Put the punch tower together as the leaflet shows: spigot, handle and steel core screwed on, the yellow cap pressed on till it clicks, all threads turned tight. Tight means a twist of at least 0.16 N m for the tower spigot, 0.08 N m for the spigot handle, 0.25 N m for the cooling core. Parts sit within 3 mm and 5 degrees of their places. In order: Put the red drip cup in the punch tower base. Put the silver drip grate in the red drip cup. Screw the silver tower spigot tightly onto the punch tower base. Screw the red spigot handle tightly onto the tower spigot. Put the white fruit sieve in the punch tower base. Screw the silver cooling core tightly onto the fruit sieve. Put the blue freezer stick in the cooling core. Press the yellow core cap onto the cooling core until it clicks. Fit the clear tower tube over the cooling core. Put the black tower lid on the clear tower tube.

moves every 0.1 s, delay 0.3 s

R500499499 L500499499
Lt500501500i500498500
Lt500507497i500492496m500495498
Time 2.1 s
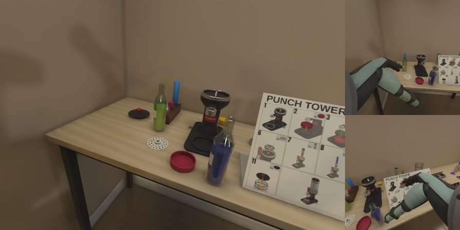C525 R565495293463568563587501550080t513490603i518589604m503590605e618506228 L454500274572568516509513401081t513510603i518411604m503411605e382531222 E485504

R501498498 Lt500513493i500486493m500489494
Lt499517489i500482487m500483488
Lt499514489m500487490
Lt499509492i500491492m500491493
Li500495495m500494495
Lm500496497
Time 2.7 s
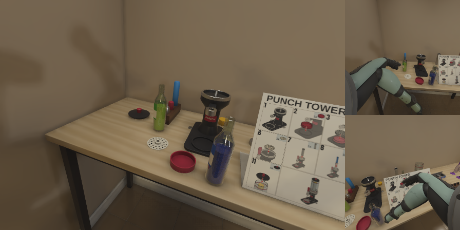C525 R566495293463568563587501550080t513490603i518589604m503590605e618506228 L454500274572568516509513401081t512522597i518399598m503400599e382531222 E485504

Lt501501499i500499499
R501497498 L501497498
R501494497e499494496 L501493497e500494496
R501490497501500500500e499487491 L501489497501500500500e500488492
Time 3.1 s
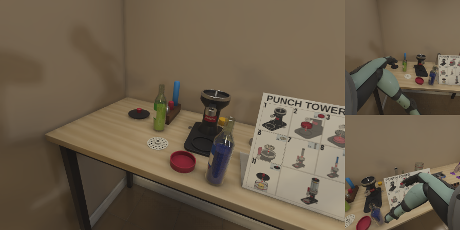C525 R566495293463568563587501550080t513490603i518589604m503590605e618506228 L454500274572568516509513401081t512531589i518390590m503390591e382531222 E485504

R501486496e500482489 L501485496e500485490
R501483496e500478489 L501483496e501482490
R501481498e499474488 L500481498e501479490
R501478499e499471488 L500478499e502476490
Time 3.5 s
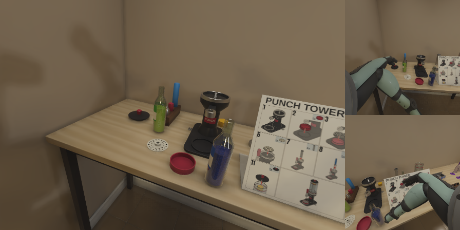C524 R565496294462568563586501550080t513490603i518589604m503590605e618505226 L454500276572568516509514401081t512531589i518390590m503389591e382529221 E485504

R500475498e498469487 L500475499e503474491
R500474498e497468487 L501474499e504474493
R501476499e498470489 L501476498e503476493
R501477499501500501500e498472491 L500478499e503477493
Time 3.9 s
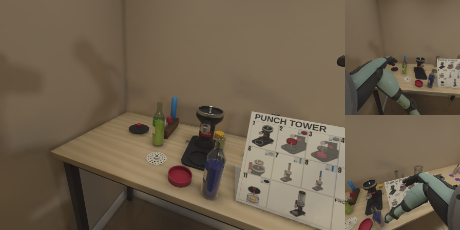C521 R563499301462568563586501551080t513490603i518589604m503590605e615505228 L452503282572568517510514401081t512531589i518390590m503389591e381531223 E485504

R501478499e498473491 L500478500501500500500e503478493
R501481499e499474493 L500480500e502479493
R500481499e499473493 L501480499e502479494
R500479499e498472493 L501479499e503478495
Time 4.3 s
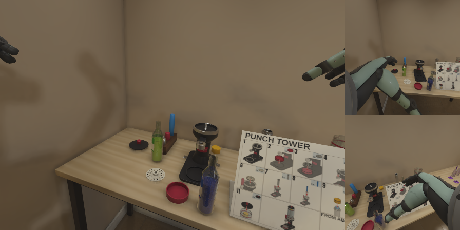C518 R561502309462567564586501551080t513490603i518589604m503590605e612506231 L450506290572567517510514402081t512531589i518390590m503389591e381533227 E485504

R501477499e497472493 L500478499e503477495
R501477499e496472493 L500478499e503477495
R500479499e497473493 L500479499e503478495
R500480499e497474494 L500480499e503479496
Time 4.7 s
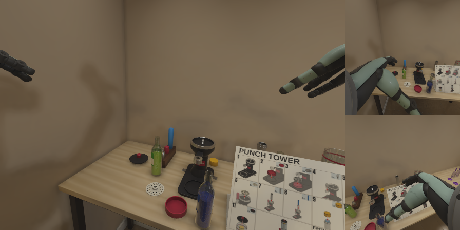C515 R559506317461567563586501551080t513490603i518589604m503590605e610506235 L448510297572567517510515402081t512531589i518390590m503389591e380536231 E485504

R501479499e497474494 L500479500e503478497
R501479499e497474494 L500479500e503478497
R500478499500500500500e496474495 L500478499e503478497
R500479500e496475495 L501479499e503478497
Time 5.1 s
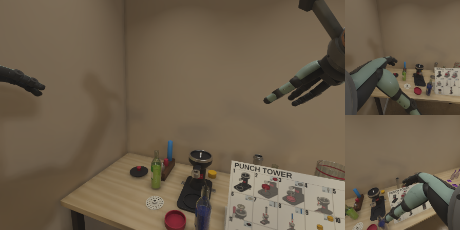C512 R557508323461567563586501551080t513490603i518589604m503590605e607506239 L446513303572567518510515402081t512531589i518390590m503389591e380538235 E485504

R501480500e497476495 L501480499e503479497
R501480499e497476496 L500480499e503480498
R500480499e497476496 L500480500e502480498
R500479499e496476496 L500479500e503478498
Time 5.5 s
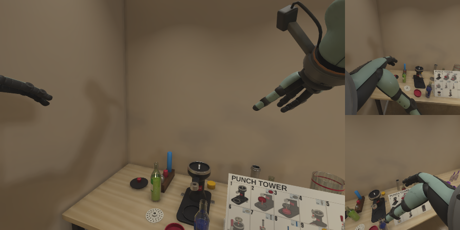C510 R555510329461567563586501551080t513490603i518589604m503590605e603505242 L445515309572567518510515402081t512531589i518390590m503389591e379539238 E485504

R500479499e497477496 L500480499e503479498
R501481499e498477497 L501481499499500500500e502480498
R501479499500500500500e497476497 L501478500e503478499
R501479500e498477498 L500479499e502479498
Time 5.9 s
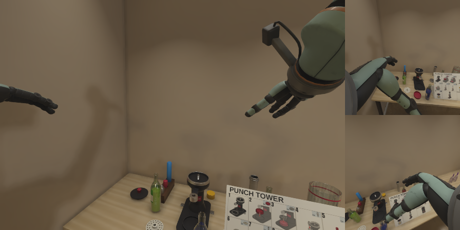C508 R554512334461567563586501551080t513490603i518589604m503590605e601505244 L443516314572567518510515402081t512531589i518390590m503389591e379540242 E485504

R500480500e498478499 L500480499e501481497
R500480499e499479500 L500480500e501481498
R500479499e499479500 L500480500e502480499
R501479499e499479500 L501479499e502480499
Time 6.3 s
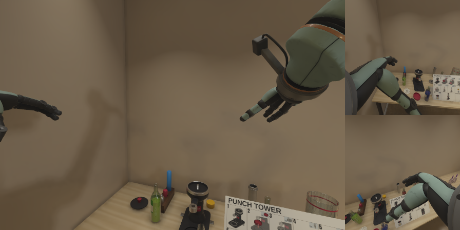C507 R553513338461567563586501551080t513490603i518589604m503590605e599506247 L442517317572568517510514401081t512531589i518390590m503389591e379542244 E485504

R501480499e500479501 L501479499e501480499
R501480500499500500500e500478501 L500480499e501480498
R500480500e499478501 L500480500e501479498
R500480499e500479500 L500480500e501479499
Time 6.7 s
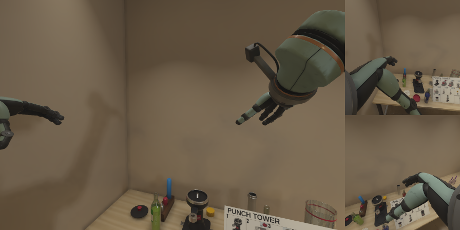C506 R552514341461567563586501551080t513490603i518589604m503590605e598505249 L441518321572568517510514402081t512531589i518390590m503389591e379541247 E485504

R500481499e501480500 L500481499e500481498
R501484499e502481501 L501484499e499482498
R501488499e502485501 L501488499e499486498
R501492499e501490500 L501492499e499491499
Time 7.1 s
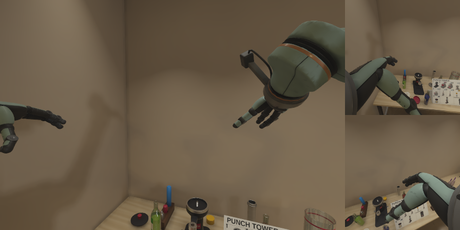C505 R552515343461568562586502552080t513490603i518589604m503590605e597505252 L441520323572568517510514402081t512531589i518390590m503389591e379542248 E485504

R501495499e500496500 L500495499
L500496498
hold
L501497498
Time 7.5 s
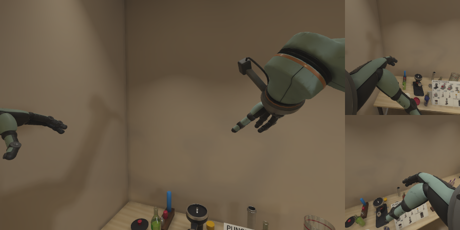C504 R551518345461568562586502551080t513490603i518589604m503590605e598507253 L441522324572568517511514402081t512531589i518390590m503389591e378544248 E485504

hold
hold
B502499498
B508497492
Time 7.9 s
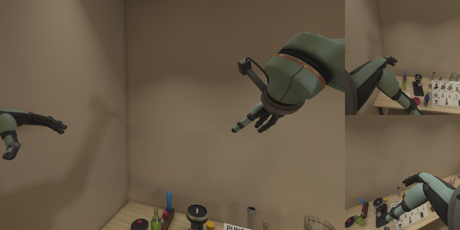C504 R551517344461568562586502552080t513490603i518589604m503590605e598507252 L440522324572568517511514402081t512531589i518390590m503389591e378544248 E485504

B517494485
B526491477
B535487469
B543484462
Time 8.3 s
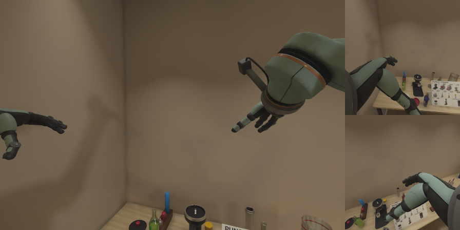C504 R551517345461568563586501552080t513490603i518589604m503590605e598507254 L440521324572567518511514402081t512531589i518390590m503389591e378544248 E485504

B549481456
B553479451
B557477447
B560476445
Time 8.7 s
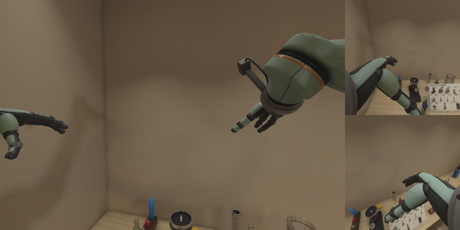C504 R552517345461568562586501551080t513490603i518589604m503590605e598507254 L441522325572567517511514402081t512531589i518390590m503389591e379544249 E485504

B561475444
B561475443
B560476444
B558477447
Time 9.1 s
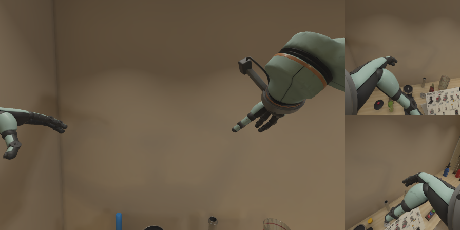C504 R552517345461568562586501552080t513490603i518589604m503590605e598507251 L441522324572567517510514402081t512531589i518390590m503389591e378544242 E485504

B554479451
B549481455
B543484461
B536486468
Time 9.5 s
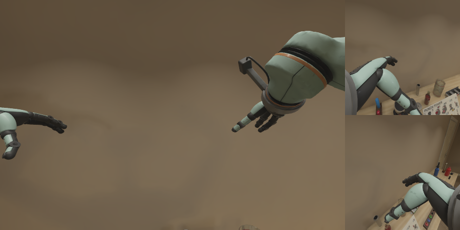C505 R552517344461568562586502552080t513490603i518589604m503590605e598507250 L441522324572568517511514401081t512531589i518390590m503389591e378544241 E485504

B527489475
B519493483
B510497491
hold
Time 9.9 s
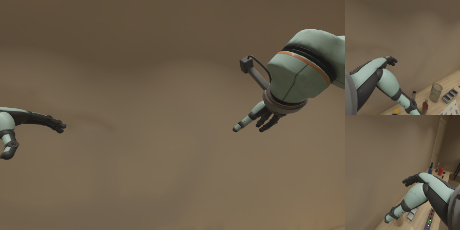C505 R552517343461568562586502552080t513490603i518589604m503590605e598507249 L441522323572568517510514401081t512531589i518390590m503389591e378544242 E485504

R497497494
hold
hold
hold
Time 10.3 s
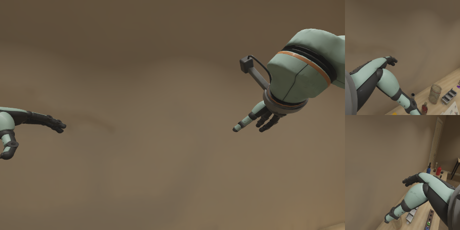C505 R552517343461568562586502552080t513490603i518589604m503590605e598507251 L441521323572568517510514402081t512531589i518390590m503389591e378544246 E485504

hold
hold
hold
hold
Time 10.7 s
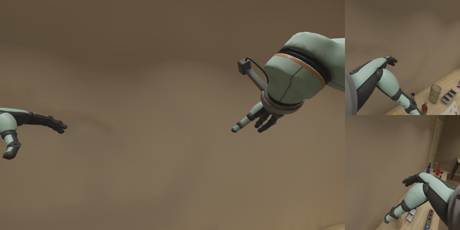C504 R551517345461568562586502551080t513490603i518589604m503590605e598507253 L440522324572568517510514402081t512531589i518390590m503389591e378544248 E485504

hold
E508508
L500499500 E531531
E564563
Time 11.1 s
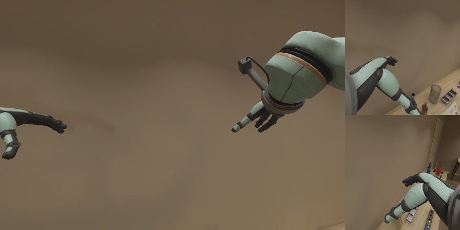C505 R551517344461568562586502552080t513490603i518589604m503590605e598507252 L441521324572568517511514402081t512531589i518390590m503389591e378544247 E485504

E595594
E616615
E621620
E609608
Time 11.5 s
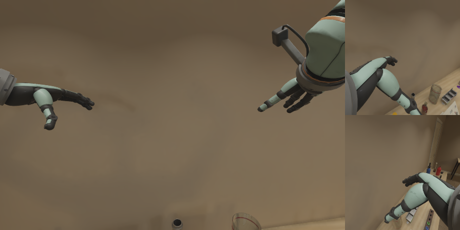C514 R571513334472568568593502537080t513490603i518589604m503590605e601502236 L458517332574568505494514401081t512531589i518390590m503389591e384540268 E494513

E580580
hold
R500499499
hold
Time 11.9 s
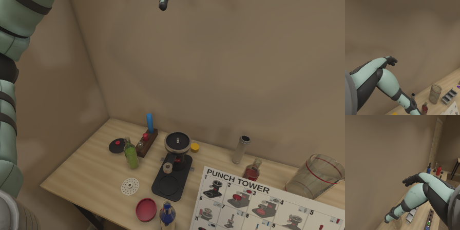C545 R618499286511568572599502484080t513490603i518589604m503590605e593488186 L520503342566568467444514418081t512531589i518390590m503389591e423526325 E525544

hold
hold
hold
hold
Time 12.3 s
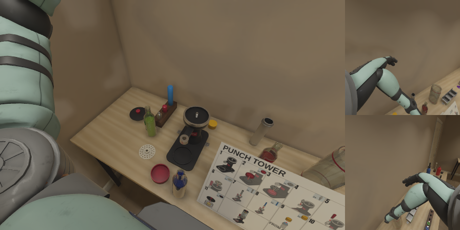C548 R622497279516568572597502477080t513490603i518589604m503590605e590487181 L528502342563568462439514422081t512531589i518390590m503389591e430524331 E529548

L495510496500501501500t500496504i500505504m500504504
L491524495501503502500t500491508i500510508m500510508
L487536494501504503500t500489508i500512509m500512509
L484544493501505503500t500491506i500505504m500506504
L483548493501505503500t500494503i500505503m500505503
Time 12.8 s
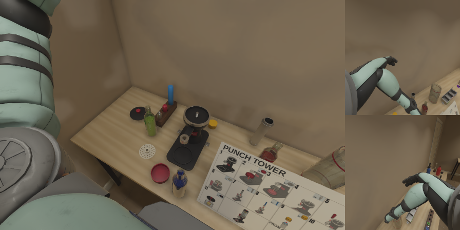C549 R622497279516568572597502477080t513490603i518589604m503590605e590487181 L527505341562568462438513423081t513529591i518392592m503391593e427527330 E529548

L484549492502505504500t500498501i500505502m500503500
L485549491501505504500t500506496i500503502m500502502
L486549491501504503500t500502499m500501501
L486549492501504503500t500497502i500499500m500499500
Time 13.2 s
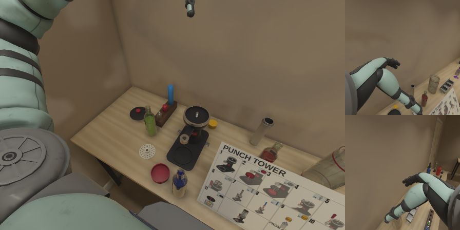C549 R622497279516568572597502477080t513490603i518589604m503590605e590487181 L521523339557571459433512427081t513519598i518401598m503400599e418534327 E529548

L486549492501505503500t501485506i500510503m500505501
L486550492501505502500t500501499i500500499m500501500
L486550492501504502500t500499500i500499500
L486550493501504503500t500490503i500505502m500503501
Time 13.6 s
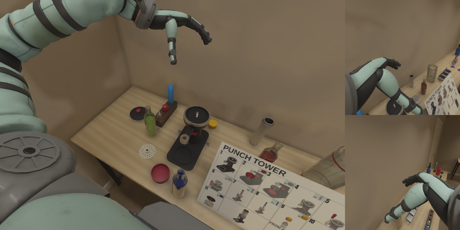C549 R622497279516568572597502477080t513490603i518589604m503590605e591487181 L515546336552574457428511432081t513521598i518403600m503402601e408541321 E529548

L486550493500504503500t501475506i499517505m500508502
L486550493501504503500t500502499i500499500m500499500
L486549493501504503500t500512496i500490497m500495499
L487549493501504503500m500494499
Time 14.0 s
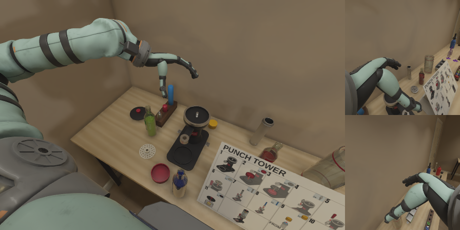C549 R622497279516568572597502477080t513490603i518589604m503590605e591487181 L507572332546577455422509438081t513510602i518409602m503406601e399549314 E529548

L487550493501504503500
L487551493501503503500i500499499
L488550494501503503500
L489550494502503503500
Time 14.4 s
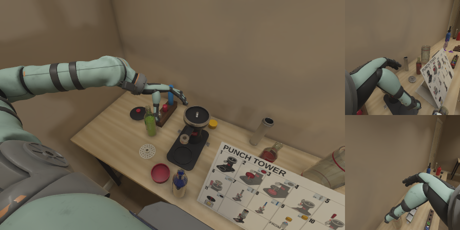C548 R622497279516568572597502477080t513490603i518589604m503590605e591487181 L502592330541578453419508442081t513515600i518405601m503403601e397555311 E529548

L489550494502503503500
L489550494502503503500
L490551495502503503500
L491551495502503503500
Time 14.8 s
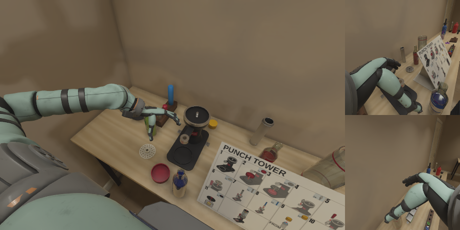C549 R622497279516568572597502477080t513490603i518589604m503590605e591487181 L496615327536580452416505446081t513518599i518404600m503403601e396568307 E529548

L491550494501503503500
L491551495502503503500
L491550495502502503500
L493544495502502503500
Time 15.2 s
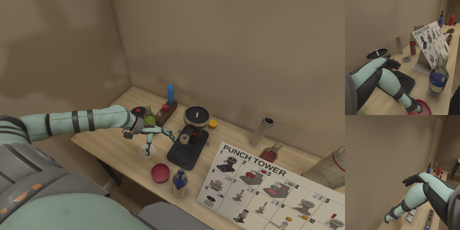C548 R622497279516568572597502477080t513490603i518589604m503590605e591487181 L492639325530583453413504451081t513518599i518404600m503403601e397581302 E529548

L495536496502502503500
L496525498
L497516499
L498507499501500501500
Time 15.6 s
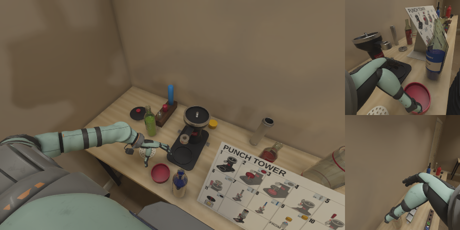C548 R622497279516568572597502477080t513490603i518589604m503590605e591487181 L488663323525585453411501455081t513518599i518404600m503403601e403596296 E529548

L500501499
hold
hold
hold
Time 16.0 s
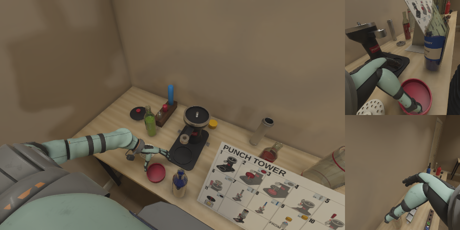C548 R622497279516568572597502477080t513490603i518589604m503590605e591487181 L486669322523586454411500455081t513518599i518404600m503403601e404598295 E529548

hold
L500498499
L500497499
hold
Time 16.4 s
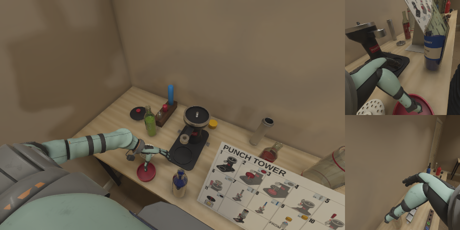C548 R622497279516568572597502477080t513490603i518589604m503590605e591487181 L486670322523586454411500455081t513518599i518404600m503403601e404598295 E529548

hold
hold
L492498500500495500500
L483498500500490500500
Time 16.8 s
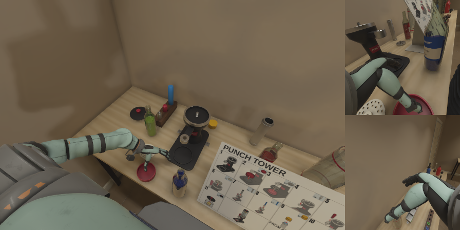C548 R622497279516568572597502477080t513490603i518589604m503590605e591487181 L486669322523586454411500455081t513518599i518404600m503403601e404598295 E529548

L477498500500486500500
L473499500500483500500
L474499499501483500500
L477499499501485500500
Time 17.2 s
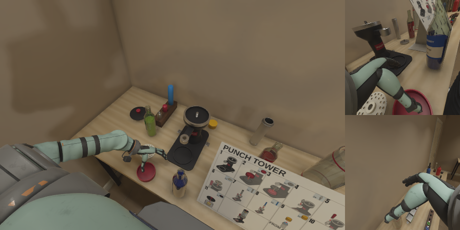C549 R622497279516568572597502477080t513490603i518589604m503590605e591487181 L480669323529586457418500443081t513518599i518404600m503403601e399595290 E529548

L482499500500489500500
L487500500499492500500
L494500500
L499499500500499500500
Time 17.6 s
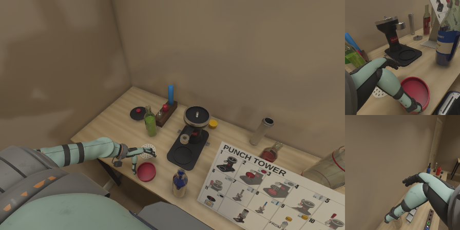C548 R622497279516568572597501477080t513490603i518589604m503590605e591487181 L470669323538586465432500426081t513518599i518404600m503403601e393591283 E529548

hold
hold
hold
hold
hold
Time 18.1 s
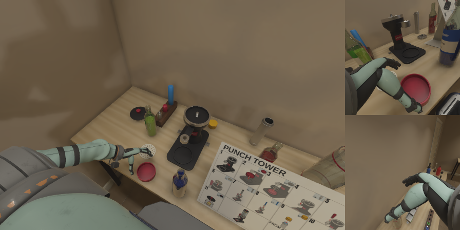C548 R622497279516568572597501477080t513490603i518589604m503590605e591487181 L469669323539586466435500424081t513518599i518404600m503403601e392590282 E529548

L501499500
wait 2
L503507497
L505515495
L506518495
L506518495
L505515495
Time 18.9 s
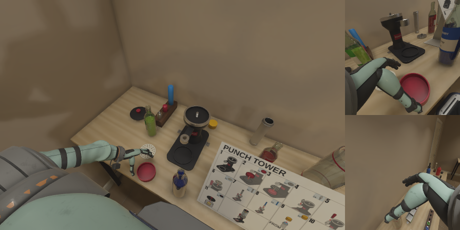C548 R622497279516568572597501477080t513490603i518589604m503590605e591487181 L470673322539586466435500424081t513518599i518404600m503403601e393594281 E529548

L504512496
L502507498
hold
hold
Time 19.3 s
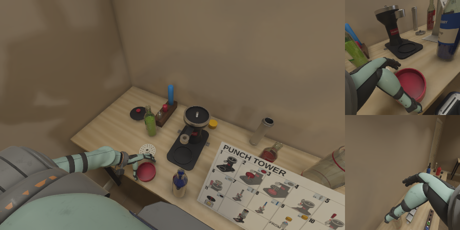C548 R622497279516568572597502477080t513490603i518589604m503590605e591487181 L472680320539586466435500424081t513518599i518404600m503403601e397600279 E529548

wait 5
Lt500495503i500505503m500506503
hold
Li500506504
Lt500493503i500506503m500505502
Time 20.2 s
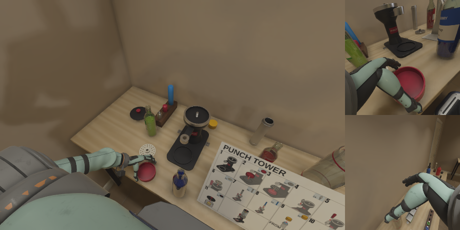C548 R622497279516568572597502477080t513490603i518589604m503590605e591487181 L472681320539586466435500424081t513518599i518404600m503403601e398600278 E529548

Li500506502m500505501
Lt500499500i500503501
L500499500i501500500m500506500
Lt500495502i500502501m500502501
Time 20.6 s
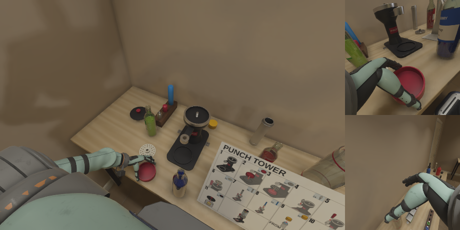C548 R622497279516568572597501477080t513490603i518589604m503590605e591487181 L472681320539586466435500424081t513512603i518410604m503410605e398600278 E529548

Lt500488504i500505502m500502501
Lt500482505i499509503m500504501
Li499510503m500506501
hold
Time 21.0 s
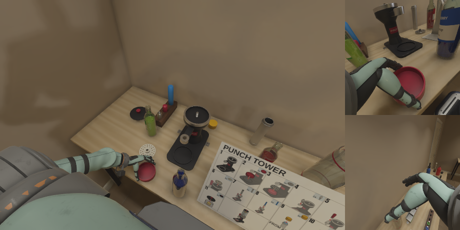C548 R622497279516568572597502477080t513490603i518589604m503590605e591487181 L472681320539586466435500424081t513513602i518411604m503413605e398600278 E529548

hold
hold
L500487500
L501475500
L505473503
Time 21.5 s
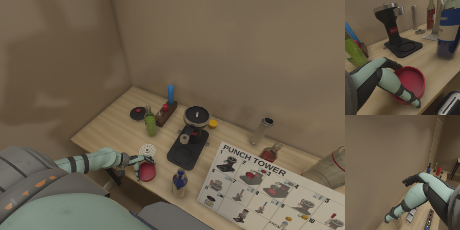C548 R622497279516568572597502477080t513490603i518589604m503590605e591487181 L472681320539586466435500424081t513511603i518412604m503412606e397600279 E529548

L511476508500500499500
L524481516500499499500
L537485522500497500500
L544489524500496500500
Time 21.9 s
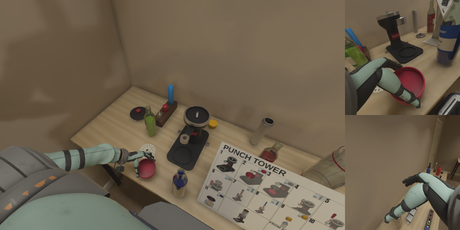C548 R622497279516568572597501477080t513490603i518589604m503590605e591487181 L473672322539586466435500424081t513510603i518412605m503412606e394594282 E529548

L548494523500495500500
L549501521500494500500
L548507519500494500500
L542510516500495500500
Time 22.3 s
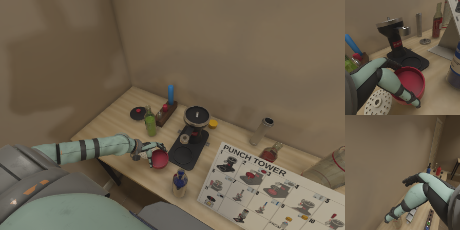C549 R622497279516568572597501477080t513490603i518589604m503590605e591487181 L492667332541586468439500421081t513510603i518412605m503412606e404600292 E529548

L536511513500496500500
L526510510
L517507506500498500500
L508503502
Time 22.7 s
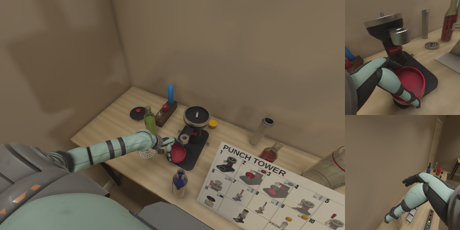C548 R622497279516568572597502477080t513490603i518589604m503590605e590487181 L511671340543585471445499416081t513510603i518412605m503412606e421611295 E529548

hold
L500498499501500500500
hold
Lt499484503i500509502
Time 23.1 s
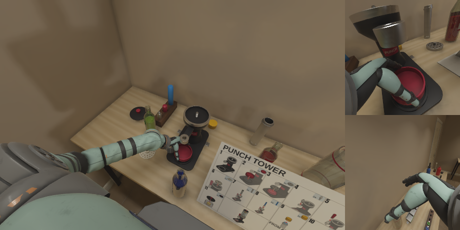C549 R622497279516568572597502477080t513490603i518589604m503590605e590487181 L516673342544585472446499416081t513510603i518412605m503412606e426613296 E529548

hold
hold
L499500499499500499500
L498501499498500498500
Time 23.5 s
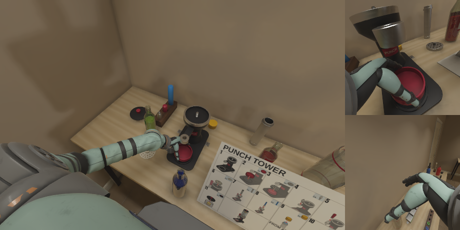C548 R622497279516568572597502477080t513490603i518589604m503590605e590487181 L516673342544586472446500416081t512511603i518413605m503413606e427613295 E529548

L498501499498500498500
L499503499
L500505500t502483504
L500505500
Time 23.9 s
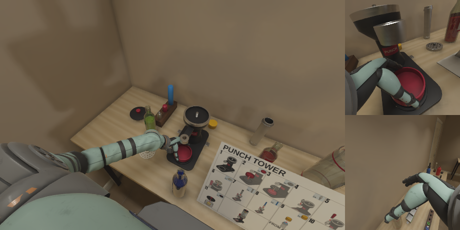C548 R622497279516568572597502477080t513490603i518589604m503590605e590487181 L516674341545584470446499416081t512511603i518413605m503413606e426613296 E529548

R500499499 L500505499
L500504499
L499502499
hold
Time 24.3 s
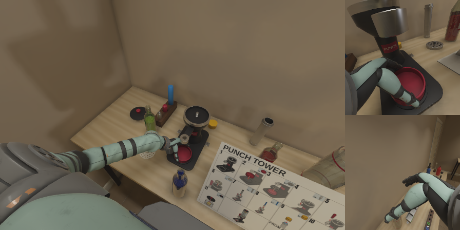C548 R622497279516568572597502477080t513490603i518589604m503590605e590487181 L516677342546584470446499416081t513511603i518413605m503413606e427613297 E529548

hold
Lt500487503i499505502m500504500
Lt500496501i500502500m500501500
L500500499500501501500t500501500i500499500m500499500
L500499500t500502499m500499500
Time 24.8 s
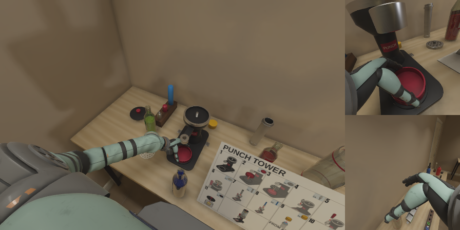C548 R622497279516568572597502477080t513490603i518589604m503590605e590487181 L516677342546584470446500416081t513511603i519413605m504413606e427613297 E529548

Lt500502499i500499500m500498500
Lt500502498i500498499m500497499
Lt500506497i500494497m499493497
Lt500505497i499493496m499491495
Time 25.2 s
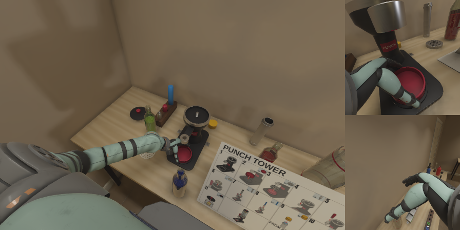C548 R622497279516568572597502477080t513490603i518589604m503590605e591487181 L516678342545584470446499416081t513512602i519411604m504411605e428613297 E529548

Li499493496
L499497499t501501499i500494496m500497498
L497489501t501500500i500496497
L494482503499499499500t500501500i500497497
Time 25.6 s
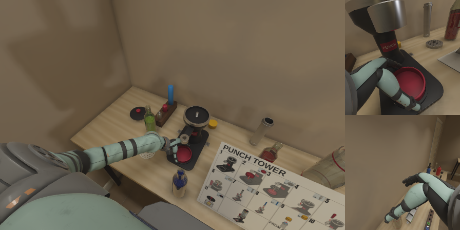C548 R622497279516568572597502477080t513490603i518589604m503590605e590487181 L516678342545584470446499416081t513517600i518409603m504405603e428613297 E529548

L494481503t499500500i500497498
L495483502i500497498
L497489501i500497498
Li500497498
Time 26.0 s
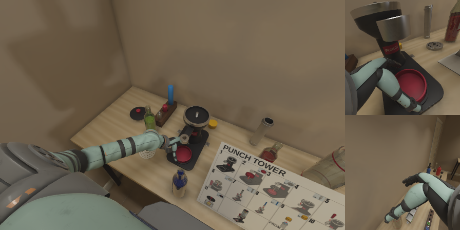C548 R622497279516568572597502477080t513490603i518589604m503590605e590487181 L514673343546584470446499416081t514518599i518406602m504402601e424611298 E529548

Li500497498
Li500497498
Li500495497
Li500496498m500507502
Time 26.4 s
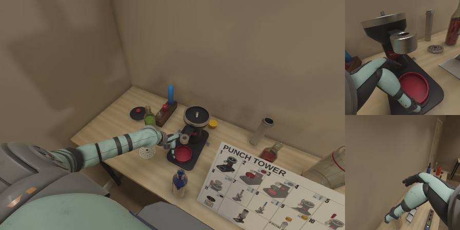C548 R622497279516568572597502477080t513490603i518589604m503590605e591487181 L513670343546584470446499416081t513518599i518407602m504402601e423610298 E529548

Lt500498502i498499500m500526500
Lt500495503i496503501m500550485
Lt500493504i496505502m501551467
Lm502532467
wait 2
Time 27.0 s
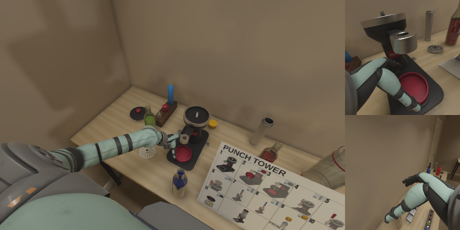C548 R622497279516568572597502477080t513490603i518589604m503590605e591487181 L513670343546584470446499416078t513515601i515407603m503442594e423610298 E529548

Lm500501494
L498497501t500493501i500503501
L492489506500499500500t500488501i500508501m500501497
L485479512500498499500t500485501i500512501
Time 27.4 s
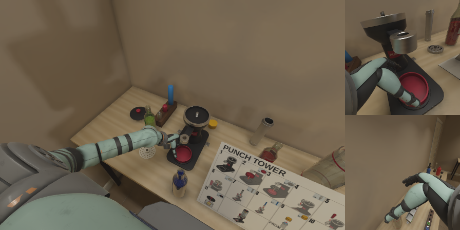C548 R622497279516568572597502477080t513490603i518589604m503590605e590487181 L513670343546584470446499416061t513510603i513411604m505462567e423610298 E529548

L479469517500497499500t500487500i500511500e481485505
L475462522500497499500t500488500e479479508
L474459525500497499500t500487500i500508499e478474512
L474458525500498498500t500493500i500511500e479472512
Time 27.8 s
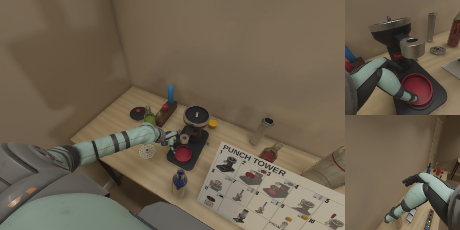C548 R622497279516568572597502477080t513490603i518589604m503590605e590487181 L510665346547583470448499415045t513499605i513420606m505463563e420608299 E529548

L474459524500498498500t500496500i500512500
L473458525500497499500t500498500i500505500
L473458524500497499500t500498500i500504500
L473459523500497498500i500504499
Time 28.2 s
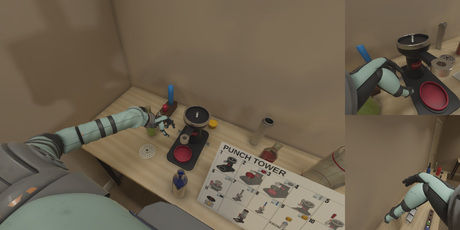C548 R622497279516568572597502477080t513490603i518589604m503590605e591487181 L499648357549583472451500413025t513485605i513432605m505463563e410597303 E529548

L472459523499496498500t501485497i501517496m500500498
L471459523499495499500t500496499i500504499m500500499
L471459522500495499500t499501500i499496501m500500501
L471460521500495498500t499506501m500500501
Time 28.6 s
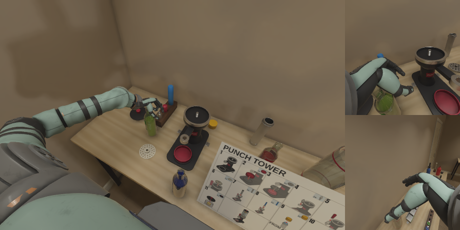C549 R622497279516568572597502477080t513490603i518589604m503590605e591487181 L486628369553581475456501410018t513483605i513440605m505464563e401581307 E529548

L470460520499495498500
L469460520499494498500
L470461518500493498500
L471464515500492498500
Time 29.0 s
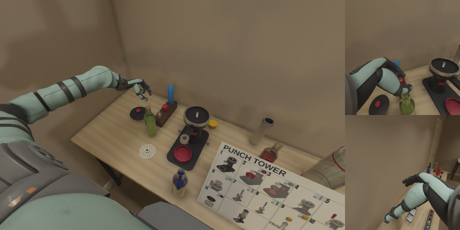C549 R622497279516568572597502477080t513490603i518589604m503590605e591487181 L473610380556580478463501407016t513481604i513440605m505464562e397570308 E529548

L477472511500494498500
L485481507500496499500
L492489503
L498496500500499500500
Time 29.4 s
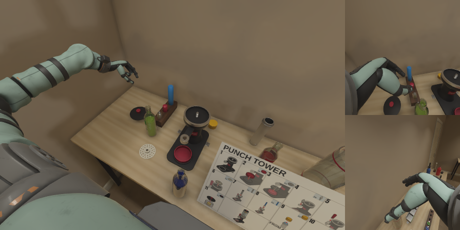C549 R622497279516568572597501477080t513490603i518589604m503590605e591487181 L461596387560578483472501404017t512482604i513440605m505464562e395563307 E529548

hold
hold
hold
L501498498
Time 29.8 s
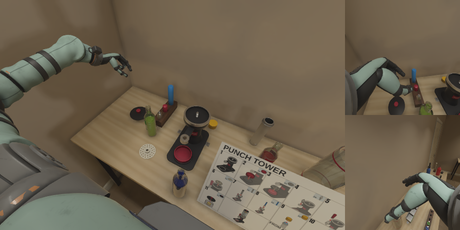C549 R622497279516568572597501477080t513490603i518589604m503590605e591487181 L456591390562577485476501403017t512482604i513440605m505464562e394561306 E529548

B499497495
B494490482
B488481465
L504495494 B482473450
B479468443
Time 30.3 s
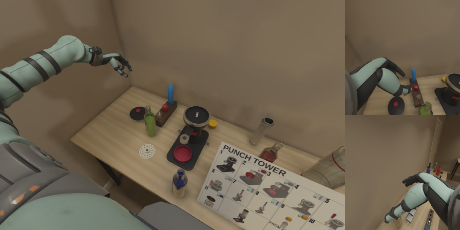C549 R622497279516568571597501477080t513490603i518589604m503590605e591487180 L457592389562577485476501403017t512482604i513440605m505464562e394561306 E529548

B479467442
B481470447
B486478460
B493488478
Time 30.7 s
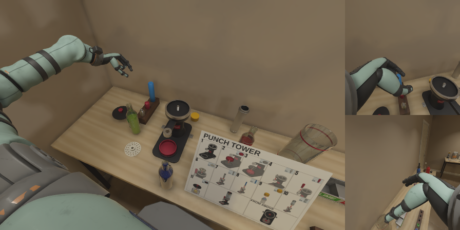C549 R623497278516568571597501477080t513490603i518589604m503590605e592487178 L458592388562577485476501403017t512482604i513440605m505464562e394560304 E529548

B499495489
B503492482
B507484466
B509476451
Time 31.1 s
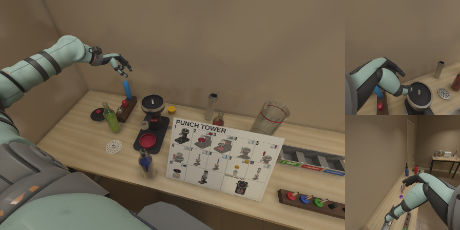C548 R621498279515567572597502477080t513490603i518589604m503590605e588487185 L456590391561578486476502403017t512482604i513440605m505464562e391561310 E529548

B510471443
B510470441
B509473447
B507480461
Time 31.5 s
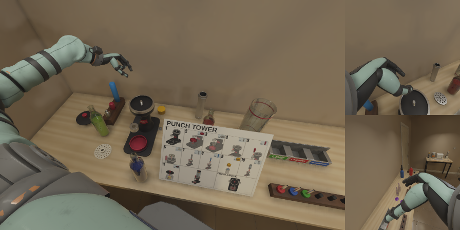C549 R623496278517568571597501477080t513490603i518589604m503590605e596487175 L459592389563577485476501403017t512482604i513440605m505464562e401560306 E529548

B504489478
hold
hold
hold
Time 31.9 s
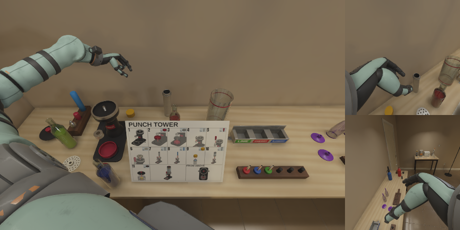C548 R621498279515568572597503477080t513490603i518589604m503590605e586487181 L455590390561578486476501403017t512482604i513440605m505464562e390561307 E529548

hold
hold
hold
hold
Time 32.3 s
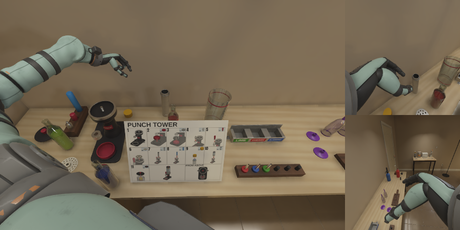C549 R622497279516568571597501477080t513490603i518589604m503590605e593487180 L457592390562577485476501403017t512482604i513440605m505464562e396561306 E529548

hold
hold
hold
L499504500499493501500
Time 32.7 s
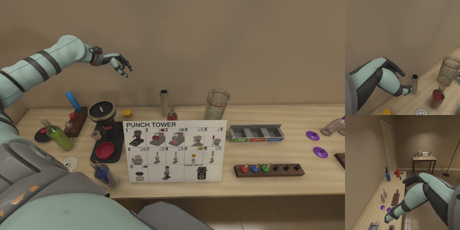C548 R622498279516568572597502477080t513490603i518589604m503590605e590487181 L456591390562577486476501403017t512482604i513440605m505464562e393561307 E529548

L502512500498486503500
L505525498499483504500
L505537496500483503500
L504544495500487502500
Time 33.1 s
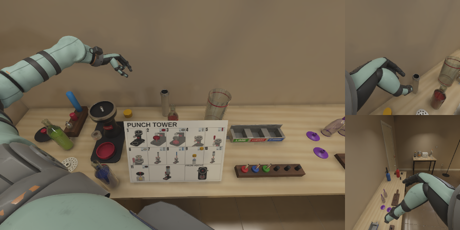C549 R622497279516568571597501477080t513490603i518589604m503590605e591487181 L457593390562577488480500402017t512482604i513440605m505464562e394560306 E529548

L503547494500491501500
L504549494500494500500
L504550494500495500500
L505550493500496499500
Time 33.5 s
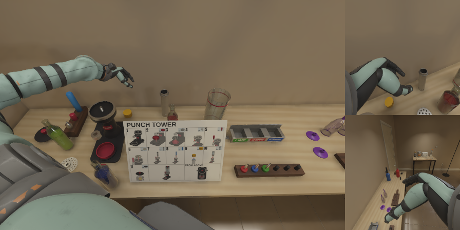C548 R622497279516568572597502477080t513490603i518589604m503590605e590487181 L457608390560580501504498400017t512482604i513440605m505464562e392558306 E529548

L507548492501497498500
L508548491501498498500
L508548490501499498500
L509547490501501498500
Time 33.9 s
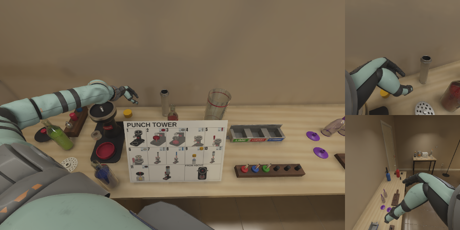C549 R622497279516568572597501477080t513490603i518589604m503590605e591487181 L460634387561579505512498401017t512482604i513440605m505464562e397579302 E529548

L509545489501501497500
L508536490502501497500
L506527491502502498500
L504519493
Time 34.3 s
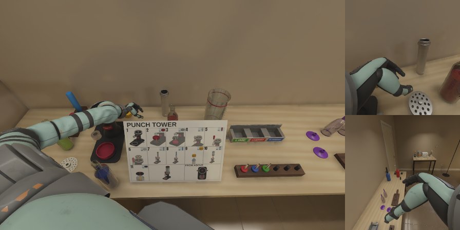C548 R622497279516568572597502477080t513490603i518589604m503590605e591487181 L464656383564576506512498401017t512482604i513440605m505464562e404593300 E529548

L503512495500501499500
L502505497
L500500499
hold
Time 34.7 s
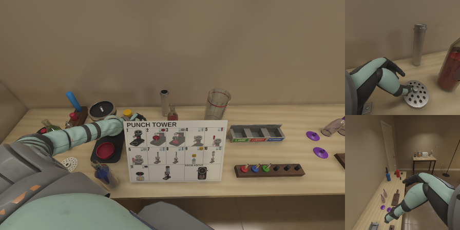C549 R622497279516568572597501477080t513490603i518589604m503590605e591487181 L467668379567574506510500400017t512482604i513440605m505464562e407596301 E529548

hold
hold
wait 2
L501498498
hold
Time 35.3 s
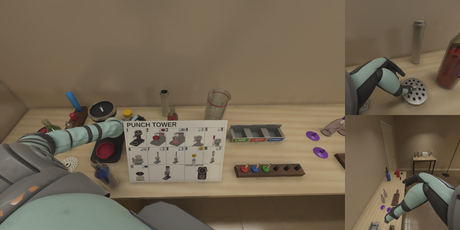C549 R622497279516568572597501477080t513490603i518589604m503590605e591487181 L467669379567574506509500400017t512482604i513440605m505464562e408596302 E529548

L500498499
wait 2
L505506500
L510513501
L511516501
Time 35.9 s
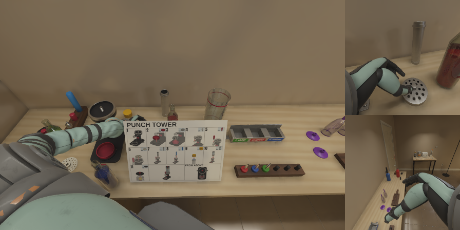C548 R622497279516568572597501477080t513490603i518589604m503590605e591487181 L467668379567574506509500400017t512482604i513440605m505464562e407596301 E529548

L511516501501500501500
L509514501
L507511500
L504506499
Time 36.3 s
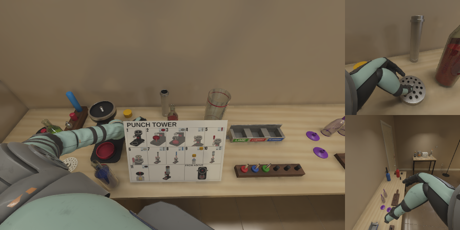C549 R622497279516568572597501477080t513490603i518589604m503590605e591487181 L470675379567574506509500400017t512482604i513440605m505464562e414600304 E529548

hold
hold
hold
Lt500497500i500503500
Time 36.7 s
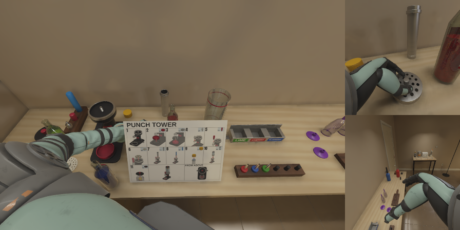C549 R622497279516568572597502477080t513490603i518589604m503590605e591487181 L473679380567574507509500400017t512482604i513440605m505464562e417602305 E529548

Lt500495500i500505500
Li500505500
Lt500496500i500505500
Lt500496500i500505500
Li500505500
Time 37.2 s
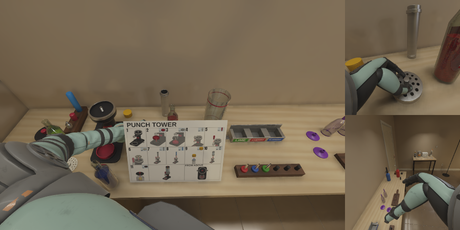C549 R622497279516568572597502477080t513490603i518589604m503590605e591487181 L473679380566574507509500400013t513478604i513443605m505464562e417602305 E529548

Lt500497500i500506500
Lt500496500i501506500
Lt500496500
Lt500497499i501504498
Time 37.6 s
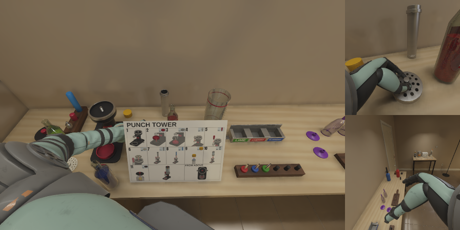C549 R622497279516568572597502477080t513490603i518589604m503590605e591487181 L473679380566574507509500400005t513474604i513449606m505464562e417602305 E529548

Lt501495498i501506497m500500498
Lm500500497
Lt501493498i501507498
Lm500500497
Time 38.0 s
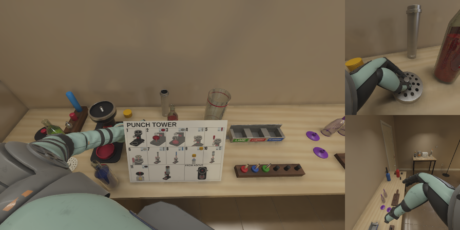C549 R622497279516568572597502477080t513490603i518589604m503590605e591487181 L473679380566574507509500400004t513474604i514451605m505464562e417602305 E529548

hold
L500496499
L500486499t500493499m500500498
L500474500
L500462504500501500500
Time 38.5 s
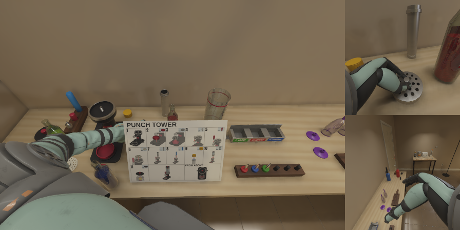C549 R622497279516568572597502477080t513490603i518589604m503590605e591487181 L473679380566574507509500400004t513474604i514451605m505463558e417602305 E529548

L500454508500502500500
L503449513500504499500
L507446516500505499500
L512446514500505500500
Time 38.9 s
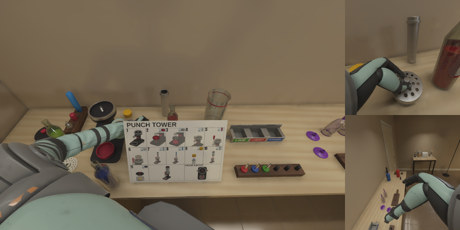C548 R622497279516568572597502477080t513490603i518589604m503590605e591487181 L473667381566575506508500400004t512474605i514451605m505463557e410599301 E529548

L517446509500504500500
L522447500
L527449492500502499500
L530453486500501500500
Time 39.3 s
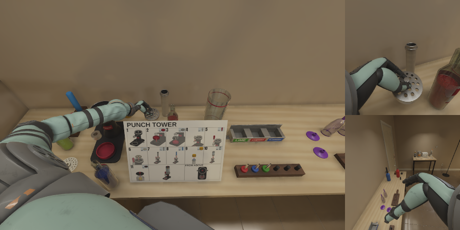C549 R622497279516568572597501477080t513490603i518589604m503590605e591487181 L476647387567575502503500400004t512474605i514451605m505463557e407588308 E529548

L532456481500499500500
L534459476500498499500
L535462473500498499500
L535465470500497500500t502493498i501506499m500500499
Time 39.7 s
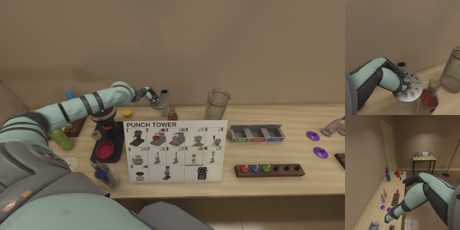C549 R622497279516568572597501477080t513490603i518589604m503590605e591487181 L489623384566575500501500400004t512474605i514451605m505463557e406583310 E529548

L535467468500496500500
L533471468500496500500
L529475470500496500500
L522481476
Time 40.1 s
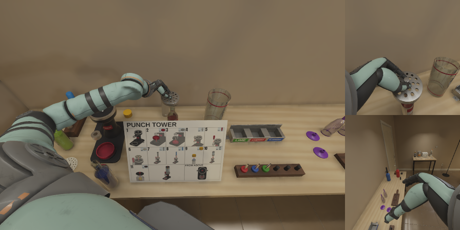C549 R622497279516568572597501477080t513490603i518589604m503590605e591487181 L504607372566575504505500400003t513473605i514451606m505463556e412586314 E529548

L514487484500499500500
L507494492
hold
L499498499499500499500
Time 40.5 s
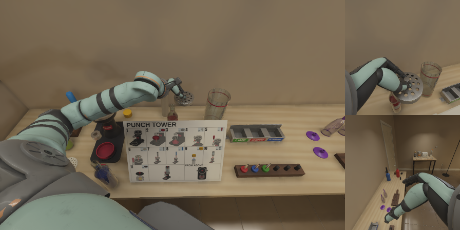C548 R622497279516568572597502477080t513490603i518589604m503590605e590487181 L515598360566575507510501401003t514473605i514451606m505463556e420589318 E529548

hold
hold
hold
hold
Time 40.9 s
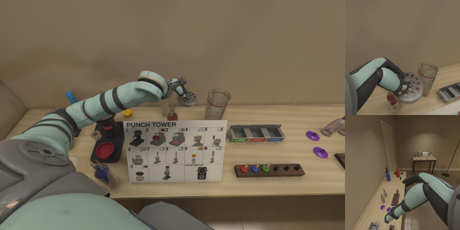C549 R622497279516568572597502477080t513490603i518589604m503590605e590487181 L517597359567574507511500401003t514473605i514451606m505463556e421589318 E529548

L500499498
hold
L499499499
hold
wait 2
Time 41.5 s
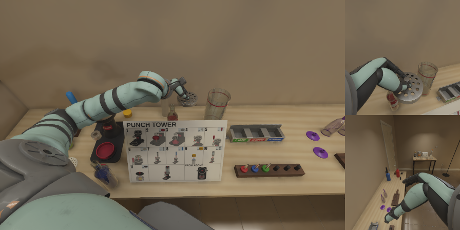C549 R622497279516568572597502477080t513490603i518589604m503590605e590487181 L516597359567574507511500401003t514473605i514451606m505463556e421589318 E529548

B499501500
B496507500
B492514500
B488522500
B484529500
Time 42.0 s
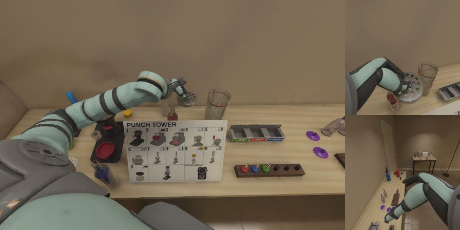C549 R622498279516568572597502477080t513490603i518589604m503590605e590487181 L516597359567574507511500401003t514473605i514451606m505463556e420589318 E529548

B480536500
B477542499
B475547499
B472551500
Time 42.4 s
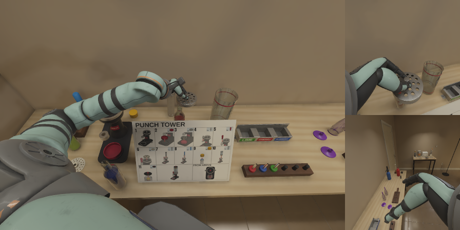C549 R621498279516568572597502477080t513490603i518589604m503590605e588487181 L515597359567574507511500401003t514473605i514451606m505463556e418589318 E529548

B470554500
B468558500
B467560500
B467560500
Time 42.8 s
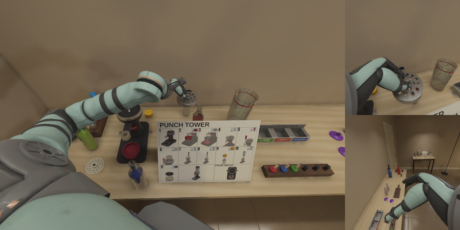C549 R622498279516568572597502477080t513490603i518589604m503590605e593487181 L516597359567574507511500401003t514473605i514451606m505463556e424589318 E529548

B467560499
B467559499
B469556500
B470553500
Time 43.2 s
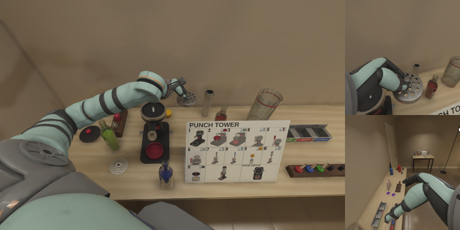C548 R622497279516568572597501477080t513490603i518589604m503590605e595487181 L516597359567574507511500401003t514473605i514451606m505463556e425589318 E529548

B472550500
B475545500
B479540500
B482533499
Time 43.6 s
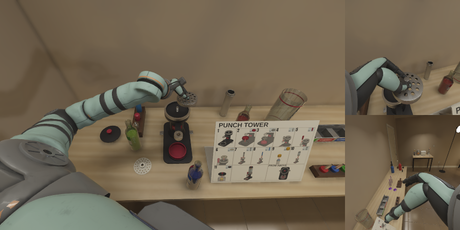C549 R622497279516568571597501477080t513490603i518589604m503590605e595487181 L517597359567574507511500401003t514473605i514451606m505463556e425589318 E529548

B485527499
B489520500
B494512500
hold
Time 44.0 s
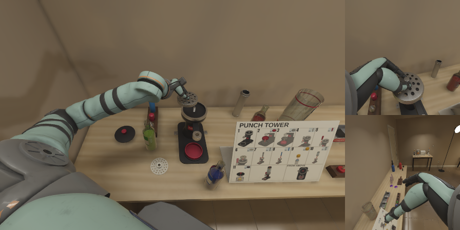C549 R622497279516568572597501477080t513490603i518589604m503590605e593487181 L517597359567574507511500401003t514473605i514451606m505463556e423589318 E529548

hold
hold
Lt500494498i500508497
hold
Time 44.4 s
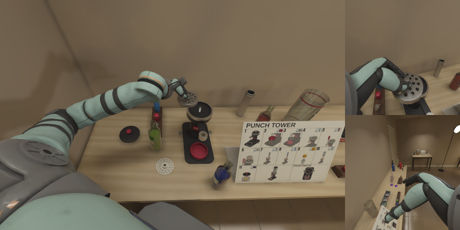C549 R622497278516568572597501477080t513490603i518589604m503590605e592487181 L517597359567574507511500401003t514473605i514451606m505463556e422590318 E529548

hold
hold
hold
hold
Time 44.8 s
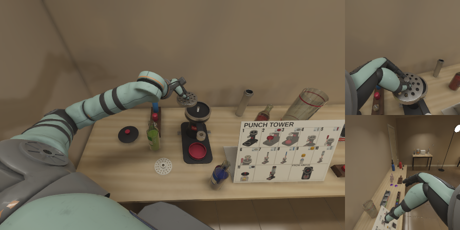C549 R622497279516568572597502477080t513490603i518589604m503590605e590487181 L516597359567574507511500401004t513474605i513452606m505463556e420589318 E529548

hold
L499508494500496500500
L495519489500491500500i501506498
L491529486500488500500
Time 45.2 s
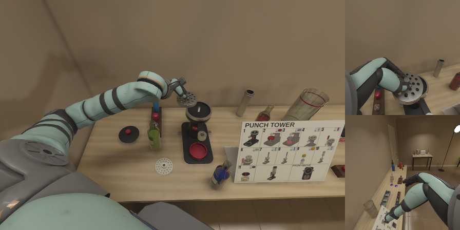C549 R622497279516568572597502477080t513490603i518589604m503590605e591487181 L516597359567574507511500401004t513474605i513452606m505463556e421589318 E529548

L490538484500488500500
L491545486501490500500e498524474
L492549490501493500500e496518476
L494549494500496500500e496514480
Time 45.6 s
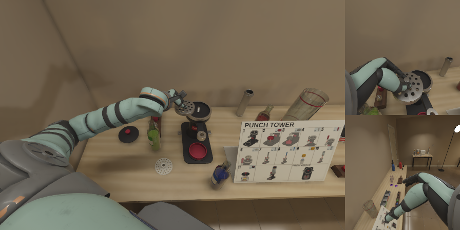C549 R622497279516568572597502477080t513490603i518589604m503590605e590487181 L513610354565574517526499404004t513474604i513451606m505463556e421600310 E529548

L497550497e498511484
L500550498500499501500e502510487
L504548498500500501500e508511490
L514546496500502500500e516513493
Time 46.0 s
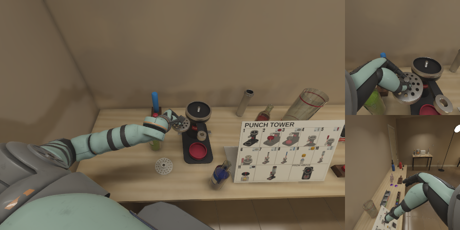C548 R622497279516568572597502477080t513490603i518589604m503590605e591487181 L511633352563574522533500406004t513474604i513451606m505463556e419606301 E529548

L523543494500503500500e523515496
L530535492500503500500e529514499
L534529491500504500500
L533522492500505500500
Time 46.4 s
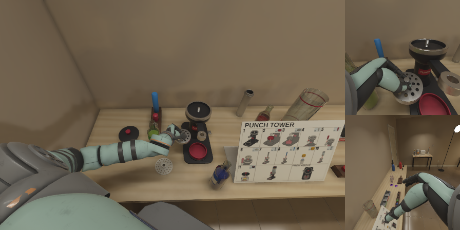C548 R622497279516568572597501477080t513490603i518589604m503590605e591487181 L517655350563574521531500405004t513474604i513451606m505463556e426612297 E529548

L529516493500504500500
L522510494500503500500
L515505495e515501503
L508501497500501500500e508499504
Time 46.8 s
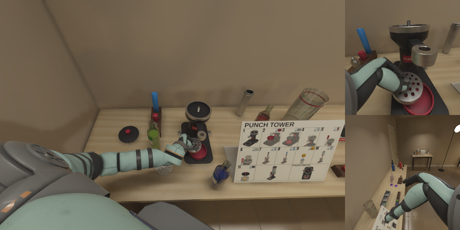C548 R622497279516568572597502477080t513490603i518589604m503590605e590487181 L531666347565574517525501403004t513474604i513451606m505463556e439617297 E529548

Le502499501
hold
hold
hold
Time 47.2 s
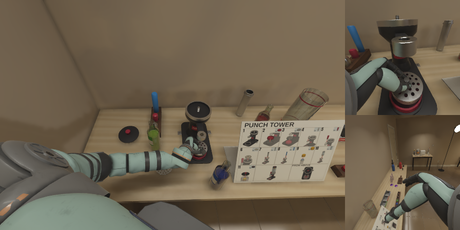C548 R622498279516568572597502477080t513490603i518589604m503590605e590487181 L536668346565574516523501403004t513474604i513451606m505463556e443617298 E529548

hold
L499498500
L498498500
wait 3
L497501499
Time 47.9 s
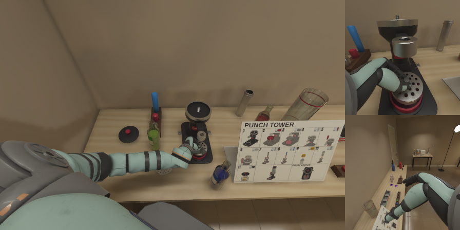C548 R622498279516568572597502477080t513490603i518589604m503590605e590487181 L535668346565574516523501403004t513474604i513451606m505463556e443617298 E529548

L496504498
L497506498
L498506499
L499504499
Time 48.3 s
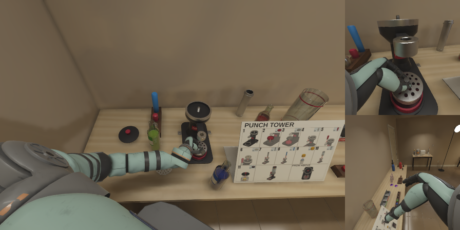C548 R622498279516568572597502477080t513490603i518589604m503590605e590487181 L535669346565574516523501403004t513474604i513451606m505463556e443617297 E529548

L500501500
L502499500
L503499500
L502500500
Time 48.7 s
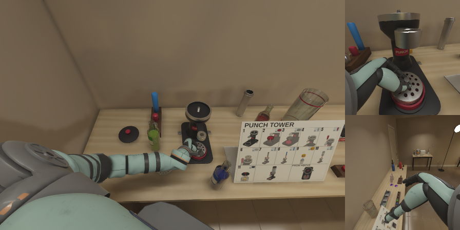C548 R622498279516568572597502477080t513490603i518589604m503590605e590487181 L534671346565574516523501403004t513474604i513451606m505463556e443618297 E529548

L500501500
L498503499
L497504499
L498504499
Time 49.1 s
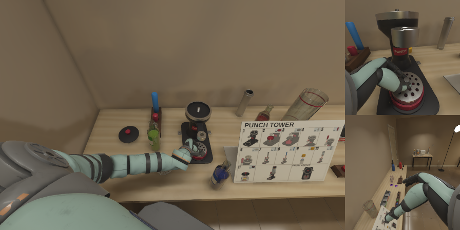C548 R622498279516568572597502477080t513490603i518589604m503590605e590487181 L535672346565574516524501403004t513474604i513452606m505463556e445618297 E529548

L498505499
hold
hold
hold
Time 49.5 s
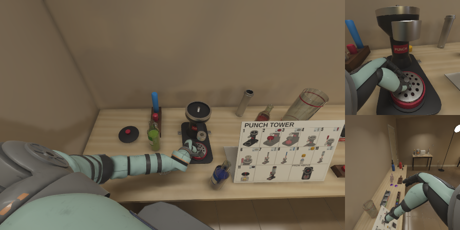C548 R622498279516568572597502477080t513490603i518589604m503590605e590487181 L535674346565574516523501403004t513474604i513452606m505463556e445618296 E529548

Lt501496499i501503499
L500499499500501500500t499500500i500501500
Lt500501500i500499500
L499498500t500502500i500499500
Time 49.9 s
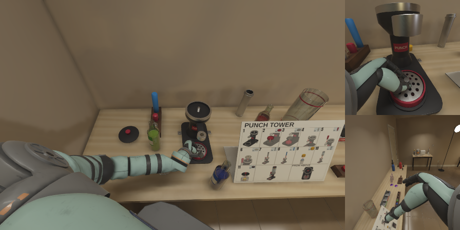C548 R622498279516568572597502477080t513490603i518589604m503590605e590487181 L534675346565574516524501403004t513474604i513451606m505463556e445618296 E529548

Lt500502500i500498500
Lt500503500i499497500
Lt500506500i499491500m500500502
Lt500504500m500499503
Lt500502500m500499503
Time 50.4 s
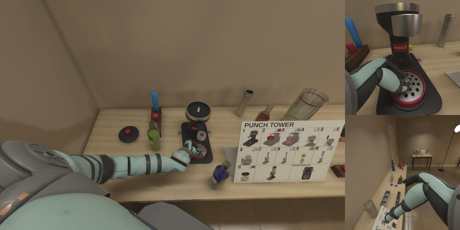C548 R622498279516568572597502477080t513490603i518589604m503590605e590487181 L535675346565574515523501403007t513476605i513450606m505463556e445618296 E529548

Li500498500m500499503
L499498499t500499500i500500499m500500502
L495490498t500503500i500497500m500500502
L489479496e482496503
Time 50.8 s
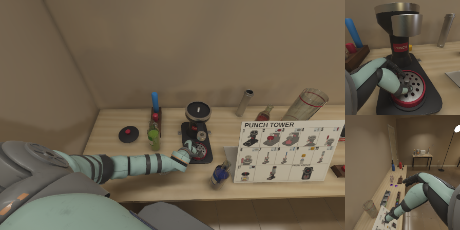C548 R622498279516568572597502477080t513490603i518589604m503590605e590487181 L535675346565575516523501403016t513480605i513441606m505463558e445618296 E529548

L483468496499501501500i500497500m500500501e473492507
L478459498499503503500t500502500e468487510
L475454502498507505500m500501501e466478518
L474453507497510508500e467467527
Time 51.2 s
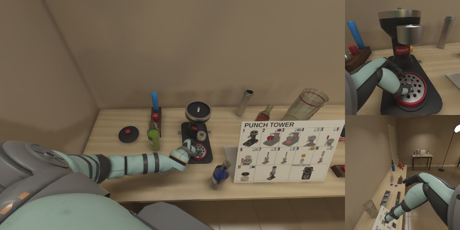C548 R622498279516568572597502477080t513490603i518589604m503590605e590487181 L531669345565575515523500403019t512482605i513439606m505463561e438616298 E529548

L474453513497515512500e470455536
L474454518497519514500m500500501e473443541
L475458523497522516500
L475462529499524518500
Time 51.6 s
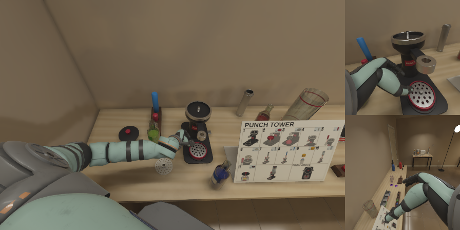C548 R622497279516568572597502477080t513490603i518589604m503590605e591487181 L521650346558581505511499401020t512484605i513438605m505463562e424602309 E529548

L477468533501526517500
L479474534502527516500
L479483534504527514500
L478493533506528512500
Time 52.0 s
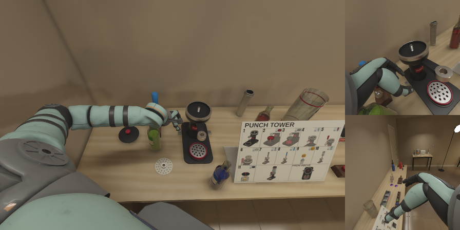C549 R622497279516568572597502477080t513490603i518589604m503590605e591487181 L510635355538592489482496402020t512484605i513438605m505463563e417582321 E529548

L477506529508529510500
L475517524508530508500
L472529516508529505500
L471537509508527502500
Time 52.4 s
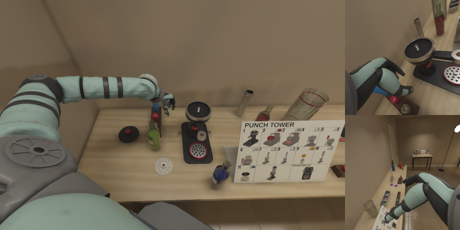C549 R622497279516568572597502477080t513490603i518589604m503590605e590487181 L499630372509599486440494420021t512484605i513438605m505463563e417565327 E529548

L474538503507523501500
L478534499505518500500
L484525496503512499500
L490517496502508499500
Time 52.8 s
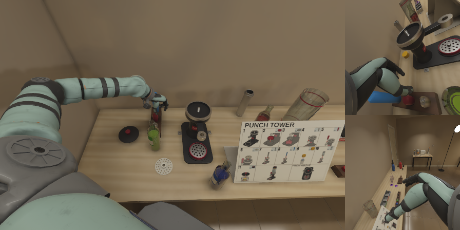C549 R622497279516568572597502477080t513490603i518589604m503590605e591487181 L486644379499600495413497450021t512484605i513438605m505463563e417572324 E529548

L495508498
L498502498501502500500
hold
hold
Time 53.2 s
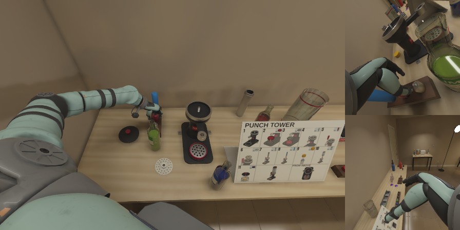C549 R622497279516568572597502477080t513490603i518589604m503590605e591487181 L480655378500600499406500465021t512484605i513438605m505463563e417579321 E529548

hold
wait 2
L501497498
hold
hold
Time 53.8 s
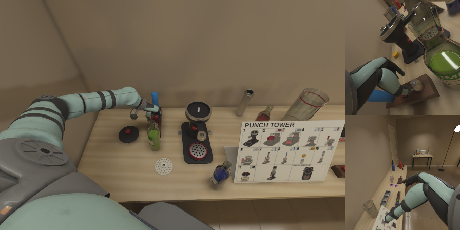C549 R622497279516568572597502477080t513490603i518589604m503590605e591487181 L480655378500600500406500466021t512484605i513438605m505463563e417579321 E529548

hold
Lt500502501i500497501m500500502
Lt500509501i501489501m499499513
Lt500518500i501484500m498484532
Lt501523498i503481499m498456539
Lt501519497i503485498m499454528
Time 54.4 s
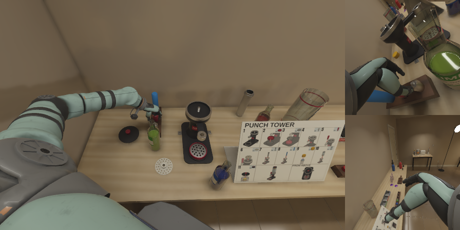C549 R622497279516568572597502477080t513490603i518589604m503590605e591487181 L480655378500600500406500466025t512487605i513433606m505464567e417579321 E529548

Li504490498m500463510
Lm500482500
Lm500492499
hold
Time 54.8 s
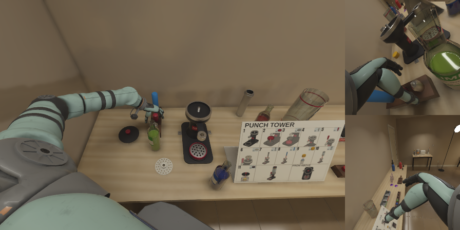C549 R622497279516568572597502477080t513490603i518589604m503590605e591487181 L480655378500600500406500466080t513509603i516413605m503418606e417579321 E529548

hold
L500509499t499488502i500509501m500506500
L499519498t499482502i500515501m500512500
L500522498t500483501i500514500m500512500
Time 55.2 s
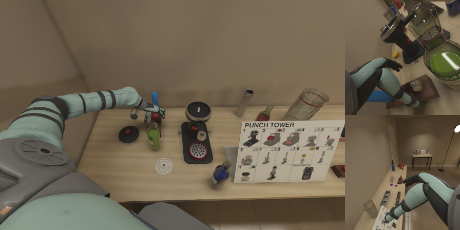C549 R622497279516568572597502477080t513490603i518589604m503590605e591487181 L480655378500600500406500466081t513511603i518411604m503411605e417579321 E529548

L500522499t500488500i500512500m500512500
L500519499t500496500i500505500m500511500
L500515499t500496500i500505500m500505500
L499508498m500505500
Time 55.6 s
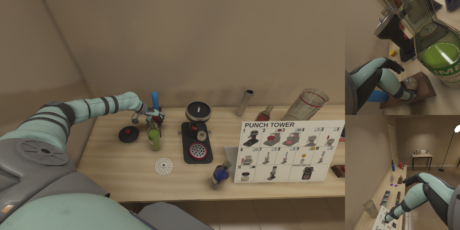C549 R622497279516568572597502477080t513490603i518589604m503590605e591487181 L480663378500600500406500466057t513494605i518426605m503422605e419584320 E529548

Lt501490499i500506500m500501500
L500498499t500499500i500501500m500502500
Li500499500
Lt500499500i500503500m500503500
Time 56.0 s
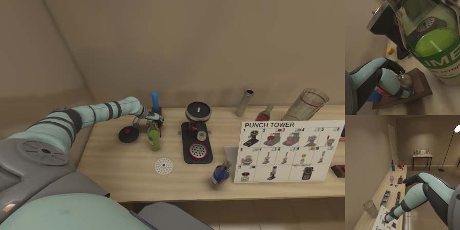C549 R622497279516568572597502477080t513490603i518589604m503590605e591487181 L480669377500600500406500466045t513489605i518432605m503431605e423589319 E529548

Lt500496500i500505500m500505500
Lm500505500
Lt500496500i500505500m500505500
Lt500496500i500505500m500505500
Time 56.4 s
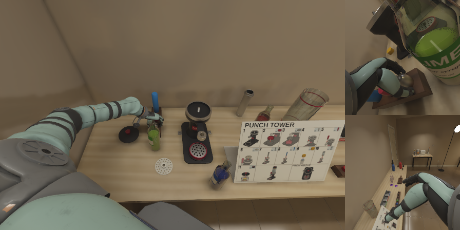C549 R622497279516568572597502477080t513490603i518589604m503590605e591487181 L480669378500600500406500466040t513487604i518435605m503433605e423589319 E529548

Lt500496500i500505500m500505500
Lt500501500i500505500m500505500
Li500499500m500505500
Li500499500m500505500
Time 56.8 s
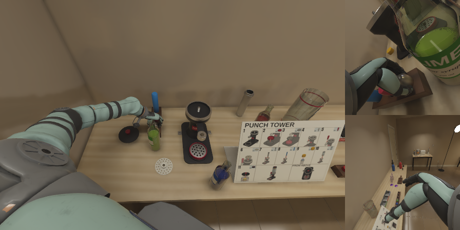C549 R622497279516568572597502477080t513490603i518589604m503590605e591487181 L480669378500600500406500466028t513482605i518442605m503440605e423589319 E529548

Lm500505500
Lt500493499i500505499m500502499
Lt501482496i499512497m500504498
Lt501480495i499513496m500504497
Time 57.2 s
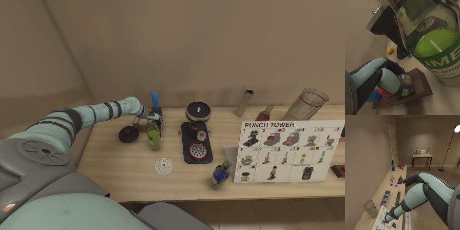C549 R622497279516568572597502477080t513490603i518589604m503590605e591487181 L480669378500600500406500466028t513484605i518442605m503445606e423589319 E529548

Lt501480494i499512496m500506497
Lt502477493i500515495m501508497
Lt502474491i500517494m501509497
hold
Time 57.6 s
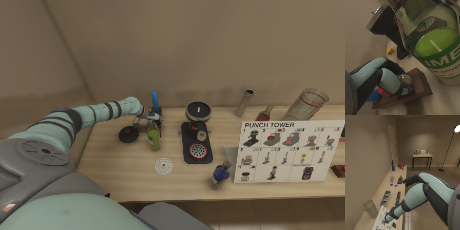C549 R622497279516568572597502477080t513490603i518589604m503590605e591487181 L480669378500600500406500466023t513481604i517444605m503445605e423589319 E529548

L500496499
L500486499m500509496
L500475499
L500468498t503473490i498518493m500510496
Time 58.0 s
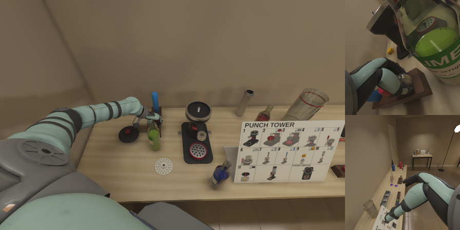C549 R622497279516568572597502477080t513490603i518589604m503590605e591487181 L480669378500600500406500466022t513480604i519445605m504445605e423589319 E529548

L501467498t504469488i498520492m501511496
L504471498t504466485i498523490m501512495
L510475496500501500500t504465484i498524490
L520474493500503500500
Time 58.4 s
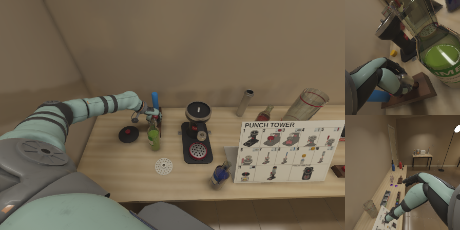C549 R622497279516568572597501477080t513490603i518589604m503590605e591487181 L480659377500600500406500466022t513480604i519445605m503446605e418583320 E529548

L529469489500505500500m501513494
L535466485500505500500e507482512
L538466482500505500500e510483512
L539467480500505500500e512487511
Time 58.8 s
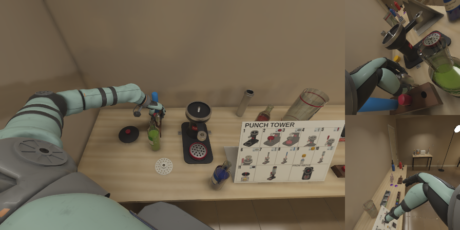C549 R622497279516568572597501477080t513490603i518589604m503590605e591487181 L486648376500600500405500469021t512479604i520445605m503446605e416577322 E529548

L540468478500505500500t506465484i496524489e514489511
L539472474499505499500e516492511
L539474472499504499500
L539479470500503500500
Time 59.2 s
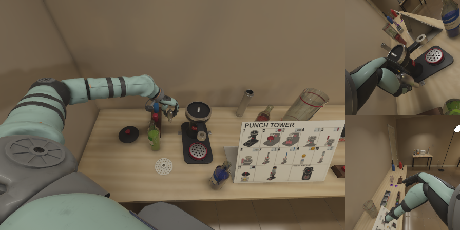C549 R622497279516568572597502477080t513490603i518589604m503590605e590487181 L503634368499600501403500477021t512479604i521445605m503446605e420569327 E529548

L540485469500503500500
L540493470500503499500
L537500474500503499500
L528504481
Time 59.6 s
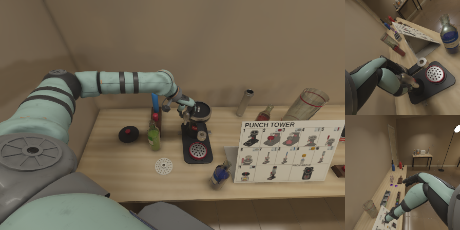C549 R622497279516568572597501477080t513490603i518589604m503590605e590487181 L520624356499600500402500482021t513480604i518445605m503446605e428566332 E529548

L519505487500501499500
L509503493500501499500
hold
hold
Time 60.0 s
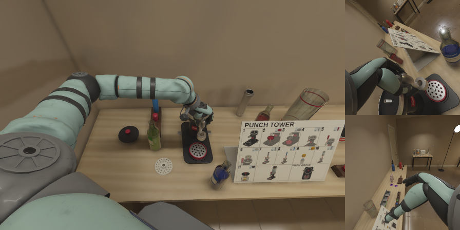C549 R622497279516568572597502477080t513490603i518589604m503590605e590487181 L535625346500600500401500486021t514480604i517445605m503447605e439570334 E529548

L499498500
Lm501511495
L499499499
L498500499
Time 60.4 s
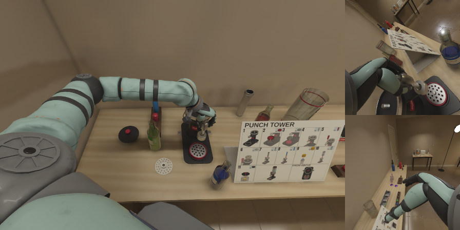C549 R622497279516568572597502477080t513490603i518589604m503590605e590487181 L537625345501600500401501486021t514480604i517445605m503447605e441571334 E529548

L498501499
L499501499
L499503499
L499505499
L499506499
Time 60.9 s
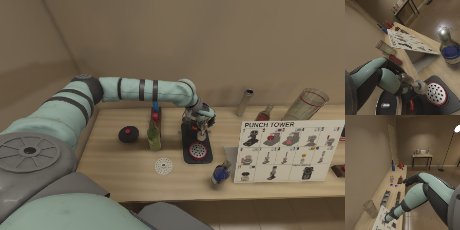C549 R622497279516568572597502477080t513490603i518589604m503590605e590487181 L536626345501600500401501486021t514480604i517445605m502447605e441571334 E529548

L499506499
L500506499t503465484m502511495
L500507499
L499508499
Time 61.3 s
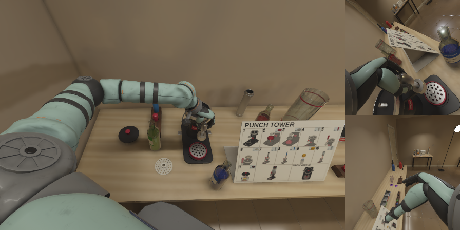C549 R622497279516568572597502477080t513490603i518589604m503590605e590487181 L536629345501600500401501486021t514480604i517445605m502447605e441573334 E529548

L499509499
L499509499
L499508499
L500506499
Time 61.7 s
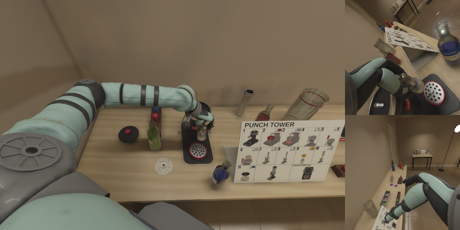C549 R622497279516568572597502477080t513490603i518589604m503590605e590487181 L536633345501600500401501486022t514480604i517445605m503446605e442576333 E529548

L500505499
hold
L499500498
hold
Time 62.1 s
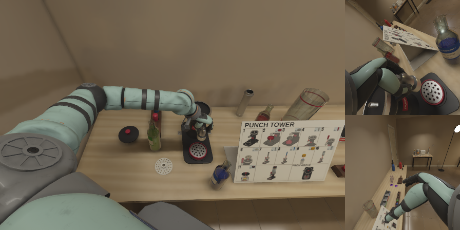C549 R622497279516568572597502477080t513490603i518589604m503590605e590487181 L536637345501600500401501486022t513480604i517445605m503446605e442578332 E529548

hold
L499500499500500501500
L499500499500503501500
L498500499500516501500
L498501499500531501500t502465484m501511496
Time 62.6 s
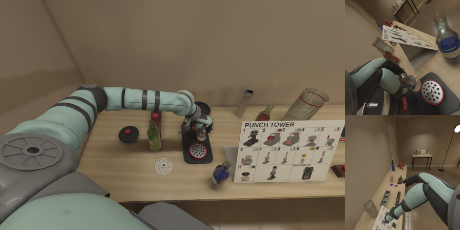C549 R622497279516568572597502477080t513490603i518589604m503590605e590487181 L536638345501600500401501486022t513480604i517445605m503446605e442578332 E529548

L498501500500544501500
L498500500500552501500
L498500500499554500500
L498500500499555500500
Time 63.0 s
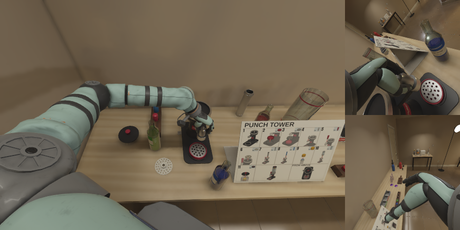C548 R622497279516568572597502477080t513490603i518589604m503590605e590487181 L536638345499600500404499528022t512479604i517444605m504446605e447577334 E529548

L498500500500555500500
L498500500500556500500
L498500500501556501500
L499500501501555501500
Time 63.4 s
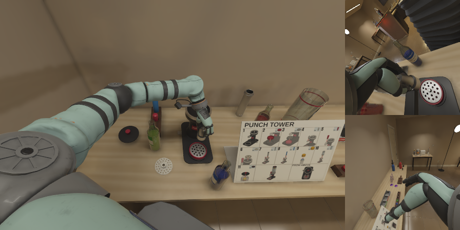C548 R622497279516568572597502477080t513490603i518589604m503590605e590487181 L536638345500600500456500590022t511479604i517444605m504445605e467577333 E529548

L499500501501555501500
L498500500501555500500
L499500501500555501500t506465484m500512495
L499499501500555501500
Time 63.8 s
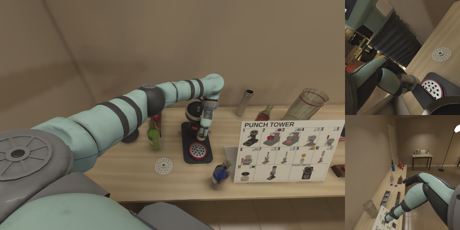C548 R622497279516568572597502477080t513490603i518589604m503590605e590487181 L535638346500600500537500593022t511479604i517444605m504445605e492574325 E529548

L499499501501555500500e494498505
L499499501501555500500e487495511
L499499500500555500500
L499500500500554500500
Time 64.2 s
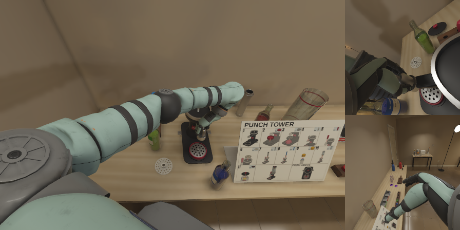C548 R622497279516568572597502477080t513490603i518589604m503590605e590487181 L535638346500600500589500545021t512479604i517444605m502445605e497574322 E529548

L499499500500547500500
L499499500500538500500
L499499500500521500500
L499499500500507500500
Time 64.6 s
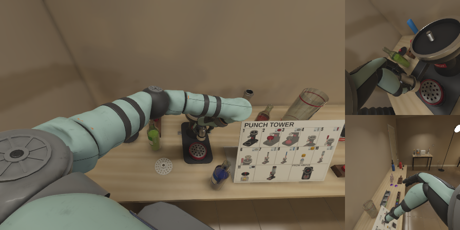C548 R622497279516568572597502477080t513490603i518589604m503590605e590487181 L535638346499600500591501458021t512479604i517444605m502446605e486577327 E529548

hold
hold
Lt503473490i500520492m501509496
Lt501490498i500507498m501503499
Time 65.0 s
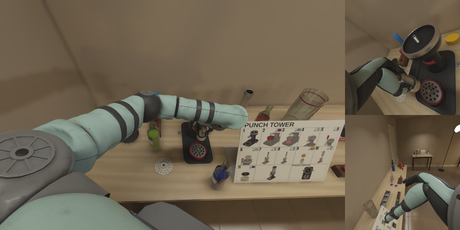C548 R622497279516568572597502477080t513490603i518589604m503590605e590487181 L536638346499600500580501441021t512479604i517444605m502446605e483580327 E529548

L499499501500499500500t500501500i499499500m500499500
L499499501500496500500t500501500i499498500m500499500
L499499500500486499500t500501500i499498500m500498500
L498499500500474499500t501501500i500498500m500498500
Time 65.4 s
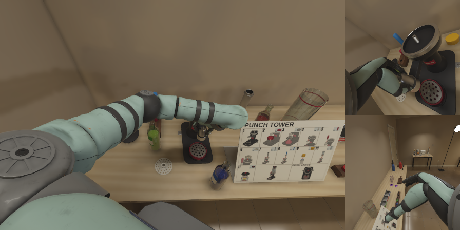C548 R622497279516568572597502477080t513490603i518589604m503590605e590487181 L536638346499600500581501441024t512481604i518444605m502445605e483580327 E529548

L498499499500460500500t501504500i500495500m500493500
L498498499500450500500t501506500i500493500m501491500
L499497499500447500500i500495500m501493500
L498498498500446500500t500502500
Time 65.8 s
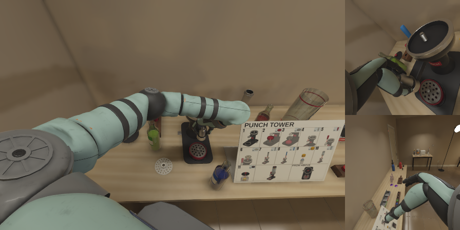C549 R622497279516568572597502477080t513490603i518589604m503590605e590487181 L535638346500600500594500467028t512483604i517441605m502443605e486577327 E529548

L498498498500446499500
L498498498500447499500t500499500
L498498499500446500500
L498499499500446500500e472508514
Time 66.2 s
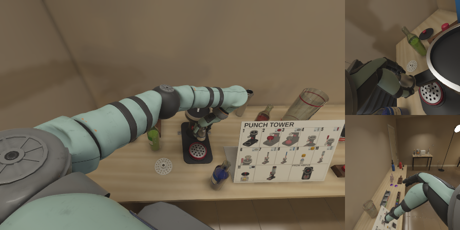C549 R622497279516568572597502477080t513490603i518589604m503590605e590487181 L535638345500600500583500555040t513488604i517435605m503435605e497572322 E529548

L498499499500447500500
L498499499500447499500
L498499499501446499500
L498498499501446499500
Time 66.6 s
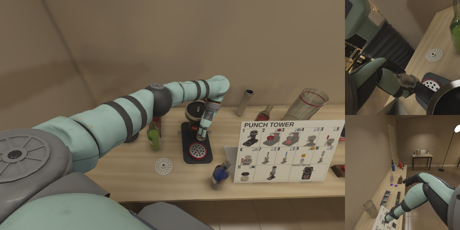C549 R622497279516568572597502477080t513490603i518589604m503590605e590487181 L535638345499600500515500599039t513487604i517435605m503435605e486574328 E529548

L499498499500446499500
L499499499500447499500
L500499499501447499500
L500499499502446499500
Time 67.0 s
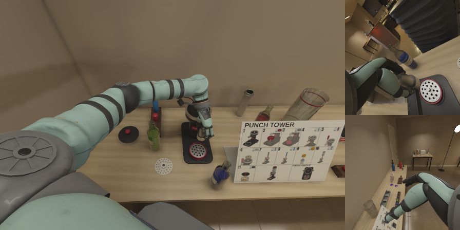C549 R622497279516568572597502477080t513490603i518589604m503590605e590487180 L536638345498600500437499577039t513487604i517435605m503435605e461578333 E529548

L500499499501448499500
L500498497500451498500e481505495
L500498497501451499500e489523489
L500498499501447499500
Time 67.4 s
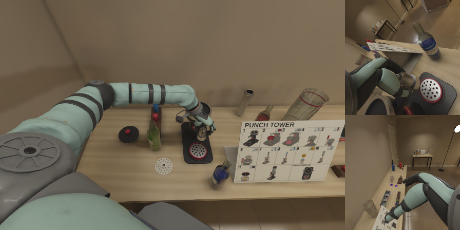C549 R622497279516568572597502477080t513490603i518589604m503590605e590487181 L536638346497600500401497516039t513487604i517435605m503435605e448576334 E529548

L501498500502445499500
L500497500502446500500
L500497500502454500500
L500498500502464500500
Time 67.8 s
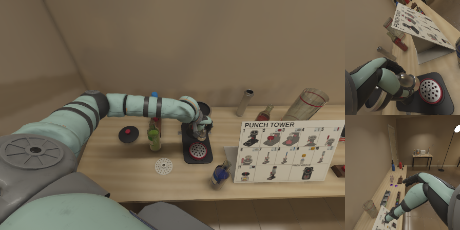C549 R622497279516568572597502477080t513490603i518589604m503590605e590487181 L536638345499600498419498442039t513487604i517435605m503435605e443582330 E529548

L499498499501479500500
L499498498501492501500
hold
hold
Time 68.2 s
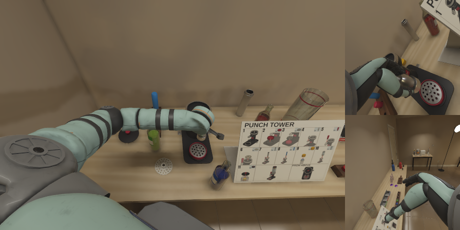C548 R622497279516568572597502477080t513490603i518589604m503590605e590487181 L536638346500600499470499405039t513487604i517435605m503435605e453594324 E529548

hold
hold
L499499500
L498500500
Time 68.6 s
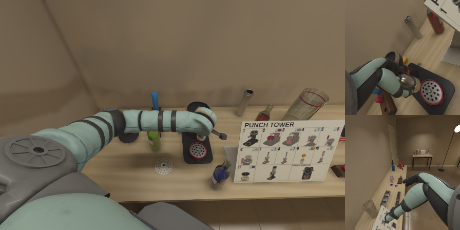C549 R622497279516568572597502477080t513490603i518589604m503590605e590487181 L536638346499600500472500404039t513487604i517435605m503435605e455595324 E529548

hold
hold
Lt500498500i500501500m501502500
L499498499500501500500t500495500i500505500m501505500
Lm500505500
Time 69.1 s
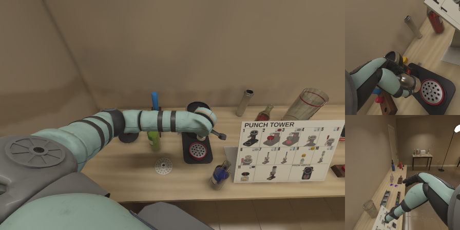C549 R622497279516568572597502477080t513490603i518589604m503590605e590487181 L536638346499600500472500404039t513487604i517435605m503435605e454595324 E529548

Lt500495500i500505500m500505500
L500499499500501499500t500496500i500505500m500505500
Lt500501500i500505500m500505500
L499499500500501500500i501505500m500505500
L499499500500503500500i501500500m500505500
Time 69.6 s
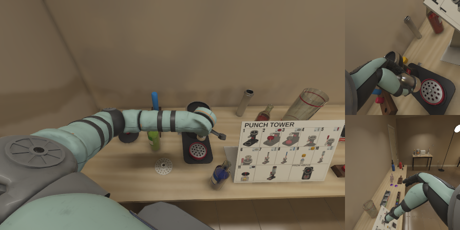C549 R622497279516568572597502477080t513490603i518589604m503590605e590487181 L536638346499600500471500404029t513483604i517441605m503440605e454595324 E529548

L499498499500512500500i500499500m500505500
L499498498500523500500m500503500
L499499498500537500500t501485497i499510497m500504498
L499499498499548500500t502476494i499516495m500507496
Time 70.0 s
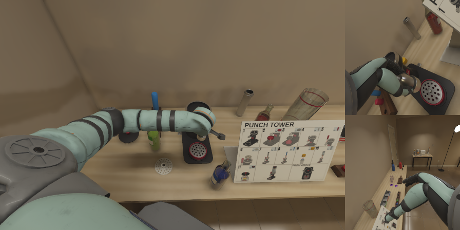C549 R622497279516568572597502477080t513490603i518589604m503590605e590487181 L536638346500600500468500405027t513484605i518444606m504446606e453594324 E529548

L499499497499553500500t502476493i499517495m501508496
L499499497499554500500t502474491i500519493m501510495
L499498498499552500500t503471489i500522491m501511495
L498498498499550500500t504467486i499526489m501514494
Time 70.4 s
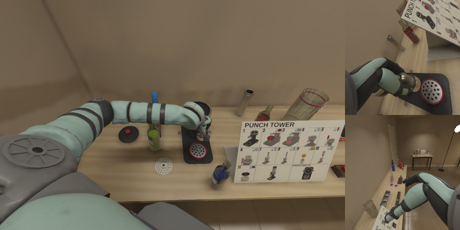C549 R622497279516568572597502477080t513490603i518589604m503590605e590487180 L536639345499600500418499443022t513480604i517444605m503447605e443583330 E529548

L498498498500551500500t504465484i497526488m501514493
L498498498499554500500t505466484
L497498498499554500500
L497498498499554500500
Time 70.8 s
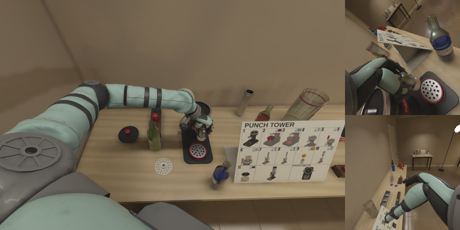C549 R622497279516568572597502477080t513490603i518589604m503590605e590487180 L536639345499600500400499508021t512479604i520444605m503446605e444575333 E529548

L497498498500554500500
L497497498500554500500
L496497499500553501500
L496497500501553501500t509466484i496526488m500515493
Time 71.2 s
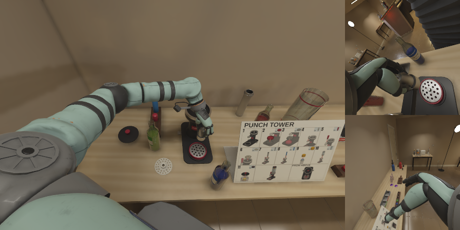C549 R622497278516568572597502477080t513490603i518589604m503590605e590487180 L535639345500600500438500578021t510478604i521445605m504445605e460578333 E529548

L496497500501554500500t509471488i496522490m500513494
L496497501501553500500t509476491i497520492m500512495
L496497501501553501500
L496497502501553501500t505471489i500522491
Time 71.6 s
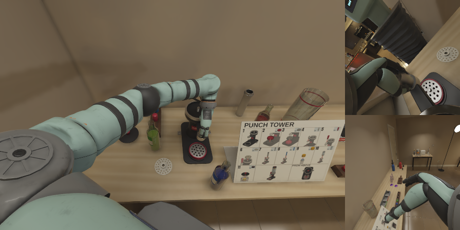C549 R621497278516568572597502477080t513490603i518589604m503590605e589487180 L535639345500600499515501599021t510479604i520445605m504446605e485575328 E529548

L496497504501553500500t505467486i498524489m500512495e497498503
L497497504501552500500t505465484i497527488m500513494e489496509
L497497504501543500500e488495510
L498497503500531500500e490496508
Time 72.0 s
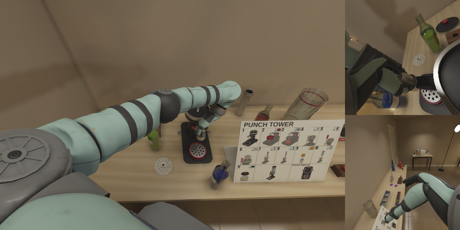C548 R621497279516568572597502477080t513490603i518589604m503590605e589487181 L535639345500600499582501557021t514480604i520445605m504447605e496575322 E529548

L498497502500517500500
hold
hold
hold
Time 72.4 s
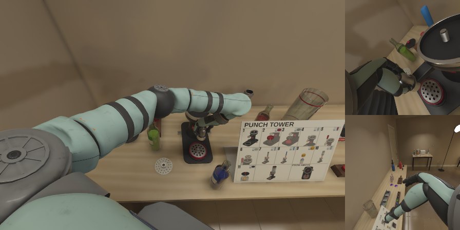C548 R622497279516568572597502477080t513490603i518589604m503590605e590487181 L535639346499600499600501495021t514480604i516444605m502447605e493573325 E529548

Lt503470489i501522491m501510496
Lt501488497i501509497m501504498
Lt500501500i499500500m500499500
L498498502501497499500t501501500i499499500m500499500
L498499502501487500500t501501500i499498500m500499500
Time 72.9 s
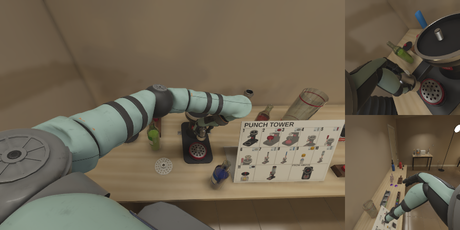C548 R622497279516568572597502477080t513490603i518589604m503590605e590487181 L535639346499600499599501490021t514480604i517444605m502448605e492573326 E529548

L498499501501476500500t501501500i500498500m500498500
L498499499501462499500t501504500i500495500m500495500
L499499498500451499500t500507500i501493500m501489499
L499498499500447500500t499504500
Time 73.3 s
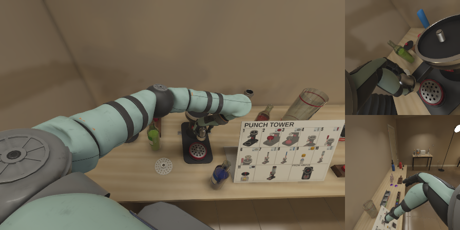C548 R622497279516568572597502477080t513490603i518589604m503590605e590487181 L535639346499600500600501503027t514483604i516442606m502445606e494572324 E529548

L498498498500447500500t499501500m501495500
L498499498500448499500i501499500m501499500
L498499499501448499500e465510518
L497499499500447500500
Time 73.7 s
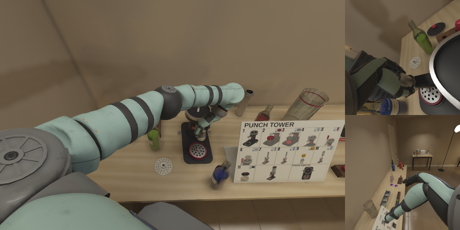C549 R622498279516568572597502477080t513490603i518589604m503590605e590487181 L535639346499600500572501569040t514488604i517435606m503435605e497572322 E529548

L497498500500447499500
L498498499500447499500
L499499499500447499500
L499499499501447499500
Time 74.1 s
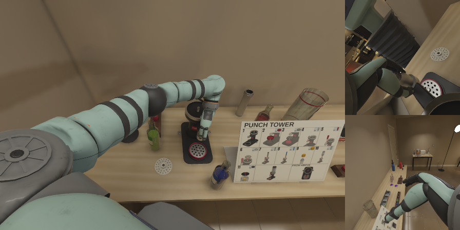C549 R622497279516568572597502477080t513490603i518589604m503590605e590487181 L535639345499600500510500600039t513487604i517435606m503435605e484575328 E529548

L500498499501447499500e449500503
L500499499501447499500
L499499499501447499500
L499498499501449498500
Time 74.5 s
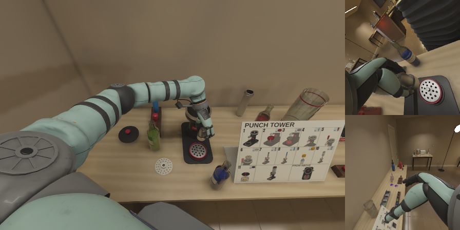C549 R622497279516568572597502477080t513490603i518589604m503590605e590487180 L536639345498600500427498568039t513487604i518435606m503435605e455578333 E529548

L500498497500452498500e483505496
L501498497500452499500e491524489
L500498499501448499500
L500498500501446499500
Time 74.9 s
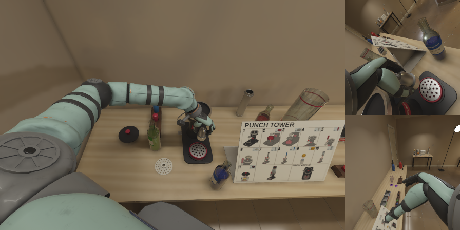C549 R622497279516568572597502477080t513490603i518589604m503590605e590487181 L536639346498600500400498504039t513487604i518435606m503435605e445574334 E529548

L500498500501447499500
L500498500502455500500
L499499500501467501500
L499499499501481501500
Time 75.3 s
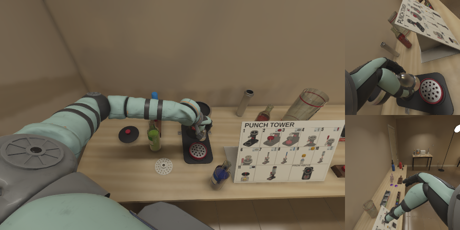C549 R622497279516568572597502477080t513490603i518589604m503590605e590487181 L536639346500600499432499426039t513487604i518435606m503435605e447589328 E529548

hold
hold
L498499499500500500500
Lt500498500i500502500m500502500
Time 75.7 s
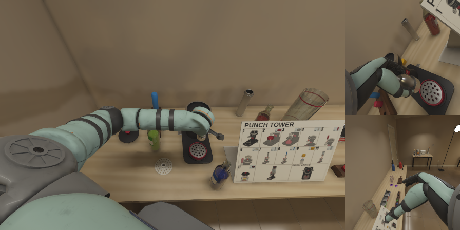C549 R622498279516568572597502477080t513490603i518589604m503590605e590487181 L536639346500600500468500405039t513487604i518435606m503435605e453594325 E529548

Lt500495500i500506500m500505500
hold
L500498499500501500500t499495500i500506500m500505500
Lt499501500i500506500m500505500
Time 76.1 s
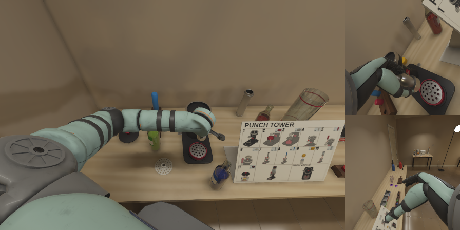C549 R622497279516568572597502477080t513490603i518589604m503590605e590487181 L536639346500600500469500405039t513487604i518435606m503435605e454594324 E529548

Lt500501500i500506500m500505500
L499499500500501500500i500507500m500505500
Li500502499m500505500
L498499499500501500500m500505500
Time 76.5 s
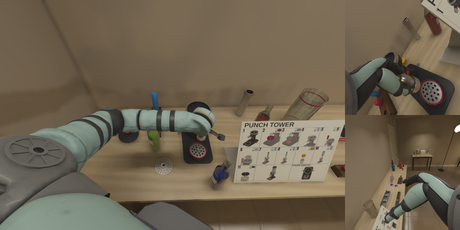C548 R622497279516568572597502477080t513490603i518589604m503590605e590487181 L536639346500600500468500405029t512483605i518443606m503441605e453594325 E529548

L498499498500510500500i500500499m500505500
L499498498500521500500t501487497i500511497m500503498
L499498498500534500500t502472492i499520493m500508496e480478512
L499499498499547500500t504461483i499528487m501512493
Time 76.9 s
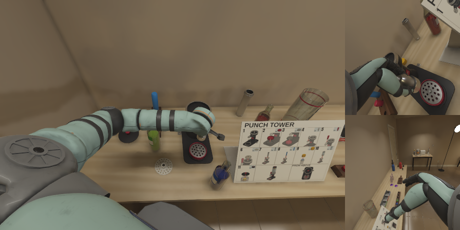C549 R622497279516568572597502477080t513490603i518589604m503590605e590487181 L536639346500600500465500406026t513485605i518445605m503447606e452593325 E529548

L499499497499553500500t504463484i498528487m501513494
L498499497499554500500t504463484i499529487
L498499498499552500500i499530486m501514494
L498499499500551500500m501515493
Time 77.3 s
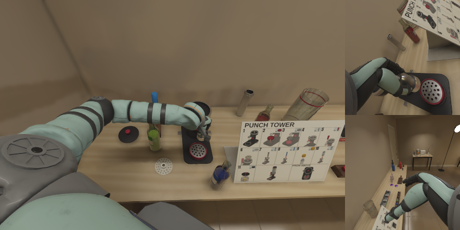C549 R622497279516568572597502477080t513490603i518589604m503590605e590487180 L536639345499600500419499442021t513481604i517445605m503447605e443582330 E529548

L497498499500551500500
L497498499499553500500
L497498499499554500500
L497498500499554500500
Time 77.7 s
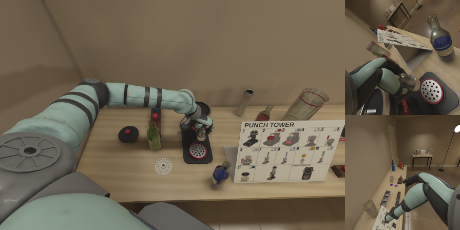C549 R622497279516568572597502477080t513490603i518589604m503590605e590487180 L536639345499600501401499517021t512480604i518445606m503447605e447575334 E529548

L497498500500554500500
L496498500500554500500
L496498500500554501500
L497498501501554501500
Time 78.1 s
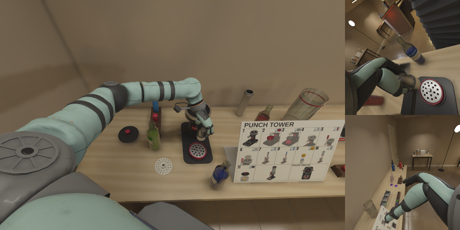C549 R622497279516568572597502477080t513490603i518589604m503590605e590487181 L536639345500600500437500577021t512480604i518445606m503447605e460577334 E529548

L497498501501554501500t506468486i499527487m501513494
L497498501501553501500t506471489i499525489m501511495
L497498502501553501500t506468486i499527487m501513494
L497498502501554500500t506470489i499526489m501511495
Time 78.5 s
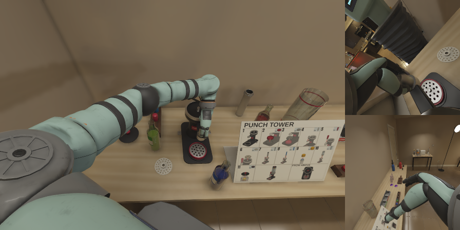C548 R622497279516568572597502477080t513490603i518589604m503590605e590487181 L535639345500600499523501597021t511480604i518446606m503447605e490574326 E529548

L498497503501554500500t506467486i499527487m501512494e497499502
L499497503501553500500t506464484i499530486m501514494e491496508
L499497502500545500500t506464483i500530485
L499497502500534500500e489496509
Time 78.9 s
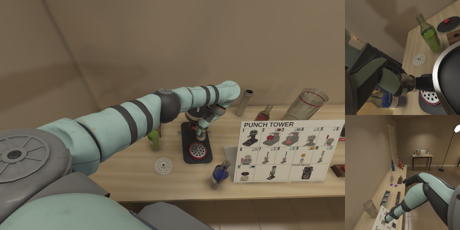C548 R622498279516568572597502477080t513490603i518589604m503590605e589487181 L535639346500600500581500558022t512481604i517446606m503447605e496575322 E529548

L499497502501520500500i499530485m501512494
L499497502501508500500
hold
Lt500464484
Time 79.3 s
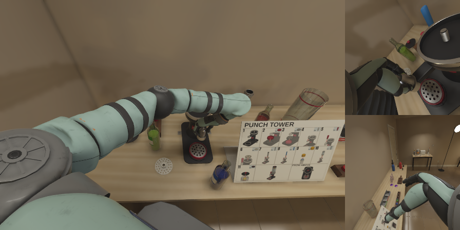C548 R622497279516568572597502477080t513490603i518589604m503590605e590487181 L535639346500600499600500494021t515481604i517445606m503448605e493573325 E529548

Lt499466486i499528487m501510495
Lt499484496i499513496m501505498
Lt501500500i501500500m501500500
L499498502500499499500t501501500i501499500m500499500
L500499502500498499500t501501500i500498500m500499500
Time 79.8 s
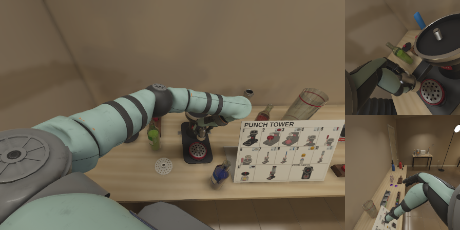C548 R622497279516568572597502477080t513490603i518589604m503590605e590487181 L535639346499600500599501487021t516480604i517445606m502449605e492573326 E529548

L499499500501487500500t501501499i500498499m500499499
L499499499501472500500t501503499i500496499m500497499
L499498498500463499500t498507500i500491500m501489499
L499498498500461499500t497505500i500492500m501487499
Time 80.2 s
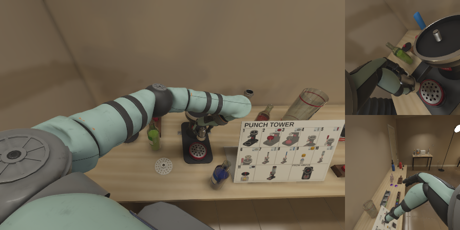C548 R622497279516568572597502477080t513490603i518589604m503590605e590487181 L535639346499600500599501488025t517483605i518444606m502446606e492573326 E529548

L499498499500473500500t497502501m501492500
L498498499500489500500t497499500m501498500
hold
L498499499m500502500
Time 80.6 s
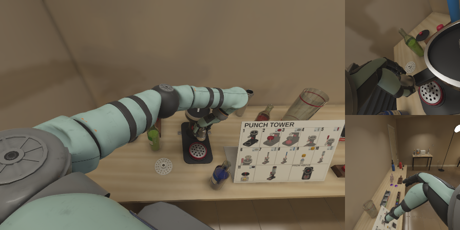C549 R622497279516568572597502477080t513490603i518589604m503590605e590487181 L535639346500600500591500542041t515488604i518436606m503434605e497572322 E529548

Lt500498500i500501500m500501500
Lt500495500i500505500m500505500
hold
Lt500496500i500505500m500505500
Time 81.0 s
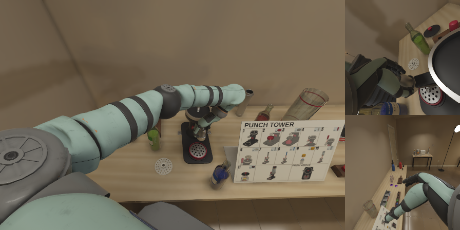C549 R622497279516568572597502477080t513490603i518589604m503590605e590487181 L535639346499600500588501547039t513487604i518435605m503435605e497572322 E529548

Lt500496500i500505500m500504500
Li500505500m500504500
Lt500496500i500506500m500504500
Lt500501500i500501500m500504500
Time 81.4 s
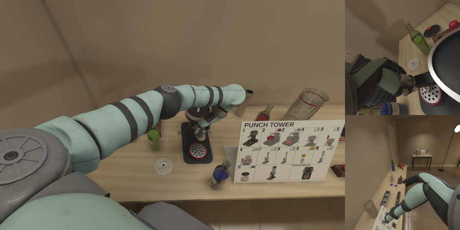C549 R622497279516568572597502477080t513490603i518589604m503590605e590487181 L535639346499600500589501547029t513482604i518441605m503440605e497572322 E529548

Lt500499500i500503499m500501500
Lt501483495i499512496m500504498
Lt503468488i499521492m501509496
Lt503466486i499522491m501510496
Lt503466486i499522491m501511496
Lt503466485i498523490
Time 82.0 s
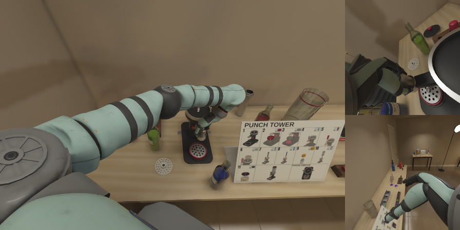C549 R622497279516568572597502477080t513490603i518589604m503590605e590487181 L535639346499600500589501546023t513480604i518445605m503444605e498572322 E529548

Lt504464483i497524489m500513495
Lt504463482
hold
hold
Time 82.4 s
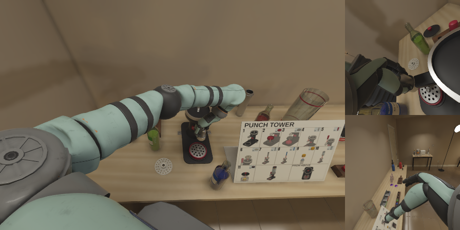C549 R622497279516568572597502477080t513490603i518589604m503590605e590487180 L535639346499600500588501547021t514479604i521447605m504444605e497572322 E529548

L499498498500512500500
L499498498500529500500
L499498499500538500500
L499498500500539500500
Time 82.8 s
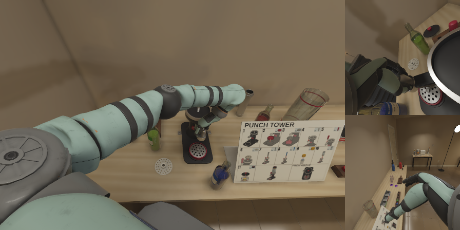C549 R622497278516568572597502477080t513490603i518589604m503590605e590487180 L535639346499600500592501540020t514478604i520447605m503444605e497572322 E529548

L499498500500528500500
Lt496466483i497524489
hold
L499498498500501500500
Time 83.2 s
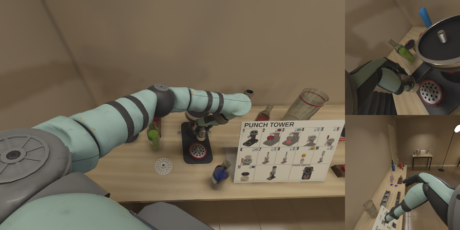C549 R622497279516568572597502477080t513490603i518589604m503590605e590487180 L535639346499600500599501490017t521476604i519447605m503445604e492573325 E529548

Lt494467483i497521489m501512494
hold
L498498497500505499500
L498498497500511499500t493467483i497521490
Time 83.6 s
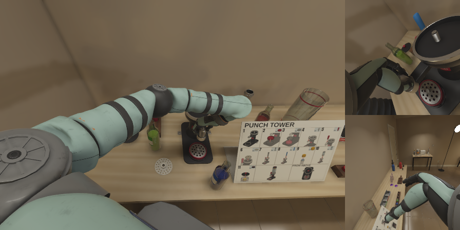C549 R622497278516568572597502477080t513490603i518589604m503590605e590487180 L535639346499600500599501487016t520476604i520449605m502445604e491573325 E529548

L499498497500510500500
hold
Lt491468483i496519491m503513494
hold
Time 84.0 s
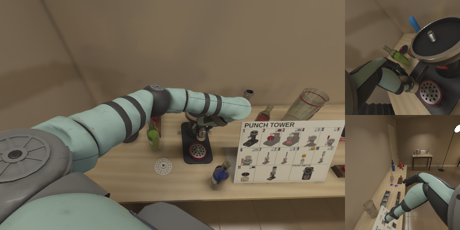C549 R621497278516568572597502477080t513490603i518589604m503590605e590487180 L535639346499600500597501476015t520475603i520450604m502445604e489574325 E529548

Lt494470486i496518492m502513495
Lt496486496i497506498m500506498
Lt502501500i501498501m499501500
Li504497501m499499500
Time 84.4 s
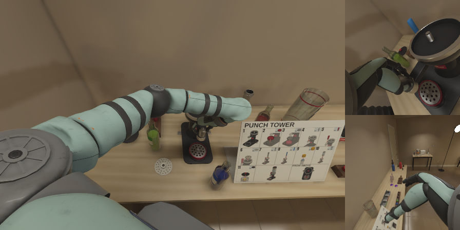C549 R621497278516568572597502477080t513490603i518589604m503590605e590487179 L535639346499600500597501476013t519475603i521453603m504444604e489574325 E529548

L497498493500499499500t501503500i502496500
L498498495500491500500t499503500i501497500m499498500
L499499498500481500500t497504500i501496500m499496500
L500499499500470500500t492510500i500488500m500491500
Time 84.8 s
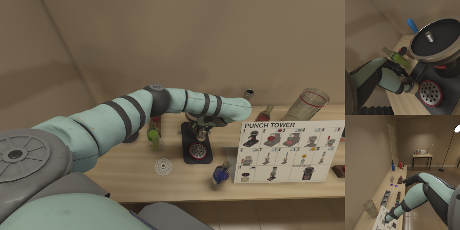C549 R621497278516568572597502477080t513490603i518589604m503590605e590487179 L535639346499600500597501475017t522476603i521449605m503444605e489574325 E529548

L499499499500459500500t490510500i498487500m501493500
L498498499500460499500t491508501i497492501
L498498499500469499500t496502501
L498498499500482500500t499499501
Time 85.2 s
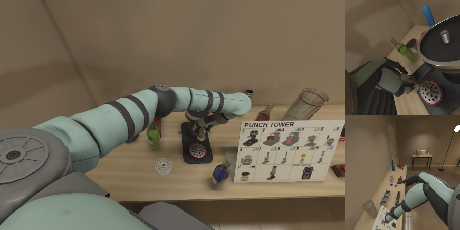C549 R622497279516568572597502477080t513490603i518589604m503590605e590487181 L535639346499600500598501519036t517485604i521438605m502436605e495572324 E529548

Li499500500
L498498499500499500500m500500501
Lt500499500
L499499500t500498500i499502500
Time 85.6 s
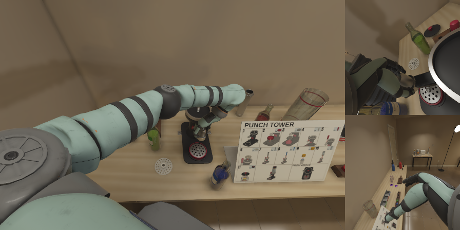C549 R622497279516568572597502477080t513490603i518589604m503590605e590487180 L535639345499600500588501548040t513488605i519435606m503435605e497572322 E529548

Lt500494500i500505500m500505500
Li500505500m500506500
Lt500495500i500506500m500506500
Lt500495500i500506500m500506500
Lt500495500i500506500m500506500
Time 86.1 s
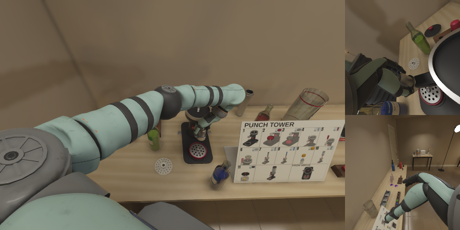C549 R622497279516568572597502477080t513490603i518589604m503590605e590487181 L535639346499600500588501548034t513484605i518438606m503437606e498572322 E529548

Lt499500500i500506500m500506500
Lt500489497i499507498m501504498
Lt502474491i499516494m501508496
Lt504461482i499523489m501512494
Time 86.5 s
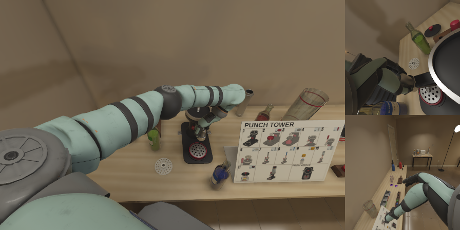C549 R622497279516568572597502477080t513490603i518589604m503590605e590487181 L535639346499600500588501548025t513481605i518444606m503444606e498572322 E529548

Lt504461481i499524489
Lt504461481i499525489m501514494
Lt504462481
Lt503469487i499520492m500512495
Lt503470488i501519493m500511496
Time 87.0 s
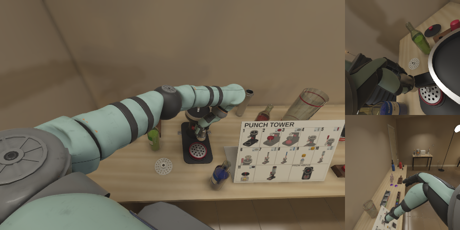C549 R622497279516568572597502477080t513490603i518589604m503590605e590487181 L535639346499600500588501548021t513479604i519445605m503444605e498572322 E529548

Lt504466485i500522491m501512495
L498498499500512500500t505462481i498525489m501514494
L498498499500529500500t504465484i498522491m501513495
L498498500500537500500t502471489i499518493m501510496
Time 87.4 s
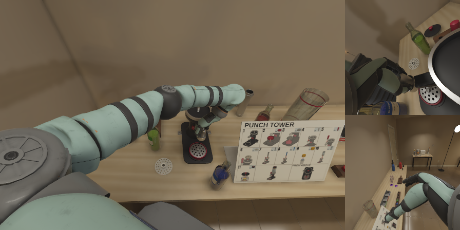C549 R622497278516568572597502477080t513490603i518589604m503590605e590487180 L535639346499600500588501548021t513479605i519445605m503444605e498572322 E529548

L498498500500539500500t499469487i498519492m501510496
L498498499500528500500t498467485i495519492m502512495
L499498499500512500500t497464482i497522490m502514494
Li496520491
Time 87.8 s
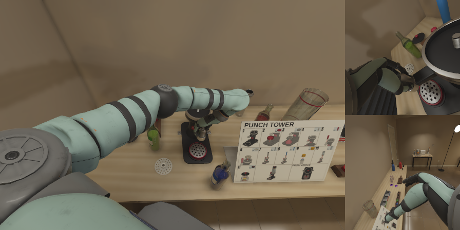C549 R622497278516568572597502477080t513490603i518589604m503590605e590487180 L535639346499600500599501514018t518477604i522448605m502445605e494572324 E529548

Lt496465481i496518491
Lt499467482i500519490m500513494
L501497491500504499500t497481489i501519490m500514494
L501497491500511499500
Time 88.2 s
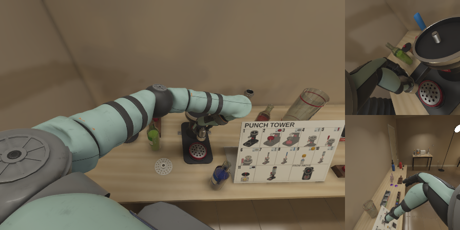C549 R621497278516568571597502477080t513490603i518589604m503590605e590487180 L535639346499600501599501489013t519474604i517451604m504445605e492573324 E529548

L501497492500510499500
hold
hold
L501498492500500499500t495484491i499518491m500514494
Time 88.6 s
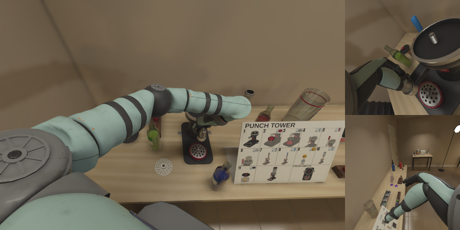C549 R621497278516568571597501477080t513490603i518589604m503590605e590487178 L535639346499600500598501480000t524458598i518454603m503448605e490574324 E529548

Lt494496499i499507497m500505498
Lt492518506i500489502m501492500
L501498492500500499500t491530507i501480502m501486500
Lt489534506i501479501m501486500
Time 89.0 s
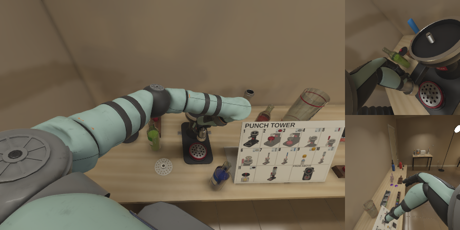C549 R621497278516568571597501477080t513490603i518589604m503590605e590487178 L535639346498600500597502476000t525457597i517454603m502448605e490574324 E529548

L499499495t488529502m500491500
Lt489516499i500496500
L499499501500500499500t496502500
Lt500495500
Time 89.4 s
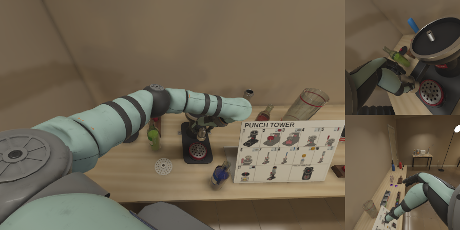C549 R621497278516568572597502477080t513490603i518589604m503590605e590487180 L535639346499600500597501476038t517485605i518434605m504434605e490574326 E529548

hold
Lt502496500
hold
L498498498
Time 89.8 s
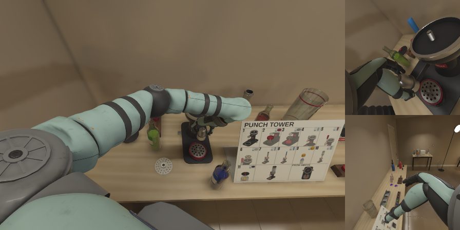C549 R622497279516568571597502477080t513490603i518589604m503590605e590487181 L535639346500600500597500476045t512490604i518433605m503432605e490574326 E529548

L498498498
L498498499
hold
hold
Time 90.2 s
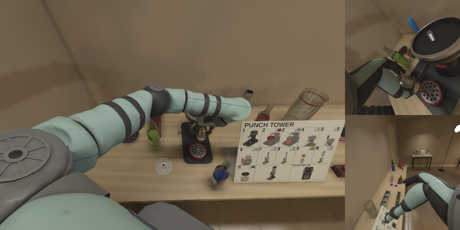C549 R622497279516568572597502477080t513490603i518589604m503590605e590487181 L535639346500600500597500476044t513489604i518433605m503432605e489574326 E529548

hold
L499486499t500501500i500499500
L499474498500499500500
L499469499500498500500e501470509
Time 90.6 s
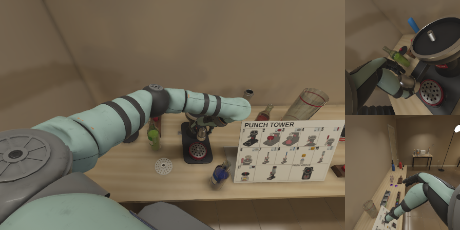C549 R622497279516568572597502477080t513490603i518589604m503590605e590487181 L535639346500600500597500476043t513489604i518433605m503432605e489574326 E529548

L497468501500495500500e502465508
L493472504499487500500e500469506
L489477507499479500500
L486484510499473500500
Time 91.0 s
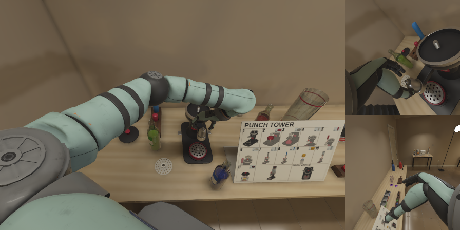C549 R622497279516568572597502477080t513490603i518589604m503590605e590487181 L535628346500600500598500478045t513489604i518432605m503432605e489566329 E529548

L484489512499470500500
L483493512499469500500
L483496511499469500500
L482498511500469499500
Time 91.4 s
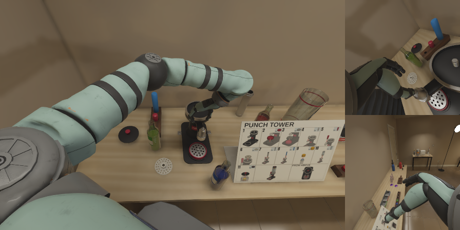C549 R622497279516568572597502477080t513490603i518589604m503590605e590487181 L530619350500600499598500518045t513489604i518432605m503432605e488554332 E529548

L483500511500469499500e487507505
L483501512499469499500e483517504
L482502512499469499500e482522505
L482504512499469500500e482517503
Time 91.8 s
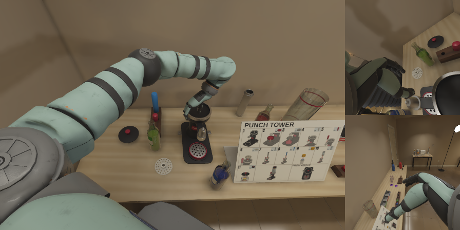C549 R622497279516568572597502477080t513490603i518589604m503590605e590487180 L524619355501600499582499557045t513489604i518432605m503432605e484553333 E529548

L483504512500469499500e481512504
L483504512500469499500
L483505512500469499500
L483506512500469498500e474512502
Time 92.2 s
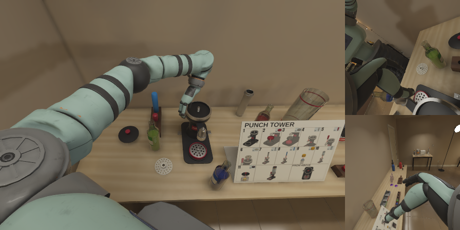C549 R622497279516568572597502477080t513490603i518589604m503590605e590487180 L517620360503600498546500589045t513489604i518432605m503432605e476560335 E529548

L483506512500469498500e472517500
L483507512501469498500e471517500
L483508513501469498500
L483509513501469499500
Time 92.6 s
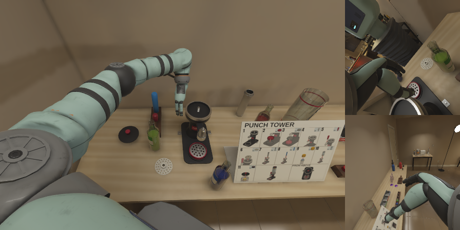C549 R622497279516568572597502477080t513490603i518589604m503590605e590487180 L510623366505600500499500600045t513489604i518432605m503432605e466564337 E529548

L484510512501469499500
L484510512501469499500
L484511513501469499500
L484513513501470499500
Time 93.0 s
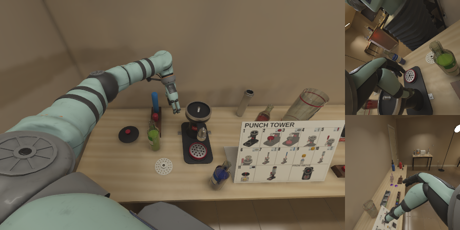C549 R622497279516568572597502477080t513490603i518589604m503590605e590487180 L503628373505600504453499588045t513489604i518432605m503432605e452570336 E529548

L484514513500470499500
L484515513500469499500e477504492
L484516513500468500500
L484517513499468500500
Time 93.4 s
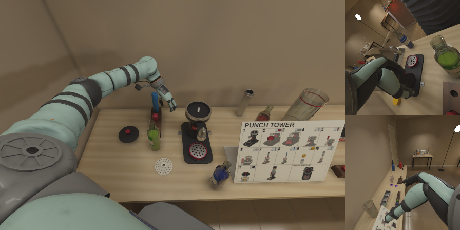C549 R622497279516568572597502477080t513490603i518589604m503590605e591487180 L496634379503600507417499556045t513489604i518432605m503432605e439573333 E529548

L484519513499469500500
L484520513498469500500
L485521513498470499500
L486521512498472499500
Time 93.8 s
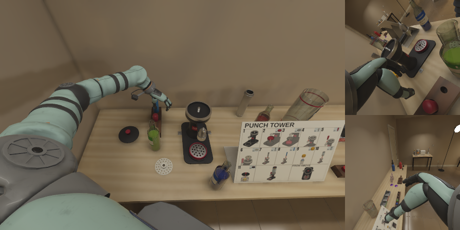C549 R622498279516568572597502477080t513490603i518589604m503590605e591487181 L488642386500600506401499511045t513489604i518432605m503432605e431575330 E529548

L487519510497474499500
L490514507498481499500
L494509504499488499500e501501501
L497504501
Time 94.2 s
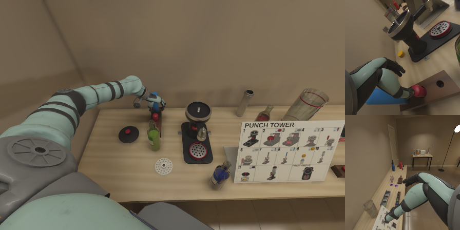C549 R622498279516568572597502477080t513490603i518589604m503590605e591487181 L481653392499600501407500462045t513489604i518432605m503432605e427579327 E529548

hold
hold
hold
hold
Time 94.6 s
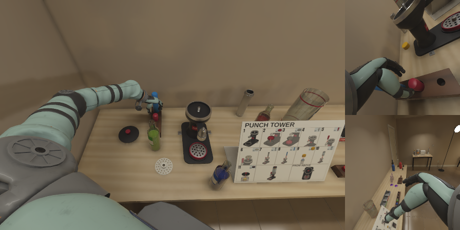C549 R622497279516568572597502477080t513490603i518589604m503590605e591487181 L479656393500600500412500453045t513489604i518432605m503432605e427579327 E529548

hold
L501498499
L502498499
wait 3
L500506499
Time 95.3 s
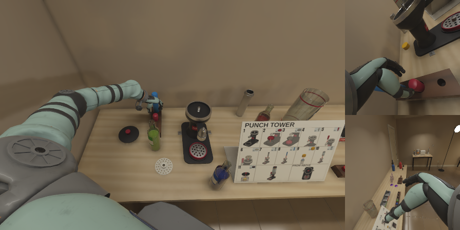C549 R622497279516568572597502477080t513490603i518589604m503590605e590487181 L480655393500600500412500453045t513489604i518432605m503432605e428579327 E529548

L499514498
L499517498500499501500
L500517499
L500515499
L500511499501500500500
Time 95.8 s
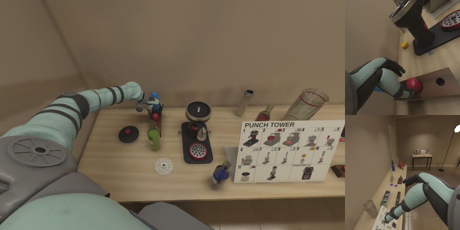C549 R622497279516568572597502477080t513490603i518589604m503590605e591487181 L480660393500600500412500453045t513489604i518432605m503432605e431583326 E529548

L499505499
hold
L500498499
hold
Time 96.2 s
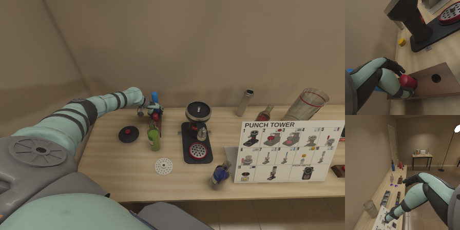C549 R622497279516568572597502477080t513490603i518589604m503590605e590487181 L480666393500600500412500452045t513489604i518432605m503432605e434587325 E529548

Lt500497500i500503500m500502500
Lt500495500i500505500m500505500
Lt500495500i500505500
Lt500495500i500505500m500505500
Lt500496500i500505500m500505500
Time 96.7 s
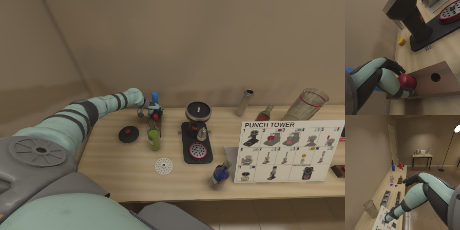C549 R622497279516568572597502477080t513490603i518589604m503590605e590487181 L480667393500600500412500452040t513487604i518434605m503434605e434587326 E529548

Lt500496500i500505500
Lt500496500i500505500m500504500
Lt500496500i500505500m500504500
Lt500501500i499500500m500504500
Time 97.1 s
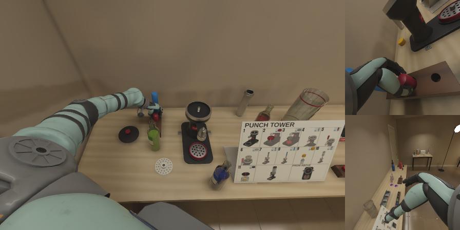C549 R622497279516568572597502477080t513490603i518589604m503590605e590487181 L480667393500600500412500452029t513482604i518441605m504440605e434587326 E529548

Lt500499500i500501500m500499500
Lt501484496i500510497m500503498
Lt503470490i500519493m500508497
Lt504466486i499523491m500511496
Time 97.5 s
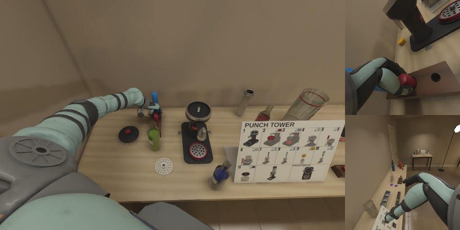C549 R622497279516568572597502477080t513490603i518589604m503590605e590487181 L479666393500600500412500452028t513483605i517442606m503443605e434587326 E529548

hold
Lt504466486i498524491m501512496
Lt505466485i498524490
Lt505465484m501512495
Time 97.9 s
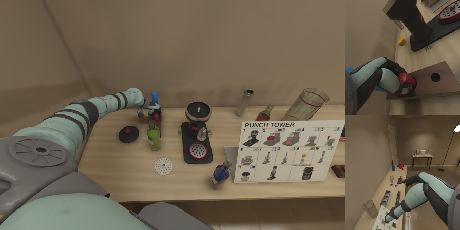C549 R622497279516568572597502477080t513490603i518589604m503590605e590487181 L480667393500600500412500452023t512479604i519444605m503444605e434587326 E529548

L500496499t508465484i492523490m500512495
L500486499t509465484i493524489
L500475499
L500468498t509463482i498526488m502513495
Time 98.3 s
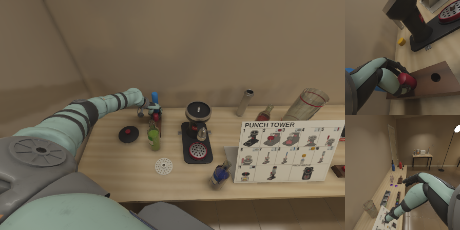C549 R622497279516568572597502477080t513490603i518589604m503590605e590487181 L479666393500600500412500452021t509478604i521445605m503444605e434587326 E529548

L500465498
L503462495500499500500e483471505
L508460490500498500500
L516462479499495500500
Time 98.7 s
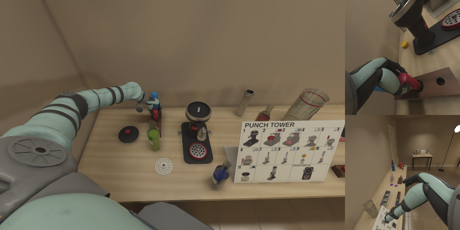C549 R622497279516568572597502477080t513490603i518589604m503590605e590487180 L480656393499600500412500452022t512479604i520444606m503445605e428581326 E529548

L524464470499492499500
L528467464500490499500
L531471461500490500500
L533473462499489500500
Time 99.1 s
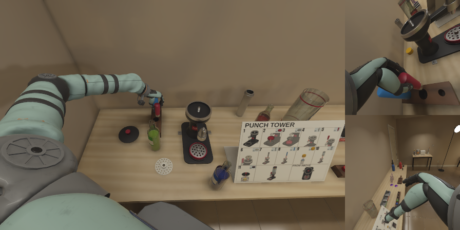C549 R622497279516568571597501477080t513490603i518589604m503590605e591487180 L485640387499600500415499447022t516479604i519444606m503446605e420567328 E529548

L534473463499488499500t502463482i498527488m501510496
L534472465500486499500
L534472467500485499500
L537473468500485499500
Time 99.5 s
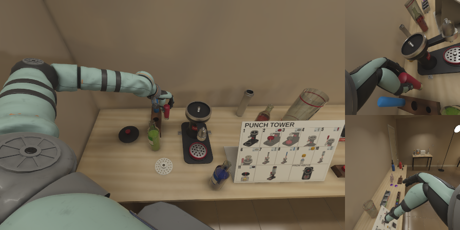C549 R622497279516568572597502477080t513490603i518589604m503590605e591487181 L500626369499600500426500432022t516479604i518443606m503446605e418556329 E529548

L538474469500484500500
L539477471500483500500
L540481475500482500500
L536487480500484500500t500463482i501527488
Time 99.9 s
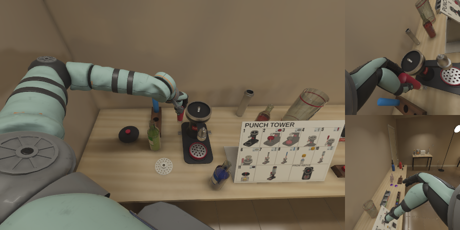C549 R622497279516568571597501477080t513490603i518589604m503590605e591487181 L516615355500600501444501417022t516479604i516443605m503446605e429557334 E529548

L529492486500487500500
L522495490500490500500
L515497493500493500500
L506498496m501513495
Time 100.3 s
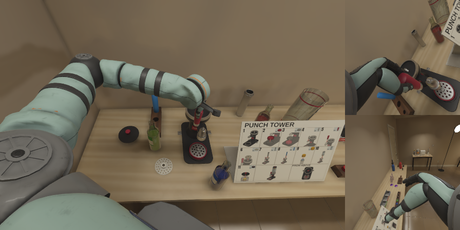C549 R622497279516568572597502477080t513490603i518589604m503590605e590487181 L531609347500600501465501406022t514479604i518444605m503445605e450558338 E529548

hold
hold
L499499500
hold
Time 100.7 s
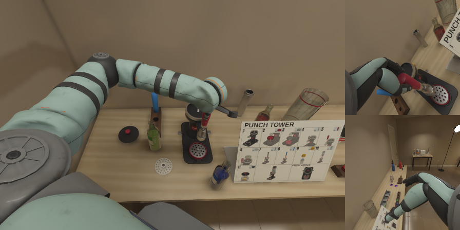C549 R622497279516568572597502477080t513490603i518589604m503590605e590487181 L536609345499600501471501404022t511478604i518444605m503444605e456558339 E529548

L500500500
L500501501
L500502501t507464483m501514494
L499502500
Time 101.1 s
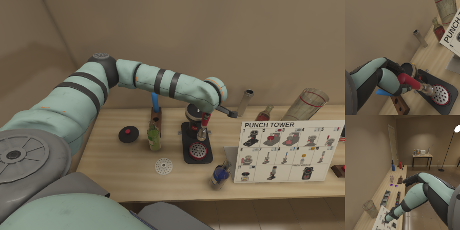C549 R622497279516568572597502477080t513490603i518589604m503590605e590487181 L536610345499600501471501404022t510478604i518444605m503444605e456558339 E529548

L499504499
L499506499
L499508499
L499507499
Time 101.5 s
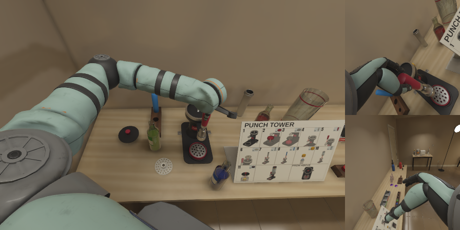C549 R622497279516568572597502477080t513490603i518589604m503590605e590487181 L536611346499600501471501404022t512479604i518444605m503444605e456559339 E529548

L499504499
hold
hold
hold
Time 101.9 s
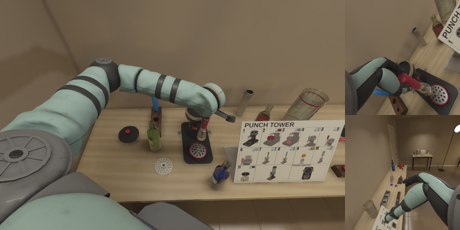C548 R622497279516568572597502477080t513490603i518589604m503590605e590487181 L536614346499600501471501404022t512479604i518444605m503445605e457562338 E529548

L499500499
L499500498499502499500
L499500498499512499500
L498500498499524500500e481500499
L498500498500538500500t507463482
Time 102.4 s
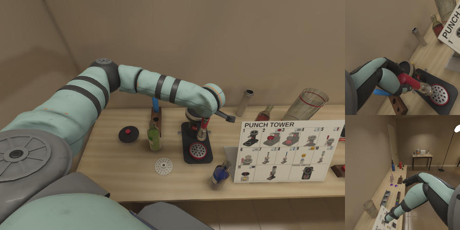C548 R622497279516568572597502477080t513490603i518589604m503590605e590487181 L536614345500600501470501405022t512479604i518444605m503445605e456562338 E529548

L498501498500550500500
L497501498500554500500
L497501498499553500500
L497501499499552500500
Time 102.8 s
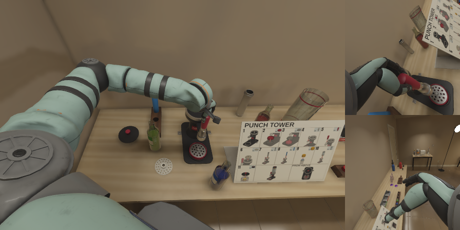C549 R622497279516568572597502477080t513490603i518589604m503590605e590487181 L536615345500600500425500434022t512479604i518444605m503445605e445561337 E529548

L497501499500551500500
L497500500500553500500
L497500500500555500500
L497500500499555499500
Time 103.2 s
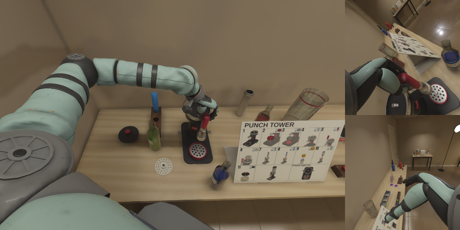C549 R622497279516568572597502477080t513490603i518589604m503590605e590487181 L535615345499600500400499497022t513478604i518443605m503444605e441558337 E529548

L497500500499555500500
L497500500500555500500
L497500500501554500500
L498500500501546500500
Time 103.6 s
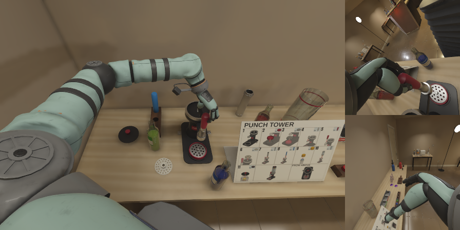C549 R622497279516568572597502477080t513490603i518589604m503590605e590487181 L535615345500600500430500571022t513478604i518443605m502444605e451563338 E529548

L498500501501535501500
L497500501501521501500
hold
hold
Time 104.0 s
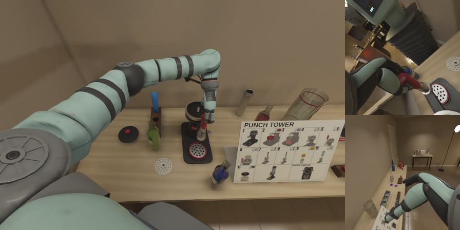C548 R622498279516568572597502477080t513490603i518589604m503590605e590487181 L535615345501600500496500600022t514479604i518444605m503445605e471563336 E529548

L497500500t503468486i499524490m502511495
Lt501486496i499511497m501505498
L498499499500499500500t500501500i501500500m499500500
L498499498500496500500i501499500m499499500
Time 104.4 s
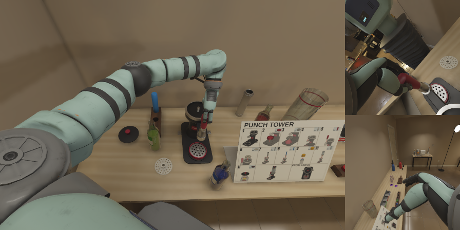C548 R622497279516568572597502477080t513490603i518589604m503590605e590487181 L535615346500600500508500600022t514479604i518444605m503445605e477562335 E529548

L498499499500485500500t500501500i500498500m500498500
L499499499500471500500t501501500i500497500m500497500
L499499499500458499500t501503500i500495500m500495500e460503507
L498499499500450499500t500507500i500492500m501492500
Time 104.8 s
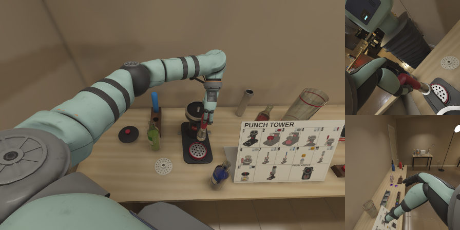C549 R622497279516568572597502477080t513490603i518589604m503590605e590487181 L535615345500600500502500600027t513482604i519442605m502443605e476562335 E529548

L499498499500447499500t499505500i499495500
L500497499500445499500t499503500
L500498500500445499500
L500499500500446499500t500499500
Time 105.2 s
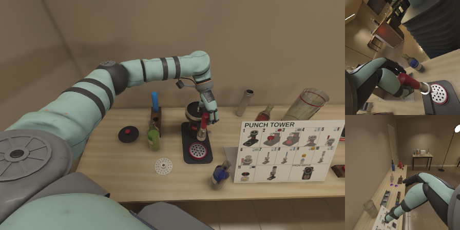C549 R622497278516568572597502477080t513490603i518589604m503590605e590487180 L536615345499600501433499574039t513487604i518435606m503436605e455563338 E529548

L501499499500447499500
L501498498500450499500
L500498498499451499500
L500497500500449499500
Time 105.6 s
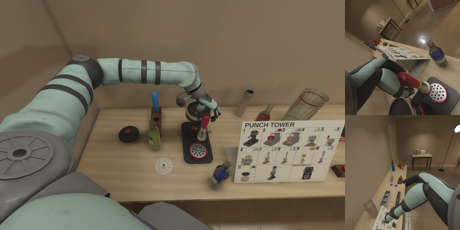C549 R622497279516568572597502477080t513490603i518589604m503590605e590487181 L536615345498600501401498510040t513487604i518435606m503434605e444559338 E529548

L501498501501447499500
L501498501501446499500
L500498501501451500500
L500498500501460500500
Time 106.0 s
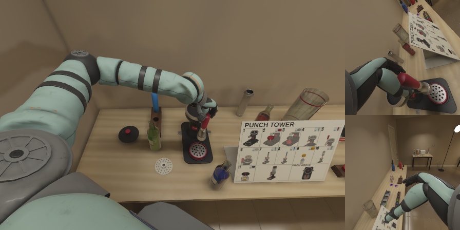C549 R622497279516568572597502477080t513490603i518589604m503590605e590487181 L536615345499600499421499438040t513487604i518435606m503434605e443556338 E529548

L499498500501474500500
hold
L498499499500498501500
hold
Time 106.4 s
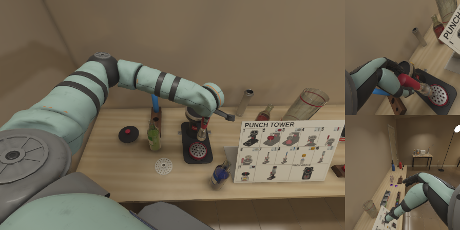C549 R622497279516568572597502477080t513490603i518589604m503590605e590487181 L536614346501600500479500402040t513487604i518435606m503434605e458558339 E529548

Lt500499500i500502500m500501500
Lt500495500i500505500m500505500
Li500505500
Lt500495500i500506500m500504500
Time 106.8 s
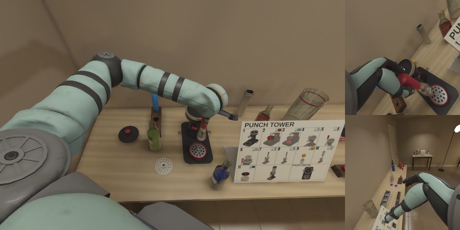C549 R622497279516568572597502477080t513490603i518589604m503590605e590487181 L536614346500600500481500402039t513487604i518435606m503434605e459557339 E529548

L500498499500501500500t500499500i500506500m500504500
Lt500501500i500506500m500504500
L499499500500501500500i500506500m500504500
Li500501500m500504501
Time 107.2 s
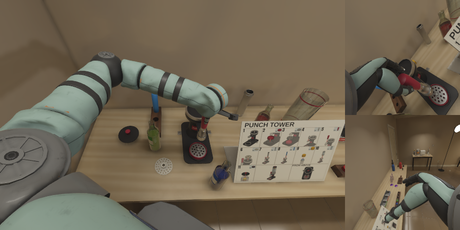C549 R622497279516568572597502477080t513490603i518589604m503590605e590487181 L536614346500600500480500402030t513483605i517442606m503440605e459557339 E529548

L499499499500501500500m500504500
L499498498500508500500m500505500
L499498498500518500500t500496500i500504499m500501500
L499499498500531500500t501481496i500514496m500506498
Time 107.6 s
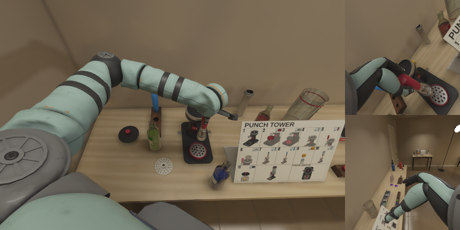C549 R622497279516568572597502477080t513490603i518589604m503590605e590487181 L536614346500600500479500402028t513485605i518444606m503444606e459557339 E529548

L498499498500543500500t503467489i499523491m501511495e467498498
L498499498500549500500t504462483i499527488m501514493
L498499498500550500500
L498499498499550500500
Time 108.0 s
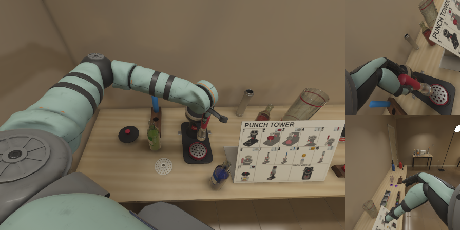C549 R622497279516568572597502477080t513490603i518589604m503590605e590487180 L536615345499600500438500421023t514481604i518445606m503445606e449558338 E529548

L498499499499550499500t502465484i500528487
L498498499500550499500
L498498500500550500500
L498499499499550500500
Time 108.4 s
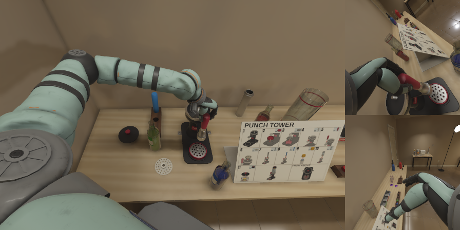C549 R622498279516568572597502477080t513490603i518589604m503590605e590487180 L536615345499600500401499486022t514480604i517445606m503445605e442555338 E529548

L498498499499551500500
L498498499500551500500
L498498499500550500500
L498498499500543500500
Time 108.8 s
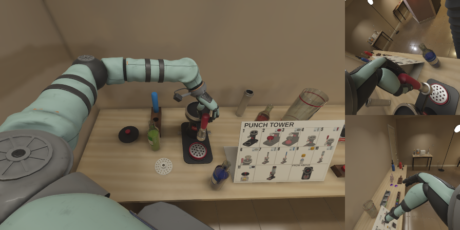C548 R622498279516568572597502477080t513490603i518589604m503590605e590487181 L536615345500600500414500550022t514480604i518445606m503445605e447559338 E529548

L498498499500532500500
L498498499501519500500t501466485i499527488
Lt500472489i499522490m501511495
Lt499475491i499520492m501510496
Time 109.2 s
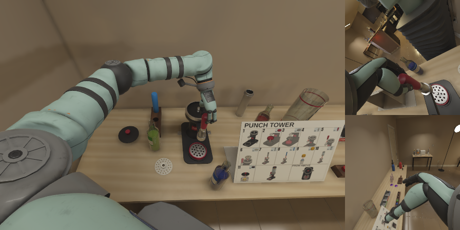C549 R622498279516568572597502477080t513490603i518589604m503590605e590487180 L535615345501600499470501595022t514480604i518445606m503445605e466563337 E529548

L499498500t500475491
Lt501471489i502522491m501511495
Lt500476492i500519493m501509496
Lt500489498i498508498m500505499
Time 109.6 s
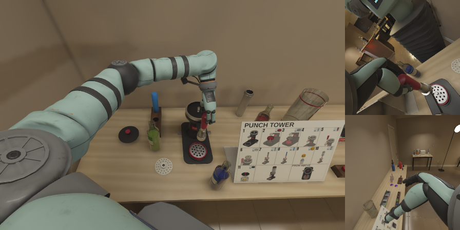C549 R622498279516568572597502477080t513490603i518589604m503590605e590487181 L535615345501600500476500597023t513481604i516445605m503445605e468562337 E529548

Lt501500500i495499500m499501500
L499498500500499500500t501501500i498498500m499500500
Lt501501500i499498500m500499500
L500499500500492500500t501502500i499498500m500498500
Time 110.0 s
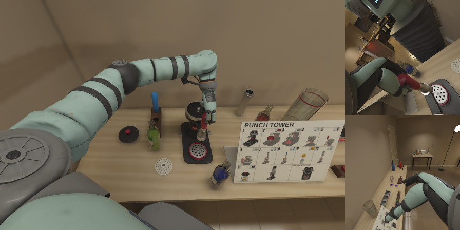C548 R622498279516568572597502477080t513490603i518589604m503590605e590487181 L535615345501600500476500597025t512482604i518444606m503444606e468562337 E529548

L500499499500481500500t501504499i499497499m501497499
L499499499500468500500t500507500i500491499m501490499
L498499499500456500500t500504500i501493499m501492499e459499502
L498498499500450500500i501495500m500495500
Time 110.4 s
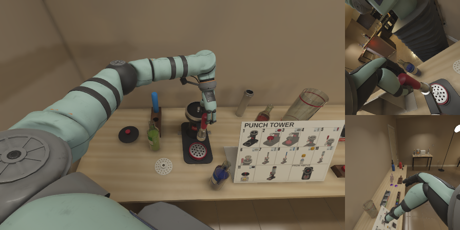C549 R622498279516568572597502477080t513490603i518589604m503590605e590487181 L536615345500600500467500594029t513484604i517441606m503442606e467562337 E529548

L499498499500449499500t500499500i501499500
L500499499500449499500
L501499499500449499500
L501498499500450499500
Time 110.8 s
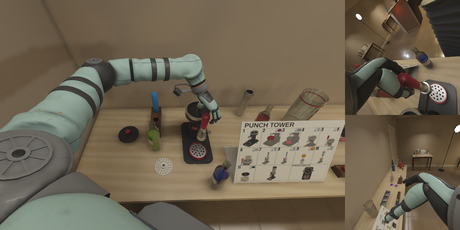C549 R622497279516568572597502477080t513490603i518589604m503590605e591487180 L536615345499600501411499545041t513488604i517434605m503434605e448560338 E529548

L501498499499453499500
L500498499500453499500
L500498500500450499500
L500498501501448499500
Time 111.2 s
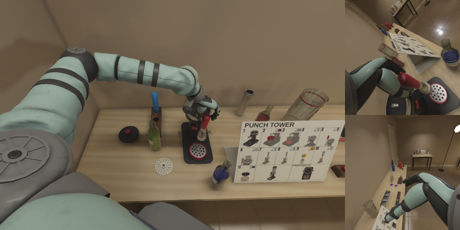C549 R622497279516568572597502477080t513490603i518589604m503590605e590487181 L536615345499600499404499472041t513487604i518434605m503434605e442553338 E529548

L500498501501448500500e536502503
L500498501501454500500
L500498500501465501500
L499499500500478501500
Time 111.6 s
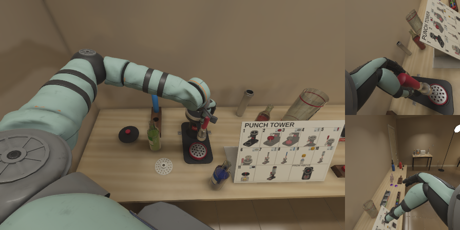C549 R622497279516568572597502477080t513490603i518589604m503590605e590487181 L536615345501600499442500418041t513487604i518434605m503434605e448556339 E529548

L498499500500490501500
L498498499
hold
hold
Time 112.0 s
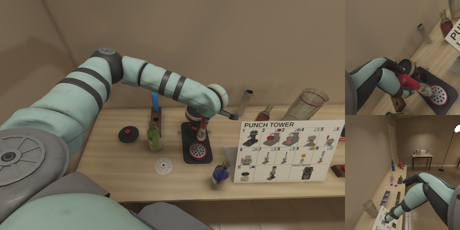C549 R622498279516568572597502477080t513490603i518589604m503590605e590487181 L536615346501600500484500401041t513487604i518434605m503434605e460555339 E529548

hold
hold
L499500500
hold
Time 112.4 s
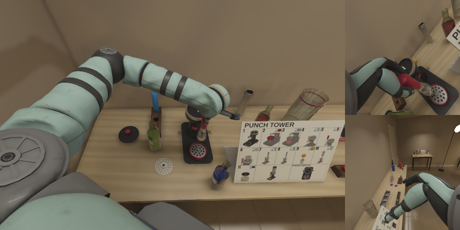C549 R622497279516568572597502477080t513490603i518589604m503590605e590487181 L536615346500600500485500401041t513487604i518434605m503434605e461554339 E529548

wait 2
Lt500495500i500505500m500505500
hold
Lm500505500
L499498499500501500500t500496500i500504500m500505500
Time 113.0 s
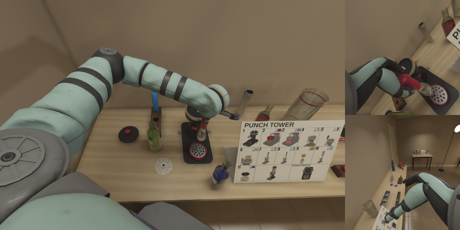C549 R622497279516568572597502477080t513490603i518589604m503590605e590487181 L536615346500600500485500401041t513487604i518434605m503434605e461555339 E529548

Lt500501500i500504500m500505500
Li500504500m500505500
L499499500500501499500i500504500m500505500
L499499500500503499500i500504500m500505500
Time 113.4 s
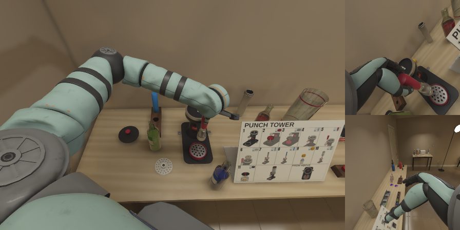C549 R622497279516568572597502477080t513490603i518589604m503590605e590487181 L536615346500600500484500401030t513483604i518440605m503441605e460555339 E529548

L499499499500511500500i500504500m500505500
L499499498500522500500t500493499i500503499m500502499
L499499498500535500500t502477495i500512496m501506497
L499499497500545500500t503465487i499521491m501511494e468499498
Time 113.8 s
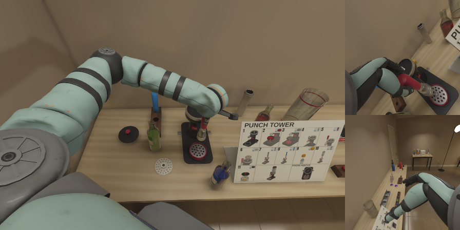C549 R622498279516568572597502477080t513490603i518589604m503590605e590487181 L536615346501600500482500402028t513485604i518444605m503446606e460555339 E529548

L498499498500549500500t504463484i499524489m501513493
L498499498500550500500t503463484i499526489m500516493
L498498498500550500500i500526488
L498498498500549500500
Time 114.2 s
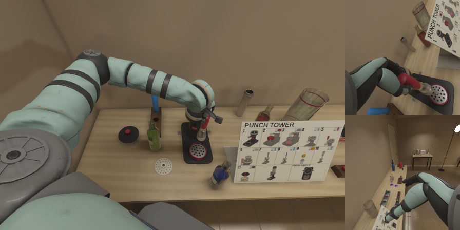C549 R622498279516568572597502477080t513490603i518589604m503590605e590487180 L536615345499600500430499429023t514481604i517445605m504446605e446555338 E529548

L498498500500547499500i500527488
L497498500499547499500
L497498499499549500500
L498498499499550500500
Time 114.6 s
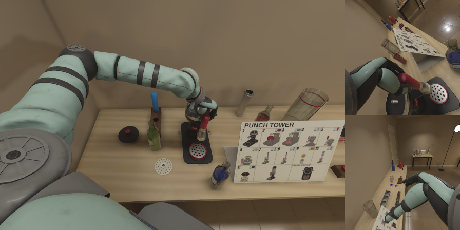C549 R622498279516568572597502477080t513490603i518589604m503590605e590487180 L536615345499600501400499496022t514480604i516444605m501447605e442553338 E529548

L497498499499550500500
L497498498500550500500
L497498499501542500500
L497498499501531500500
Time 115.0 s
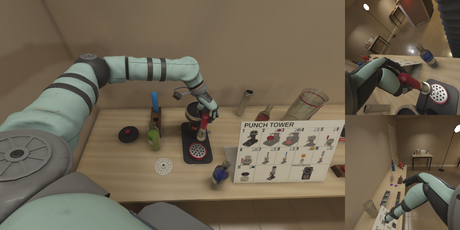C549 R622498279516568572597502477080t513490603i518589604m503590605e590487180 L535615345500600500423500564021t512479604i520445605m501447605e454561338 E529548

L497498499500518500500
hold
hold
hold
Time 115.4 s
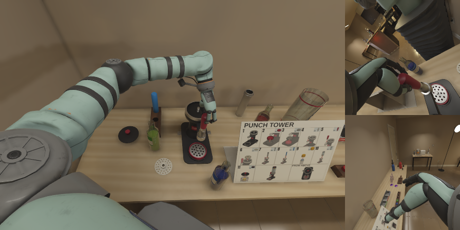C549 R622498278516568572597502477080t513490603i518589604m503590605e590487180 L535615345501600500470500595021t511480604i520446605m500447605e466562337 E529548

Lt505469487i496523490m503514494
Lt502486497i498510497m502506498
L497498500501499501500t501500500i499499500m499500500
L497498500501497500500t501501500i498498500m499499500
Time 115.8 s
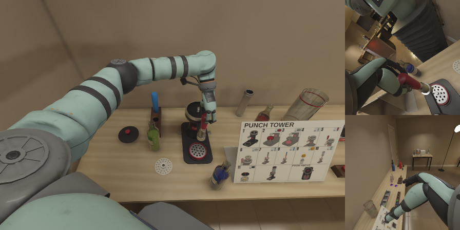C549 R622498278516568572597502477080t513490603i518589604m503590605e590487180 L535615345501600499473501596021t511480604i520446605m500447605e467562337 E529548

L498499500500488500500t501501500i499498500m499499500
L498499500500477500500t501502500i499498500m500498500
L499499499500465500500t501504500i499496500m500496499e468497503
L499499499500455500500t502508500i499490500m501488499
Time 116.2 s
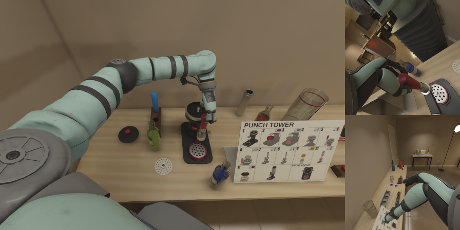C549 R622498279516568572597502477080t513490603i518589604m503590605e590487181 L535615345500600500469500595025t509482604i521444605m500445606e465562338 E529548

L499498500500450499500t502505500i498491500m503488499
L500498500500449499500t502502500i498495500m503493500
L500498499500450499500m502499500
L500498498500452499500i499501500m501502500
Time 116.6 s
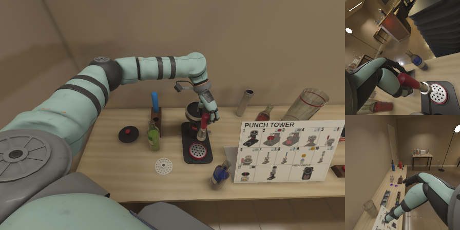C549 R622497279516568572597502477080t513490603i518589604m503590605e590487180 L535615345499600501429499571034t511486604i520439605m500440605e454560338 E529548

L501498498500454499500
L501498498499455499500t500499500
L501498499500453499500
L501498501501451499500
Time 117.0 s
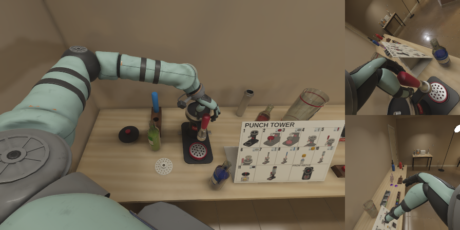C549 R622497279516568572597502477080t513490603i518589604m503590605e591487181 L535615345498600501400499494041t512488604i518434605m503434605e443550338 E529548

L500498501501450499500
L499498500500450499500
L500498500501457500500e533498502
L500498500501468501500
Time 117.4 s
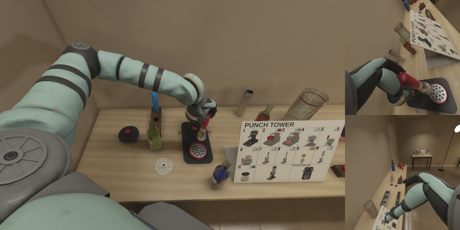C549 R622497279516568572597502477080t513490603i518589604m503590605e590487181 L536615345499600499423499436040t513487604i518434605m503434605e446552339 E529548

L499499500500480501500
L499498499
hold
L498499499
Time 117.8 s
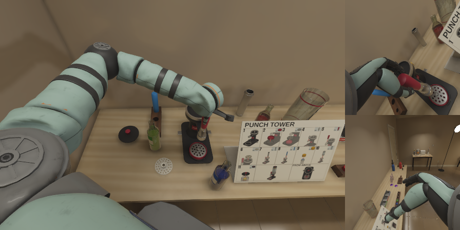C549 R622497279516568571597502477080t513490603i518589604m503590605e590487181 L536614346501600500475500403040t513487604i518434605m503434605e459551339 E529548

hold
hold
Lt500496500i500504500m500504500
Lt500495500i500505500m500505500
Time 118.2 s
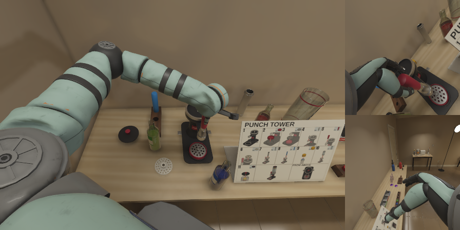C549 R622497279516568572597502477080t513490603i518589604m503590605e590487181 L536614346500600500482500402040t513487604i518434605m503434605e461551339 E529548

Li500505500m500505500
L499499499500501500500t500496500i500506500m500505500
Lt500501500i500506500m500505500
Li500506500m500505500
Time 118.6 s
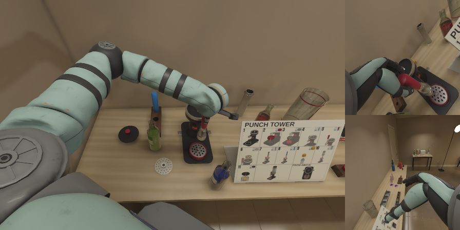C549 R622497279516568572597502477080t513490603i518589604m503590605e590487181 L536615346500600500482500402033t513484604i518438605m503438605e461551339 E529548

Lm500505500
L499498499500503500500i500500499m500505500
L499498499500512500500m500505500
L499499499500522499500t501491499i499507498m500502499
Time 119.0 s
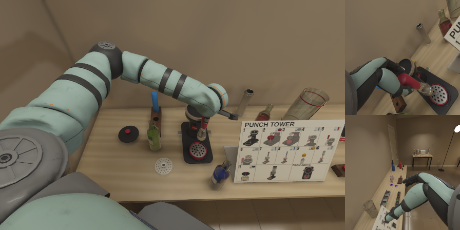C549 R622497279516568572597502477080t513490603i518589604m503590605e590487181 L536615346500600500481500402028t512484604i518444606m503444605e461551339 E529548

L498499498500535499500t502477495i499516496m501506497
L498498497500545500500t503469490i499521493m501509496e467498498
L498499498500549500500t503468488i499523491m501511495
L499499498500550500500t503466486i498526488m501513494
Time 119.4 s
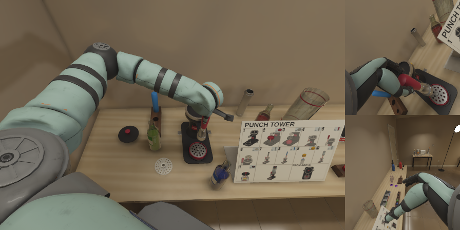C549 R622497279516568572597502477080t513490603i518589604m503590605e590487180 L536615346500600499464500407026t513484604i518445605m503447606e456552339 E529548

L498499498500549500500t503465484i498527487m501514493
L498499498500547500500
L498499499500546500500
L497499499500547500500
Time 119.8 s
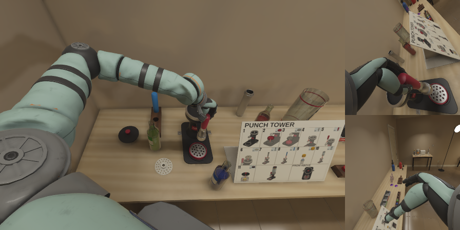C549 R622497279516568572597502477080t513490603i518589604m503590605e590487180 L536615345499600500407499462022t513480604i520445605m504446605e443550338 E529548

L497498499499548500500
L497498499499550500500
L497498499499551500500
L497498499499550500500
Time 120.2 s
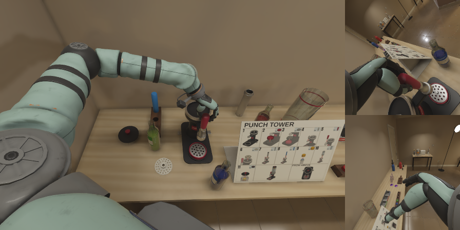C548 R622497279516568572597502477080t513490603i518589604m503590605e590487181 L535615345499600501403499523022t512480604i519445605m504446605e444553339 E529548

L497498500500543500500
L497498500501532500500
L497498500501519501500
hold
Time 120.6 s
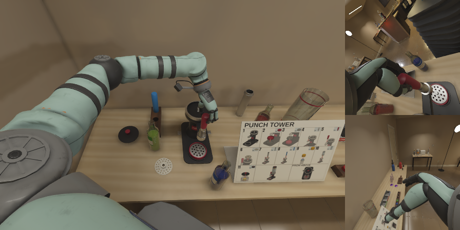C549 R622497279516568572597502477080t513490603i518589604m503590605e590487180 L535615345501600499446501584022t512480604i519445605m504445605e459560338 E529548

L497498500500501500500t506465484
hold
Lt506468487i498525489m500513494
Lt502485496i499512496m500506498
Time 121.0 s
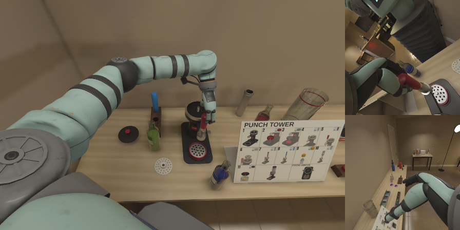C549 R622497279516568572597502477080t513490603i518589604m503590605e589487181 L535615345500600500475500597022t511480604i519445605m504445605e468560337 E529548

Lt500501500i501500500m501500500
L498498500i500499500m501499500
L498499500501498500500t500501500i500498500m500498500
L498499500501491500500t500501500i499498500m500498500
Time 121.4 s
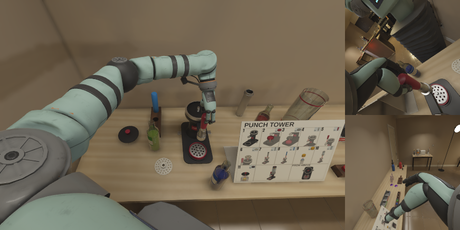C549 R622497279516568572597502477080t513490603i518589604m503590605e590487181 L535615345501600499475501597023t511481604i519445605m503445605e468560337 E529548

L498499500500481500500t500503500i500497500m500497500e484497503
L499499499499468500500t501507500i499491499m500491499
L499499499500456500500t501505500i499491499m500490499
L499498500500450500500t501502500i499494499m500494499
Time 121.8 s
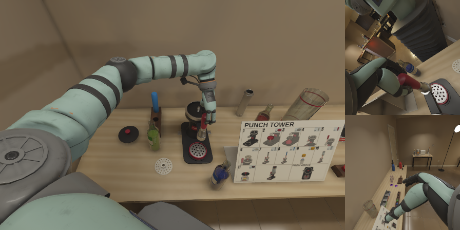C549 R622497279516568572597502477080t513490603i518589604m503590605e590487181 L535615345500600500470500595028t511483604i519442606m504442606e466560338 E529548

L500498499500449499500i500499500m500499500
L500498499500450499500e473478499
L500498499500452499500
L501498498500454499500
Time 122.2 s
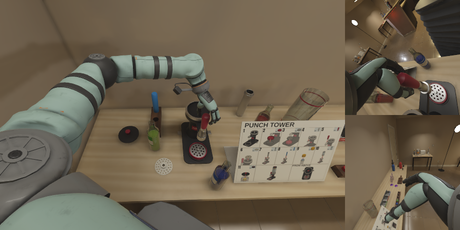C549 R622497279516568572597502477080t513490603i518589604m503590605e590487180 L535615345499600500421499561042t512488604i518433605m504433605e451558338 E529548

L501499498499456499500e499491500
Re500501501 L501498499499457499500e500510500
L500498500500453499500
L500496502501449499500
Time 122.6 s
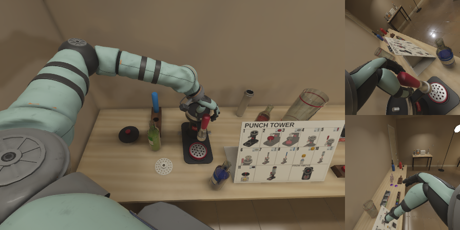C548 R622497279516568572597502477080t513490603i518589604m503590605e590487181 L536615345499600500401499483041t512487604i518434605m504434605e444547338 E529548

L500499501501448500500
L500498500501451500500
L500497500501461500500
L500498500501472501500
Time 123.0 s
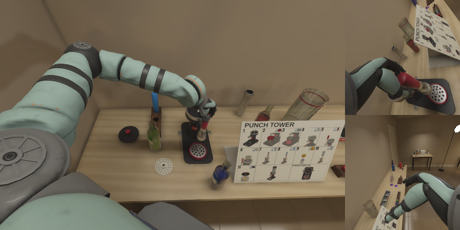C549 R622497279516568572597502477080t513490603i518589604m503590605e590487181 L536615345500600499430499429041t512487604i518434605m504434605e448551339 E529548

L499499499501485501500
hold
hold
hold
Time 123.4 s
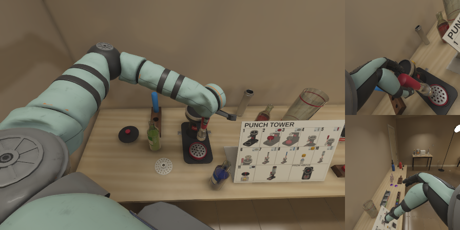C549 R622497279516568572597502477080t513490603i518589604m503590605e590487181 L536615346501600500485500401041t512487604i518434605m504434605e461552339 E529548

hold
Lt500499500
Lt500495500i500505500m500505500
hold
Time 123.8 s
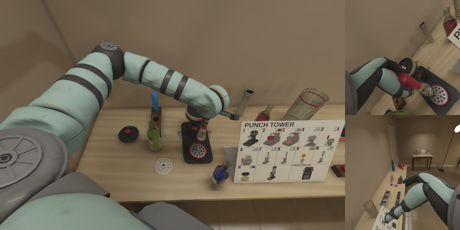C549 R622497279516568572597502477080t513490603i518589604m503590605e590487181 L536615346500600500486500401041t512487604i518434605m504434605e462552339 E529548

L499498499500501500500t500496500m500505500
Lt500496500i500504500m500505500
L499499500500501500500t500501500i500504500m500505500
L499499500i500504500m500505500
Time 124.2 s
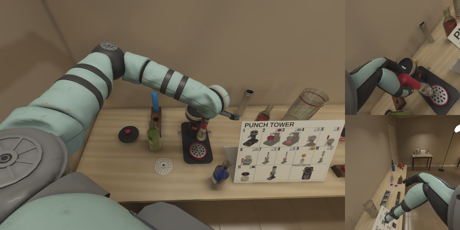C549 R622497279516568572597502477080t513490603i518589604m503590605e590487181 L536615346500600500486500401033t512484604i518438605m504438605e462552339 E529548

Li500504500m500505500
L499498499500502500500i500504500m500505500
L499498499500511500500i500504500m500505500
L499499499500522500500t501492499i499503499m500502499
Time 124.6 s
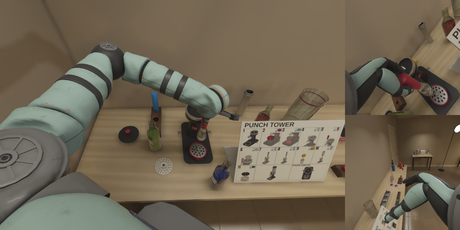C549 R622497279516568572597502477080t513490603i518589604m503590605e590487181 L536615346500600500485500401029t512484604i518443605m504444605e462552339 E529548

L499499498500535500500t502477494i499512496m500506497e470501500
L499499497500546500500t504464487i499520492m500510495
L499499498500550500500t504463484i499524489m500513494
L498499498499550500500t504463484i499526489m501515494
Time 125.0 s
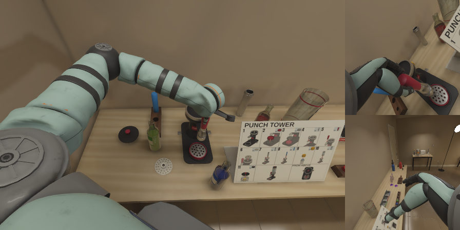C549 R622497279516568572597502477080t513490603i518589604m503590605e590487180 L536615346500600500461500408025t513484604i518445605m504446605e453552339 E529548

L498499498499548500500
L498499498500547500500t503464484i498526488m501516493
L498499499500546500500i500527488
L498498499499545500500
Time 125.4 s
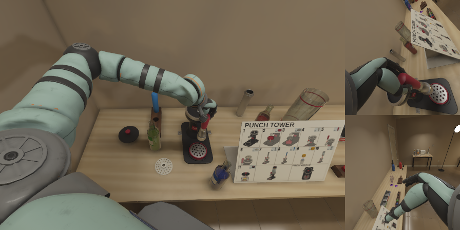C549 R622497279516568572597502477080t513490603i518589604m503590605e590487180 L536615345499600500413499450022t513480604i518444605m503446605e445551338 E529548

L497498499499546500500
L497499499499549499500
L497498499499551500500
L497498499500551500500
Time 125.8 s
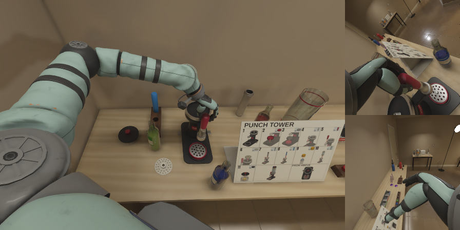C548 R622497279516568572597502477080t513490603i518589604m503590605e590487181 L536615345499600501404499527022t513480604i517445605m503446605e446554339 E529548

L497498500500544500500
L497498500500533501500
L497498500500520501500
L497498500500508500500
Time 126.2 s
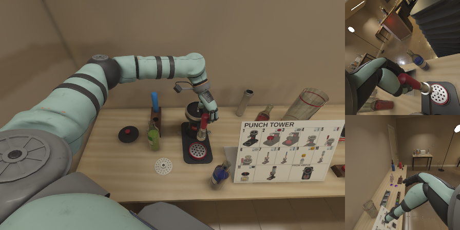C549 R622497279516568572597502477080t513490603i518589604m503590605e590487181 L535615345501600500441500581022t513480604i517445605m503446605e457560338 E529548

L497498500501502500500t502467486i500524489m501514493
Lt503464484i500526488m501515493
Lt503465485
Lt501482495i501513496m501507497
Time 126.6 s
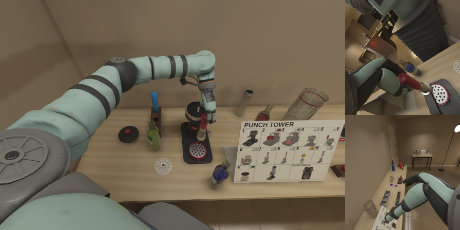C548 R622497279516568572597502477080t513490603i518589604m503590605e590487181 L535615345501600500471501596022t513480604i517445605m503446605e466560338 E529548

Lt501500500i501500500m501500500
L498498500500499501500t500501500i501499500m501499500
Lt500502500i500499500m501499500
L498499500500492500500t500502500i500499500m500499500
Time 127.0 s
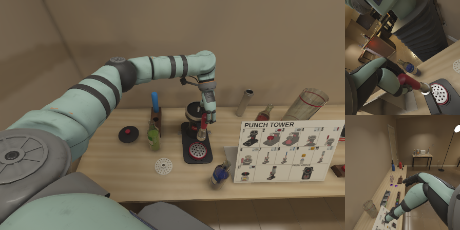C548 R622497279516568572597502477080t513490603i518589604m503590605e590487181 L535615345501600500472500596023t512481604i516444605m502446605e467560338 E529548

L498499500500482500500t500503500i500498500m500497500e483498502
L499499499500470500500t500507500i500491500m501490499
L499499499500458500500t500504500i501490499m501489498
L499498499500452499500i501495499m501493499e461491501
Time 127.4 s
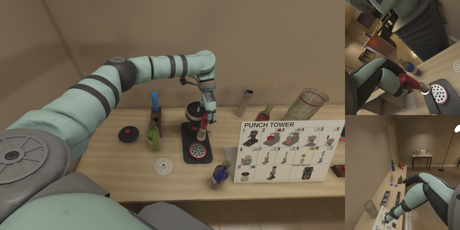C549 R622497279516568572597502477080t513490603i518589604m503590605e590487181 L535615345500600500463500593029t512483604i516441606m502443606e463560338 E529548

L500499499500450499500t501500500i501500500m501499500
L500498499500450499500
L500498499499452499500
L501498498499455499500
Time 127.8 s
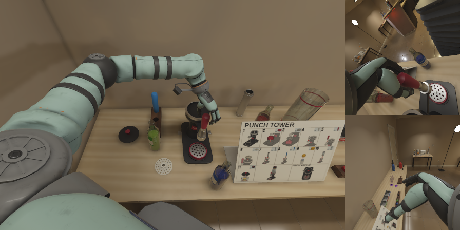C549 R622497279516568572597502477080t513490603i518589604m503590605e590487180 L535615345499600501415499553042t512488604i517433605m503433605e448556338 E529548

Re500500500 L501499498500457499500e498490500
L500498499500456499500e501508500
L500498500500453499500
L500498501500450499500
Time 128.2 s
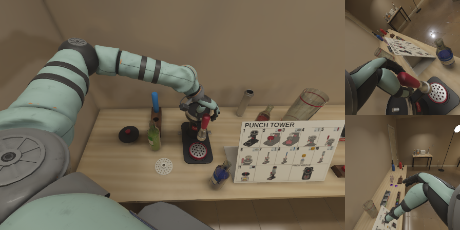C549 R622497279516568572597502477080t513490603i518589604m503590605e590487181 L536616345499600500401499484041t513488604i517434605m504434605e444547338 E529548

L500497502501449500500
L500498501501452500500
L500498499501462500500
L500498500501473501500
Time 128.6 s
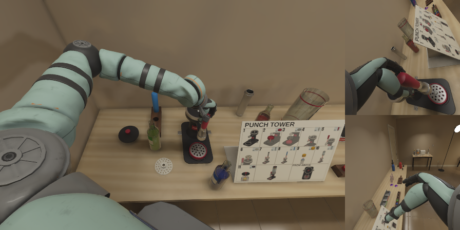C549 R622497279516568572597502477080t513490603i518589604m503590605e590487181 L536615345500600499436499423041t513488604i517434605m504434605e451551339 E529548

L499499499500486501500
hold
hold
hold
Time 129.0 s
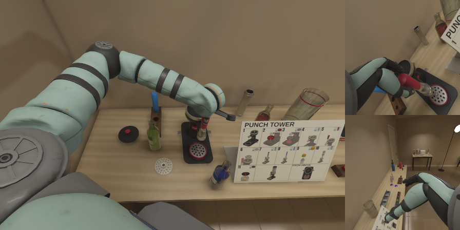C549 R622497279516568572597502477080t513490603i518589604m503590605e590487181 L536615346501600500480500402041t513488604i517434605m504434605e460551339 E529548

hold
Lt500499500i500501500
Lt500495500i500505500m500505500
hold
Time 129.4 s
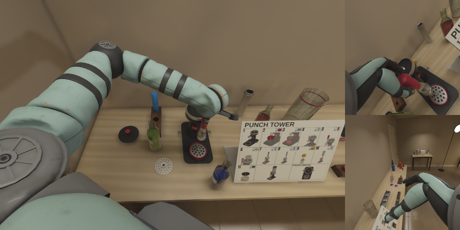C549 R622497279516568572597502477080t513490603i518589604m503590605e590487181 L536615346500600500483500401041t513488604i517434605m504434605e461551339 E529548

Lt500495500i500505500m500505500
Lt500496500i500505500m500505500
L499498500500501500500t500501500i500505500m500505500
Li500505500m500505500
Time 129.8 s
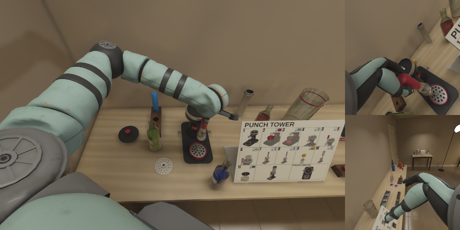C549 R622497279516568572597502477080t513490603i518589604m503590605e590487181 L536615346500600500483500401033t513484604i517438605m504438605e461551339 E529548

Li500506500m500505500
L499499499500503500500i500501500m500505500
L499499499500512500500t500498500i500502500m499500500
L499499498500522500500t501483497i500510497m500503499
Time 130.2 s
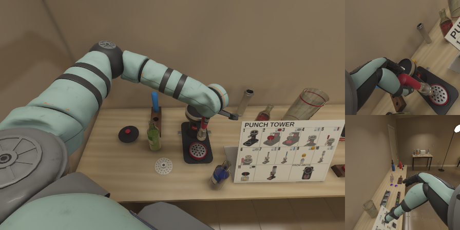C549 R622497279516568572597502477080t513490603i518589604m503590605e590487181 L536615346500600500482500402028t513484605i517443606m504443605e461551339 E529548

L499498498500534499500t502470490i499520492m500508496
L499499498500545499500e466500498
L498498498500550500500t502470489i499522491m501510496
L498498498500550500500t503468487i500525489m501511495
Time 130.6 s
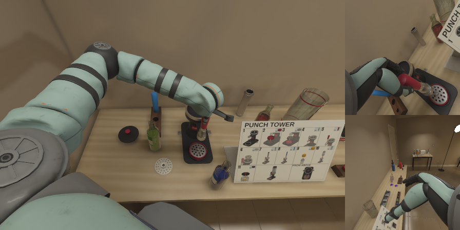C549 R622497279516568572597502477080t513490603i518589604m503590605e590487180 L536615346500600500465499406026t513483604i518445606m503445605e456552339 E529548

L498499498500548500500t503465485i500528487m501513494
L498498499500545500500
L498498499500545500500i499527487e501511500
L498498499499547499500
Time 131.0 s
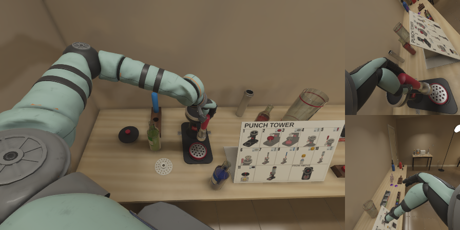C549 R622498279516568572597502477080t513490603i518589604m503590605e590487180 L536616345499600500412499453023t514480604i516444606m503446605e444551338 E529548

L497498499499550499500
L497498499499551500500
L497498499499551500500
L497498499500550500500
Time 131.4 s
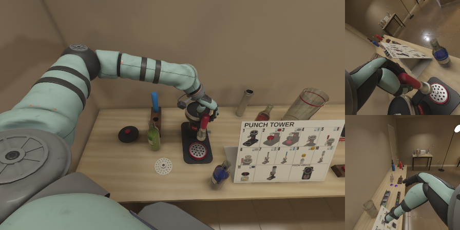C549 R622497279516568572597502477080t513490603i518589604m503590605e590487181 L536615345500600501405499530022t513480604i518445605m503446605e446556338 E529548

L497497500500543500500
L497497500500533500500
L497497500501519500500
L497498500501507501500
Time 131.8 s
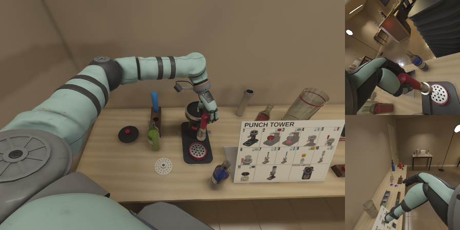C549 R622497279516568572597502477080t513490603i518589604m503590605e590487180 L535615345501600500452500588022t513480604i518445605m503446605e462561338 E529548

hold
hold
L498497500500499500500t503468487i499524489m501512495
Lt501485496i499512496m500506498
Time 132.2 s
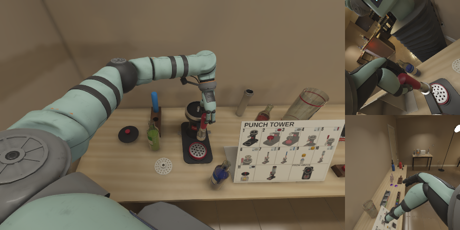C549 R622497278516568572597502477080t513490603i518589604m503590605e590487181 L535615345500600500475500597022t513480604i518445605m503446605e467561337 E529548

L497498500t500501500i501500500m500499500
L498498500500497500500i502500500
L498498500500488500500t500502500i501499500m500499500
L498498500500477500500t500502500i500499500m500499500
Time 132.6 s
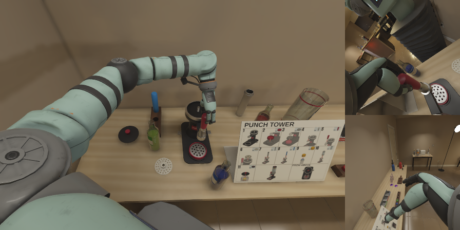C549 R622497279516568572597502477080t513490603i518589604m503590605e590487181 L535615345500600500474500597023t513481604i516444605m503445605e468561337 E529548

L498499499500463500500t500503500i500497500m500497500e467496503
L499499499500453500500t500506500i500492499m500491499
L499498500499449500500t500504500i500492499m501491499
L500498500499448499500i500495500m501494500
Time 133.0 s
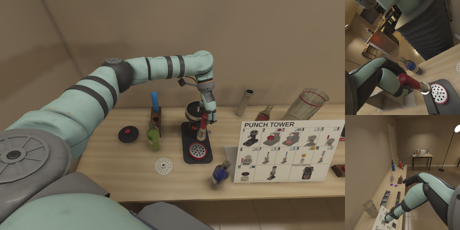C549 R622497279516568572597502477080t513490603i518589604m503590605e590487181 L535615345500600501451500587029t512483604i518441606m503442606e458560338 E529548

L500499499500449499500i500499500m500499500
L501499498500452499500
L501498497500455499500m500501500
L501498498500456499500t500499500
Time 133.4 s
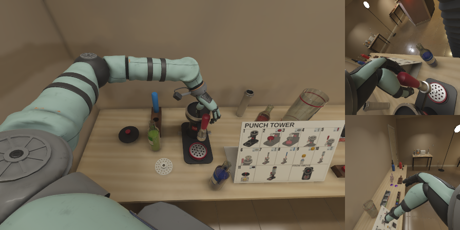C549 R622497279516568572597502477080t513490603i518589604m503590605e591487180 L536616345499600500408499538041t512487604i518434605m504434605e447557338 E529548

L501498499500454499500
L500498501500450499500
L500498501500448499500
L500498501501448499500e534501503
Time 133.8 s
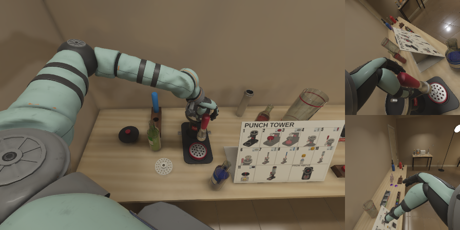C548 R622498279516568572597502477080t513490603i518589604m503590605e590487181 L536616345499600500408499461040t512487604i518434605m504434605e444550339 E529548

L500498500501455500500
L500498499501465501500
L499497499501477501500
hold
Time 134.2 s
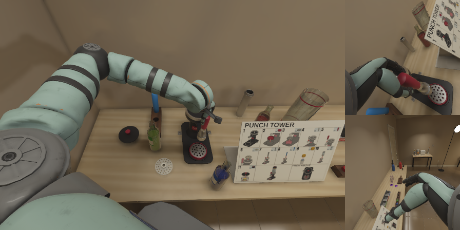C549 R622497279516568571597501477080t513490603i518589604m503590605e590487181 L536615346501600499461500408040t512487604i518434605m504434605e457551339 E529548

hold
hold
hold
Lt500497500i500503500m500502500
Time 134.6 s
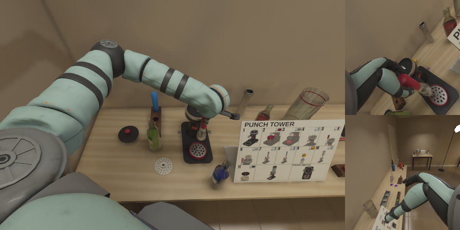C549 R622497279516568572597502477080t513490603i518589604m503590605e589487181 L536615346500600500487500401040t512487604i518434605m504434605e462550339 E529548

Lt500495500i500505500m500505500
hold
Lt500496500i500505500m500505500
L499499500500501500500t500501500i500504500m500505500
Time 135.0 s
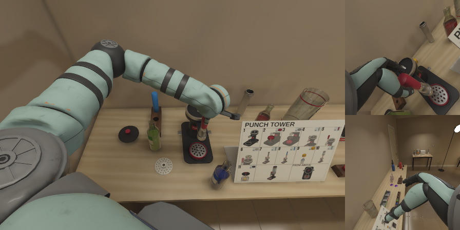C549 R622497279516568572597502477080t513490603i518589604m503590605e590487181 L536615346500600500487500401037t512486604i518436605m504435605e463550339 E529548

Li500504500
Li500504500m500505500
L499499499500502500500i500504500m500505500
L499498499500511500500i500504500m500505500
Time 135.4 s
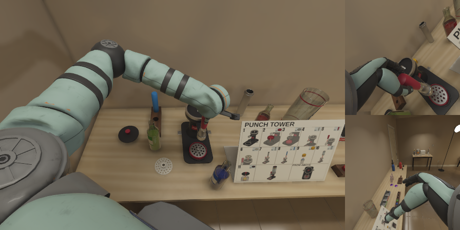C549 R622497279516568572597502477080t513490603i518589604m503590605e590487181 L536615346500600500486500401030t512484604i518441605m504442605e462550339 E529548

L499498499500522500500t500498500i500501500m499500500
L499499498500535500500t501483497i499509497m500504498
L499499497500545500500t503469490i499518493m500508496
L498499498500550500500t504462484i499524489m501513494e468497497
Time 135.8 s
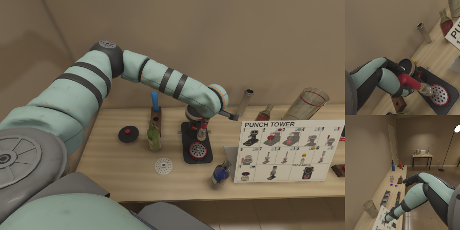C549 R622497279516568572597502477080t513490603i518589604m503590605e590487181 L536615346500600500474500403027t512485604i518444606m504446606e457551339 E529548

L498499498499550500500
L498499498499548500500t504464484i499527488m501515494
L498499499499545499500t503464484
L498498499500544499500e500506500
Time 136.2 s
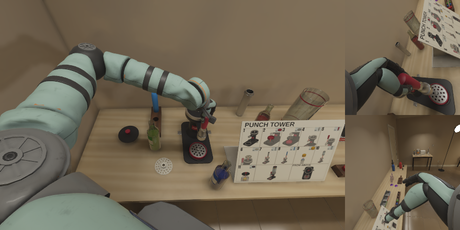C549 R622497279516568572597502477080t513490603i518589604m503590605e590487180 L536615345499600500425499434023t513480604i518445605m503446605e447552339 E529548

L498498499500544500500e505524500
L497498499499546500500
L497498499499549500500
L497498499499551500500
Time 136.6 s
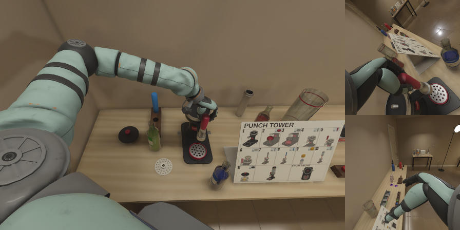C548 R622498279516568572597502477080t513490603i518589604m503590605e590487181 L536616345499600501400499507022t513480604i518445605m503446605e444553338 E529548

L497498499500551500500
L497498499500545500500
L497498500500535500500
L497498500500522500500
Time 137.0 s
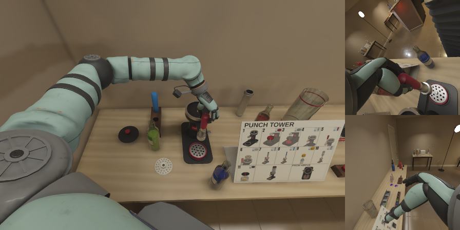C549 R622497279516568572597502477080t513490603i518589604m503590605e590487181 L535616345500600500431500573022t513480604i518445605m503446605e457561338 E529548

hold
hold
hold
Lt501480494i500514495m501508497
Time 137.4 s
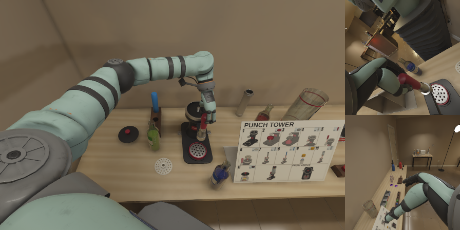C549 R622498279516568572597502477080t513490603i518589604m503590605e590487181 L535616345501600499470501595022t513480604i517445605m503446605e466562337 E529548

Lt500501500i500501500m500501500
Li500499500m500499500
L498498500500497501500t500501500i499499500m500499500
L498499500500486501500t500501500i500499500m500498500e489496502
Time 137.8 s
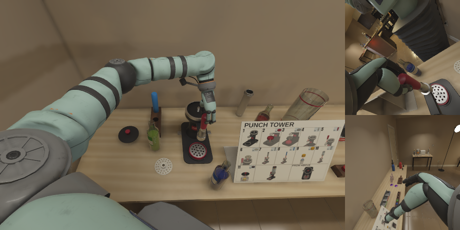C549 R622497279516568572597502477080t513490603i518589604m503590605e590487181 L535615345501600500470501595024t513481604i518444606m503445606e466562337 E529548

L498499500500473500500t500502500i500498500m500498500
L499499499500460500500t500506500i500492500m500491499
L499498500500452500500t500505500i500490499m501489498
L499498499500456499500t500503500i500494499m501492499
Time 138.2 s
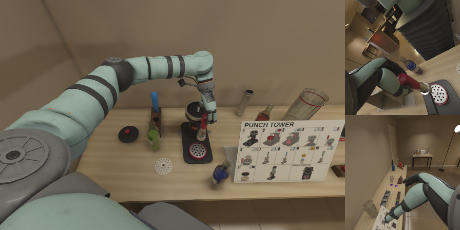C549 R622497279516568572597502477080t513490603i518589604m503590605e590487181 L535615345500600500456500590028t513483604i518442606m502442606e464561338 E529548

L500498498500466498500i500499500m501498500
L501498498499481499500i500501500
hold
Lm500501500
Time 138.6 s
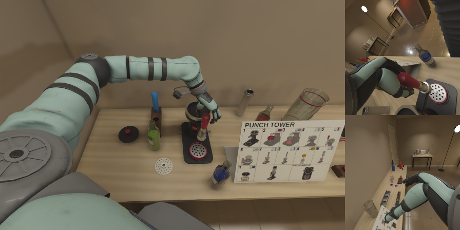C549 R622497279516568572597502477080t513490603i518589604m503590605e591487181 L536615345500600500409500542042t512487604i518433605m503433605e447557338 E529548

hold
Lt500497500i500503500m500503500
Lt500495500i500505500m500505500
Lt500495500m500505500
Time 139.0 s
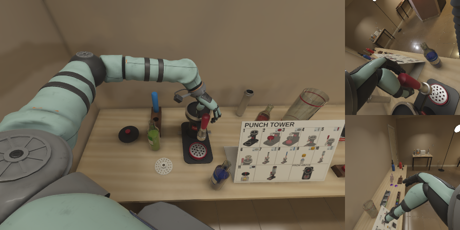C549 R622497279516568572597502477080t513490603i518589604m503590605e590487181 L536615345500600499407500537041t512488604i518434605m504434605e446557338 E529548

Lt500495500i500505500m500505500
Lt500496500i500505500m500505500
Lt500496500m500505500
Lt500499500i500499500m500505500
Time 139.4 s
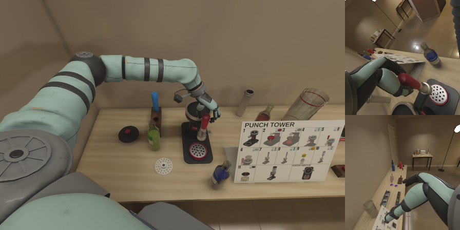C549 R622497279516568572597502477080t513490603i518589604m503590605e590487181 L536615345500600499407500537032t513483604i518439605m504439605e446557338 E529548

Lt500494499i500504499m500502499
Lt502478493i499514496m500506497
Lt504466486i499522492m500510495
hold
Li500522492m501512496
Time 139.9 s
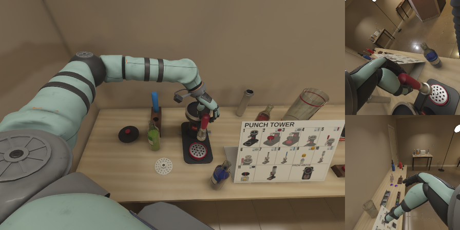C549 R622497279516568572597502477080t513490603i518589604m503590605e590487181 L536615345500600499407500537025t513480604i518443605m503443605e446557338 E529548

Lt504465484i500524490m501513495
Lt504464483i499525490
Lt504464482i494523490
L499498499501503500500i494521491m501514494
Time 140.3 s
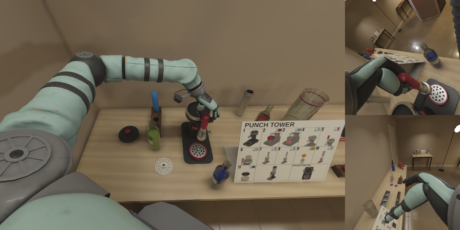C549 R622497279516568572597502477080t513490603i518589604m503590605e590487181 L536615345500600499407500537022t513478604i520443605m503443605e446557338 E529548

L500498501501517500500
L500499500500532500500e522507501
L499498499500538500500
L500498498500537500500
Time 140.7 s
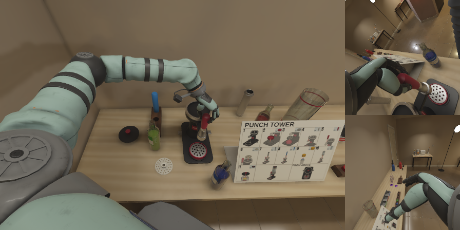C548 R622497279516568572597502477080t513490603i518589604m503590605e590487181 L536615345500600500412500547020t513478604i526448604m504443605e448558338 E529548

L500498498500524500500t504466483i489519491m500517493
hold
Li490521490
hold
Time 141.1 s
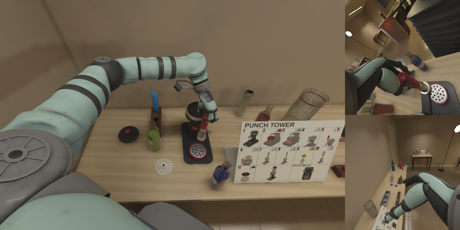C549 R622497279516568572597502477080t513490603i518589604m503590605e590487180 L535616345501600499443501582018t517477604i527448604m503443605e458561338 E529548

L501498499501502500500
L501498499501512500500
L501498499500520501500
L502498499500514501500m504517492
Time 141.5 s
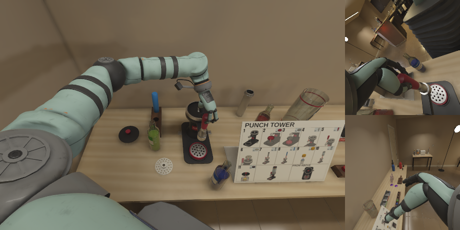C549 R622497279516568572597501477080t513490603i518589604m503590605e591487181 L535616345501600500446501584019t514476604i521446605m500443605e460561338 E529548

L502498500501505500500
hold
Lt499466483m503515493
Lt498474490i498517493m502512495
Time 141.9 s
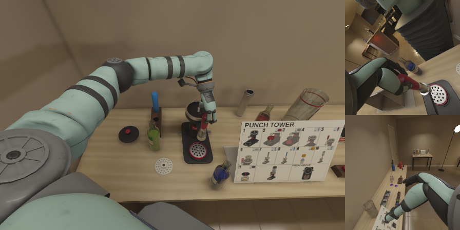C549 R622497279516568572597502477080t513490603i518589604m503590605e590487181 L535616345500600500463500593019t518477604i519446605m501444605e465561338 E529548

Lt499490498i499506499m501504499
Lt500501500i500499500m499500500
L500498500500499500500t500501500i499499500m500499500
L500498499500497500500t500501500i499499500m500498500
L500498499500489500500t499502500i499498500m500498500
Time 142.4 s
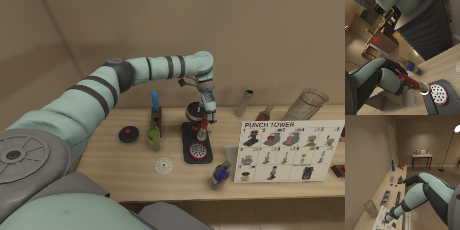C548 R622497279516568572597502477080t513490603i518589604m503590605e591487181 L535616345500600500464500593020t518477604i520446605m501444605e465561338 E529548

L500498500500478500500t499505500i500495500m500495500
L500499499500466500500t496509500i499490500m501492500e470495502
L499499499500458500500t496507500i499490499m502494500
L499498499500463500500t496504500i498496500m502497500
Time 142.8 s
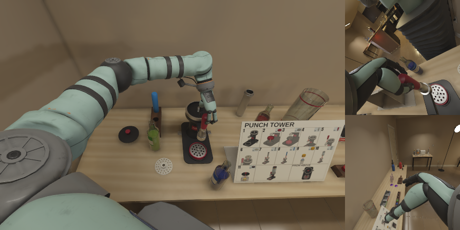C549 R622497279516568572597502477080t513490603i518589604m503590605e590487181 L535615345500600500457501590026t518480604i520442605m501441605e463561338 E529548

L499498499500473499500t498500500
L500498499500485499500m501500500
hold
L500499499t499500500
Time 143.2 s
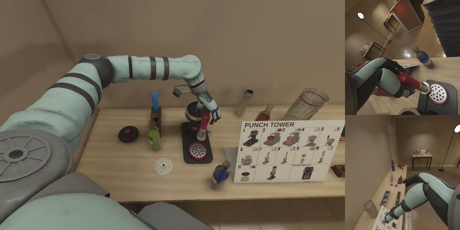C549 R622497279516568572597502477080t513490603i518589604m503590605e590487180 L536615345500600500416500555041t514488604i519433605m502434605e450558338 E529548

hold
Lt499497500i500503500m500503500
Lt500495500i500505500m500505500
Li500505500m500505500
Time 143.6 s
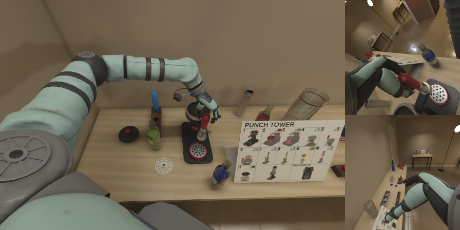C549 R622497279516568572597502477080t513490603i518589604m503590605e590487181 L536615345500600500410500543040t513487604i518434605m503434605e447557338 E529548

Lt500496500i500505500m500505500
Lt500496500i500505500m500505500
Li500505500m500505500
Lt500496500i500501500m500503500
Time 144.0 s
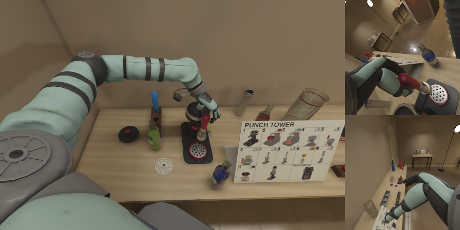C549 R622497279516568572597502477080t513490603i518589604m503590605e590487181 L536615345500600500410500543031t513483604i518439605m503439605e447557338 E529548

Lt501487497i500509497m500504498
Lt502473490i499518493m500509496
Lt504463482i499525489m501513494
Lt504464483i499524490
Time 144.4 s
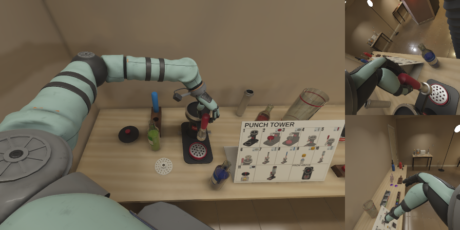C549 R622497279516568572597502477080t513490603i518589604m503590605e590487181 L536615345500600500410500543024t513480604i518443605m503443605e447557338 E529548

Lt504464483i499526490m501514495
hold
hold
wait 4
L498498498
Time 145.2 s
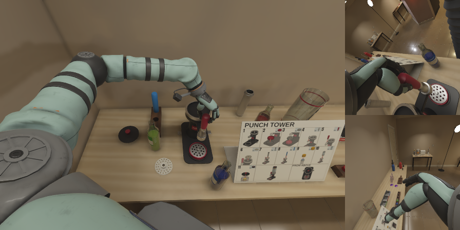C549 R622497279516568572597502477080t513490603i518589604m503590605e590487180 L535615345500600500410500543022t514479604i521444605m504444605e447557338 E529548

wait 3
L499498499500517500500
L498498499500534500500
L498498498500540500500
L498498498501538500500
L498498498501524500500
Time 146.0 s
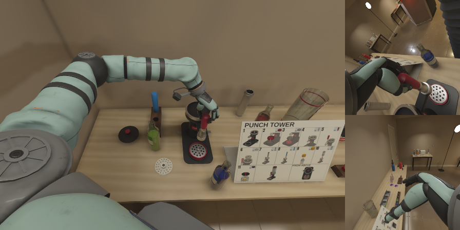C549 R622497279516568572597502477080t513490603i518589604m503590605e590487180 L535615345500600500415500552021t515478604i521445605m503444605e449558338 E529548

Lt496465483i496525488
L497498498500502501500
Lt494466483
hold
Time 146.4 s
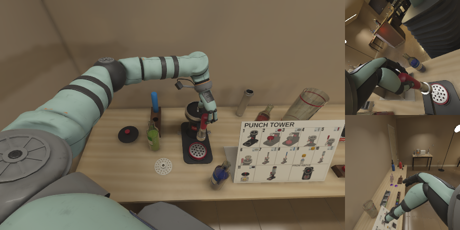C549 R621497278516568572597502477080t513490603i518589604m503590605e589487180 L535615345501600500450501587019t521477604i521445605m503445605e459561338 E529548

L498498499500502500500
L498498499500507500500t493466483i500525489
L498498499500512500500
L498498499500509500500
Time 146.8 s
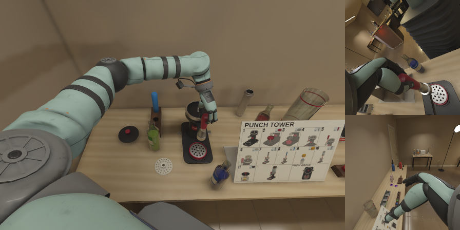C549 R622497278516568572597502477080t513490603i518589604m503590605e590487180 L535615345500600500451500587020t520477604i517444605m502445605e461561338 E529548

Lt492466483m502514493
hold
Lt491467483
Lt495474489i501519493m501510496
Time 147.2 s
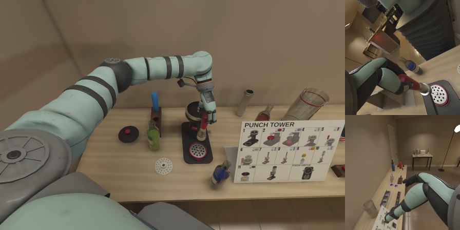C549 R622497279516568572597502477080t513490603i518589604m503590605e590487181 L535615345500600499461501592019t520476604i515445605m503444605e464561338 E529548

Lt496491498i501507499m500504499
Lt500501500i500499500m499500500
L499498500501500500500t500501500i500499500m500499500
L499498500501498500500t499501500i499499500m500498500
L500498500500489500500t499502500i499499500m501498500e491496501
L500498499500478500500t498506500i500495500m500495500
L499498499500466500500t494510500i501491499m500492499
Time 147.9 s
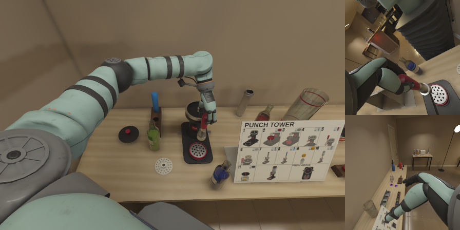C549 R622497279516568572597502477080t513490603i518589604m503590605e590487181 L535615345500600500461500592023t521478604i516442606m503443606e464561338 E529548

L499499500500456499500t494508500i502492499m500494499
L499499500500451499500t495504500i502497500m500497500
L499499499500451499500t497500500e472480499
L500498499500452499500
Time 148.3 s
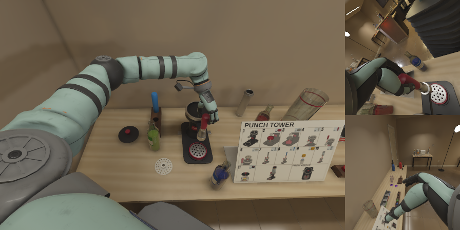C549 R622497279516568572597502477080t513490603i518589604m503590605e590487180 L535615345499600500434499575034t519484604i515437605m503437605e455560338 E529548

L500498499500454499500
L501499498499456500500e498493500
L501498499499455500500e501509500
L501498501500453499500
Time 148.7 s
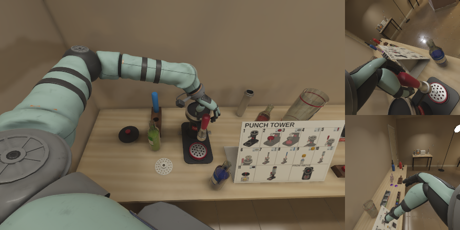C549 R622497279516568572597502477080t513490603i518589604m503590605e591487181 L536616345499600501400499502041t513487604i517434605m503434605e444549338 E529548

L500497501501451499500
L499498501501457499500
L500497501502467500500
L500498500501479501500
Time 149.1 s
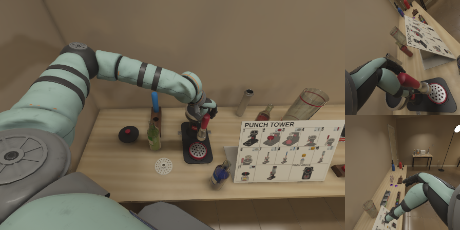C549 R622497279516568572597502477080t513490603i518589604m503590605e590487181 L536615345499600499416499445040t513487604i517434605m503434605e444552338 E529548

hold
hold
hold
hold
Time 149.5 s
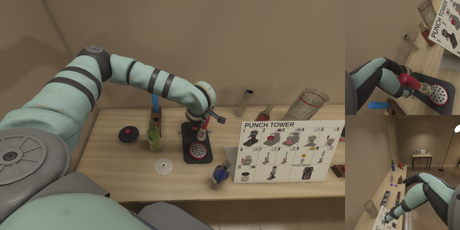C549 R622497279516568572597502477080t513490603i518589604m503590605e590487181 L536615346500600500455500411040t513487604i517434605m503434605e453554339 E529548

Li500501500m500501500
Lt499495500i500505500m500505500
hold
Li500505500m500505500
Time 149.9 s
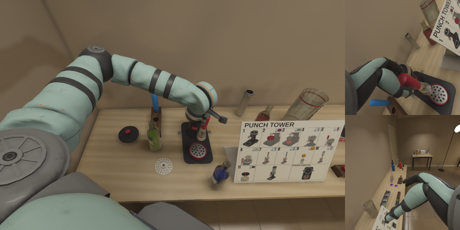C549 R622497279516568572597502477080t513490603i518589604m503590605e590487181 L536615346500600500455500411040t513487604i517434605m503434605e454554339 E529548

Lt500496500i500505500m500505500
Lt500499500i500505500m500505500
Lt500502500i500505500m500505500
Li500501500m500505500
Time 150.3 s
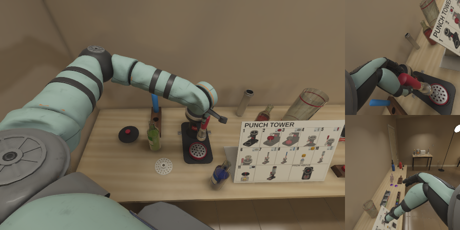C549 R622497279516568572597502477080t513490603i518589604m503590605e590487181 L536615346500600500455500411031t512483604i517440605m503440605e453554339 E529548

Lm500506500
Lt500498500i500503499m500501499
Lt502483497i500512497m501505498
Lt503473492i499518494m501508496
Lt503472491i499519493m501509496
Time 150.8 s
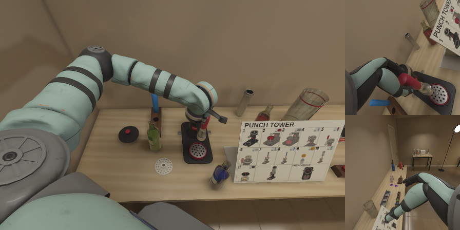C549 R622497279516568572597502477080t513490603i518589604m503590605e590487180 L536615346500600500455500411027t512484604i518443605m503446606e453554339 E529548

Lt503472491i499520493m500511496
Lt503471490i499521492m500512495
Lt503473491i499520493m500511496
Lt503471489i500521492m501511495
Lt504466486i501524490m501512495
L499499498500510500500t504467487
L499499498500526500500t503473491i498519493m501510496
L499499498500537500500t502470488i497522491m501511495
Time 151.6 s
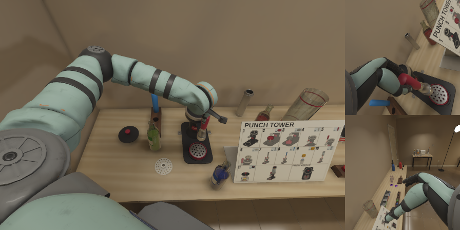C549 R622497279516568572597502477080t513490603i518589604m503590605e590487180 L536615346500600500455500411023t512481604i516444605m503447605e453554339 E529548

L499499497500540499500t500466486i497525490m501511495
L500498497500530499500t496464483i498528487m501511494
L501498497500514499500m502511495
L501498496t492466484i496529486m502510495
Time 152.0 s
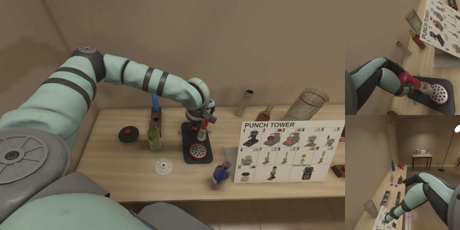C549 R622497279516568572597502477080t513490603i518589604m503590605e590487180 L536615345499600500423499436021t521480604i521444606m502449605e445553338 E529548

L501497496500502500500t491466484
L501498497
Lt489466484i498530486
Lt491467485i498528487
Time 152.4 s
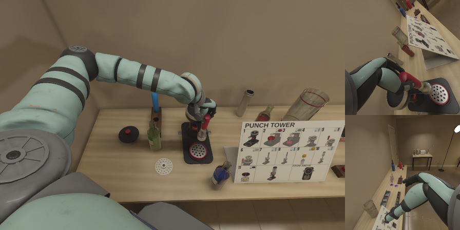C549 R622497279516568572597501477080t513490603i518589604m503590605e591487180 L536615345501600500413501451019t522478604i518443606m501449605e443553338 E529548

Lt496484496i499515496m501505498
Lt501500500i501500500m501500500
Lt500501500i501499500m500499500
Lt499501500i500499500m500498500
L501498496500501500500t499502500i500499500m500498500
Lt499503500i500498500m500497500
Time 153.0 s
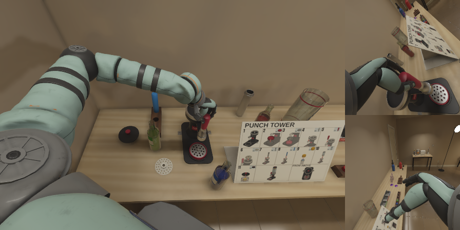C549 R622497279516568572597502477080t513490603i518589604m503590605e590487180 L536615346500600500412501452021t523479604i518442606m501450605e443553338 E529548

Lt495508500i500492499m501488499
Lt493509500i499492499m501484499
Lt492506500m503486499
Lm502495501
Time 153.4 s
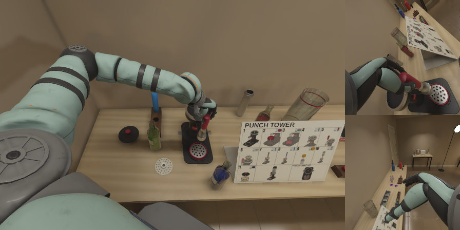C549 R622497279516568572597502477080t513490603i518589604m503590605e590487180 L536615345500600500412501453028t523482604i519439606m501445605e443553338 E529548

L499493500t496498501i500502500m501503501
L500482500
L499473499500499501500t499498500
L495469496e496477500
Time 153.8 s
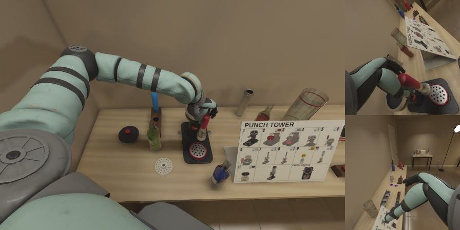C549 R622497279516568572597502477080t513490603i518589604m503590605e590487181 L536615345500600500412500453045t515489604i518432605m503431605e443552338 E529548

L487473492500498501500
L475482487501496502500
L465495482502494503500
L459510481502493503500
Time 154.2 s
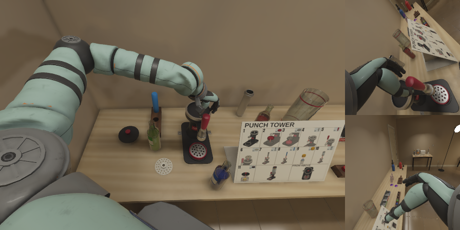C549 R622498279516568572597502477080t513490603i518589604m503590605e590487180 L534604344500600500412500452040t513487604i518434605m503435605e440544337 E529548

L459524482501493503500
L464534484500493502500
L470541487500494500500
L475545490500495500500
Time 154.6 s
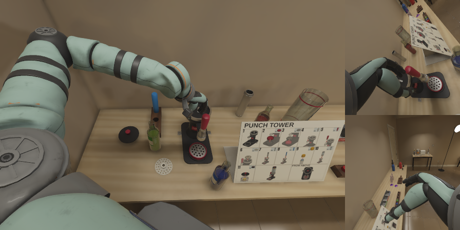C548 R622498279516568572597502477080t513490603i518589604m503590605e590487181 L519605338496600503417498444040t513487604i518434605m503435605e428543334 E529548

L479547491500495500500
L482548492500496499500e492530493
L483549493500496499500e493529493
L484549494500496499500
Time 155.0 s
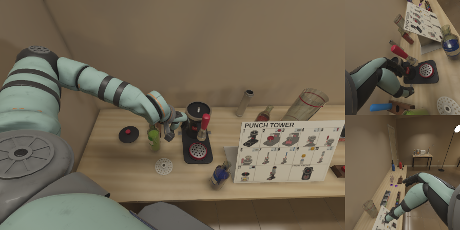C548 R622498279516568572597502477080t513490603i518589604m503590605e591487181 L506624333495600502423498437040t513487604i518434605m503435605e421556331 E529548

L485549494499496498500
L485549495499496498500
L486547495500497499500
L488542495500497499500e500526489
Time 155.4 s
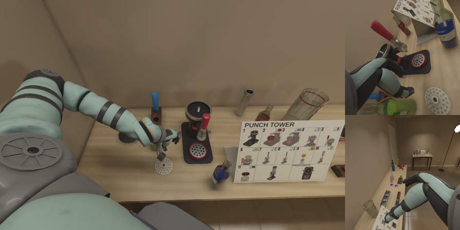C549 R622497279516568572597502477080t513490603i518589604m503590605e590487181 L500644330496600502426498433040t513487604i518434605m503435605e419565328 E529548

L491533496499498499500
L494522498500499499500
L496513499500499499500
L498505499
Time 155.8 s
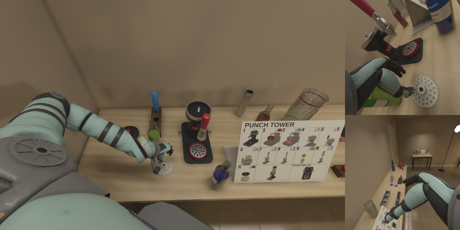C549 R622497279516568572597502477080t513490603i518589604m503590605e591487181 L494665328499600500430499429040t513487604i518434605m503435605e418579322 E529548

hold
L500498499
hold
hold
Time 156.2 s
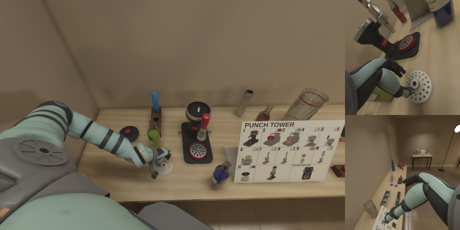C548 R622497279516568572597502477080t513490603i518589604m503590605e591487181 L492672328500600499431499428040t513487604i518434605m503435605e418583320 E529548

hold
L501498500
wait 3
L500510499
L500520499501500500500
L500522499
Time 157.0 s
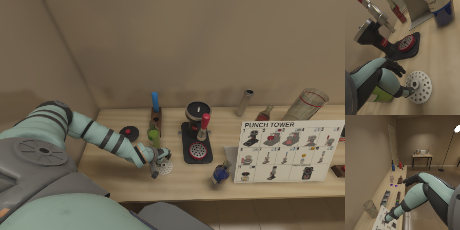C548 R622497279516568572597502477080t513490603i518589604m503590605e591487181 L492672328500600499431499428040t513487604i518434605m503435605e418583320 E529548

L501518499e507512496
L500510499e505506499
hold
hold
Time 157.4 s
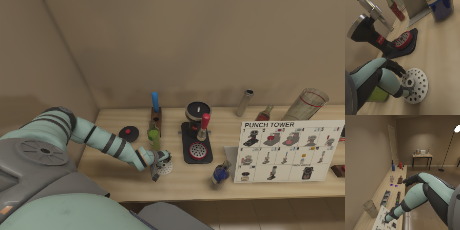C548 R622497279516568572597502477080t513490603i518589604m503590605e591487181 L493681328500600500431500428040t513487604i518434605m503435605e420590318 E529548

hold
Lt499498500i500503500m500503500
Lt499496500i500505500m500505500
hold
Lt500496500i500505500m500505500
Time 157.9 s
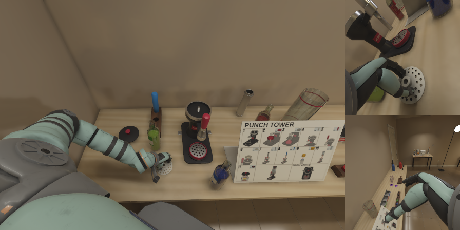C548 R622497279516568572597502477080t513490603i518589604m503590605e590487181 L493682328500600500431500428039t513487604i518435605m503435605e421590318 E529548

Lt500496500i500505500m500505500
Lt500496500i500505500m500505500
Lt500496500i500506500m500505500
Lt500501500i500506500m500505500
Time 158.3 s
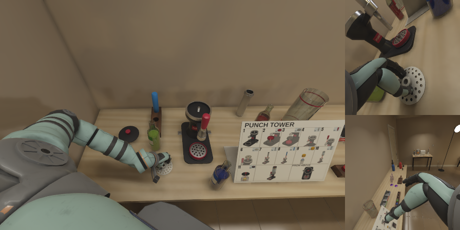C548 R622497279516568572597502477080t513490603i518589604m503590605e590487181 L493682328500600500431500428030t512483604i518439605m503441605e421590318 E529548

Li500506500m500505500
Li500506500m500505500
Li500506500m500505500
Li500506500m500506500
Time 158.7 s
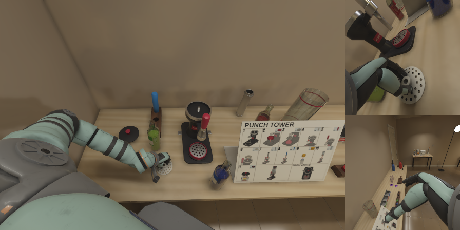C548 R622497279516568572597502477080t513490603i518589604m503590605e591487181 L493682328500600500431500428023t512482604i518446606m503448605e421590318 E529548

Lt501494499i500503499m500501499
Lt501485497i499506497m500502498
Lt502477494i499510495m501503497
Lt502477494i499512495m501506497
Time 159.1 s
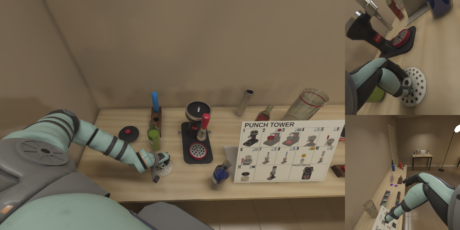C548 R622497279516568572597502477080t513490603i518589604m503590605e590487181 L493682328500600500431500428021t512485605i518451606m503452606e421590318 E529548

Li499513495m501507497
hold
hold
hold
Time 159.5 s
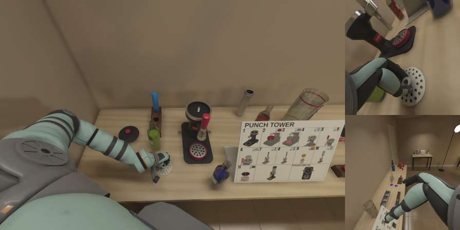C548 R622497279516568572597502477080t513490603i518589604m503590605e591487181 L493682328500600500431500428018t512482604i518451605m504451605e421590318 E529548

L500487500
L500473500
L502463501500499500500
L505456503500498500500e495474511
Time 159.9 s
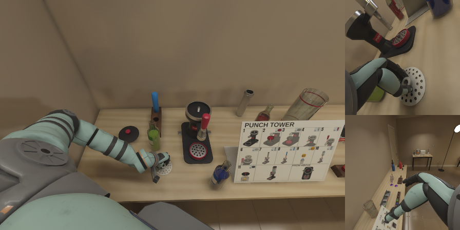C548 R622497279516568572597502477080t513490603i518589604m503590605e590487181 L493680328500600500431500428018t512482604i518451605m504451605e420589318 E529548

L510452507500496500500e500472514
L515450513500494500500
L519450517500492500500
L520451520500491500500
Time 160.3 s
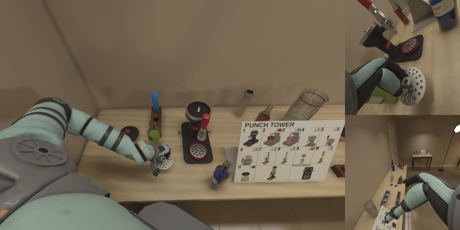C548 R622497279516568572597501477080t513490603i518589604m503590605e591487181 L495662330500600501433500425018t512481604i518451605m504451605e418578323 E529548

L520454524499490500500e515477515
L519455527500489500500e517476515
L518457531500488500500
L518461534500487500500
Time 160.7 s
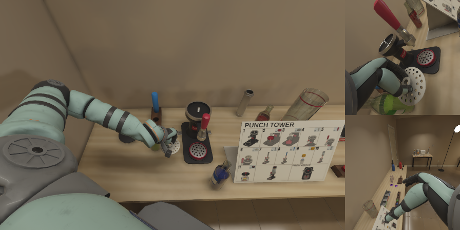C548 R622497279516568572597502477080t513490603i518589604m503590605e590487181 L502644338500600500442500418018t512481604i518451605m504451605e420571327 E529548

L521469538500487500500
L525477540500487500500
L530487540501489499500
L532497537501490499500
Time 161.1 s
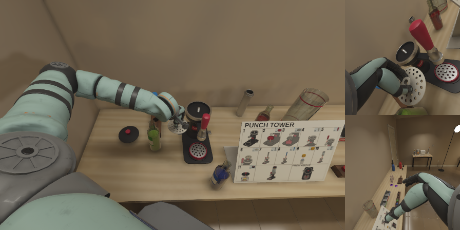C548 R622497279516568572597502477080t513490603i518589604m503590605e591487181 L512625355500600499461499408018t512481604i518451605m504451605e431560334 E529548

L530504531501492500500e540506506
L527506525501494500500
L521507519501496500500
L517507513501497500500
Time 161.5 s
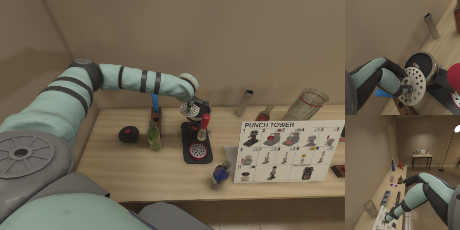C549 R622497279516568572597502477080t513490603i518589604m503590605e590487181 L526623371500600499476499403018t512481604i518451605m504451605e448561338 E529548

L512506509
L508504507501499499500
L504502504
hold
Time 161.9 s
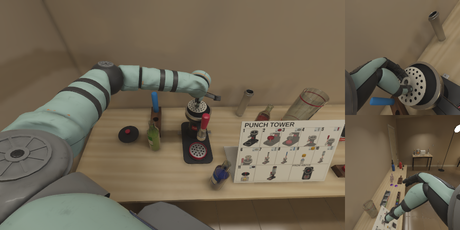C549 R622497279516568572597502477080t513490603i518589604m503590605e590487180 L534626378500600499481499402018t512481604i518451605m504451605e458564337 E529548

L499499499t503479494m500507497
hold
hold
hold
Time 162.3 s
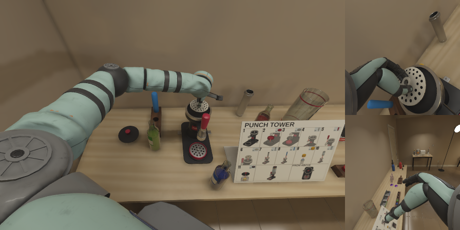C549 R622497279516568572597502477080t513490603i518589604m503590605e590487180 L535627379500600500481500402018t512481604i518451605m504451605e460565337 E529548

hold
L498499499
hold
hold
hold
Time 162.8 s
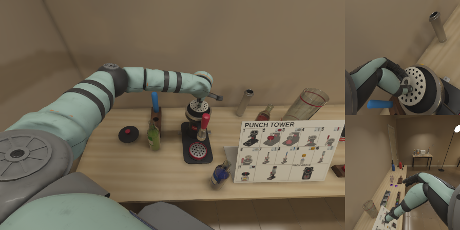C549 R622497279516568572597502477080t513490603i518589604m503590605e590487181 L535627379500600500481500402018t513481604i518451605m503451605e460565337 E529548

L500498498501500499500
L500499498
L500500498
L500501499500500499500
L499503499
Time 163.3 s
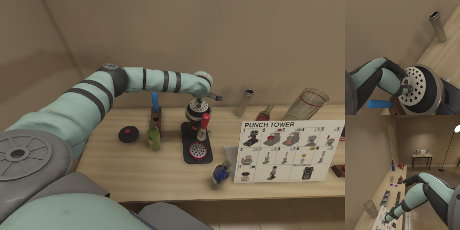C549 R622497279516568572597502477080t513490603i518589604m503590605e590487181 L535627379501600501481501402018t513481604i518451605m503451605e459565337 E529548

L499506499
L499507499
L499507499
L499508499
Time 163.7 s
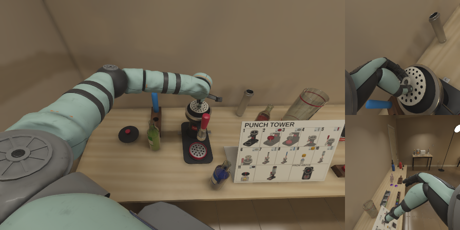C549 R622497279516568572597502477080t513490603i518589604m503590605e590487181 L535629379502600501481501402018t513481604i518451605m503451605e460567337 E529548

L499509499
L499509499
L500507499
L500503499
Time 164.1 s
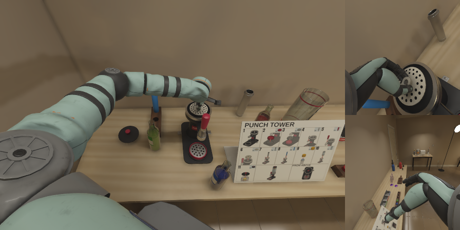C549 R622497279516568572597502477080t513490603i518589604m503590605e590487181 L535632379502600500481501402018t513481604i518451605m503451605e460568336 E529548

L499500499
hold
hold
Lt501489498i499507498m500504499
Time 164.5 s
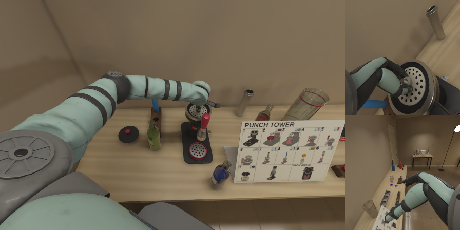C549 R622497279516568572597502477080t513490603i518589604m503590605e590487181 L536636379502600500481501402018t513481604i518451605m503451605e461570336 E529548

Lt499500500i500501500m500501500
L499498500500501500500t500501500i500499500m500499500
Lt500501500i500499500m500498500
Lt500501500i500498500m500497500
Lt500502500i500497500m500497500
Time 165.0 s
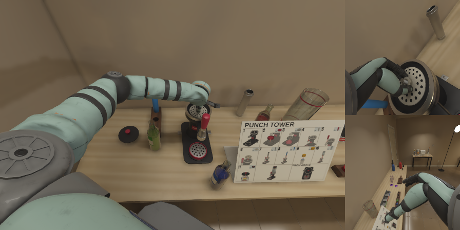C549 R622497279516568572597502477080t513490603i518589604m503590605e590487181 L535636379502600501481501402019t513482604i518450606m503450605e461570336 E529548

Lt500507500i500487499m500489500
Li500487500m500487500
Lt500503500
Lt500499500
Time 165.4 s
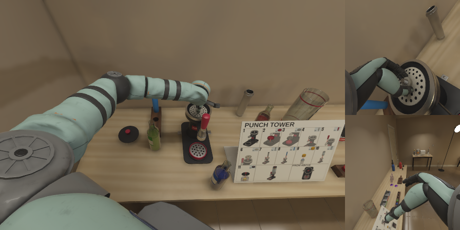C549 R622497279516568572597502477080t513490603i518589604m503590605e590487181 L535636379502600500480501402024t512484604i518448606m503448605e461570336 E529548

L499497499
L499488499i499498500m500498500
L498478499501499500500
L493473503
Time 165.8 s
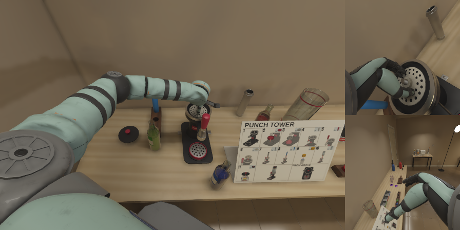C549 R622497279516568572597502477080t513490603i518589604m503590605e590487181 L535636379502600500480501402041t512489604i518435606m503435606e460570336 E529548

L485471508
L475472515499499500500e480480504
L466475520499498500500
L461478523499497500500
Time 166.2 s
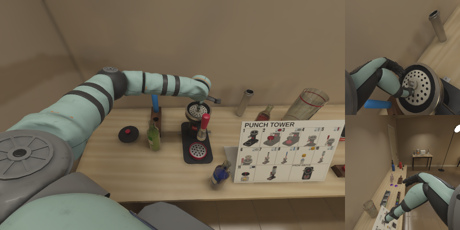C549 R622497279516568572597502477080t513490603i518589604m503590605e590487181 L533627380502600501481502402042t512488604i517433606m503433606e456565337 E529548

L460482524499497500500
L462484524499497500500
L465486522499496500500
L472489517499496500500
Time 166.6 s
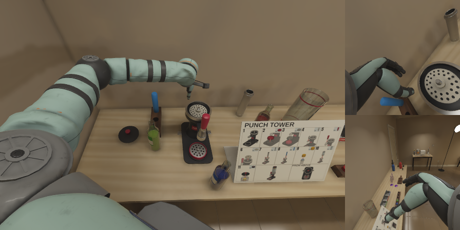C549 R622497279516568572597502477080t513490603i518589604m503590605e590487181 L519617389502600500485500401042t512488604i517433606m503433606e444558338 E529548

L481492511
L490495505500499500500
hold
hold
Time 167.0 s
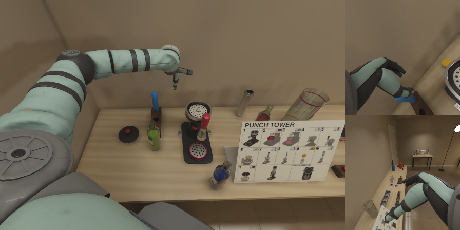C549 R622497279516568572597502477080t513490603i518589604m503590605e590487181 L505612398503600498490499401042t512488604i517433606m503433606e438555337 E529548

hold
hold
hold
hold
hold
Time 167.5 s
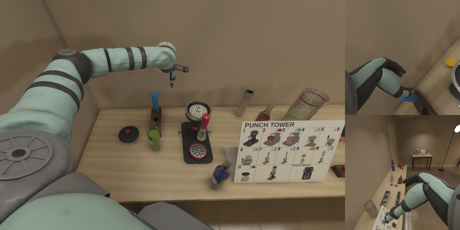C549 R622497279516568572597502477080t513490603i518589604m503590605e590487181 L504611399503600498490499401042t512488604i517433606m503433606e438555337 E529548

B501497495
B502490482
L502498498 B504480465
B506472451
B508467443
B508467442
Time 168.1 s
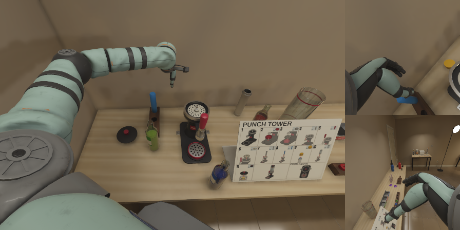C549 R622497279516568571597501477080t513490603i518589604m503590605e592487180 L504612399503600498490499401042t512488604i517433606m503433606e440555336 E529548

B506471448
B505479462
B503489480
B503496489
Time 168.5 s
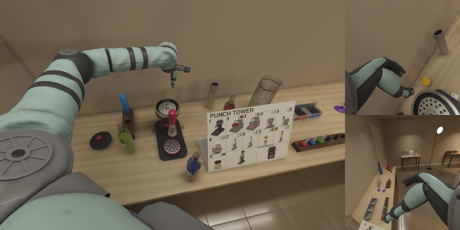C549 R623498278516568572597502477080t513490603i518589604m503590605e590487180 L504611399502600498490499401042t512488604i517433606m503433606e438555336 E529548

B510497480
B519493463
B527490450
B531488442
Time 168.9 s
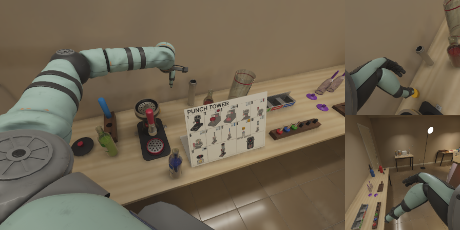C548 R620497279516568572597501477080t513490603i518589604m503590605e589486182 L502611400503600499490499400042t512488604i517433606m503433606e439555340 E529548

B530487442
B526489449
B519492463
B510496482
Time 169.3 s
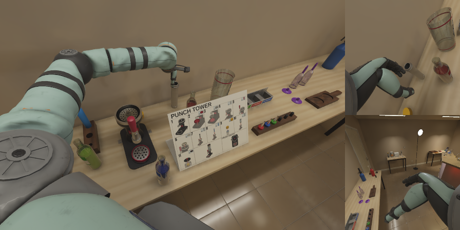C549 R623497279516568571597501477080t513490603i518589604m503590605e593487181 L505611399503600498490499401042t512488604i517433606m503433606e441555337 E529548

hold
hold
hold
hold
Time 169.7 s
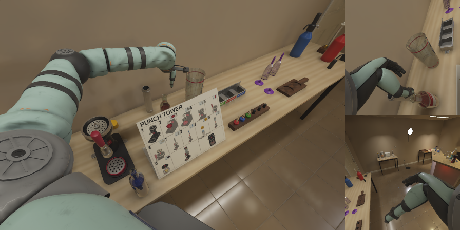C549 R621498277515568572597502477080t513490603i518589604m503590605e587487178 L502611398502600499490499400042t512488604i517433606m503433606e433554335 E529548

hold
hold
hold
hold
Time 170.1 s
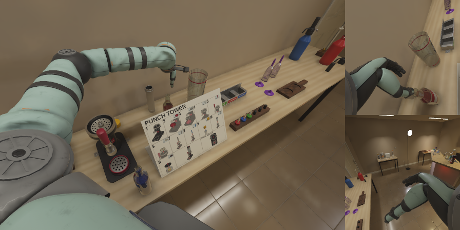C548 R622497279516568572597501477080t513490603i518589604m503590605e592487181 L504611400503600499490499401042t512488604i517433606m503433606e439555337 E529548

hold
L487502506500501500500t500501500
L478508516500502501500t500506500i500494500m500494500
L470513523501502501500t500511500i500489500m500489500
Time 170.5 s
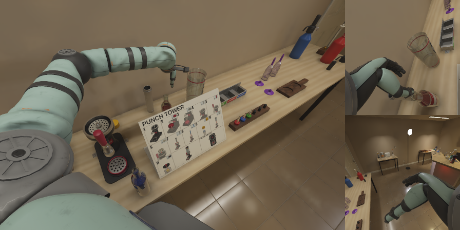C549 R622497278516568571597502477080t513490603i518589604m503590605e589487180 L503611399502600498490499400042t512488604i517433606m503433606e437555336 E529548

L464518527501502500500
L461520527501503500500
L460520525501503500500
L462519522501503500500
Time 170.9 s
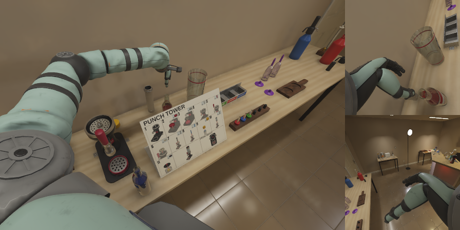C549 R622497279516568572597502477080t513490603i518589604m503590605e590487181 L493616407502600499487499401057t512495605i517426606m503426606e435558336 E529548

L468516518501503501500
L475514513501502501500
L481512510501502501500
L487508507
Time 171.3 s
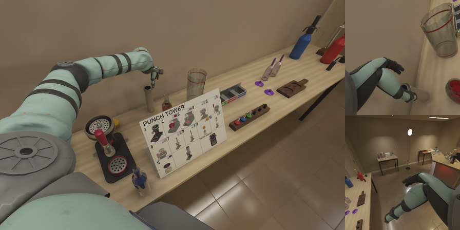C549 R622497279516568572597502477080t513490603i518589604m503590605e590487180 L478625417502600499483499401063t512499604i517423606m503422606e434562334 E529548

L490505504
L494502501
hold
L500498498501500500500
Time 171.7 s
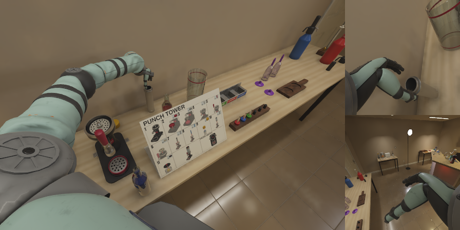C549 R622497279516568572597502477080t513490603i518589604m503590605e590487180 L469631423501600500480500402064t512499604i517423606m503422606e437567334 E529548

hold
hold
hold
hold
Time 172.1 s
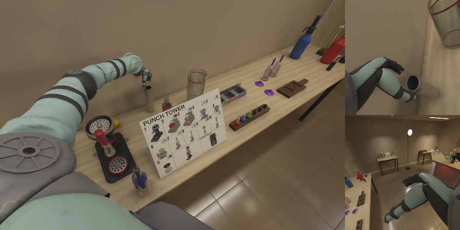C549 R622497279516568572597501477080t513490603i518589604m503590605e590487180 L468632423501600500480500402064t512499604i517423606m503422606e437568334 E529548

L501498499
L501497499
hold
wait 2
L501507498
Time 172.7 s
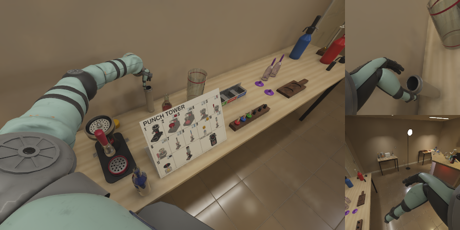C549 R622497279516568572597502477080t513490603i518589604m503590605e590487180 L468632423501600500480500402064t512499604i517423606m503422606e437568334 E529548

L502517497500500501500
L501520497
L501519498
L501516499
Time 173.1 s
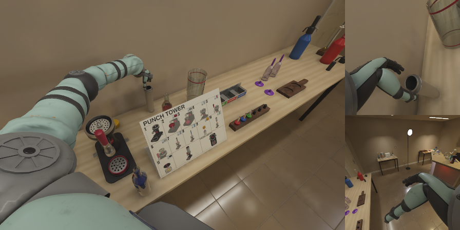C549 R622497279516568572597502477080t513490603i518589604m503590605e590487181 L468634423500600500480500402064t512499604i517423606m503422606e438568334 E529548

L500513499500500500500
L500507498
hold
hold
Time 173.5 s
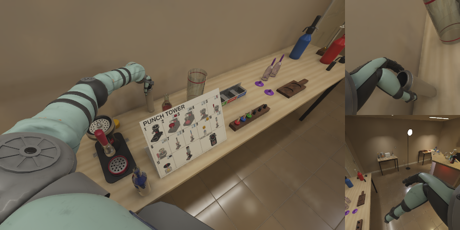C549 R622497279516568572597502477080t513490603i518589604m503590605e590487180 L469643423500600500480500402064t512499604i517423606m503422606e444574334 E529548

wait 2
Lt500497500m500502500
Lt500495500i500502500m500505500
Lt500495500
Lt500495500i500502500m500505500
Lt500495500i500503500m500505500
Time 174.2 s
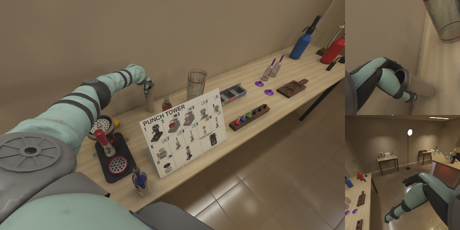C549 R622497279516568572597502477080t513490603i518589604m503590605e590487180 L469644423500600500480500402062t512498604i517423606m503423606e446575334 E529548

Lt500495500m500505500
Lt500496500i500503500m500505500
Lt500496500m500505500
Lt500496500i500502500m500506500
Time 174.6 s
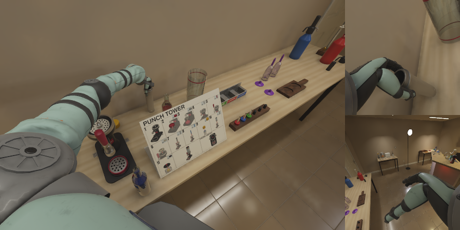C549 R622497279516568572597502477080t513490603i518589604m503590605e590487180 L469644423500600500480500402053t513492604i517425606m503429606e446575334 E529548

Lt500496500i500503500m500506500
Lt500501500m500501500
Li500503499m500500499
Li500503499
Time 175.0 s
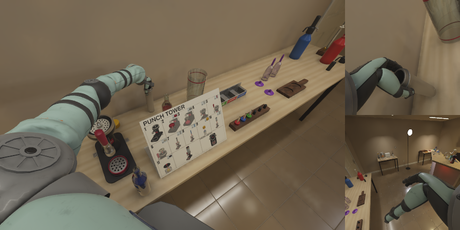C549 R622497279516568572597502477080t513490603i518589604m503590605e590487181 L469644423500600500480500402044t513488605i517428606m503435606e446575334 E529548

Li500504500
Li500505500
hold
Li500505500
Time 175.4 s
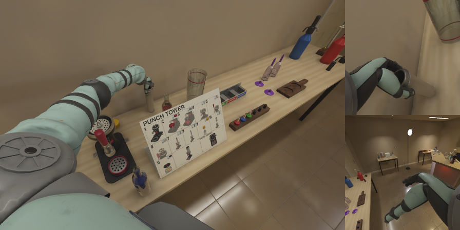C549 R622497279516568572597502477080t513490603i518589604m503590605e590487180 L469644423500600500480500402043t513490605i517433605m503435605e446575334 E529548

Lt500492500m500502500
Lt502476495i500513497m500507498
Lt503463489i500522494m501512497
Lt504461486i499526492m501513496
Lt504462486i499528491m501516496
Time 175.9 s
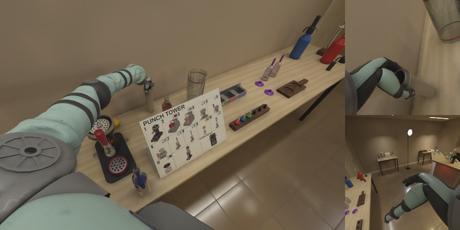C549 R622497279516568572597502477080t513490603i518589604m503590605e590487180 L469644423500600500480500402040t512489605i517436605m503436605e446575334 E529548

Lm500516495
hold
hold
L500485499
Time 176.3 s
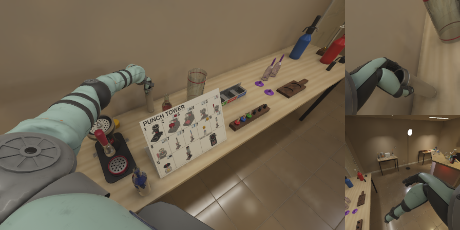C549 R622497279516568572597502477080t513490603i518589604m503590605e590487180 L469644423500600500480500402036t513485604i517436605m504436605e446575334 E529548

L500472498
L500461495e474474503
L500454491
L502449485500499500500
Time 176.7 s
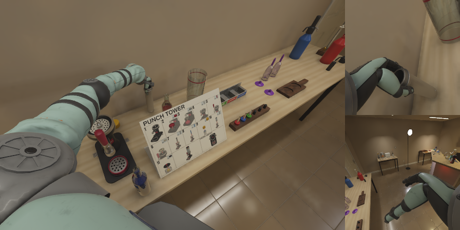C549 R622497279516568572597502477080t513490603i518589604m503590605e590487180 L469641423500600500480500402036t513485604i519437605m503436605e441572334 E529548

L504446479500498500500
L506446475500498500500
L508448473499498500500
L510450472499497499500
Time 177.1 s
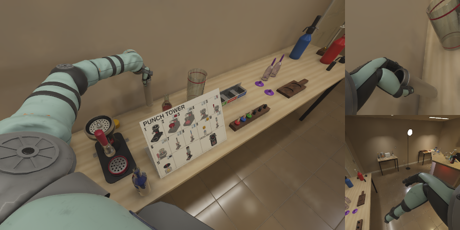C549 R622497279516568572597501477080t513490603i518589604m503590605e591487180 L469622419499600501481500402036t513485604i519437605m503436605e427558333 E529548

L513450471499496499500
L516451471499496500500
L519453471499497500500
L523455472499496500500
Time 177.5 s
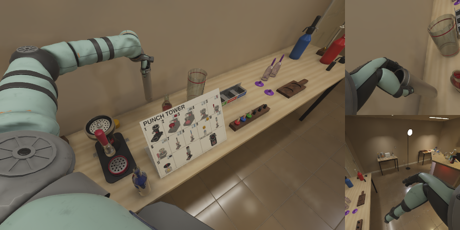C549 R622497279516568571597501477080t513490603i518589604m503590605e591487180 L473600407500600501486501401036t513485604i519437605m503436605e419546329 E529548

L524459475500496500500
L521467481500497500500
L517477487499497500500
L509487493e507491502
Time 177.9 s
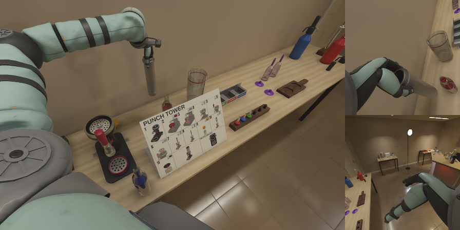C549 R622497279516568571597501477080t513490603i518589604m503590605e591487181 L480583397500600500491500400036t513485604i519437605m503436605e418539328 E529548

Le502495500
hold
hold
L500498498
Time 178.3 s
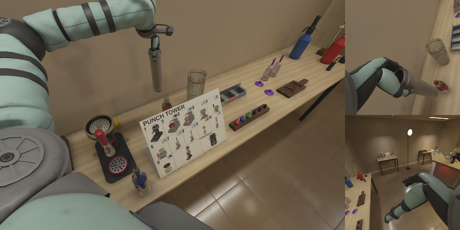C549 R622497279516568571597502477080t513490603i518589604m503590605e590487181 L487574391499600500495500400036t513485604i519437605m503436605e421534329 E529548

hold
B501499504
B502497516
B503495531
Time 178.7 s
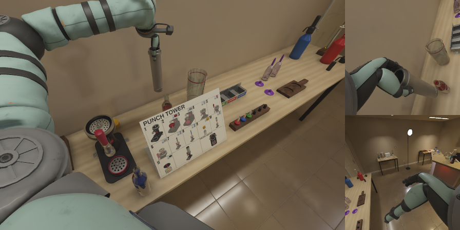C549 R622497279516568572597501477080t513490603i518589604m503590605e591487180 L487574391500600500495500400036t513485604i519437605m503436605e422534329 E529548

B504492546
B505490557
B506489565
B507489567
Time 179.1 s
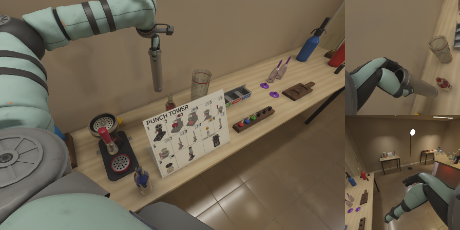C549 R622497279516568572597501477080t513490603i518589604m503590605e591487181 L487574391500600500495500400036t513485604i519437605m503436605e422534329 E529548

B507490564
R500499499 B506491557
B504492546
B503495532
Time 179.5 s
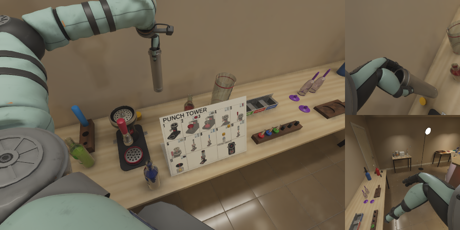C549 R622497279516568572597502477080t513490603i518589604m503590605e590487181 L487574391500600500495500400036t513485604i519437605m503436605e422534330 E529548

B502498516
B502499510
B504498518
B509498534
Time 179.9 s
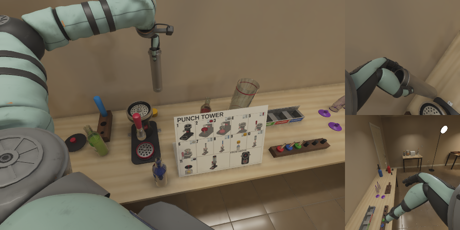C549 R622497279516568571597502477080t513490603i518589604m503590605e590487180 L487574391500600500495500400036t513485604i519437605m503436605e421534329 E529548

B513497548
B515496559
B517496566
B518496568
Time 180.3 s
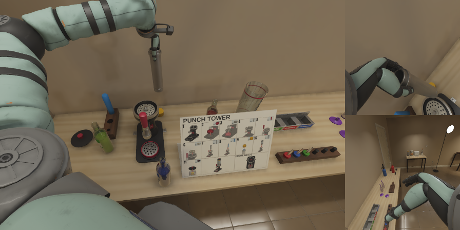C548 R622497279516568572597501477080t513490603i518589604m503590605e591487182 L487573392500600500495500400036t513485604i519437605m503436605e422535331 E529548

B516497564
B514497556
B511497545
Lt505462485i498528490 B508498531
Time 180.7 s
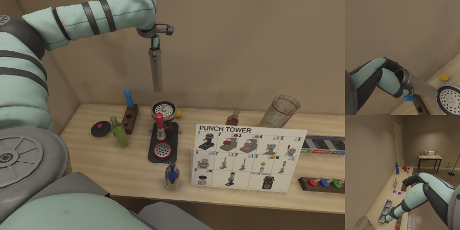C549 R622497279516568571597502477080t513490603i518589604m503590605e590487181 L487574391499600500495500400036t513485604i519437605m503436605e421535329 E529548

B504499514
hold
hold
hold
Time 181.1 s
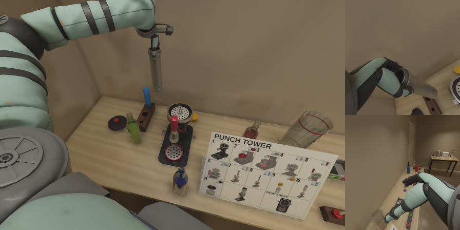C549 R621497278516568571597501477080t513490603i518589604m503590605e590487180 L487574391500600500495500400036t513485604i517437605m503437605e421534328 E529548

hold
hold
L511503493500496500500t501462486i501528491m502516495
L523509485500491500500
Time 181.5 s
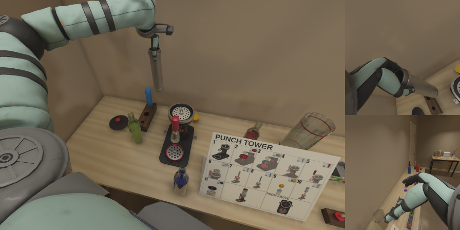C549 R622497279516568572597502477080t513490603i518589604m503590605e590487181 L487574391500600500495500400036t515485604i516437605m502437605e422534330 E529548

L534515478500487500500
L541519474500484500500
L542519474500484500500
L537517477500486500500
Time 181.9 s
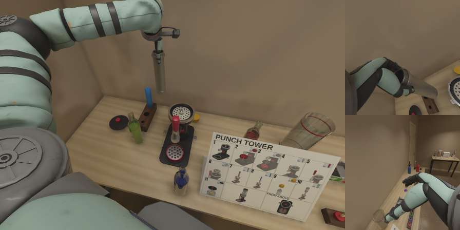C549 R622497279516568571597501477080t513490603i518589604m503590605e591487180 L494577387500600500504500400036t514485604i517437605m503437605e429535333 E529548

L528514481500490500500
L519509486501493500500
L509503492
hold
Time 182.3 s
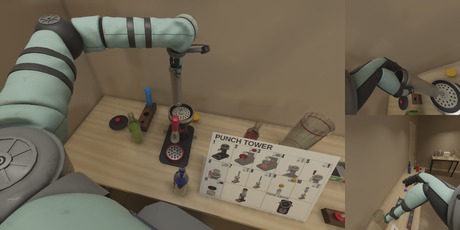C549 R622497279516568572597502477080t513490603i518589604m503590605e590487181 L510586377499600500526500403036t514485604i517437605m504437606e445537338 E529548

hold
hold
hold
L500498499t501463486m501516494
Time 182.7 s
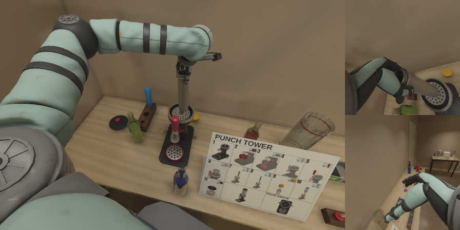C549 R622497279516568572597502477080t513490603i518589604m503590605e590487180 L514588374499600500531501405036t514485604i517437605m504437606e448537338 E529548

hold
L499499498
hold
hold
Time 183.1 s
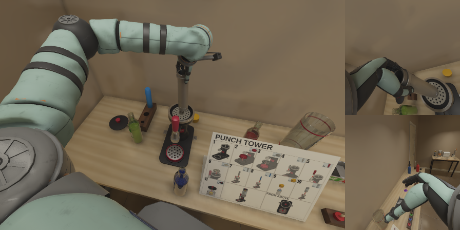C549 R622497279516568572597502477080t513490603i518589604m503590605e590487181 L514588375499600500530500405036t513485604i517437605m504437605e448537338 E529548

L499497499
hold
L500498498501500501500t505462486
L502500497503500503500
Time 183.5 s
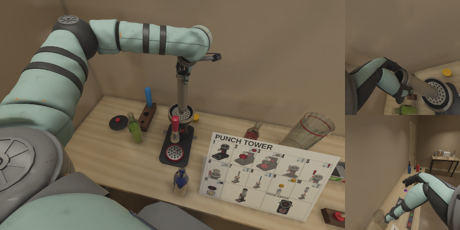C549 R622497279516568572597502477080t513490603i518589604m503590605e590487180 L514589374499600500530500405036t511486604i517437605m504436605e448537338 E529548

L502500497503500504500
L501499497
hold
hold
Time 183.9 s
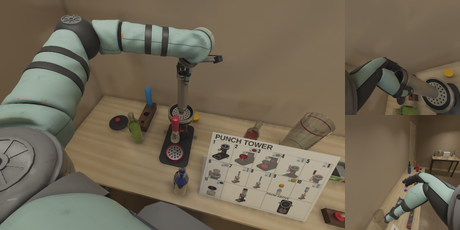C549 R622497279516568572597502477080t513490603i518589604m503590605e590487180 L514589374496600503530504405036t511486604i517437605m504436605e449537338 E529548

hold
hold
hold
L499497499
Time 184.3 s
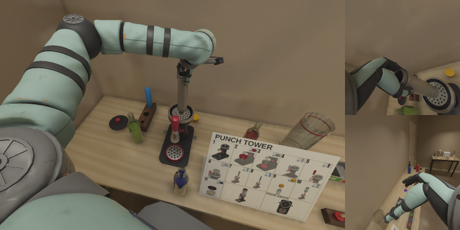C549 R622497279516568572597502477080t513490603i518589604m503590605e590487180 L515589374495600503530505405036t512486604i517437605m504437605e450537338 E529548

hold
L499497499501500500500
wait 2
L498498498t506462486
L498499498
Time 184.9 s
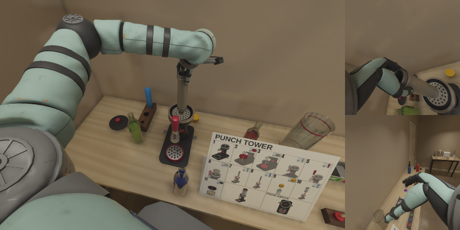C549 R622497279516568572597502477080t513490603i518589604m503590605e590487180 L514589374495600504530505405036t512486604i517437605m504437605e450536338 E529548

hold
L499500498
L499502498
L499504499
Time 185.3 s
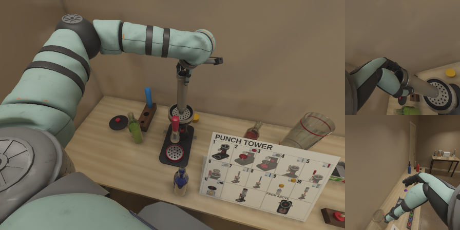C549 R622497279516568572597502477080t513490603i518589604m503590605e590487180 L514589374495600504530505405036t513486604i517437605m504437605e450537338 E529548

L499504499
L500504499
L500503499
L499502499
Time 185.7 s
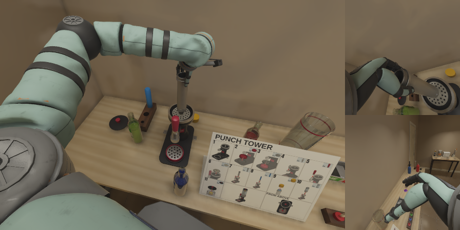C549 R622497279516568572597502477080t513490603i518589604m503590605e590487181 L514592374495600504530505405036t514486604i517437605m504437605e450538338 E529548

L499501498
Lt501462485m500516494
hold
hold
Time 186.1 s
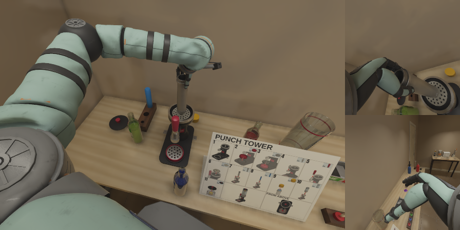C549 R622497279516568572597502477080t513490603i518589604m503590605e590487180 L514594374495600504530505405036t515486604i517437605m504437605e450539338 E529548

L499499498498500497500
L500499498496503495500
L500499498496516496500
L500499497498531499500
L499499497499543500500
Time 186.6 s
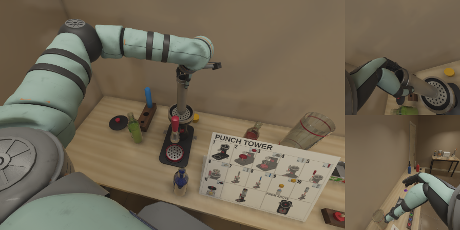C549 R622497279516568572597502477080t513490603i518589604m503590605e590487180 L514594374498600502530503405036t514485604i517437605m504437605e448539338 E529548

L499499496498551500500
L499499496498555500500
L498499496499556499500t502463486i500528490
L498499496499555499500
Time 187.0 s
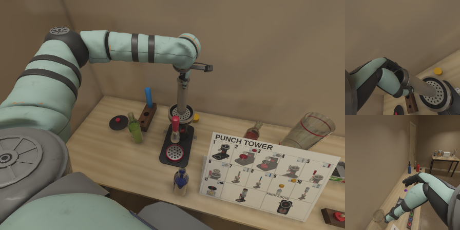C549 R622497279516568572597502477080t513490603i518589604m503590605e590487180 L514594374499600501479500402036t514485604i517437605m503436605e434544336 E529548

L498499497499555500500
L498499497499555501500
L497498498499555501500
L498498498499555501500
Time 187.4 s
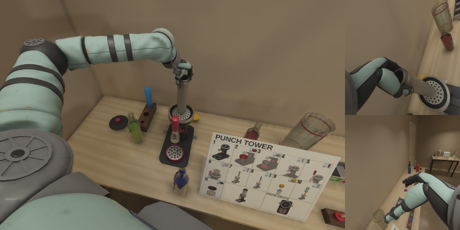C549 R622497279516568572597502477080t513490603i518589604m503590605e590487180 L514594373500600501414501450036t513485604i515436605m503436605e426549333 E529548

L498498498499553501500
L498498498500547501500
L498498498501538502500
L499498498501522502500t501463486
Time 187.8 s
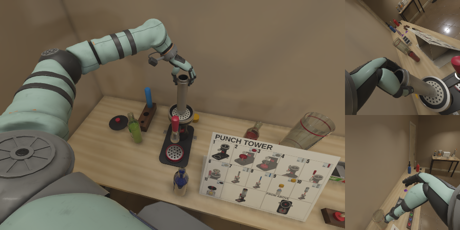C549 R622497279516568572597502477080t513490603i518589604m503590605e590487180 L514594373501600500402501520036t513485604i515437605m503436605e434554335 E529548

hold
L499498498501501502500
L499498498
hold
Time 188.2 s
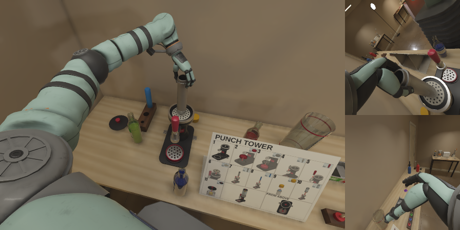C549 R622497278516568572597502477080t513490603i518589604m503590605e590487180 L513594373502600499428502569036t513486604i515437605m503437605e449555338 E529548

Lt501471491i502521494m501513496
Lt500490499i501507499m500504499
Lt501500500i499499500m500499500
L500498498501499501500t501501500i499498500m500499500
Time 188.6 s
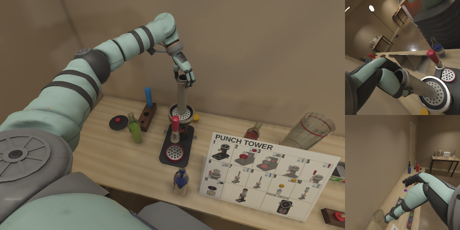C549 R622497279516568572597502477080t513490603i518589604m503590605e590487180 L513594373501600499428502570036t512486604i515437605m503437605e450555338 E529548

L501498498501497501500t501500500i499498500m500498500
L501498499501488501500t500501500i499498500m500498500
L500498499500477500500t501505500i499495500m500495500
L500498499500463500500t501507500i501492500m500493500
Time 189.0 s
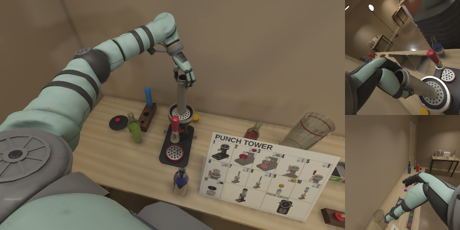C549 R622497279516568572597502477080t513490603i518589604m503590605e590487180 L513594373500600499427501569041t511489604i516435605m503435605e449555338 E529548

L500498499500452500500t501505500i502494500m500495500e457492490
L499498499501448499500t501501500i502497500
L499498499501448499500i501500500
L500498499500448499500
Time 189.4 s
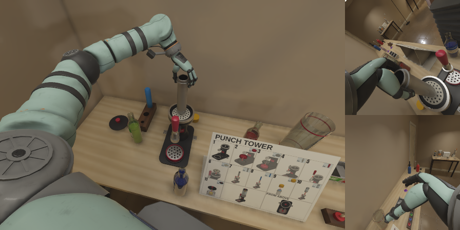C549 R622497279516568572597502477080t513490603i518589604m503590605e590487180 L514594373499600500408499540050t512493604i515431605m503430605e440555337 E529548

L501499500500447499500t500499500
L502499500500447499500
L501498500500447499500
L500497500500447500500
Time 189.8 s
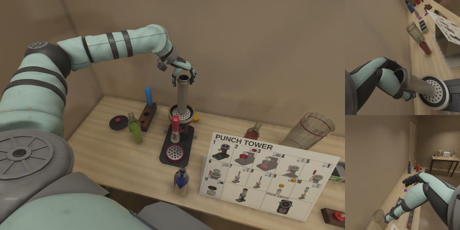C549 R622497279516568572597501477080t513490603i518589604m503590605e591487181 L514594374499600500407499463054t513494604i517428605m503428605e428548334 E529548

L499497500500447500500
L499498500501446501500
L499498500501448501500
L499497500500458501500
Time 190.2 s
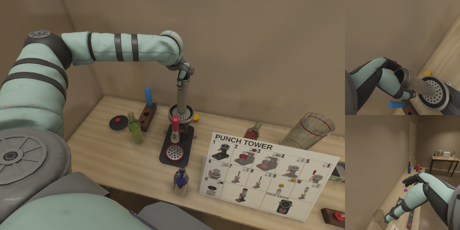C549 R622497279516568571597502477080t513490603i518589604m503590605e590487181 L514594374501600499472499404053t513494604i517428605m503428605e436542336 E529548

L499498499500470501500
L499498499500484501500
L499498499500495501500
hold
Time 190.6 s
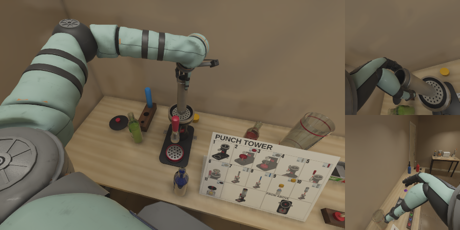C549 R622497279516568572597502477080t513490603i518589604m503590605e590487181 L514594374501600500535499406053t513494604i517428605m503428605e448538338 E529548

hold
Lt500496500i500503500m501503500
L499499499500501500500t500494500i500505500m501505500
Li501505500
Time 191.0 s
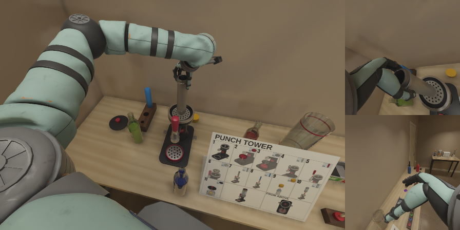C549 R622497279516568572597502477080t513490603i518589604m503590605e590487181 L514594374500600500548500412053t513494604i517428605m503428605e453536338 E529548

L500498499500501500500t500495500i501505500m500505500
Lt500496500i500505500m500504500
Lt500501500i500505500m500504500
L499499499500501500500t500501500i499500500m500499500
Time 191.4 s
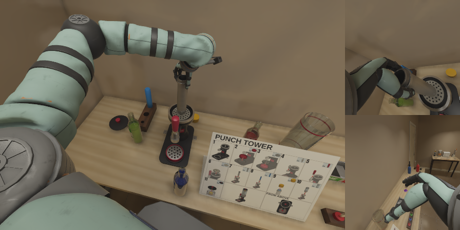C549 R622497279516568572597502477080t513490603i518589604m503590605e590487181 L514594374500600500547500412044t513489604i518433605m504432605e452537338 E529548

L499499499500503500500t501485498i500509499m500504500
L499498498500512500500t502469492i499518496m500508498
L499498498500523500500t504460485i499525492m500513496
L499498499500537500500t503463486i499526492m500513496
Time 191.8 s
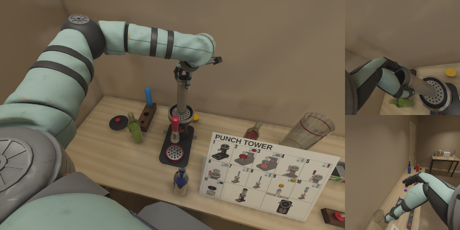C549 R622497279516568572597502477080t513490603i518589604m503590605e590487181 L514594374500600500546500411042t513490604i518435605m504435605e452537338 E529548

L499498499500548499500t503462486i500528491m501515496
L499498499499553499500i500528491
L499498499499554500500t503463485
L500498499500554500500
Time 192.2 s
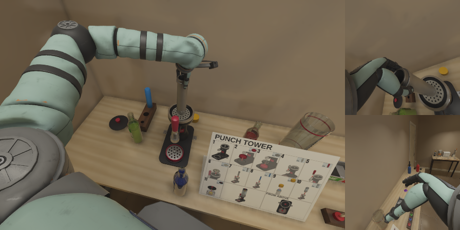C549 R622497279516568572597502477080t513490603i518589604m503590605e590487181 L514594374499600500513500401036t513484604i517436605m503436605e443540338 E529548

L501498498499554500500
L500498498499554500500
L500498498499553500500
L500498498499554500500
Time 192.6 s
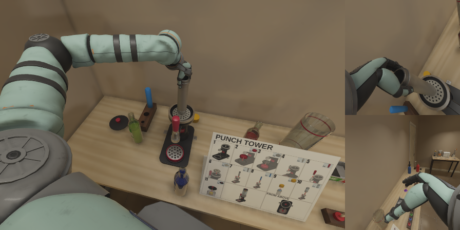C549 R622497279516568572597501477080t513490603i518589604m503590605e591487181 L514594374499600500437500422036t513484604i519436605m504436605e429545334 E529548

L500498497500554500500
L501498497500554501500
L501497497500552501500
L500497496501543501500
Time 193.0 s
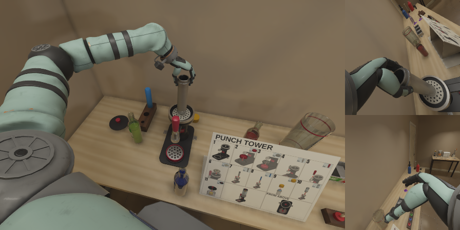C549 R622497279516568572597501477080t513490603i518589604m503590605e591487180 L514594373501600500400501503036t512484604i519436605m504435605e433554335 E529548

L500497496501531501500
L500497496501517502500
Lt506462485m500515495
hold
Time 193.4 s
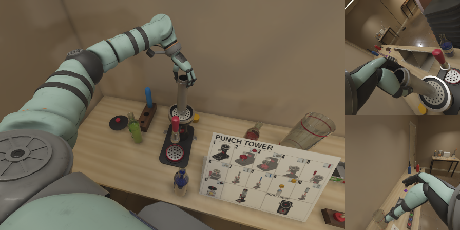C549 R622497279516568571597501477080t513490603i518589604m503590605e590487180 L514594373502600499425502566036t511485604i519436605m504436605e450555338 E529548

hold
Lt505470491i498520495m501511497
Lt501489498i499507499m500504499
L500498496501499501500t500501500i500499500m500499500
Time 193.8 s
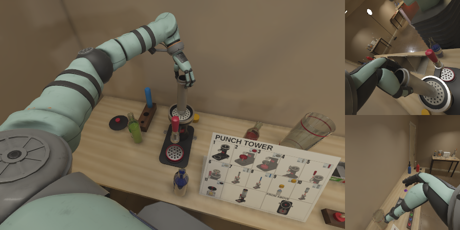C549 R621497278516568571597501477080t513490603i518589604m503590605e590487179 L514594373501600499432502573036t511485604i519437605m503436605e452555338 E529548

L500498496501496501500t500501500m500499500
L500498497501487502500t501500500i501498500m500498500
L500498498501477502500t501500500i501497500m500497500
L500498499501463501500t501504500i500494500m500494500e463497494
L500499499500452500500t502506500i499493500m500493500
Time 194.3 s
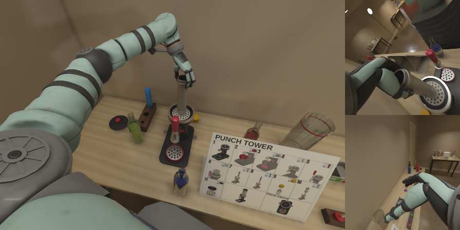C549 R622497278516568572597502477080t513490603i518589604m503590605e590487180 L514594373501600499428501570041t510489604i519436605m503435605e449555338 E529548

L500499499500448500500t502505500m500496500
L500498499501447500500t501502500
L500498499501447499500t501499500i499499500
L501498499500447499500
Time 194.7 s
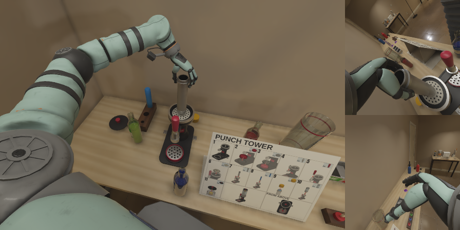C549 R622497279516568572597502477080t513490603i518589604m503590605e590487180 L514594373499600500404499527050t511493604i519430605m503430605e436553336 E529548

L501498499500448499500
L501498500500447499500m501500500
L500498500500447500500
L499498500501447500500
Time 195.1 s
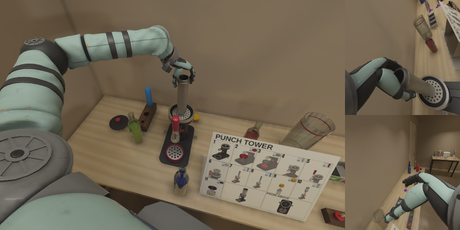C549 R622497279516568572597501477080t513490603i518589604m503590605e591487181 L514594374499600499414499449053t513494604i518428605m503428605e427546334 E529548

L499498500501447500500
L499498500500448501500
L500498499500458501500
L500497499501470501500
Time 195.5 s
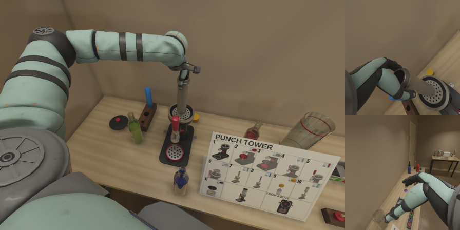C549 R622497279516568571597502477080t513490603i518589604m503590605e590487181 L514594374501600499477499403053t513494604i518428605m504428605e435541336 E529548

L499498498500483501500
L498498498
hold
hold
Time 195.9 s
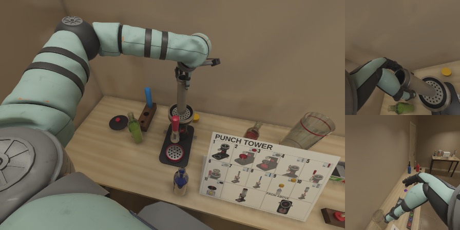C549 R622497279516568572597502477080t513490603i518589604m503590605e590487181 L514594374501600500542500409053t513494604i518428605m504428605e451536338 E529548

Lt500496500i500503500m500503500
L500499499500501500500t500494500i500505500m500505500
Lt500494500
Lt500495500i500505500m500505500
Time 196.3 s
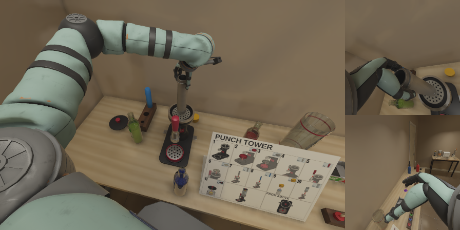C549 R622497279516568572597502477080t513490603i518589604m503590605e590487181 L514593374500600500544500410053t513494604i518428605m504428605e451536338 E529548

L499499499500501500500t500496500i500505500m500505500
Lt500501500i500505500m500505500
Lt500500501i500501500m499500500
L499498499500502500500t501485498i500509499m500504499
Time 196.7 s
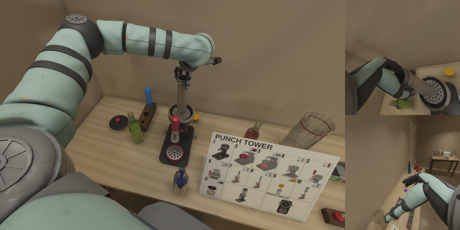C549 R622497279516568572597502477080t513490603i518589604m503590605e590487181 L514594374500600500543500410042t513488604i518433605m504434605e451537338 E529548

L500498499500512500500t502469492i500518496m500509497
L500498499500524500500t503460485i499525492m500513496
L499498499500537500500i499525492e467508496
L499498499500548499500t504462485i499527491m501515495
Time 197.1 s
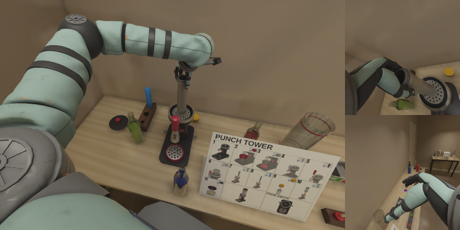C549 R622497279516568572597502477080t513490603i518589604m503590605e590487181 L514594374500600500539500408039t513487605i518435606m503436605e449537338 E529548

L499498499500553499500
L500498499500554500500t503462485
L500498498499554500500
L500498498499554500500
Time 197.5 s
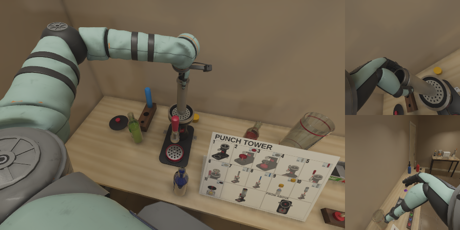C549 R622497279516568572597502477080t513490603i518589604m503590605e590487181 L514594374500600500479500402036t513484604i518436605m503436605e434542336 E529548

L501498498499554500500
L501498498499554500500
L500497497499554500500
L500498497499554500500
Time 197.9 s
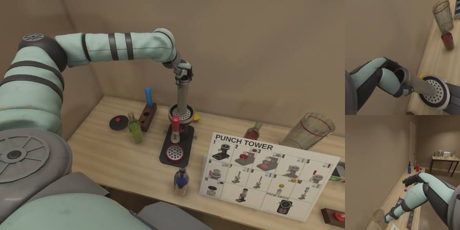C549 R622497279516568572597502477080t513490603i518589604m503590605e591487180 L514594374499600500414499449036t514484604i519435605m503436605e427546333 E529548

L501498497500554500500
L500497496500552501500
L500497496501543501500
L500497496501531501500
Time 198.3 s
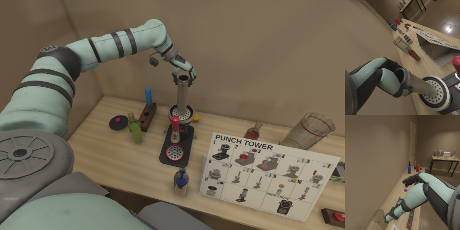C549 R622497279516568571597501477080t513490603i518589604m503590605e591487180 L514594373500600500402501518036t513484604i519436605m503436605e434553335 E529548

L500497496501516502500
L500497496501505502500
hold
hold
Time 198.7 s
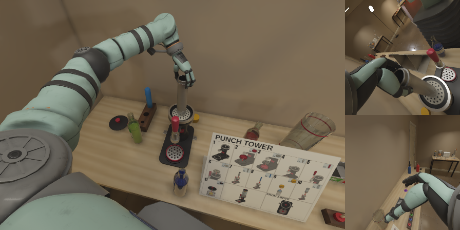C549 R621497278516568571597501477080t513490603i518589604m503590605e590487179 L513594373502600499432502573036t512484604i519436605m503436605e451554338 E529548

Lt504470491i498520495m501512497
L500497496501499501500t501489498i499507499m500504499
Lt500501500i500499500m500499500
L500498496501497501500t500501500i501499500
L500498497501486501500t501500500i501498500m500498500
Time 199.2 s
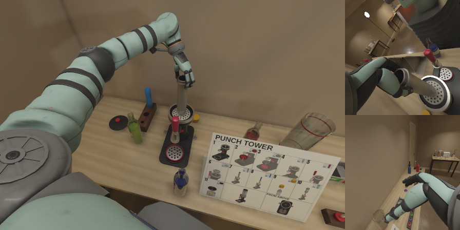C549 R621497278516568571597501477080t513490603i518589604m503590605e590487179 L513594373501600499436501576036t512485604i518436605m503436605e453554338 E529548

L500498498500472501500t501500500i500497500m500497500
L500498498500459501500t502504500i500494500m500494500
L500498499500450501500t502506500i499493500m500493500
L500498499501446500500i499496500m501496500
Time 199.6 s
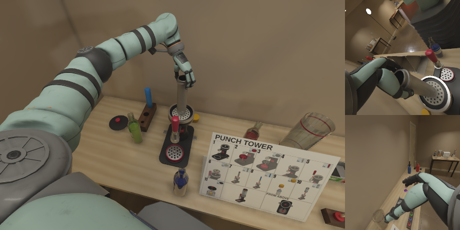C549 R622497278516568572597502477080t513490603i518589604m503590605e590487180 L514594373501600500425501566043t510490604i519434605m503435605e446555338 E529548

L500499499501444499500t501502500m501498500
L501499500500445499500
L501498500500446499500t500499500
L501498499501446499500
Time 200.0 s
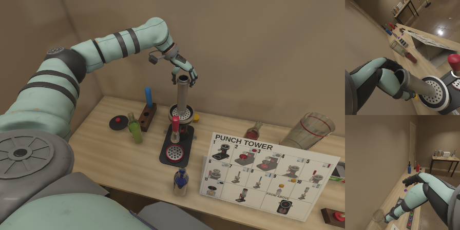C549 R622497279516568572597502477080t513490603i518589604m503590605e591487181 L514594373499600500400499497054t512495604i518428605m503428605e430551334 E529548

L501498499500446499500
L501497499500446499500
L500498500500445500500
L499498500501445501500
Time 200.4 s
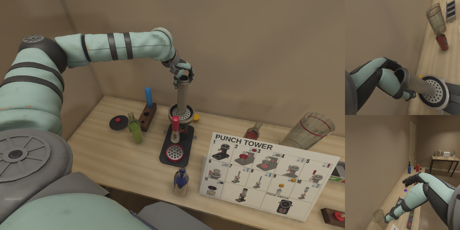C549 R622497279516568572597502477080t513490603i518589604m503590605e591487181 L514595374500600499435499424053t513494604i518428605m504428605e430544334 E529548

L499498499501447501500
L499498499500455501500
L499498498500466501500
L499498498500481501500
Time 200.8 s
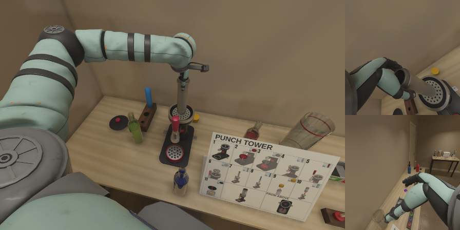C549 R622497279516568572597501477080t513490603i518589604m503590605e590487181 L514594374501600500512500401053t513494604i518428605m504428605e445540338 E529548

hold
hold
hold
hold
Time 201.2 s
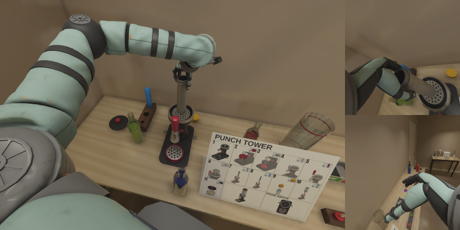C549 R622498279516568572597502477080t513490603i518589604m503590605e590487181 L514594374500600500551500414053t513494604i518428605m504428605e453536338 E529548

hold
hold
L500499499
hold
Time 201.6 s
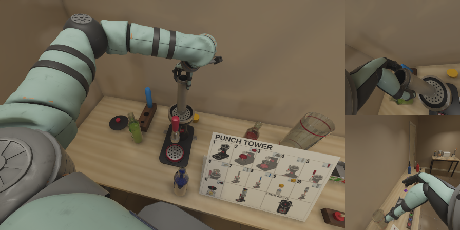C549 R622497279516568572597502477080t513490603i518589604m503590605e590487181 L514594374500600500551500414053t513494604i518428605m504428605e454536338 E529548

L499499499
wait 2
Lt500494500i500505500m500505500
hold
Li500505500m500505500
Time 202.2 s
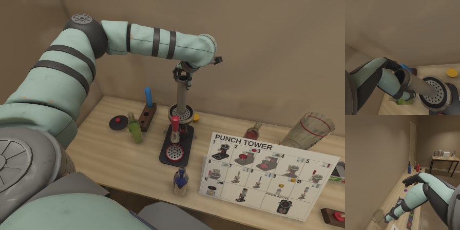C549 R622497279516568572597502477080t513490603i518589604m503590605e590487181 L514594374500600500551500414053t513494604i518428605m504428605e454536338 E529548

L499498499500501500500t500495500i500505500m500505500
Lt500501500i500505500m500505500
Lt500501500i500505500m500505500
L499499499t500494500m500502500
L500499499500503500500t501476496i500512498m500505499
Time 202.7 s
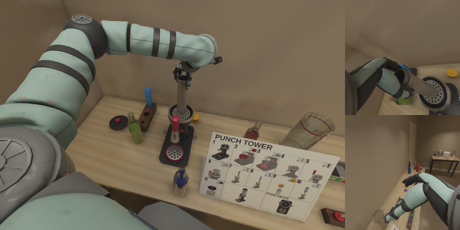C549 R622497279516568572597502477080t513490603i518589604m503590605e590487181 L514594374500600500551500414042t513489604i518434605m504434605e454537338 E529548

L500498498500512500500t503463489i499521494m500510497
L500498498500523500500t504460486i499525492m500512496
L499499499500537499500t503461485i499527491m500515495
L499498499499549499500i500528491m501516495
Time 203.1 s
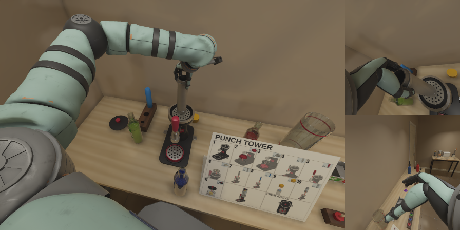C549 R622497279516568572597502477080t513490603i518589604m503590605e590487180 L514594374500600500549500413039t513488604i518436605m504436605e453537338 E529548

L499498499499553500500
L499498499500554500500e464507490
L500498498499554499500
L501498498499553499500
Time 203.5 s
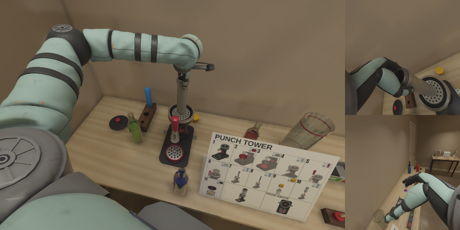C549 R622497279516568572597502477080t513490603i518589604m503590605e590487181 L514595374500600500498500400036t513485604i517436605m503436605e440542337 E529548

L500498498499553500500
L500498498499554500500
L500498498499554500500
L500498498499554501500
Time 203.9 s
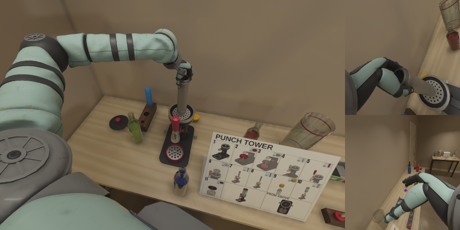C549 R622497279516568572597502477080t513490603i518589604m503590605e591487181 L514594374500600500426500433036t513485604i519437605m504436605e427545333 E529548

L500498497500554501500
L500498497500552501500
L500498497500542501500
L500497496501531501500
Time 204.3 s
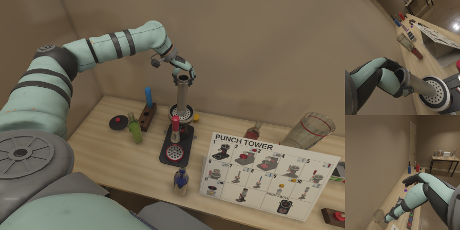C549 R622497279516568572597501477080t513490603i518589604m503590605e590487180 L514594374501600500402501519036t513485604i519436605m504436605e437554336 E529548

L500497496501517502500
hold
hold
Lt506461485
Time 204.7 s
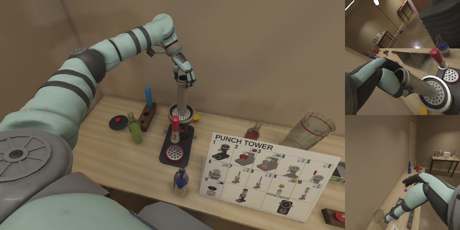C549 R622497278516568571597501477080t513490603i518589604m503590605e590487180 L514594373502600499425502566036t512485604i519437605m504436605e448555338 E529548

Lt504469490i498520494m500512496
Lt501489498i499507499m500504499
Lt500501500i500499500m500499500
L500498497501499501500t500501500
L500499497501497501500t501500500i501498500m500498500
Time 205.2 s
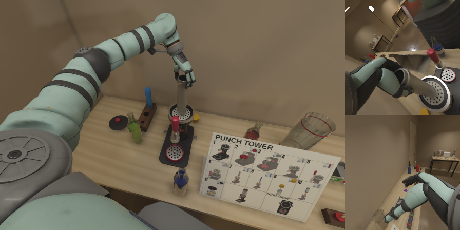C549 R621497278516568571597501477080t513490603i518589604m503590605e590487180 L514594373501600499429502570037t512486604i519437605m503436605e450554338 E529548

L500499498501488501500t501500500i500498500m500497500
L500499499501477501500t501504500i500494500m500494500
L500498499500463501500t501506500i499493500m500493500
L500498499500452500500t501506500m500495500
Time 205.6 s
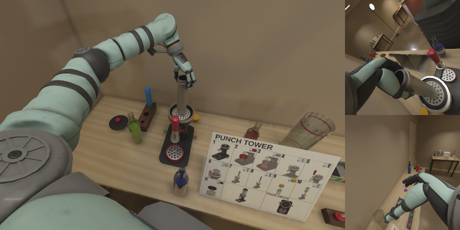C549 R622497278516568572597502477080t513490603i518589604m503590605e590487180 L514594373501600499426501567042t511490604i519435606m503435605e450554338 E529548

L499498500501448499500t501502500i499497500m500498500e460486489
L499498500501448499500t501499500
L500498499500448499500t500498500
L501499499500448499500
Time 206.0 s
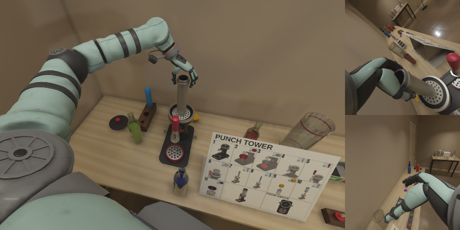C549 R622497279516568572597502477080t513490603i518589604m503590605e590487180 L514595373499600500400499502055t512495604i518428606m503428605e432552335 E529548

L501499499500447500500
L501498500500447500500
L501497501500447499500
L500497501501446500500
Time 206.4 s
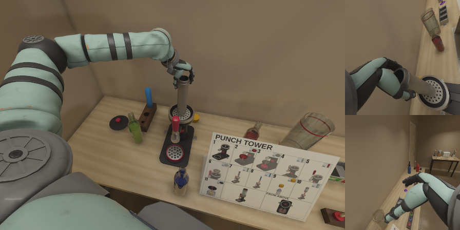C548 R622498279516568572597502477080t513490603i518589604m503590605e591487181 L514595374499600499429499430053t513494604i518428606m503428605e428544334 E529548

L499498500501446501500
L499498499500448501500
L499497499500458501500
L499497499501470501500
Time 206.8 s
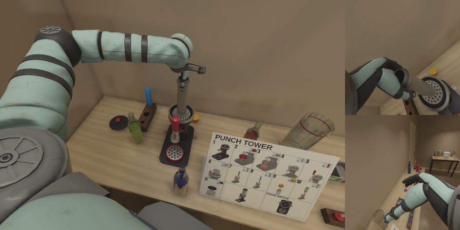C549 R622498279516568572597502477080t513490603i518589604m503590605e590487181 L514595374501600499502499400053t512494604i518428606m503428605e441541337 E529548

L498498499501484501500
L498498499500495501500
hold
hold
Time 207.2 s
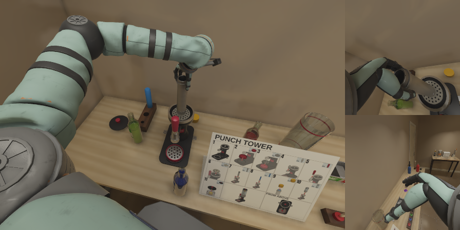C549 R622498279516568572597502477080t513490603i518589604m503590605e590487181 L514595374500600501547500412053t512494604i518428606m503428605e452537338 E529548

Lt500496500i500502500m500503500
Lt500494500i500504500m500505500
L500499499500501500500m500505500
Lt500495500i500504500m500505500
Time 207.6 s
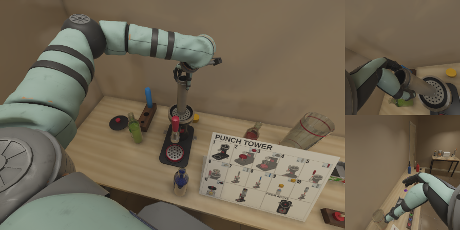C549 R622498279516568572597502477080t513490603i518589604m503590605e590487181 L514595374500600500547500412052t513493604i518428606m503428605e453536338 E529548

Lt500496500i500505500m500505500
Lt500501500i500505500m500505500
L499499499500501500500i500505500m500501500
L499499499500503500500t501492499i499505499m500503499
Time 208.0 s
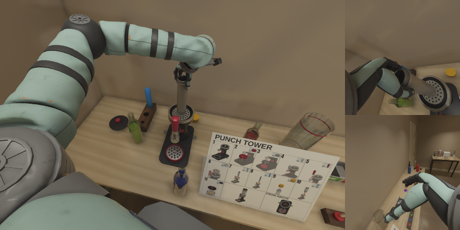C549 R622498279516568572597502477080t513490603i518589604m503590605e590487181 L514595374500600500547500412041t513488604i518433606m503435606e453537338 E529548

L500498499500512500500t502476496i499514497m500508498
L500498499500524500500t503463489i499523493m500512496
L499498499500537499500t503461486i499526491m501514495
L499498499500548499500t503461485i499527491m501515495
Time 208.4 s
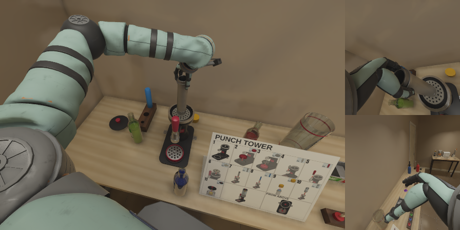C549 R622498279516568572597502477080t513490603i518589604m503590605e590487180 L514595374500600500539500408038t513487604i518436605m503436605e451537338 E529548

L499498499500553500500e460509491
L499498498500554500500
L500498498499554500500i500528491
L500498498499554500500
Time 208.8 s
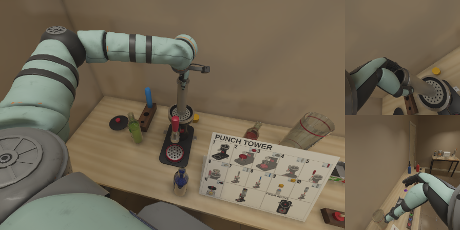C549 R622498279516568572597502477080t513490603i518589604m503590605e590487181 L514595374500600500483500401036t513485604i517436605m503437605e439542337 E529548

L500498498499554499500
L500498498499553500500
L500498498500553500500
L500498498500554500500
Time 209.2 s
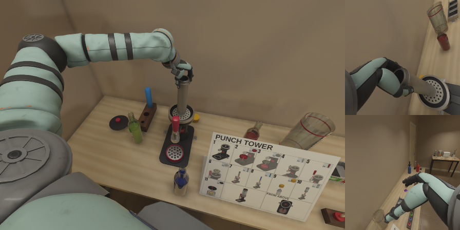C549 R622497279516568572597501477080t513490603i518589604m503590605e591487180 L514595373499600500416500445036t513485604i518436605m502436605e428545333 E529548

L500498497500554501500
L500497497500553501500
L501497497501543501500
L500497496501531501500
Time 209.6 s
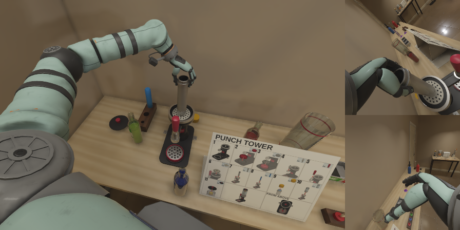C549 R622497279516568572597501477080t513490603i518589604m503590605e591487180 L514595373501600500406501533036t512485604i518436605m503436605e438554336 E529548

L500497496501516501500
hold
L500497496501501502500
hold
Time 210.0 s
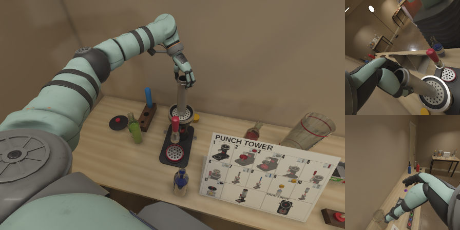C549 R622497278516568571597501477080t513490603i518589604m503590605e590487180 L514595373502600499431502572036t512485604i518437605m503437605e450554338 E529548

hold
Lt503470491i499520494m501512497
Lt501489498i500507499m500504499
L500498497501499501500t500501500i500499500m500499500
L500498497501497501500e500505500
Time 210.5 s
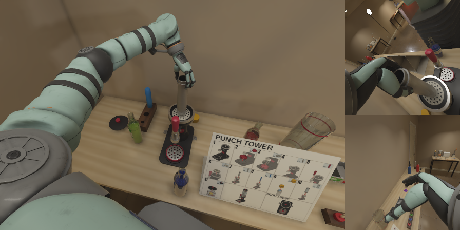C549 R622497278516568571597501477080t513490603i518589604m503590605e590487180 L514595373501600499432502573036t512486604i518437605m503437605e452554338 E529548

L500498497501488501500t500501500i500498500m500498500
L500499498501476501500t501500500i500497500m500497500
L500498499500463501500t501504500i500494500m500494500
L500498499500452501500t502506500i500493500m501493500
L499498499501447500500t502505500
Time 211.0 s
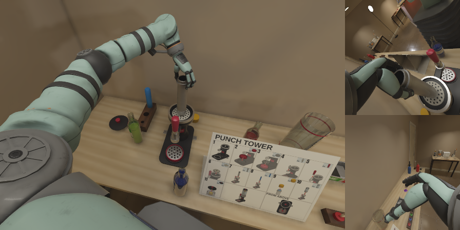C549 R622497278516568572597502477080t513490603i518589604m503590605e590487180 L514595373501600500423501564042t511490604i518435605m502435605e446556338 E529548

L500498499501447499500t501501500i499497500
L501499499500447499500
L501499499500448499500
L501498500500448500500
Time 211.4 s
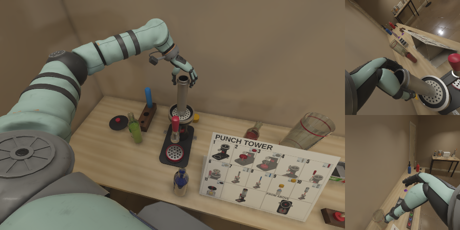C549 R622497279516568572597502477080t513490603i518589604m503590605e591487180 L514595373499600500400499497054t513495604i518428605m503428605e430553334 E529548

L501498500500447500500
L500498500501446499500
L499498500501447500500
L499497500500447500500
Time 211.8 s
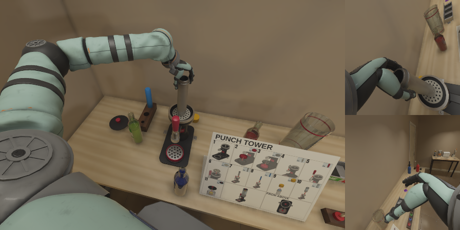C549 R622497279516568572597502477080t513490603i518589604m503590605e591487181 L514595374499600499433499426054t513494604i517428605m503428605e429546334 E529548

L499497499500449500500
L499498499500458501500e538483505
L499498499500470502500
L499497499501483501500
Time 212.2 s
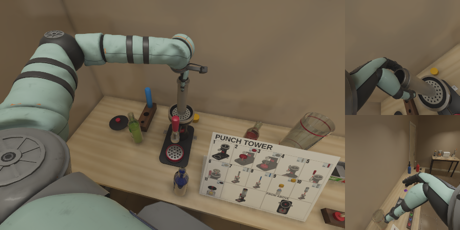C549 R622497279516568572597501477080t513490603i518589604m503590605e590487181 L514595374502600499507499400054t513494604i517428605m503428605e444542338 E529548

hold
hold
hold
L499499499
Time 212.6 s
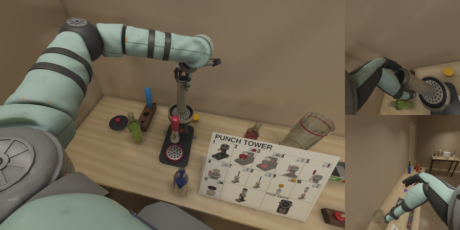C549 R622497279516568572597502477080t513490603i518589604m503590605e590487181 L514595374501600500543500410054t513494604i517428605m503428605e451538338 E529548

hold
Lt500494500i500504500m500505500
hold
L499499499499501500500t500494500i500504500m500505500
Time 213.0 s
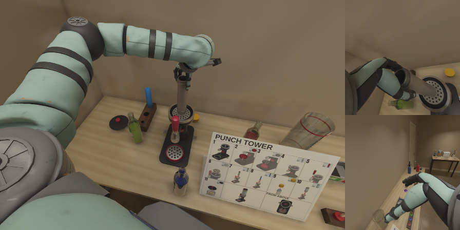C549 R622497279516568572597502477080t513490603i518589604m503590605e590487181 L514595374500600501544500410054t513494604i517428605m503428605e452538338 E529548

Lt500495500i500505500m500505500
Lt500496500i500505500m500505500
Lt500501500i500505500m500505500
L499498499500501500500t500501500i500501500m500501500
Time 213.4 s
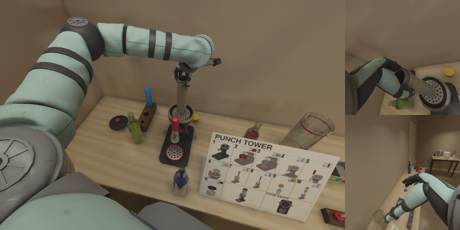C549 R622497279516568572597502477080t513490603i518589604m503590605e590487181 L514595374500600500543499410044t513489604i517432605m503433605e451538338 E529548

Lt501485498i500509499m500504499
L500498499501507500500t502469492i500518495m500509497
L500498499501517500500t503460485i499526492m500513495
L500498499500529500500i499525492
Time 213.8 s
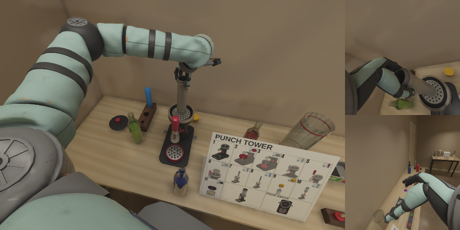C549 R622497279516568572597502477080t513490603i518589604m503590605e590487181 L514595374500600499542499409041t513489604i517435606m503436606e451538338 E529548

L499498499499541500500t503461485i499526492m501515496
L499498499500549500500
L499498499500551499500i500527491
L500498498499551499500
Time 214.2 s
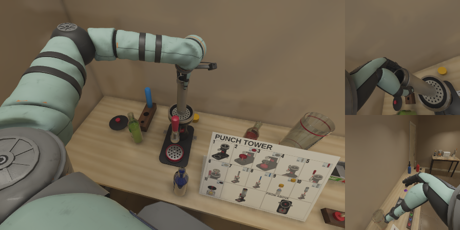C549 R622497279516568572597502477080t513490603i518589604m503590605e590487181 L514595374500600500501500400036t513485604i517436605m502437605e441542338 E529548

L500498498499551500500
L500498498499551500500
L500498498499551500500
L500498498500551500500
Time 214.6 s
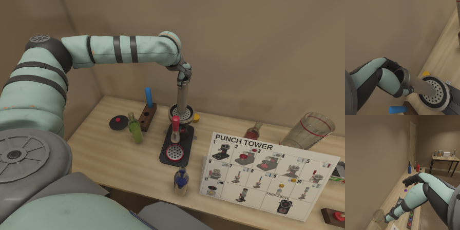C549 R622497279516568572597502477080t513490603i518589604m503590605e591487181 L514595374500600500438500422036t513485604i518436605m503437605e430546334 E529548

L500498498500552500500
L500498497500552501500
L500498497500552501500
L500497497500546501500
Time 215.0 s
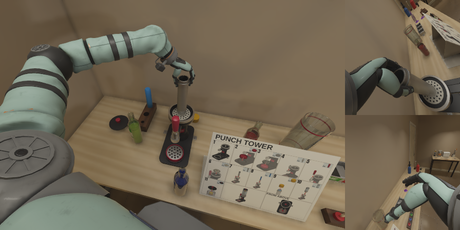C549 R622497279516568572597502477080t513490603i518589604m503590605e591487181 L514595374501600500400501498036t513485604i518436605m503437606e431553335 E529548

L500497496500535501500
L500497496501522501500
L500497496501510502500
L500497496501503502500
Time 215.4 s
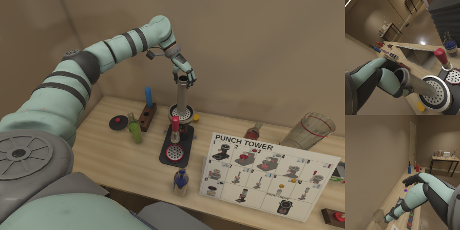C549 R622497279516568571597501477080t513490603i518589604m503590605e590487180 L514595373502600499417502556036t513485604i518436605m503437606e443556337 E529548

hold
hold
Lt501479495i499514497m501508498
L501498496501499501500t499500500i500501500m500501500
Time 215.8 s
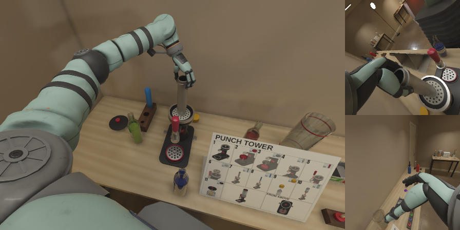C549 R621497278516568571597501477080t513490603i518589604m503590605e590487179 L514595373501600499426502567036t513485604i518436605m503437606e449555338 E529548

Lt500501500i500499500m500499500
L500498497501497502500t501500500i500498500m500498500
L500499498500488502500t501499500i500497500m500497500
L500499499500477501500t501500500i500497500m500497500
L500499499501463501500t501506500i500492500m500492500e465495494
L500498498501452501500t501506500i500494500m501494500
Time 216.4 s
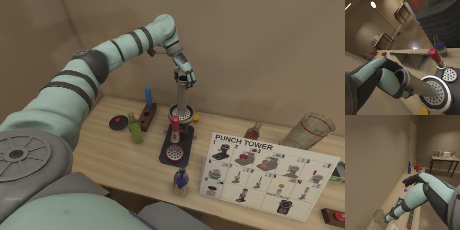C549 R622497278516568572597502477080t513490603i518589604m503590605e590487180 L514595373501600500425501566041t512489604i518435605m503436606e448555338 E529548

L499498498500448500500
L499498499500447499500t500501500
L500499500500447499500t500499500
L501499499500448499500
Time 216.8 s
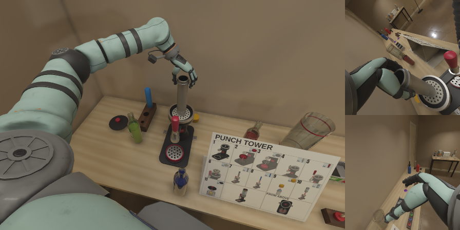C549 R622497279516568572597502477080t513490603i518589604m503590605e590487180 L514595373499600500400499509054t513494604i518428605m503428606e431552335 E529548

L501498499500447500500
L501498500501447500500t500499500
L501497501501447500500
L500497500501446500500
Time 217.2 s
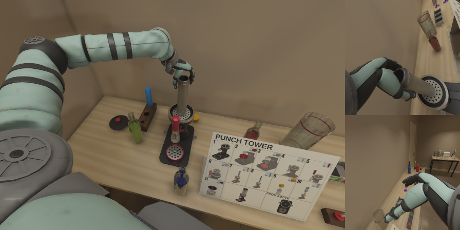C549 R622497279516568572597501477080t513490603i518589604m503590605e591487181 L514595374500600499419499442054t513494604i518428605m503428606e427545334 E529548

L499498500501446500500
L499498499500449501500
L499497499500458501500
L499498499500470501500
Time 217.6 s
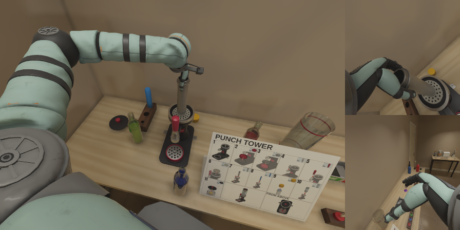C549 R622497279516568572597502477080t513490603i518589604m503590605e590487181 L514595374501600499486499401053t513494604i518428605m503428606e437541337 E529548

L499498499500484501500
hold
L498498499500499501500
L498499499
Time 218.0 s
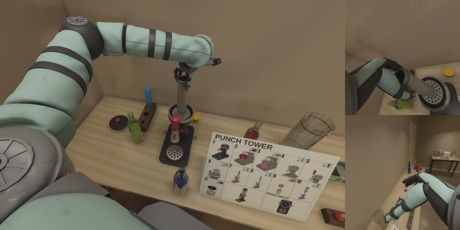C549 R622497279516568572597502477080t513490603i518589604m503590605e590487181 L514595374501600500547499412053t513494604i518428605m503428606e452537338 E529548

hold
Lt500497500i500503500m500503499
Lt500494500i500505500m500505499
Li500505500m500505500
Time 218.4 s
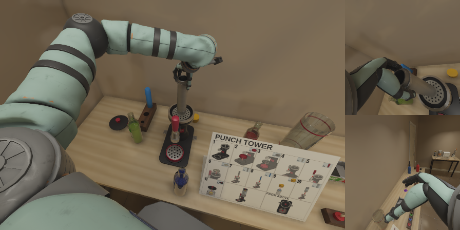C549 R622497279516568572597502477080t513490603i518589604m503590605e590487181 L514595374500600500551500414053t513494604i518428605m503428606e454536338 E529548

L499498499500501499500t500495500i500505500m500505500
Lt500496500i500505500m500505500
Lt500501500i500505500m500505500
L499499499500501500500t500501500i500501500m499500500
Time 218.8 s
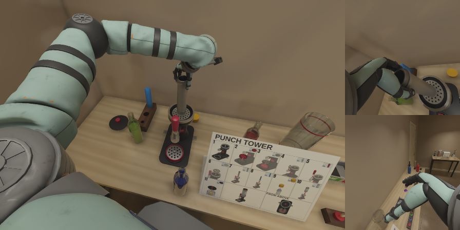C549 R622497279516568572597502477080t513490603i518589604m503590605e590487181 L514595374500600500551500414045t513489604i518432605m504432605e454536338 E529548

Lt501485498i499509499m500504499
L499499499500502500500t502469492i499518496m500508498
L499498499500512500500t503460485i499525492m501513496
L499498499500524500500t503462486
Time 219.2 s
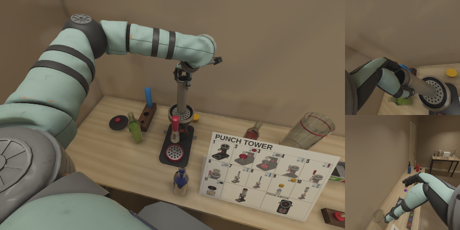C549 R622497279516568572597502477080t513490603i518589604m503590605e590487181 L514595374500600500550500413041t513489604i518435605m503436605e453536338 E529548

L499498499500537500500t503461485i500527491m501514496
L499498499500548500500
L500498499499553499500e458509491
L500498499499554499500
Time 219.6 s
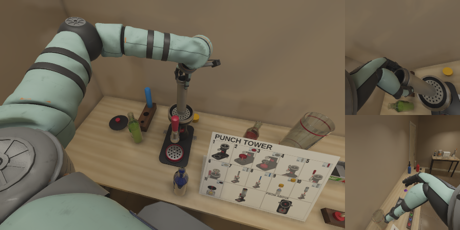C549 R622497279516568572597502477080t513490603i518589604m503590605e590487181 L514595374500600500526500403036t513485604i517436605m503437605e444540338 E529548

L500498499500554500500
L500498498499554500500
L500498498499554500500
L501498498499554499500t505463485m501516495
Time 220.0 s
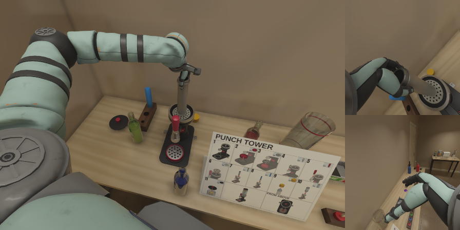C549 R622497279516568572597501477080t513490603i518589604m503590605e591487181 L514594374500600500458500409035t513485604i521437605m503436605e432543335 E529548

L500498498499554500500
L501497498499554500500
L501498497500554500500t502466487i496525492m501515495
L500497496500552501500t501464487i496526492
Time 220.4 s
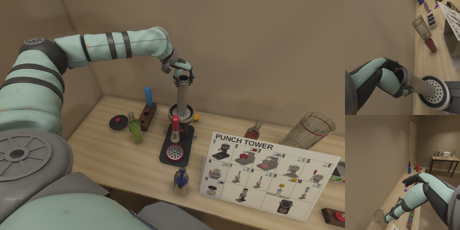C549 R622497279516568572597501477080t513490603i518589604m503590605e590487181 L514595374500600500402500479035t513484604i521437605m503436605e430550334 E529548

L500497496500543501500t501463485i496527491m501515495
L500497496501532501500
L500497496501518501500
hold
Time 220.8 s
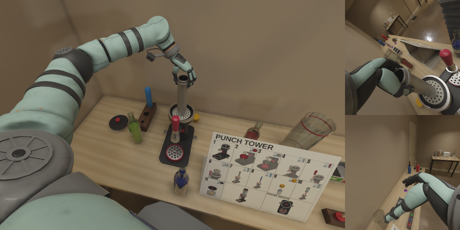C549 R622497279516568571597501477080t513490603i518589604m503590605e590487180 L514595373501600499416501554035t516484604i519436605m502437605e446554337 E529548

Lt495463485
hold
Lt495471491i502521495m501511497
Lt498490498i501507499m501504499
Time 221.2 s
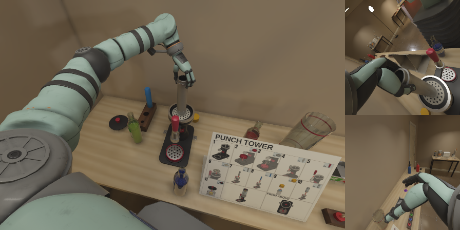C549 R621497278516568572597501477080t513490603i518589604m503590605e590487180 L514595373502600499429502570035t520484604i515437605m502437605e450554338 E529548

Lt500501500i500499500m500499500
L500498497501500502500t500501500i499499500m500499500
L500498497501498501500t500501500i499498500m500498500
L500498498500490500500t500501500i499498500m500498500
L500498499500480500500t499505500i500494500m500495500
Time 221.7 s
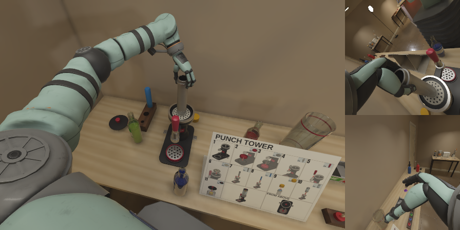C549 R622497278516568572597502477080t513490603i518589604m503590605e590487180 L514594373501600499429501570037t520486604i515436605m502437605e450554338 E529548

L500498499500469501500t496507500i502493500m501493500
L499499499500459500500t493507500i503495500e463493493
L499498499500455499500t494503500
L499498499500457499500t497499500
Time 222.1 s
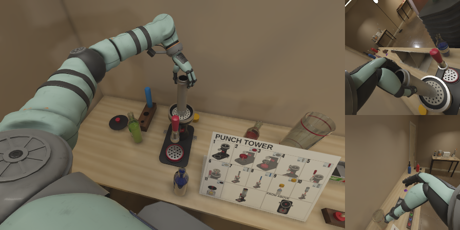C549 R622497279516568572597502477080t513490603i518589604m503590605e590487180 L514594373500600500419500558044t520490604i514433605m502434605e445554338 E529548

L500499499500465499500t499498500
L501498499500475499500
L501498499500486500500
hold
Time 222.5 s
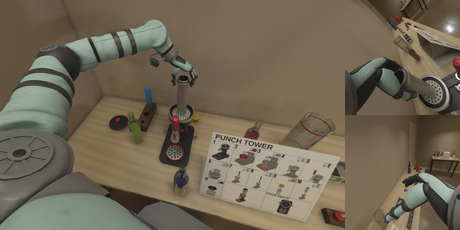C549 R622497279516568572597502477080t513490603i518589604m503590605e591487181 L514595373500600500400500498054t513495604i517428605m503428605e431550335 E529548

L500499499
hold
hold
hold
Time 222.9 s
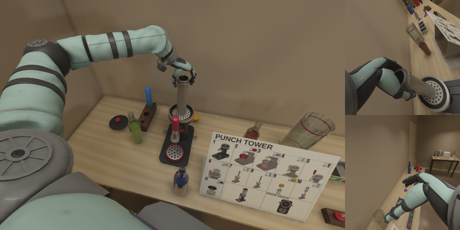C549 R622497279516568572597502477080t513490603i518589604m503590605e590487181 L514595373500600500404500474053t513494604i517428605m503428605e428548334 E529548

hold
L499498499
hold
L500498499
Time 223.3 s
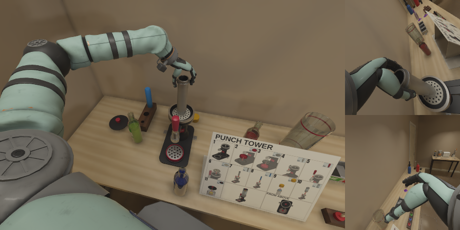C549 R622497279516568572597502477080t513490603i518589604m503590605e590487181 L514595373500600500404500474053t513494604i517428605m503428605e428548334 E529548

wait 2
Lt500494500i501505500m500505500
hold
Li500505500m500505500
Lt499496500i500505500m500505500
Lt499496500i500505500m500505500
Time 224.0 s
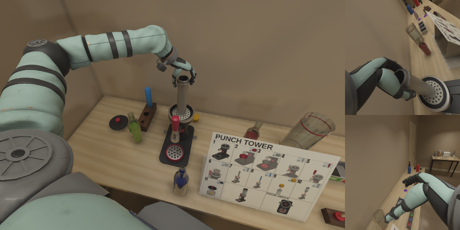C549 R622497279516568572597502477080t513490603i518589604m503590605e590487181 L514594373500600500403500474051t513493604i517429605m503429605e428548334 E529548

Lt500501500i500505500m500505500
Lt500493499m501502499
Lt502477495i499513497m501507498
Lt503463488i499522494m501511496
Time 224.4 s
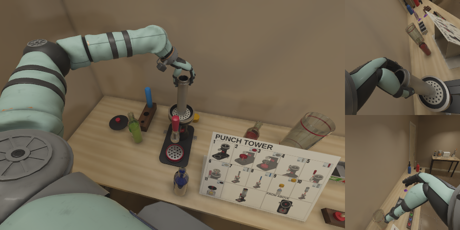C549 R622497279516568572597502477080t513490603i518589604m503590605e590487181 L514594373500600500403500474041t513489604i518436605m503436606e428548334 E529548

Lt504461486i499524492m500513496
Lt504461485i499526491m500515495
hold
hold
hold
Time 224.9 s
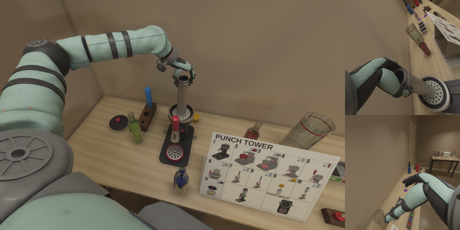C549 R622497279516568572597501477080t513490603i518589604m503590605e590487181 L514595373501600500403500474036t513485604i518437605m503436605e428548334 E529548

L500498499500517501500
L500498498500535501500
L500498498500541501500
L500497498500539501500t497463486m502514496
L500497497500525501500t493464486i501527491
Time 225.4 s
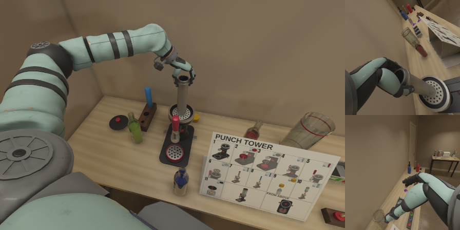C549 R622497279516568572597502477080t513490603i518589604m503590605e590487181 L514595374501600500400501492035t517484604i517436605m502436605e429549334 E529548

L500497498500509501500t490466486m503515495
L500497500500502501500
Lt490467486i497521493m502516495
L502497502t496474491i497515495m501513496
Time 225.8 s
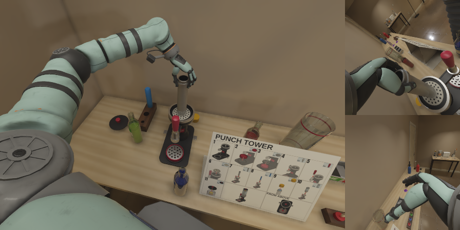C549 R622497279516568572597502477080t513490603i518589604m503590605e590487181 L514595373501600500406501535030t523481603i519439605m502437605e438554337 E529548

Lt497491498i499505499m501505499
Lt500501500i501500500m500499500
L502497502500501501500t500501500i501499500m500499500
Lt499501500i500499500m500498500
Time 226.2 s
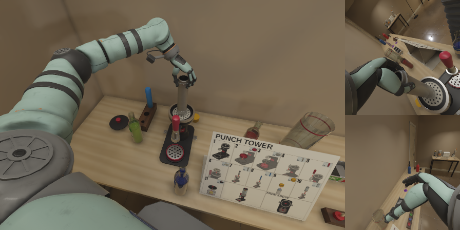C548 R622497279516568572597501477080t513490603i518589604m503590605e591487182 L514595373501600500407501536030t522481604i519441605m502436605e438554337 E529548

Lt498501500i500498500m500498500
Lt496505500i500495500m500494500
Lt491512500i499487500m501489500
Lt489513500i498488500m501492500
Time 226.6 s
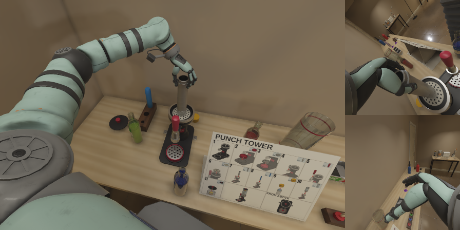C549 R622497279516568572597502477080t513490603i518589604m503590605e590487181 L514595373501600500407501537036t524485604i521438605m502434605e439554337 E529548

Lt490509500i498493500m501497500
L499498499t495498500i498503500m501502500
L499489499501500501500t499493500m500505500
L499477499m500505500
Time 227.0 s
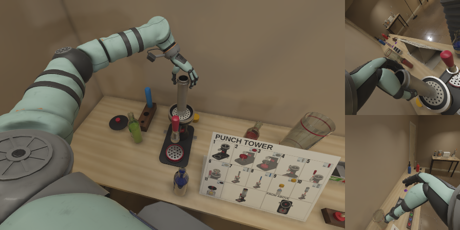C549 R622497279516568572597502477080t513490603i518589604m503590605e590487181 L514594373501600500407501537059t514497604i519426605m503425605e439553337 E529548

L499469500500498501500t501491500i500506500
L498467502499496501500t501480498i499513499m500506499
L493471508498490501500t500500501i500499500m500501500
L487477514496482501500
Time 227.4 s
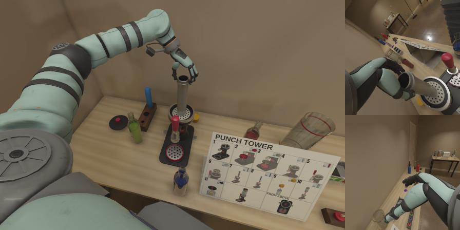C549 R622497279516568572597502477080t513490603i518589604m503590605e590487181 L514588373500600500407499537049t512491604i518431605m503430605e439551337 E529548

L481486519494475500500t500510501
L477494522494471499500
L475501522494470499500e483494495
L476505522493470499500
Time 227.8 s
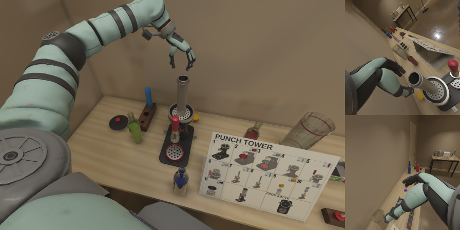C549 R622497279516568572597502477080t513490603i518589604m503590605e590487181 L508577380499600494401500511045t513489605i518431605m503431605e436544336 E529548

L476508521493470498500
L477510521494470497500
L477512520495470496500
L476514519495470495500
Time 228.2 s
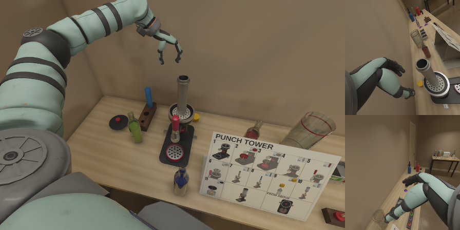C549 R622496279516568572597501477080t513490603i518589604m503590605e590487181 L500578388505599485404500471047t513491605i518431605m503431605e431542334 E529548

L475516518495471494500
L475519518495471494500
L474524518495471492500
L473528518495471490500e489507495
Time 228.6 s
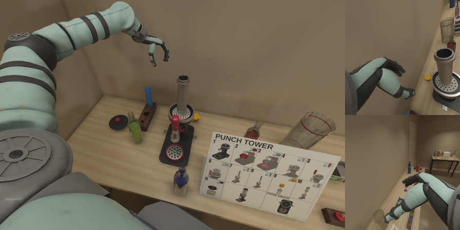C549 R622496279516568572597502477080t513490603i518589604m503590605e590487181 L490584398519596481428501431047t513491605i518431605m503431605e423543331 E529548

L472533519495472488500e492510496
L472538518496474486500
L473542517497477484500
L474542516499479484500
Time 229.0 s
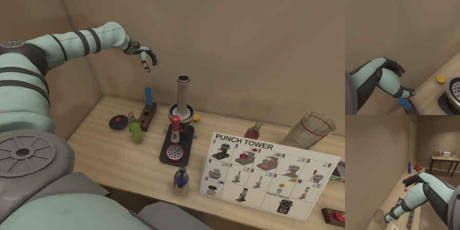C549 R622497279516568572597502477080t513490603i518589604m503590605e590487181 L479597407540591486465501406047t513491605i518431605m503431605e417546328 E529548

L477540514500483485500
L481535511500487487500
L485528508501490490500
L489521505502492492500
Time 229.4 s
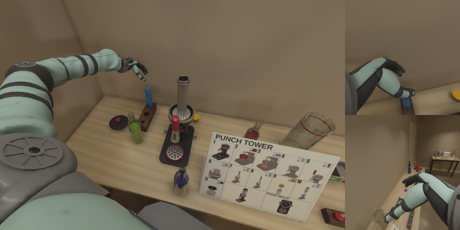C549 R622497279516568572597502477080t513490603i518589604m503590605e591487181 L467615415563578500498501400047t513491605i518431605m503431605e415557327 E529548

L493515503501495494500
L495511502501497495500e509521496
L497506500501498497500e505515497
Le502505499
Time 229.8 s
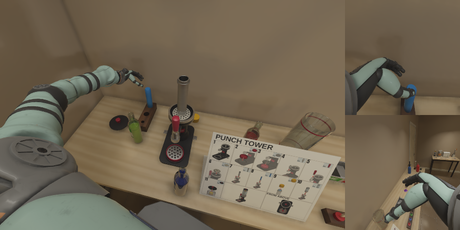C549 R622497279516568572597501477080t513490603i518589604m503590605e591487181 L461627420574567510513500401047t513491605i518431605m503431605e419575324 E529548

hold
hold
hold
hold
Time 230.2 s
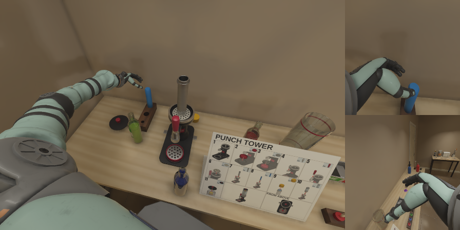C549 R622497279516568572597501477080t513490603i518589604m503590605e591487181 L460629420575565512515500401047t513491605i518431605m503431605e420579323 E529548

L502498499
hold
L501497498
L501497498
hold
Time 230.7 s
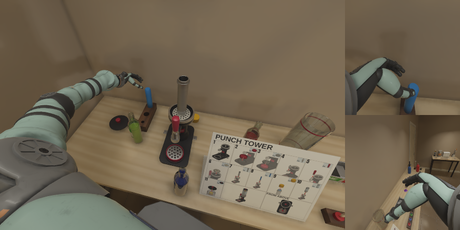C549 R622497279516568572597502477080t513490603i518589604m503590605e591487181 L461629420575565512515501401047t513491605i518431605m503431605e420579324 E529548

hold
L504506499
L509514500
L511517500499500500500
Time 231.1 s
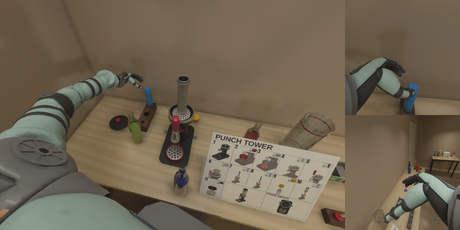C549 R622497279516568572597501477080t513490603i518589604m503590605e591487181 L461629420575565512515501401047t513491605i518431605m503431605e420579324 E529548

L511517500
L511513500
L509510500
L504505499
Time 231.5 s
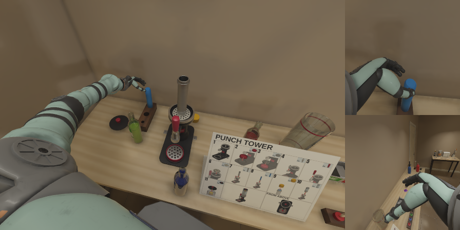C549 R622497279516568572597501477080t513490603i518589604m503590605e591487181 L464636421576565511515499401047t513491605i518431605m503431605e425582325 E529548

hold
hold
L500498499
hold
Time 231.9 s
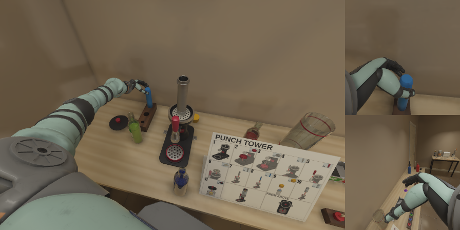C549 R622497279516568572597502477080t513490603i518589604m503590605e590487181 L467640421575565511515499401047t513491605i518431605m503431605e432586325 E529548

hold
hold
hold
hold
L499498499
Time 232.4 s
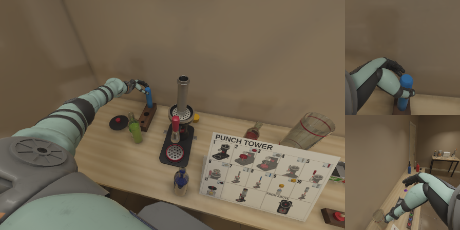C549 R622497279516568572597502477080t513490603i518589604m503590605e591487181 L467640421575565511515499401047t513491605i518431605m503431605e432586326 E529548

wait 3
Lt500494500i500505500m500505500
hold
Li500505500m500505500
Lt500496500i500505500m500505500
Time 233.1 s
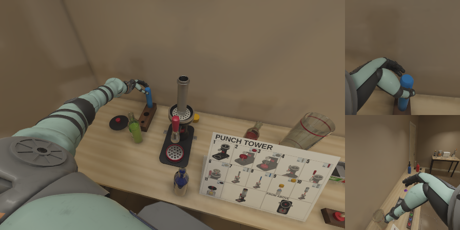C549 R622497279516568572597502477080t513490603i518589604m503590605e591487181 L467640421575565511515500401047t513491605i518431605m503431605e432586326 E529548

Lt500496500i500504500m500505500
Lt500496500i500504500m500505500
Lt500495500i500504500m500505500
Lt500500499i500504500m500501500
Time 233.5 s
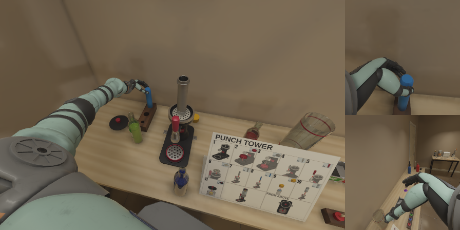C549 R622497279516568572597502477080t513490603i518589604m503590605e591487181 L467640421575565511515500401034t513484605i518437605m503438605e432586326 E529548

Lt500494499i500502500m500502499
Lt501483496i500507498m500505498
Lt502473492i499513496m500508497
Lt502472491i499516495m500509497
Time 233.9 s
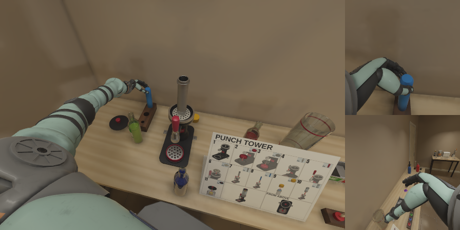C549 R622497279516568572597502477080t513490603i518589604m503590605e591487181 L467640421575565511515500401030t513484605i518441605m503441606e432586326 E529548

Li499517495m501510497
hold
hold
hold
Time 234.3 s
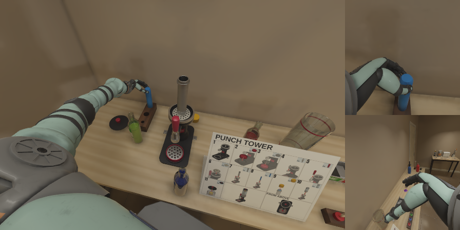C549 R622497279516568572597502477080t513490603i518589604m503590605e591487181 L467640421575565511515500401027t513481604i517441605m503441605e432586326 E529548

L500486499
L500474499
L499468498
L500465497501500499500
L502461496501501499500
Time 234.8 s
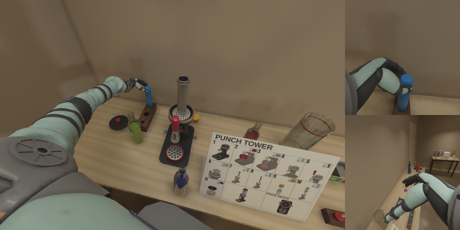C549 R622497279516568571597502477080t513490603i518589604m503590605e590487180 L467637421575565511515499401027t513481604i517441605m504442605e430585325 E529548

L504458494500502500500
L508454490500504500500
L512451485500506500500
L514449482500507500500
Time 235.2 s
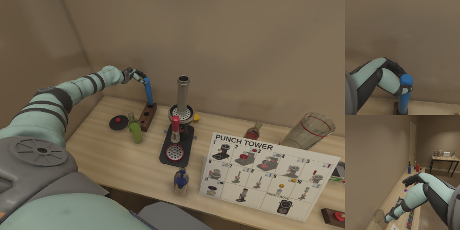C549 R622497279516568572597501477080t513490603i518589604m503590605e591487180 L468622420576565511514500401027t512481604i517441605m504442605e420575325 E529548

L515450481500508500500
L517450480500508500500
L518451480500509499500
L518451480501509499500
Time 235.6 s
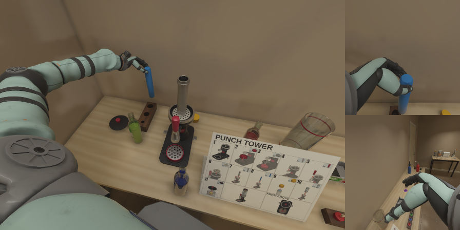C549 R622497279516568571597501477080t513490603i518589604m503590605e591487181 L473599413576565504505500400027t512481604i517441605m504442605e410556323 E529548

L519451480501508500500t504473490
L519451480500508500500
L519451479500509500500
L520452479500508500500
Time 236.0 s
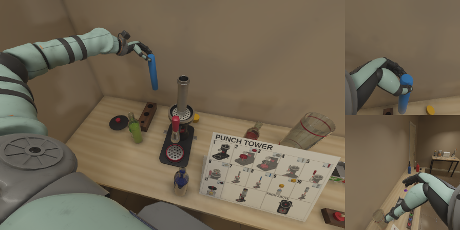C549 R622497279516568571597501477080t513490603i518589604m503590605e591487181 L481579405576565495493501400027t512481604i517441605m504442605e407546321 E529548

L520453479500508499500
L521454478501508499500
L524456477501508500500
L527461474500508500500
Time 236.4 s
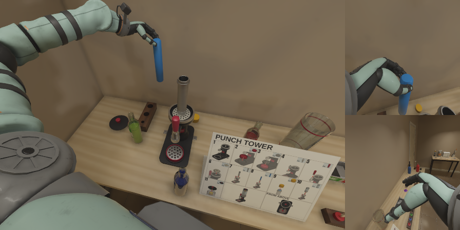C549 R622497279516568571597501477080t513490603i518589604m503590605e591487181 L489559396575565486481501402026t513480604i517441605m504441605e408539321 E529548

L530467471500508500500
L532478469500508500500
L532488469500507500500e509493505
L525496476500505499500
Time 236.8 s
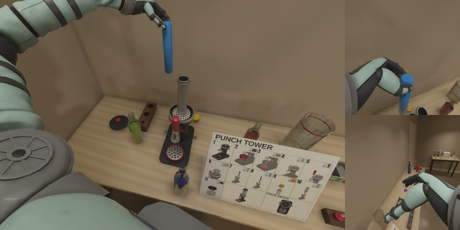C549 R622497279516568571597501477080t513490603i518589604m503590605e591487181 L499544386573565478471501404026t514480604i517441605m504442605e410535322 E529548

L517501483501504499500t502474491
L508502491
L502500497
hold
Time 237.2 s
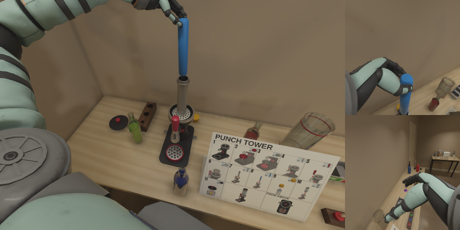C549 R622497279516568572597502477080t513490603i518589604m503590605e590487181 L511540375571565472462501407026t514480604i517441605m504441605e413532324 E529548

hold
hold
hold
L500498497
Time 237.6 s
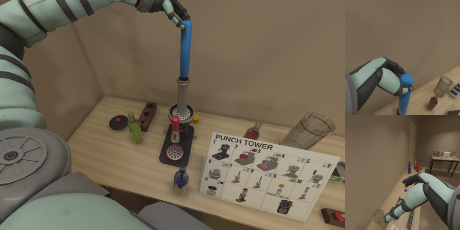C549 R622497279516568572597501477080t513490603i518589604m503590605e591487181 L513541374571565472461502408027t513480604i517441605m504442605e414533324 E529548

hold
hold
hold
L500499500501500501500
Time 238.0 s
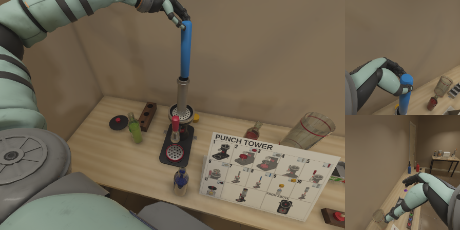C549 R622497279516568572597502477080t513490603i518589604m503590605e590487181 L513541374571565472461502408027t513480604i517441605m504442605e414533324 E529548

L501499500501500503500
L501500499
L500502499
L499504498
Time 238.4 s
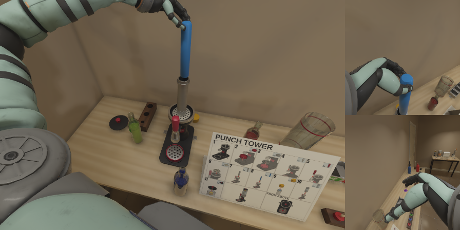C549 R622497279516568572597502477080t513490603i518589604m503590605e591487181 L513541374570566472461502408027t513480604i517441605m504441605e414533324 E529548

L499506498
L500511498501500500500
L500517499
L500524499
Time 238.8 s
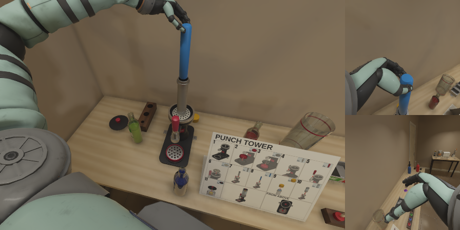C549 R622497279516568572597502477080t513490603i518589604m503590605e590487181 L513544374569567472461502408027t513480604i517441605m504442605e414533325 E529548

L500529498
L500533498
L500535498
L499536498
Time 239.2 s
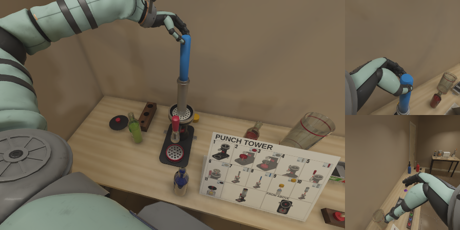C549 R622497279516568572597502477080t513490603i518589604m503590605e591487181 L513555374569567473461502408027t513480604i517441605m504441605e413537324 E529548

L499536498
L500534498
L500531499t501474491m500511496
L500525499
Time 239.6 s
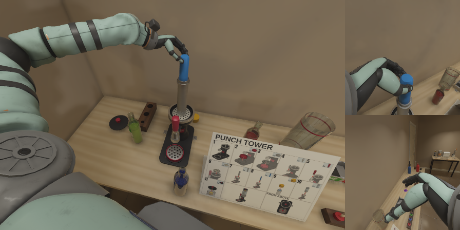C549 R622497279516568572597502477080t513490603i518589604m503590605e590487181 L513572374569567473461502408027t513480604i517441605m504441605e412543324 E529548

L500519498
L500510498
hold
hold
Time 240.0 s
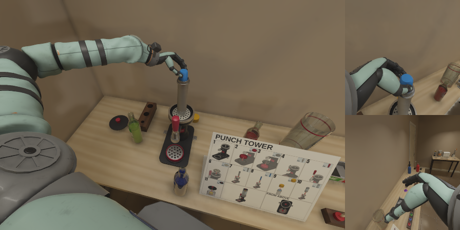C549 R622497279516568572597502477080t513490603i518589604m503590605e590487181 L513584374569567472461502408026t513480604i517441605m503442605e412548325 E529548

hold
Lt501480494i500513496m500508497
L500499499t500493499i500504499m500503499
L500499499500501500500t500501500i500499500m500499500
Li500498500m500498500
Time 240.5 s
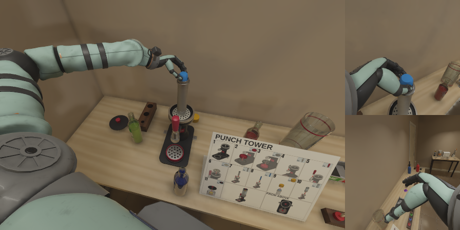C549 R622497279516568572597502477080t513490603i518589604m503590605e590487181 L513585374569567473461502408026t513480604i517441605m503442605e412549325 E529548

Lt500501499i500498500m500497500
Lt500501500i500498500m500496501
Lt500506500i500495500m500493501
Lt500509500i500491500m500487501
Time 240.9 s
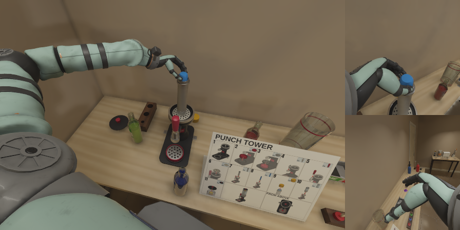C549 R622497279516568572597502477080t513490603i518589604m503590605e590487181 L513585374569567472460502408030t513483605i517439605m503441605e412549325 E529548

Lt500507500i500494500m500486501
Lt500503500m500487500
Lm500499500
R499499499501500501500 Lm500504500
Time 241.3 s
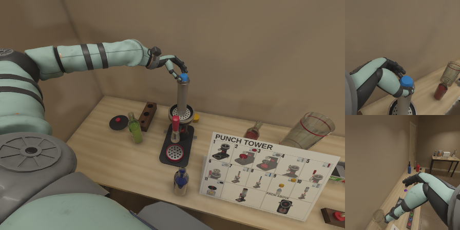C548 R622497279516568572597502477080t513490603i518589604m503590605e591487181 L513585374569567472460502408044t513489604i518432605m504433605e412549325 E529548

R497502501503499504500
R493505504507498509500e505503499
R489509509511497516500e506504498
R485511513514497522500e510506498
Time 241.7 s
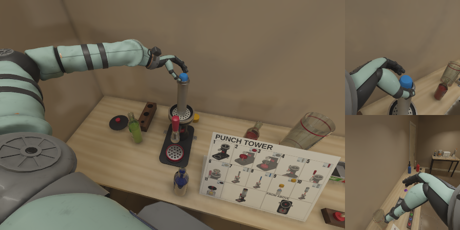C549 R621497279515567572597503477080t513490603i518589604m503590605e591487181 L513585374569567472460502408048t512491604i518431605m504429605e412549325 E529548

R480511515517497528500e513508497
R475509516521498536500e515511496
R472506515523499544500e517513495
R470500514524501551500e520515495
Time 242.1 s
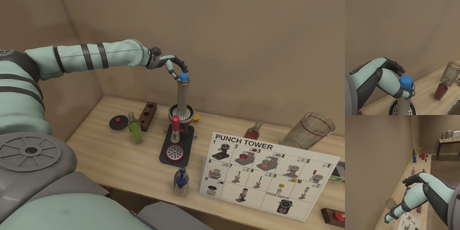C549 R616501284499557582595527483080t513490603i518589604m503590605e594489180 L513585374569567472460502408047t512491604i518431605m504431605e412549325 E529548

R470492511523504559500e521517495
R475486508522506567500e522520495
R483481505519507574500e522523495
R493476501516508580500e522525494
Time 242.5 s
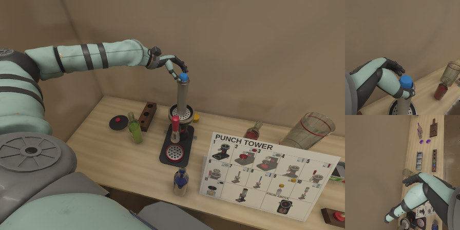C549 R602502293473509596548587505080t513490603i518589604m503590605e603496178 L513585374569567472460502408047t512491604i518431605m504431605e412549325 E529548

R505477497513509585500e522527494
R516480494510508588500
R527488491507507590500
R535499490505507592500
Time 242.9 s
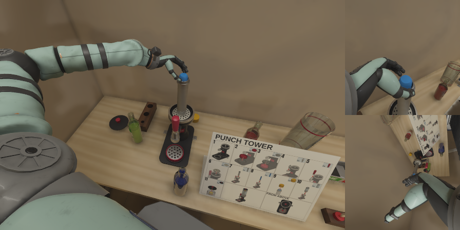C549 R597494296499467594457585529080t513490603i518589604m503590605e609502177 L513585374569567472460502408047t512491604i518431605m504431605e412549325 E529548

R539511489503507591500
R539522489502506588500
R535532489501507584500
R529540488500509578500
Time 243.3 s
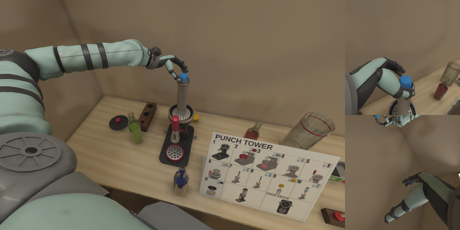C549 R611491293549500587420459545080t513490603i518589604m503590605e619518173 L513585374569567472460502408047t512491604i518431605m504431605e412549325 E529548

R522546487498510572500
R515547487497510566500e505523495
R507546487496510558500
R501542487495510550500
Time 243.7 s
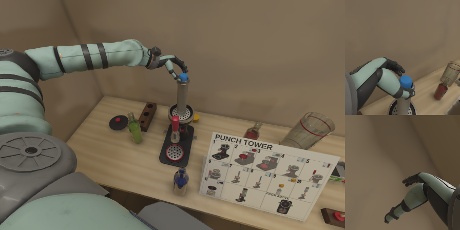C549 R625508288523550583518414547080t513490603i518589604m503590605e624531171 L513585374569567472460502408047t512491604i518431605m504431605e412549325 E529548

R497537487494510542500e502516497
R495531488493509534500e502513499
R494524490494507526500e501509499
R495517492496505519500
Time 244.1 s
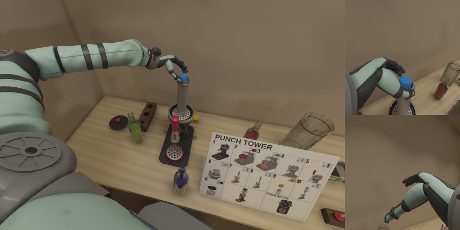C549 R627527283490560580578455544080t513490603i518589604m503590605e624538169 L513585374569567472460502408047t512491604i518431605m504431605e412549325 E529548

R496510494497503512500
R497503496498501505500
hold
hold
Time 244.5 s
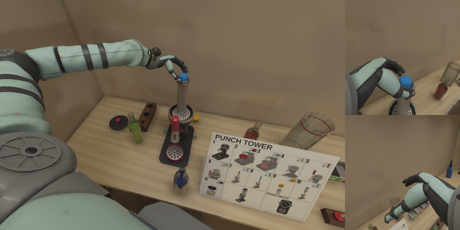C549 R625539279473558577593496536080t513490603i518589604m503590605e625544168 L513585374569567472460502408047t512491604i518431605m504431605e412549325 E529548

hold
hold
hold
R499497498
hold
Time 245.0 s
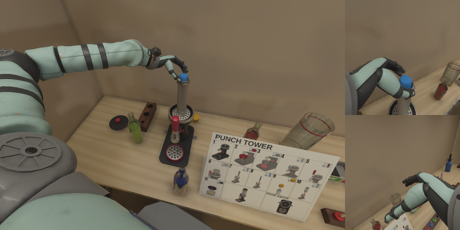C549 R624540278471558576594500535080t513490603i518589604m503590605e625543168 L513585374569567472460502408047t512491604i518431605m504431605e412549325 E529548

hold
hold
L493489502
L487478504500499500500
L482472504
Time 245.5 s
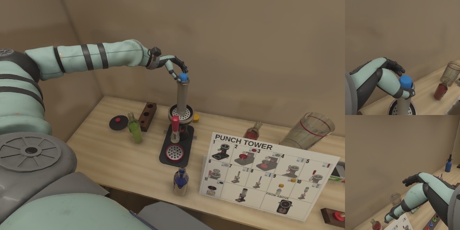C549 R624540278471558576594500535080t513490603i518589604m503590605e625543168 L513585374569567472460502408047t512491604i518431605m504431605e412549325 E529548

L479473503500499500500
L478483496499497500500
L478495488499496500500
L479512479499494500500
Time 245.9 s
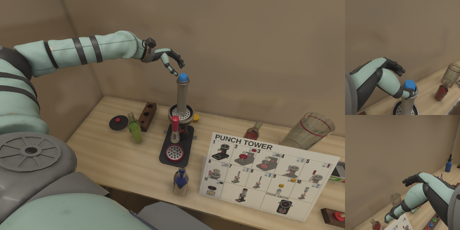C549 R624540278471558576594500535080t513490603i518589604m503590605e625543168 L507576376569567473461502408047t512491604i518431605m504431605e408544322 E529548

L480526472499492499500
L483531470499493499500
L486531471499494499500
L490530473499495499500
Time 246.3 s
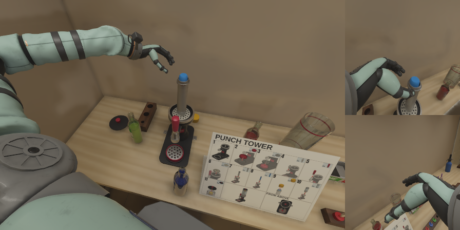C549 R624540278471558576594500535080t513490603i518589604m503590605e625543168 L499576372570567477468501405047t512491604i518431605m504431605e402539316 E529548

L492528476499496499500
L492526478499496499500
L491525479499496499500
R499498499 L490529477499495499500
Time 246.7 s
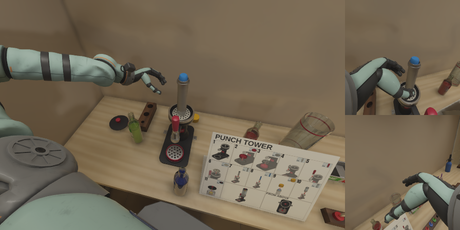C548 R624540278471558576594500535080t513490603i518589604m503590605e625543168 L492592359574565484478500402047t512491604i518431605m504431605e395538308 E529548

L490534473499494498500
L491538469499492497500
L493540467499491497500
L499539467499490497500
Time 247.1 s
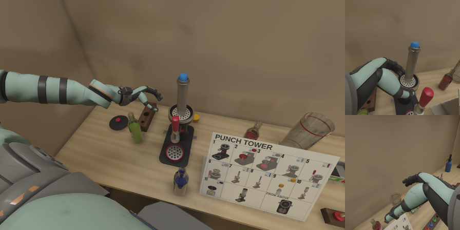C548 R624540278471558576594500535080t513490603i518589604m503590605e625543168 L488605349576564488485499401047t512491604i518431605m504431605e389551301 E529548

L508535468500489497500
L515528472500490498500
L519521478500491499500e518550473
L521514484500492499500e520541480
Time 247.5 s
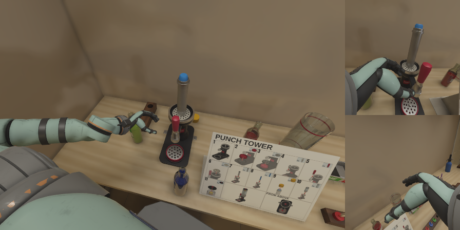C548 R624540278471558576594500535080t513490603i518589604m503590605e625543168 L487620337580560497497499400047t512491604i518431605m504431605e386572289 E529548

L521509488500494499500
L517505492500495500500
L513503494500496500500
L508500496500498500500
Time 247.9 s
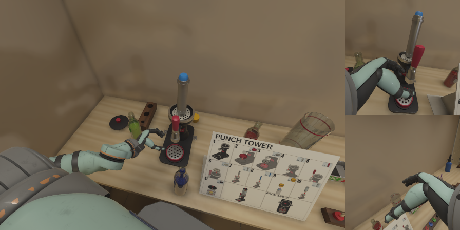C548 R624539278471558576594500535080t513490603i518589604m503590605e625543169 L495630327581558510513499401047t512491604i518431605m504431605e395599274 E529548

L503499499
hold
hold
hold
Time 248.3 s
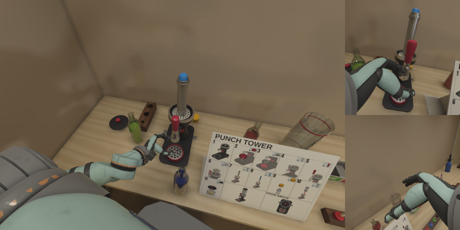C548 R624539278471558576594500535080t513490603i518589604m503590605e625543169 L500632325580558515518499402047t512491604i518431605m504431605e400605271 E529548

hold
L499499501
L498500502
hold
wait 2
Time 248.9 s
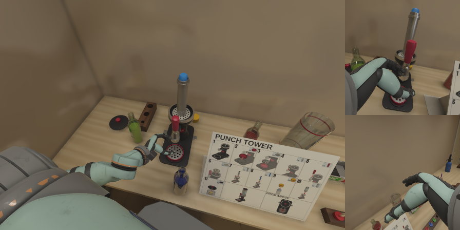C548 R624539278471558576594500535080t513490603i518589604m503590605e625543169 L500632325580558514518499402047t512491604i518431605m504431605e400605271 E529548

B500500502
B499499507
B499499514
B499498521
B498497529
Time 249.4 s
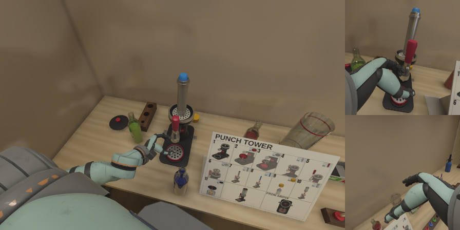C548 R624539278471558576594500535080t513490603i518589604m503590605e625543169 L500632325580558514518499402047t512491604i518431605m504431605e400605270 E529548

B497497537
B496497544
B496496550
B496495556
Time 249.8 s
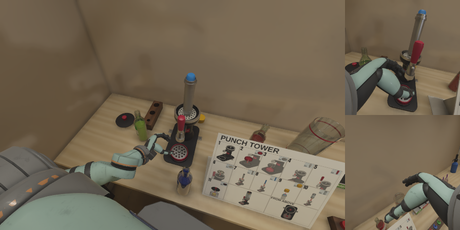C548 R624539278471558576594500535080t513490603i518589604m503590605e625543168 L500632325580558514518499402047t512491604i518431605m504431605e400605271 E529548

B495494562
B495494567
B495494571
B495493574
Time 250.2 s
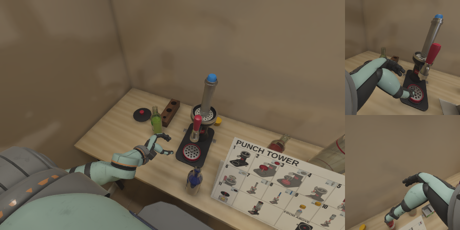C548 R624539278471558576594500535080t513490603i518589604m503590605e627543171 L500632325580558514518499402047t512491604i518431605m504431605e399605268 E529548

B494493577
B494493579
B494493580
B494493582
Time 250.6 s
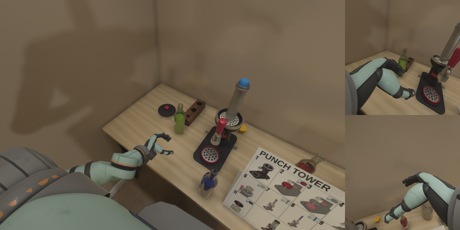C548 R624539278471558576594500535080t513490603i518589604m503590605e627543172 L500632325580558514518499402047t512491604i518431605m504431605e399605267 E529548

B494493582
B494492580
B494492578
B494493577
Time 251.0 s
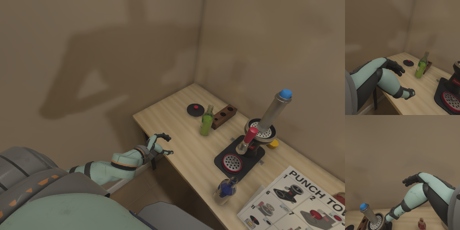C548 R624539278471558576594500535080t513490603i518589604m503590605e627543172 L500632325580558514518499402047t512491604i518431605m504431605e399605268 E529548

B495494574
B495494570
B495494565
L500499501 B495495559
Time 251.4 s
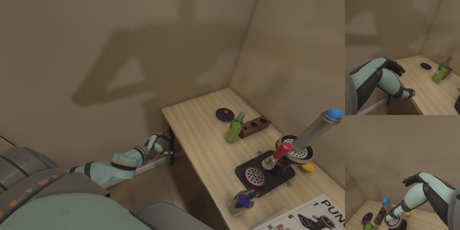C548 R624539278471558576594500535080t513490603i518589604m503590605e625543169 L500632325580558514518499402047t512491604i518431605m504431605e400605271 E529548

B496495554
B497496548
B497496541
B497497534
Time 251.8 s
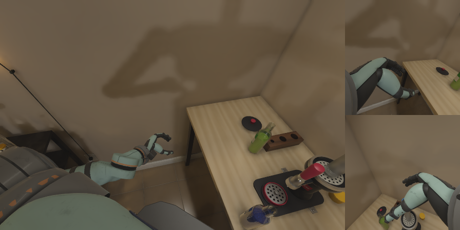C548 R624539278471558576594500535080t513490603i518589604m503590605e626543171 L500632325580558514518499402047t512491604i518431605m504431605e399605269 E529548

B498498527
B499498520
B499499512
hold
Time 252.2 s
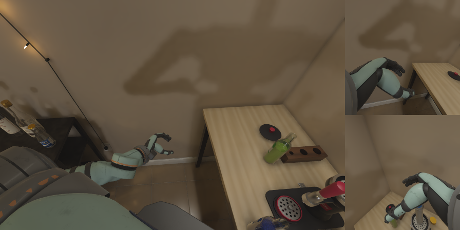C548 R624540278471558576594500535080t513490603i518589604m503590605e625543170 L500632326580558514518499402047t512491604i518431605m504431605e399605270 E529548

hold
hold
E493500
E474499
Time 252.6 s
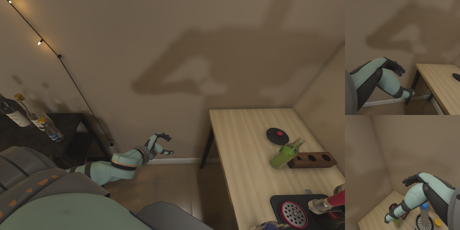C548 R624540278471558576594500535080t513490603i518589604m503590605e625543169 L500632325580558514518499402047t512491604i518431605m504431605e400605271 E529548

E445498
E414496
E385495
E363494
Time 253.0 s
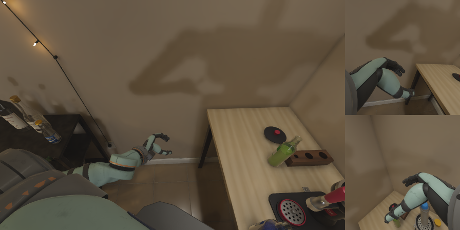C548 R621540285467558575591500541080t513490603i518589604m503590605e628543176 L494632325579558519524499403047t512491604i518431605m504431605e397605265 E526548

E349494
E344494
E347494
E360494
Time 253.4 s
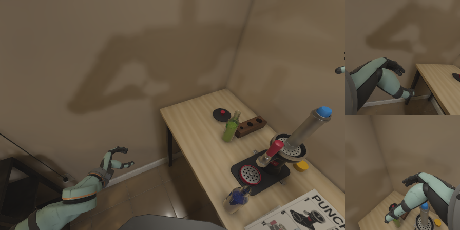C547 R578540335435558549560500580080t513490603i518589604m503590605e637544243 L448632308560558555568499427047t512491604i518431605m504431605e392605209 E497547

E380495
E408496
E440497
hold
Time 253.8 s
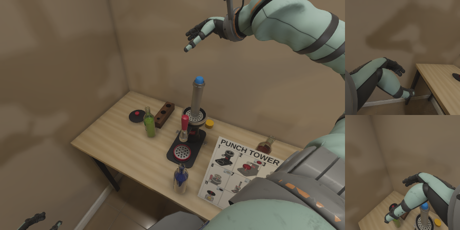C546 R496541358418558499499500600080t513490603i518589604m503590605e599544321 L409633257514558580599499483047t512491604i518431605m504431605e426606144 E459545

hold
hold
hold
hold
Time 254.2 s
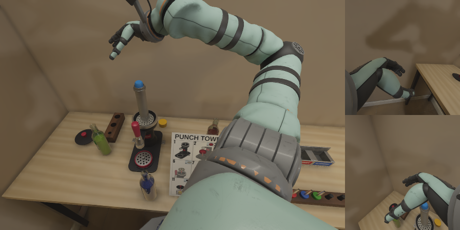C545 R462541351421558478473500596080t513490603i518589604m503590605e571545343 L404633232492558581600499510047t512491604i518431605m504431605e450606127 E444544

hold
B500500501
B496498505
B486491515
B474483529
B463476541
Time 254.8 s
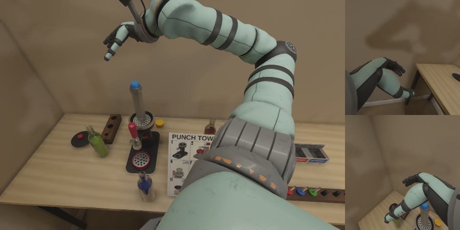C545 R461541351422558477472500596080t513490603i518589604m503590605e571545343 L404634231492558581599499510047t512491604i518431605m504431605e451606126 E444544

B456472548
B453470551
B455471550
B462475543
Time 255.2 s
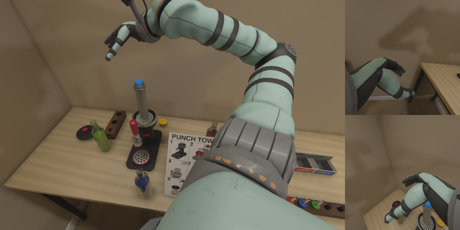C545 R462541350422558477472500596080t513490603i518589604m503590605e573546342 L406634231492558581599499510047t512491604i518431605m504431605e449606127 E444544

B472481532
B484489519
hold
hold
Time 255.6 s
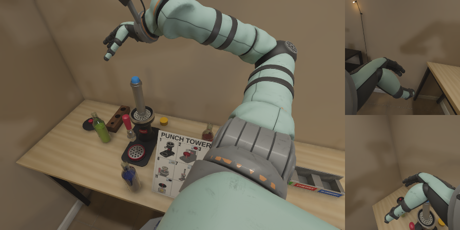C545 R460541351421557477472500596080t513490603i518589604m503590605e566544344 L402633231491558581599500511047t512491604i518431605m504431605e446607128 E443544

hold
hold
hold
hold
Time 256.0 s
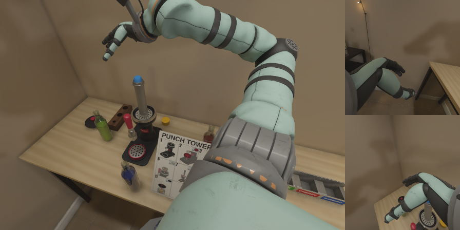C545 R460541350422558477472500596080t513490603i518589604m503590605e571544343 L404634231492558581599499511047t512491604i518431605m504431605e451606126 E444544

hold
hold
hold
hold
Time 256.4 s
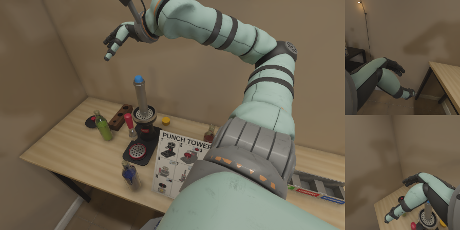C545 R461541351421557477472500596080t513490603i518589604m503590605e569545343 L404633231492558581599500510047t512491604i518431605m504431605e450606127 E444544

B497499503
B488495511
B475489524
B463483535
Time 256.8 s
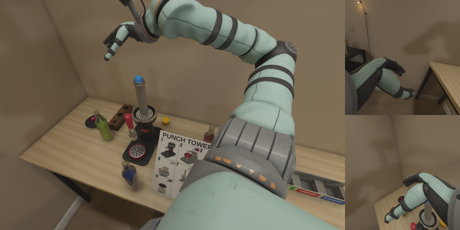C545 R461541351422558477472500596080t513490603i518589604m503590605e570545343 L404634231492558581599499510047t512491604i518431605m504431605e451606126 E444544

B454478543
B450476548
B450476549
B454478544
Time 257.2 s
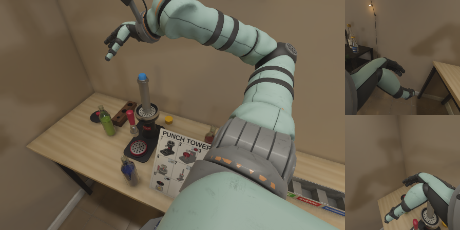C545 R462541350422558477472500596080t513490603i518589604m503590605e573546343 L406634230492558581599499510047t512491604i518431605m504431605e454606126 E444544

B462482536
B474488526
B487494513
hold
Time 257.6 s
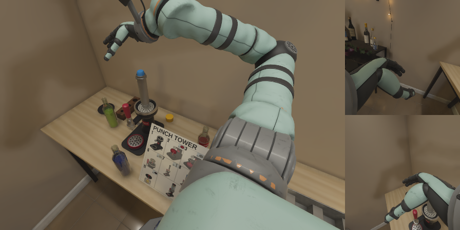C545 R460540351421557477472500596080t513490603i518589604m503590605e567544344 L403633231491557581599500510047t512491604i518431605m504431605e447606128 E443544

hold
hold
hold
hold
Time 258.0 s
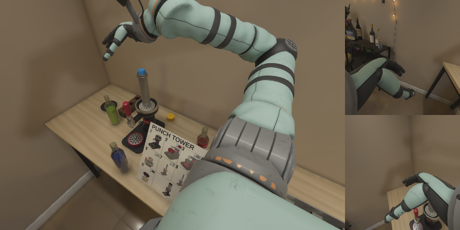C545 R460541351422558477472500596080t513490603i518589604m503590605e568543343 L403633231492558581599500511047t512491604i518431605m504431605e449606127 E444544

hold
hold
hold
hold
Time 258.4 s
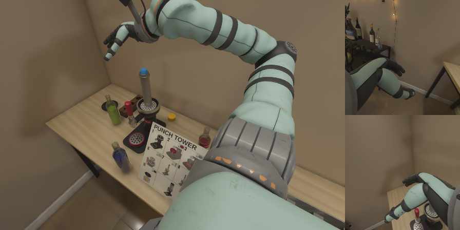C545 R461541351421558477472500596080t513490603i518589604m503590605e570545343 L404633231492558581599499510047t512491604i518431605m504431605e450606127 E444544

hold
R499502499e500503500 L499503500e517512505
R500509499e500510500 L501509500e540530514
R501517500e500519500 L502517499e549540521
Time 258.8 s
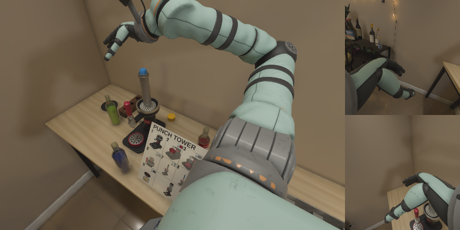C545 R461541351422558477472500596080t513490603i518589604m503590605e570545343 L404633231492558581599499510047t512491604i518431605m504431605e451606126 E444544

R501523500e500524501 L501523499e546541524
R500523500e500525501 L500524500e539537525
R499521500e499524501 L499521500e533532524
R498515499e498521501 L499516499e527528523
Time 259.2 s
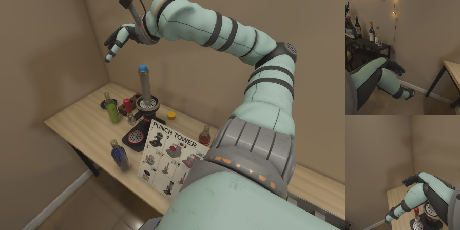C545 R461543350422558477472500596080t513490603i518589604m503590605e570546343 L405635230492558581599499510047t512491604i518431605m504431605e469615134 E444544

R499506499e498514501 L499507499e521523521
Le513512515
hold
R500498498
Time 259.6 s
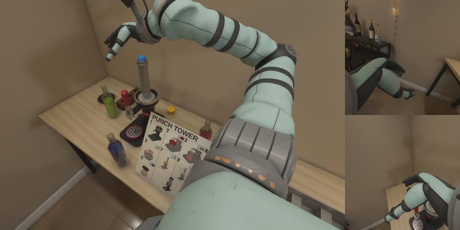C545 R462542349422558477472500596080t513490603i518589604m503590605e571545342 L406634229492558581599499510047t512491604i518431605m504431605e481617141 E444544

hold
hold
R503495504501500498500t500506501i500494501m500494500
R509489511501500494500t500510501i500490501m500489500
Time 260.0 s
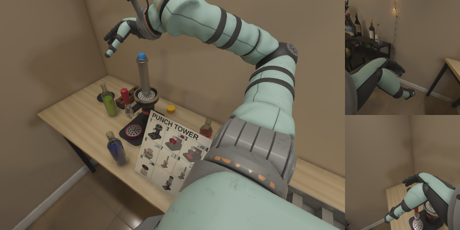C545 R463540349421558477472500596080t513490603i518589604m503590605e571545342 L406633229492558581599500510047t512491604i518431605m504431605e485619144 E444544

R516484520502500490500t500513503i500492502m500494500
R521481529503500487500t500502500i500499500m500499500
R523487537504500486500t500501500i500499500m500499500
R521496542505500485500t500514500i500490500m500493500
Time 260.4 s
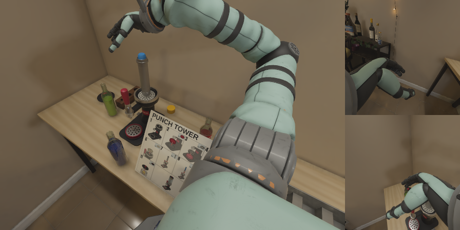C545 R466537353425563478472501596072t513497605i518581606m503582605e572545342 L406633229492558581599499510047t512491604i518431605m504431605e485619144 E444544

R518507544504500485500t500499499i500500499m500497500
R516517543504499486500t500506500i500497500m500497500
R515524541504499486500t500494499i500504499m500501500
R514529538504500487500
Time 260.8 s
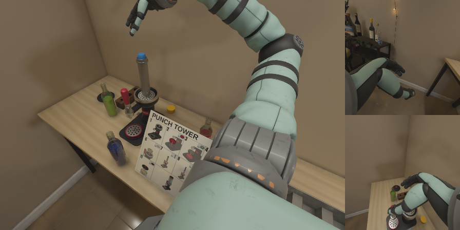C545 R476534370441578481472502596058t513506606i518575606m503578605e571540342 L406633229492558581599500510047t512491604i518431605m504431605e485619144 E444544

R514533535505500488500
R514536533505500489500
R513539530504500490500
R511541527504500490500
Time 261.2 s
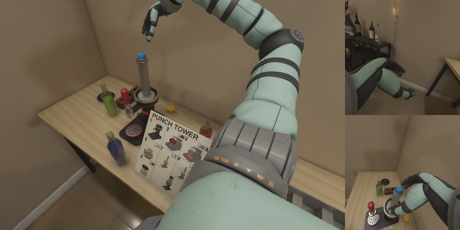C545 R485549390460590485470503595065t513501605i518579605m503578605e570538342 L406633229492558581599499510047t512491604i518431605m504431605e485619144 E444544

R510540523503500492500
R509536519503499493500 L499499499
R508536517503499494500
R507536515503500495500
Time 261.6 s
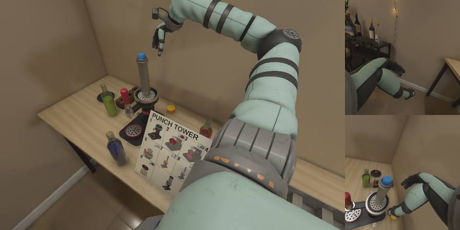C545 R491567403473596489470503595065t513501605i518579605m503578605e569538342 L406633229492558581599499510047t512491604i518431605m504431605e485619144 E444544

R507539515502499495500
R507544515502499494500
R507547514503499494500
R507548513503498495500
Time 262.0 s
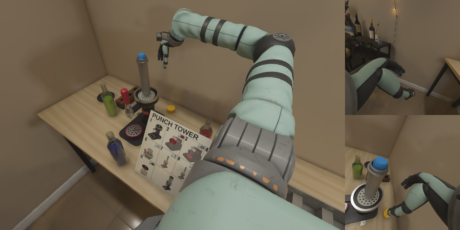C545 R495582410480598492469502595065t513501605i518579605m503578605e568541343 L406633229492558581599499510047t512491604i518431605m504431605e485619144 E444544

R506548512502498496500
R506549511502499496500
R506548510503499496500
R506549510503499496500
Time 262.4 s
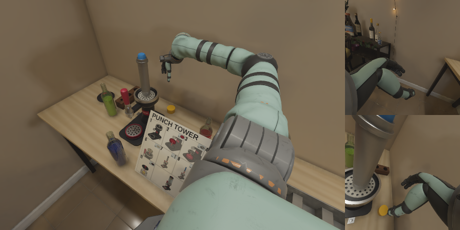C545 R499606417489599494466502594065t513501605i518579605m503578605e564558346 L406633229492558581599499510047t512491604i518431605m504431605e484619144 E444544

R505549509502499497500
R505550508502498497500
R505548507502498497500
R504544506502499497500
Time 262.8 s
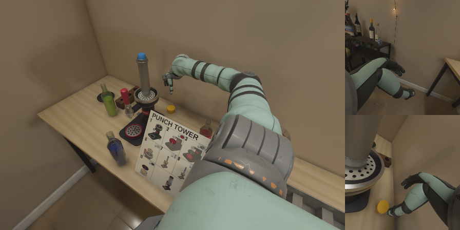C545 R501626421494600497465501594065t513501605i518579605m503578605e561569346 L406633229492558581599499510047t512491604i518431605m504431605e484619144 E444544

R503536505502499498500
R503528503
R503520502501500499500
R502513501
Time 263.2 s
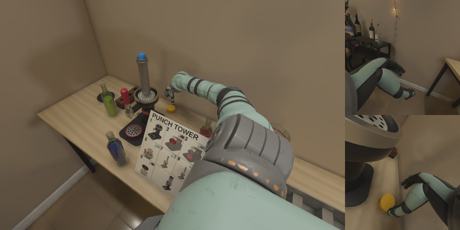C545 R503647425499600498462501593065t513501605i518579605m503578605e553581345 L406633229492558581599499510047t512491604i518431605m504431605e485619144 E444544

R501506500
R500501499501500500500
hold
hold
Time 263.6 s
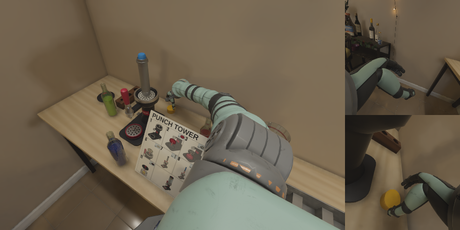C545 R504656426500600499462501592065t513501605i518579605m503578605e546587344 L406633229492558581599499510047t512491604i518431605m504431605e485619144 E444544

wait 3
R499498500
hold
hold
R500499499
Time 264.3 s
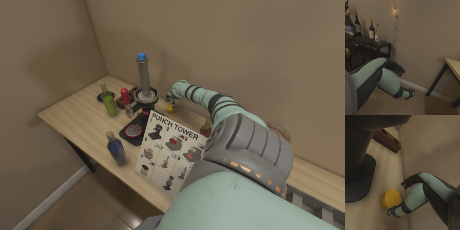C545 R504656426500600500462500592065t513501605i518579605m503578605e546587344 L406633229492558581599499510047t512491604i518431605m504431605e485619144 E444544

R500508499
R500518499
R500520499
R500516499
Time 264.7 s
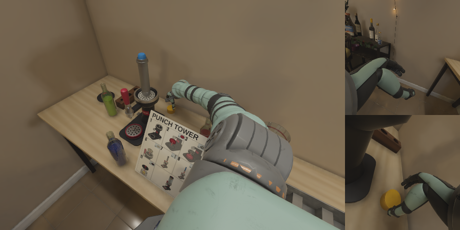C545 R504658426500600500462500592065t513501605i518579605m503578605e545588344 L406633229492558581599499510047t512491604i518431605m504431605e485619144 E444544

R500509498
hold
R501498499
hold
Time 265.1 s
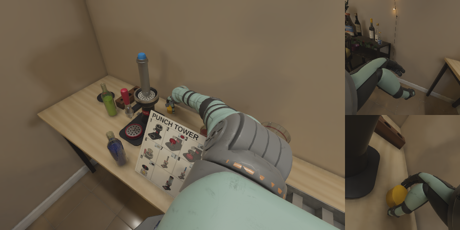C545 R504666426500600500462500592065t513501605i518579605m503578605e539591343 L406633229492558581599499510047t512491604i518431605m504431605e485619144 E444544

Rt500502500i500496500m500497500
Rt500505500i500494500m500495500
Ri500494500m500495500
Rt500505500i500494500m500495500
Rt500504500i500494500m500495500
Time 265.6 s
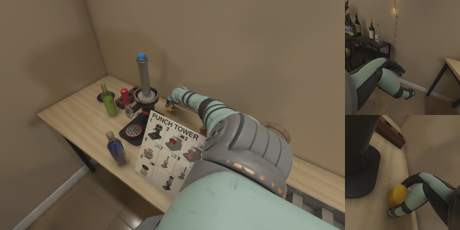C545 R504666426500600500462500592063t513501605i518577605m504577605e539591343 L406633229492558581599499510047t512491604i518431605m504431605e485619144 E444544

Rt500504500i500494500m500495500
Rt500504500i500495500m500495500
Rt500499500i500500501m500495500
Ri500501500m500495500
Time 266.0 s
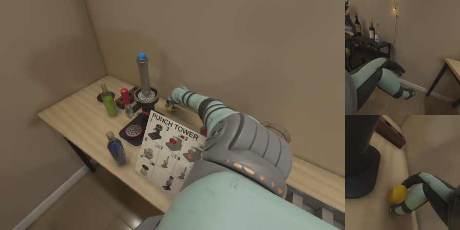C545 R504666426500600500462500592052t513506605i518570605m504571605e539591343 L406633229492558581599499510047t512491604i518431605m504431605e485619144 E444544

Rt500508500i500494500m500498500
Rt501526496i500484497m500494498
Rt503540489i499476494m500490496
Rt504541487i499474493m500487496
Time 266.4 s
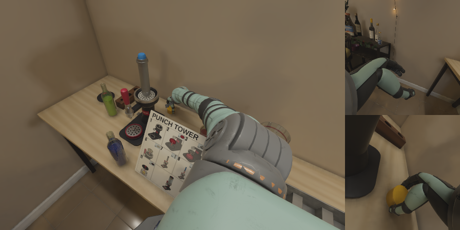C545 R504666426500600500462500592048t513506605i518567605m504566606e539591343 L406633229492558581599499510047t512491604i518431605m504431605e485619144 E444544

Rt504541486i499472492m500485496
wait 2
Rm501485496
R500496499
R500486499
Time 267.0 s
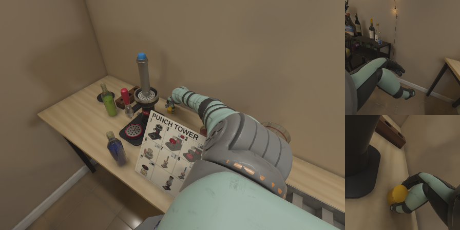C545 R504666426500600500462500592044t512510604i518566605m503566605e539591343 L406633229492558581599499510047t512491604i518431605m504431605e485619144 E444544

R500474499
R500465495
R502459489
R503454481500501500500
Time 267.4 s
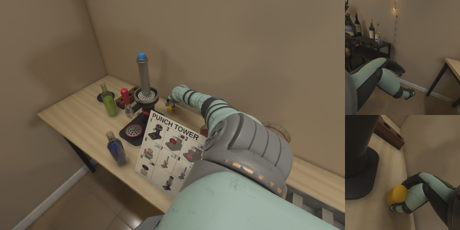C545 R504662426500600500462500592044t512510604i518566605m503566605e541590343 L406633229492558581599499510047t512491604i518431605m504431605e485619144 E444544

R502452474
R500453469499501500500
R497455466
R493457465
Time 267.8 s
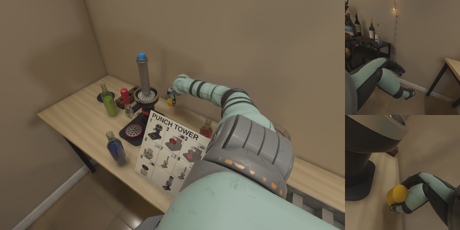C545 R505642419500600501463499593044t512510604i518566605m503566605e561578343 L406633229492558581599499510047t512491604i518431605m504431605e484619144 E444544

R489458464499499500500
R485458464499497500500
R482459465499497500500
R479461466499497500500
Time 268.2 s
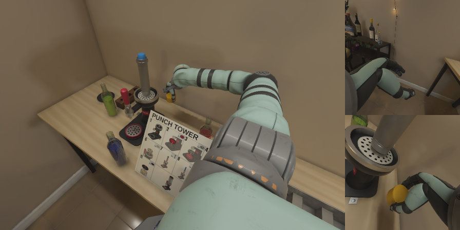C545 R503625406500600501463499593044t512510604i518566605m503566605e570566342 L406633229492558581599500510047t512491604i518431605m504431605e484619144 E444544

R476462466499496500500e494464501
R473463467499495501500e490469502
R470464468499494501500e490481503
R467465469499493500500e487497507
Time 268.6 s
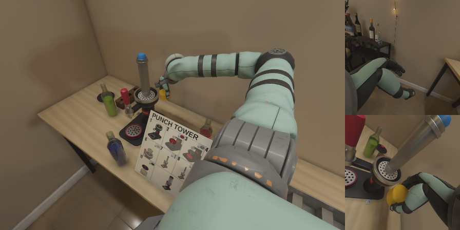C545 R495608391501600501459500591044t512510604i518566605m503566605e572550342 L406633229492558581599500510047t512491604i518431605m504431605e484619144 E444544

R465466470499493500500e483510511
R464468472499493500500e478518514
R463469473499493500500e470522516
R462471475499492501500
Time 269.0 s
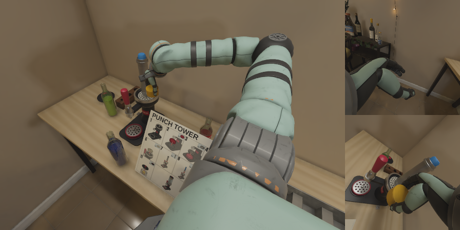C545 R480592376500600500450500587044t512510604i518566605m503566605e566543345 L406633229492558581599500511047t512491604i518431605m504431605e485619144 E444544

R462473477500492501500
R464476478500493500500
R467478480500493500500
R470480483500494501500
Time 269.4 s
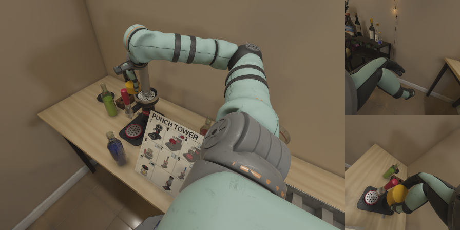C545 R464580365500600500440500580044t512510604i518566605m503566605e551551352 L406633229492558581599500511047t512491604i518431605m504431605e485619144 E444544

R474483486500495501500
R481487489500496500500
R487491492500497500500
R493494495500498501500
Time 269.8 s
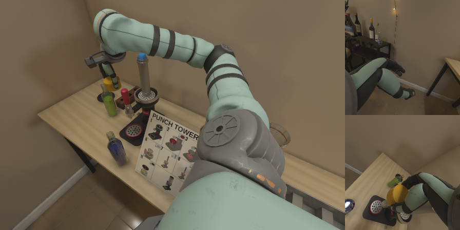C545 R452573359500600499434501575044t512510604i518566605m503566605e539552354 L406633229492558581599499511047t512491604i518431605m504431605e485619144 E444544

hold
hold
hold
hold
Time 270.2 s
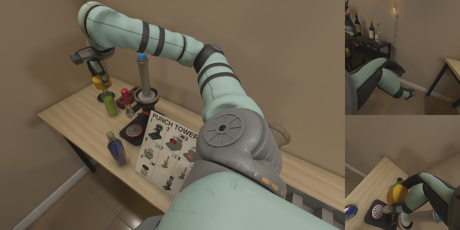C545 R447570356500600499431501572044t512510604i518566605m503566605e531552355 L406633229492558581599499510047t512491604i518431605m504431605e485619144 E444544

R500498499 L500498499
R500492499e503485500 L500493499e507498508
R500484499e507467499 L500485499e513491515
R501477499e508459498 L501478499e513484516
R502474498e506460497 L501475499e511481514
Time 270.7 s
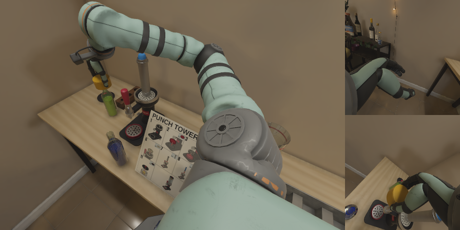C545 R447570356500600499431500572044t512510604i518566605m503566605e531552355 L406633229492558581599499510047t512491604i518431605m504431605e485619144 E444544

R501475498e504465498 L501476499e509481513
R500479499e503470498 L500480499e508481511
R499487500e503476499 L499487499e507481508
Re502486499 Le506489506
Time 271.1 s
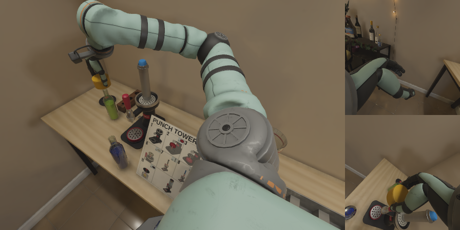C545 R446569357500600500431500572044t512510604i518566605m503566605e533543355 L405632230492558581599500510047t512491604i518431605m504431605e489621151 E444544

hold
hold
hold
hold
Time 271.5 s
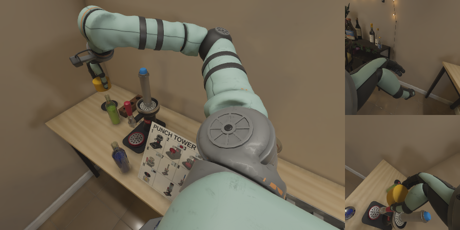C545 R445571358500600500431500572044t512510604i518566605m503566605e533541355 L404634231492558581599500510047t512491604i518431605m504431605e491621156 E444544

B500500499
B501501496
B504504490
L500499499 B506507482
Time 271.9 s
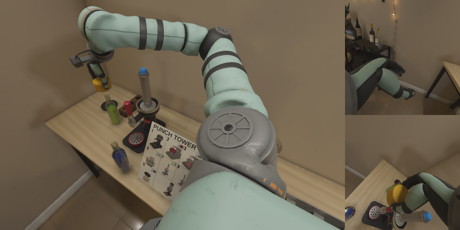C545 R445571358500600499431500572044t512510604i518566605m503566605e533541355 L404634231492558581599499510047t512491604i518431605m504431605e491621156 E444544

B508509475
R497498497 B511510469
B514513463
B515515458
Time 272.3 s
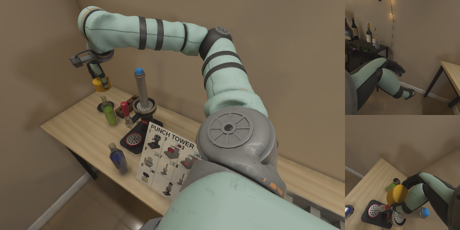C545 R444571357500600499431500572044t512510604i518566605m503566605e531541355 L404633231492558581599500511047t512491604i518431605m504431605e491621156 E444544

B517517452
B519518446
B521520441
B523521437
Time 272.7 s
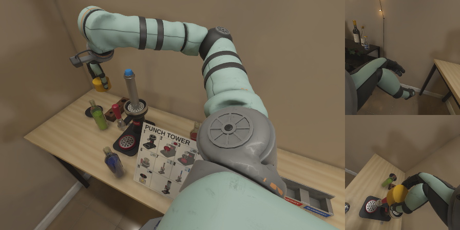C545 R445571357500600499431500572044t512510604i518566605m503566605e533540355 L404634231492558581599500510047t512491604i518431605m504431605e491621156 E444544

B525523433
B526524429
B527525425
B528526423
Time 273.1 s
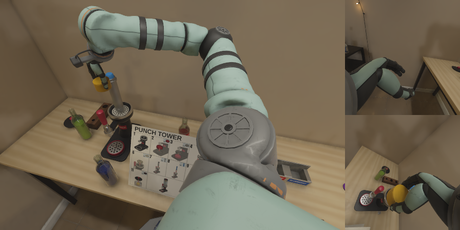C545 R445570357500600499431500572044t512510604i518566605m503566605e532540355 L404633231492558581599500510047t512491604i518431605m504431605e490621156 E444544

B529526421
B530527419
B531527418
B531527417
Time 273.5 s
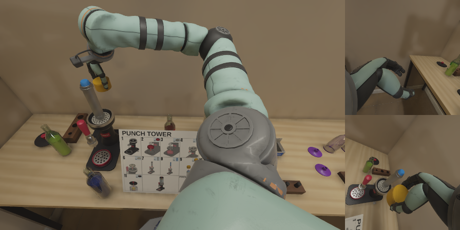C545 R445571358500600499431500572044t512510604i518566605m503566605e531540357 L404634231492558581599499510047t512491604i518431605m504431605e495621157 E444544

B530527417
B530527418
B530527419
B529527420
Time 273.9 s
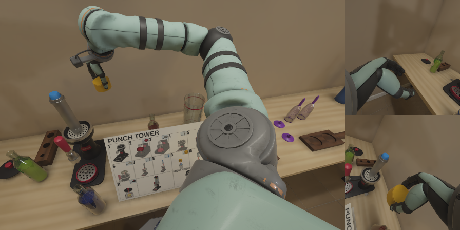C545 R445571358500600499431500572044t512510604i518566605m503566605e533540355 L404634231492558581599499510047t512491604i518431605m504431605e491621156 E444544

B528526423
B527525426
B526524429
B525523432
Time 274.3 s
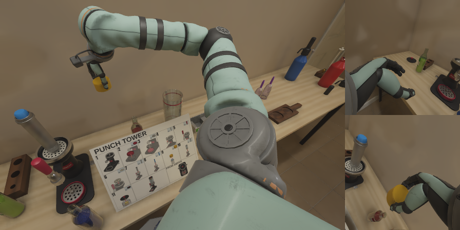C545 R445571358500600499431500572044t512510604i518566605m503566605e531540357 L404634231492558581599499510047t512491604i518431605m504431605e495621157 E444544

Rm501486497 B523521436
B521519441
B520518446
B518517452
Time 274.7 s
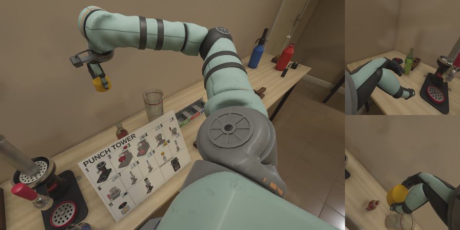C545 R445571358500600499431500572044t512510604i518566605m503566605e533540355 L404634231492558581599499510047t512491604i518431605m504431605e491621156 E444544

B515515458
B513513463
B511511469
B508509475
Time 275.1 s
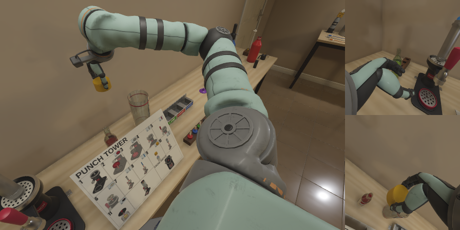C545 R445571357500600499431500572044t512510604i518566605m503566605e534540355 L404634231492558581599499510047t512491604i518431605m504431605e492621156 E444544

B506506482
B504504489
hold
hold
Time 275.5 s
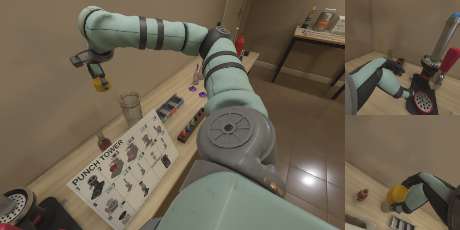C545 R445571357500600499431500572044t512510604i518566605m503566605e534540355 L404634231492558581599499510047t512491604i518431605m504431605e492621156 E444544

hold
hold
hold
hold
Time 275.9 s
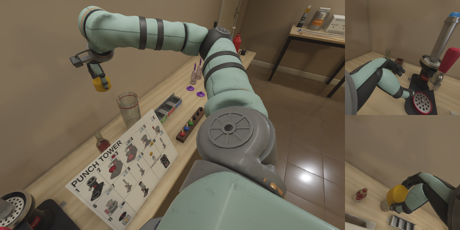C545 R445571357500600499431500572044t512510604i518566605m503566605e533540355 L404634231492558581599499510047t512491604i518431605m504431605e491621156 E444544

E502500
E515498
E542495
E576490
E606486
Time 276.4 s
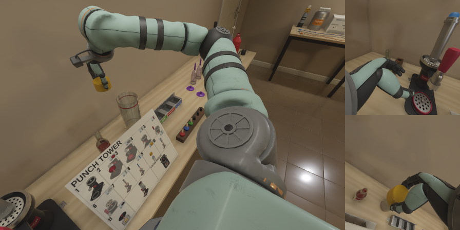C545 R445571358500600499431500573044t512510604i518566605m503566605e534540355 L404634231492558581600499510047t512491604i518431605m504431605e491621156 E444544

E626483
E632482
E623483
E600486
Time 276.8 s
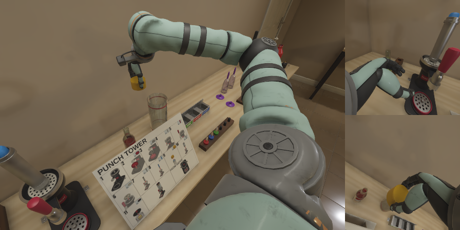C543 R482571368500600499453500588044t512510604i518566605m503566605e566541341 L409634257514558580599499483047t512491604i518431605m504431605e473622161 E459542

E565491
hold
hold
hold
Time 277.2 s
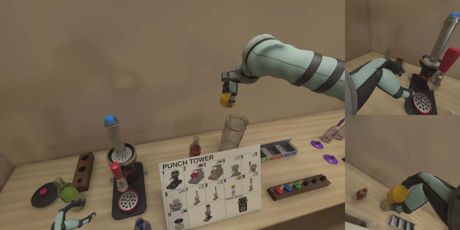C538 R564573355500600500509500600044t512510604i518566605m503566605e620543286 L442636302556558560573499432047t512491604i518431605m504431605e442624188 E493538

hold
hold
hold
R487497500500499500500t505541486i499471491m501485496
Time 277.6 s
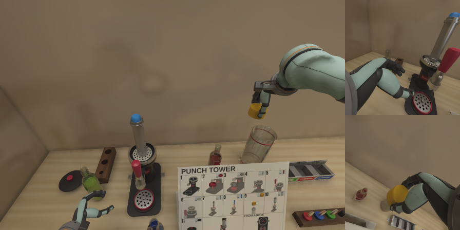C538 R574574350499600500517500599044t512510604i518566605m503566605e624544277 L448637307560558555568499427047t512491604i518431605m504431605e440624192 E497537

R473495501500498500500
R461494503500496500500
R452494504500495500500
R448495504500494500500
R447495503500493500500
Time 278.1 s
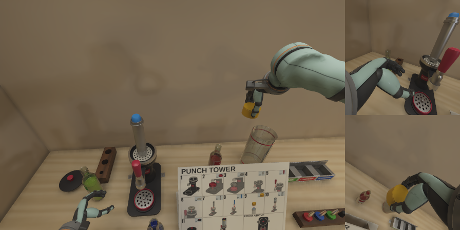C538 R563573351499600500513501599044t513510605i519566605m504566605e619544284 L448637307560558555568500427047t512491604i518431605m504431605e440624193 E497537

R447495503500492501500
R448496503501492501500
R448497502501492501500
R448498502500491500500
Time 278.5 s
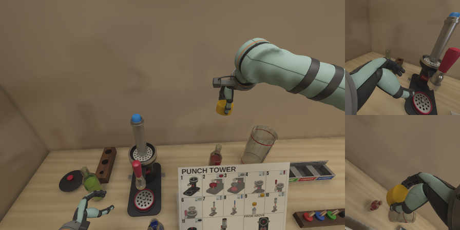C538 R543571353500600499505501600044t513510605i519566605m504566605e609543294 L448637307560558555568499427047t512491604i518431605m504431605e440624192 E497537

R448499503500491500500e460505519
R448500504501492501500e460507516
R449502504501492501500e460508513
R449504504500492501500
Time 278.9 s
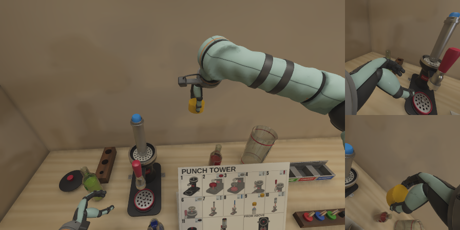C538 R517571355500600499490501599044t513510605i519566605m504566605e588544307 L448637307560558555568499427047t512491604i518431605m504431605e440624192 E497537

R449505505501493501500
R451508505501493501500
R454510505501493501500
R457510505501494501500
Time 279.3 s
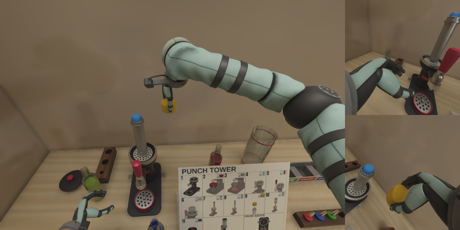C538 R497573357500600498480502598044t513510605i519566605m504566605e574546311 L448637307560558555568499427047t512491604i518431605m504431605e440624192 E497537

R465509504501495501500
R473508503501496501500
R482506503501497501500
R488504502t506541486
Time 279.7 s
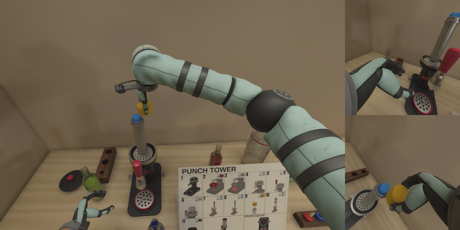C538 R475578360500600499470501595044t513510605i519566605m504566605e552549312 L448637306560558555568499427047t512491604i518431605m504431605e441624192 E497537

R495501501500499500500
hold
hold
hold
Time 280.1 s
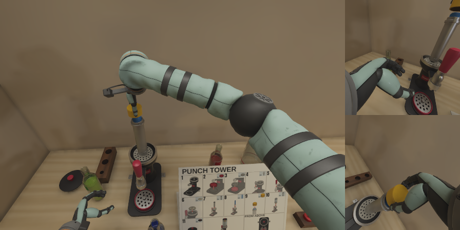C538 R469581361499600499467501594044t514510605i519566605m504566605e546550311 L448637306560558555568499427047t512491604i518431605m504431605e441624192 E497537

hold
hold
R503499499
Rt502541486m500487496
hold
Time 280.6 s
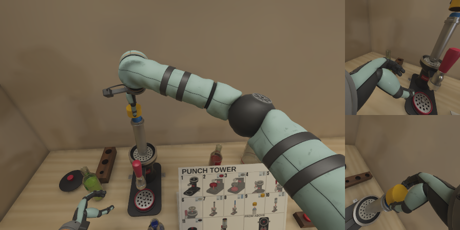C538 R469581361500600499466501594044t516510605i519566605m504566605e545550311 L448637306560558555568499427047t512491604i518431605m504431605e440624192 E497537

hold
R502501499
R503504499501500499500
R503508499
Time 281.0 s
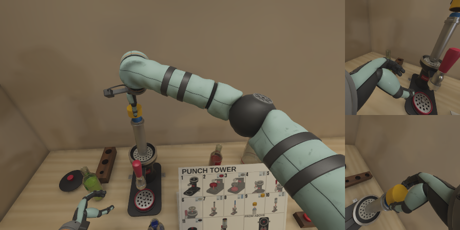C538 R469581361500600499466501594044t515510605i519566605m504566605e545550311 L448637306560558555568499427047t512491604i518431605m504431605e440624192 E497537

R502511498
R500510498t501541486
R499508498
R501504497
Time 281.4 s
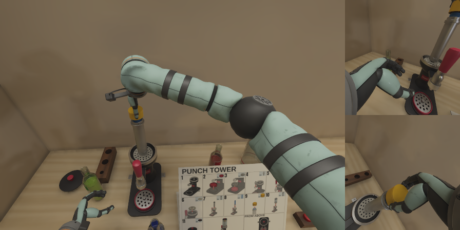C538 R470584361501600500466501594044t515510605i519566605m504566605e546552311 L448637307560558555568499427047t512491604i518431605m504431605e440624192 E497537

R503500497
R504499499
R503499501
R502499501
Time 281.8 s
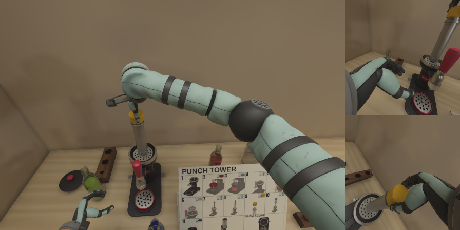C538 R470587361500600500466500594044t512510604i519566605m504567605e547554311 L448637306560558555568499427047t512491604i518431605m504431605e440624192 E497537

R500499500
R499499499
R499499498
R501500498
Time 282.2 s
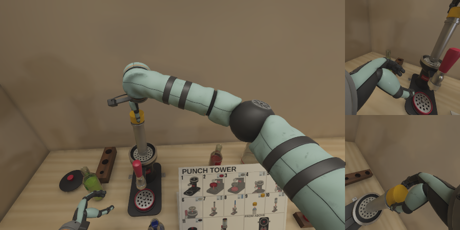C538 R470588361500600499466501594044t512510604i519566605m504566605e547554311 L448637306560558555568499427047t512491604i518431605m504431605e440624192 E497537

R503502498
R503502498
R502501499
hold
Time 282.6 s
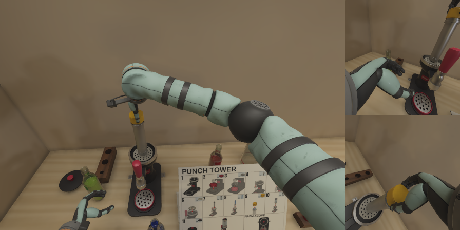C538 R470588361500600499466501594044t512510604i519566605m504566605e546554311 L448637307560558555568499427047t512491604i518431605m504431605e440624192 E497537

hold
Rt505541486m501485496
hold
hold
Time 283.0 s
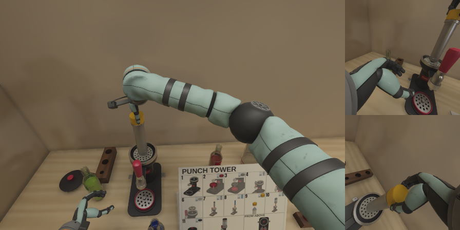C538 R470589361500600500466500594044t512510604i519566605m504566605e547555311 L448637307560558555568499427047t512491604i518431605m504431605e440624192 E497537

R501502499
R501505499
R501508499
R501511499
R501512499
R501513499t503541486i498472492m499485496
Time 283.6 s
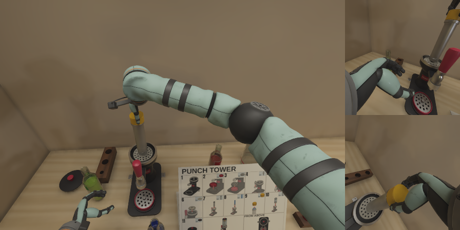C538 R470590362500600500466500594044t513510604i519566605m505567605e546556312 L448637307560558555568499427047t512491604i518431605m504431605e440624193 E497537

R501513499
hold
hold
R502504500t503534490i498477494m500487497
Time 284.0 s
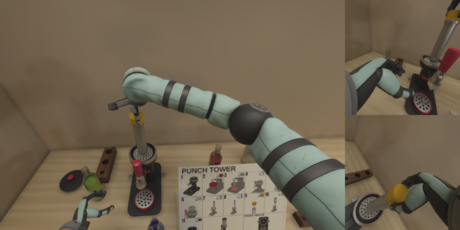C538 R470590362500600501466499594044t512510604i519567605m505567605e546556312 L448637307560558555568500427047t512491604i518431605m504431605e440625193 E497537

R502497500t502526494i498482496m500490498
R501496499t502518497i498487498m500493499
R502497499t501514499i498490499m500495500
Rt501512499i499493499m500496500
Rt501510500i499494500m500497500
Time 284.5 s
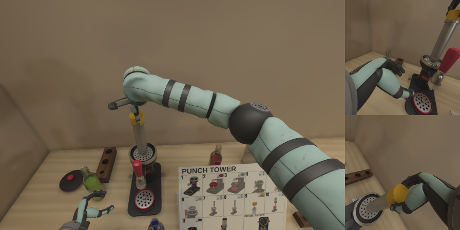C538 R470590361500600500466500594044t512510604i519566605m504567605e547556311 L448637307560558555568499427047t512491604i518431605m504431605e441624192 E497537

Rt500508500i500495500m500497500
R502496499t500507500i500495500
R502495499t500506499i500495499m500497499
R502495498i499496499
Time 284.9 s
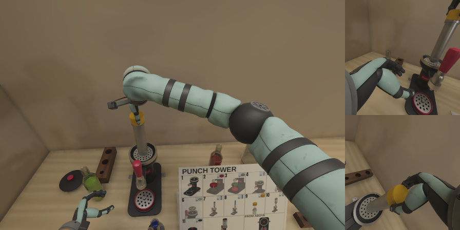C538 R470590361500600500466500594046t512508605i518567605m504567605e547555311 L448637306560558555568499427047t512491604i518431605m504431605e441624192 E497537

R502494498t500505499m500498499
Rt500505500i499496500
hold
hold
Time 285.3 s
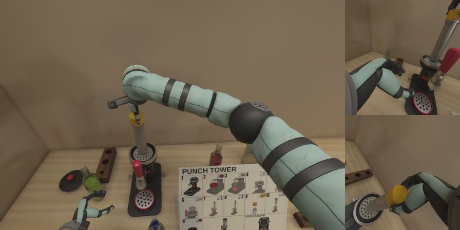C538 R470589361501600500466501594047t512508604i519567605m504567605e547555311 L448637306560558555568499427047t512491604i518431605m504431605e441624192 E497537

hold
Rt500503500i500497500m500498500
R501497499500501500500t500501500i500499500m500499500
Rt500499500i500501500m500501500
Rt500499500i500502500m500502500
Rt500498500i500502500m500503500
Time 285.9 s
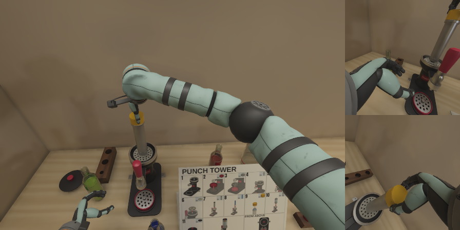C538 R470589361501600499466501594047t512508605i518568606m504567605e547555311 L448637306560558555568499427047t512491604i518431605m504431605e441624192 E497537

Rt500498500i500503500m500503500
Rt500495500i500507500m500507500
Rt500494500i500508500m500508500
Rm500507500
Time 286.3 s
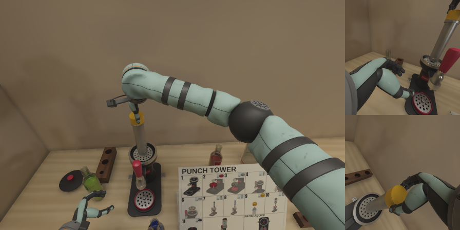C538 R470588361501600499467501594050t512506605i518570606m504569605e546554311 L448637306560558555568499427047t512491604i518431605m504431605e440624192 E497537

R502496498t501498500
R502487498
R503480499i499501500
R510481501500502500500
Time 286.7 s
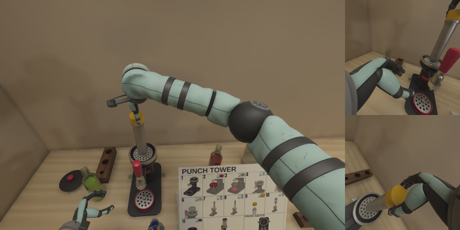C538 R470588361501600499467501594064t512501605i518577606m504577605e546555311 L448637307560558555568499427047t512491604i518431605m504431605e440624192 E497537

R520487503500505500500
R535494506499510501500
R547498508498513502500
R553501509498515503500
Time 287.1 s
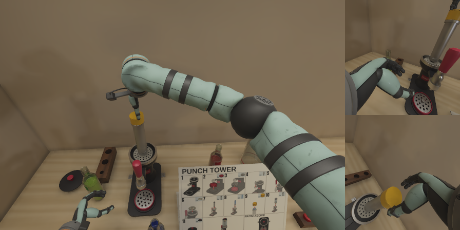C538 R473581362501600499469501595066t513500605i518579606m504579605e549551312 L448637307560558555568499427047t512491604i518431605m504431605e441624192 E497537

R555504510498516502500
R555506509498516502500
R555506508499515502500
R554507508499515502500
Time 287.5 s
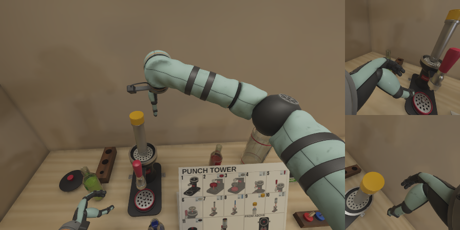C538 R493582366497600498489502599066t513500605i517579606m504579605e566552312 L448637307560558555568499426047t512491604i518431605m504431605e440624192 E497537

R554508507498516502500
R554509507498515502500
R554510506499515502500
R554510505499515502500
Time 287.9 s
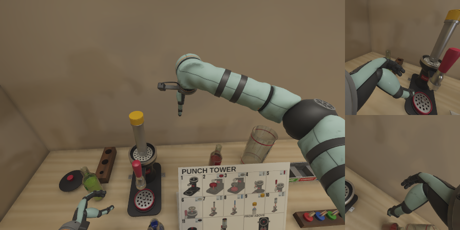C538 R517585370492600497513504599066t513500605i517579606m504579605e583554309 L448637306560558555568499426047t512491604i518431605m504431605e440624192 E497537

R554511505499515503500
R553512505499514503500
R552512504499514502500
R552513504500515502500
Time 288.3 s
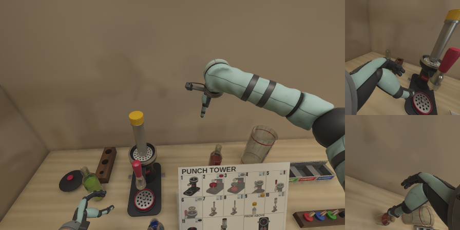C538 R541591373487599497535507593066t513500605i517579606m504579605e597556303 L448637307560558555568499426047t512491604i518431605m504431605e440624192 E497537

R552514505500515502500
R552515505500515502500
R551516504500515503500
R551517504500515503500
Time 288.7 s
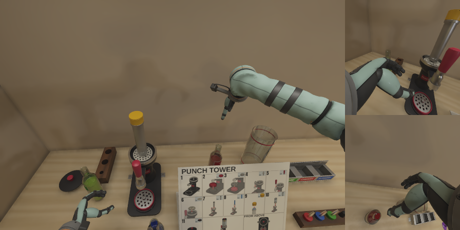C538 R561596375483599499552510585066t513500605i517579606m504579605e605558298 L448637307560558555568499426047t512491604i518431605m504431605e440624192 E497537

R551517505500515503500
R550518505500515503500
R550518505501516503500
R549519506501516503500
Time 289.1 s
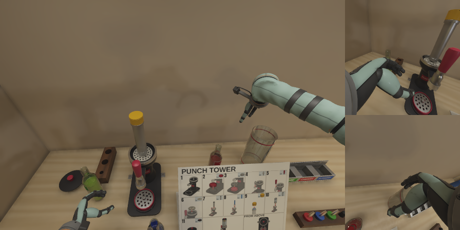C538 R587605378478597504572514568066t513500605i517579606m504579605e612561292 L448637307560558555568499426047t512491604i518431605m504431605e440624192 E497537

R547519506501515502500
R541517505501514502500
R533513504501511502500
R525509504501509501500
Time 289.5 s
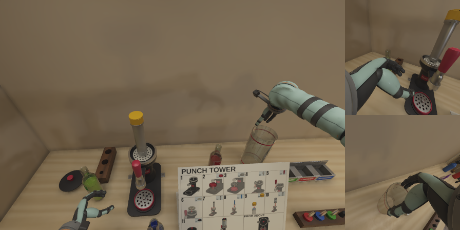C538 R607613381474596509584518552066t513500605i517579606m504579605e613564291 L448637307560558555568499427047t512491604i518431605m504431605e440624192 E497537

R517506503501507500500
R512504501501504500500
R508502500501503500500
R504500500
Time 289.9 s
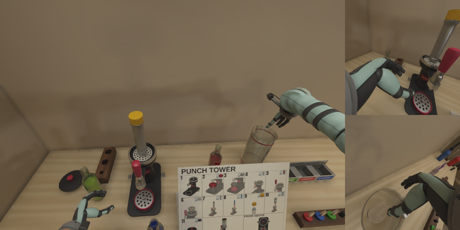C538 R624621383473595515591521535066t513500605i517579606m504579605e608567294 L448637307560558555568499427047t512491604i518431605m504431605e440624192 E497537

hold
hold
hold
hold
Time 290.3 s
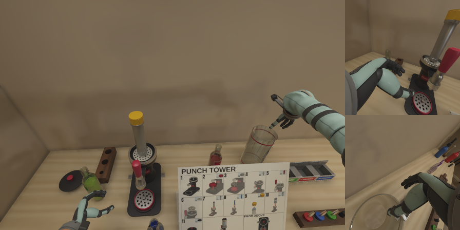C538 R628622384473595516593521532066t513500605i517579606m504579605e607568295 L448637307560558555568499427047t512491604i518431605m504431605e440624192 E497537

hold
R497497499
R496497499
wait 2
R499499499i500501500
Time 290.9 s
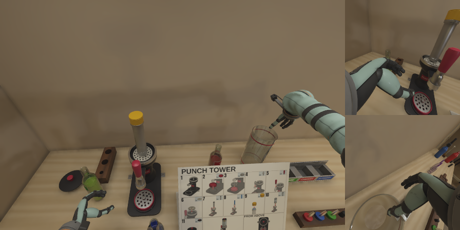C538 R627622384473595516593520532066t513500605i517579606m504579605e607568295 L448637307560558555568499427047t512491604i518431605m504431605e440624192 E497537

R499505500t500506500i500496500m500494500
R499513501t500511500i500490500m500488500
R499516500t500511500m500488500
R498517500500500500500t500511500i500491500m500488500
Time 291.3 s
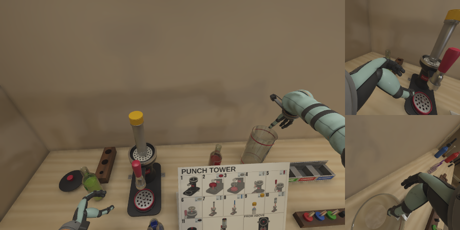C538 R627623384473595516593520532066t513500605i517579606m504579605e606569295 L448637307560558555568499427047t512491604i518431605m504431605e440624192 E497537

R499515500t500509500i500490500m500495500
R499511499t500503500i500496500m500495500
R499505498t500503500i500495500
Rt500503499i500495499m500498499
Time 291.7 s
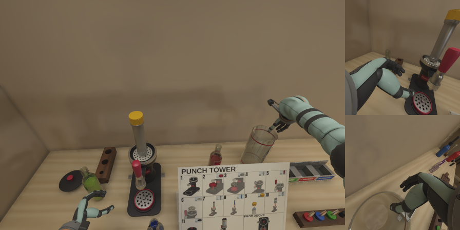C538 R627630384473595516593521532043t513512605i517569606m504566606e603571297 L448637307560558555568499427047t512491604i518431605m504431605e440624192 E497537

Rt501515496i500487497m500494498
Rt500503499i500497499m500498499
Rt499499501i500499501m500499501
Rt499499502i500499501m500497501
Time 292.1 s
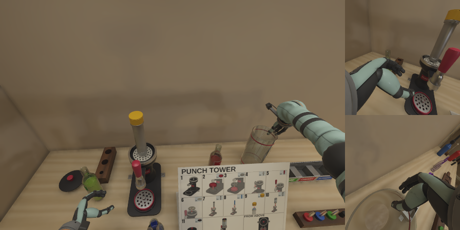C538 R627634384473595516593521532032t513517605i517562606m504561605e601573297 L448637306560558555568499427047t512491604i518431605m504431605e440624192 E497537

hold
Rt500504500i500495500m500495500
Rt500505500i500496500m500495500
Rt500505500i500495500m500495500
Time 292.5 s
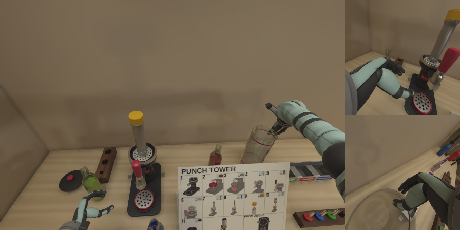C538 R627634384473595516593521532022t513522604i517556605m504557605e601573298 L448637307560558555568499427047t512491604i518431605m504431605e440624192 E497537

Rt500505500i500495500m500495500
Rt500505500i500495500m500495500
Rt500505500i500495500m500495500
Rt500505500i500495500m500495500
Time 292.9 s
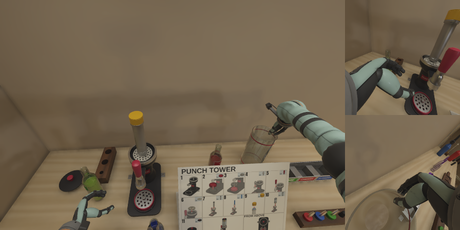C538 R627634384473595516593521532011t513527605i517550605m504551605e601573298 L448637307560558555568499427047t512491604i518431605m504431605e440624192 E497537

Rt500505500i500495500m500495500
Rt500502500i500497500m500499500
Rt501515494i499490495m500496497
Rt504528485i498482490m500491494
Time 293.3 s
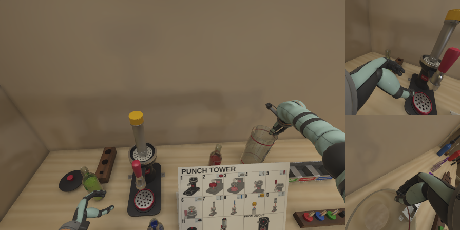C538 R627634384473595516593521532001t513532605i517545606m504546606e601573298 L448637307560558555568499427047t512491604i518431605m504431605e440624192 E497537

Rt506536476i498476485m500487492
Rt506535477
Rm500487493
hold
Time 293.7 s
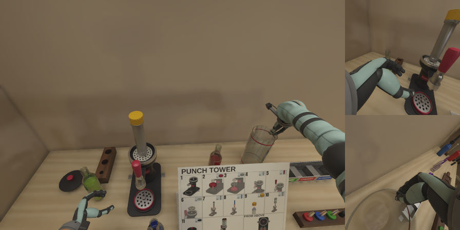C538 R627634384473595516593521532000t513534604i517543605m504544605e601573298 L448637307560558555568499427047t512491604i518431605m504431605e440624192 E497537

hold
R499485499
R498473499
R495464498e514483495
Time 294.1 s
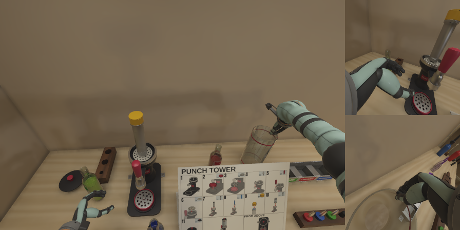C538 R627634384473595516593521532000t513535604i518542605m505544605e601573297 L448637306560558555568499427047t512491604i518431605m504431605e440624192 E497537

R492457497e515479494
R484453496500499501500
R477452495500498501500
R473451495500497501500
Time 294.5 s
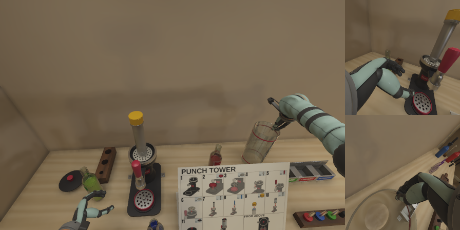C538 R626625384474595517593520532000t513535604i518542605m505544605e605569295 L448637306560558555568499427047t512491604i518431605m504431605e439624192 E497537

R471452495499497501500
R469453495499497501500
R468454495500496501500
R467455494500496501500
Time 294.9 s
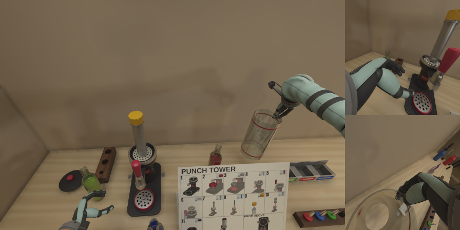C538 R618605383473595516592520534000t513535604i518542605m505544605e611560293 L448636306560558555568499427047t512491604i518431605m504431605e439624192 E497537

R467454493499496501500
R467454493499496501500
R467455493500496501500
R466456493500496500500
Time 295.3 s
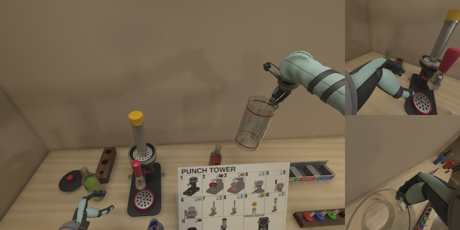C538 R605586381472595515590520539000t513535604i518542605m505544605e611552293 L448636306560558555568499427047t512491604i518431605m504431605e440624192 E497537

R466456493499496500500
R467456493499495501500
R467457492500495501500
R469459492500495501500
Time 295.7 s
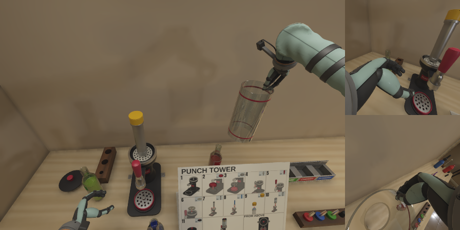C538 R591567379472595513588520544000t513535604i518542605m505544605e607544296 L448636306560558555568499427047t512491604i518431605m504431605e440624192 E497537

R472462492500496501500
R478470494500497500500
R486479495499497500500
R493489497
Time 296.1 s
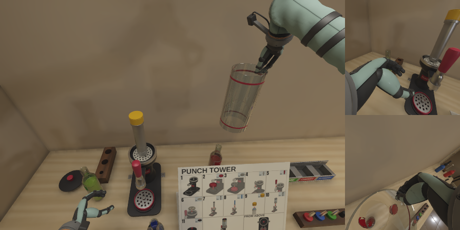C538 R577549376471595511584520550000t513535604i518542605m505544605e601534298 L448636306560558555568499427047t512491604i518431605m504431605e440624192 E497537

hold
hold
hold
hold
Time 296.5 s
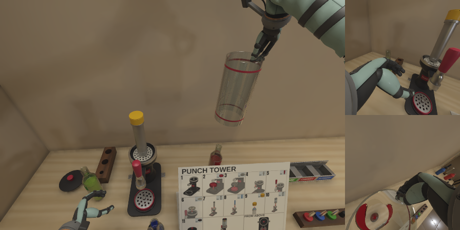C538 R570541375470595509582520553000t513535604i518542605m505544605e596528300 L448636306560558555568499427047t512491604i518431605m504431605e440624192 E497537

hold
hold
R499498497500500501500
hold
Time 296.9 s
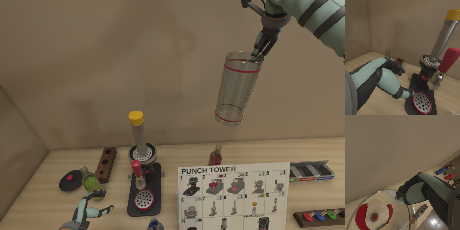C538 R570541375470595509582521553000t513535604i518542605m505544605e596528300 L448636306560558555568499427047t512491604i518431605m504431605e440624192 E497537

hold
hold
Rt507535477m500486492 B500504500
B500515500
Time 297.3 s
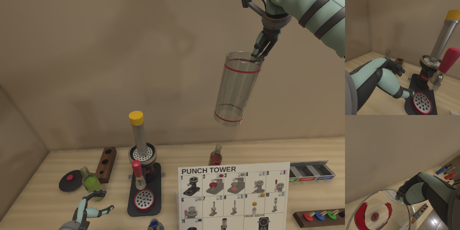C538 R570541375470595509582521553000t513535604i518542605m505544605e596528299 L448636306560558555568499427047t512491604i518431605m504431605e440624192 E497537

B500529501
B500542501
Rm502488493 B500552501
B500556501
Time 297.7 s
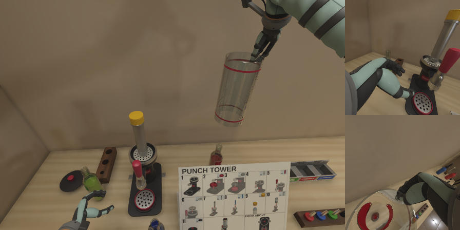C538 R569542375469595509582522553000t513534604i518542605m503544605e590528299 L446636306560558555568500427047t512491604i518431605m504431605e434624192 E497537

B500554502
B500547502
B500535501
B500521500
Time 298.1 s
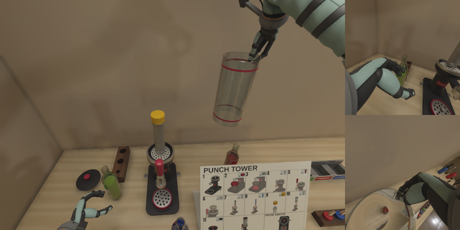C538 R569540375470595509582520553000t513534604i518543605m501544604e594528300 L447637306560557555568499427047t512491604i518431605m504431605e438624192 E497537

hold
R509500499
hold
hold
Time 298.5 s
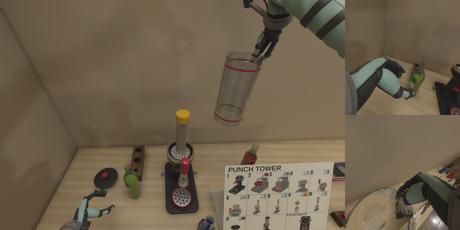C538 R572540375470595509582520553000t513534604i518543605m501543604e600529299 L450637307561557555568499426047t512491604i518431605m504431605e444624192 E497537

hold
hold
hold
hold
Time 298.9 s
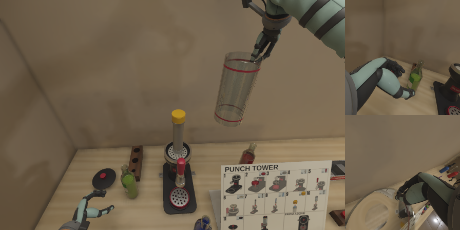C538 R570541375469595509582521553000t513534604i518543605m501543604e594528299 L447636306560558555568500427047t512491604i518431605m504431605e438624192 E497537

hold
R495490500500498501500t505535477i498476485m503488493
R483481503500495501500
R472473504500493500500
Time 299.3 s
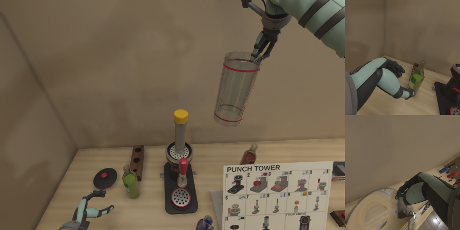C538 R570541375470595509582521553000t513534604i518543605m501544604e597528299 L448637306560558555568499426047t512491604i518431605m504431605e441624192 E497537

R463469504500492500500
R458468502500492500500
R457469500500493500500
R456474498501494500500
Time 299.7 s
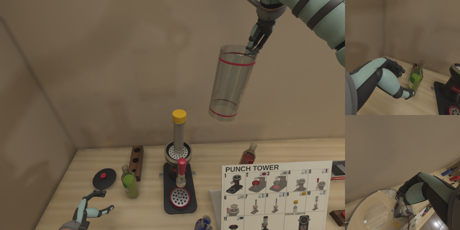C538 R563534376469595507578521559000t513534604i517542605m505544605e588525302 L448636306560558555568500427047t512491604i518431605m504431605e439624192 E497537

R455481496501495500500
R456492493500496501500
R458503491500496501500
R466509490
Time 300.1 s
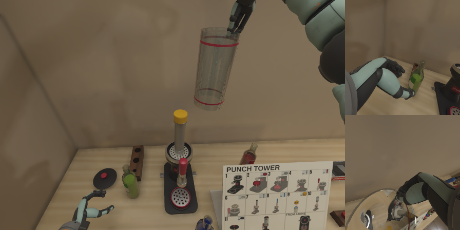C538 R545522377469595504571521567000t513534604i517542605m505544605e570516303 L448637306560558555568499427047t512491604i518431605m504431605e440624192 E497537

R476511491
R484510493
R490508494
R496503496
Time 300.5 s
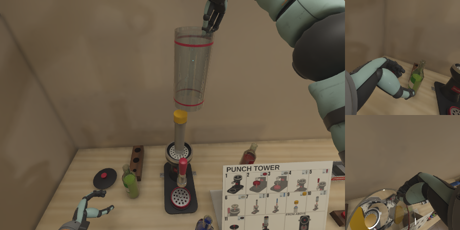C538 R525524374469595502568520571000t513534604i517542605m505544605e561516304 L448637306560558555568499427047t512491604i518431605m504431605e440624192 E497537

R500499497
hold
hold
hold
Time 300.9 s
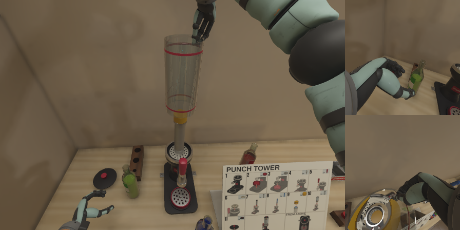C538 R521527373469595502568521571000t513534604i517542605m505544605e561517305 L448636306560558555568499427047t512491604i518431605m504431605e440624192 E497537

hold
hold
R502498499
hold
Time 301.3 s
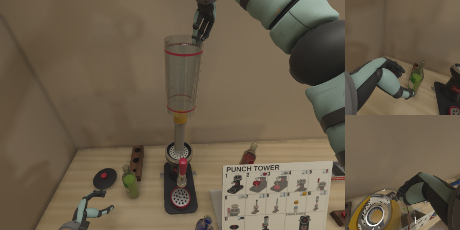C538 R521527373469595502568521571000t513534604i517542605m505544605e561517305 L448636306560558555568499427047t512491604i518431605m504431605e440624192 E497537

hold
hold
R499509497499499500500
R498522497498499500500
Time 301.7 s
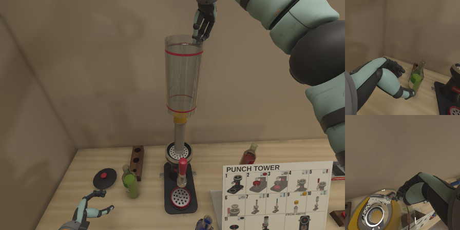C538 R521527373469595502568521571000t513534604i517542605m505544605e561518305 L448636306560558555568499427047t512491604i518431605m504431605e440624192 E497537

R500533498497500500500
R501538499497500501500
R501541500
R502542499498500502500e515529507
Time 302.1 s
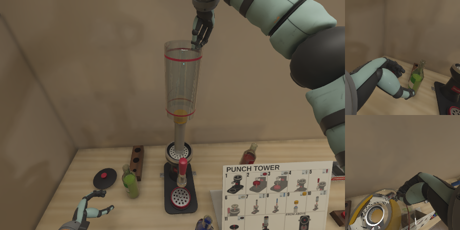C538 R521533373469595501567521571000t513534604i517542605m505544605e564520306 L448636306560558555568499427047t512491604i518431605m504431605e440624192 E497537

R502541499498500502500
R501540499498500502500
R502537499498500502500
R502535500498500502500
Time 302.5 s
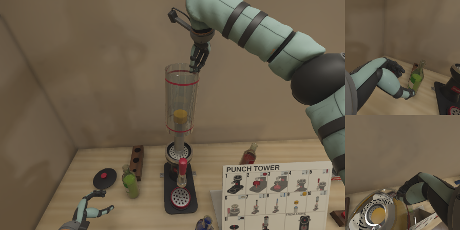C538 R521552373468595498567524570000t513534604i517542605m505544605e570531309 L448636306560558555568499426047t512491604i518431605m504431605e440624192 E497537

R502533501498500502500
R502530500498500502500
R502525500498500502500
R502519500498500502500
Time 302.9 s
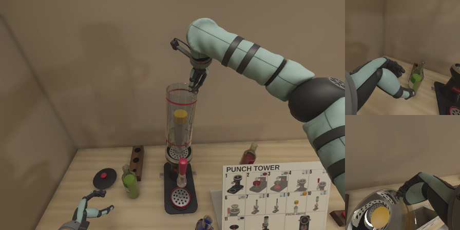C538 R521572373465594496566528570000t513534604i517542605m505544605e575545311 L448636306560558555568499427047t512491604i518431605m504431605e440624192 E497537

R501512499
R501507498
R502503500
R503500502
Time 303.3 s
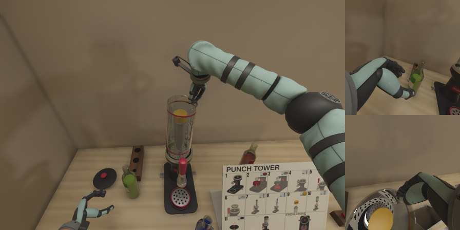C538 R522583374463593493566531569000t513534604i517542605m505544605e577550311 L448636306560558555568499427047t512491604i518431605m504431605e440624192 E497537

R504499503t507535477i498477486
R505498503
R506498503
R505498503
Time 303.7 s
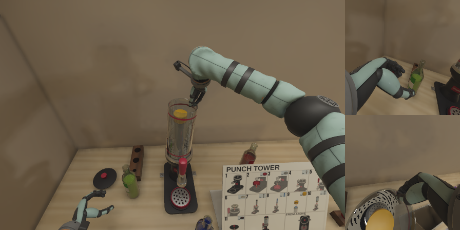C538 R523585375463593493566531569000t513534604i517542605m505544605e577551311 L448636306560558555568499427047t512491604i518431605m504431605e440624192 E497537

R504497503
R503498501
R501499499
R499499498
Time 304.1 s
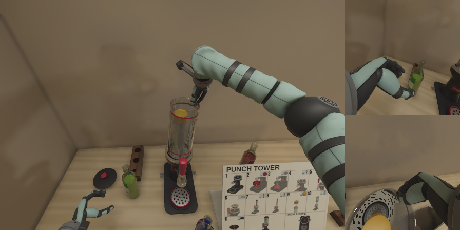C538 R525585377463593493566531569000t514534604i518542605m505544605e577552311 L448636306560558555568499427047t512491604i518431605m504431605e440624192 E497537

R497500496501500499500
R496500494
R495500492502500499500
R495500492502500498500
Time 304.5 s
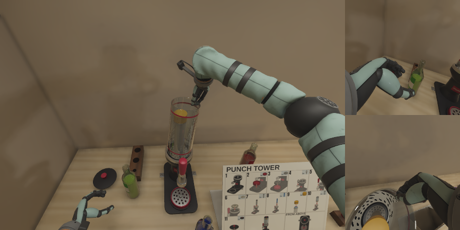C538 R525586377463593493566531569000t514534604i518542605m505544605e577552311 L448636306560558555568499427047t512491604i518431605m504431605e440624192 E497537

R495500492502500498500
R494499492502500498500
R495498493502500498500
R496498495
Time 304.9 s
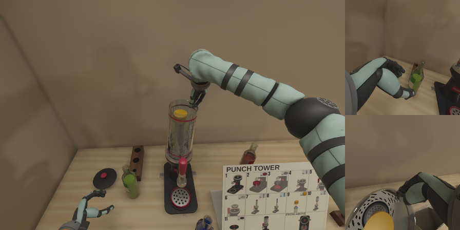C538 R523587375466594496566527570000t514534604i518542605m505544605e577552311 L448636306560558555568499427047t512491604i518431605m504431605e440624192 E497537

R498498496500500500500
R500498497500500500500
hold
R500498499
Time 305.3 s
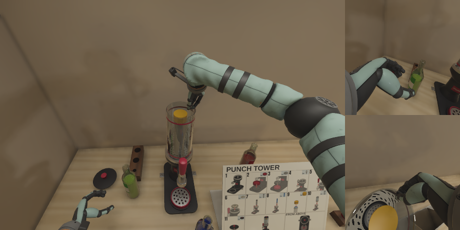C538 R521587373469595499567523570000t514534604i518542605m505544605e577552311 L448636306560558555568499427047t512491604i518431605m504431605e440624192 E497537

R500498499
R500499499500500500500t504528484i498482490m499490494
Rt501510496i499494497m499497498
Rt500499500i500501500m500501500
R500499498500501500500t500499500i500501500
Rt500499500i500502500m501502500
Rt500499500i500502500m501502500
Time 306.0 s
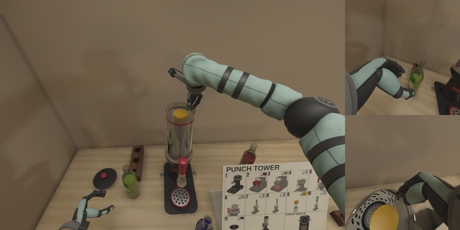C538 R521587373469595500567522571000t513533604i517543605m504544604e577552311 L448636306560558555568499427047t512491604i518431605m504431605e440624192 E497537

R500498499t500495500i500507500m501506500
Rt500490500i500512500m500511501
Ri500510500m499509500
Rt500495500m498505500
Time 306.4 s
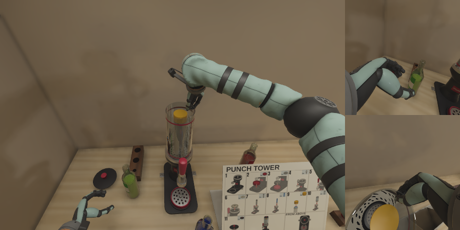C538 R521587372469595500568522570002t513531604i518545605m505546605e577552311 L448636306560558555568499427047t512491604i518431605m504431605e440624192 E497537

R501498499 L500499500t500498500i500501500m500502500
R501489499e499499500 L494503506499501501500t500495500i500503500e483502508
R500478499500500501500 L486509515498502502500t500499500i500501500m500501500e462503518
R501475499501500501500 L478515525497503504500e456504529
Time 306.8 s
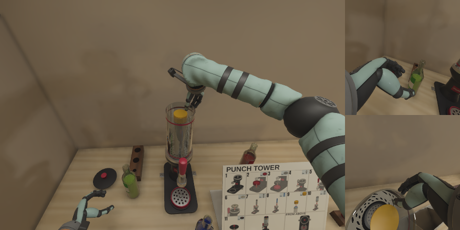C538 R521587373469595500568522570021t513522604i518556605m504556605e577552311 L448636306560558555568499427047t512491604i518431605m504431605e440624192 E497537

R505476497502500501500 L472519533496504505500t500501500
R518480493505500503500 L470521537496504504500
R532484487509499505500 L471521538497503504500
R544490482512499507500 L473520537497504504500
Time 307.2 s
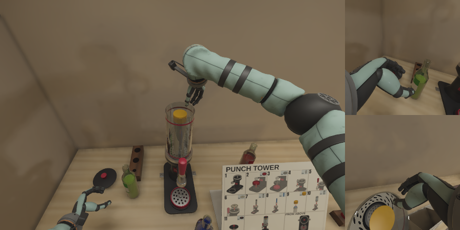C538 R521580373468595500568522570021t513522604i518557605m504556605e577549311 L442641313560561552566499425044t513489604i517433605m504432605e427626200 E497537

R551495479514499509500 L474521537497505504500
R552501480515499510500 L473522535498504504500
R551507481515499510500 L474523533498503504500
R549512482514499510500 L476521528498502504500
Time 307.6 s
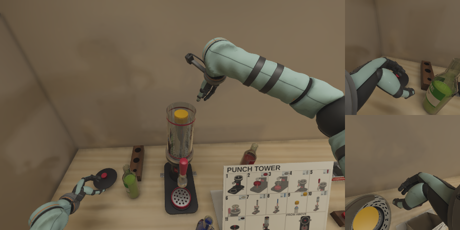C538 R533574368462592512566518573021t513522604i518557605m504556605e595549304 L430652330560567544560499420044t512489604i517432605m504432605e412625218 E497537

R545515484514499509500 L480518523499502503500
R540516486513499509500e534513448 L484516518499502502500
R533517487511499508500 L487513514499501502500
R527516488509500507500 L491509510499500502500
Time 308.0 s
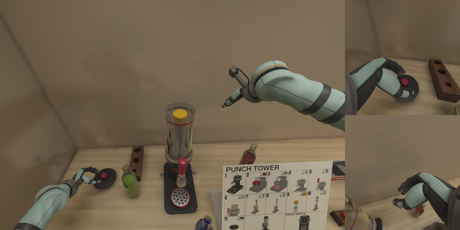C538 R557577360447578534562509578021t513522604i518557605m504556605e624558278 L416663346558572538556499417044t512489604i517432605m504432605e400618239 E497537

R522514489507500506500 L494506507500500502500
R517512491506499505500 L496503503
R513510493505500504500
R509508494503500503500 L499499499
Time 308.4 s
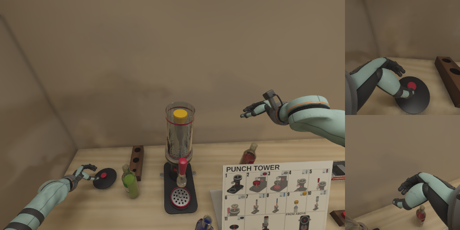C538 R571584355439565545561503579021t513522604i518557605m504556605e633560260 L411669352557574537554500416044t512489604i517432605m504432605e399615247 E497537

R507506495502500502500
R504503497502500501500
R501500498
hold
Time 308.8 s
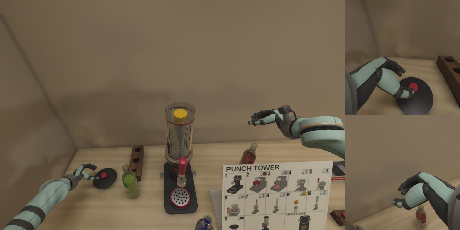C538 R576589353435559548560501580021t513522604i518557605m504556605e635561253 L411669353556574537554500416044t512489604i517432605m504432605e399615248 E497537

hold
hold
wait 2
R499499500 L500498498
hold
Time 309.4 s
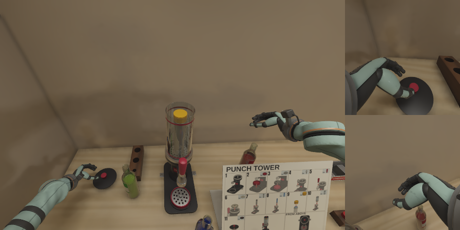C538 R577589353435558549560500580021t513522604i518557605m504556605e635561253 L411669353556574537554500416044t512489604i517432605m504432605e399615247 E497537

L500499499
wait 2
L504506501
L507514503499500500500
R500498499 L509517505
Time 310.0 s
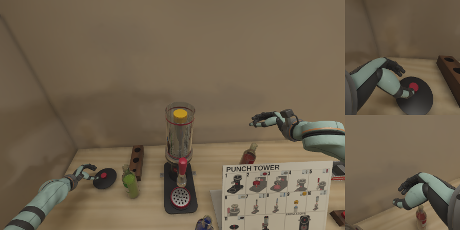C538 R577590353435558549560500580021t513522604i518557605m504556605e635562253 L411669353556574537554500416044t512489604i517432605m504432605e399615247 E497537

L508516505
L507515504
L506512503
L502506501
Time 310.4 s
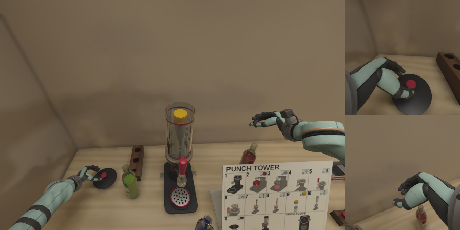C538 R577589353435558549560500580021t513522604i518557605m504556605e635562253 L414676355556574536554499416044t512489604i517432605m504432605e403616252 E497537

hold
hold
hold
Lt500495500i500505500m500505500
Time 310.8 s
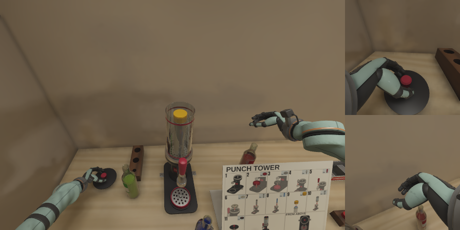C538 R577589353435558549560500580021t513522604i518557605m504556605e635562253 L416680356556574536554500416044t512489604i517432605m504432605e405616255 E497537

hold
Lt500495500i500505500m500505500
Lt500496500i500505500m500505500
Lt500496500i500504500m500505500
Lt500496500i500504500m500505500
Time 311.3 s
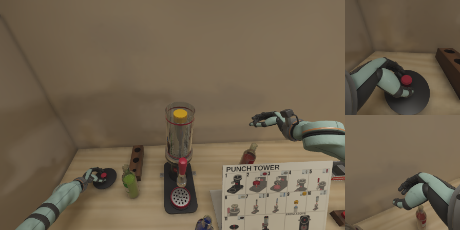C538 R577589353435558549560500580021t513522604i518557605m504556605e635562253 L416680356556575536554500416038t513486605i517436605m504436605e405616255 E497537

Lt500496500i500504500m500505500
Lt500501500i500504500m500505500
L500499499t500501500i500504500m500506500
Li500504500m500505500
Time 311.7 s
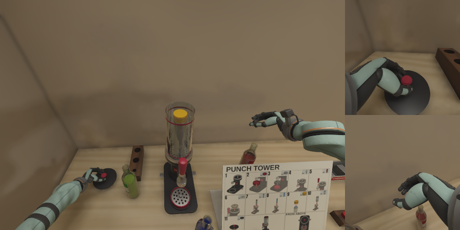C538 R577589353435558549560500580021t513522604i518557605m504556605e635562253 L416680356556575536554500416027t513482605i517441605m504442605e405616255 E497537

Li500505500m500505500
Li500505500m500506500
Li501500500m500506500
Lt500493499i500503499m500502499
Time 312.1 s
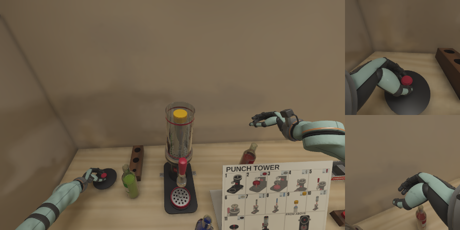C538 R577589353435558549560500580021t513522604i518557605m504556605e635562253 L416680356556575536554500416024t513483605i517445605m504447606e405616255 E497537

Lt501481496i500509497m500503498
Lt503472492i499515494m500506496
L500499499i499515494m500508496
Lt502480495i499512496m500506497
Lt502480494
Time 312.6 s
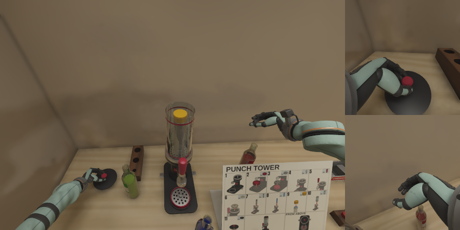C538 R577589353435558549560500580021t513522604i518557605m504556605e635562253 L416680356556575536554500416019t512481605i518449605m504450605e405616255 E497537

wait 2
L501486499
L501473499
L502462499t502479494i499514495m500507497
L504454499t503477493i499515494m500508497
L508448499t503474492i499517493m500509496
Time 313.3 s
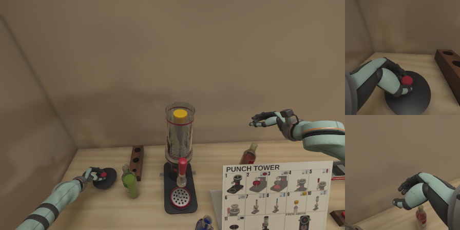C538 R577589353435558549560500580021t513522604i518557605m504556605e635562253 L416677356556575536554500416019t512481604i518448605m504450605e405616253 E497537

L513446499t503473491i499518493
L517446499500501500500
L520446499
L521447499501502499500
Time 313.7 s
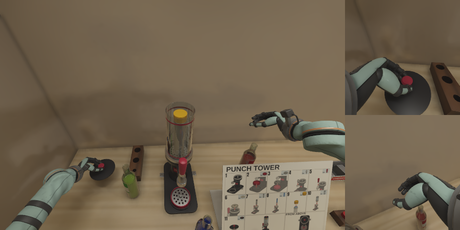C538 R577589353435558549560500580021t513522604i518557605m504556605e635562253 L419656356556575536555500416019t512481604i518448605m503450605e403617247 E497537

L522448499
L524448499
L525448499500502500500
L526450499
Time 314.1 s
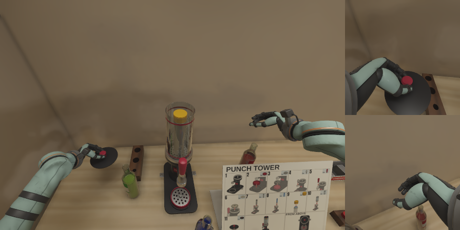C538 R577589353435558549560500580021t513522604i518557605m504556605e635562253 L429631356556574536553500415019t512481604i517448605m503451605e401616249 E497537

L527450500500502500500
L527450500
L528451499500502499500
L529452499
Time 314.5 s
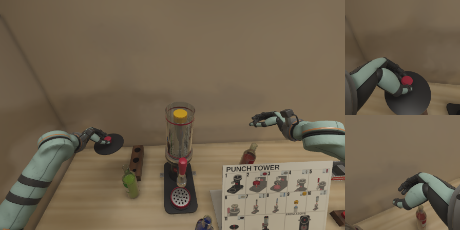C538 R577589353435558549560500580021t513522604i518557605m504556605e635562253 L439611356557575535552500414019t512481604i517448605m503451605e402613256 E497537

L530452500500502500500
L532453500500502500500
L535455501500502500500
L538459502500502500500
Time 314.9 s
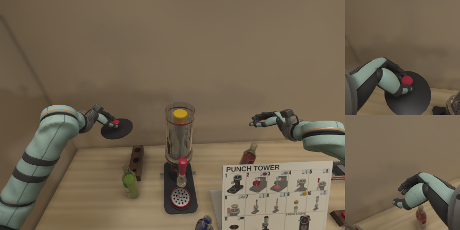C538 R577589353435558549560500580021t513522604i518557605m504556605e635562253 L452590356558574533550500413019t512481604i517448605m503451605e405606270 E497537

L541463502500502499500
L545470503500502499500
L549478504t502473491i500518492
L552489506
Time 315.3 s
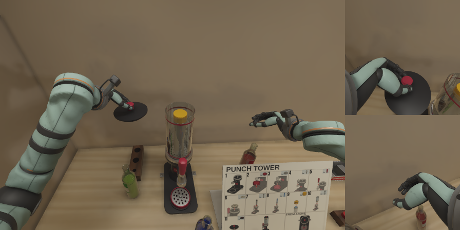C538 R577589353435558549560500580021t513522604i518557605m504556605e635561253 L468572357558575532548500412019t512481604i517448605m503450605e413594287 E497537

L552499507501501500500
L549508507
L543512507
L531512505
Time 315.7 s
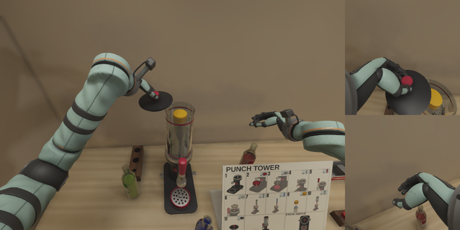C538 R577589353435558549560501580021t513522604i518557605m504556605e635561253 L494565360559575530546500411018t511481604i519449605m503451605e431584299 E497537

L519509502
L508504500
hold
L498499499t505473491
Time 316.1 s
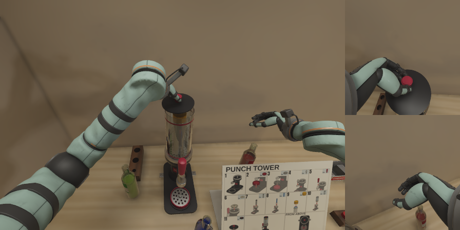C538 R576590353435558549560501580021t513522604i518557605m504556605e634561253 L508570363559575530546500411018t510481604i519449605m503451605e440583300 E497537

hold
L499499499499500500500
L499498499496500502500e498488504
L498497499494500503500e496481507
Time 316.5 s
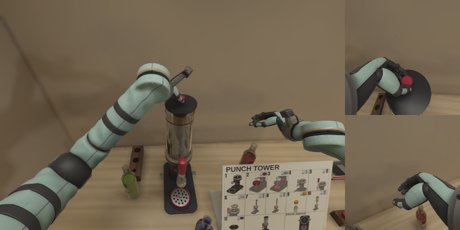C538 R576589353435558549560500580021t513522604i518557605m504556605e635561253 L510571363559574530546500411018t511481604i519449605m503451605e442583300 E497537

L497497499495500502500t506473490
L498498498498500501500
hold
hold
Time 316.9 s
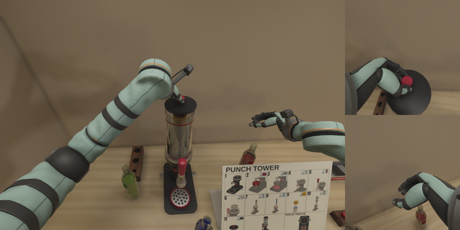C538 R576590353435558549560500580021t513522604i518557605m504556605e635562253 L509571363557578525546495411018t511481604i519449605m503451605e441579301 E497537

hold
hold
L498498499
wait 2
Lt505473491i497519492m501507497
L498498498
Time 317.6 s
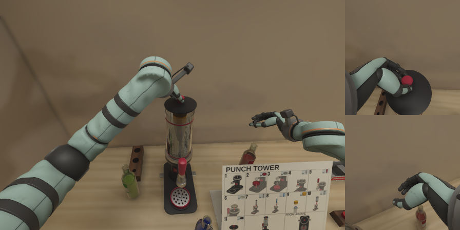C538 R576590353435558549560500580021t513522604i518557605m504556605e635562253 L509571363557579525546495411018t512481604i519449605m503451605e441579302 E497537

hold
L499499498501500501500
L499499497503500502500t499473491i503518493
L499500497503500502500
L499501498502500501500
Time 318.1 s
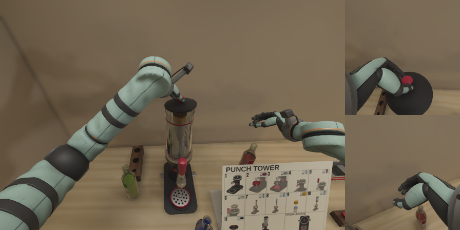C538 R576590353435558549560500580021t513522604i518557605m504556605e635562253 L509571363557579525546495411018t516481604i513448605m503452605e441579302 E497537

L499503498t498473491i502519492
L498505498
L498505499
L499505499
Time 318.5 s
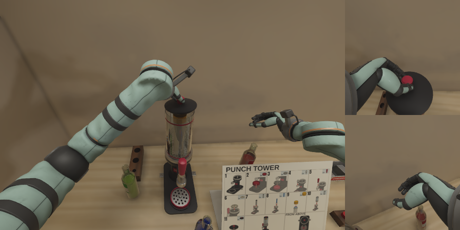C538 R576590353435558549560501580021t513522604i518557605m504556605e635562253 L509572363554579528546500411018t516481604i515448605m504452605e440579301 E497537

L499505498
L499504498
L498503498
hold
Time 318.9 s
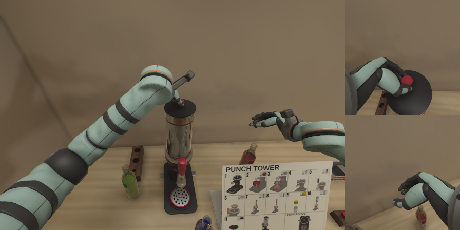C538 R576590353435558549560500580021t513522604i518557605m504556605e635562253 L509575363554579528546500411019t512481604i517448605m504451605e440582300 E497537

L499499499
hold
hold
Lt500486497i500510497m500504499
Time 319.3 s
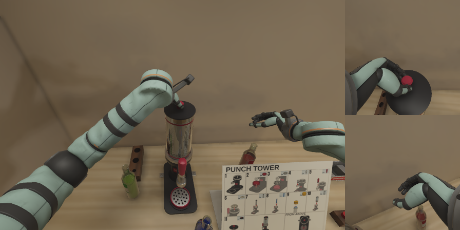C538 R576590353435558549560500580021t513522604i518557605m504556605e635562253 L509577363554579528546500411018t512481604i517448605m504451605e439582300 E497537

L499499499500501500500t499500500i500501500m500501500
Lt500501500i500499500m500499500
Lt500501500i500498500m500498500
Lt500501500i500498500m500497500
Lt500502500i500497500m500496500
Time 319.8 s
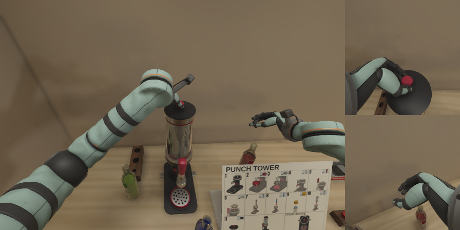C538 R576590353435558549560500580021t513522604i518557605m504556605e635562253 L509577363555579528545500411020t512482605i517448605m504450605e439582300 E497537

Lt501506500i500491500m500487500
Lt501508500i500487500m500481500
Lt501505500m500480500
Lt500501500m500491500
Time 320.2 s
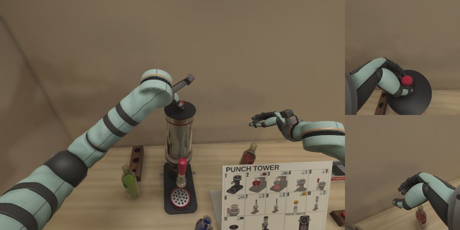C538 R576590353435558549560500580021t513522604i518557605m504556605e635562253 L509577363555579528545500411029t512485605i517443606m504445605e439582300 E497537

Rt499498500i500502500m500502500 L498497498t500498500i501499500m500501500
R499498498500501500500t499493500i500507500m500508500 L495490497t500504500i501495500m500499501
Rt500487500i500512500m500513500 L491480495t500510500i500489500m500493501e496490504
Rt500483500i500516500m500516500 L488477493m500492500
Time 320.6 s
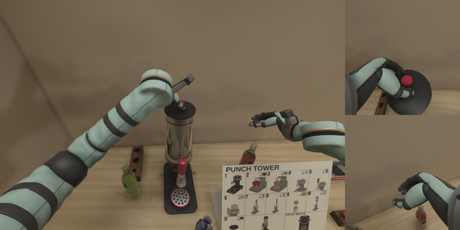C538 R576590353435558549560501580022t513522604i518557605m504556605e635562253 L509577363555579528545500411047t512490605i517433606m504428605e439582300 E497537

Rt500484500i500515500m500515500 L486479492500499500500
L477487490501497499500
L467497488502496497500
L458506486502495496500
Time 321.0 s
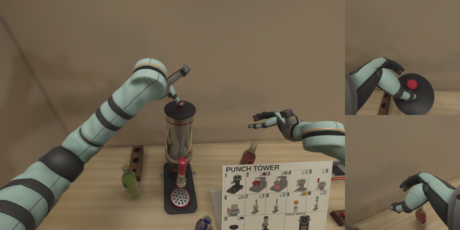C538 R576589353435558549561501579055t513506605i518574605m504573605e635562253 L504568361554579528546500411063t512499605i517422606m504423605e437579301 E497537

L452512485503495495500
L450515486503495495500
L450517487503494495500
L451518487503494495500
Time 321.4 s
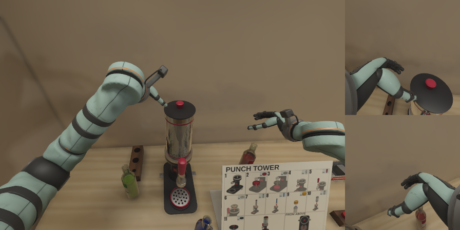C538 R576589353435558549561501579065t512500605i518578605m504578605e635562253 L487570356557574535552500414065t512499605i517422606m504422605e424587295 E497537

L452519488503494495500
L454519489503493495500
L457520489504493494500
L464518490504495495500
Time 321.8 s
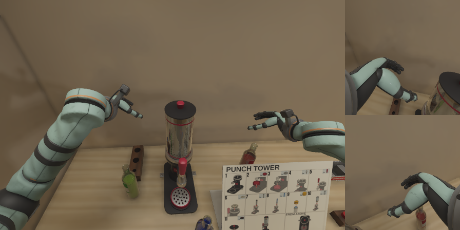C538 R577589353435558549561501579065t512500605i518578605m504578605e635562253 L466578351559568543559500419065t512499605i517422606m504422605e408598281 E497537

L471516492504496496500e483511467
L479513494503496497500e488508473
L485509495502497498500
L491505496501498499500
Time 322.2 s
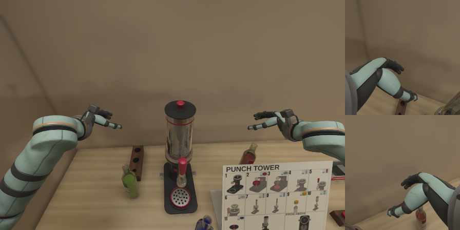C538 R577589353435558549561501579065t512500605i518578605m504578605e635562253 L450586348560560552566500424065t512499605i517422606m504422605e398605264 E497537

hold
L500499499
hold
hold
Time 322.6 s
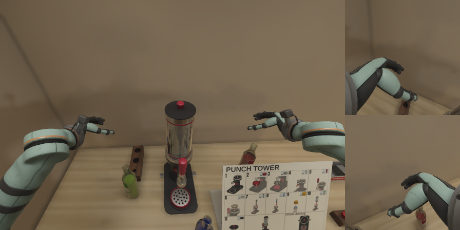C538 R577590353435558550561501579065t512500605i518578605m504578605e635562253 L446589347560558555568500427065t512499605i517422606m504422605e396607259 E497537

hold
hold
R499498498
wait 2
R499499499
hold
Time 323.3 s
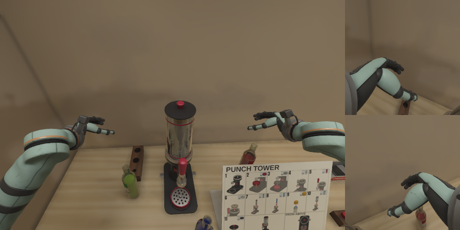C538 R577590353435558550561501579065t512500605i518578605m504578605e635562253 L446589347560558555568500427065t512499605i517422606m504422605e396607259 E497537

hold
hold
hold
hold
hold
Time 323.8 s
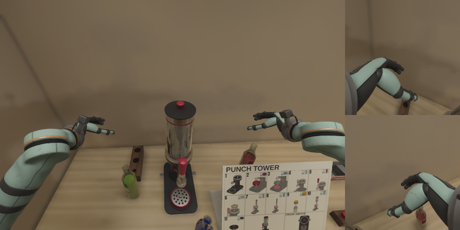C538 R576590353435558550561501579065t512500605i518578605m504578605e635562253 L446589347560558555568500427065t512499605i517422606m504422605e396607259 E497537

hold
hold
hold
hold
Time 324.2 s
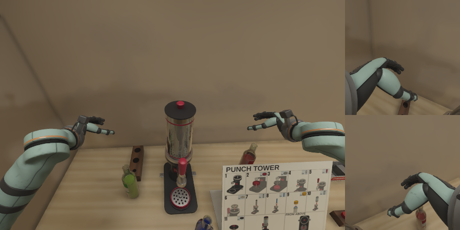C538 R576590353435558550561501579065t512500605i518578605m504578605e635562253 L446589347560558555568500427065t512499605i517422606m504422605e396607259 E497537

done
